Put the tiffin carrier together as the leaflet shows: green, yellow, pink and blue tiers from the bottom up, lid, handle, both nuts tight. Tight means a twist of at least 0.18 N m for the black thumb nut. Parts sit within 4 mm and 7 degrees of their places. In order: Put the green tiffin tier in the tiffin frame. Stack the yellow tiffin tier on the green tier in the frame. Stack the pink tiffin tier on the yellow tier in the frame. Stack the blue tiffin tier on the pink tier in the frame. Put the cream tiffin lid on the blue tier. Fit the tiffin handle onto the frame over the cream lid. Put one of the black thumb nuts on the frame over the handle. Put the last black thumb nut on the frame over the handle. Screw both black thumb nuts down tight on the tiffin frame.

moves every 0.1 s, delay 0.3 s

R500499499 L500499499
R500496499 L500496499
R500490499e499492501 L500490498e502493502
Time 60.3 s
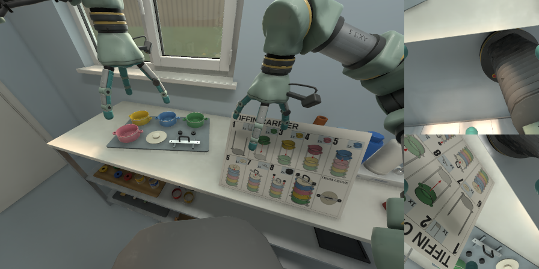C539 R540558328500600500400500491142t500418647i571541647m429541647e602525307 L455541336500600500600500509142t500582647i571459647m429459647e407502289 E495539

R499481498e499483501 L500482498e501484501
R499473498e498475501 L500473498e502475501
R499468498e498471500 L499468498e503471501
R500468499e498471500 L499468499e503472501
R500470499e499472500 L499470499e503473502
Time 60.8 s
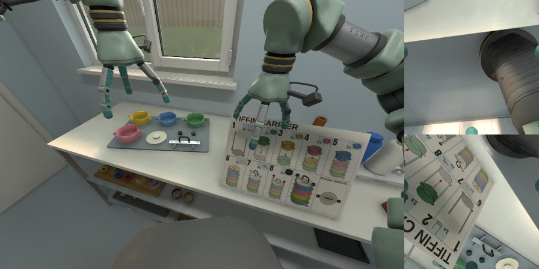C539 R540557328500600500400500491142t500418647i571541647m429541647e602523307 L455540336500600500600500509142t500582647i571459647m429459647e407500288 E495539

R500473499e499474501 L500473499e502475502
R500474499e499475501 L500474499e501475502
R500474499e499476502 L500475499e501476503
R500478499e500479503 L500478498e499478504
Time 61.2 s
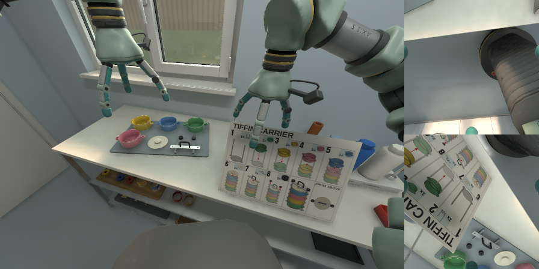C539 R540556328500600500400500491142t500418647i571541647m429541647e602523307 L455539336500600500600500509142t500582647i571459647m429459647e408501288 E495539

R499486498e500486503 Le499486504
hold
L499498499
R500498499
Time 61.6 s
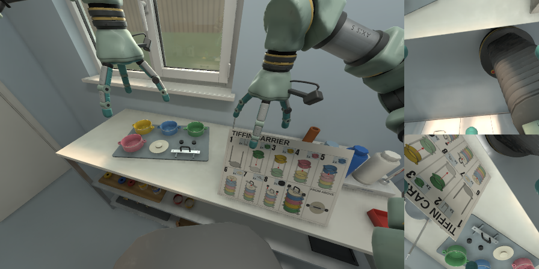C539 R540557328500600500400500491142t500418647i571541647m429541647e602524307 L455540336500600500600500509142t500582647i571459647m429459647e407501288 E495539

hold
hold
hold
B500500499
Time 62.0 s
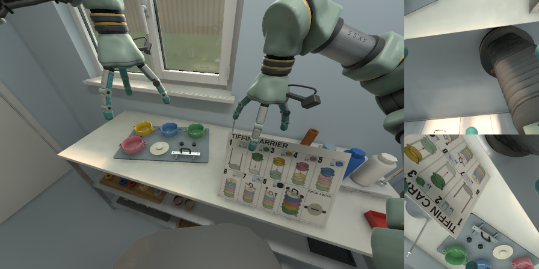C539 R540558328500600500400500491142t500418647i571541647m429541647e602525307 L455541336500600500600500509142t500582647i571459647m429459647e407502288 E495539

B501502494
B502504485
B503506475
B504509467
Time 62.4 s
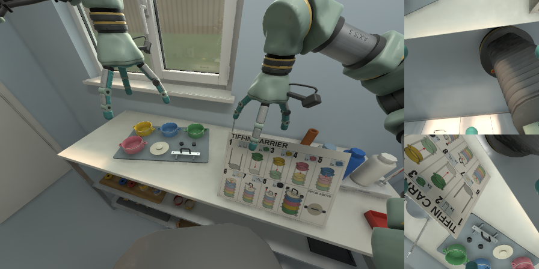C539 R540558328500600500400500491142t500418647i571541647m429541647e602525307 L455541336500600500600500509142t500582647i571459647m429459647e407502288 E495539

B505511459
B506513451
B507515443
B508517436
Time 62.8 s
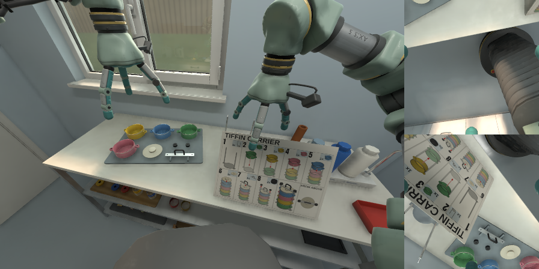C539 R540558328500600500400500491142t500418647i571541647m429541647e601525309 L455541336500600500600500509142t500582647i571459647m429459647e406502287 E495539

B509518431
B509519427
B510520422
B510521419
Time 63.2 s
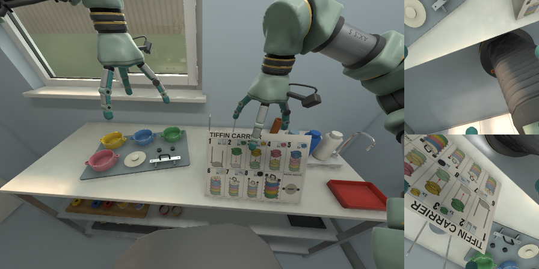C539 R540558328500600500400500491142t500418647i571541647m429541647e602525307 L455541336500600500600500509142t500582647i571459647m429459647e407502289 E495539

B511521417
B511521416
B511521416
B511522417
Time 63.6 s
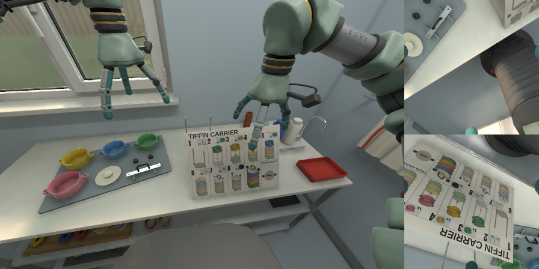C539 R540558328500600500400500491142t500418647i571541647m429541647e602525307 L455541336500600500600500509142t500582647i571459647m429459647e407502289 E495539

B511521420
B510520423
B509519426
B509518431
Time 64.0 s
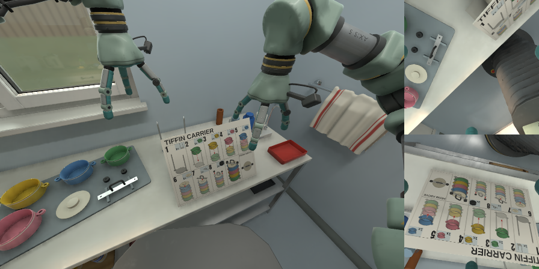C539 R540558328500600500400500491142t500418647i571541647m429541647e602525307 L455541336500600500600500509142t500582647i571459647m429459647e407502289 E495539

B508516437
B507514444
B506513451
B505511458
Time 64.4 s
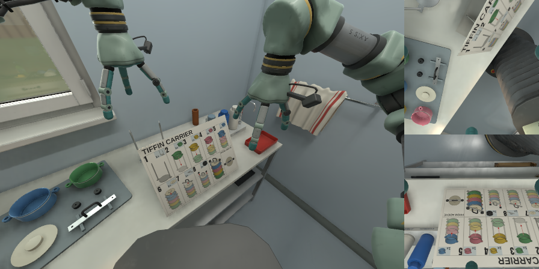C539 R540558328500600500400500491142t500418647i571541647m429541647e602525307 L455541336500600500600500509142t500582647i571459647m429459647e407502289 E495539

B504509467
B503506476
B502504485
hold
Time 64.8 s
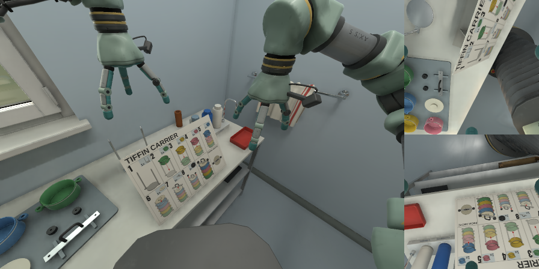C539 R540558327500600500400500491142t500418647i571541647m429541647e602525307 L455541336500600500600500509142t500582647i571459647m429459647e407502288 E495539

hold
hold
B500500500 E508501
E530503
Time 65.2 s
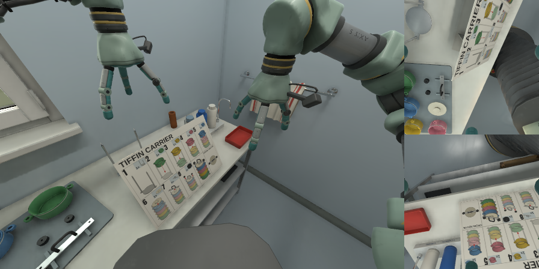C539 R540558327500600500400500491142t500418647i571541647m429541647e602525307 L455541336500600500600500509142t500582647i571459647m429459647e407502288 E495539

E563506
E597510
E623512
E636514
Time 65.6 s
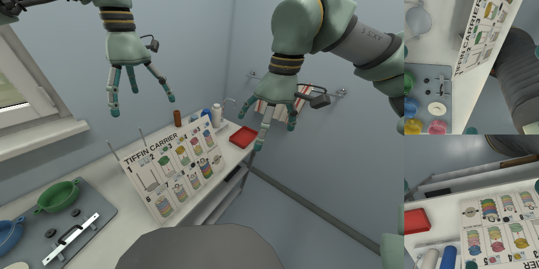C540 R550558323500600500400500501142t500418647i571541647m429541647e610524297 L466541340500600500600500499142t500582647i571459647m429459647e414502298 E501539

E635513
E618512
E588509
hold
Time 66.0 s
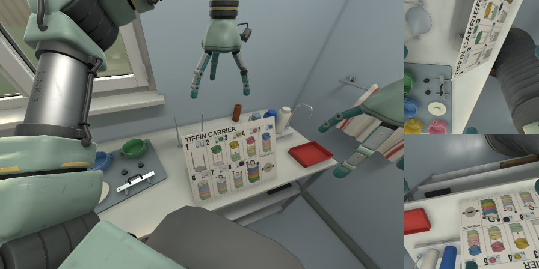C543 R592557285500600500415500552142t500418647i571541647m429541647e629523231 L529540342500600500585500448142t500582647i571459647m429459647e462501333 E532542

hold
hold
hold
hold
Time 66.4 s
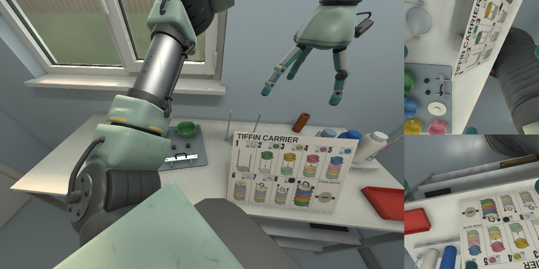C544 R604556256500600500434500575142t500418647i571541647m429541647e625522193 L561539329500600500566500425142t500582647i571459647m429459647e494500340 E549544

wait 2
R499499499500496500500 L497502504500496500500
R499499499500491500500 L495505510500491500500
R499499499500485500500 L492509517500484500500
R498499500500481500500 L491512522500480500500
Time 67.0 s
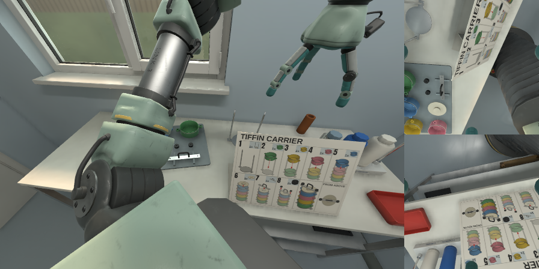C544 R605556255500600500434500575142t500418647i571541647m429541647e624522192 L562539329500600500566500425142t500582647i571459647m429459647e495500340 E549544

R498499500500478500500 L489514526500477500500
R498499500500476500500 L489515528500476500500
R499498500500476500500 L489514527500476500500
R499498499500476500500 L489514527500476500500
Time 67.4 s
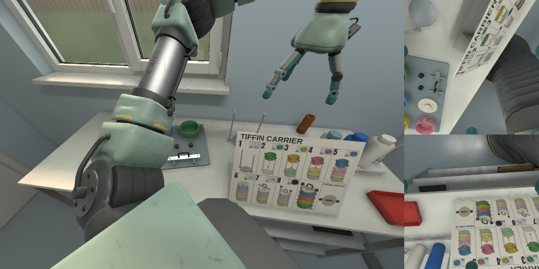C544 R605556255500600500423500563142t500418647i571541647m429541647e624522192 L560542335500600500578500437142t500582647i571459647m429459647e493502343 E549544

R499498499501476500500 L489514527501476500500
R499499499501476500500 L489515527501476500500
R499499499500476500500 L489514527501476500500
R499499499500476499500 L490515527500475500500
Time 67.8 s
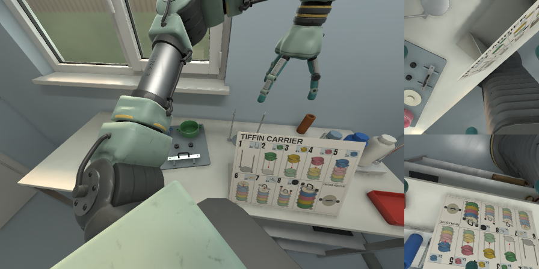C545 R605556255499600500407500536142t500418647i571541647m429541647e623520191 L556548345500600500594500465142t500582647i571459647m429459647e488507348 E549544

R499499500500476499500 L490515527500475500500
R499499499500476500500 L490515527500475500500
R499499499500476500500 L489514526500476500500
R499499499500476500500 L489514526500476500500
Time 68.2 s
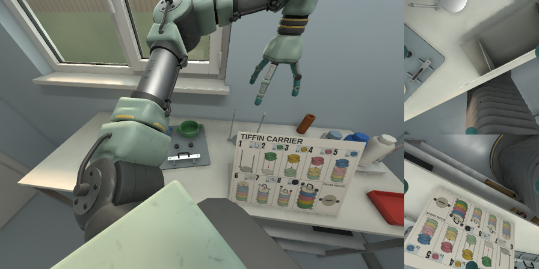C545 R605556255500600500400500509142t500418647i571541647m429541647e623519190 L553554355500600500600500493142t500582647i571459647m429459647e485512351 E549544

R499499499500476500500 L489514527501476500500
R499499499500476500500 L489514527501476500500
R499499499500476500500 L490515527501476500500
R499499499501476500500 L490514527500476500500
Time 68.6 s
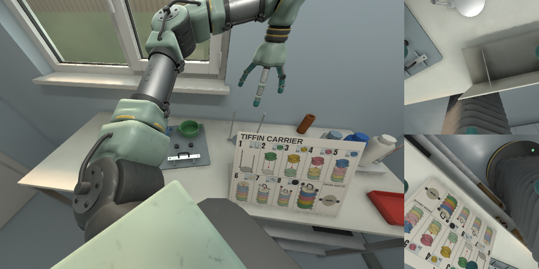C545 R605556255500600500402500481142t500418647i571541647m429541647e622518190 L550559364500600500598500521142t500582647i571459647m429459647e482516354 E549544

R499499499500477500500 L490514526500476500500
R499499499500477500500 L489514526500476500500
R499499499500476500500 L489514526501476500500
R499498499500476500500 L489515527501475500500
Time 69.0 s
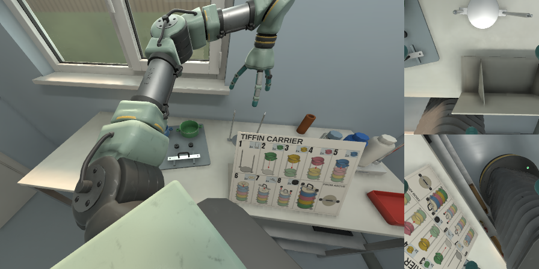C545 R605556255500600500411500454142t500418647i571541647m429541647e622517189 L547564373500600500588500547142t500582647i571459647m429459647e480520356 E549544

R499498499500476500500 L490515527501475500500
R499499499500476500500 L490514526500476500500
R499499499501476500500 L490514526500476500500
R499499498501476500500 L490514526500476500500
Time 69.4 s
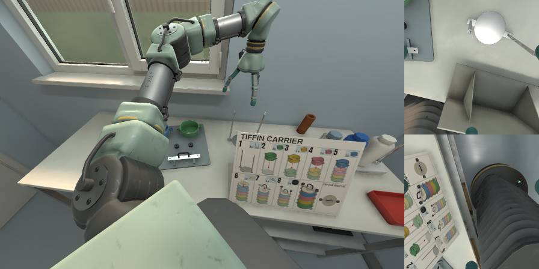C545 R605556255500600500427500432142t500418647i571541647m429541647e622516189 L544569383500600500571500570142t500582647i571459647m429459647e479524358 E549544

R500499498500477500500 L490514527501476500500
R500499498500478500500 L490514526501476500500
R500499499500481500500 L489514526501476500500
R499499499500485500500 L490514525501477500500
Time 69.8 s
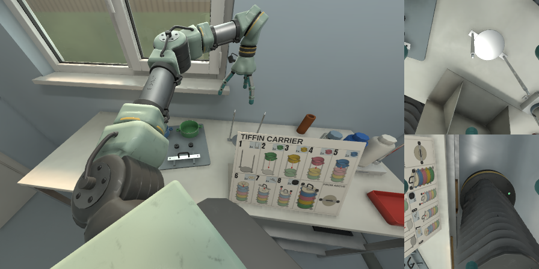C545 R605556255500600500446500416142t500418647i571541647m429541647e621515188 L541574391500600499552501586142t500582647i571459647m429459647e479527358 E549544

L491511521500480500500
R499499499500496500500 L493508515500485500500
L496504508500491500500
L498501503501496500500
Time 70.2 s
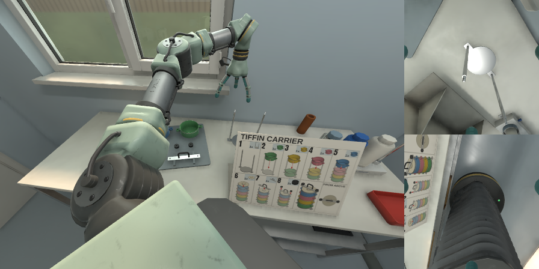C545 R605556255500600500466500406142t500418647i571541647m429541647e621514188 L537580401500600500524500597142t500582647i571459647m429459647e481531359 E549544

hold
hold
hold
hold
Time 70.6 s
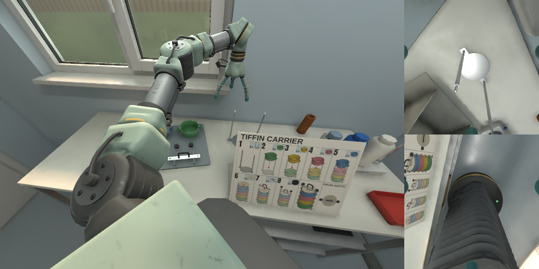C545 R605556255500600500467500406142t500418647i571541647m429541647e621514188 L536581403500600500516500599142t500582647i571459647m429459647e481532360 E549544

hold
R499498497 L500497497
hold
hold
L499498497
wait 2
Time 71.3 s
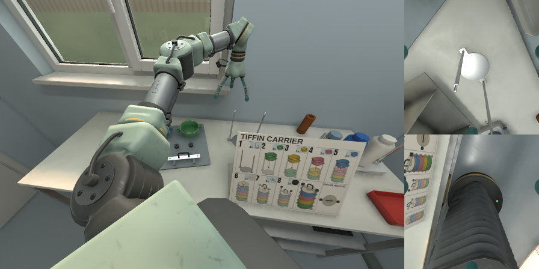C545 R605556254500600500467500406142t500418647i571541647m429541647e621514188 L537581403500600500516500599142t500582647i571459647m429459647e481532360 E549544

hold
L489499495500498500500
L477500492500496500500
L460502488500494500500
L448504485500492500500
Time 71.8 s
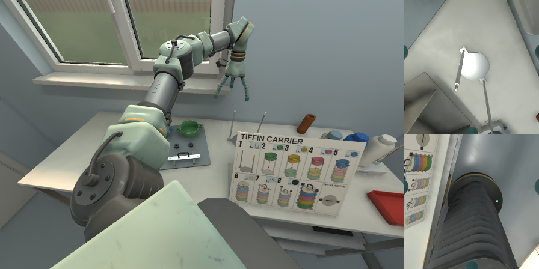C545 R605556254500600500467500406142t500418647i571541647m429541647e621514188 L536581403500600500516500599142t500582647i571459647m429459647e480532360 E549544

L440508484500491500500
L438513485500490500500
L441521489499490500500
L444529493499490500500
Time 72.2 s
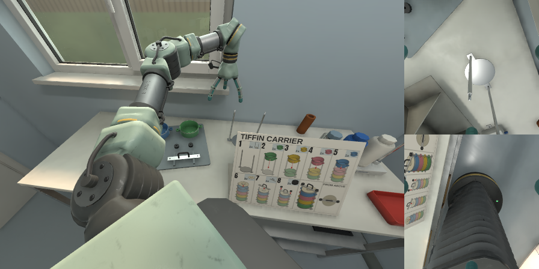C545 R604556254500600500467500406142t500418647i571541647m429541647e621514188 L526581400500600500510500599142t500582647i571459647m429459647e467533361 E549544

L449537497499490500500
L453542501500490500500
L457545505500491500500
L459546508500492500500
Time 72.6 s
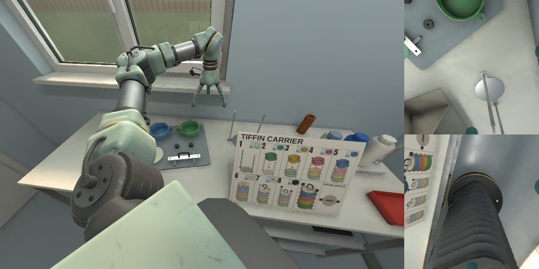C545 R605556254500600500467500406142t500418647i571541647m429541647e621514188 L504590396500600500497500600142t500582647i571459647m429459647e443542359 E549544

L462545510500493500500
L465544512500493500500
L468542514500493500500
L471540515500494500500
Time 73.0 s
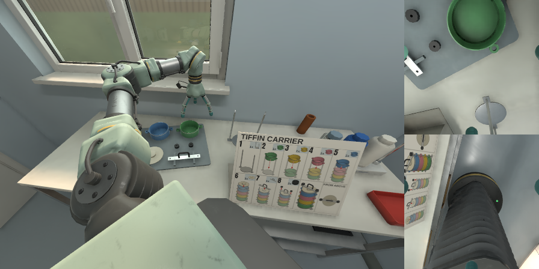C545 R605556254500600500467500406142t500418647i571541647m429541647e621514188 L490605399500600500487500599142t500582647i571459647m429459647e432550356 E549544

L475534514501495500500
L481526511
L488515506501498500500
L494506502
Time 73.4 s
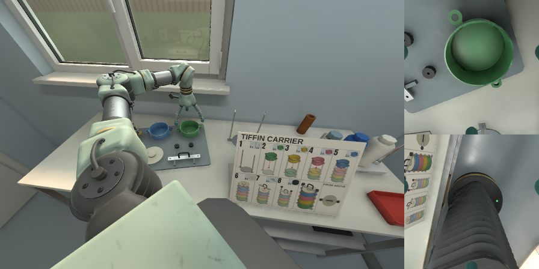C545 R605556254500600500467500406142t500418647i571541647m429541647e621514188 L479620404500600499479501598142t500582647i571459647m429459647e429554354 E549544

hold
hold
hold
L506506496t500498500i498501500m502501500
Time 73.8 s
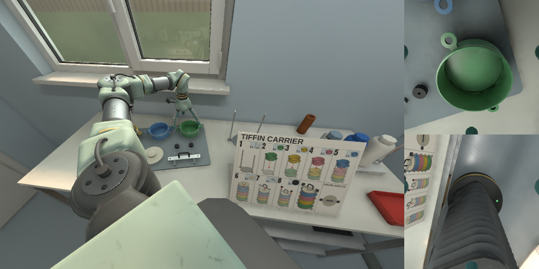C545 R605556254500600500467500406142t500418647i571541647m429541647e621514188 L475626406500600500477500597142t500582647i571459647m429459647e428555354 E549544

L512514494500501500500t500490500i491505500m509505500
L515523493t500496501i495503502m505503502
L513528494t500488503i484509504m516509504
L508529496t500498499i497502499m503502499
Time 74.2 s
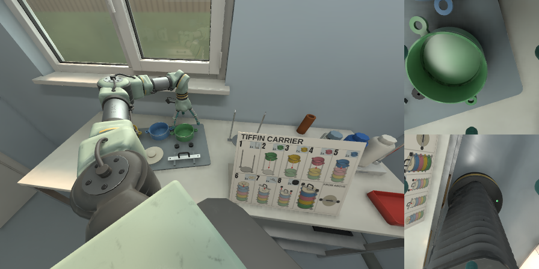C545 R605556254500600500467500406142t500418647i571541647m429541647e621514188 L476627406500600500477500597142t500580647i569460647m431460647e429556355 E549544

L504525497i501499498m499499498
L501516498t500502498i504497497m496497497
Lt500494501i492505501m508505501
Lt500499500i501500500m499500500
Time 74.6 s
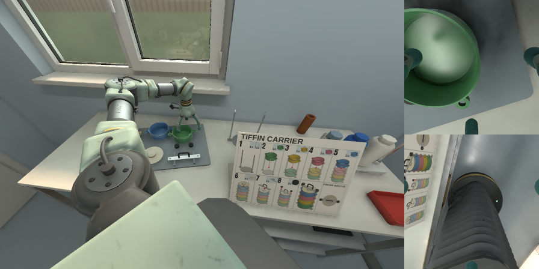C545 R605556254500600500467500406142t500418647i571541647m429541647e621514188 L480636404500600500478500598121t500571648i558466649m442466649e432558356 E549544

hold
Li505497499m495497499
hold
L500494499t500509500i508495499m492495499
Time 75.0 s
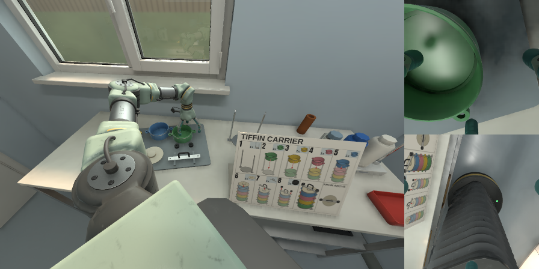C545 R605556254500600500467500406142t500418647i571541647m429541647e621514188 L480640404500600500478500598121t500570647i559466648m441466648e433559356 E549544

L500486499t500511500i509495499m491495499
L500477499
L500470498
L497469499
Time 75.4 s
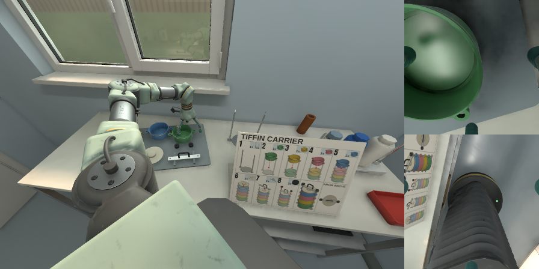C545 R605556254500600500467500406142t500418647i571541647m429541647e621514188 L480638404500600500478500598142t500579647i568460647m432460647e433559356 E549544

L491471500
L485477502
L481486503
L483493502
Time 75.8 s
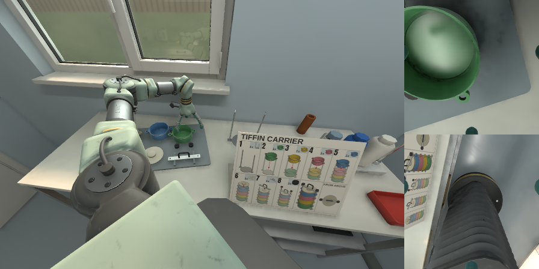C545 R605556254500600500467500406142t500418647i571541647m429541647e621514188 L479629405500600500478500598142t500582647i571459646m429459646e430556355 E549544

hold
hold
hold
L500498499
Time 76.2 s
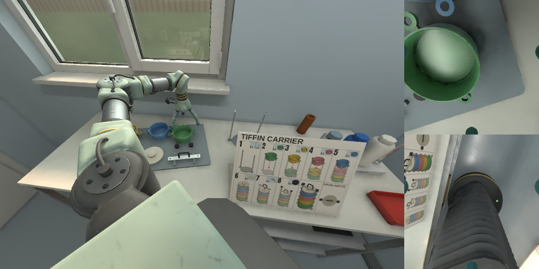C545 R605556254500600500467500406142t500418647i571541647m429541647e621514188 L474626406500600500478500598142t500582647i571459646m429459646e427556354 E549544

hold
L499498498
L495498493500501500500
L489498487
L483498481
L478498476500501500500
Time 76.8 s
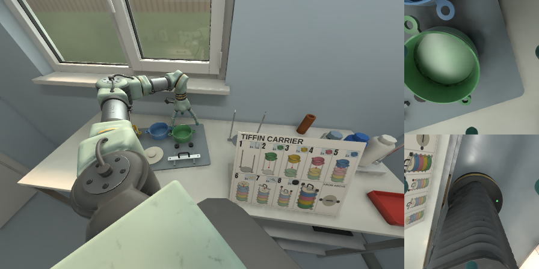C545 R605556254500600500467500406142t500418647i571541647m429541647e621514188 L474626406500600500478500598142t500582647i571459646m429459646e427556353 E549544

L479498477500502500500
L483498481
L490499488
hold
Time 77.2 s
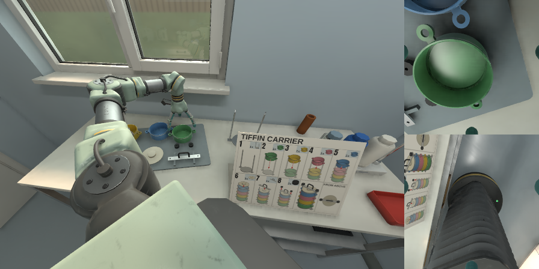C545 R605556254500600500467500406142t500418647i571541647m429541647e621514188 L468626400500600500479500598142t500582647i571459646m429459646e418556349 E549544

hold
hold
hold
hold
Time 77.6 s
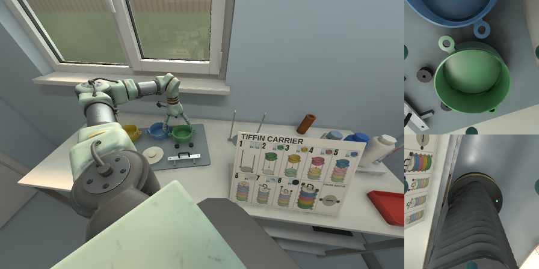C545 R605556254500600500467500406142t500418647i571541647m429541647e621514188 L465626397500600500481500598142t500582647i571459646m429459646e416556347 E549544

L507504497t500491500i495503500m506503500
L514511495t500489500
L518521494t500496499i495503500m505503500
L517527495t500499500i495503500m504502500
L511529496t500499500
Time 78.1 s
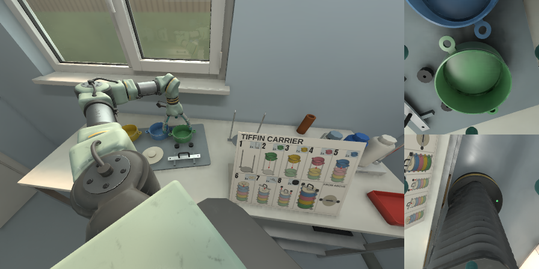C545 R605556254500600500467500406142t500418647i571541647m429541647e621514188 L466627396500600500480500598139t500577647i568461646m433461646e417556347 E549544

L505526497i498501500m502501500
L501517497t500498501i495503501m506503501
L500507498t500499500i500499500m500501500
Li501499500m499500500
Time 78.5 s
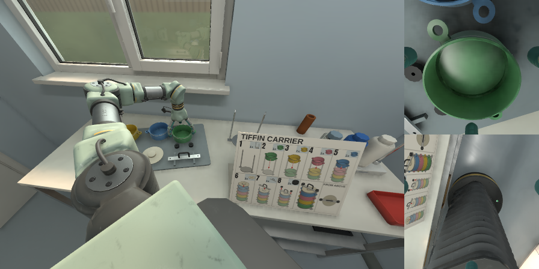C545 R605556254500600500467500406142t500418647i571541647m429541647e621514188 L471636395500600500481500598128t500573647i562464646m438464646e420558350 E549544

hold
Lm499499500
hold
hold
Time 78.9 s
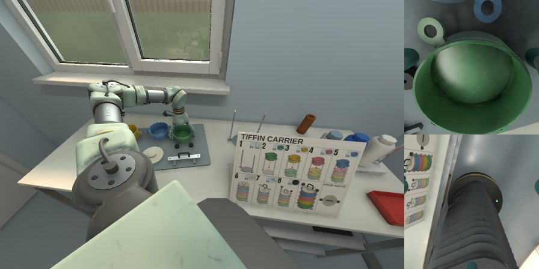C545 R605556254500600500467500406142t500418647i571541647m429541647e621514188 L471640395500600500480500598127t500571647i562464647m438464647e421558350 E549544

Lt500496500i497502500m503502500
Lt500495500i496503500m504502500
Lm504502500
Lt500497500i496502500m504502500
Li496502500m504502500
Lt500498500i496502500m504502500
Lt500502500i499500500m500501500
Lt500493501i489507501m511507501
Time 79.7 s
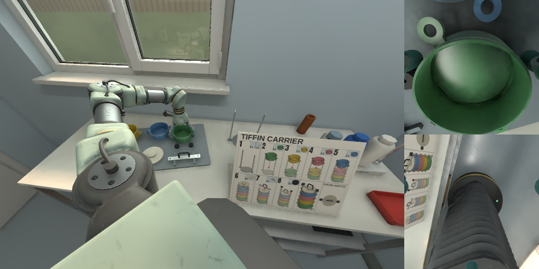C545 R605556254500600500467500406142t500418647i571541647m429541647e621514188 L471640395500600500480500598115t500566647i556468647m443468646e421558350 E549544

Lt500482501i477514500m524514500
Lt500475500i468518497m533518497
L500497499
L500487499m531518497
L500475499
L500460499
L501451498
L505445498500501500500
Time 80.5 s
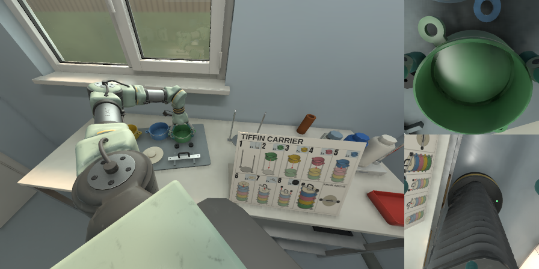C545 R605556254500600500467500406142t500418647i571541647m429541647e621514188 L471637395500600500481500598110t500564647i554469647m446468647e420557349 E549544

L512443497500502500500
L524446497500504500500
L536449496500506500500e526488514
L545454495500507500500e533485517
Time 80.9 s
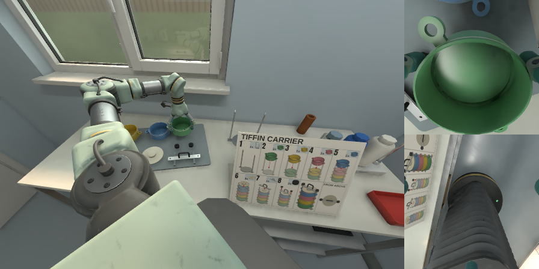C545 R605556254500600500467500406142t500418647i571541647m429541647e621514188 L472620395500600500481500598110t500564647i554469647m446468647e419555349 E549544

L549456494500508501500
L551457493500508501500
L552457494500508500500
L552458494500508500500
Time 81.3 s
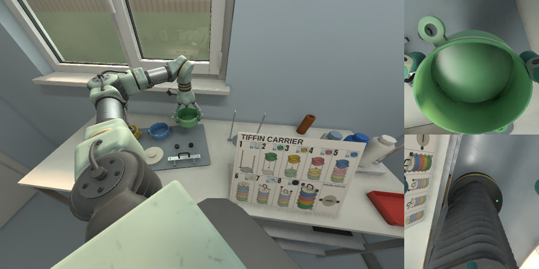C545 R605556254500600500467500406142t500418647i571541647m429541647e621514188 L485605394500600500489500599110t500564647i554469647m446468647e427551354 E549544

L552460493500508500500
L554464493500508500500
L555469493500507500500
L557476493500506500500
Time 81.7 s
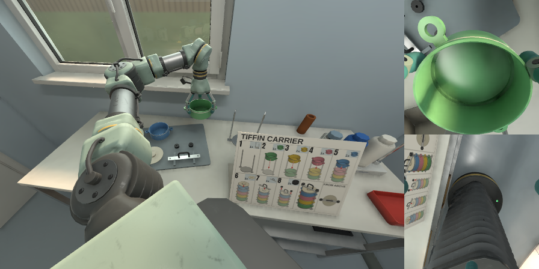C545 R605556254500600500467500406142t500418647i571541647m429541647e621514188 L503591392500600500498500600110t500564647i554469647m446468647e442544359 E549544

L557482493500506500500
L556488493501505499500
L555493494501504499500
L555497494501503499500i469517497m530520497
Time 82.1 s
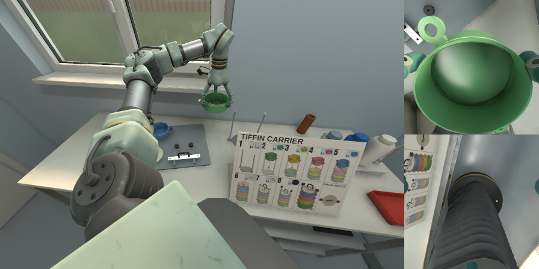C545 R605556254500600500467500406142t500418647i571541647m429541647e621514188 L521583390499600500506501600110t500564647i554469647m446468647e459538361 E549544

L555499493500503500500
L555500493500503500500
L553500493500504500500
L545500494
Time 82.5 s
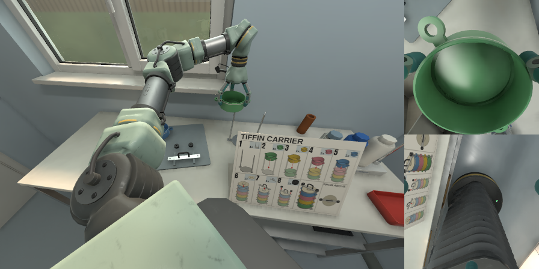C545 R605556254500600500467500406142t500418647i571541647m429541647e621514188 L540582389500600500510500599110t500564647i553469647m445469647e476536361 E549544

L535499495
L521498497501501499500
hold
hold
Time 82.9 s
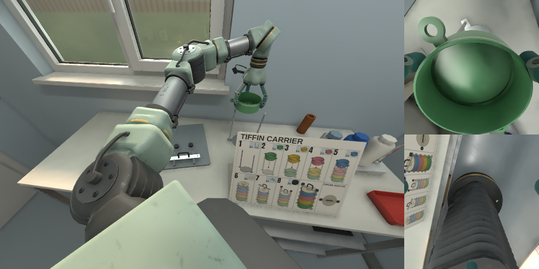C545 R604556254500600500467500406142t500418647i571541647m429541647e620514188 L556582387499600499514501599110t500564647i553469647m445469647e493535358 E549544

hold
hold
hold
hold
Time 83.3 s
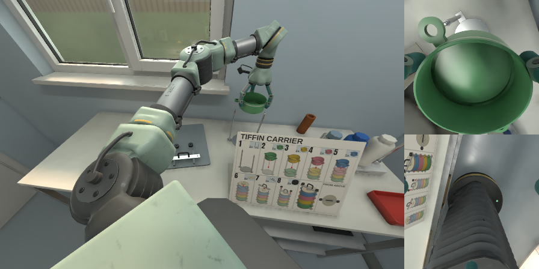C545 R604556254500600500467500406142t500418647i571541647m429541647e621514188 L559582387500600500514500599110t500564647i553469647m445469647e496535357 E549544

L499508498
L499519498
L499528499
L499530499499500500500
L499527499i470518497m531518497
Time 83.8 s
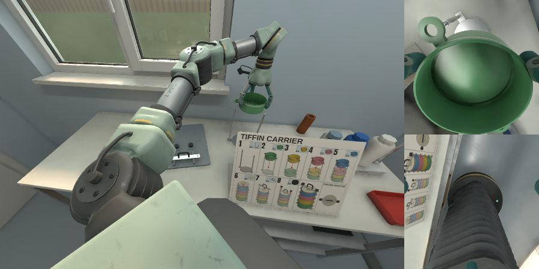C545 R604556254500600500467500406142t500418647i571541647m429541647e621514188 L559585387500600500514500599110t500564647i553469647m445469647e495536358 E549544

L499523498
L499520498
L499521498
L499528499
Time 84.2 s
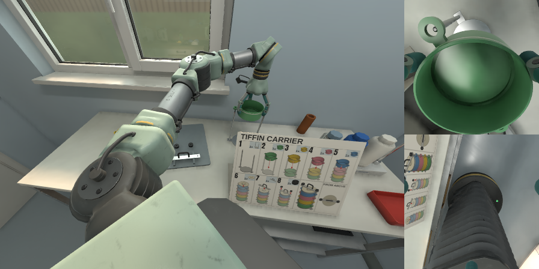C545 R604556254500600500467500406142t500418647i571541647m429541647e621514188 L559594387500600499514501599110t500564647i553469647m445469647e494541358 E549544

L499538499
L499547499
L499553498
L499555498
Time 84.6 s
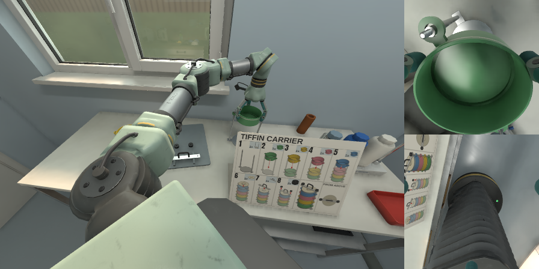C545 R604556254500600500467500406142t500418647i571541647m429541647e621514188 L559604387500600499514501599110t500564647i554469647m445469647e494548360 E549544

L499556498
L499555499
L499552498
L499542498
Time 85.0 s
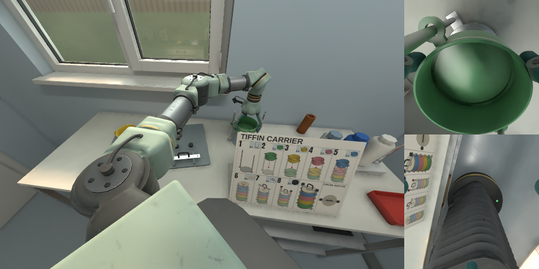C545 R604556254500600500467500406142t500418647i571541647m429541647e621514188 L559623387500600499514501599110t500564647i554469647m445469647e494559360 E549544

L499530496
L498516489
L497506481
L495501474
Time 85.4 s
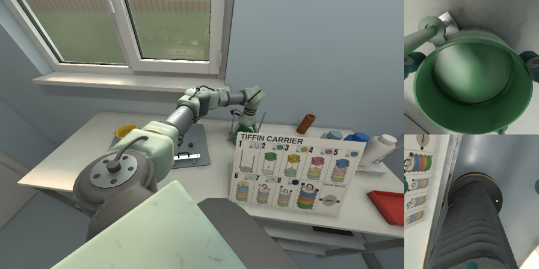C545 R604556254500600500467500406142t500418647i571541647m429541647e621514188 L559639387500600499514501599110t500564647i554469647m445469647e495568358 E549544

L495499471
L495499470
L496499470
L496499471
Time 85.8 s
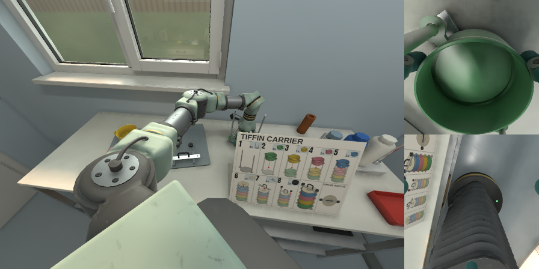C545 R604556254500600500467500406142t500418647i571541647m429541647e621514188 L558640382500600500514500599110t500565647i554470647m445469647e492569359 E549544

L496499473
L497499480
hold
Li469516497m530519497
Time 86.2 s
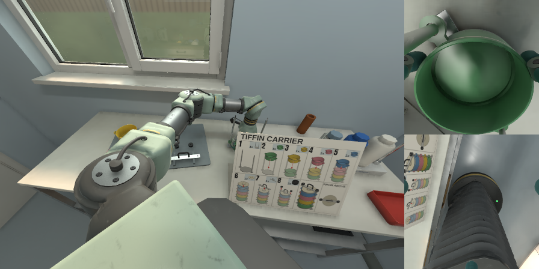C545 R604556254500600500467500406142t500418647i571541647m429541647e621514188 L557640372500600500514500599110t500565647i554470647m446469647e488570360 E549544

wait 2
Lt500488501i484508500m515510500
L499498496t500499500i500500501m501500500
L499497496t500501500i501499500m499499500
L499495497t500502500i502498500m498498500
L499485497t500502500i503498500m497498500
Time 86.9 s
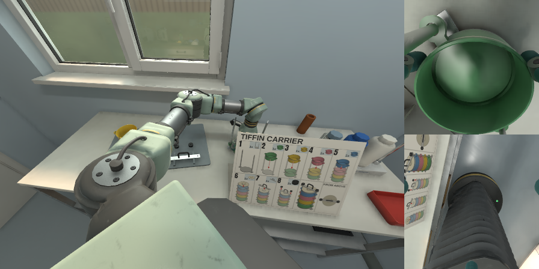C545 R604556254500600500467500406142t500418647i571541647m429541647e621514188 L557640370500600500514500599111t500566647i554470647m445470647e487570360 E549544

L499471498t500505500i507496500m493496500
L499453498t500513500i513492500m487492500
L499440499t500509501i512492500m488492500
L499432499i508495499
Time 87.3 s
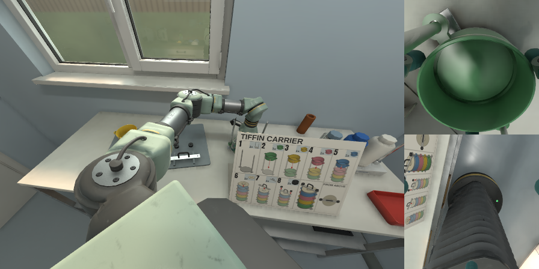C545 R604556254500600500467500406142t500418647i571541647m429541647e621514188 L557638370500600499514501599119t500571646i557468647m442468647e487568360 E549544

L499429499t500501500
L499428499
L499428499i500499500
L494430500
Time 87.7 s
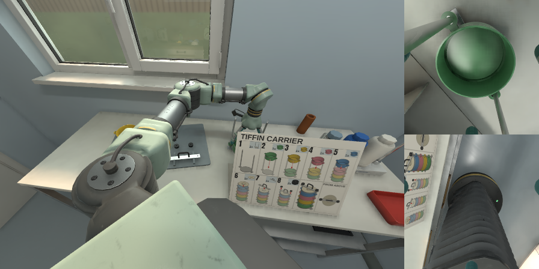C545 R604556254500600500467500406142t500418647i571541647m429541647e621514188 L557619370500600500514500599142t500581647i571460647m429459647e486556362 E549544

L486435501
L468454504
L449474507500499501500
L435490509
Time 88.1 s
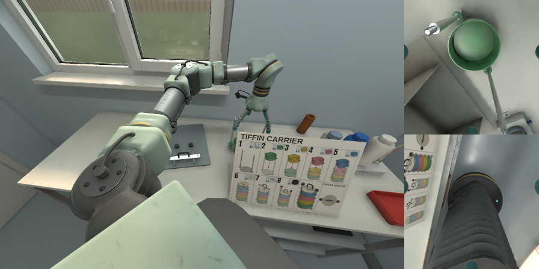C545 R604556254500600500467500406142t500418647i571541647m429541647e621514188 L556596370500600500514500599142t500582647i571459647m429459647e485542361 E549544

L430497510500498500500
L429499510
L430500510500498500500
L430501510
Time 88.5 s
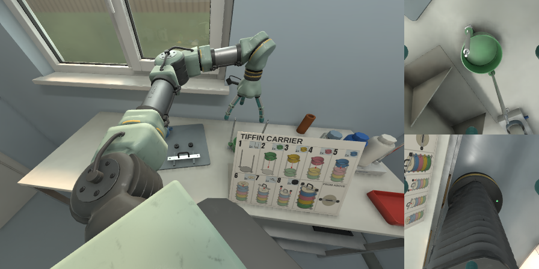C545 R604556254500600500467500406142t500418647i571541647m429541647e621514188 L540587373500600500513500599142t500582647i571459647m429459647e468539362 E549544

L431503510
L430506509500499501500
L431508509500498501500
L431511509
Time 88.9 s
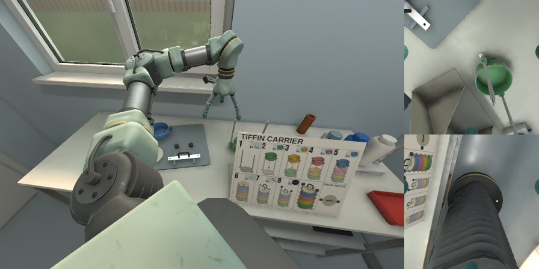C545 R605556254500600500467500406142t500418647i571541647m429541647e621514188 L516587376500600500512500599142t500582647i571459647m429459647e446542360 E549544

L432513510500498500500
L432514510
L432514509500498500500
L432514509
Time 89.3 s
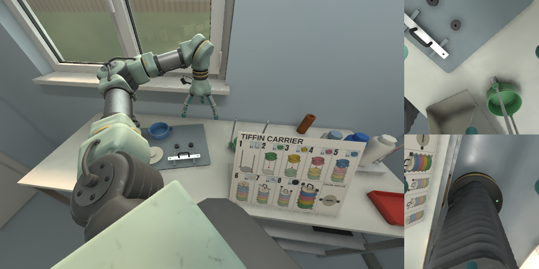C545 R605556254500600500467500406142t500418647i571541647m429541647e621514188 L493591380500600500510500600142t500582647i571459647m429459647e427547353 E549544

L432515509500498501500
L432515509
L432515509501498501500
L432514509
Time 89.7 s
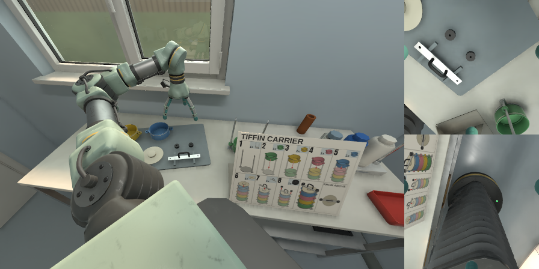C545 R605556254500600500467500406142t500418647i571541647m429541647e621514188 L471596384501600500508500600142t500582647i571459647m429459647e412554344 E549544

L432514509
L432514510500499501500
L432514510500498500500e482508478
L432514510e486508482
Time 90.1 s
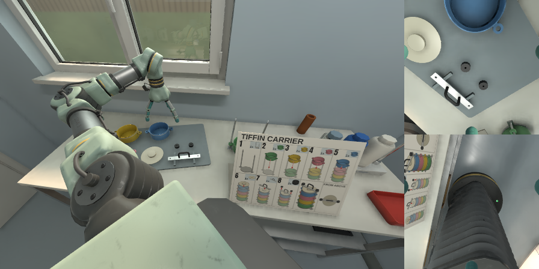C545 R605556254500600500467500406142t500418647i571541647m429541647e621514188 L448602388500600500506500600142t500582647i571459647m429459647e402559334 E549544

L431515509501498500500e488506485
L432515509500498501500e492505488
L432515509
L433515509501498501500
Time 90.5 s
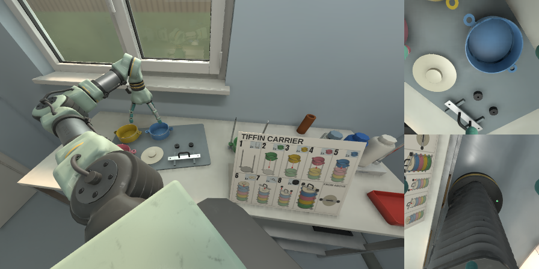C545 R605556254500600500467500406142t500418647i571541647m429541647e622514188 L428606391501600500505500600142t500582647i571459647m429459647e397560329 E549544

L434517509
L438523508
L445528507
L458529505
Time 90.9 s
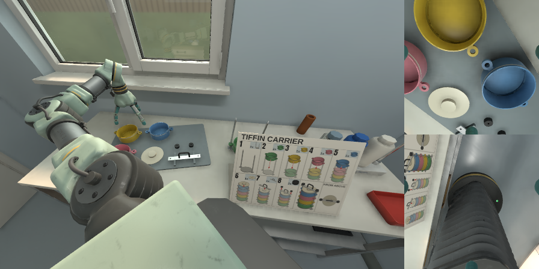C545 R605556254500600500467500406142t500418647i571541647m429541647e622514188 L403613395501600500502500600142t500582647i571459647m429459647e395562326 E549544

L471526503
L484517501501499501500
L493507500
hold
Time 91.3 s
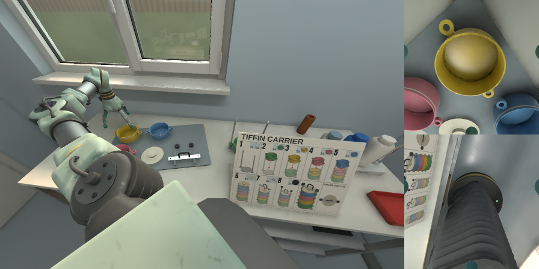C545 R605556254500600500467500406142t500418647i571541647m429541647e622515188 L385622398500600500502500600142t500582647i571459647m429459647e397563329 E549544

hold
L500498499500500500500
hold
hold
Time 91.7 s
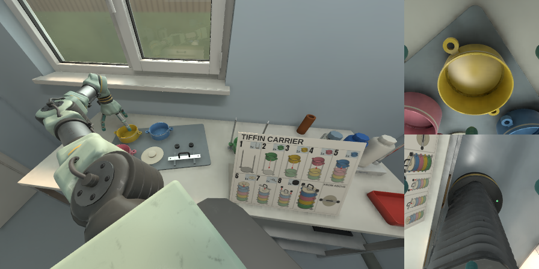C545 R605556254500600500467500406142t500418647i571541647m429541647e622515188 L382626398500600500501500600142t500582647i571459647m429459647e398563329 E549544

hold
L509505495t500491500i493504500m507504500e497507496
L517512492500501500500t500494501i496502501m504502501e495514491
L521521490t500490503i487508504m513508504
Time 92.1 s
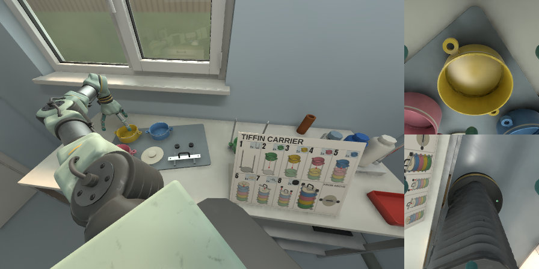C545 R605556254500600500467500406142t500418647i571541647m429541647e622514188 L382626398500600500501500600142t500582647i571459647m429459647e398563329 E549544

L520527491t500498499i498502499m502501499
L513530494i500500498m500500498
L507528496t500501498i502499497m498498497
L502518498t500499500i498501500m502501500
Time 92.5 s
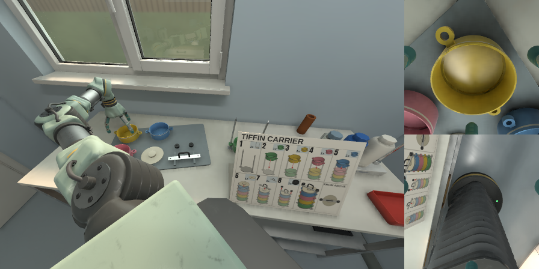C544 R605556254500600500467500406142t500418647i571541647m429541647e622514188 L388632396499600500502500600126t500572649i561465649m439465649e396568326 E549544

Lt500488502i484509502m516509502
Lt500496501i496502501m504503501
Lt500502499i504498499m496498499
Li507495498m493496498
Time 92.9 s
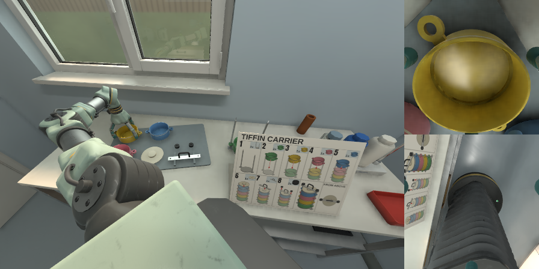C545 R605556254500600500467500406142t500418647i571541647m429541647e622514188 L390640396500600500502500600120t500570647i558466648m442466648e397571326 E549544

Li505497498
Lt500493500i497501499m503501499
Lt500491500i496503500m504502500
Lt500494500i495503500m505502500
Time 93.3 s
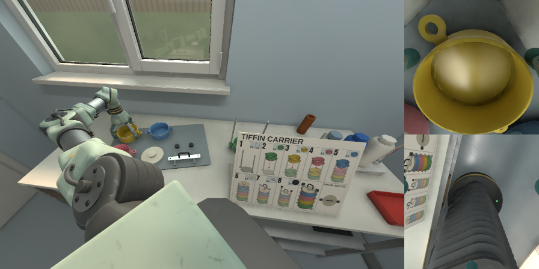C545 R605556254500600500467500406142t500418647i571541647m429541647e622514188 L390640396500600500502500600127t500571647i562464647m438465647e397571326 E549544

Lt500503500i495503500m505503500
Li495503500
Lt500500501i494503501m505503501
Lt500487501i482509501m517509501
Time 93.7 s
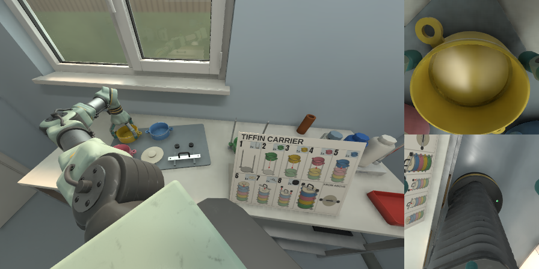C545 R605556254500600500467500406142t500418647i571541647m429541647e622514188 L390640396500600500502500600115t500564647i557467646m442467646e397571326 E549544

Lt500478500i471516499m529516499
Lt500477499i468518497m533517497
Li468517497
L500492498
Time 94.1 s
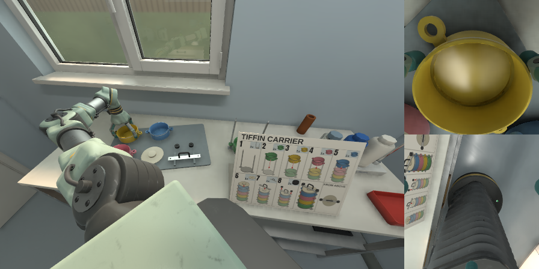C545 R605556254500600500467500406142t500418647i571541647m429541647e622514188 L390640396500600500502500600110t500563647i555470647m444469647e397571326 E549544

L500481498t500479500m532518497
L501466498
L501454499e497484499
L506446498500501500500
L514444497
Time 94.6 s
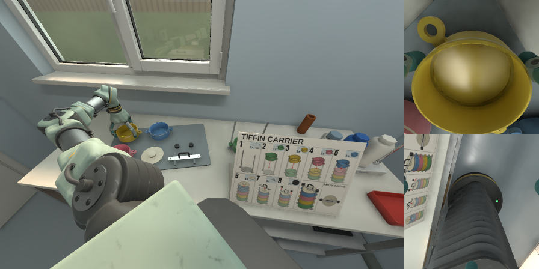C545 R605556254500600500467500406142t500418647i571541647m429541647e622514188 L390635395500600500502500600110t500563647i555470647m444469647e396569325 E549544

L529450494
L544460492500501500500
L556470491e501496502
L562476490500502500500
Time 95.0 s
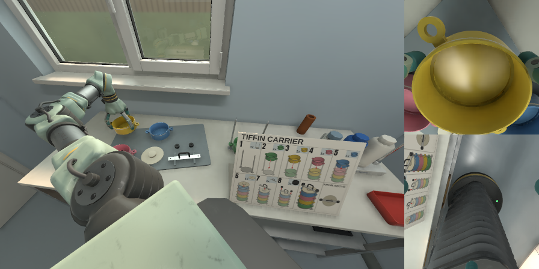C545 R605556254500600500467500406142t500418647i571541647m429541647e622515188 L394618395500600500503500600110t500563647i555470647m444469647e394563324 E549544

L564479489
L564480489
L564480488499501499500
L565480489499502499500
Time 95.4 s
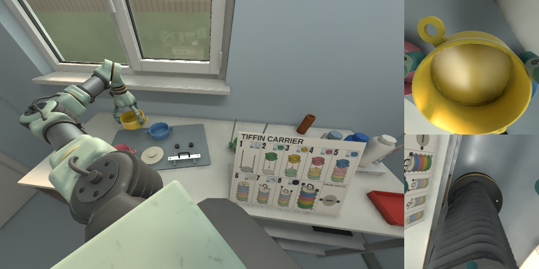C545 R605556254500600500467500406142t500418647i571541647m429541647e622514188 L413609392499600501505499600110t500563647i555470647m444469647e394561325 E549544

L565480489i467516497m533517497e519495523
L565480489500502500500e522494526
L565479489e525493527
L565479489500502500500
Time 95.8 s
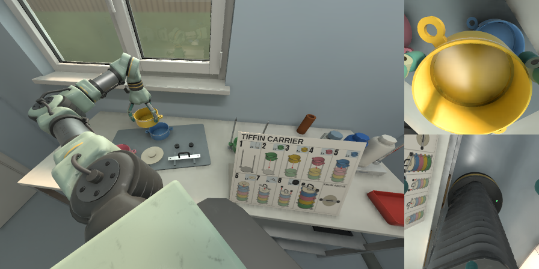C545 R605556254500600500467500406142t500418647i571541647m429541647e622514188 L435603389500600500506500600110t500563647i554469647m444469647e398559331 E549544

L565479489500502499500
L565480489
L565480488500502499500
L564480488
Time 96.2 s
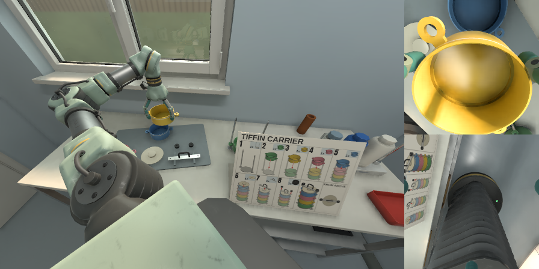C545 R605556254500600500467500406142t500418647i571541647m429541647e621514188 L457597386499600500508500600110t500563647i554469647m444469647e407556340 E549544

L564480488500502500500
L565479489
L565479489500502500500e550479525
L565480489
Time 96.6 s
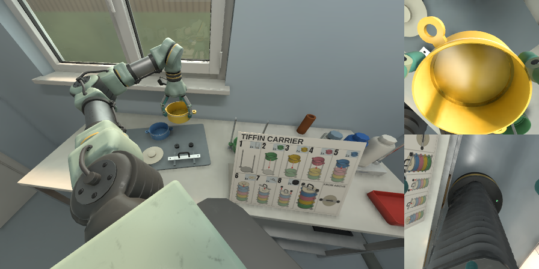C545 R605556254500600500467500406142t500418647i571541647m429541647e621514188 L478591383500600500510500600110t500563647i554469647m444469647e419551349 E549544

L564482489500502499500
L563484489
L562487489i467516497m533516497
L561489489500501500500
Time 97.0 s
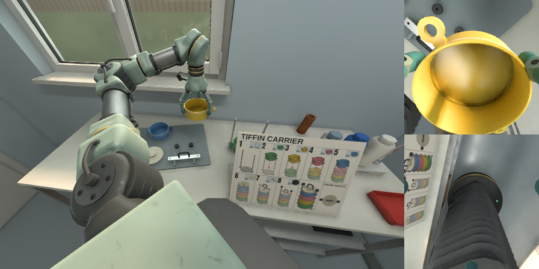C545 R605556254500600500467500406142t500418647i571541647m429541647e621514188 L497586380499600500512500599110t500563647i554469647m444469647e432546355 E549544

L560493489
L559495490
L557497490500501499500
L556499490
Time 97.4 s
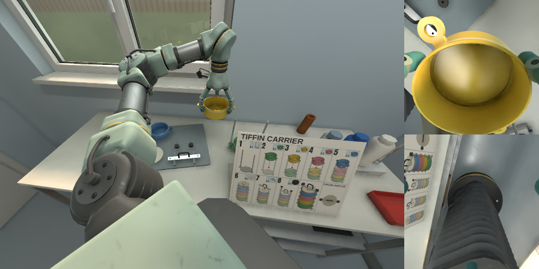C545 R605556254500600500467500406142t500418647i571541647m429541647e621514188 L518582377499600500513500599110t500563647i554469647m445469647e450541360 E549544

L556499490
L556500490
L551500490501501500500
L543500492
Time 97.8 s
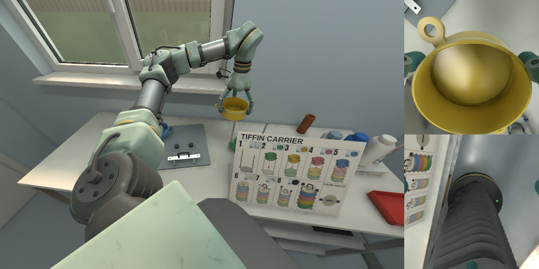C545 R605556254500600500467500406142t500418647i571541647m429541647e621514188 L540582374500600499514501599110t500563647i554469647m445469647e472539362 E549544

L529499494
L515498496
L505498498
L500498499500500499500
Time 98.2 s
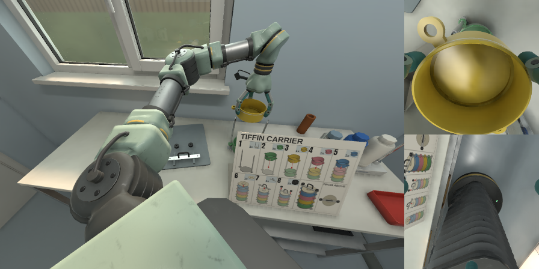C545 R604556254500600500467500406142t500418647i571541647m429541647e620514188 L555582371499600500515500599110t500563647i554469647m445469647e487538360 E549544

hold
hold
hold
Li467515497m534515497
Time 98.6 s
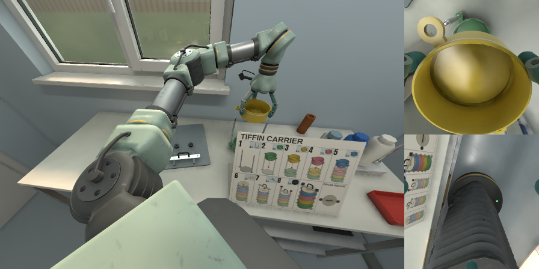C545 R604556254500600500467500406142t500418647i571541647m429541647e621514188 L557582371500600500515500599110t500563647i554469647m445469647e488538360 E549544

L499504499
L499513500500499500500
L499523500499498500500
L499528500
L499529500
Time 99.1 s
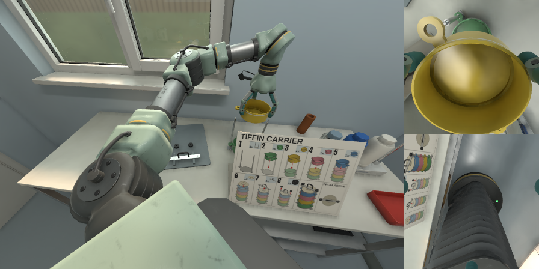C545 R604556254500600500467500406142t500418647i571541647m429541647e621514188 L557584371500600500515500599110t500563647i554469647m445468647e488539360 E549544

L500525500
L499522499
L499520498
L499523498
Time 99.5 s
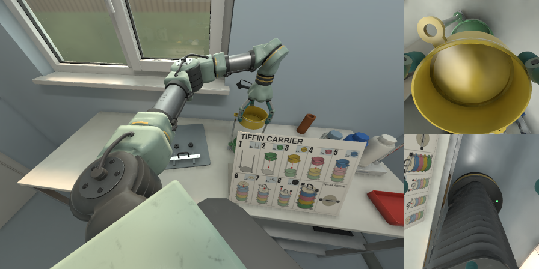C545 R604556254500600500467500406142t500418647i571541647m429541647e621514188 L557593371500600499513501599110t500563647i554469647m445468647e488544361 E549544

L499531499
L499541499
L499549499
L500553499
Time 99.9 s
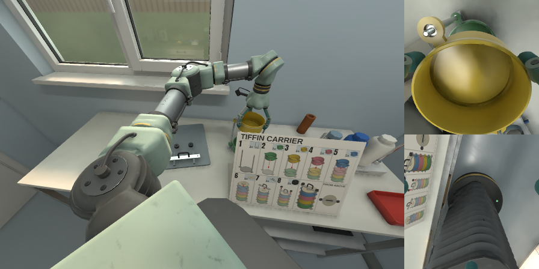C545 R604556254500600500467500406142t500418647i571541647m429541647e621514188 L557602371500600499513501599110t500563647i554469647m445468647e487550361 E549544

L499552499
L499545499
L499534499
L500521499i466514497
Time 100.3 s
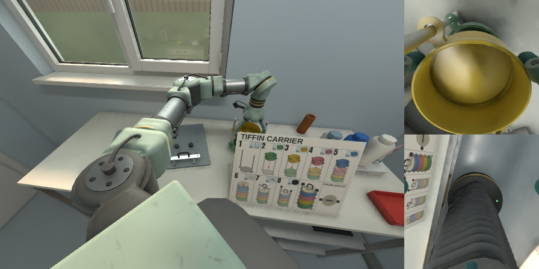C545 R604556254500600500467500406142t500418647i571541647m429541647e621514188 L557619371500600499513501599110t500563647i554469647m445468647e487561361 E549544

L500510499
hold
hold
Lt500485500i474511499m525512499
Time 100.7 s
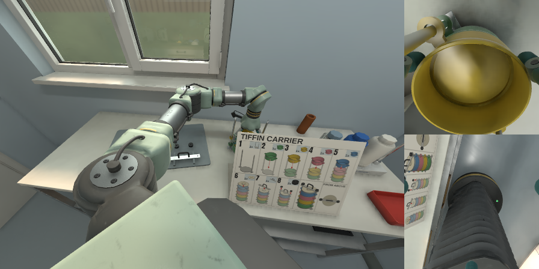C545 R604556254500600500467500406142t500418647i571541647m429541647e621514188 L557629371500600499513501599110t500563647i554468647m445468647e487566361 E549544

L499498498t500495501i491504501m509504501
L499497499t500501500i501500500m499500500
L499495499t500502500i502499500m498499500
L499485499t500503500i502498500m498498500
L499472499t500504500i503498500m497498500
L499455499t500511500i510494500m490494500
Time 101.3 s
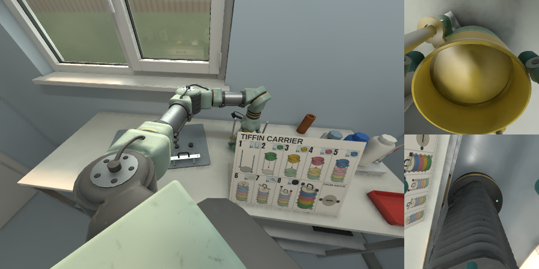C545 R605556254500600500467500406142t500418647i571541647m429541647e621514188 L557629371500600499513501599115t500565647i556468647m442467647e487566361 E549544

L499442499t500515500i513493500m488493500
L499434499
L499431498t500506499e507463499
L497430498
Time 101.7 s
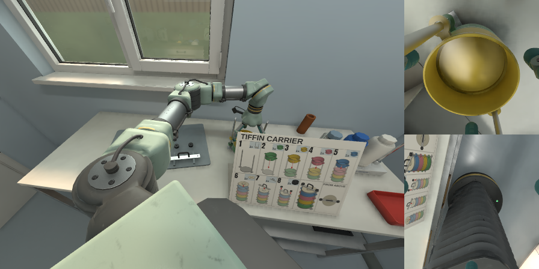C545 R604556254500600500467500406142t500418647i571541647m429541647e621514188 L557617371500600499513501599138t500577648i566461647m433461647e487559361 E549544

L492433498
L474450497500498500500
L454470495500497500500
L438487493500495501500t500499500
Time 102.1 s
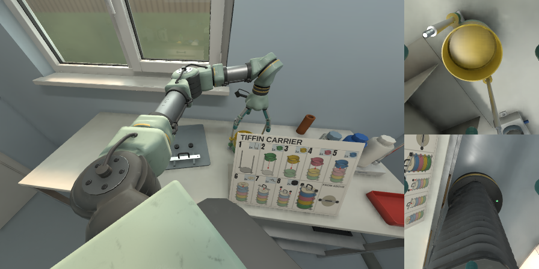C545 R604557254500600500467500406142t500418647i571541647m429541647e621515188 L556596371500600499513501599142t500582647i571459647m429459647e487548361 E549544

L431495492500495501500
L430498492500495500500
L430499492500495500500
L431500492500495500500
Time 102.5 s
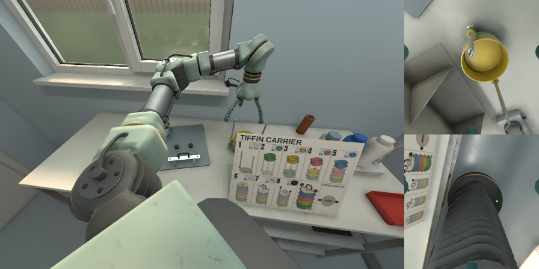C545 R604557254500600500467500406142t500418647i571541647m429541647e621515188 L539588370500600500509500600142t500582647i571459647m429459647e470544363 E549544

L431502492500495501500
L431505492500495501500
L431507492500495501500
L432510492500495501500
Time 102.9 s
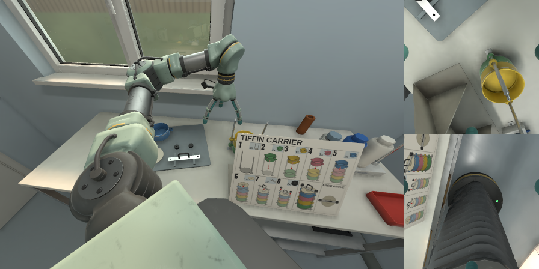C545 R605557254500600500467500406142t500418647i571541647m429541647e621515188 L516589368501600500503500600142t500582647i571459647m429459647e447547361 E549544

L433512492500495500500
L433514492500496500500
L433515492499496500500e444517464
L433515492499495501500e446517461
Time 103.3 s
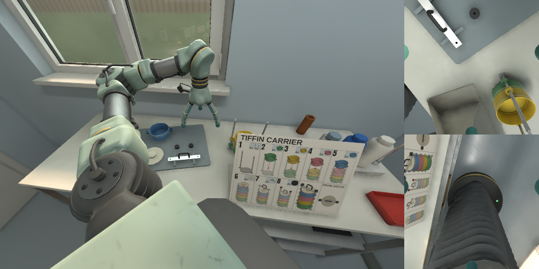C545 R605557254500600500467500406142t500418647i571541647m429541647e622515188 L493592365500600501497499600142t500582647i571459647m429459647e426550353 E549544

L433515492500495501500e450516456
L433514492500495501500e453513454
L433515492500495500500e455512450
L433515492500495500500e459510448
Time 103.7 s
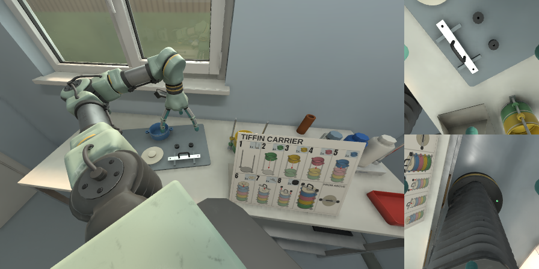C545 R605556254500600500467500406142t500418647i571541647m429541647e621514188 L471596363500600500492500600142t500582647i571459647m429459647e407554340 E549544

L433515492500495501500e465509449
L433515491500495501500
L434515492500495501500
L433516492500495500500
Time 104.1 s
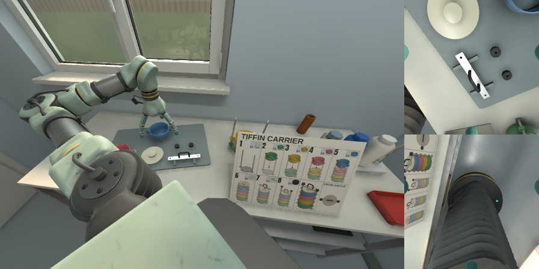C544 R605556255500600500467500406142t500418647i571541647m429541647e622514188 L448602361500600500486500599142t500582647i571459647m429459647e392558322 E549544

L433515492500495500500
L433515492501495500500e484503455
L433515492501495501500e487505458
L434516492501495501500
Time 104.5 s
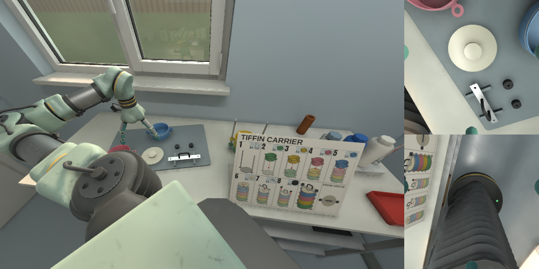C544 R605557255500600500467500406142t500418647i571541647m429541647e622515188 L426609359501600499480501598142t500582647i571459647m429459647e383560304 E549544

L435517492500495501500
L440523493
L447529493500497501500e497511480
L459530494e499516487
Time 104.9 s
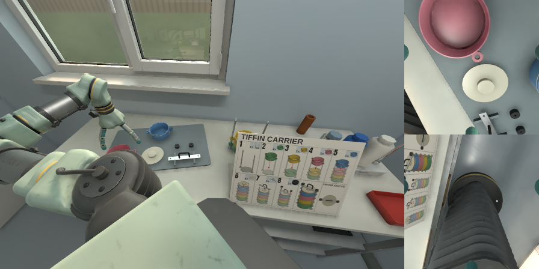C544 R605556255500600500467500406142t500418647i571541647m429541647e622515189 L407613358500600500475500597142t500582647i571459647m429459647e380561294 E549544

L472527496
L484517497
hold
hold
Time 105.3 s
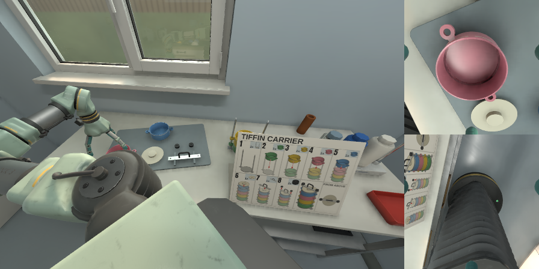C544 R605556255500600500467500406142t500418647i571541647m429541647e622514189 L389623356500600500472500596142t500582647i571459647m429459647e379565286 E549544

hold
hold
hold
L500499499
hold
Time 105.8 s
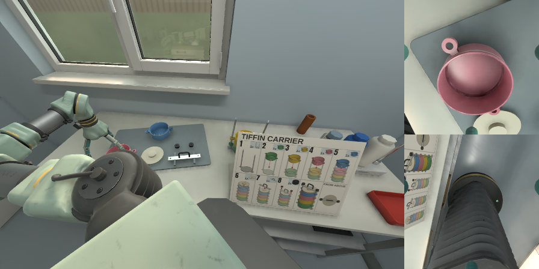C544 R605556255500600500467500406142t500418647i571541647m429541647e622514189 L387626355500600500472500596142t500582647i571459647m429459647e379566286 E549544

L501499500
hold
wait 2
L508505498t500495500i496502500m504502500
L516512497i491505500m509505500
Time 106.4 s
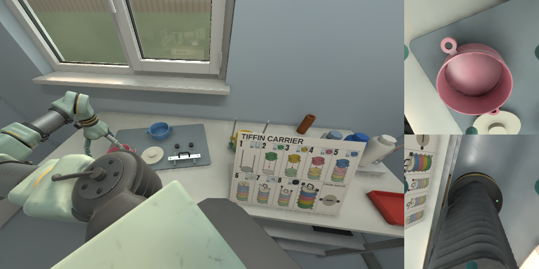C544 R605556255500600500467500406142t500418647i571541647m429541647e622514189 L387626356499600500472500596142t500582647i571459647m429459647e379566286 E549544

L520522497t500495500i496502500m504502500
L519527497t500496500i497502500m503502500
L513529498i498501500m502501500
L507527498t500497500e504520500
L502518499t500500501i498501500m502501500
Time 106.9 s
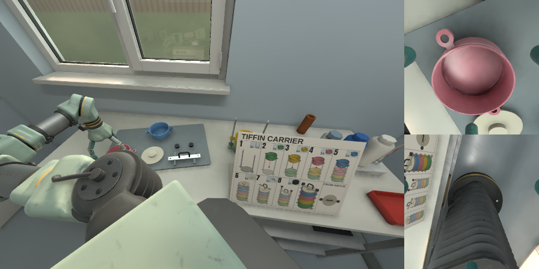C544 R605556255500600500467500406142t500418647i571541647m429541647e622514189 L392631355499600500472500596133t500576647i564463647m436463647e380570286 E549544

Lt500493502i490506502m510506502
Lt500499500i499501500m502501500
Lt500494500i493504501m507504501
Lt500502498i505497498m495497498
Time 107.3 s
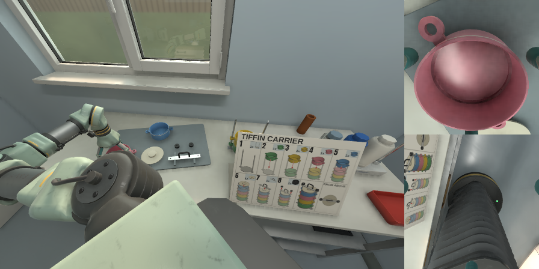C544 R605556255500600500467500406142t500418647i571541647m429541647e622514189 L394639355500600500472500596127t500573647i561465647m439465647e381575286 E549544

Lm495497499
Lt500498499i503498499m497498499
Lt500493500m499500500
Lt500493500m499500500
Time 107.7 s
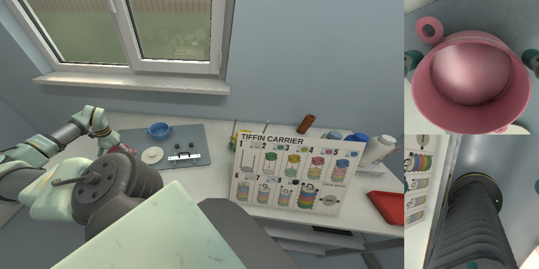C544 R605556255500600500467500406142t500418647i571541647m429541647e622514189 L394640355499600500472500596120t500569647i559466647m441466647e381575286 E549544

hold
Lt500501501i497502501m503502501
Lt500493501i486508502m514508502
Lt500484501i475515501m526514501
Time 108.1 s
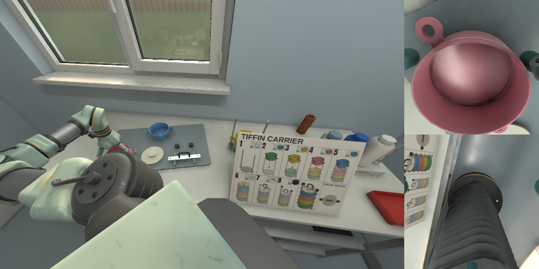C544 R605556255500600500467500406142t500418647i571541647m429541647e622514189 L394640355500600500472500596120t500564646i560465647m439465647e381575286 E549544

Lt500477499i469518498m530517498
L500496498
L500485498i470516498m529516499
L500472499
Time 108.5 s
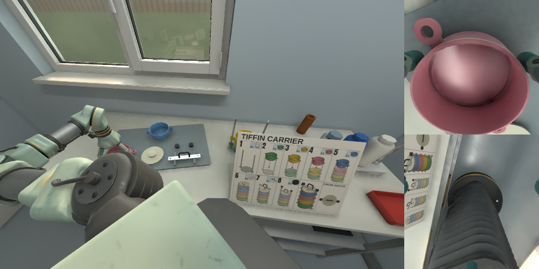C544 R605556255500600500467500406142t500418647i571541647m429541647e622514189 L394640355500600500472500596111t500562647i556469648m444468648e381575286 E549544

L500456499
L503447499e496472503
L513444500e497473505
L525447501500502499500
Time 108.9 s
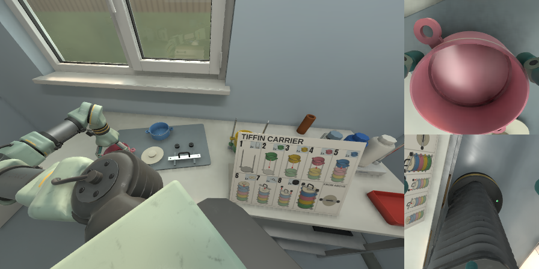C544 R605556255500600500467500406142t500418647i571541647m429541647e622514189 L394633355499600500472500596110t500561647i555468648m444468648e380570286 E549544

L542457503500503499500
L555466505500505500500
L563474505500506500500e508494535
L566477505500506500500
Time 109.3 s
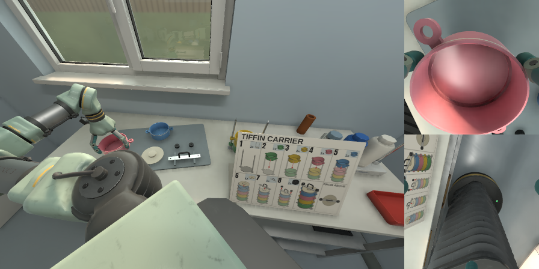C544 R605556255500600500467500406142t500418647i571541647m429541647e622514189 L401615356500600500473500596110t500561647i555468648m444468648e379562289 E549544

L566479505500506500500
L566479506500506500500
L567479505500506499500e523496553
L567479505500506499500e528497556
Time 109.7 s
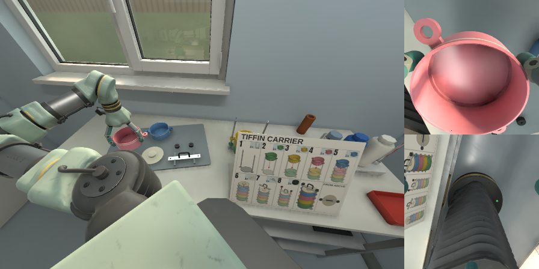C544 R605556255500600500467500406142t500418647i571541647m429541647e622514189 L423608358499600500480500598110t500561647i555468648m444468648e382560301 E549544

L567478505500506499500e533496558
L567479505500506500500
L567479505500506500500
L567478505500506500500
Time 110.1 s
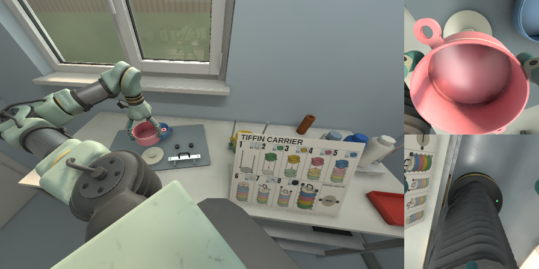C544 R605556255500600500467500406142t500418647i571541647m429541647e622515188 L445602360500600500487500599110t500561647i555468648m444468648e390558319 E549544

L567478505500506499500
L567479505500506499500
L567479505500506499500
L567479505500507500500
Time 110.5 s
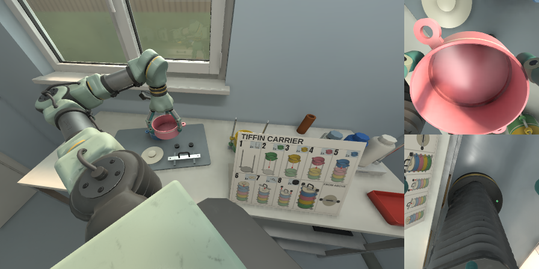C545 R605556255500600500467500406142t500418647i571541647m429541647e621514188 L467594362499600500494500600110t500561647i555468648m444468648e405554338 E549544

L567479505500506500500i471517498m530515498e564484537
L567479505500506500500
L566480505500505499500
L565483505500505499500
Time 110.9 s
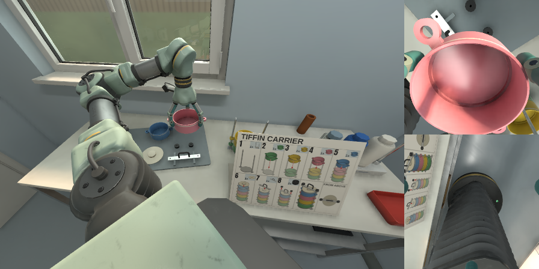C545 R605556254500600500467500406142t500418647i571541647m429541647e621514188 L490588365499600500501500600110t500561647i555468648m444468648e424550352 E549544

L564487505501505499500
L563490504501505500500
L561493504501504500500
L560496504500503500500
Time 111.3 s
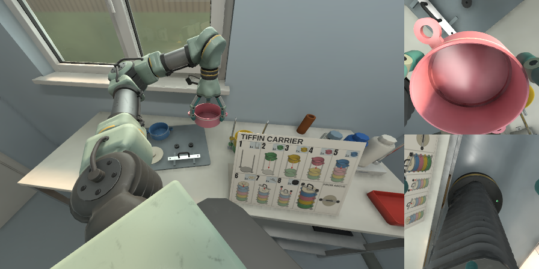C545 R605556254500600500467500406142t500418647i571541647m429541647e621514188 L509583367500600499506501600110t500561647i556468648m445468648e440546359 E549544

L559498504500503499500
L558499504
L558500504501502499500
L556500504501502500500
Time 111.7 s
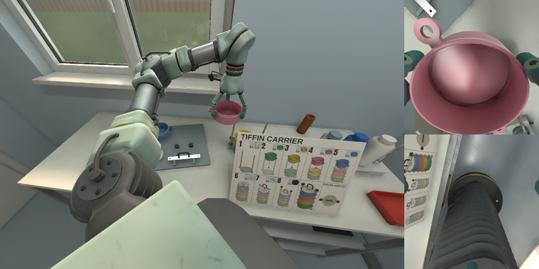C545 R605556254500600500467500406142t500418647i571541647m429541647e621514188 L532582369499600499511501599110t500561647i556468648m445468648e465542363 E549544

L548500504501502500500
L537499503
L522498501501501499500
hold
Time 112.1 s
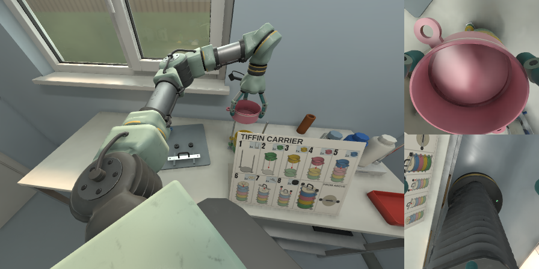C545 R605556254500600500467500406142t500418647i571541647m429541647e621514188 L551582371499600499514501599110t500561647i556468648m445468648e484541361 E549544

hold
hold
Li470516498m529516499
hold
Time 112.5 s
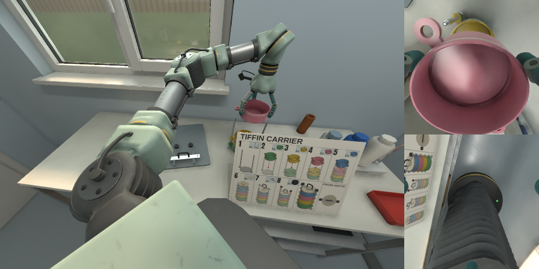C545 R604556254500600500467500406142t500418647i571541647m429541647e621514188 L557582371500600500515500599110t500561647i556468648m445468648e489540360 E549544

hold
hold
hold
L498498498
hold
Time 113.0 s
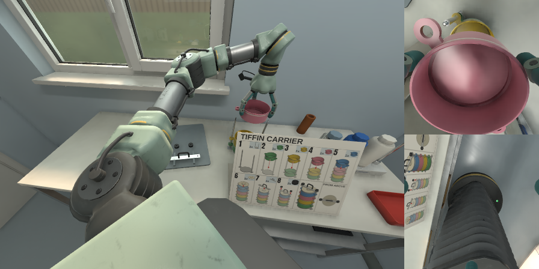C545 R604556254500600500467500406142t500418647i571541647m429541647e621514188 L557582371500600500515500599110t500561647i556468648m444468648e489540360 E549544

hold
hold
L500507500500501500500
L501517501
L501526502
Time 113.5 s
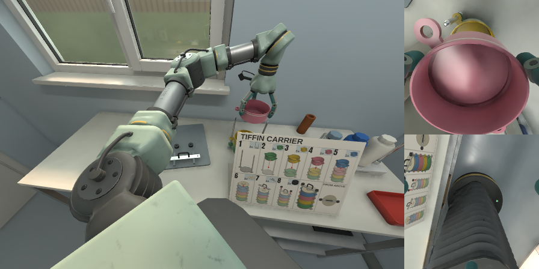C545 R604556254500600500467500406142t500418647i571541647m429541647e621514188 L557582371500600500515500599110t500561647i556468648m444468648e489540360 E549544

L501529501500501500500
L500527500
L499524499
L499520499
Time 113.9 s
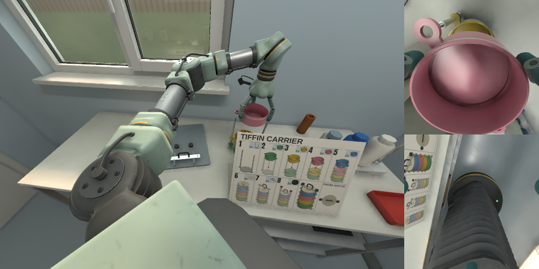C545 R604556254500600500467500406142t500418647i571541647m429541647e621514188 L557590372500600500516500599110t500561647i556468648m444468648e489545361 E549544

L499520499
L499525499
L499533499
L499540499
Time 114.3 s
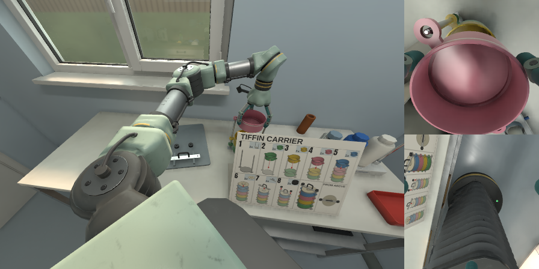C545 R604556254500600500467500406142t500418647i571541647m429541647e621514188 L557598372500600500516500599110t500561647i556468648m444468648e488550361 E549544

L499543499
L499536499
L499527498e503523498
L500514498e503515498
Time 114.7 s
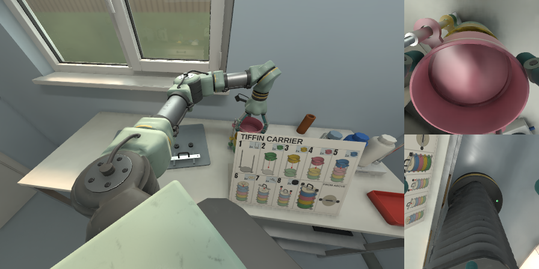C545 R604556254500600500467500406142t500418647i571541647m429541647e621514188 L557611372500600500516500599110t500561647i556468648m444468648e488558361 E549544

hold
hold
L499498499
hold
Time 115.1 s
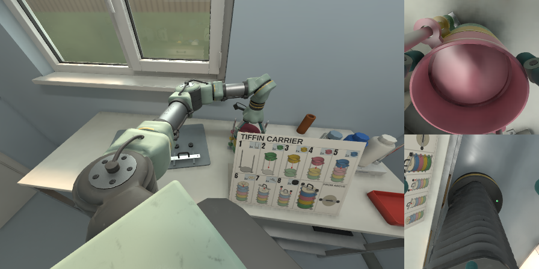C545 R604556254500600500467500406142t500418647i571541647m429541647e621514188 L557618372500600500516500599110t500561647i556468648m444468648e488563361 E549544

hold
Lt500490500i485508501m515508501
L499497499t500500501i500500501m500500501
Lt500501500i501499500m499499500
L500495499t500502500i502499500m498499500
L500485499t500503500i503499500m497499500
L500472499t500511500i507496500m493496500
L499456499t500515500i512493499m489493499
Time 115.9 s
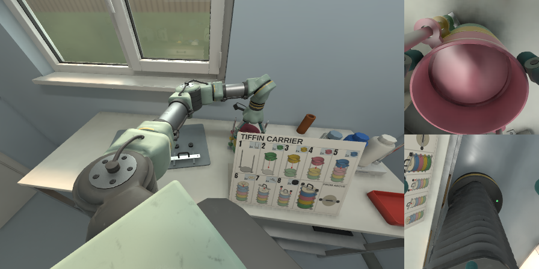C545 R604556254500600500467500406142t500418647i571541647m429541647e621514188 L557618372500600500516500599114t500563648i557467648m443467648e487563361 E549544

L498443499m491494499
L497435499t500506500
L493435500t500504499
L476450504500498500500m499499500
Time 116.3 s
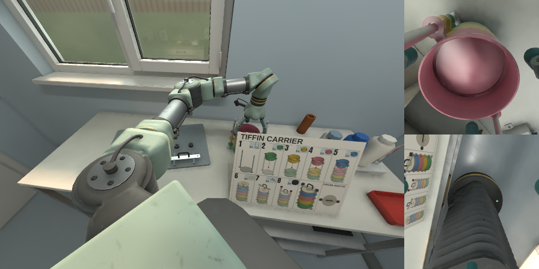C545 R604556254500600500467500406142t500418647i571541647m429541647e621514188 L557608372500600500516500599139t500576648i568461647m433461647e488556361 E549544

L456468509500497500500
L440485513500496500500
L434494515500496500500
L432498515500495500500
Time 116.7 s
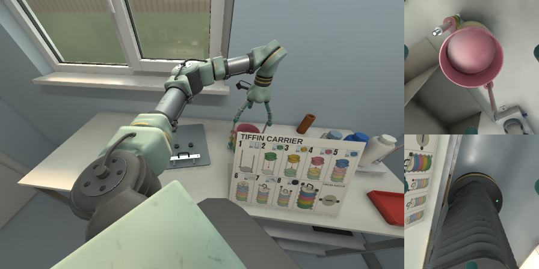C544 R604556254500600500467500406142t500418647i571541647m429541647e620514188 L553589373500600500515500599142t500581647i571459647m429459647e482545362 E549544

L433499515500495500500
L433501514499495501500
L433504514499496501500
L433507514500496501500
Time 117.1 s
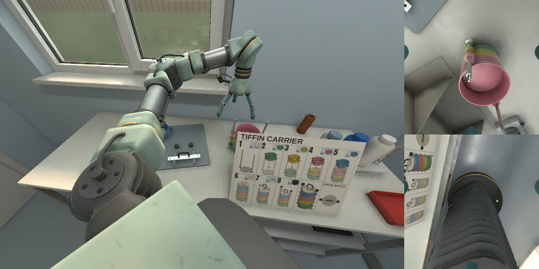C545 R605556254500600500467500406142t500418647i571541647m429541647e621514188 L532587378500600501510499599142t500582646i571459647m429459647e462545363 E549544

L434510514500496500500
L435514513500495500500
L436518513500495500500
L437520513500495500500
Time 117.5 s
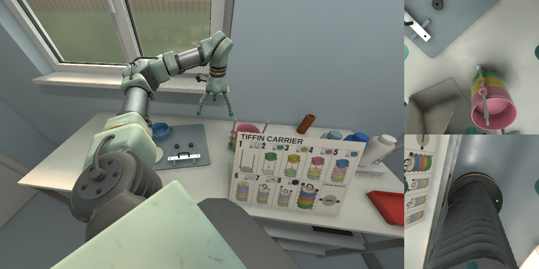C545 R605556254500600500467500406142t500418647i571541647m429541647e621514188 L510589383500600500505500600142t500582646i571459647m429459647e443547360 E549544

L437521513500495501500
L437522513500495501500
L437522513500495501500
L437522513500496500500
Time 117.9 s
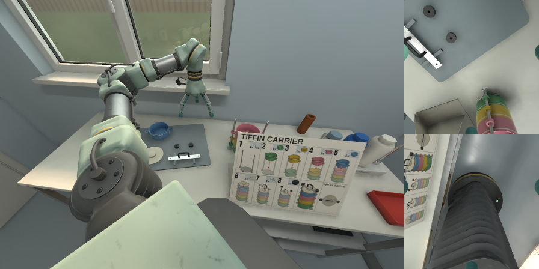C545 R605556254500600500467500406142t500418647i571541647m429541647e621514188 L488595388500600500499500600142t500582646i571459647m429459647e426551353 E549544

L437522513501496500500
L437522513501496500500
L437522513501495500500
L438523513500495500500
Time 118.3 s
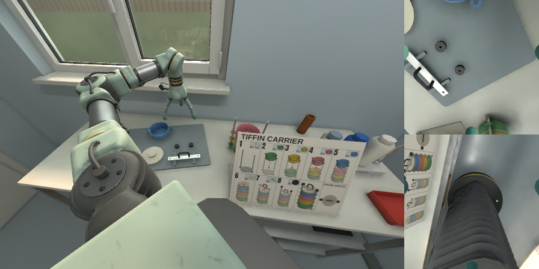C545 R605556254500600500467500406142t500418647i571541647m429541647e621514188 L467603393500600499494501600142t500582646i571459647m429459647e414554346 E549544

L439524513500495500500
L444529511
L450532510501497501500
L462532507
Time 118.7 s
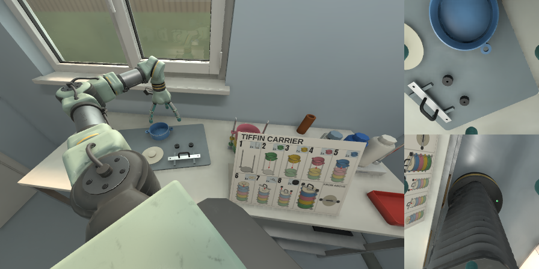C545 R605556254500600500467500406142t500418647i571541647m429541647e621514188 L449610398500600500489500599142t500582646i571459647m429459647e408555340 E549544

L473527505
L486517502
L494507500
hold
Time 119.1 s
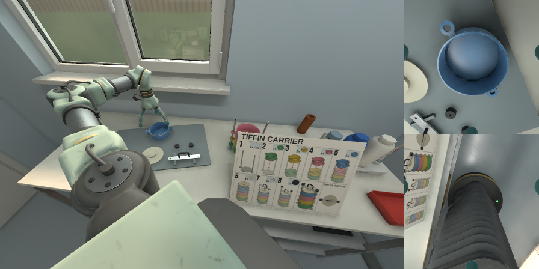C545 R605556254500600500467500406142t500418647i571541647m429541647e622514188 L431622402500600500486500599142t500582646i571459647m429459647e404555337 E549544

hold
hold
hold
hold
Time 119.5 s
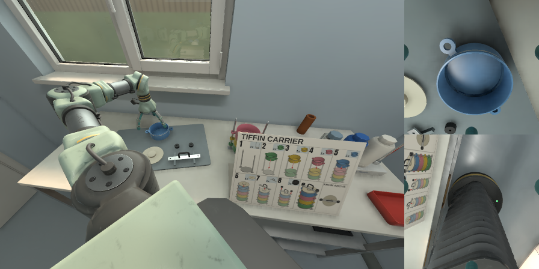C545 R605556254500600500467500406142t500418647i571541647m429541647e622514188 L428626402500600500486500599142t500582646i571459647m429459647e404555337 E549544

hold
L501498499
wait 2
L509504497500499500500t500494500i493504500m507505500
L516511495500497500500i491505500m509506500
L521521494500497500500t500495500i496502499m505503499
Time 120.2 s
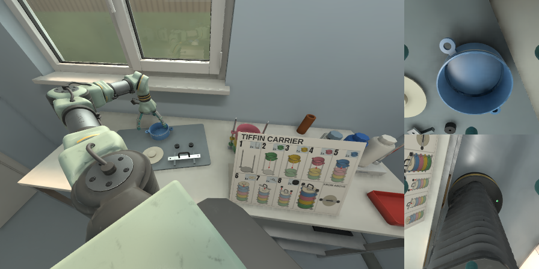C545 R605556254500600500467500406142t500418647i571541647m429541647e622514188 L429626402500600500486500599142t500582646i571459647m429459647e404555337 E549544

L518527495500497500500t500497500i498501499m502501499
L512529496t500497500
L506526498t500497500m501500500
L501518498t500499501i496502501m504502501
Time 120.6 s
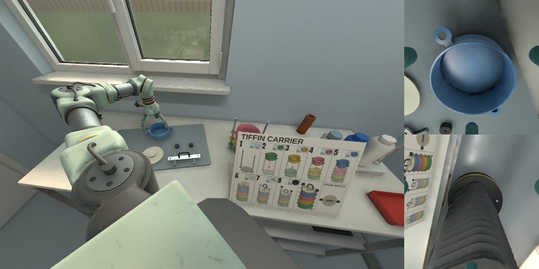C545 R605556254500600500467500406142t500418647i571541647m429541647e622514188 L433631401499600500483500599132t500575647i563464647m437464647e405556338 E549544

Lt500495501i491505502m509505502
Lt500499500i500499500m499500500
Lt500500499i503498499m497498499
hold
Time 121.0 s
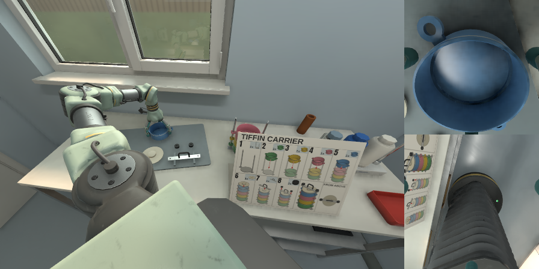C545 R605556254500600500467500406142t500418647i571541647m429541647e621514188 L436639401500600500482500598122t500571648i559466647m441466648e408556340 E549544

hold
Lt500494500i496503500m504502500
Li495503500
Lt500495500i495503500m504503500
Li495503500m504502500
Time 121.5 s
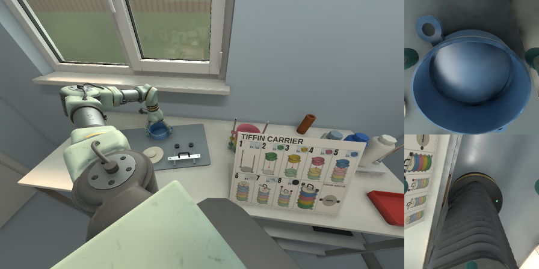C545 R605556254500600500467500406142t500418647i571541647m429541647e621514188 L436640401500600500482500598126t500571647i561464646m439464647e408557340 E549544

Li499501500m504502500
Lt500504500m504502500
Lt500494501i488507501m510506501
Lt500483501i475514500m522513500
Lt500475500i466519497m532518497
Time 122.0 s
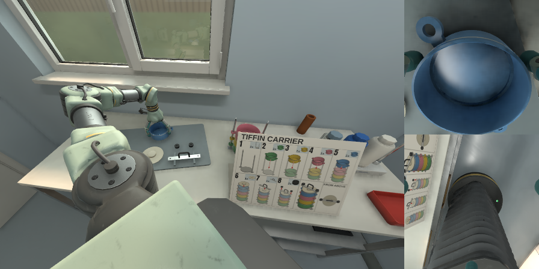C545 R605556254500600500467500406142t500418647i571541647m429541647e622514188 L436640401500600500482500598115t500566647i557467646m444468647e408557340 E549544

hold
L501491499
L501480499
L501465499m531516497e495500495
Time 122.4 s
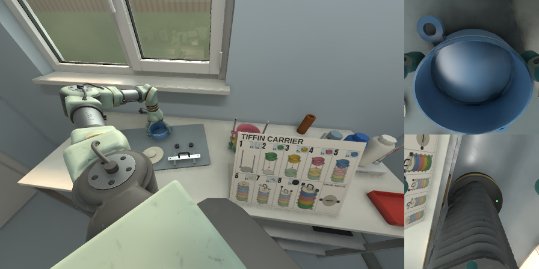C545 R605556254500600500467500406142t500418647i571541647m429541647e621514188 L435640401500600500482500598110t500565647i554469647m446470647e408556340 E549544

L500452498e494499494
L505444497e495498495
L514442495500501500500e499497499
L528447492500503500500
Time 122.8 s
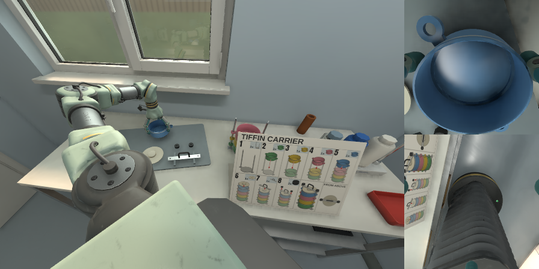C545 R605555254500600500467500406142t500418647i571541647m429541647e621514188 L436630401500600500482500598110t500565647i554469647m446470647e406556338 E549544

L542456489500504500500
L554463486500505500500
L560468484500506500500
L562470483500506500500
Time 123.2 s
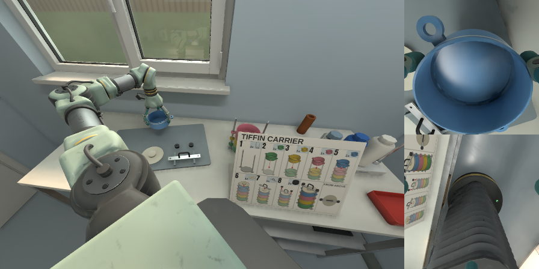C545 R605556254500600500467500406142t500418647i571541647m429541647e622514188 L443613399500600500484500599110t500565647i554469647m446470647e406555339 E549544

L562470483499506500500
L562470483499506500500
L562471483499506500500
L563471483500506500500i469520497
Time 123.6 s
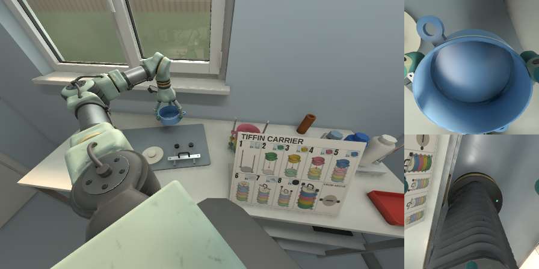C545 R605556254500600500467500406142t500418647i571541647m429541647e621514188 L463603394500600501491499600110t500565647i554469647m446470647e413554345 E549544

L563471483500506499500e544488523
L563471483500506499500e546486522
L562470483500506500500e549483520
L562472483500506500500
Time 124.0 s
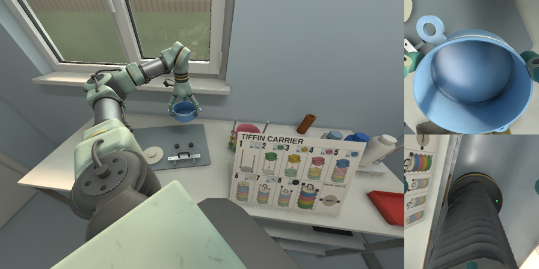C545 R605556254500600500467500406142t500418647i571541647m429541647e621514188 L482595390499600500497500600110t500565647i554469647m446470647e423552351 E549544

L562475483500506500500
L561479483500505500500
L561484483500505500500
L560488483500504499500
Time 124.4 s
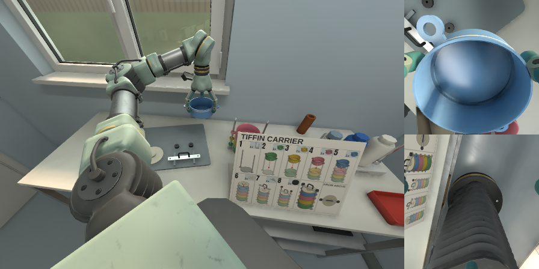C545 R605556254500600500467500406142t500418647i571541647m429541647e621514188 L503587385500600500504500600110t500565647i555469647m446470647e438547358 E549544

L559493483500504499500
L558496484
L557498485501503500500
L556499485
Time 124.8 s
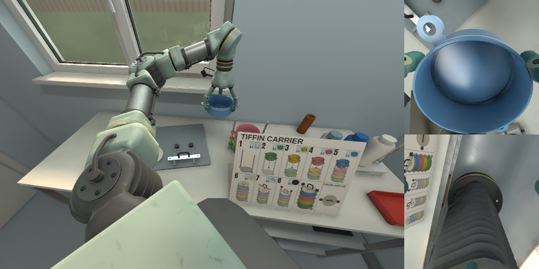C545 R605556254500600500467500406142t500418647i571541647m429541647e621514188 L525582379500600499510501600110t500565647i555469647m446469647e460543362 E549544

L556500484501503500500
L551500485
L543499487500502499500
L530499491
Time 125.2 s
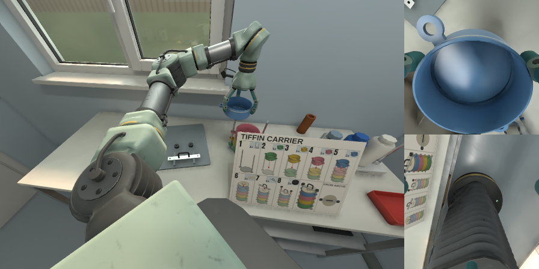C545 R605556254500600500467500406142t500418647i571541647m429541647e621514188 L545582374499600500513500599110t500565647i555469647m446469647e478541362 E549544

hold
hold
L500498499
hold
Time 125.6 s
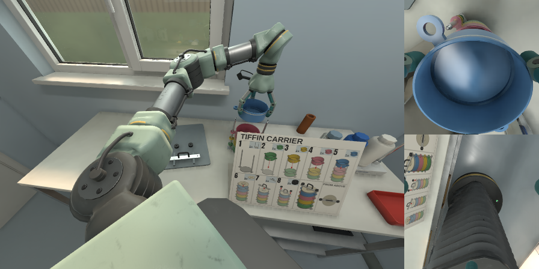C545 R604556254500600500467500406142t500418647i571541647m429541647e620514188 L556582371500600500515500599110t500565647i555469647m446469647e488541360 E549544

hold
hold
hold
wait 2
L498498498
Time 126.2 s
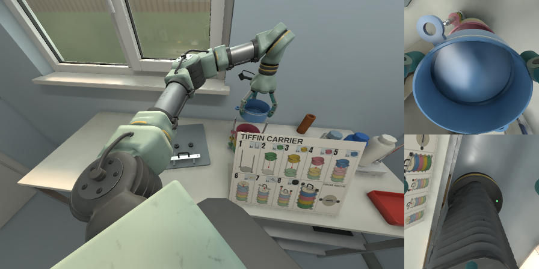C545 R604556254500600500467500406142t500418647i571541647m429541647e621514188 L557582371500600500515500599110t500565647i555469647m446469647e489541360 E549544

hold
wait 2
L500508499500501500500m531515497
L501517499
L501526499500502501500
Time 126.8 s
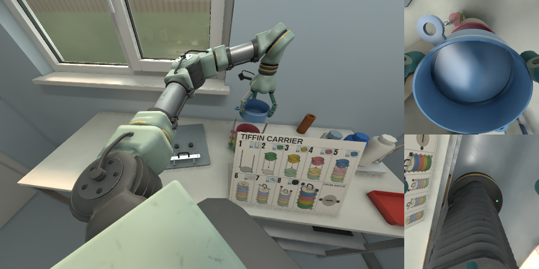C545 R604556254500600500467500406142t500418647i571541647m429541647e621514188 L557582371500600500515500599110t500565647i555469647m446469647e489541360 E549544

L500528499
L499526499
L499522499
L499519499
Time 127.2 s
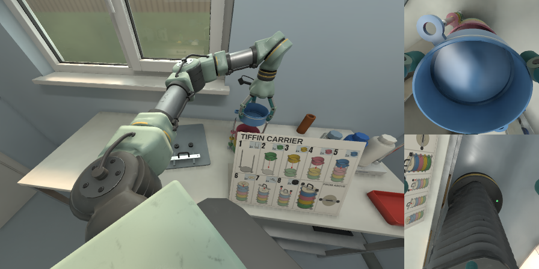C545 R604556254500600500467500406142t500418647i571541647m429541647e621514188 L557590371499600500516500599110t500565647i555469647m447469647e489546361 E549544

L499518498
L499521499
L499523499
L499523499
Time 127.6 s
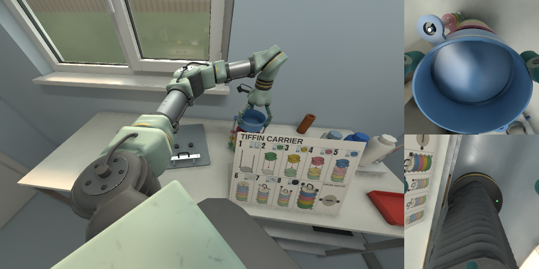C545 R604556254500600500467500406142t500418647i571541647m429541647e621514188 L557597371499600500516500599110t500565647i555469647m447469647e489550361 E549544

L499519499
L499511499
hold
hold
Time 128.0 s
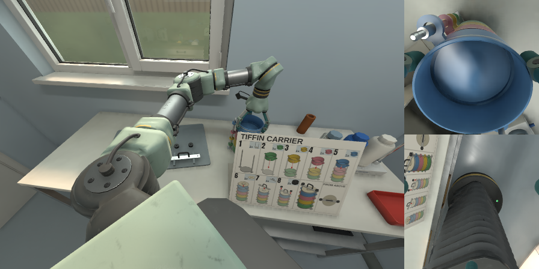C545 R604556254500600500467500406142t500418647i571541647m429541647e621514188 L557605371499600500516500599110t500565647i555469647m447469647e488555361 E549544

hold
Lt500488501i483510500m516508500
L500498499t500499500i500500501m500500501
L500497499t500501500i501499500m499499500
L500495498t500503500i502499500m498499500
L499488498t500504500i502499500m497499500
L499478498t500507500i506497500m493496500
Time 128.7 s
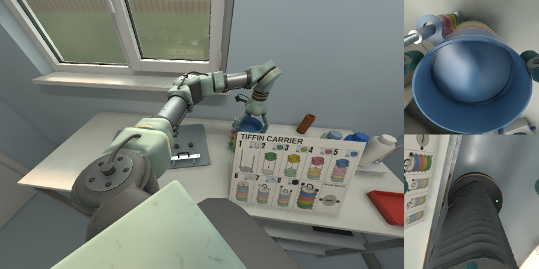C545 R604556254500600500467500406142t500418647i571541647m429541647e621514188 L557607371499600500516500599114t500566647i557468647m445468647e488556361 E549544

L499465499i506496500m493496500
L497456499t500503500
L487455498i501499500
L475461497500499500500
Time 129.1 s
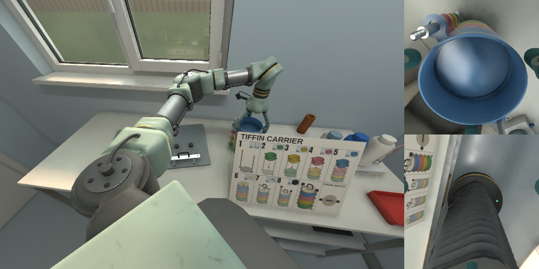C545 R604556254500600500467500406142t500418647i571541647m429541647e621514188 L557601371499600500516500599127t500573647i562465647m439465647e488553361 E549544

L465474496e470490504
L463485496500499499500e470501505
L472494496e479504504
L485498498500499500500e489501501
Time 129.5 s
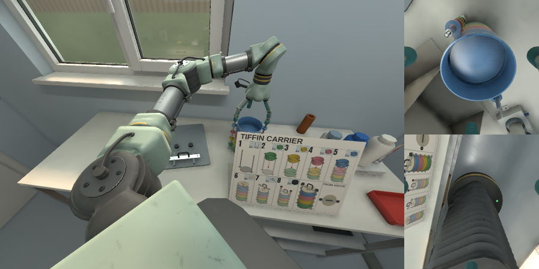C544 R604556254500600500467500406142t500418647i571541647m429541647e620514188 L551588371499600500516500599130t500574647i563464647m437464647e483545362 E549544

Le499500500
hold
hold
hold
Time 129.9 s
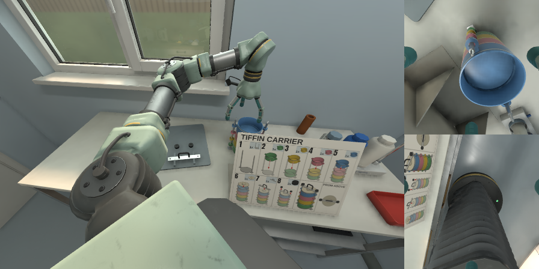C545 R605556254500600500467500406142t500418647i571541647m429541647e621514188 L544587370500600500515500599130t500574647i563464647m437464647e477545363 E549544

L487499498t500490500i493504500m506503500
L473499497t500487500i490506500m509505500
L454499496i490505500m509505500
L441499495t500494500i490505500m509505500
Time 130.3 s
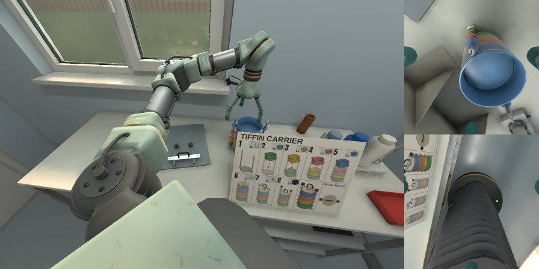C545 R604556254500600500467500406142t500418647i571541647m429541647e621514188 L544587370500600500515500599126t500571647i561465647m439464647e476546363 E549544

L433500495t500496500i490506500m509505500
L430501494t500496500i490506500m509505500
L430505494t500494500i490506500m509506500
L431510494t500492500i490506500m509506500
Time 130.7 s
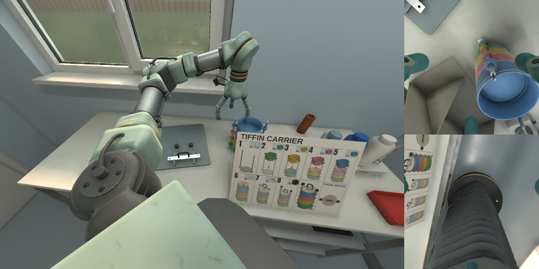C545 R604556254500600500467500406142t500418647i571541647m429541647e621514188 L529587369500600500515500599102t500560647i550471647m449470647e464547363 E549544

L433515494t500492500i496503500m509506500
L434520494t500492500i496503500m504503500
L434523494t500490500m504502500
L435526494t500495499i491505498m508504498
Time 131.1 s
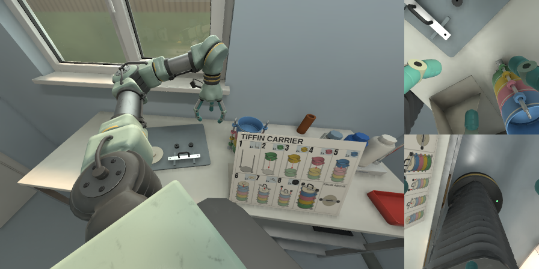C545 R605556254500600500467500406142t500418647i571541647m429541647e621514188 L504590367500600501515499599077t500551647i538478647m461478647e436550358 E549544

L436526494t500498500i499500500m502501500
L436527494t500495499i495502499m505503499
L436527494t500498500i503498500m498498500
L436527494i502499500
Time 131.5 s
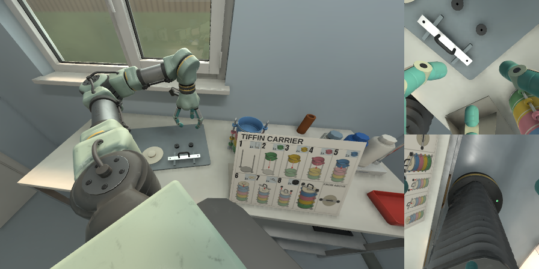C545 R605556254500600500467500406142t500418647i571541647m429541647e621514188 L482599366500600500515500599063t500543646i532482646m467481646e415553347 E549544

L436527494m497498500
L436527494e462501454
L437528494e467502454
L438529494e472504457
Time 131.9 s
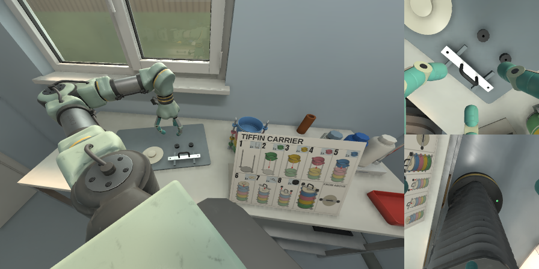C544 R605556254500600500467500406142t500418647i571541647m429541647e621514188 L461608365500600500515500599064t500541646i534480646m466480646e399553331 E549544

L443533495
L449535495
L461534496
L472529496
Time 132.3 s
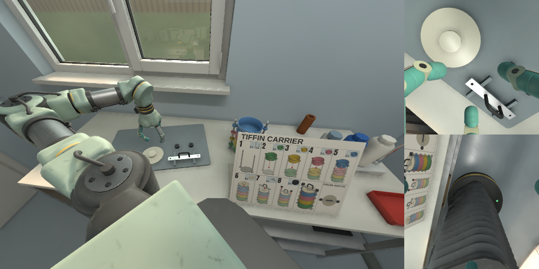C544 R605556255500600500467500406142t500418647i571541647m429541647e622514188 L440619363500600500515500599065t500541646i534480646m465480646e388554316 E549544

L485518498
L493508498
hold
hold
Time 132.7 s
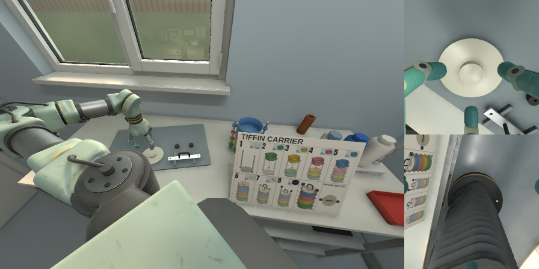C544 R605556255500600500467500406142t500418647i571541647m429541647e622515189 L429630362500600500515500599065t500541646i534480646m465480646e385556310 E549544

hold
L506505495t500499500i499500500m501501500
L512511492t500493499i492505499m508505499
L516520491t500497500i498501500m502502500e504511508
L515525491t500495499i494504499m506504499
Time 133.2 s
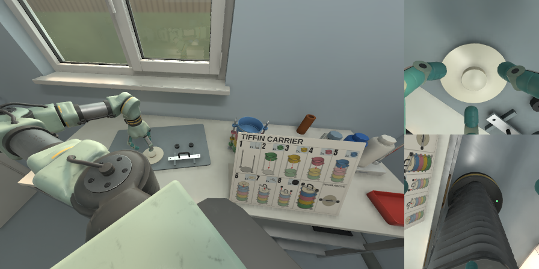C544 R605556255500600500467500406142t500418647i571541647m429541647e622514189 L429631362500600500515500599065t500541646i534480646m465480646e385556309 E549544

L510527494t500488497i485508495m515508495
L505524496t500498500i497502500m503502500
L501516497t500504502i506497502m495497502
Lt500507502m491495503
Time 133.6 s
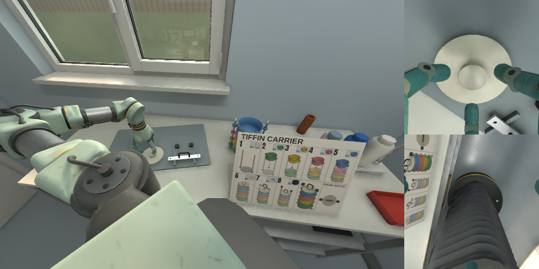C544 R605556255500600500467500406142t500418647i571541647m429541647e622514189 L433638360500600500515500599051t500535646i528484645m471484646e386559312 E549544

hold
L500499499
Li502498500m497498500
hold
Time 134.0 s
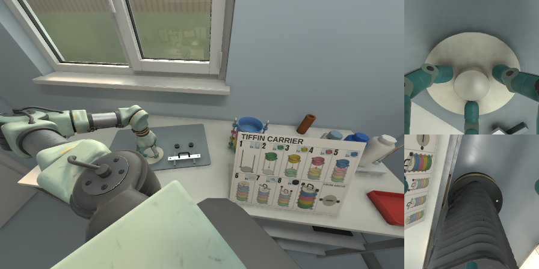C544 R605556255500600500467500406142t500418647i571541647m429541647e622514188 L434643359500600500515500599051t500535646i529484646m472484646e387560313 E549544

Lt500495500i496502500m503502500
Li497502500
Lt500495500i497502500
Lt500495500i497502500m503502500
Lt500495500i497502500m503502500
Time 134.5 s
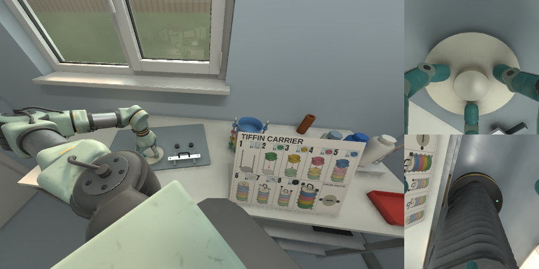C544 R605556255500600500467500406142t500418647i571541647m429541647e622514189 L434643359500600500515500599050t500532646i528483646m471484646e387560313 E549544

Lt500495500i497502500m503502500
Lt500495500i497502500m503502500
Lt500501500i497502500m503502500
Li499500500m499499500
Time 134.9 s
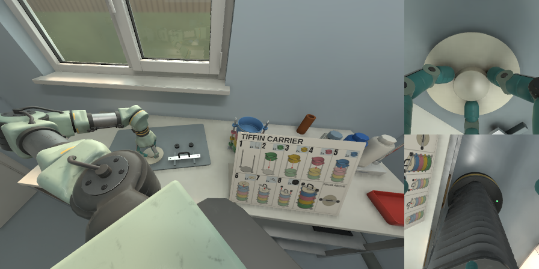C544 R605556255500600500467500406142t500418647i571541647m429541647e622514189 L434643360500600500515500599041t500527647i525485646m475486646e387560313 E549544

Lt500495498i495503498m505503498
Lt500489496i489506495m512506495
Lt500485495i484509493m516509493
L500492499
L500481499t500488496
L501467499e497493495
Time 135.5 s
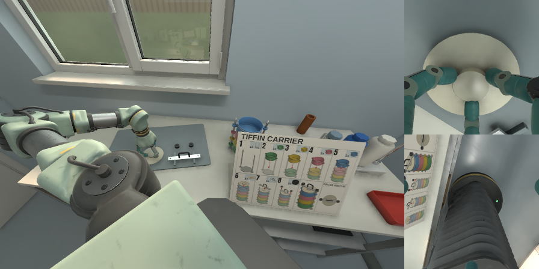C544 R605556255500600500467500406142t500418647i571541647m429541647e622514189 L434643359500600500515500599036t500525646i523487646m477487646e387560313 E549544

L502454499e497490495
L510448499e500489501
L522447500e505489512
L536452502
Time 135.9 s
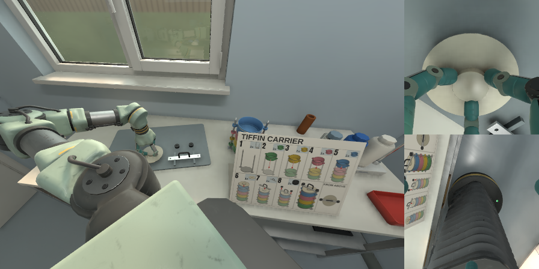C545 R605556255500600500467500406142t500418647i571541647m429541647e622514188 L434639359500600500515500599036t500524646i523487645m477487646e386558312 E549544

L549459504
L557466505
L560469505
L561470504
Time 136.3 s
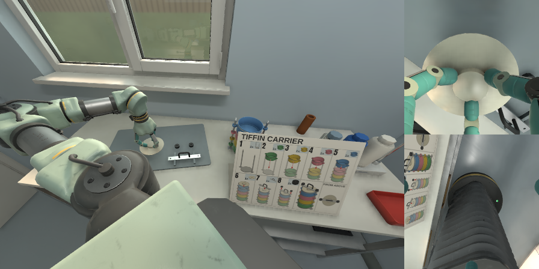C544 R605556255500600500467500406142t500418647i571541647m429541647e622514189 L442620360500600500515500599036t500524646i523487645m477487646e389555317 E549544

L561469504
L561469504
L561469504
L562469504
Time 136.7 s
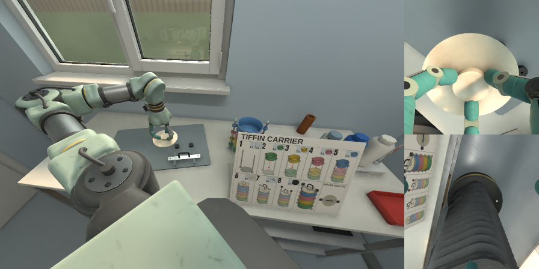C545 R605556255500600500467500406142t500418647i571541647m429541647e621514188 L462610362500600500515500599036t500524646i523487645m477487646e400554333 E549544

L562469504
L561470504
L561470504e562489532
L561472504
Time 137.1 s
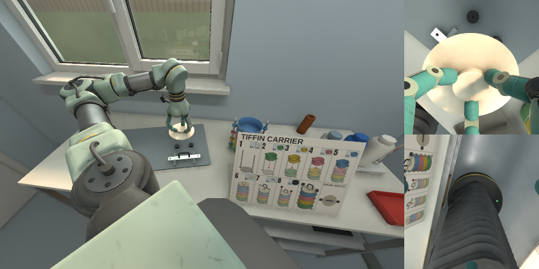C545 R605556254500600500467500406142t500418647i571541647m429541647e621514188 L482600364500600500515500599036t500524646i523487645m477487646e418553348 E549544

L561475504
L561479504
L560484505t500488495i485507494m516509493
L560489504
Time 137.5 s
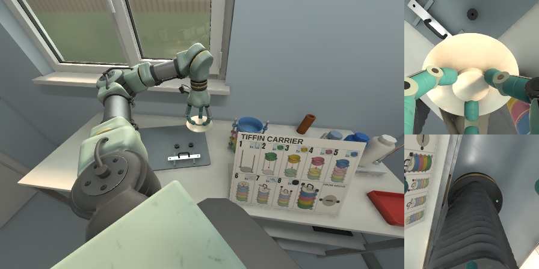C545 R605556254500600500467500406142t500418647i571541647m429541647e621514188 L503591366500600500515500599036t500524646i523487645m477487646e438549358 E549544

L558493504
L558496504
L557498504
L556500504
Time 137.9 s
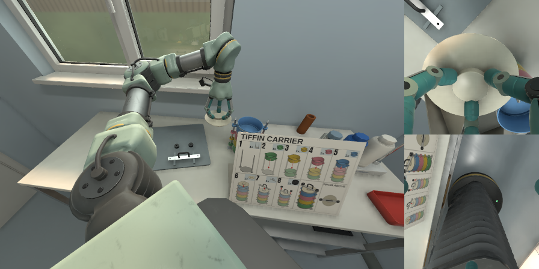C545 R605556254500600500467500406142t500418647i571541647m429541647e621514188 L523586368499600500515500599036t500524646i523486645m477487646e458546362 E549544

L555500504
L551500503
L543499502
L529499501
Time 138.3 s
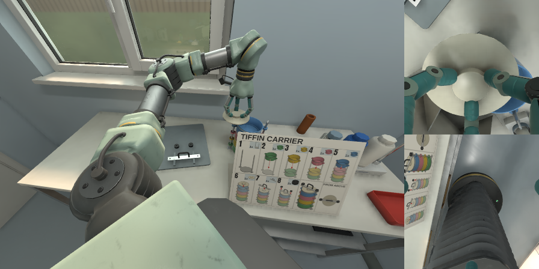C545 R605556254500600500467500406142t500418647i571541647m429541647e621514188 L542586370499600500515500599036t500524646i523486645m477487646e477544362 E549544

L515499500
hold
hold
hold
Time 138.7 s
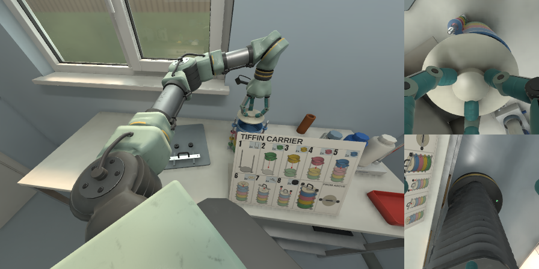C545 R604556254500600500467500406142t500418647i571541647m429541647e620514188 L556587371499600500515500599036t500524646i523486645m477487646e488543361 E549544

hold
L501508501501500500500
L502519502i485508494m516508493
L501527502501500500500
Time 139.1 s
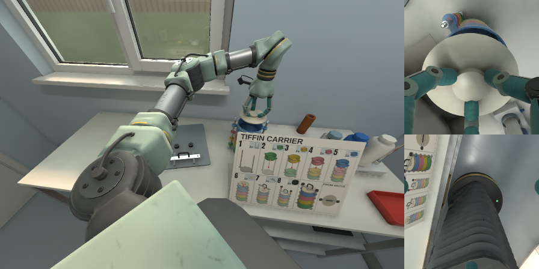C545 R604556254500600500467500406142t500418647i571541647m429541647e621514188 L557587371500600500515500599036t500524646i523486645m477487646e489543360 E549544

L500527500
L499522499
L499516499
L499509499
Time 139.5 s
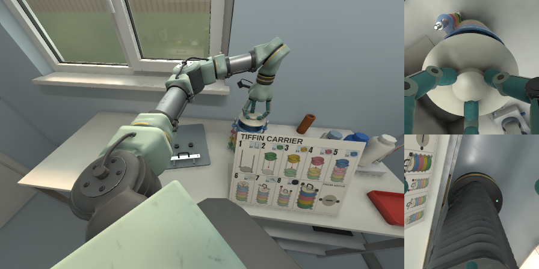C545 R605556254500600500467500406142t500418647i571541647m429541647e621514188 L557592372500600501515499599036t500524646i523486646m477486646e489547361 E549544

hold
hold
hold
Lt500491497i488506496m512506496
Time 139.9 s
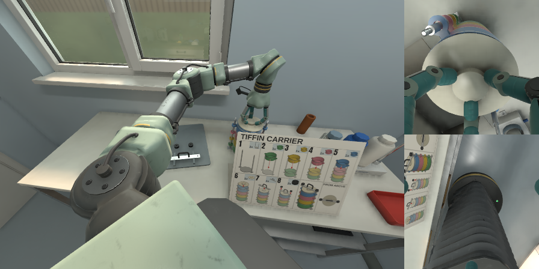C545 R604556254500600500467500406142t500418647i571541647m429541647e621514188 L557599372500600501515499599036t500524646i523486646m477486646e488551361 E549544

Lt500497499i496502499m504502499
L499497499t500501500i501500500m499500500
L499495499t500502500i502499500m498499500
L499485499t500503500i503498500m498499500
L497474498500501500500t500503500m497498500
L484467496500505500500t500504500m498499500
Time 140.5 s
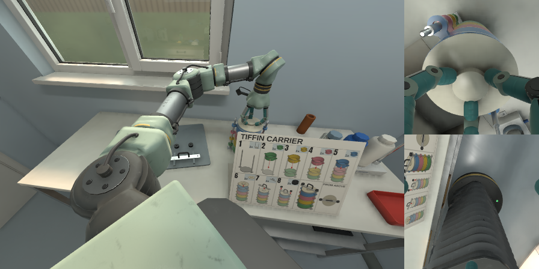C545 R604556254500600500467500406142t500418647i571541647m429541647e621514188 L557599372500600501515499599039t500526646i524486646m476485646e488551361 E549544

L468468494500509500500t500504500
L450477491500514500500i501500500m499500500
L438488490500517500500t500502500
L432495489499519500500i501500500
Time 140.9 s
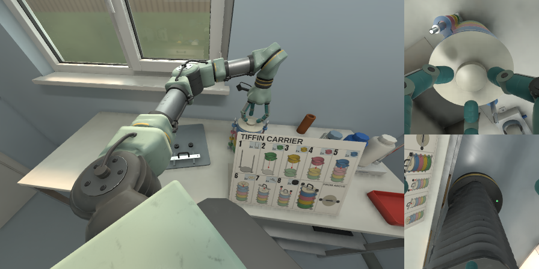C545 R604556254500600500467500406142t500418647i571541647m429541647e620514188 L555591371500600501518499598046t500530646i527484646m473484646e484545362 E549544

L430498489499520501500
L431501488499521501500
L432505487499521501500
L433511488499520500500
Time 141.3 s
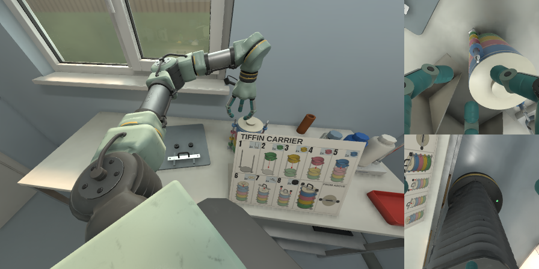C545 R604556254500600500467500406142t500418647i571541647m429541647e621514188 L535587369501600501536499593048t500532646i527484646m473484646e463544363 E549544

L435519488499520501500
L438528489499520501500
L442535489500520501500
L446540490500519500500
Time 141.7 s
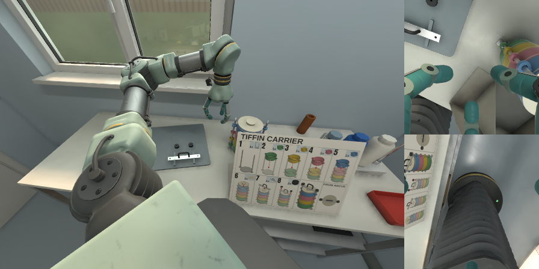C545 R605556254500600500467500406142t500418647i571541647m429541647e621514188 L512589365501600501557499582048t500532646i528484646m472484646e441547359 E549544

L449543490500517500500
L453545491500514500500
L458545492500510500500
L467539493500506500500
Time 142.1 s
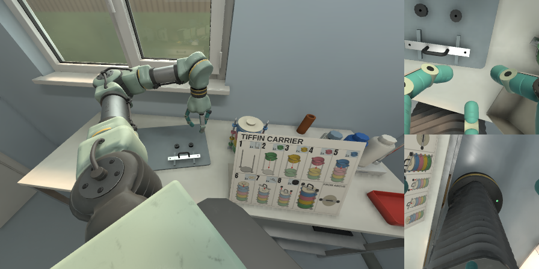C545 R605556254500600500467500406142t500418647i571541647m429541647e621514188 L493602362500600500575500567048t500532646i528484646m472484646e422553351 E549544

L476531495500503500500
L486519496
hold
hold
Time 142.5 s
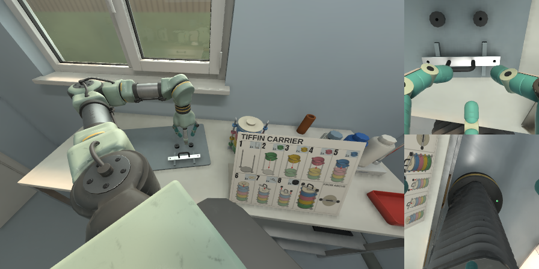C544 R605556254500600500467500406142t500418647i571541647m429541647e621514188 L480617360500600500582500558048t500532646i528484646m472484646e411555343 E549544

hold
hold
L499506494500499500500t500492500i493504500m506504500
L499515490500498500500t500498500i498501500m502501500
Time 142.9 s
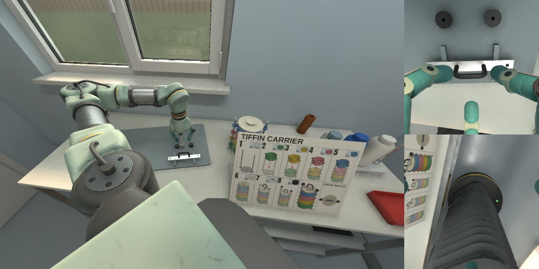C545 R605556255500600500467500406142t500418647i571541647m429541647e621514188 L477620359500600500582500557048t500532646i528484646m472484646e409555342 E549544

L498525488500497500500t500494499i492504498m508504498
L499530489t500495500i496502500m504502500
L499529493t500496501
L500525496t500497500i498501501m502501501
L500516498t500497499i497502499m503502499
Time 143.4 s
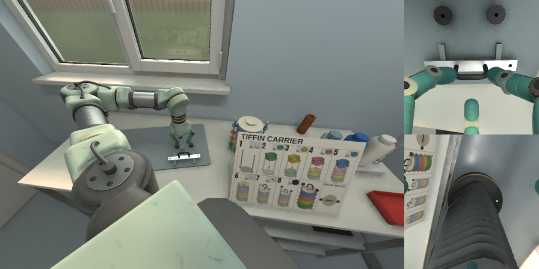C544 R605556255500600500467500406142t500418647i571541647m429541647e621514188 L477626357500600500581500559036t500527646i522487646m478487645e409556342 E549544

Lt500492497i490506496m510506496
Lt500499500i498501500m501501500
Lt500496499i495503498m504503498
Lt500503501i505498502m496498502
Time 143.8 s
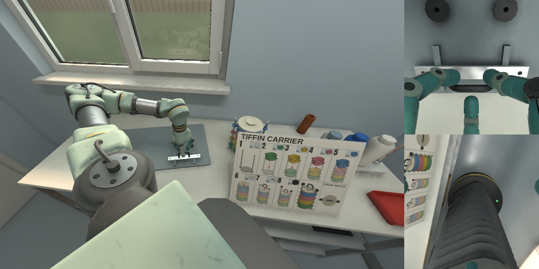C545 R605556255500600500467500406142t500418647i571541647m429541647e621514188 L477634356500600500580500560027t500522646i518489646m481489646e410556343 E549544

Lt500503501i504498502
Lt500498501i500500502m500500502
Lt500497501
Lt500496500i496502500m503502500
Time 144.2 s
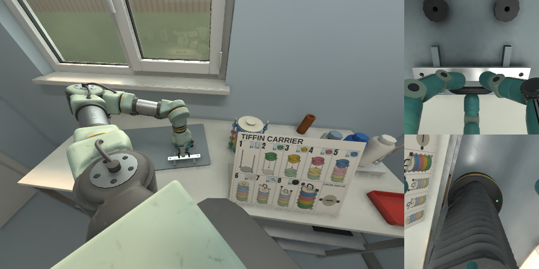C544 R605556255500600500467500406142t500418647i571541647m429541647e621514188 L477635356500600500580500560022t500520645i516491645m484491645e410556343 E549544

Lt500496500i496502500m504502500
Lt500495500i496502500m504502500
Li496503500m504502500
Lt500495500i495503500m500500499
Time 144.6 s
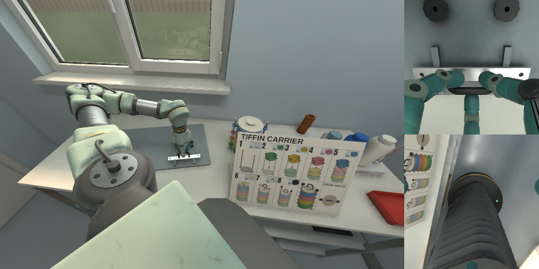C545 R605556255500600500467500406142t500418647i571541647m429541647e621514188 L477635356500600500580500560019t500517646i515492647m484491646e410556343 E549544

Lt500501500i495503500m500500499
Li494503500
Li494503499
Lt500497499i496501498m503502499
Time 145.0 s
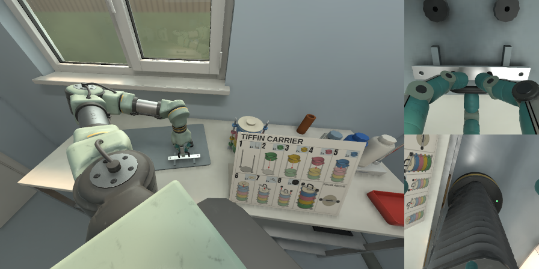C544 R605556255500600500467500406142t500418647i571541647m429541647e621514188 L477635356500600500580500560011t500512647i511495647m486491647e410556343 E549544

Lt500493498i493503495m507504497
Lt500491496i490505493m511506494
Lt500492496i490505493m512506494
Lt500494497
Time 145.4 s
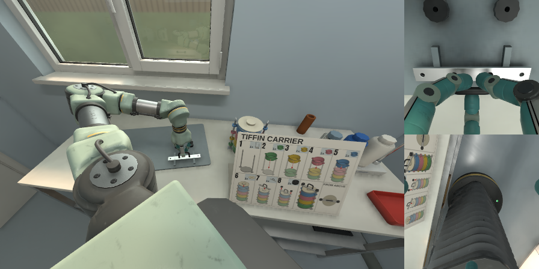C545 R605556255500600500467500406142t500418647i571541647m429541647e621514188 L477635356500600500580500560009t500512646i507497647m485492647e410556343 E549544

L500496499
L500493499
L500488499
L500487498
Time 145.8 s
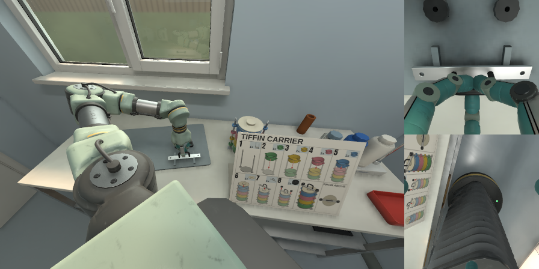C545 R605556255500600500467500406142t500418647i571541647m429541647e621514188 L477635356500600500580500560005t500509645i506498645m486493646e410556343 E549544

L500489498
hold
hold
hold
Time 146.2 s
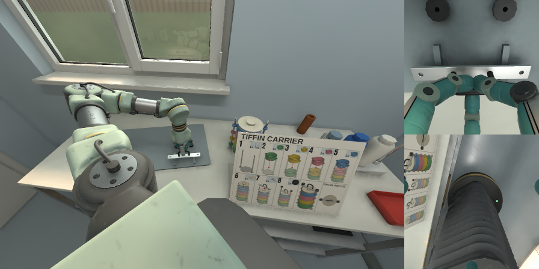C545 R605556255500600500467500406142t500418647i571541647m429541647e621514188 L477632356500600500580500560005t500509645i506498645m486493646e410556342 E549544

L500488500499500500500
L501475500
L505460501498501500500
L511450501498502500500
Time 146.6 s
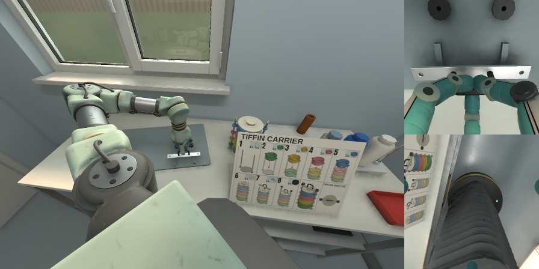C545 R605556255500600500467500406142t500418647i571541647m429541647e621514188 L477630356500600500580500559005t500509645i506498645m486493646e410556342 E549544

L521446503498503500500
L530445504498505499500
L537446505498506499500
L539446506498506499500
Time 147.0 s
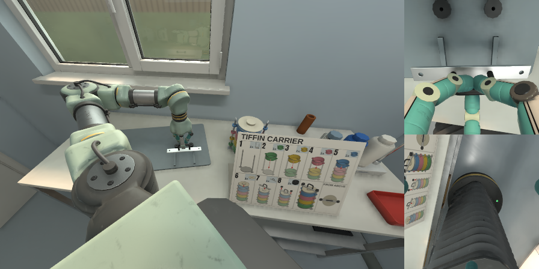C544 R605556255500600500467500406142t500418647i571541647m429541647e621514188 L480616357500600498581501558005t500509645i506498645m486493646e411555344 E549544

L539446506498506500500e546486526
L539446506498506500500e547482524
L541449507498506500500e549478522
L544454507498506499500
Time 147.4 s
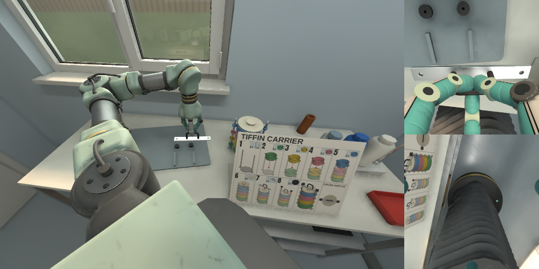C545 R605556255500600500467500406142t500418647i571541647m429541647e621514188 L491601359501600496585501553005t500509645i506498645m486493646e420553350 E549544

L548462508499505499500
L552471508500505499500
L554481509500504500500
L554488509500504500500
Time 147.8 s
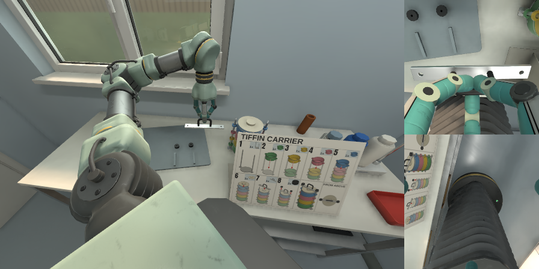C545 R605556254500600500467500406142t500418647i571541647m429541647e621514188 L507583362502600493589502546005t500509645i506498645m486493646e439545358 E549544

L554494509501503500500
L554497509501503499500
L553499508501503499500
L553500508500503499500
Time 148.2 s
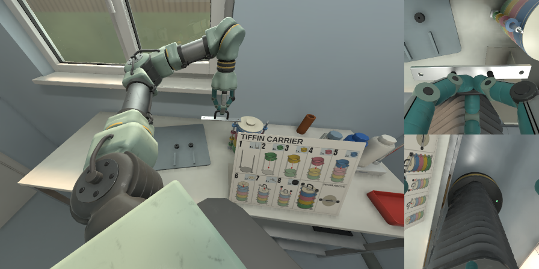C545 R605556254500600500467500406142t500418647i571541647m429541647e621514188 L525578365501600492591502542005t500509645i506498645m486493646e458540362 E549544

L553500509501503499500
L552500509501503499500
L545499507501503499500
L535499505
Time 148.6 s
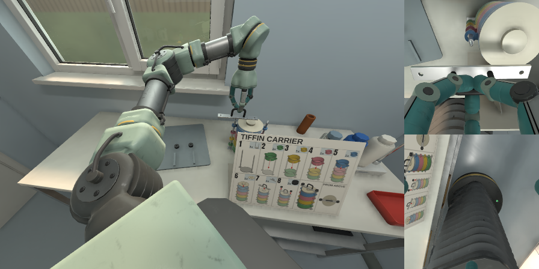C545 R605556254500600500467500406142t500418647i571541647m429541647e621514188 L543579369501600492592502539005t500509645i506498645m486493646e475538362 E549544

L520499503
L509499501
hold
hold
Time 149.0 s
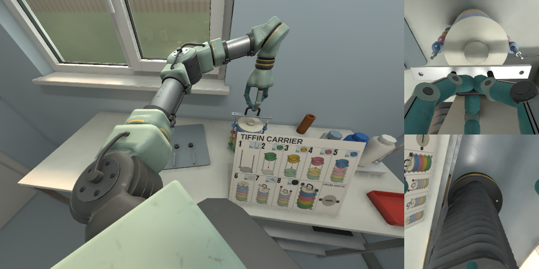C545 R604556254500600500467500406142t500418647i571541647m429541647e620514188 L556579371501600493593502537005t500509645i506498645m486493646e488537359 E549544

hold
hold
L500503502499501500500
L500508504
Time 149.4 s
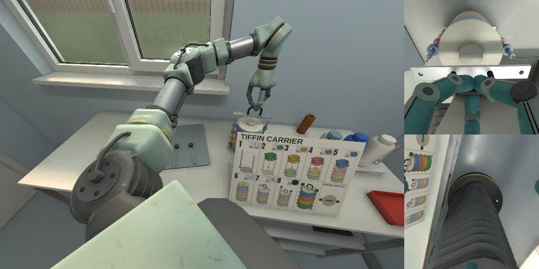C545 R604556254500600500467500406142t500418647i571541647m429541647e621514188 L557579371502600493593501537005t500509645i506498645m486493646e489537359 E549544

L500511505
L500511503499500500500
L499507501
hold
hold
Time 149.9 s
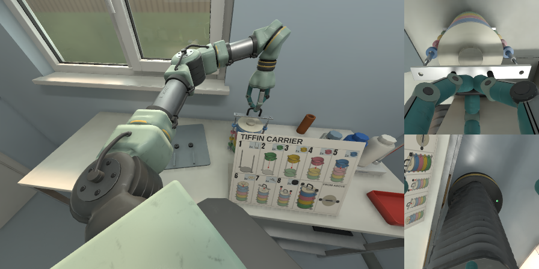C545 R604556254500600500467500406142t500418647i571541647m429541647e621514188 L557582373501600492593502536005t500509645i506498645m486493646e490539359 E549544

hold
L499499499
L499500499500499501500
L499502499
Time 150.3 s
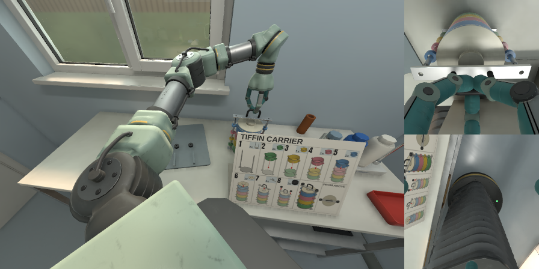C545 R604556254500600500467500406142t500418647i571541647m429541647e621514188 L557583373501600491593502536005t500509645i506498645m486493646e489539360 E549544

L500503498
L499505498
L499506498
L499508499
L499508499
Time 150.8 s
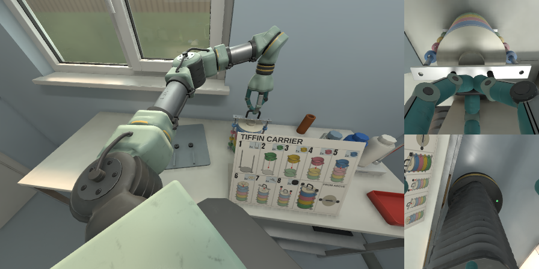C545 R604556254500600500467500406142t500418647i571541647m429541647e621514188 L557585373501600491593503537005t500509645i506498645m486493646e490540360 E549544

L499506499
L499503499
hold
hold
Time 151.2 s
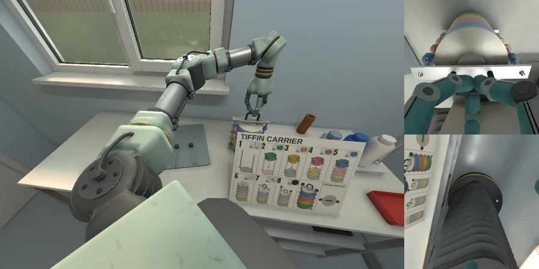C545 R604556254500600500467500406142t500418647i571541647m429541647e621514188 L557588373501600491593503537005t500509645i506498645m486493646e489542360 E549544

hold
Rt500508500i493496500m507496500 Lt500497498i493502496m509504496
Rt500512500i490494500m510494500 L499498499t500507500i504496499m500499498
Rt500511500i491495500m509495500 L499497499t500516501i516489501m491494500
Rt500508499i491495499m509495499 L499495499t500517502i520486502m488492501
Rt500506500i491495500m509495500 L497486498501499500500t500515501i517489502m489493501
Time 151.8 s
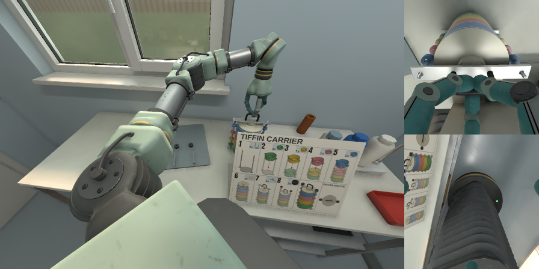C545 R604556254500600500467500406137t500423647i566538647m434538647e621514188 L557588373501600491593503537006t500510645i506498645m486492646e489542360 E549544

Rt500505500i491495500m509495500 L494477498501496500500
Rt500506500i490494500m510494500 L484476498501490500500i503498500m498499500
Rt500507500i490494500m510494500 L474482498501483501500t500501500
Rt500508500i490494500m510494500 L466490497501478502500
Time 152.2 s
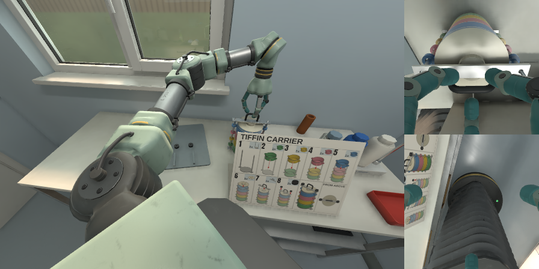C545 R604556254500600500467500406111t500435647i554531647m446531647e621514188 L557586373501600491593503537043t500529646i525485647m474485646e489540360 E549544

Rt500508500i490494500m510494500 L464495497501477502500
Rt500508500i490494500m510494500 L463498497501476502500
Rt500508500i490494500m510494500 L463499497502476502500
Rt500508500i489494500m511494500 L463499497502476502500
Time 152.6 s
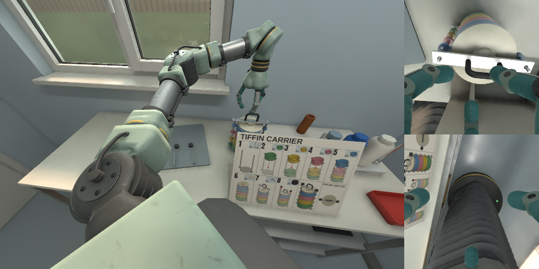C545 R604556254500600500467500406087t500444647i542524647m458524647e621514188 L549581373501600493584503554046t500531646i527484647m473484646e479539361 E549544

Rt500512500i495497500m505497500 L463499497502476502500e470510502
Rt500512500i495497500m505497500 L463499497501476502500
Rt500512500 L464499497501476501500
Rt500503499i493496498m507496498 L464499497501476501500
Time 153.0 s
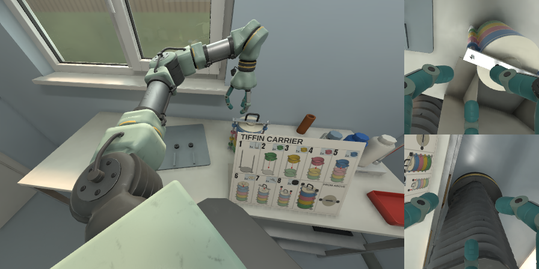C545 R605556254500600500467500406061t500454647i530517647m470517647e621514188 L536581372501600496566503575046t500531646i527484647m473485646e468541362 E549544

Rt500509497i486492495m514492495 L464500497502476501500
Rt500503499i498499499m502499499 L464501497502476501500
Rt500507499i496498499m504498499 L464504497501476501500
Rt500499502i508505503m492505503 L465509497501476501500
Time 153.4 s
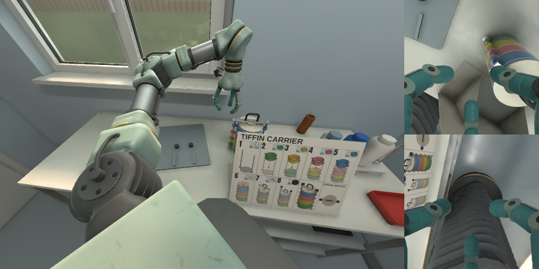C545 R605556254500600500467500406044t500466646i524514646m476514646e621514188 L524581372501600497542502591046t500531646i527484647m473485646e457544362 E549544

L466515497501476501500
L467522497501476501500
L468528497501476500500
L469537497500476500500
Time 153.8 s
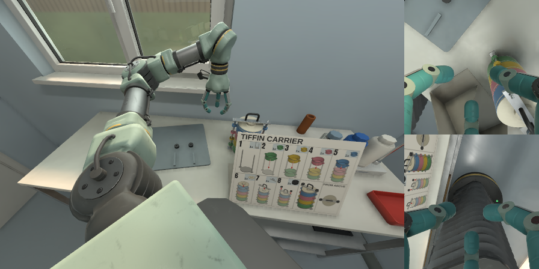C545 R605556254500600500467500406039t500471646i523513646m477513646e621514188 L513583371500600499515501599046t500531646i527484647m473485646e445548360 E549544

L470545497500475500500
L471551497500475500500
L471554497500476500500
L471555497500476500500
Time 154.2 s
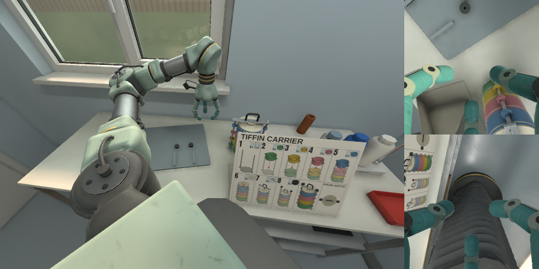C545 R605556254500600500467500406046t500469647i527516647m473516647e621514188 L502594371500600500487500599046t500531646i527484647m473485646e434554357 E549544

L471555497500477500500
L470555497500480500500
L470552497501485500500
L473544497500491500500
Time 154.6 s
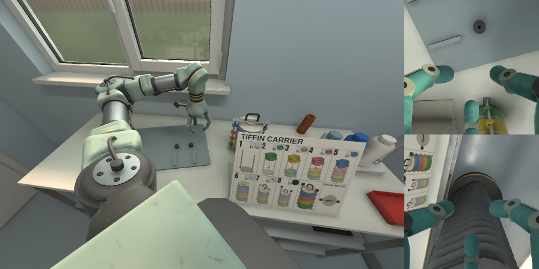C545 R605556254500600500467500406046t500469647i527516647m473516647e621514188 L493612370500600500460500592046t500531646i527484647m473485646e423558352 E549544

L479534498
L487520498
hold
hold
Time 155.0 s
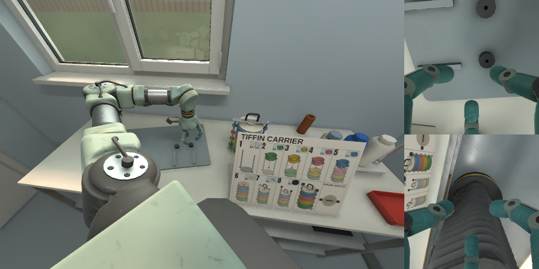C545 R605556254500600500467500406046t500469647i527516647m473516647e621514188 L483629370500600500445500584046t500531646i527484647m473485646e417558348 E549544

hold
hold
L504503506i499501500m501501500
L508509513t500496499i494504498m505503498
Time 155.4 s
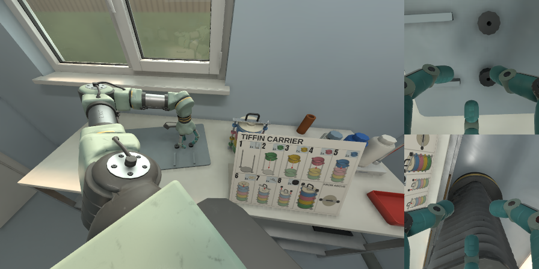C545 R605556254500600500467500406046t500469647i527516647m473516647e621514188 L481633370500600499445500583046t500531646i527484647m473485646e416558347 E549544

L510518517t500497500i497502500m502501500
L510523516i498501500m502501500
L507525511t500496499i495503498m506503499
L504523505501500500500t500499500i498501500m501501500
L501515501t500496499i495503499m504502499
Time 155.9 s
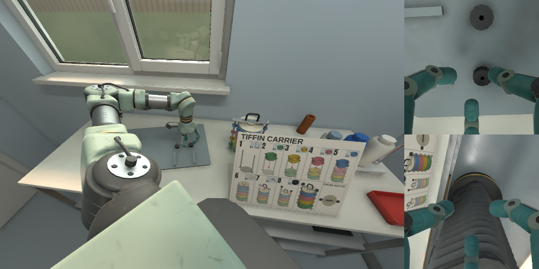C545 R605556255500600500467500406046t500469647i527516647m473516647e621514188 L483637374500600499445501583040t500529646i523487646m476486646e420561350 E549544

L500507499t500501501i503498501m497498501
hold
hold
Li502499501
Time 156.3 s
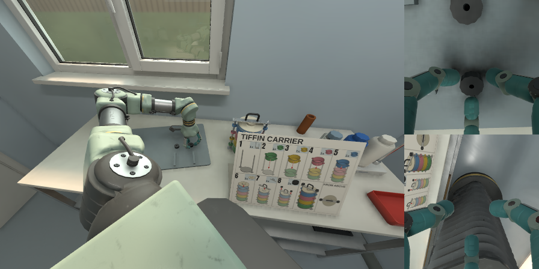C545 R605556254500600500467500406046t500469647i527516647m473516647e621514188 L485644376500600499445500583033t500526646i520488645m479488645e422564351 E549544

hold
Lt500495500i497502500m504502500
Li496502500
Lt500495500i496502500m504502500
Lt500495500i496502500m504502500
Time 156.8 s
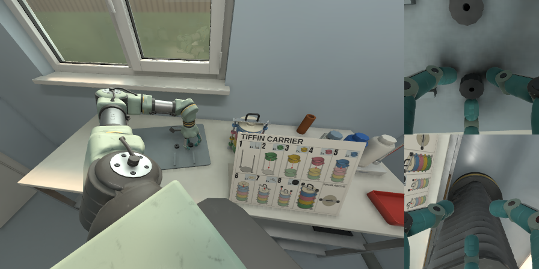C545 R605556254500600500467500406046t500469647i527516647m473516647e621514188 L485645376500600500445500583039t500527647i524486647m476486646e423564351 E549544

Lt500495500i496503500m504502500
Lt500495500i496503500m504503500
Lt500499500i499500500m500501500
Lt500497498i495502498m504503498
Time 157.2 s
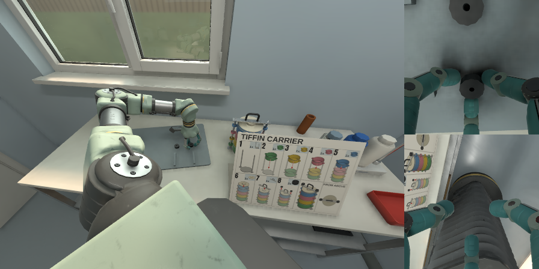C545 R605556254500600500467500406046t500469647i527516647m473516647e621514188 L485645376500600500445500583026t500520647i519489647m481489646e423564351 E549544

Lt500493496i491505495m509505495
Lt500491496i489507494m511507494
L500492499
L500479499
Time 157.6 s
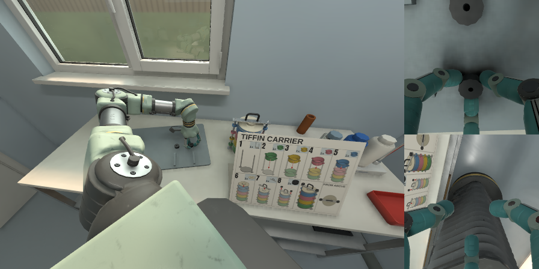C545 R605556254500600500467500406046t500469647i527516647m473516647e621514188 L485645376500600500445500583024t500519647i518490647m482489647e423564351 E549544

L502464499i490505495
L506451498500499500500
L513443497500498500500
L523439497500497500500
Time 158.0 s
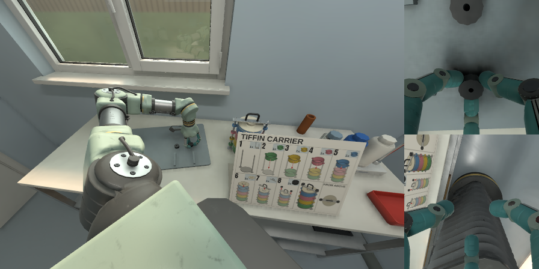C545 R605556254500600500467500406046t500469647i527516647m473516647e621514188 L485642376500600500445500583022t500518646i517491646m483490646e422562350 E549544

L532439496500496500500
L538440495500495500500e534495518
L540440495500495500500
L540440495500494500500
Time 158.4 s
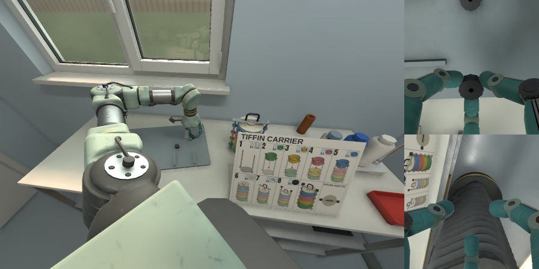C544 R605556254500600500467500406046t500469647i527516647m473516647e621514188 L490624376500600500443500582022t500518646i516490646m483490646e425560352 E549544

L541440495500494500500
L542441494500494500500
L545444494500495500500
L550450494500495501500e558471512
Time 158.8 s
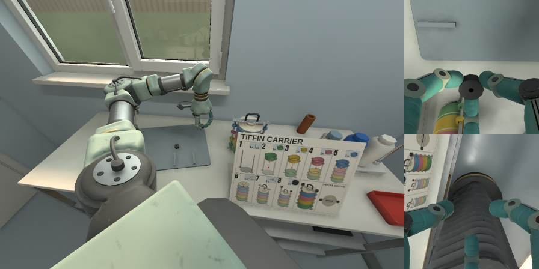C545 R605556254500600500467500406046t500469647i527516647m473516647e621514188 L501607375500600500439500579022t500518646i516490646m483490646e434558357 E549544

L557460493500495501500e562471509
L563470493500495500500e565471505
L567481492500495500500e567477501
L569489492500496500500e568484497
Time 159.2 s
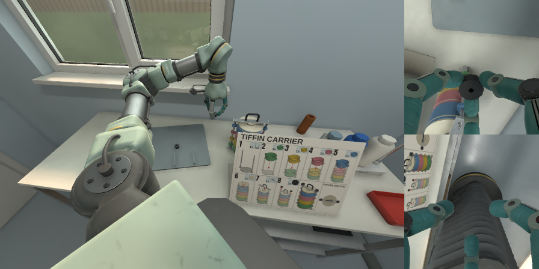C545 R605556254500600500467500406046t500469647i527516647m473516647e621514188 L518587374500600500433500574022t500518646i516490646m483490646e455548362 E549544

L570494492501496500500
L570497492501496499500
L569499493501496499500i491506496m510505495
L568501492500496499500
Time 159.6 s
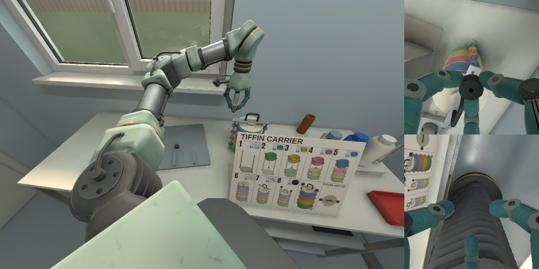C545 R605556254500600500467500406046t500469647i527516647m473516647e621514188 L541580371499600499429500570022t500518646i516490646m483490646e477541362 E549544

L560505493
L547510494501498499500
L530512496
hold
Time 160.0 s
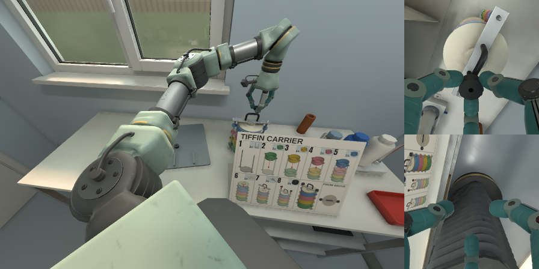C545 R604556254500600500467500406046t500469647i527516647m473516647e621514188 L564580369499600499426500567022t500518646i517491646m483490646e500540356 E549544

hold
hold
hold
hold
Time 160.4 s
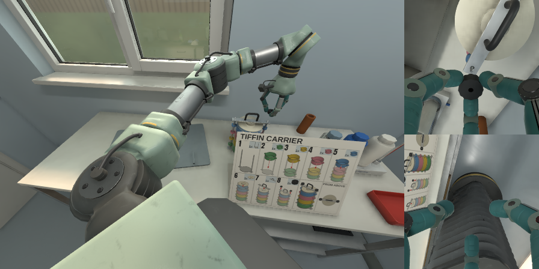C545 R604556254500600500467500406046t500469647i527516647m473516647e620514188 L574584368500600500425500566022t500518646i517491646m483489646e507541354 E549544

L500506500
L500513500i490505495m509507496
L499519501
L499519501
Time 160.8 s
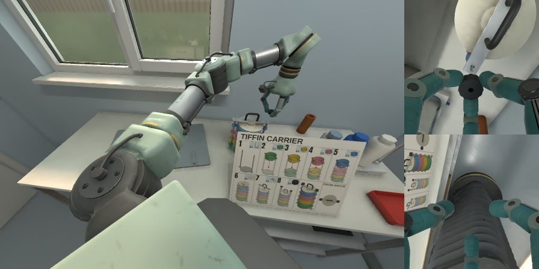C545 R604556254500600500467500406046t500469647i527516647m473516647e621514188 L574584368500600500425500566022t500518646i517491646m483489646e507542354 E549544

L499515500
L499511499
L499509499500500500500
L499507499500502500500
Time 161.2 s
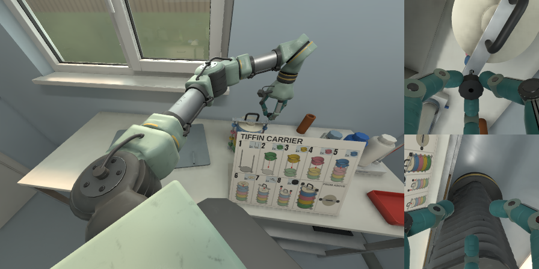C545 R604556254500600500467500406046t500469647i527516647m473516647e620514188 L575590369500600500425500566022t500518646i516490646m483490646e507546354 E549544

L499505499500513500500
L499503499500528500500
L499500499500544500500
L499498499500555500500
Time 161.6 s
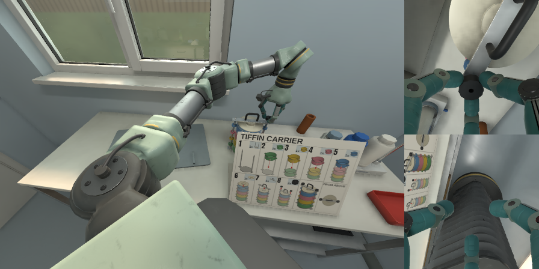C545 R604556254500600500467500406046t500469647i527516647m473516647e621514188 L575593369500600500425500567022t500518646i516490646m483490646e506548355 E549544

L499498499500559500500
L499498499500555500500
L499499499500538500500m511505495
L498498499500520500500
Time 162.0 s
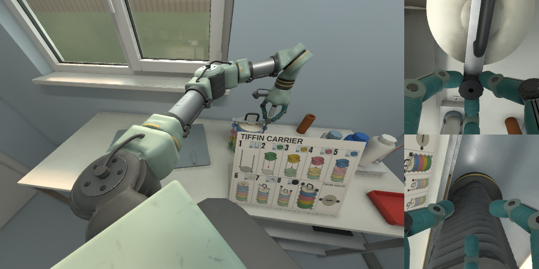C545 R604556254500600500467500406046t500469647i527516647m473516647e621514188 L575594369500600500467500594022t500518646i516490646m482490646e506545355 E549544

hold
L498499499500502500500
hold
hold
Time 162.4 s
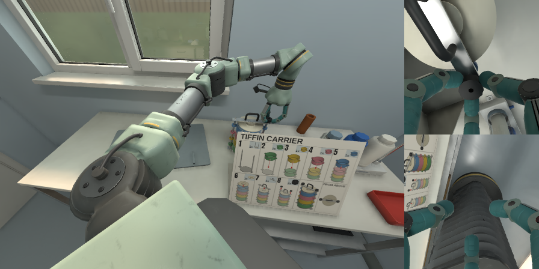C545 R604556254500600500467500406046t500469647i527516647m473516647e620514188 L575594369500600500507500600022t500518646i516490646m483490646e506544355 E549544

L499498499t500496498i496503498m506503497
L499497499t500499500i500500501m501500500
Lt500502500i501499500m499499500
L498497499t500503500i502499500m498499500
L498497499t500504499i503498499m497498499
L499495499t500508500i507496500m494496500
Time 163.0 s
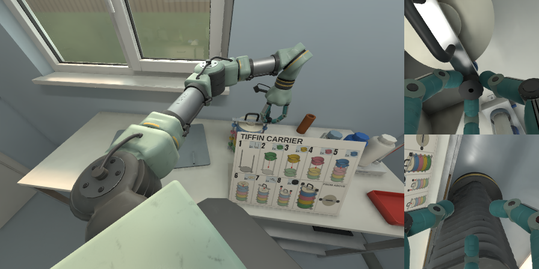C545 R604556254500600500467500406046t500469647i527516647m473516647e620514188 L575594369500600500509500600025t500519647i517489647m482489647e506543355 E549544

L499486499t500509500i508496500m493496500
L497475499
L487465500500501500500
L473463500500503500500
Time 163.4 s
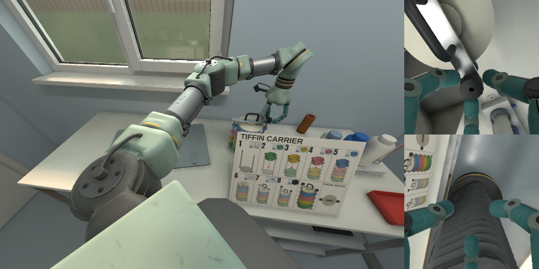C545 R604556254500600500467500406046t500469647i527516647m473516647e621514188 L575593369500600500509500600036t500526646i522486646m477486646e506543354 E549544

L455472502500504500500
L442485504500505500500e447498517
L434495505500506500500
L432498505500506500500
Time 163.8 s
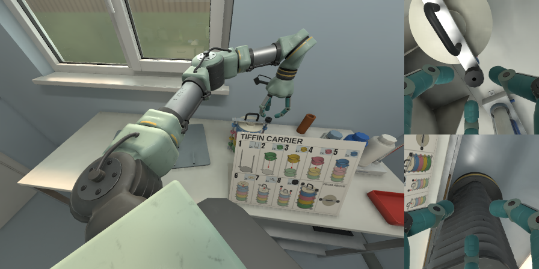C544 R604556254500600500467500406046t500469647i527516647m473516647e620514188 L570582369500600500511500599045t500530646i526484646m473484646e499536356 E549544

L431498504499506500500
L432498503499506500500
L432499503499507501500
L432500503500507501500
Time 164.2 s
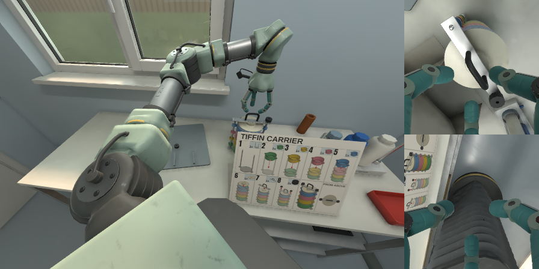C545 R604556254500600500467500406046t500469647i527516647m473516647e621514188 L549580371500600501517499598046t500530646i526484646m473484646e477537361 E549544

L432503503500507501500
L433508503500506500500
L436516503500506500500
L439524503500506500500
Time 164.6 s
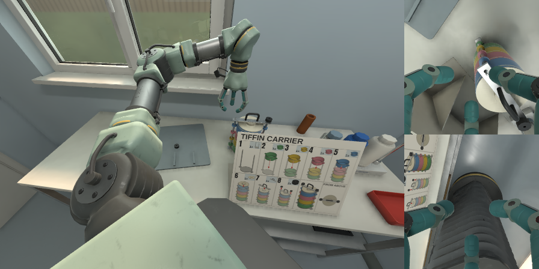C545 R605556254500600500467500406046t500469647i527516647m473516647e621514188 L529580372500600500524500597046t500530646i526484646m473484646e461538362 E549544

L443533503500506501500
L447540503500505501500
L451545502500505501500
L453547502500505500500
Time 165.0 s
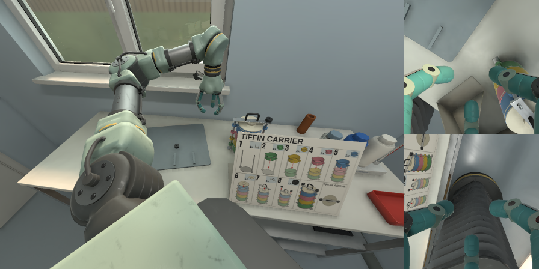C545 R605556254500600500467500406046t500469647i527516647m473516647e621514188 L505587374501600500532499595046t500530646i526484646m473484646e436545357 E549544

L453547501500505500500
L454547502500505500500
L454547502500505500500
L456548502500504500500
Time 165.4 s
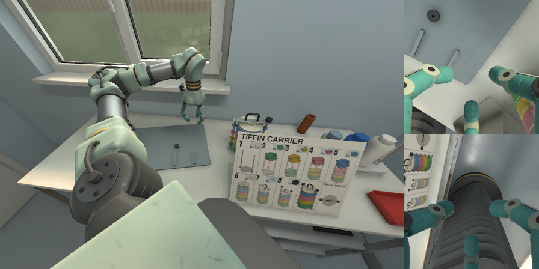C545 R605556254500600500467500406046t500469647i527516647m473516647e621514188 L488602376500600500538500593046t500530646i526484646m473484646e421552350 E549544

L458547501500504500500
L462546501
L469539500
L477530500
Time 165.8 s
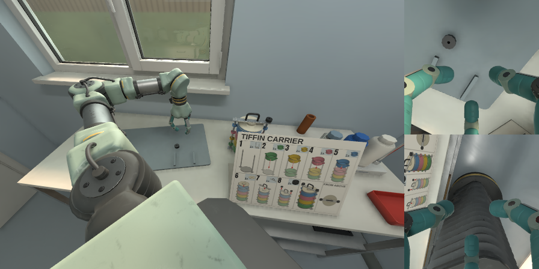C545 R605556254500600500467500406046t500469647i527516647m473516647e621514188 L473619377500600500543500591046t500530646i526484646m473484646e410556343 E549544

L487517500
L493508499
L498501499
hold
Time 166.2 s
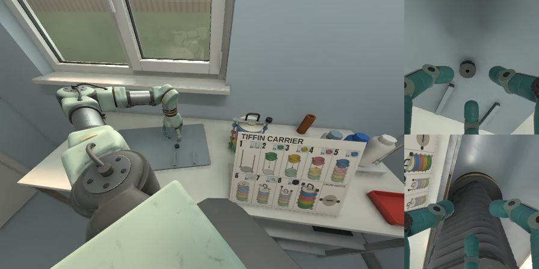C545 R605556254500600500467500406046t500469647i527516647m473516647e621514188 L464632377500600500544500590046t500530646i526484646m473484646e406556339 E549544

hold
hold
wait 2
L501498499
hold
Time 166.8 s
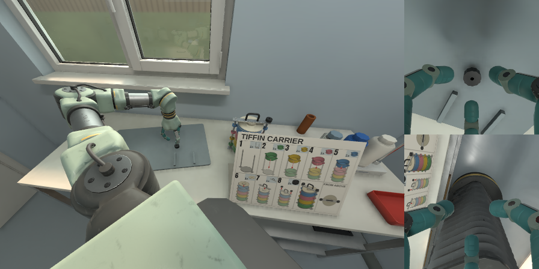C545 R605556254500600500467500406046t500469647i527516647m473516647e621514188 L463633377500600500544500590046t500530646i526484646m473484646e406556339 E549544

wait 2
L502504495t500497500i498502500m503502500
L505511491i497502499m503502499
L506520489i498501500m502501500
L505524490t500498500i498501500m503502500
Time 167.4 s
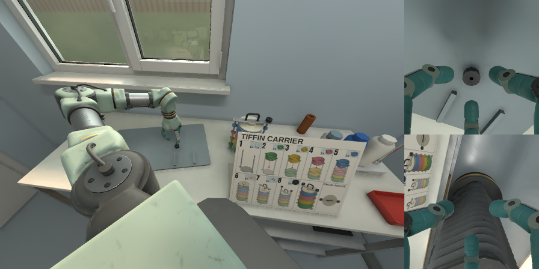C545 R605556254500600500467500406046t500469647i527516647m473516647e621514188 L463633377500600500544500590045t500530646i526485646m474485646e406556339 E549544

L503524493t500495498i494504498m507504498
L502521496t500499500i499501500m501501500
L501513498t500502501i501499501m498499501
hold
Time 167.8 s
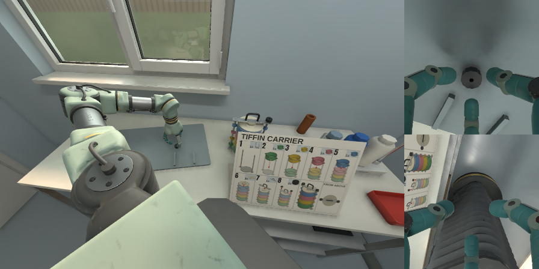C545 R605556254500600500467500406046t500469647i527516647m473516647e621514188 L465641374500600500544500590036t500526646i522487646m478487646e408557341 E549544

Li502499501
hold
hold
Lt500495500i496502500m504502500
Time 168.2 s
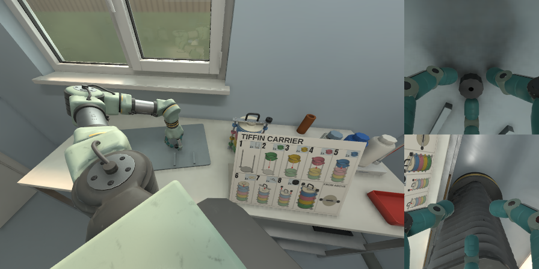C545 R605556254500600500467500406046t500469647i527516647m473516647e621514188 L465645374500600500544500590039t500527647i524486647m476486647e409557342 E549544

hold
Lt500495500i496503500m505503500
Lt500495500i496503500m505503500
Lt500495500i496503500m505503500
Lt500495500i495502500m505503500
Lt500498499i497501499m503502499
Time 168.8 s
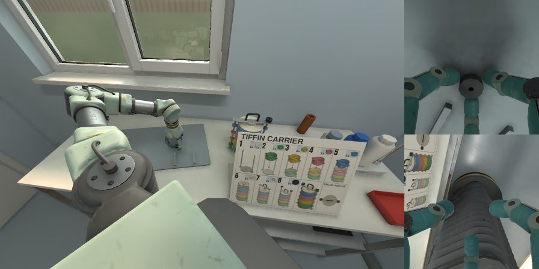C545 R605556254500600500467500406046t500469647i527516647m473516647e621514188 L465645374500600500544500590029t500522647i520489647m481489647e409557342 E549544

Lt500495497i493503496m507504496
Lt500492496i489506494m511506494
Lt500491496i489506494m512506494
R502500503 L499492498m511506494
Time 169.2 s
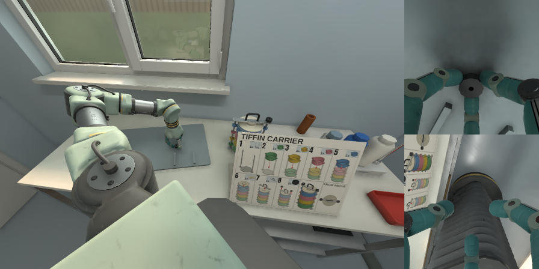C545 R605556254500600500467500406046t500469647i527516647m473516647e621514188 L465645374500600500544500590024t500519647i518490647m483490647e409557342 E549544

R506503511 L500480498t500492497
R512508522 L500463499
R519513534 L500448499
R524516543 L500437499e491498491
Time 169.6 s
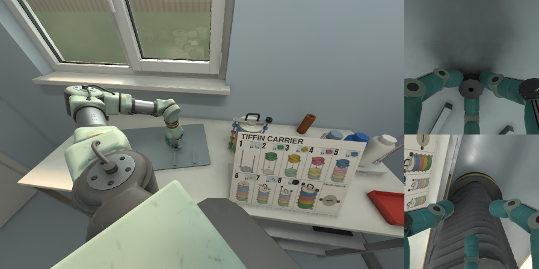C545 R605556255500600500467500406046t500469647i527516647m473516647e621514189 L465644374500600500544500590022t500518646i517491646m484491646e408557341 E549544

R526518548 L500431499e495499493
R526518549501499499500 L500429499e498499498
R527518549501499499500 L500428498
R527518550 L501429498
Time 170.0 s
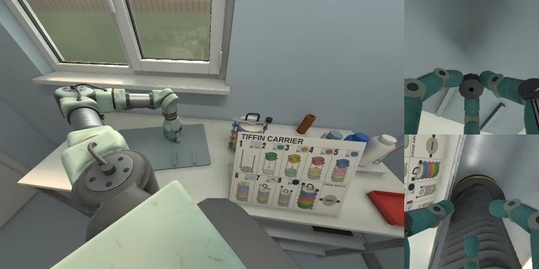C544 R612560267499600499467499406046t500469647i527516647m473516647e621516201 L465627374500600500544500590022t500518646i517491646m483491646e405556338 E549544

R527518550 L504429497
R526518549 L510431496500501500500
R526518548 L520433493500502500500
R523515542501499499500 L531440490500504501500
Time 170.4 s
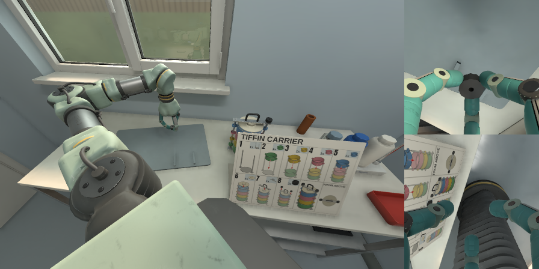C545 R619566282499600499467499405046t500469647i527516647m473516647e620519212 L465607374500600500544500590022t500518646i517491646m483491646e405556338 E549544

R518512533 L544449486499505501500
R512507521 L554461483499506500500
R506503510 L561473481499506500500e552480529
L564484480500506500500e552477525
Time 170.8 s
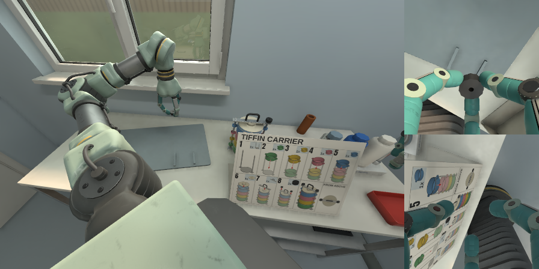C545 R629573300499600499468499405046t500469647i527516647m473516647e614524233 L472583372500600501547499588022t500518646i517491646m483491646e415551346 E549544

L566491479500506500500e554476522
L567495479500506500500t500492496m512505494e556481520
L567498480500507500500
L567499480500507500500
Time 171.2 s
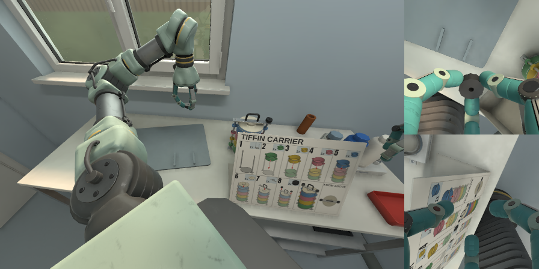C545 R631574304500600500468500405046t500469647i527516647m473516647e612524236 L492574367500600500553500585022t500518646i517491646m483491646e432544355 E549544

L567499480500507499500
L568499480500507499500
L567499480500507499500
L567499480500507499500
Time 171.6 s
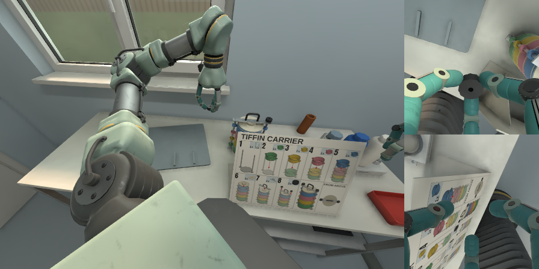C545 R631574304500600500468500405046t500469647i527516647m473516647e611524236 L514573361499600500559500580022t500518646i517490646m484490646e452540360 E549544

L567499480500507499500
L567499479500507499500
L567499479500507499500
L567499480501507500500
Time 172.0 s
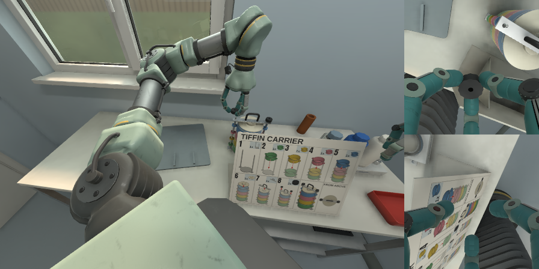C545 R631574304500600500468500405046t500469647i527516647m473516647e611524236 L537574354499600500566500575022t500518646i517490646m484490646e474538361 E549544

L567499480501507500500
L567499480501507499500
L567499480500506499500e566498470
L567499480500506499500e567498464
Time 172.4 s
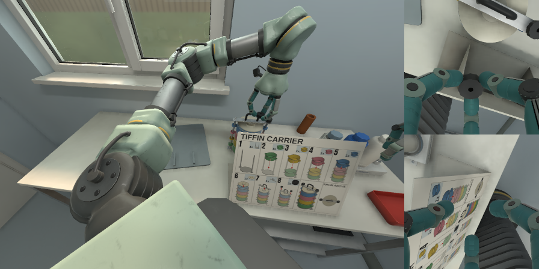C545 R631574304500600500468500405046t500469647i527516647m473516647e611524236 L560574348499600500572501570022t500518646i517490646m484490646e496535356 E549544

L566499480500506499500
L558500482501506499500
L547499485501505499500
L531499490501504499500
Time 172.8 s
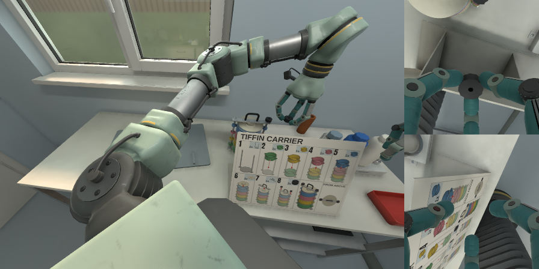C545 R631574304500600500468500405046t500469647i527516647m473516647e611524236 L582574342499600499577501564022t500518646i517490646m484490646e518534346 E549544

hold
L505498498
hold
hold
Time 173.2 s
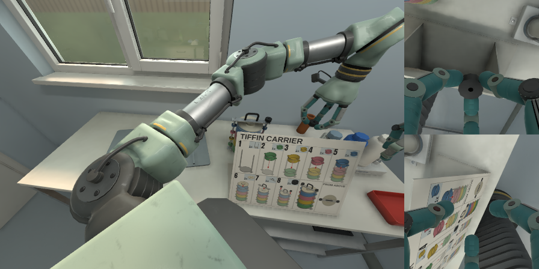C545 R630574304500600500468500405046t500469647i527516647m473516647e611524236 L597574338499600500580501560022t500518646i517490646m484490646e529532336 E549544

hold
hold
hold
L497499499
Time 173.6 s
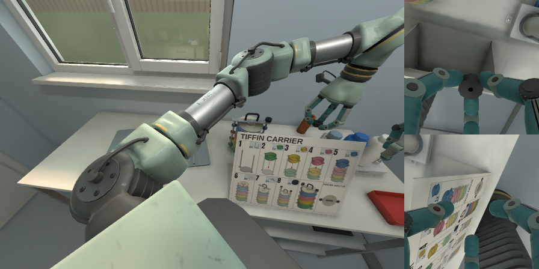C545 R631574304500600500468500405046t500469647i527516647m473516647e611524236 L599574338500600500580500559022t500518646i517490646m484490646e530532335 E549544

Lt500493497i488505495m511506495
L497500499
hold
hold
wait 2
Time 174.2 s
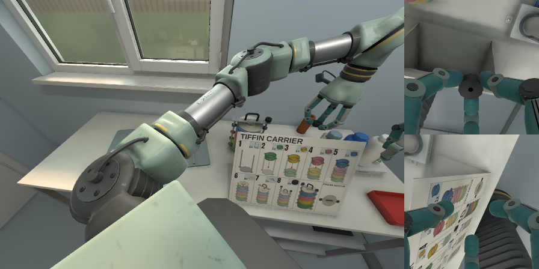C545 R630574304500600500468500405046t500469647i527516647m473516647e611524236 L598574338500600500580500559022t500518646i517490646m484490646e529532336 E549544

B501498506
B502493517
B504488530
B506483541
B508479551
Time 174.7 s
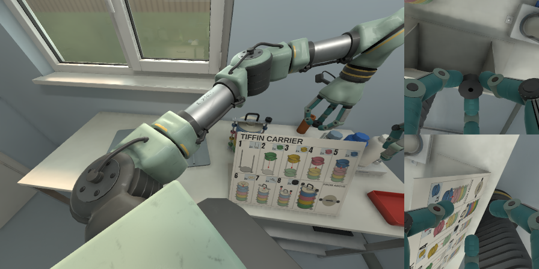C545 R631574304500600500468500405046t500469647i527516647m473516647e612524237 L598574338500600500580500559022t500518646i517490646m484490646e529532335 E549544

L500499498 B509476561
B511473568
B512470574
B512469578
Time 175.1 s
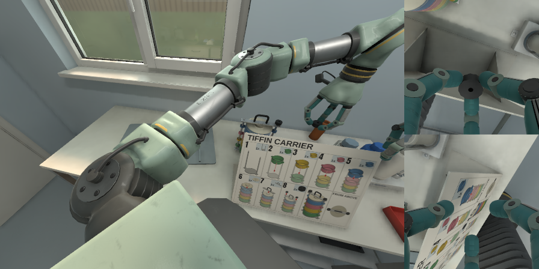C545 R631574304500600500468500405046t500469647i527516647m473516647e612524239 L598574338500600500580500559022t500518646i517490646m484490646e528532336 E549544

B513469580
B513469579
B512469576
B511471572
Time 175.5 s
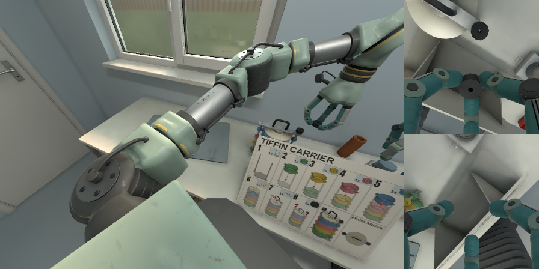C545 R631574304500600500468500405046t500469647i527516647m473516647e612524239 L598574338500600500580500559022t500518646i517490646m484490646e528532336 E549544

Lm512505494 B510474566
B509478557
B507481547
B505485537
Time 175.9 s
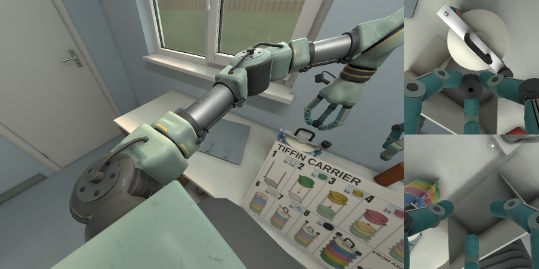C545 R630574304500600500468500405046t500469647i527516647m473516647e611524239 L598574338500600500580500559022t500518646i517490646m484490646e528532336 E549544

B504490525
B502495512
hold
hold
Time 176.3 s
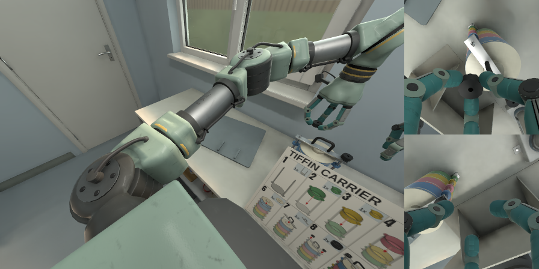C545 R630574304500600500468500405046t500469647i527516647m473516647e611524237 L598574338500600500580500559022t500518646i517490646m484490646e529532336 E549544

hold
E489499
E464496
E430492
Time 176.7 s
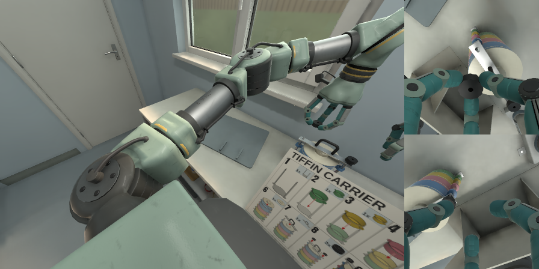C545 R630574304500600500468500405046t500469647i527516647m473516647e611524236 L598574337500600500580500559022t500518646i517490646m484490646e529532336 E549544

E398489
E376487
E371487
E382488
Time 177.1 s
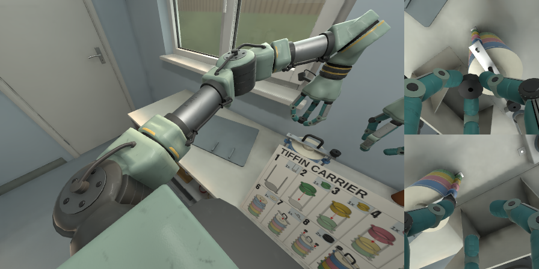C543 R616574325500600500485500401046t500469647i527516647m473516647e608525255 L578575353500600500569500572022t500518646i517490646m484490646e511533339 E539543

E409490
E445494
hold
hold
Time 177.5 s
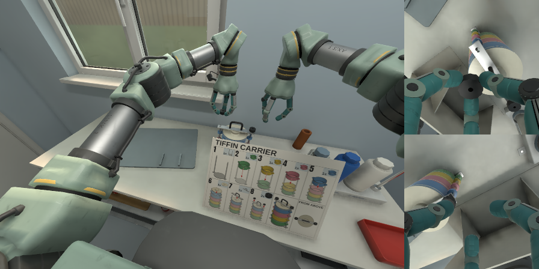C540 R552576369500600500537500407046t500469647i527516647m473516647e580526305 L506576374500600500524500597022t500518646i517490646m484490646e454534328 E509540

hold
hold
hold
hold
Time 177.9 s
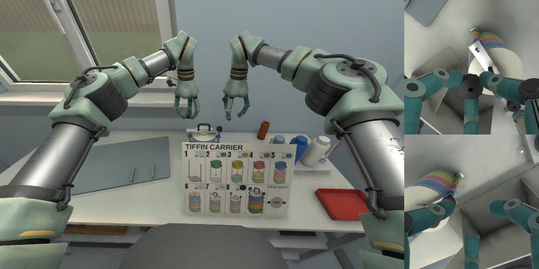C540 R532576375500600500549500413046t500469647i527516647m473516647e569526315 L486576373500600500510500599022t500518646i517490646m484490646e441534321 E501539

R493501503 L498504502
R486504507500499500500 L496509506500499500500
R479510512 L495517509
R477516513 L495521509500498500500
R480519511 L497522506
R486518507501499500500 L498518503
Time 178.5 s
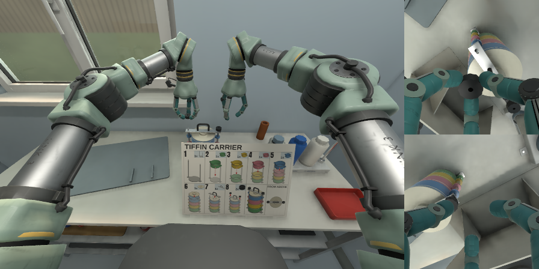C540 R529577377500600500549500413046t500469647i527516647m473516647e563527316 L485578375500600500509500600022t500518646i517490646m484490646e441536322 E501539

R493513502 L499511500
L500504498
hold
hold
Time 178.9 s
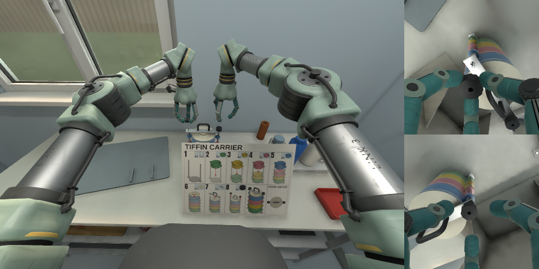C540 R524582381500600500550500413046t500469647i527516647m473516647e556531317 L484584377500600500508500600022t500518646i517490646m484490646e442539322 E501539

hold
hold
hold
R500499497
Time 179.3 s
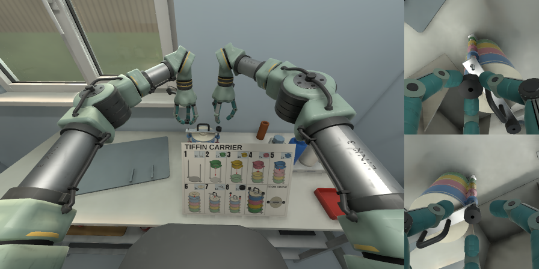C540 R523584381500600500551500414046t500469647i527516647m473516647e556532318 L484586377500600500508500600022t500518646i517490646m484490646e441540322 E501539

R500499496
hold
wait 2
L501509499
L501518500
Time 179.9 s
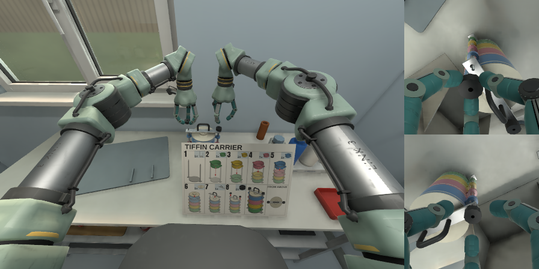C540 R523584381500600500551500414046t500469647i527516647m473516647e556532318 L484586377500600500508500600022t500518646i517490646m484490646e441540322 E501539

L501522500
L501520499
L501515498
L500512498500502500500
L500507498500514500500
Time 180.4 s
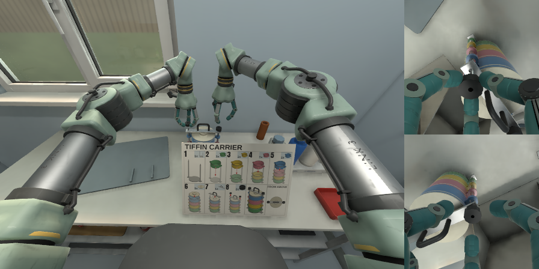C540 R523584381500600500550500414046t500469647i527516647m473516647e556532318 L484591378500600500508500600022t500518646i517490646m484490646e441544323 E501539

L500503498500528500500
L500500498500545499500
L500499498500555499500
L500499498500559500500
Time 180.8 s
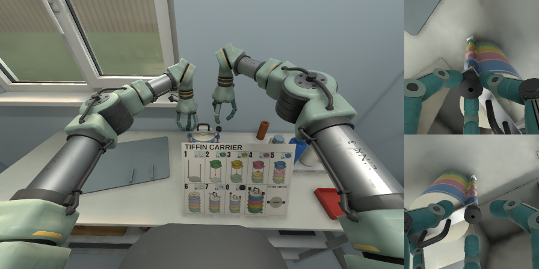C540 R523584381500600500551500414046t500469647i527516647m473516647e556532318 L485596378500600500516500599022t500518646i517490646m484490646e441546323 E501539

L500499498500555500500
L500499498500538500500
L500499498500520500500
hold
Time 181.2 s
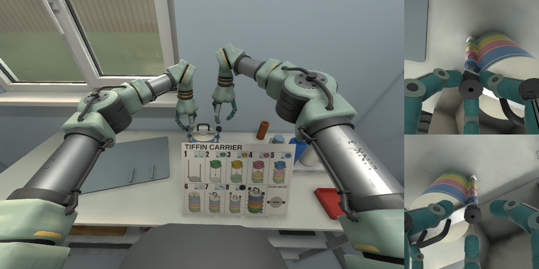C540 R523584381500600500551500414046t500469647i527516647m473516647e556532318 L485596378500600500570500572022t500518646i517490646m484490646e440544323 E501539

Lt500494498i489506495m513504495
hold
hold
R499502493500500503500t500502499i498499499m502499499 Lt500497498i494503497m506502497
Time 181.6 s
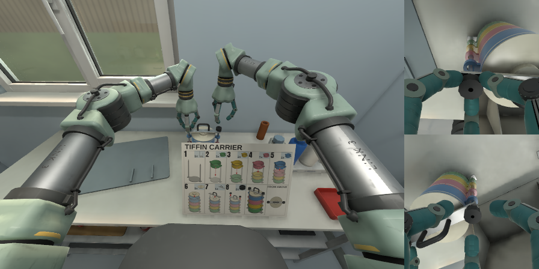C540 R523584381500600500550500414046t500469647i527516647m473516647e556532318 L485596378500600500585500552022t500518646i517490646m484490646e441543323 E501539

R497504488500500506500t500505499i494496498m506496498 L499499498500500499500t500500499i499500500m500501500e501507500
R496508485500500508500t500504500i497498500m503498500 L499497498500496495500t500501500i501499500m499499500
R496512484500500509500t500501500i498499500m502499500 L498495498500493491500t500502500i502498500m498499500
R497516488500500510500t500505498i494497498m506497498 L497493498499489488500t500503500i503498500m497498500
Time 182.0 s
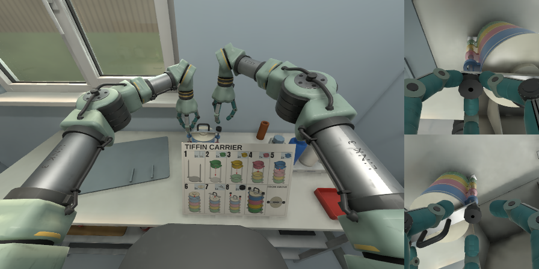C540 R522584381499600500551501414045t500469647i527516647m473516647e557532318 L485596378500600500585500552022t500518646i517490646m484490646e441543323 E501539

R498518492501500510500t500501500i499499500m501499500 L497493498498487487500t500504500i503498500
R500516496t500503499i496498499m504498499 L497494498497479490500i502499500
R500513498501498504500t500499501i502501501m498501501 L499497498495469494500t500502500m498499500
R500507498502488501500t500501500i498499500m502499500 L500498499493456498500t500502500
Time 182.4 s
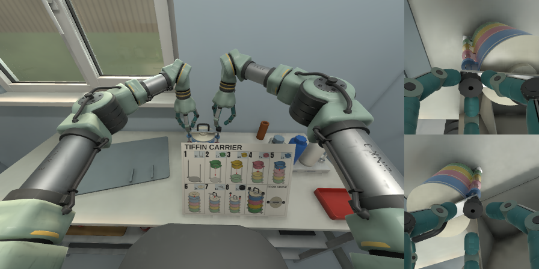C540 R521589376488599501550506414032t500475645i520512645m480512645e569537318 L484594378510600500580492559029t500522646i520488646m481489647e434546323 E501539

R500503498504475500500t500498501i502501501m498501501 L500499498491445500500
R501500498507460500500t500499501 L500499498490438501500
R500499498509448500500 L500499498489435501500
R500499498510441500500 L500499498489435501500e509511502
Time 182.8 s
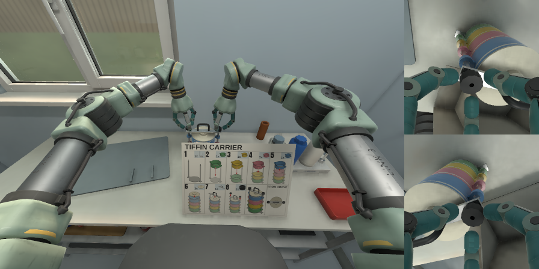C540 R520594376484599501556510417031t500475646i520512646m480512646e572540318 L484594378517599499552492585034t500525646i521487646m479488647e432549322 E501539

R500499498510438499500 L500499498489435501500
R500499498510437499500 L500499498489434501500
R500498499511437499500 L500498498489434501500
R501498498511437500500 L500498498489434500500
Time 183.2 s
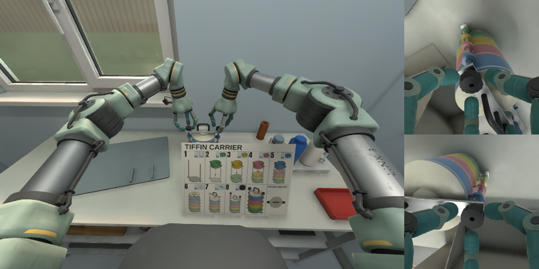C540 R521593376483599501592516463034t500474647i522513646m478512646e572539318 L484593378517599499481504598035t500525646i521487646m478487647e433551323 E501539

R500498498511437500500 L500499498489434500500
R501499498510437500500 L500499498489434501500e507503501
R500499498510439499500 L500499498489436501500
R500499499509445499500e493499501 L500499499491443501500e505499501
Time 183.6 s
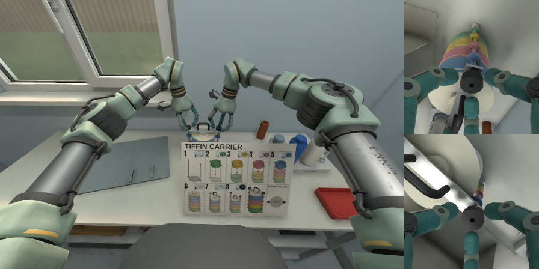C540 R521593376483599501592515535035t500474647i522513646m478513646e572537317 L484593378517599499419514556035t500525646i521487646m478487647e434553323 E501539

R500499498508454500500 L500500499492452500500
R500502498506464500500e496502501 L500502498494463500500e503499500
R500505498505473500500 L500504498496472500500
R500505498503484500500 L500504498498483500500
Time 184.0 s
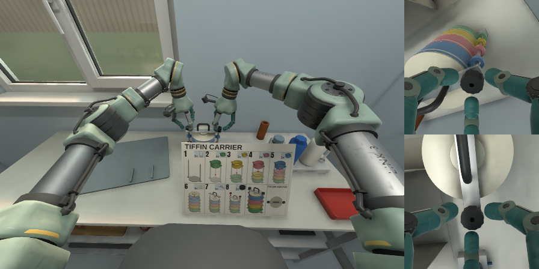C540 R521594376483599501555509583035t500474647i522513646m478513646e571537317 L484593378516599499401516495035t500525646i521487646m478487647e434555323 E501539

L500502498499492500500
hold
hold
L500499498
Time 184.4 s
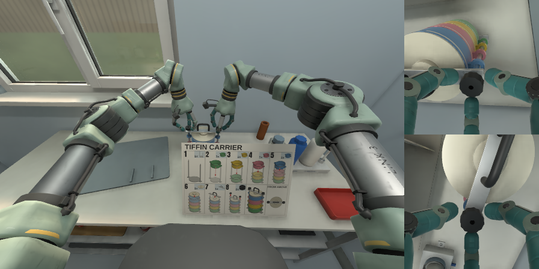C540 R520595376483599501521503598035t500474647i522513646m478513646e572537318 L484595378516599500411515458035t500525646i521487646m478487647e434556323 E501539

hold
Rt500505500i496498500m504498500 Lt500496500i496503500m505503500
hold
Rt500505500i496498500m504498500 Lt500496500i496502500m505503500
Rt500505500i496498500m504498500 Lt500496500i496502500m505503500
Rt500505500i496498500m499500500 Lt500496501i499500500m501500500
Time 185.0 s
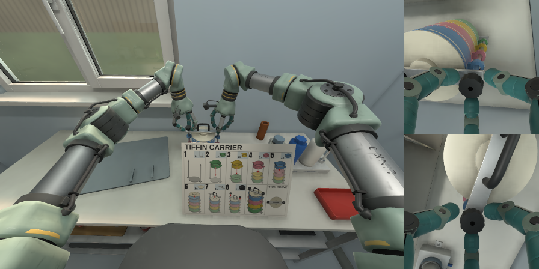C540 R520596376483599501521503598028t500478647i519511646m481511646e572538318 L484595378516599499411515457028t500523646i519489647m481489647e434556323 E501539

Rt500502499i498499499m502499499 Lt500501500m502501499
Rt500505497i494496497m507496497 Lt500498498i495503497m507504496
Rt500506497i493495496m509494496 Lt500494497i490506496m511506495
Rm508495496 Lt500492496i488507494m513508493
Lm512507494
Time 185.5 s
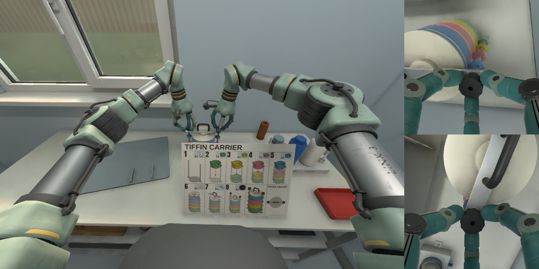C540 R520595376483599501521503598025t500481647i517511647m481511647e572538318 L484595378516599499411515457025t500520647i518489647m482490647e434556323 E501539

R500498498499507500500m507496497 L500498498501507500500t500495498i492504496m509504496
R500498498497519500500 L500498498503520500500t500496499
R500498498494536500500 L500498498506537500500i492504497
R500498498491552500500e496507501 L499498498509552500500
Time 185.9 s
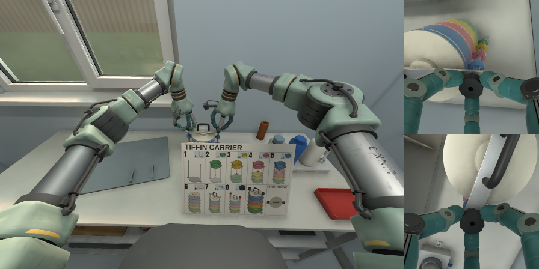C540 R520596376483599501522503597023t500481647i517510646m483510646e572538317 L484596378516599499410515458023t500519646i517491646m483491647e434555323 E501539

R500498498490562501500i492498497m506495497 L499498498511562499500
R500498498489567501500 L499499498511567499500
R500498498489569501500 L500498498512569499500
R500498498488570500500 L500498499512569499500
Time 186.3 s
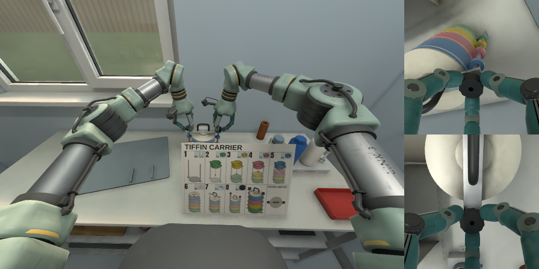C540 R520596376483599501559510580023t500481647i517509646m483511646e572538318 L484595378516599499401516500023t500519646i516490646m483491647e433554323 E501539

R501498498488570500500 L500498499512569499500
R500498498488570501500 L500498499512569499500i494505497m511504495
R500498497489569501500 L500498498512570499500
R500499497489569501500 L500498498512570499500
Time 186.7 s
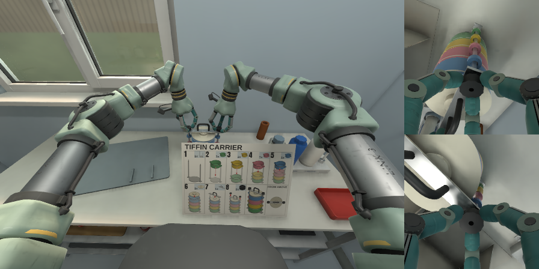C540 R521596376483599501598516512023t500481647i517509646m483511646e572539318 L484595378517599499431512572023t500519646i516490646m482491647e432550323 E501539

R500499497488569501500t500507497i493499498m507493497 L500498498512570499500t500494497i494506497m514504494e504497500
R500499497488570501500 L500498498512569499500t500495497i496504498m512503495
R500499498488570501500t500508496i492499497m508493496 L500499498512569499500t500494497i495505498m513504494
R500499498488570501500t500509496i491498497m509493495e494511504 L500499499512569499500i495504499m511504495
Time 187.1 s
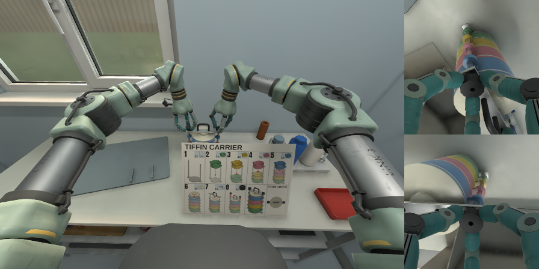C540 R521595376484599502576514437023t500481647i516509645m483511646e572540318 L484595378516599499504501600023t500520646i515490645m482491647e432547322 E501539

R499499498488570501500m510492494 L500499499512570499500
R499499497488569501500i492497497 L500499499512570499500t500493497i493504497m512504494
R499499498488569501500 L500499498512570499500t500492497i492505496m513505494
R499499498488569501500 L500499498511569499500i491506496m514506494
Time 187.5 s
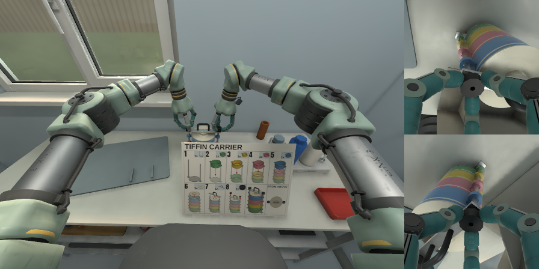C540 R521595376484599501496500400022t500481646i515510645m482510647e572543318 L484595378516599499581488558023t500520646i516491646m483491647e432545322 E501539

R499499498488570501500 L500499498511569499500
R499499498488570501500 L500499498511570499500m513505494
R499499498488570501500 L500499498512570498500i490505496
R499499498488569501500 L500499499512570499500
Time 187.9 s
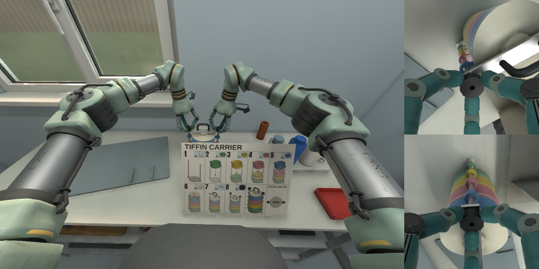C540 R521595376484599501426488434022t500482646i516510646m483510647e572545319 L484595378516599499597484481022t500520646i517491646m484491646e432542322 E501539

R499499498489564500500 L500499499511565499500
R499499498491556500500 L501499499509556499500e506503501
R499499499494541501500 L501499498507541499500
R500499499496524501500 L501499498504524499500i488505494m511505495
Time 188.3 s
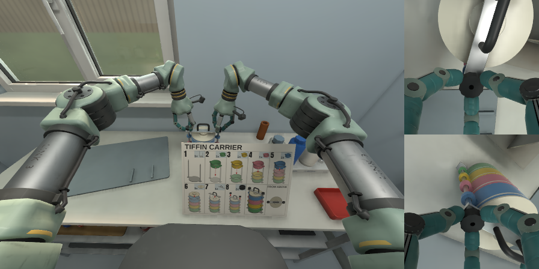C540 R521595376484599500402484508022t500482646i516510646m483511647e572546319 L484595378516599499553491416022t500519646i518491647m484491646e432541322 E501539

hold
hold
Rt500507497i490496495m510491494
hold
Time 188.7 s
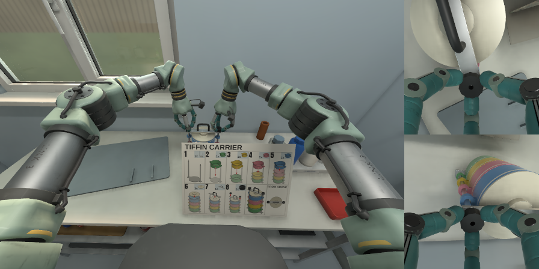C540 R521596376484599500411485544022t500482646i516510646m483510647e572548319 L484595378516599499519496402022t500519646i518491647m484491646e432541322 E501539

Rt500505498i492497497m507493496 Lt500495498i491504496m509504497
Rt500502499i497499499m503498499 Lt500498499i497502499m503502499
Rt500499500i501500500m499500500 Lt500501500i501500500m499500500
Rt500498500i502501500m498501500 Lt500502500i502499500m498499500
Rt500497500i503502500m497502500 Lt500503500i503498500m498498500
Rt500497500i503502500m497502500 Lt500503500m498498500
R500499498
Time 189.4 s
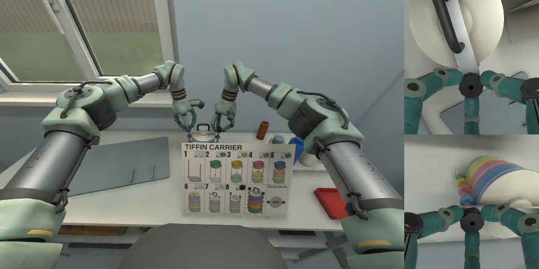C540 R521595376484599500411485544026t500480646i518511647m482511647e572547319 L484595378516599499519496402026t500520646i519490647m482490646e432541322 E501539

Rt500498500
R500498498501499500500m499500500 L499498498500499500500t500501500i501499499m498499500
R500495498502493500500i501500500 L499495498499493500500
R500492499503486500500t500499501 L500493498498486500500t500501500
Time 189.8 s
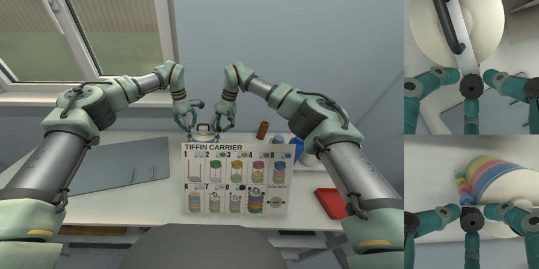C540 R521596376483599500411485544032t500477646i521513647m479513647e572548319 L484595378517599499519496402031t500523646i521488647m480488646e432541321 E501539

R500492499504476500500 L500493498496476500500
R500495499505467499500 L500495498494467501500
R500497498508455499500 L500497498492454501500
R500498498509445500500 L500499499491444501500
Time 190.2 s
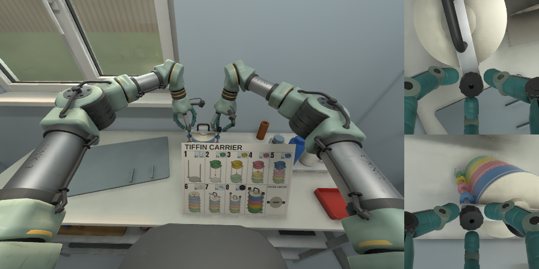C540 R521594376483599501408484535034t500476647i521513647m478513647e572547319 L484594378517599499528494404034t500524646i522488646m479487646e432541321 E501539

R501499498511438500500 L500499498490438500500
R501499498511435500500 L500499498490435500500
R500499498511434499500 L500499498489434500500
R500498498511434499500 L500499498489434501500
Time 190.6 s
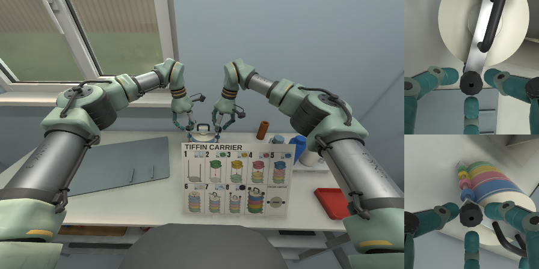C540 R521594376484599500405484473034t500475647i522513647m478513647e572544319 L484594378516599499579486440034t500524646i522487646m479487646e432541321 E501539

R499498498511434499500 L500499498489434501500
R500499498511434500500 L500499498489434501500e506508502
R500499498511434500500 L500499498489434500500
R501499499511434500500 L500499498489434500500
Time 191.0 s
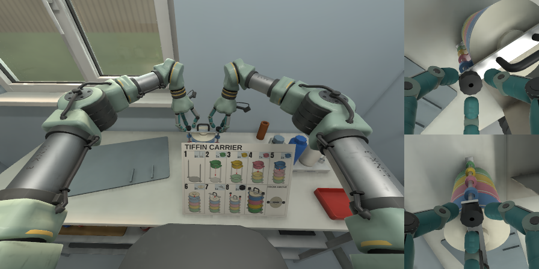C540 R521594376484599501450492414034t500475647i522513647m478513647e572542318 L484594378517599499598484512034t500524646i522487646m479487646e432542322 E501539

R501498499511434500500 L500498498489434500500
R500499498511434500500 L500499498489434501500
R500499498511434500500 L500499498489434501500
R500499498512434500500 L500499498489434501500e506510502
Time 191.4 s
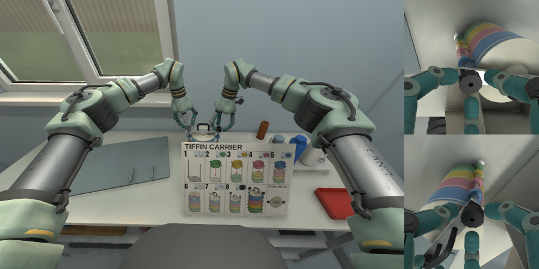C540 R521593376484599501524504403034t500475647i522513647m478513647e572540318 L484593378517599499562490578034t500524646i522487646m479487646e432544322 E501539

R500498498512434500500 L500499498489434501500
R500498498512434499500 L500499498489434500500
R500499498511434499500 L500499498489434500500
R500499498511434499500 L500498498489434500500
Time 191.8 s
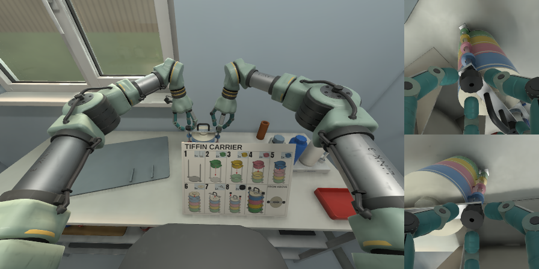C540 R521593376483599501578514440034t500475647i522513647m478513647e572539318 L484593378517599499500501600034t500524646i522487646m479487646e432546322 E501539

R500499498511434500500 L500498498489434501500
R501499498511434500500 L500499498489434501500
R501499498511434500500 L501499498489434501500
R501498499511436499500 L501499498489436501500e510511502
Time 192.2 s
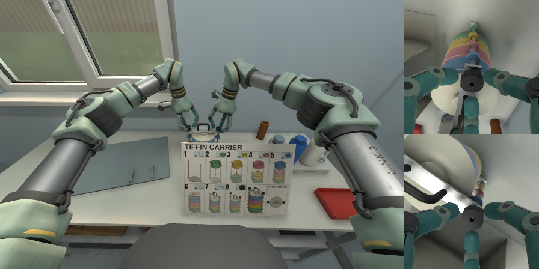C540 R521593376483599501596516522034t500475647i522513647m478513647e572537318 L484593378517599499424513564034t500524646i522487646m479487646e432549322 E501539

R500498499510443499500 L500499499490443500500
R500499498508452500500 L500500498492452500500
R500502498506463500500 L499502498494463500500
R500505498505472500500 L500505498496472500500
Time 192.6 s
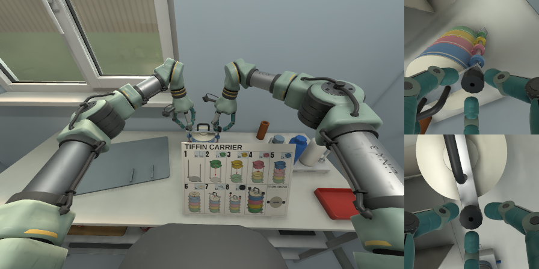C540 R521593376483599501556509582034t500475647i522513647m478513647e571536317 L484594378516599499401516495034t500524646i522487646m479487646e433552323 E501539

R500505498503483500500 L500505498497483500500
hold
hold
hold
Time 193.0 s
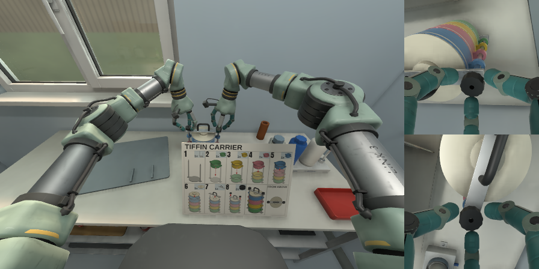C540 R521595376483599501522503597034t500475647i522513647m478513647e572537317 L484595378517599499410515459034t500524646i522487646m479487646e434555323 E501539

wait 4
R500498499
hold
hold
hold
R500499498t500505500i496498500m504497500 Lt500497500i497502500m503502500
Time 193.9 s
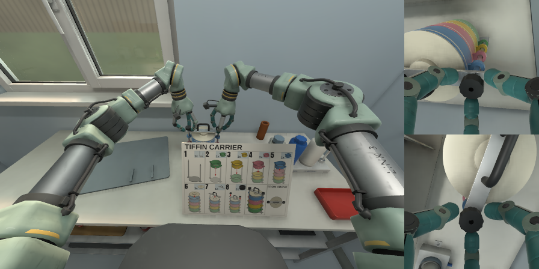C540 R521595376483599501521503598034t500475647i522513647m478513647e571537318 L484595378517599499411515457034t500524646i522487646m479487646e434555323 E501539

Rt500506500i495497500m505497500 Lt500496500i496502500m504503500
Rt500506500m505497500 Li496502500
Rt500501500i495497500m505497500 Lt500496500i496502500m504503500
Rt500500499i495497500m501499500 Lt500496500i496502500m500500499
Rt500505498i497498498m504498498 Lt500501500i496502500m500500499
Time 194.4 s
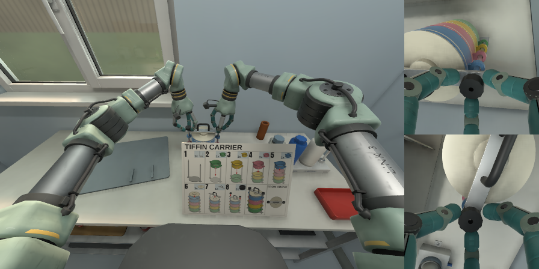C540 R521595376483599501520503598026t500479647i518511647m482511647e571537318 L484595378517599499411515457028t500521646i519489646m481489647e434555323 E501539

Rt500509497i494497496m507496496 Lt500499499i497502498m505503498
Rt500510496i493496495m509495495 Lt500495498i494504497m509505497
R500499498500502500500t500509497 L500499499501502500500t500493497i493504496m510506496
R500498498498513500500m508494496 L500499499503513500500t500494498
R500498498496527500500i493496497e496507503 L500498498505528500500m508505497
R500498499493545500500 L500498498508545500500
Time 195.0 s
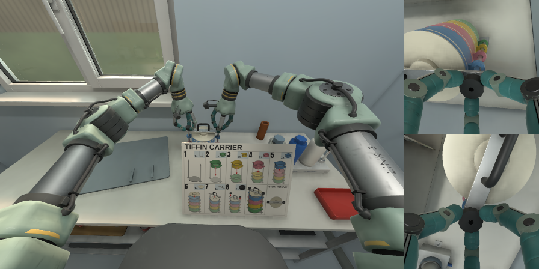C540 R520595376483599500520503598023t500480647i516509646m484510647e571537318 L484595378517599499411515457024t500520646i517491646m482490646e434555323 E501539

R500499499490558500500 L500498498510558500500
R500498499489566501500 L500499499511565499500
R500499498489568501500 L500499499511568499500
R500498498489569501500t500509496i492496497m508492496 L500498499511569499500
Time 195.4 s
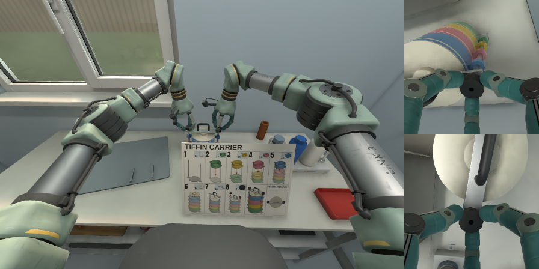C540 R521595376483599501552508585022t500480647i516509646m484510647e571539318 L484595378516599499402516490023t500519646i516491646m482491647e433553323 E501539

R500498498489569500500 L500498498512570500500
R500498498488570501500t500510496m509492495 L500498498512570499500t500493497i494504497m511505495
R500498498488570501500 L500498498512570499500t500492497i493505497m512505494
R500498498488570501500i493495497m511491494 L501498498512569499500t500491496m513506494
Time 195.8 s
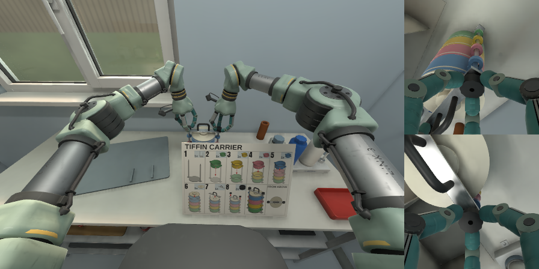C540 R521595376483599501596516522022t500480647i515509646m483510647e572539318 L484595378516599499424513564023t500520646i515491645m482491647e432550323 E501539

R500498498488569501500t500510495i492494496m512490493 L501498498512569499500t500492497i495504498m511505495e505497501
R500498498489569501500 L501498498512569499500t500493497i496503498m510504495
R499498498489569501500 L501498498512570499500t500492497i494504498m511504495
R499498498488570501500 L501498498512570499500t500491496i493505497m512505494
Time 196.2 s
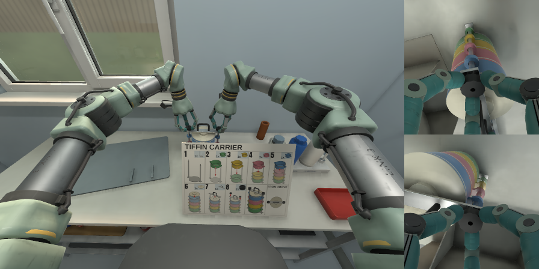C540 R521595376484599501582514444022t500481647i515509646m483511647e572540318 L484595378516599499494502600022t500520646i515491645m482491647e432547322 E501539

R499498499488570501500 L501498498512570499500i492505497m512506494
R499498499488570501500 L500499498511569499500
R499498499489570501500e495511503 L500499498511570499500
R499498498489569501500 L500499498511570499500
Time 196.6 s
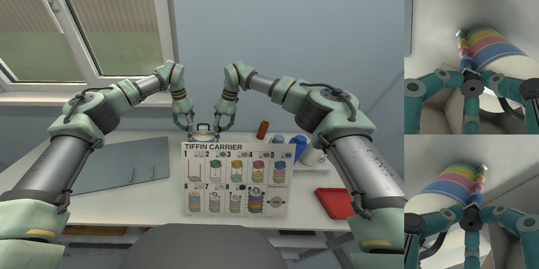C540 R521595376484599501517504401022t500482647i515510645m483511647e572541318 L484595378516599499568490573022t500519646i516491645m483491647e432545322 E501539

R499499498488569501500 L500498498512570498500
R499499498488569501500 L500498498512569498500
R499499498488570501500 L500498498512569498500
R499499498488570501500 L500499498512569499500
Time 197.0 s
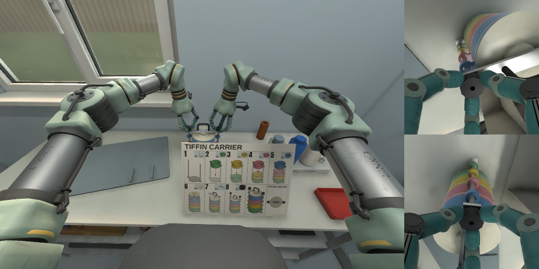C540 R521595376484599501441491420022t500482646i516509646m484511647e572544319 L484596378516599499599484500022t500519646i516491645m483491646e432543322 E501539

R500499498489568501500 L500499498511568499500m510506496e506500501
R500499498490561501500i489495496m511488493 L500499498510561500500
R500499498492550501500 L500499498508550500500
R500499498495532501500 L500499498505532499500
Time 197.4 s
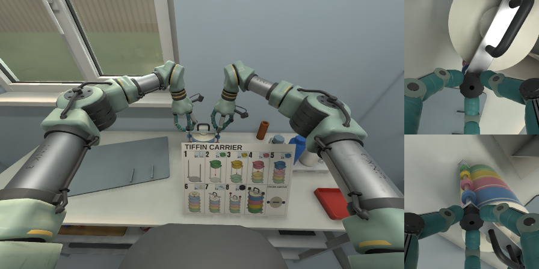C540 R521595376484599500402484489022t500481646i517509646m484511647e572546319 L484596378516599499568488428022t500519646i517491646m484491646e432541321 E501539

R500499498497516500500 L500499498503517499500
Li489506495
hold
L500499498500500500500
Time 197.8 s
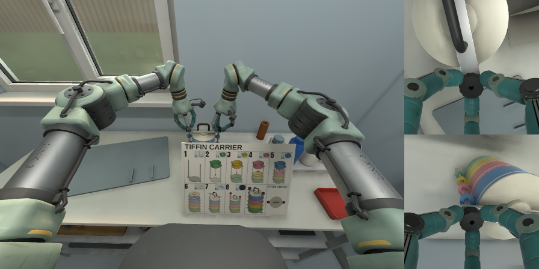C540 R521595376484599501410485541022t500481646i516510647m484511647e572547319 L484595378516599499522495402022t500519646i517491647m484491646e432540321 E501539

hold
Rt500505499i494497497m505494497 Lt500496498i495503498m505503498
Rt500499500i500499500m501500500 Lt500499500i499500500m501500500
Rt500499500i501501500m499501500 Lt500502500i501499500m499499500
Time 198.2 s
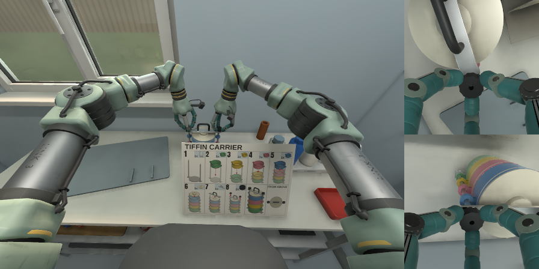C540 R521595376484599500411486544022t500481646i516510647m484511647e571547319 L484595378516599499519496402022t500519646i517491647m484491646e432540321 E501539

Rt500497500i502501500m498501500 Lt500503500i502499500m498499500
Rt500497500i503502500m497501500 L500499499t500504500i503498500m497499500
Rt500495500i505503500m496502500 Lm497499500
Rt500497500m497501500
Ri502501499m498500499 Lt500501500i501499499m498499500
Lm499499500
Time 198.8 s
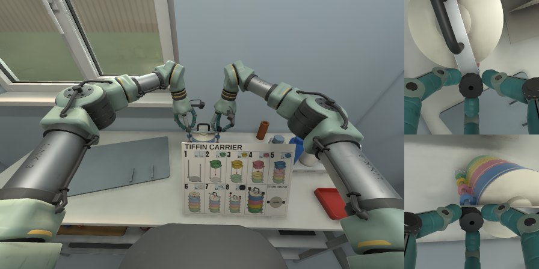C540 R521595376484599500411486544029t500477647i519511648m481512647e571547319 L484595378516599499519496402030t500523646i520489647m481489646e432540321 E501539

hold
R500497498501497500500 L500497498499496500500
R499494498502490500500 L500493498498490500500
R499493498504481500500 L500492498497481500500
R499495497505472500500 L500493498496472500500
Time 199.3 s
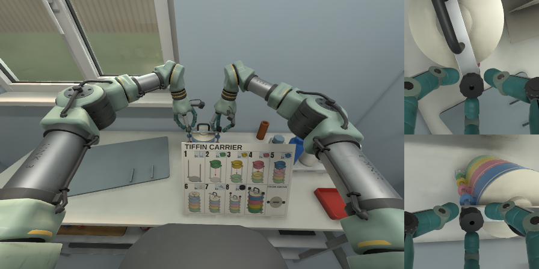C540 R521595376484599500411486544034t500475647i522513647m478513646e571547319 L484595378516599499519496402033t500524646i522488646m479488646e432540321 E501539

R500497497506461500500 L500497498494461500500
R501498498508449500500 L500498499492449500500
R500498499510441500500 L500499499490440501500
R500498499511436500500 L499499499489436501500e505509502
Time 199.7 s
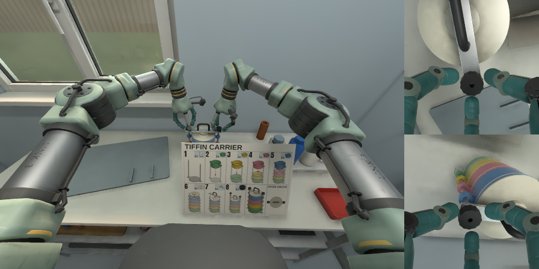C540 R520594376484599501404484522034t500475647i522513647m478513646e572546319 L484594378516599499541492409033t500524646i522488646m479488646e432540321 E501539

R500499498511435499500 L500499498489435501500
R500499498511434499500 L500499497489434500500
R500499498511434499500 L500499497489434500500
R500498498511434500500 L500499498489434501500
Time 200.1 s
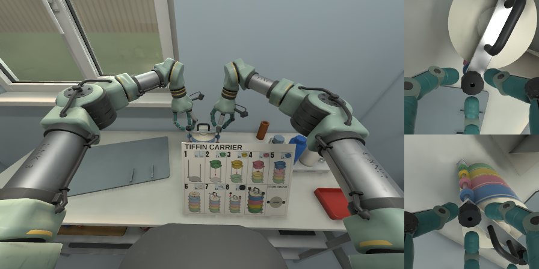C540 R520594376484599500412485455034t500475647i522513647m478513646e572543319 L484594378516599499588485456033t500524646i522488646m479488646e432542322 E501539

R500498498511434500500 L500499498489434501500
R501499498511434500500 L500498498489434501500
R501499498511434500500 L500499498489434501500
R500499498511434500500 L500498498489434501500
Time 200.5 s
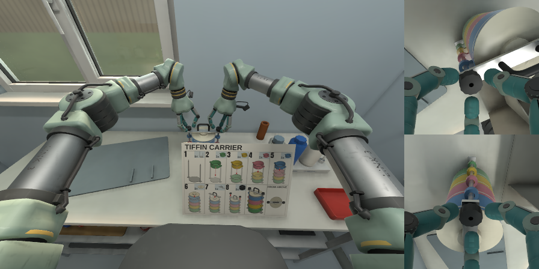C540 R520594376484599501467495406034t500475647i522513647m478513646e572541318 L484594378517599499594484531033t500524646i522488646m479488646e432543322 E501539

R500498498512434500500 L500499499489434501500
R500499498512434500500 L500499498489434501500e505511501
R500499498511434499500 L500499498490434501500
R500499498511434499500 L500499498490434501500
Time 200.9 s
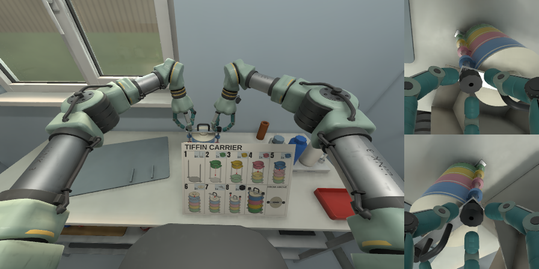C540 R521594376484599501542507409034t500475647i522513647m478513646e572540318 L484594378517599499546493589033t500524646i522488646m479488646e432545322 E501539

R500498499511434499500 L500499498489434500500
R500498499511434500500 L500499498489434500500
R500498498511434500500 L500499498489434500500
R500499498511434500500 L500498498489434501500
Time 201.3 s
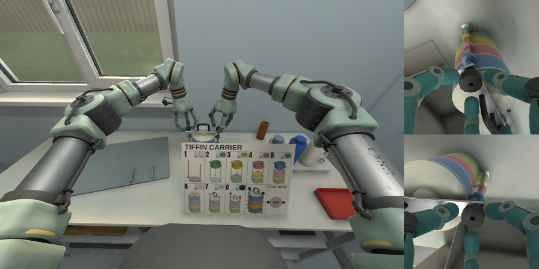C540 R520594376484599501592516465034t500475647i522513647m478513646e572538318 L484594378516599500472505596033t500524647i522488646m479488646e432548322 E501539

R501499498511434500500 L500499498489434501500
R501499498511434500500 L500499498489434501500
R500499498511438500500 L500499498490439500500
R500499498509447499500 L500498498491447500500
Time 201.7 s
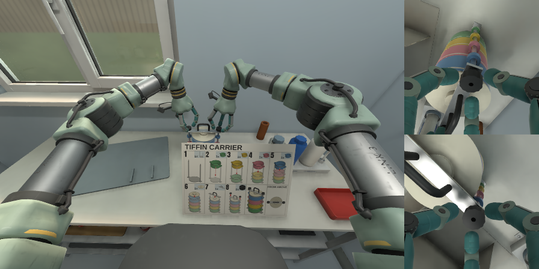C540 R520594376483599501594516531034t500475647i522513647m478513646e572538318 L484594378517599499419514557033t500524647i522488646m479488646e432549323 E501539

R500501498507458499500 L500501498493457500500e507509502
R500503498506468499500 L500504498495467500500
R500505498504478500500 L500506498496478500500
hold
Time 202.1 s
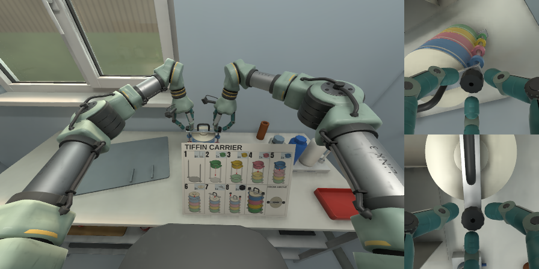C540 R520594376483599501544507589034t500475647i522513647m478513646e571537317 L484594378517599499403516482033t500524646i522488646m479488646e433552323 E501539

R501501499501495500500
L500499498500499500500
R500499498
hold
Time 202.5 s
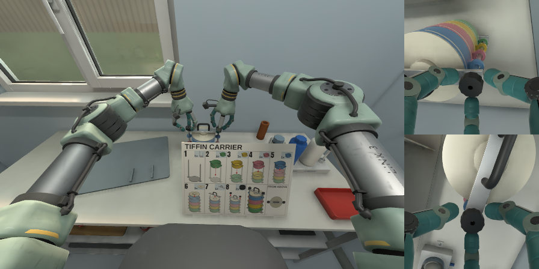C540 R520595376483599501521503598034t500475647i522513647m478513646e572537317 L484595378517599499411515458033t500524646i522488646m479488646e433554323 E501539

Rt500504500i497498500m503498500 Lt500496500i497502500m503502500
Rt500505500i496497500m504498500 Lt500495500i496502500m504502500
Rt500505500i496497500m504498500 Lt500495500i496502500m504502500
Rt500505500i496497500m504497500 Lt500495500i496502500m504502500
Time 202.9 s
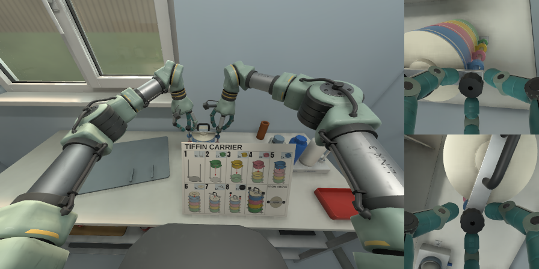C540 R520595376484599501520503598033t500476647i521513647m479512646e572537318 L484595378517599499411515457032t500524647i521488646m479488646e433554323 E501539

Rt500505500i496497500m499500500 Lt500500499i498501500m504502500
Rt500501499i498499499m502499499 Lt500497498i496502498m504502498
Rt500504498i494497497m507496497 Lt500494497i492504496m508504496
Rt500506497i492495496m510494496 Lt500491497i489506494m511506494
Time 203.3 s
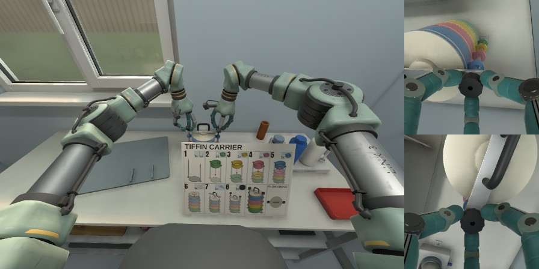C540 R520595376483599501520503598025t500482647i517510647m481511647e571537318 L484595378517599499411515457025t500520647i518490647m482490647e433554323 E501539

R500499498499502500500 L500498498500502500500
R500498498498513500500 L500498498502513500500
R500498498495528501500i492496496 L501498499505527500500
R500498498493545501500i492497496e497507503 L500498499508545500500
R500498498491558501500 L500498498510558499500
R500499498489565501500 L500498498511566499500
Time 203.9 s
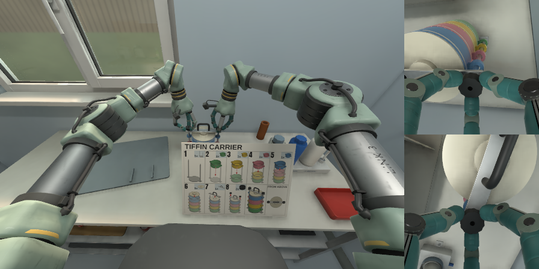C540 R520595376484599501528504596023t500482646i517509647m482511646e571537317 L484595378516599499408515464023t500518646i517490646m483491646e433553323 E501539

R500498498489568501500 L500498498512568499500
R500498498488569501500 L500498498512569499500
R500498497488570500500t500507497i490497497m509494496 L500498498512569499500i492506496e504496501
R500498497488570500500t500506497i491498497m507494496 L500498498512569499500
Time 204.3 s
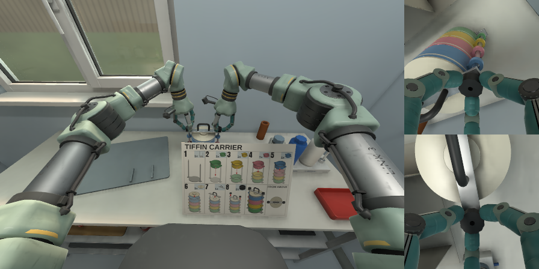C540 R520596376483599501580513559023t500482647i517509646m483511646e572539318 L484595378516599499406516529022t500518646i516490646m483491646e432550323 E501539

R500498497488570500500 L500498498512570499500
R500498497489569501500i491499497 L500498498512570499500i493506497m513505493
R500499497489569501500t500507497i490498497m508493496 L500498498512570499500
R500499498489569501500t500506497i492499497m508494496 L500498498512569499500
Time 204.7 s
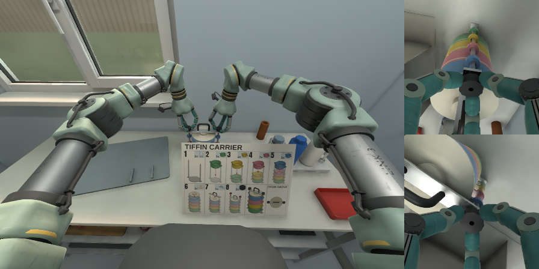C540 R520596376484599501598516492023t500482647i517508646m483511646e572539318 L484596378516599499447510584022t500518646i516490645m482491647e432549322 E501539

R499499498488570501500i493499498m508495496e494510503 L499498498512569499500
R499499498488570501500i492499498 L499498498512569499500t500491496i494505498m513504494
R499499497488570501500t500507497i491498497m510494495 L499498498512570499500
R499499497488569501500i489497496m511493494 L500498498512570499500
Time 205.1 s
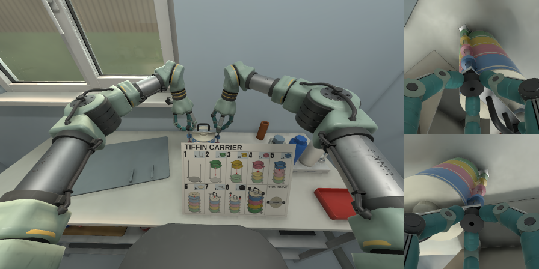C540 R521595376484599501554510416022t500482646i516509645m482510647e572541318 L484596378516599499534496594022t500519647i516491645m482491646e432546322 E501539

R499499498488569501500t500507497 L500498498512570499500
R499499498488570501500 L499498498511569499500
R498499498489570501500 L499498498511569499500
R498499498489570501500 L499499499511569499500i492504497m510505495e505500500
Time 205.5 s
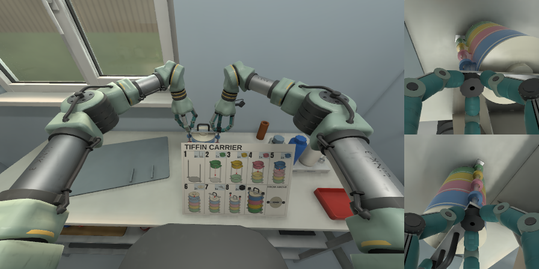C540 R521596376484599501477497403022t500483646i517509646m482510647e572543318 L484596378516599499591486540022t500519647i517492645m483491646e432543322 E501539

R499499499489569501500 L500499499511570499500
R498499499488569501500 L500499498511570499500
R498499499488568501500 L500498498511568499500
R498499499490561501500i487497495 L500498498510561499500
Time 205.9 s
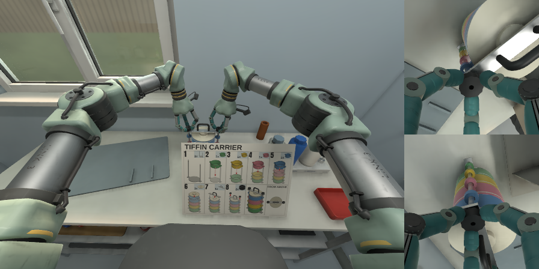C540 R521595376484599501414486451022t500483645i517509646m482510646e572545319 L484595378516599499591485461022t500519647i518492646m484491646e432542322 E501539

R498499499492550500500 L500498498508550499500
R498499498495532500500 L500498498505532499500i490505496
L500499498503517499500
Rm511495495
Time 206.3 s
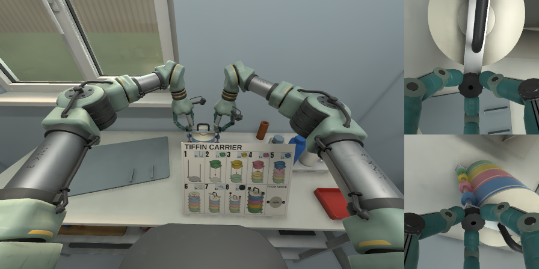C540 R521595376484599500404484524022t500483646i518509647m483510646e572546319 L484595378516599499539493408022t500518646i518491646m484491645e432540321 E501539

R498499499500501501500
hold
hold
Rt500504499i493499497m505498498 Lt500496498i495503498m505502498
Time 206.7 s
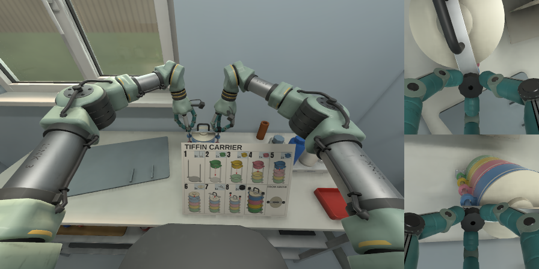C540 R521595376484599500411486544022t500483646i517509647m483509646e572547319 L484595378516599499519496402022t500518646i517491647m483491645e432540321 E501539

Rt500499500i499500500m500499500 Lt500501500i500501500m501500500
Rt500498500i501501500m499501500 Lt500502500i501499500m499499500
Rt500498500i502502500m498502500 Lt500502500i502499500m498499500
Rt500498500i503502500m497503500 L499499499t500503500i503498500m497498500
Lt500503500
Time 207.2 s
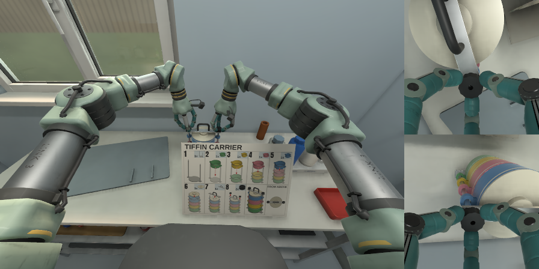C540 R521595376484599500412485545024t500481646i518509647m482509646e572547319 L484595378516599499519496402024t500520647i518490647m483490646e432540321 E501539

Rt500499499i502501500m499500500 Lt500503500
Lt500502500
R500497498501496500500 L500497498499496500500m499499501
R501494498502490500500 L500494498498490500500t500501500
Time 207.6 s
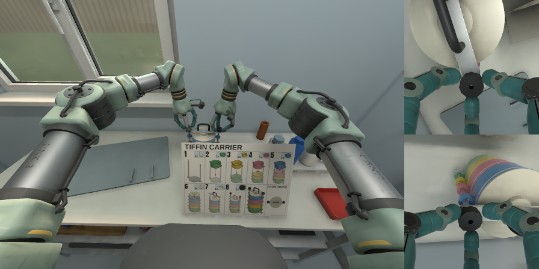C540 R520595376484599500411485544031t500477646i521511647m479512646e572547319 L484595378516599499519496402032t500523647i521488647m480489646e432540321 E501539

R500492499503481500500 L500492498497481500500
R500494499505472500500 L500494498495471500500
R500496499507461500500e494498501 L500496498494460501500
R500498498509449499500t500501500e495499501 L500498498492449501500
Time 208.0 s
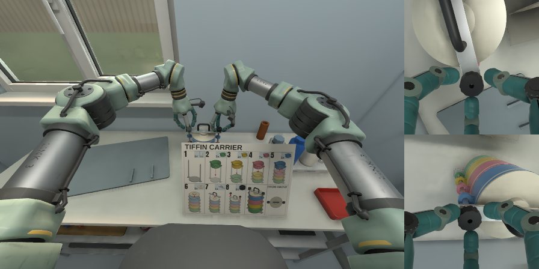C540 R520594376483599500408484535031t500477645i521511647m479511646e572546319 L484594378517599499528494404034t500525647i522488647m478488647e432540321 E501539

R500498498510441499500 L500499498490441501500
R500499498511436499500i501501500 L500499498489436500500e503510502
R500499498511434500500t500499501 L500499498489435500500
R500499498511434500500 L500499498489434500500
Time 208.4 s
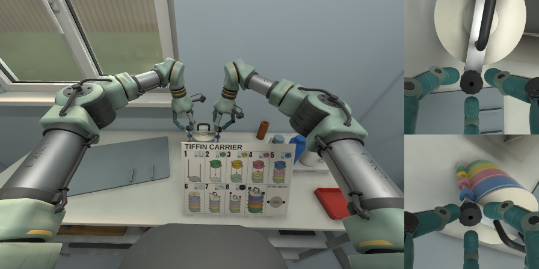C540 R520594376484599501403484482031t500477645i521511647m479511646e571545319 L484594378516599499573487432034t500525647i522488647m478488647e433540321 E501539

R500498498511434500500m500501500 L500499498489434501500
R501498498511434499500t500499500m499501500 L499499498489434501500
R501499498511434499500t500499500 L500499498489434501500
R500499498511434499500t500499500 L500498498489434501500
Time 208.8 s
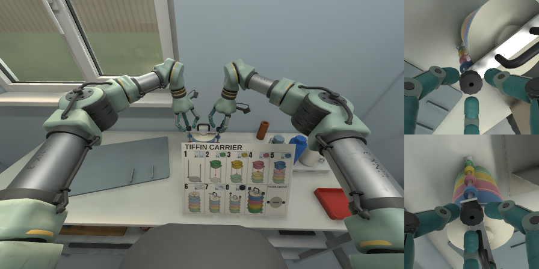C540 R520594376483599501442491419032t500476646i522512647m479511646e572543319 L484594378517599499599483503034t500525647i522488647m478488647e432542322 E501539

R500499498511434500500 L500499498489434501500
R500498499511434500500 L500499498489434501500
R500499498511434500500 L500499498490434501500
R500499498512434500500i499500499 L500499498490434501500
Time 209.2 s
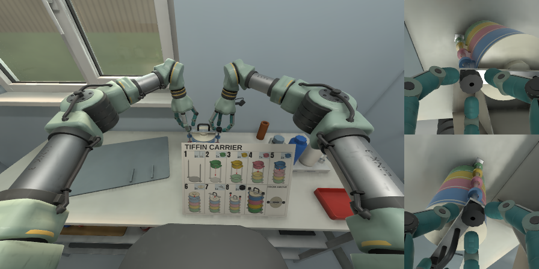C540 R520594376484599501515503401034t500475646i522512647m478512646e571541318 L484594378517599499569489572034t500525647i522488647m478488647e432544322 E501539

R500499498511434500500 L500499498489434500500e506511503
R501499498511434499500 L500499498489434500500
R500498499511434499500 L500499498489434500500
R500498498511434500500 L500498498489434501500
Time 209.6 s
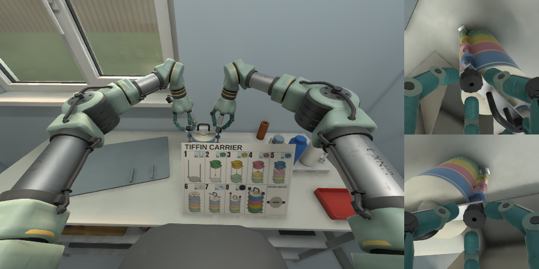C540 R520594376483599501572513432034t500475646i522512646m478512646e572540318 L484594378516599500510499600034t500525647i522488647m478488647e432545322 E501539

R500498498511434500500 L500498498489434501500
R500499498511434500500 L500498498489434501500
R501499498511434500500 L500499498489434500500
R500499498511434500500 L500499498489434500500
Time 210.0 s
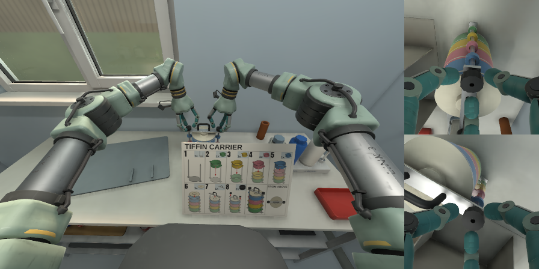C540 R520593376483599501599517503033t500475646i521512646m478512646e571538318 L484593378517599499438511578034t500525647i522488647m478488647e432548322 E501539

R500499498511439500500 L500499498490439500500
R500499498509447500500 L500499498491447501500e510509503
R501500498507457499500 L500501498493458501500
R501503498506467499500 L501504498494467500500
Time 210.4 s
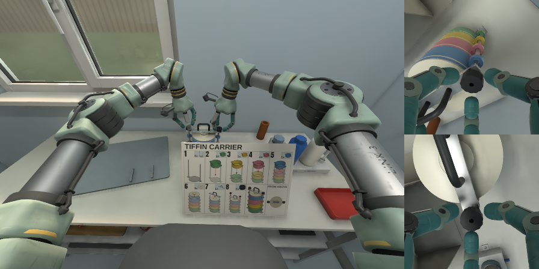C540 R520593376483599500569511572033t500475646i521512646m478512646e571537318 L484593378517599499402517512034t500525647i522488647m478488647e433550323 E501539

R500505499504478500500 L500505499496478500500
R500504498502488500500 L500504499498488500500
hold
hold
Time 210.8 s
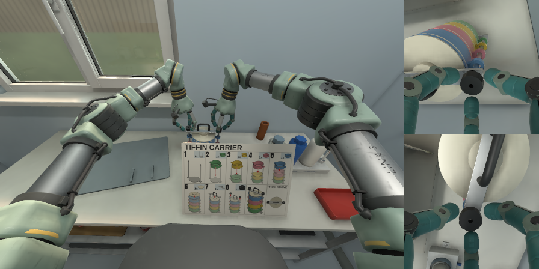C540 R520595376483599501524503597033t500475646i521512646m478512646e571537318 L484595378516599499409515461034t500525647i522488647m478488647e434554323 E501539

R500499498
hold
hold
hold
L499498498
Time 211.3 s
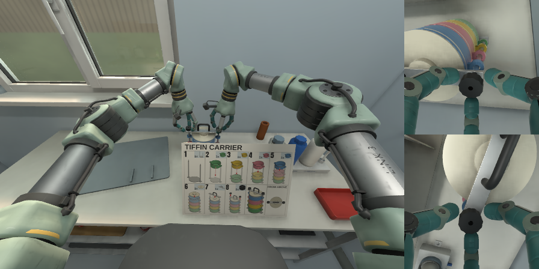C540 R520596376483599500520503598033t500475646i521512646m478512646e571537318 L484596378516599499411514457034t500525647i522488647m478488647e434554323 E501539

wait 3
Rt500504500i497499500m503499500 Lt500496500i495502499m504502500
Ri497498500m504498500 Lt500495500i494503499m505503500
Rt500505500i497498500 Lt500495500
Rt500505500i497498500m504498500 Lt500495500i499500500m505503500
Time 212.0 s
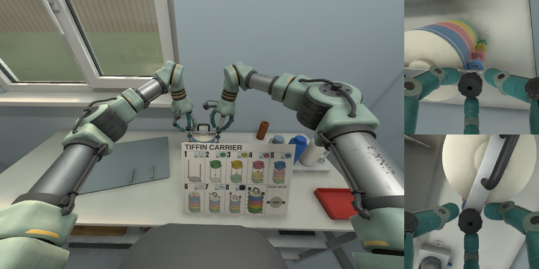C540 R520596376483599500520503598032t500476646i521512646m479512646e571538318 L484596378516599499411514457032t500524647i521488647m479488647e433554323 E501539

Rt500499500i497498500m499500500 Lt500495500m501500500
Rt500499500i497498501 Lt500499500i497501499m503502499
Ri496498501 Lt500496498i492504497m507504496
Rt500504499i498499499m504498499 Lt500495497i490506496m510506495
Rt500508497i494497496m509495497
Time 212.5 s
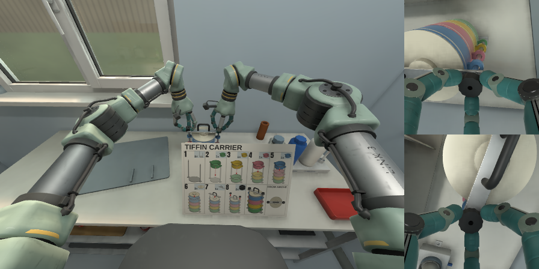C540 R521596376483599500520503598026t500479647i516509647m480511647e571538318 L484596378516599499411514457025t500519647i518489647m482490647e434554323 E501539

Rt500506498i496498497m506497498
R500499498500502500500i495497497m506496498 L500499498501502500500t500494498i491505496
R500499498498513500500t500506498i494497497m507496497 L499499498502513500500t500494497
R500498498496528500500i493496497 L499499498505528500500i490505495m510504495
R500498498493545501500i493497497e497508503 L500498499508545500500m511504495
R500498498491558501500m507495497 L500498499510558499500
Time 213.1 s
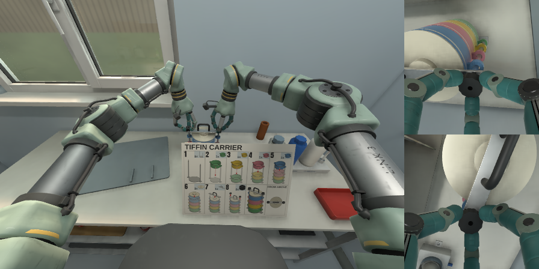C540 R520596376483599500524504597023t500480647i516509646m482511646e571538318 L484596378516599499409515461023t500518646i517490647m482491647e433554323 E501539

R500499498489565501500 L500498498511565499500
R500498498488568501500 L499498498511568499500i491506496m512505495
R499499498488569501500t500507497m507494496 L499498498512569499500t500493498
R499498498489570500500 L499498498512569499500t500493497m513505494
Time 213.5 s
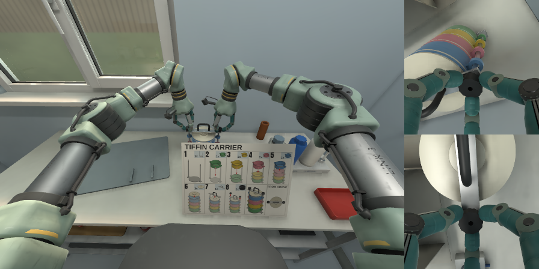C540 R521596376483599501573512567023t500481647i516509646m482511646e572539318 L484595378516599499403516519023t500518646i517490646m482491647e433552323 E501539

R499498498489570500500i492497497m509493496 L500498498512569499500m514505494
R499498498488570500500t500508496i491497496m510492495 L500498498512570499500
R499498498488570501500i492497497m509493496 L500498498512570499500t500492496m515505493
R499499498488570501500m511492494 L500498498512570499500m515504493
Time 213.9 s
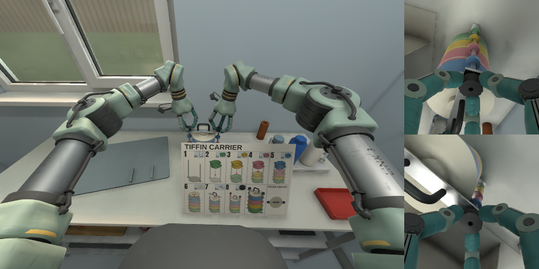C540 R521596376484599501598516492023t500481647i515508646m482511646e572540318 L484595378517599499447510584022t500518646i516490646m482491647e432548322 E501539

R499499497489569501500i492496497 L500498498512569499500
R499499497489569501500m512491494 L500498498512569499500t500493497i493504498m513503494e504498500
R499499498489569501500 L500498498512569499500t500494497i495503498m511502495
R498498498488570501500 L499499498512570499500t500493497i494503498
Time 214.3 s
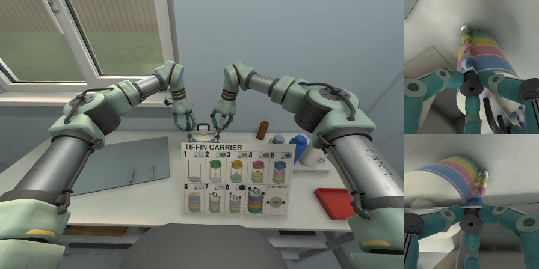C540 R521596376484599501562511422022t500482646i515509645m482511647e572541318 L484595378516599499524497597022t500519646i516491645m482491647e432545322 E501539

R498498498488570501500e493509503 L499499498512570499500t500492497i493504498m512504495
R498499498488570501500 L499499498512570499500t500491496i491504497m513504494
R499499498489569501500 L499499498511570499500i490504496m513505494
R499499498489569501500i491498497m511492493 L499499498511569499500
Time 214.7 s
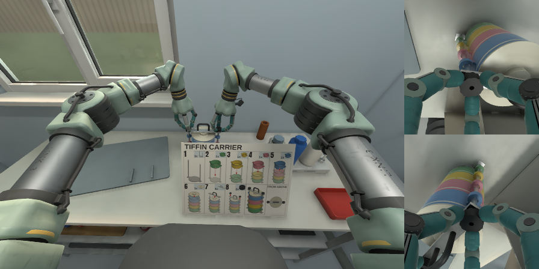C540 R521595376484599501496500400022t500482646i516509646m482511647e572542318 L484595378516599499581488558022t500519646i517491646m483491647e432544322 E501539

R499499499489569501500 L499499498511569499500
R499499499488570501500i489497496 L499499499511569498500
R498499499488570501500 L499499498511570499500
R499499498488568501500 L499499499511568499500
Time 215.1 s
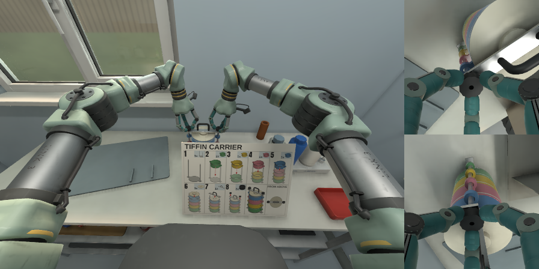C540 R521595376484599501420488441022t500482645i517509646m483511647e572544319 L484595378516599499594485471022t500519647i517492646m484491646e432542322 E501539

R499499498490561501500 L500498498510561499500
R499499498492550501500 L500499498509550499500
R499499498495532500500 L500499498506532499500i488505495m511504495
Rt501507498i488497495m511494495 L499499499503517499500t500494498i491503497m508503497
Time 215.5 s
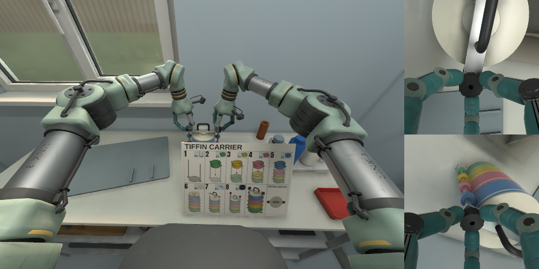C540 R521595376484599500403484516022t500482645i517509647m483510646e572546319 L484595378516599499546492412022t500518646i518491646m484491646e432540321 E501539

R499499499499506500500
hold
R499499499500500501500 L500499498t500494497i490503496
hold
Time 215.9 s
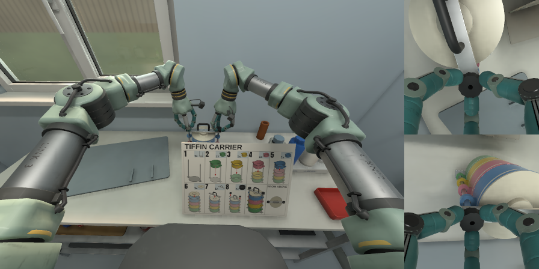C540 R521595376484599500411486544022t500482646i517509647m483511646e571546319 L484595378516599499519496402022t500518646i518491647m484491646e432540321 E501539

hold
Rt500503499i494498497m506497497 Lt500497499i495502498m504502499
Rt500501500i499500500m501500500 Lt500500501i500501500m500501500
Rt500499500i501501500m499501500 Lt500502500i501499500m499499500
Rt500497500i502502500m498501500 Lt500503500i502498500m498498500
Rt500497500i503502500m497502500 Lt500504500i503498500m497498500
Rt500497500i503502500m497502500 L499499499t500504500i504498500m497498500
Rm499501500 Li502498500
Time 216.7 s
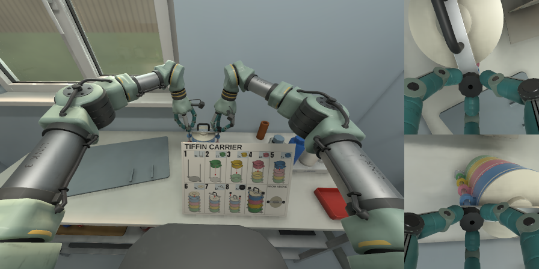C540 R521595376484599500412485544025t500480646i518510647m482512646e571547319 L484595378516599499519496402026t500520647i519490648m482490646e432540321 E501539

Li501499499
Lt500501500i499500499
Lm499500500
R500497498501496500500t500499500i501501499m499499500 L500497498499496500500
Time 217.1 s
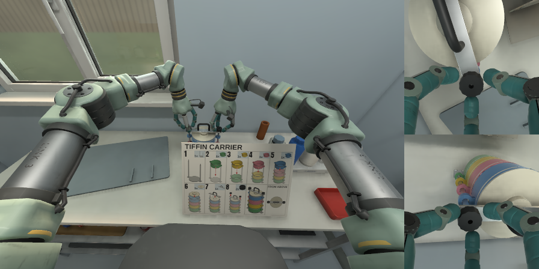C540 R520595376483599500411485544032t500477646i521512647m480513646e572547319 L484595378517599499519496402034t500524647i522488647m479488646e432540321 E501539

R501494498502490500500 L501494498498490500500
R501492498504481500500 L501493498497481500500
R501494498505472500500t500499500 L501494498496472500500
R501496498507461499500 L501496498494460501500e505506502
R500498498508449499500e493499501 L500498498492449501500
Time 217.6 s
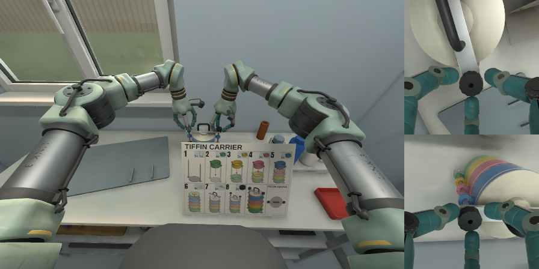C540 R520595376483599500409485538033t500476646i522512646m479512646e572546319 L484594378517599499525494403034t500525647i522488647m478488646e433539321 E501539

R500499498510441499500i499500500 L500499498490440501500
R500500498510436500500 L500500498489436500500
R500499498511435500500 L500499498489435500500
R500498498511434500500 L500499498489434500500
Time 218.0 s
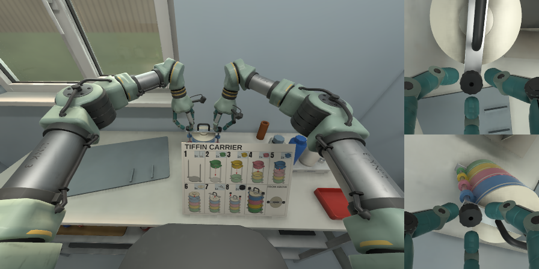C540 R521594376484599501402484491034t500475646i522513646m479512646e572545319 L484594378516599499566488426034t500525647i522488647m478488646e432541322 E501539

R500498498512434499500 L500499498489434501500
R500498498511434499500 L500499498489434501500
R500499498511434500500 L500499498489434501500
R500499498511434500500 L500499498489434501500
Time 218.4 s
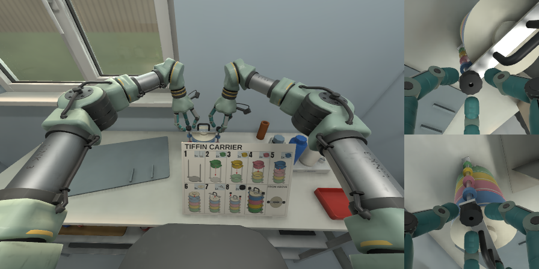C540 R521594376484599500435489425034t500475646i521513646m479512646e572542318 L484594378517599499598483493034t500525647i522488647m478488646e432542322 E501539

R500499499511434500500 L500498498489434501500
R500498499512434500500 L500498498489434501500
R500498498511434499500 L500498498490434501500e504510502
R500498498511434499500 L500499498490434500500
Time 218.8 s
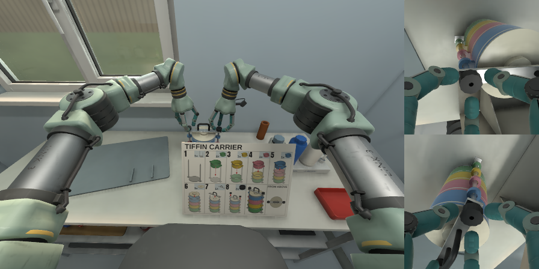C540 R521594376484599501505501400034t500475646i521513646m479512646e572541318 L484594378517599499575488565034t500525647i522488647m478488646e432543322 E501539

R500499498511434499500 L500499498489434500500
R500499498511434500500 L499500498489434500500
R500499498511434500500 L500499498489434501500
R501499498511434500500 L500499498489434501500
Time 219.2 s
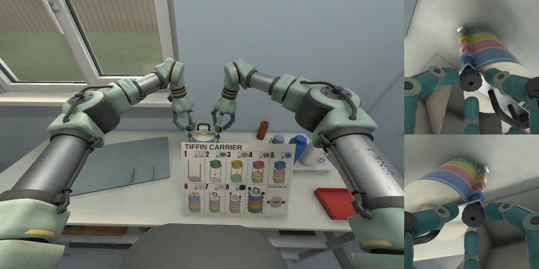C540 R521594376484599501566511425034t500475646i521513646m479512646e572539318 L484594378516599499519497598034t500525647i522488647m478488646e432545322 E501539

R501499498511434500500 L500498498489434501500
R501498498511434500500 L500499498489434500500
R500498499511434500500 L500499498489434500500
R500499498511434500500 L500499498489434500500
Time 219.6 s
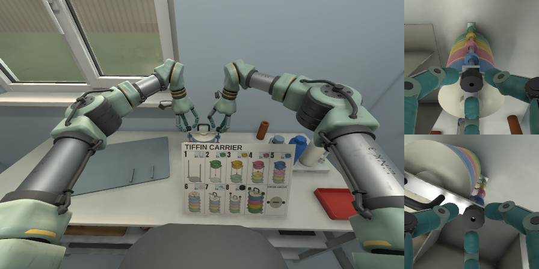C540 R521594376483599501599517503034t500475646i521513646m479512646e572538318 L484594378516599499438511578034t500525647i522488647m478488646e432548322 E501539

R500499498511439499500 L500499498490439501500
R500499498509447499500 L500499498491447501500
R500500498507457500500 L501500498493458500500e508511502
R500504498505467500500 L500504498494467500500
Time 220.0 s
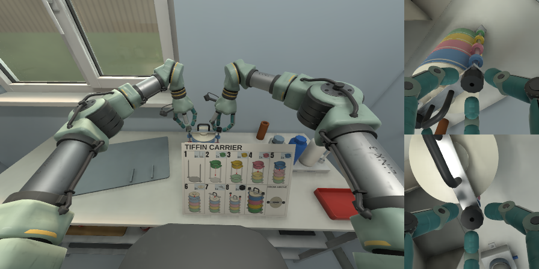C540 R521594376483599500569511572034t500475646i521513646m479512646e572537317 L484594378517599499402517512034t500525647i522488647m478488646e433550323 E501539

R500505498504478500500 L500505498496478500500
hold
R500501499501495500500 L500501499
L500499498500499500500
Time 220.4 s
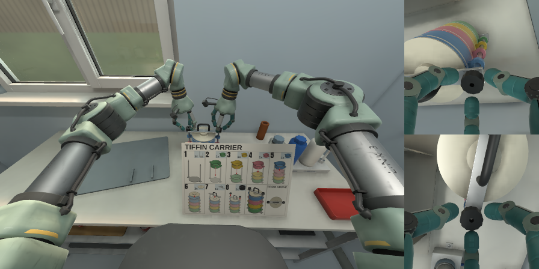C540 R521594376483599500530505595034t500475646i521513646m479512646e571537318 L484595378517599499407515467034t500525647i522488647m478488646e433553323 E501539

R500499498 L500499498
hold
Rt500504500i497498500m503498500 Lt500495500i496502500m504502500
Rm504498500
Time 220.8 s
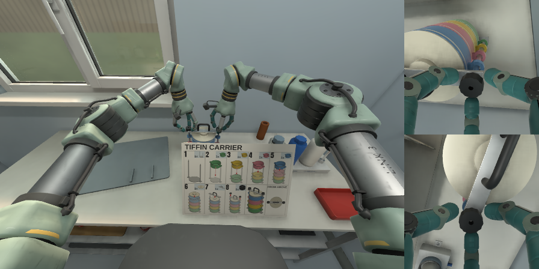C540 R521596376483599500520503598034t500475646i521513646m479512646e571538318 L484596378516599499411514457034t500525647i522488647m478488646e434554323 E501539

Rt500504500i496498500m504498500 Lt500495500i495502500m504502500
Rt500504500i496498500m504498500 Lt500495500i495502500m504502500
Rt500504500i496498500m499500500 Lt500499500i495502500m501500500
Rt500501500i500499500m501499500 Lt500497498i497502498m503502498
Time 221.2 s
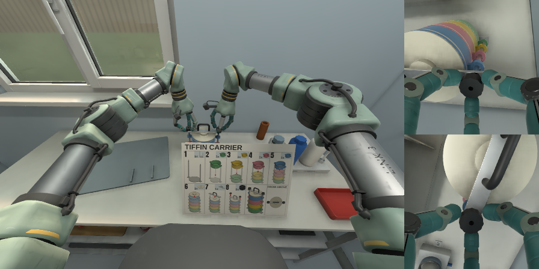C540 R521596376483599500520503598028t500478646i519511646m481511647e571538318 L484596378516599499411514457027t500521647i519489647m481489647e434554323 E501539

Rt500503498i496497497m506496497 Lt500494497i493504496m508505496
Rt500505497i492495496m510494495 Lt500492497i491506495m511506495
R500499498500502500500m509495496 L500498498501502500500t500494497i493504496m508505496
R500498498498514500500i493496497 L500498498503513500500
R500498498496528500500 L500498498505527500500i492504496
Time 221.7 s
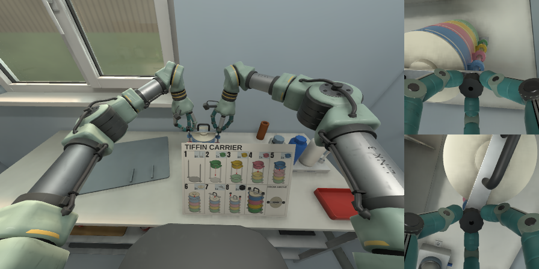C540 R521596376483599500520503598024t500480646i517510646m482510647e571537318 L484596378516599499411514457023t500519646i517490647m482490646e434554323 E501539

R500498498493545500500i493497497e497509502 L500498498507543500500t500494498m509504497
R500498498491557501500 L500498498509556499500
R500498498489565501500 L500498499510563499500t500493498i493505497m510504496
R500498498489569501500 L500498499511566499500t500493497
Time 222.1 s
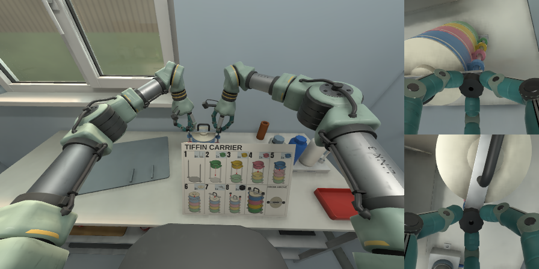C540 R521596376484599501545507589023t500480646i517509646m483510646e572538318 L484596378516599499403516482023t500519646i516490646m482491646e433553323 E501539

R500498498488570501500 L500498498512567499500t500492497i492506496m511505495
R500498498488570501500 L500498498512568499500i491506495m512505494
R500499498488569501500t500506498m507494497 L500498498512568499500t500492496i491506496
R499499497488569500500i493498498 L500498498512568499500t500491496
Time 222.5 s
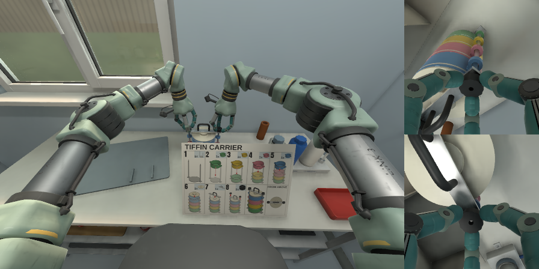C540 R521596376483599501594515532023t500480646i517509646m483511646e572540318 L484596378516599499417514553023t500519646i516491646m482490647e432550323 E501539

R499499497488569500500 L500498498512567499500
R499499497488570500500m508493496 L500498498512567499500
R499499498489570501500t500507497i492497497m509493495 L500498498511567499500t500492497i494504498m511504495
R499499497489570501500i491496496m510492494 L500498498511568499500t500494498i496503499m509503496
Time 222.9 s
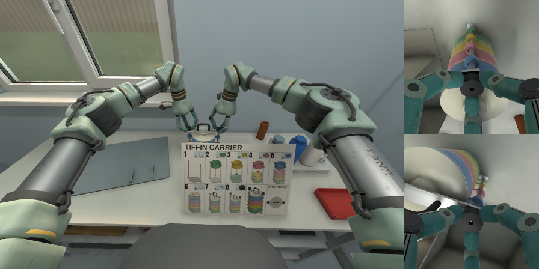C540 R521596376484599501587515453023t500481646i516509646m483510647e572541318 L484596378516599499479504598022t500519647i516491645m482491647e432547322 E501539

R499499498489569501500t500508497i490496496 L501498498512568499500t500493497e505499501
R499499498488569501500m511492494 L501498498512568499500
R499499498488569501500 L500499498512568499500t500492496i494504498m510504495
R499499498488570501500t500507497 L500499498511567499500t500492496i492505497m511505495
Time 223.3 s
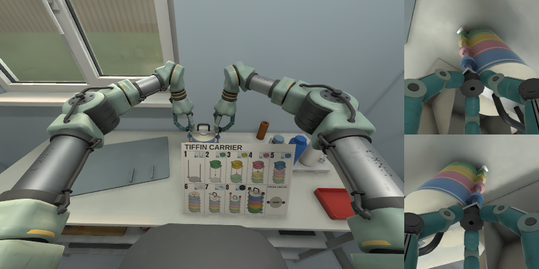C540 R521596376484599501526506404022t500481646i516509645m483509647e572542318 L484596378516599499554492584023t500519647i516491646m482490647e432545322 E501539

R499499498488570501500 L500499498511567499500t500491495i491506496m511506494
R499499498488570501500 L500499498511567499500t500491496
R499499498489569501500 L500498498511568499500i491505496
R499499498489569501500 L500498498511568499500
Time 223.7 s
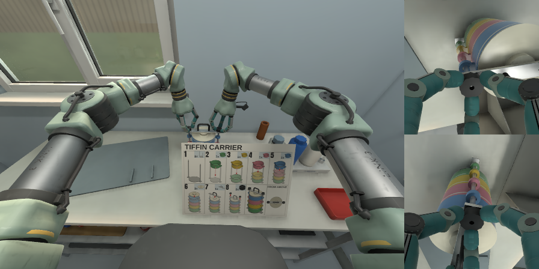C540 R521596376484599501449492414022t500482646i517510646m483510647e572543318 L484596378516599499597484521022t500519647i516491646m483491646e432543322 E501539

R499499498489569501500 L500498498511568499500
R499499498488568501500e494512502 L500498498511566499500
R499499498489561501500 L499498498510559499500
R499499498491550501500i488496495m511493494 L499498498508548499500
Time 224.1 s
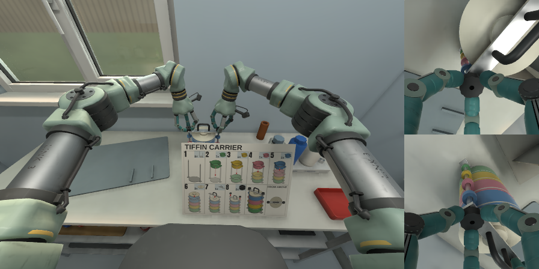C540 R521596376484599501404485478022t500482646i517510646m483509647e572545319 L484596378516599499582486445022t500519647i517491646m483491645e432541322 E501539

R499499498495532500500 L499498498505531499500t500494497i494504497m507503497
L500498498503516499500i494505497m507502498
R499499498499506500500
Lt500493497i493506497m509503497
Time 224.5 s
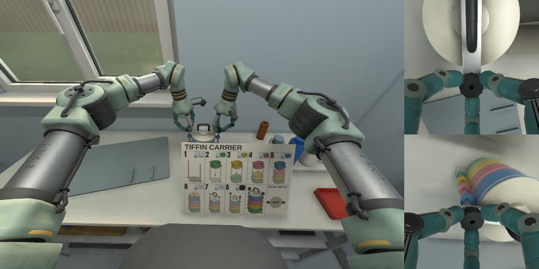C540 R521596376484599500409485539022t500482646i517510647m484510646e572548319 L484596378516599499537493407023t500519646i517490646m483491645e432540321 E501539

L499499498t500492497i492507496m511504496
Lt500491496i491507495
Rt500503499i493498497m505497497 Lt500495498i495503498m506502498
Rt500499500i499500500m500500501 Lt500501500i500499500m499500500
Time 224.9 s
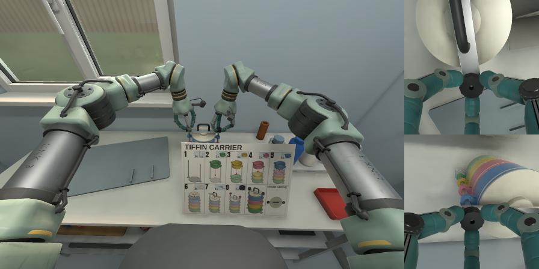C540 R521596376484599500412486544022t500482646i517510647m484510646e572548319 L484596378516599499532494406023t500519646i517490647m482491646e432540321 E501539

Rt500498500i501501500m499501500 Lt500502500i501499500m498499500
Rt500497500i502501500m498501500 Lt500503500i502499500m497499500
Rt500497500i503502500m497502500 Lt500504500i503498500m497498500
Rt500497500i503502500m497502500
Lt500503500i503499500
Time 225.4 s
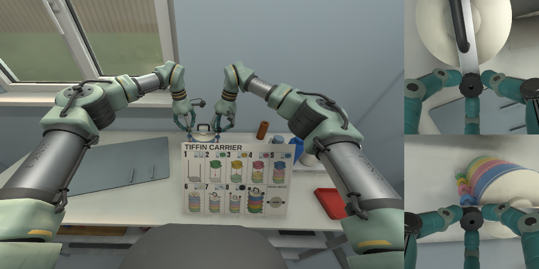C540 R521596376484599500411486544026t500479646i519511647m482511647e572548319 L484596378517599499532494406027t500521647i518489647m481490646e432540321 E501539

Rt500498500 Lm500499501
R501497498501496500500m499500500 L500497498499497500500m500499501
R501495498502490500500t500499501 L500495499498490500500
R500494498504481500500t500499501 L501494499497482500500
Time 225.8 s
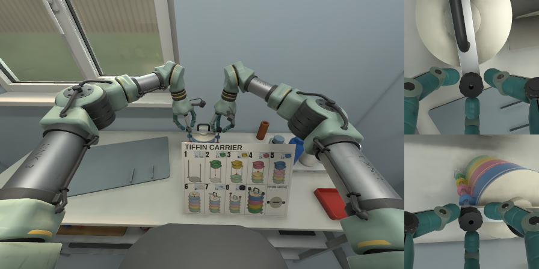C540 R521596376484599500411485544032t500477646i521512647m479513647e572548319 L484596378517599499532494406033t500525647i521488647m478488646e432540321 E501539

R500495498505472500500 L501495499496474501500
R500497498507461500500 L500497498494464501500
R500498498508450500500 L500498498492454501500e505508501
R500499498510442500500 L500499498491447500500
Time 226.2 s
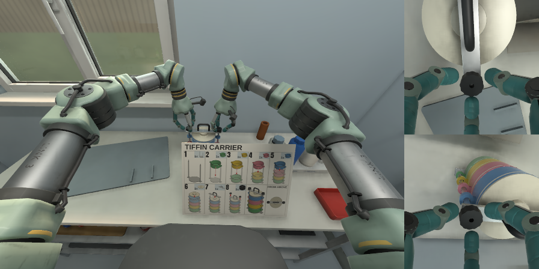C540 R521595376484599501405484527034t500475647i522513647m478512647e572547319 L484595378517599499548491413034t500525647i522488647m478488647e433540321 E501539

R500499498511437499500 L500499498491444500500
R500499498511436499500 L500499498491442501500
R500498498511435499500 L500498498491442501500
R500498498511435499500 L500499498490441501500
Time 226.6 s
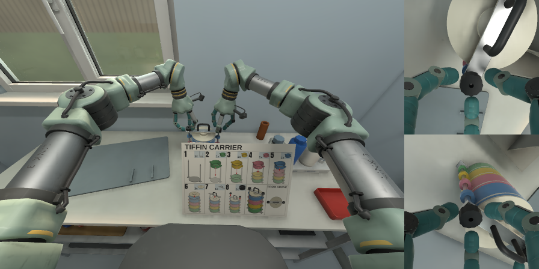C540 R521594376484599501408485465034t500475647i522513647m478512647e572545319 L484594378517599499587485453034t500525647i522488647m478488647e433541322 E501539

R500498499511435500500 L500499498490441500500
R500499498511435500500 L500499498490441500500
R500499499511435500500 L499499498491441501500
R500499498511435499500 L500499498491442501500
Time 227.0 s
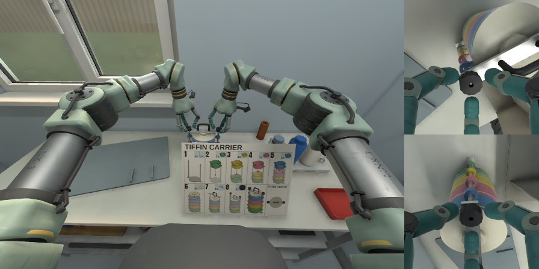C540 R521594376484599501457494410034t500475647i522513647m478512647e572542318 L485594378517599499597484520034t500525647i522488647m478488647e433542322 E501539

R501498498511435499500 L500498498490442501500
R500498498510439499500 L500498498491445500500
R500499498509447500500 L500498498492452500500
R500500498506459498500 L500500498494463502500
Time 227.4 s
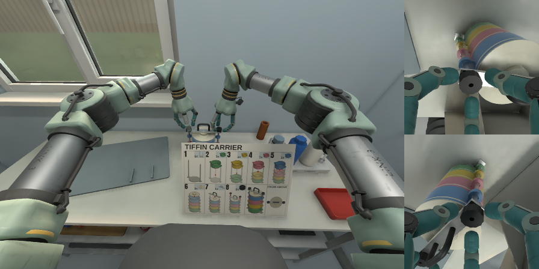C540 R521594376484599501530506405034t500475647i522513647m478512647e572541318 L484594378516599499563490577034t500525647i522488647m478488647e432544322 E501539

R500501498504471495500 L500502498496473505500
R499502498502481493500 L501503498498482508500
R499503498501488491500 L502503498500488509500
R499503498501493492500 L502502498500493508500
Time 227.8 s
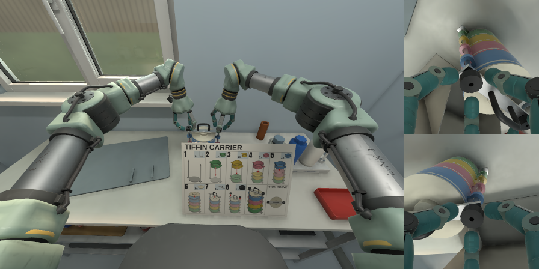C540 R521595376485599501574511434034t500475647i522513647m478512647e571539318 L484595378515599499520498598034t500525647i522488647m478488647e433544322 E501539

L501501498
hold
hold
hold
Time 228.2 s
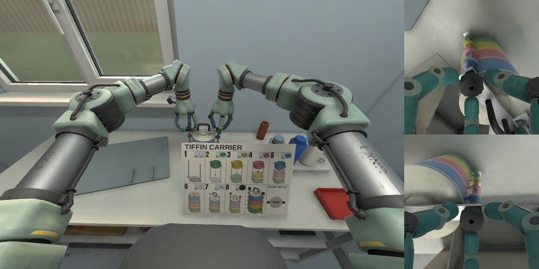C540 R521596376494600501582505442034t500475647i522513647m478512647e567538318 L485596378506600500509500600034t500525647i522488647m478488647e437543322 E501539

Rt500505500i495497500m505497500 Lt500495500i495503500m505503500
hold
Rt500506500i495497500m505497500 Lt500495500i495503500m505503500
Rt500506500i494497500m505497500 Lt500495500i494503500m505503500
Rt500501499i498499499m502499499 Lt500497500i499500499m501500500
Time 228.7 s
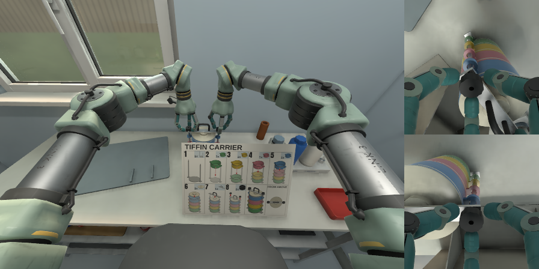C540 R521596376495600501582505443029t500477647i520511647m481511647e567538318 L485596378506600500509500600029t500523647i520489647m480489647e437543322 E501539

Rt500506496i491495495m508495495 Lt500495497i491505495m508504496
Rt500512494i484490491m515491491 Lt500489494i484509491m515508491
Rt500517492i480488488m520489488 Lt500487494i482511490m517510490
R500498498500508500500t500516493m519489489 L500498498501508500500t500490496i485508493m514508493
R500498498499522500500 L500498498502522500500m513507493e506502502
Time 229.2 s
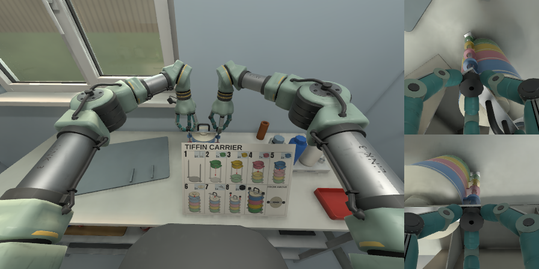C540 R521596376495600501582505442023t500480646i517510647m484509647e567538318 L485596378506600499509500600023t500519646i517490647m483491647e437543322 E501539

R500498498498538500500 L500498498502538500500
R500498498497551500500 L500498498503550500500m515506493
R500498498497556500500 L500498498503555500500
R501498498497555500500i479491488m516486489e495509502 L500498498503555500500i488510493m516505493
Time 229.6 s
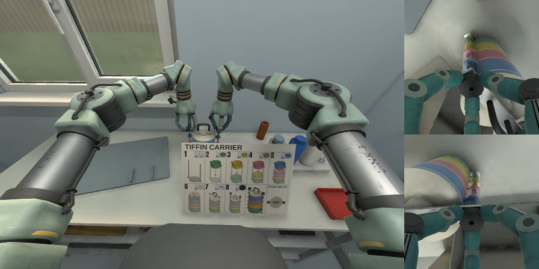C540 R521596376495600501573504432021t500481646i517509647m485510646e567538318 L485596378506600500522499597022t500518646i516490647m483492646e437543322 E501539

R501498498498549500500t500512494i481493490m513487491 L500498498503549500500t500490495i488511492m518504492
R501498498498541500500t500510496i484496493m509488494 L500498498502541500500t500488494i487513491m520505490
R501498499499529500500t500512495i482495491m511486492 L500498497502529500500t500486493i485514490m522505489
Rt500513494i480494490m513484491 L500498497501517500500m523505489
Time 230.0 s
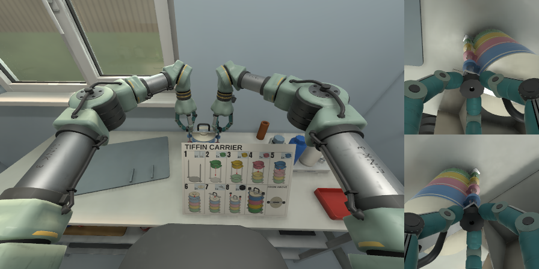C540 R521596376495600500528502404021t500481646i518507647m486511646e566539319 L485596378505600500569497572022t500518646i515489646m482493647e438542322 E501539

R500498498500507500500t500514493i478493488m515483489 Li485515490m523504489
Ri478494488
Ri477494488m515482488
Ri477495489 Li485516490m524503489
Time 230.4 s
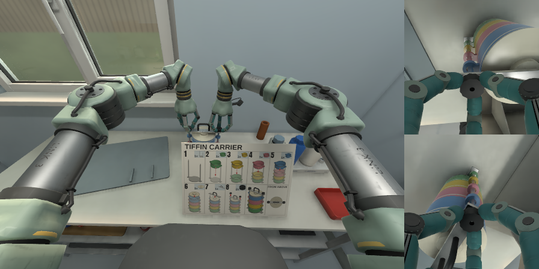C540 R521596376495600500490500401021t500482646i517507647m486512646e566540319 L485596378505600500591496541021t500518646i514489646m482494646e438540322 E501539

Rt500511495i484494492m511486492 Lt500489495i488511493m516506492
Rt500504499i494498498m504495498 Lt500496499i496504498m506501498
Rt500499500i501500500m499500500 Lt500501500i501500500m499500500
Rt500498500i501501500m498501500 Lt500502500i502499500m499498500
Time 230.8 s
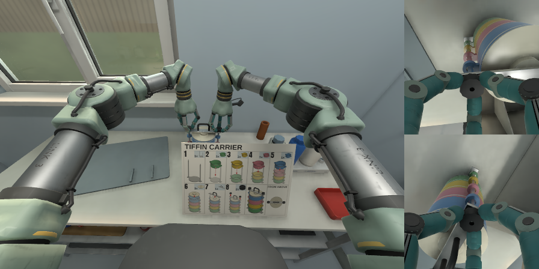C540 R521596376495600501488500401021t500482646i517507646m486512646e566540319 L485596378505600499592496539021t500518646i515489646m482494646e438540322 E501539

Rt500497500i502502500m497501500 Lt500503500i503499500m498498500
Rt500496500i503502500m496501500 Lt500504500i503499500m497497500
Rt500496500i503503500m495501500 Lt500504500i504499500m497496500
Ri502503500m496500500
Rm497499500 Li503500500m500497500
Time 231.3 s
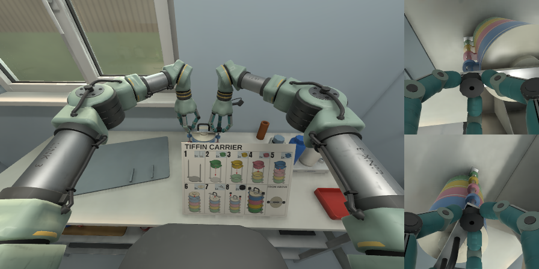C540 R521596376495600501488500401027t500478646i520509647m483513647e566540319 L485596378505600499592496539028t500522647i518487647m480492646e438540322 E501539

Ri500502500
R501499498500498500500 L500499498500498500500
R501499498500490500500 L500499498500490500500m500499500
R501499498501479500500 L500499498499479500500
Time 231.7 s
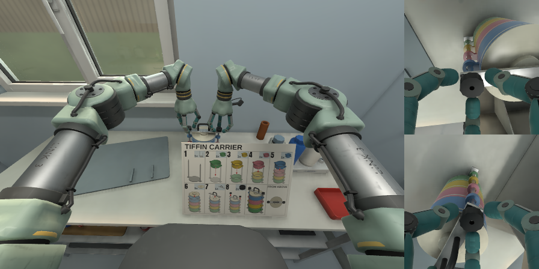C540 R521596376495600501488500401034t500475646i522512647m478513647e566540319 L485596378505600499592496539035t500525647i522487647m478488646e438540322 E501539

R500498498502466500500 L500499498498466500500
R500498498502456500500 L500498498498456500500
R500499498503450500500 L500498498498450500500
R500499499503448500500 L500498498498448500500e503510502
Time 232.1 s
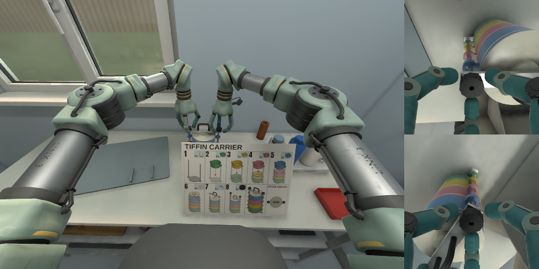C540 R521596376495600500508501400035t500475646i522513647m478513647e566540319 L485596378505600499582496557035t500525647i522487647m478487647e438541322 E501539

R500499498503453500500 L499499498498453500500
R500498498502461500500 L500499498498461500500
R500499498501471500500 L499499499498471500500
R500498498501479500500 L500498499499479500500
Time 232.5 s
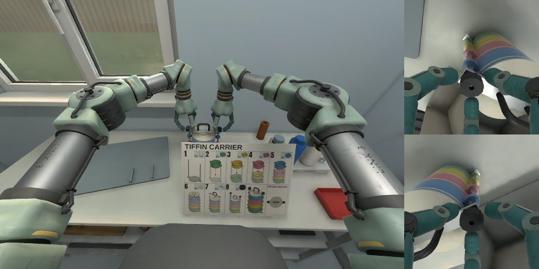C540 R521596376495600501560503420035t500475646i522513647m478513647e566538319 L485596378506600500539498592035t500525647i522487647m478487647e437543322 E501539

R501499498501488500500 L499499499499488500500
L500499498
R501499498 L500499498500498500500
hold
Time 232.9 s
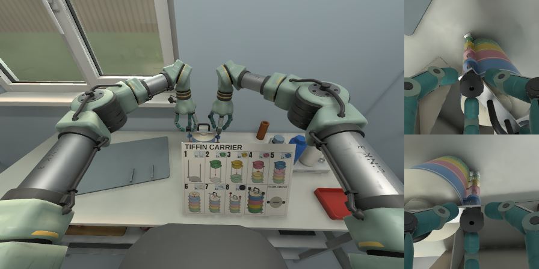C540 R521596376495600500581504441035t500475646i522513647m478513647e566538318 L484596378506600500511500599035t500525647i522487647m478487647e438544323 E501539

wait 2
Rt500505500i495497500m505497500 Lt500495500i495503500m504502500
hold
Rt500505500i495497499m505497499 Lt500494500i495503500m504502500
Rt500505500i494497499m505497499 Lt500495500i495503500m504503500
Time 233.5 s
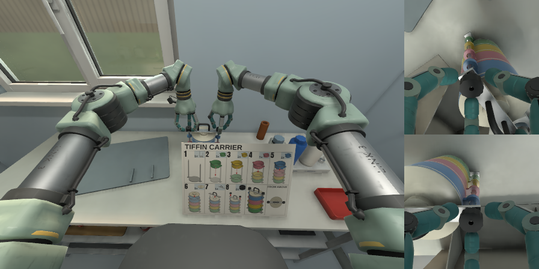C540 R521596376495600501581505442034t500475646i522513647m478513647e566538318 L485596378506600500509500600035t500525647i522487647m478487647e438544323 E501539

Rt500501500i498499499m502499499 Lt500499500i497502500m504503500
Rt500507497i490494495m510494495 Lt500496498i495503497m504502498
Rt500514493i481489489m518489490 Lt500489495i487508492m512507493
Rt500518490i477487485m523487486 Lt500482491i479512487m520511488
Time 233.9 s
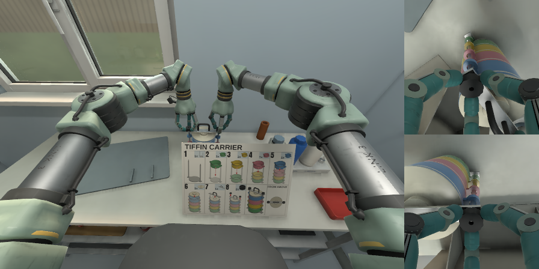C540 R521596376495600501581505442024t500480647i517510647m483510647e566538318 L485596378506600500509500600024t500520647i517490648m482490647e438544323 E501539

R500498498500505500500 L500498498500505500500t500481490i477514485m522513486
R500498498499513500500i478487486 L500498498501512500500
R500498498499521500500t500516492 L500498498501519500500i478514486
R500498498499526500500m521487487 L500498498502523500500t500487494i485511491m515508492
R500498499499527500500 L500498498501524500500i486512491m516507492
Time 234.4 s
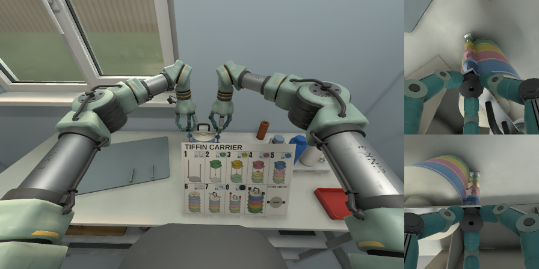C540 R521596376495600501580504440021t500482646i516509646m484510646e566538318 L485596378505600500512500599021t500518646i515490646m483490646e438544322 E501539

R501498499499527500500i476489486m518485487 L500498498501524500500t500486493i485515490m519507490
R501498499499525500500i475491486m516483487 L500498498501522500500t500484492i484517488m523507488
R501498498499522500500 L501498497501520500500t500482491i482519487m526506487
R501498498499519501500i474494486m515480487 L501498497501517500500i483519487m527505486
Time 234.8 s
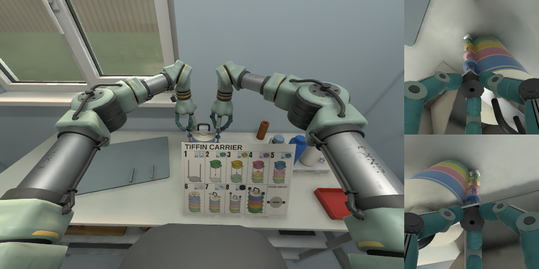C540 R521596376495600500560503420021t500482646i518507646m488513646e566538319 L484596378505600500536498593022t500518646i513488646m481494646e438543322 E501539

R500498498500516500500i474496487m514478488 L501498497501515500500m528504486
R500498498500514500500 L501498497501512500500i484520487m528503486
R500498498500510500500i474498487m513476487 L500498497501510500500
R500498499500507500500 L500498497500507499500i484521487m528502486
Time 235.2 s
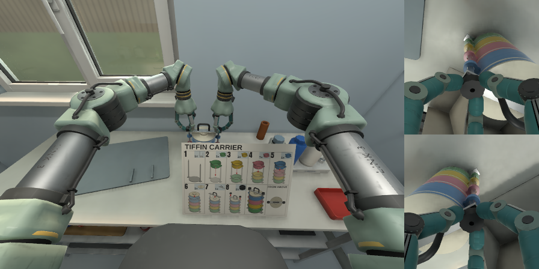C540 R521596376495600500538502408020t500482646i518504646m488514646e567539318 L484596378505600499556498583021t500518646i513488646m481495646e438542322 E501539

R500498499500504500500 Lm529501486
Ri473499487m513474486
L500498497500501500500t499482491i485522486m529500486
Rt501516492i473500487m512473486
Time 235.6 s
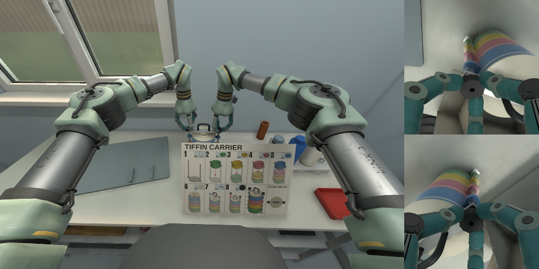C540 R521596376495600500528502404020t500482646i517505646m488514646e567539318 L484596378505600500564497577021t500518646i513488646m481495646e438542322 E501539

hold
Rt501512494i481496491m513480489 Lt499487494i485512491m523503490
R499497498t500504498i493499497m505493497 Lt500496498i495505497m508501497
Rt500499500i501500500m500501500 L500497496t500501500i500499500m499500500
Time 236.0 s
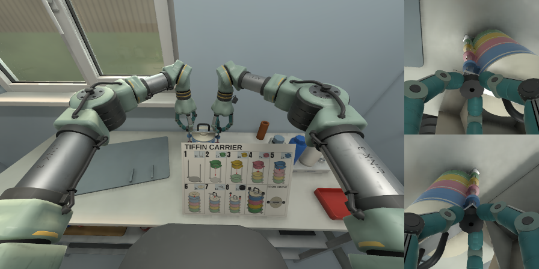C540 R521596376495600500527502404020t500482646i516506646m486513646e566539319 L484596378505600500564497577021t500518646i515490646m481494646e438542322 E501539

Rt500498500i502501500m499501500 Lt500502500i502499500m498499500
Rt500497500i502502500m497501500 Lt500503500i502499500m498498500
Rt500496500i503502500m496501500 Lt500503500i503499500m497497500
R500498498t500491500i509508500m490502500 Lt500510499i510495499m493493500
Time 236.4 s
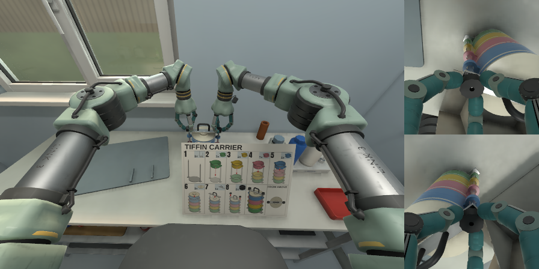C540 R521596376495600500526502404025t500480646i519506646m485515646e567539318 L484596378505600500565497576025t500520647i516488647m480494646e438542322 E501539

Rt500492500i507507500m491501500 Lt500509500i509496500m495493500
Rm493500500
Rt500497500i501503500 Lm499497500
Li501500500
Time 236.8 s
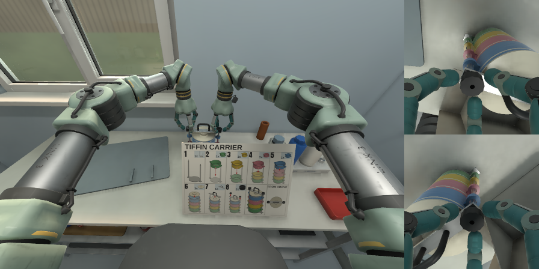C540 R521596376495600501526502404040t500472646i525513646m477516646e566539319 L485595378505600499565497576041t500529646i524485646m474488646e438542322 E501539

hold
R500497498 L500496498
R501489497m499499500 L499489497m500499500
R502479496 L498479496
R505467493 L495467494
R509460490 L491460491
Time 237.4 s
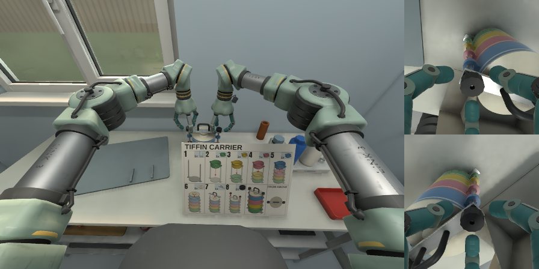C540 R521596376495600501526502404045t500469646i526515646m474516646e566538319 L484596378505600499565497576046t500531647i526484646m473485646e438542322 E501539

R517460486500500499500 L482460487500500501500
R526465482500500498500 L473465483500500503500
R533471479499500497500e526484490 L466471481
R535475479499500497500 L465475481500500504500
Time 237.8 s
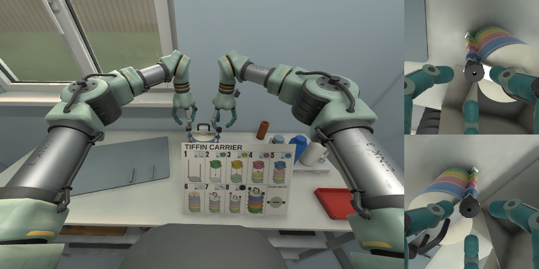C540 R523585374495600501526502404046t500469646i526515646m473515647e569531316 L483585376505600500565497576046t500531647i526484646m474485646e435534320 E501539

R530480482499500497500 L469480483
R524484485500500497500 L476484487500500503500
R514490490 L485490491
hold
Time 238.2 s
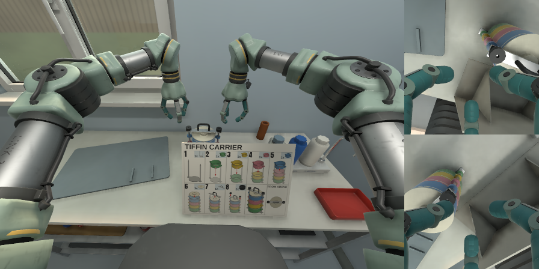C540 R533576368498600500526501404046t500469646i526515646m473515647e579525312 L472576371502600500565499576046t500531647i526484646m474485646e425527316 E501539

hold
hold
hold
hold
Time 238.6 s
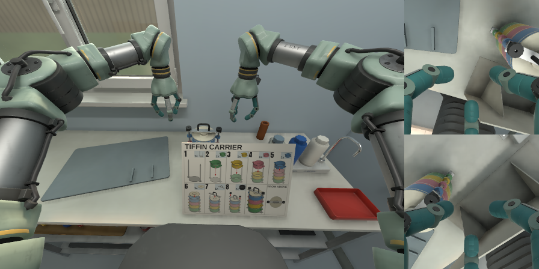C540 R538572366500600500526500404046t500469646i526515646m473515647e582523311 L467573369500600500565500576046t500531647i526484646m474485646e422525315 E501539

hold
hold
hold
hold
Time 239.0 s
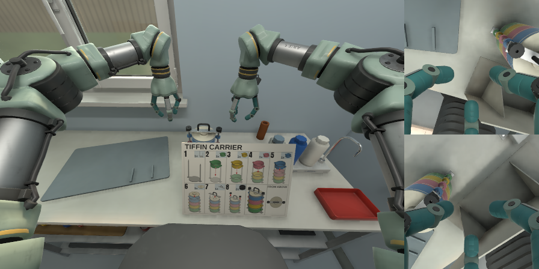C540 R538572366500600500526500404046t500469646i526515646m473515647e582523310 L467573369500600500565500576046t500531647i526484646m474485646e422525315 E501539

hold
hold
hold
hold
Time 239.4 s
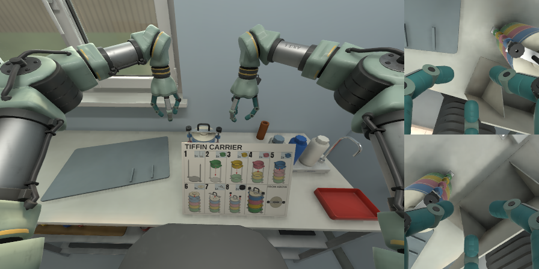C540 R538572366500600500526500404046t500469646i526515646m473515647e582523310 L467573369500600500565500576046t500531647i526484646m474485646e422525315 E501539

hold
hold
hold
hold
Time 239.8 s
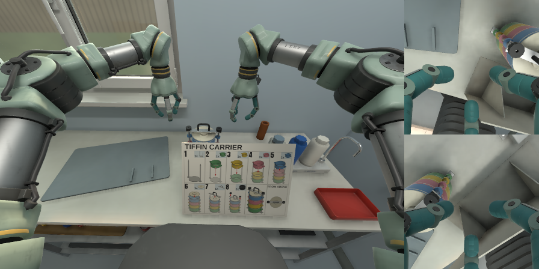C540 R538572366500600500526500404046t500469646i526515646m473515647e582523310 L467573369500600500565500576046t500531647i526484646m474485646e422525315 E501539

done
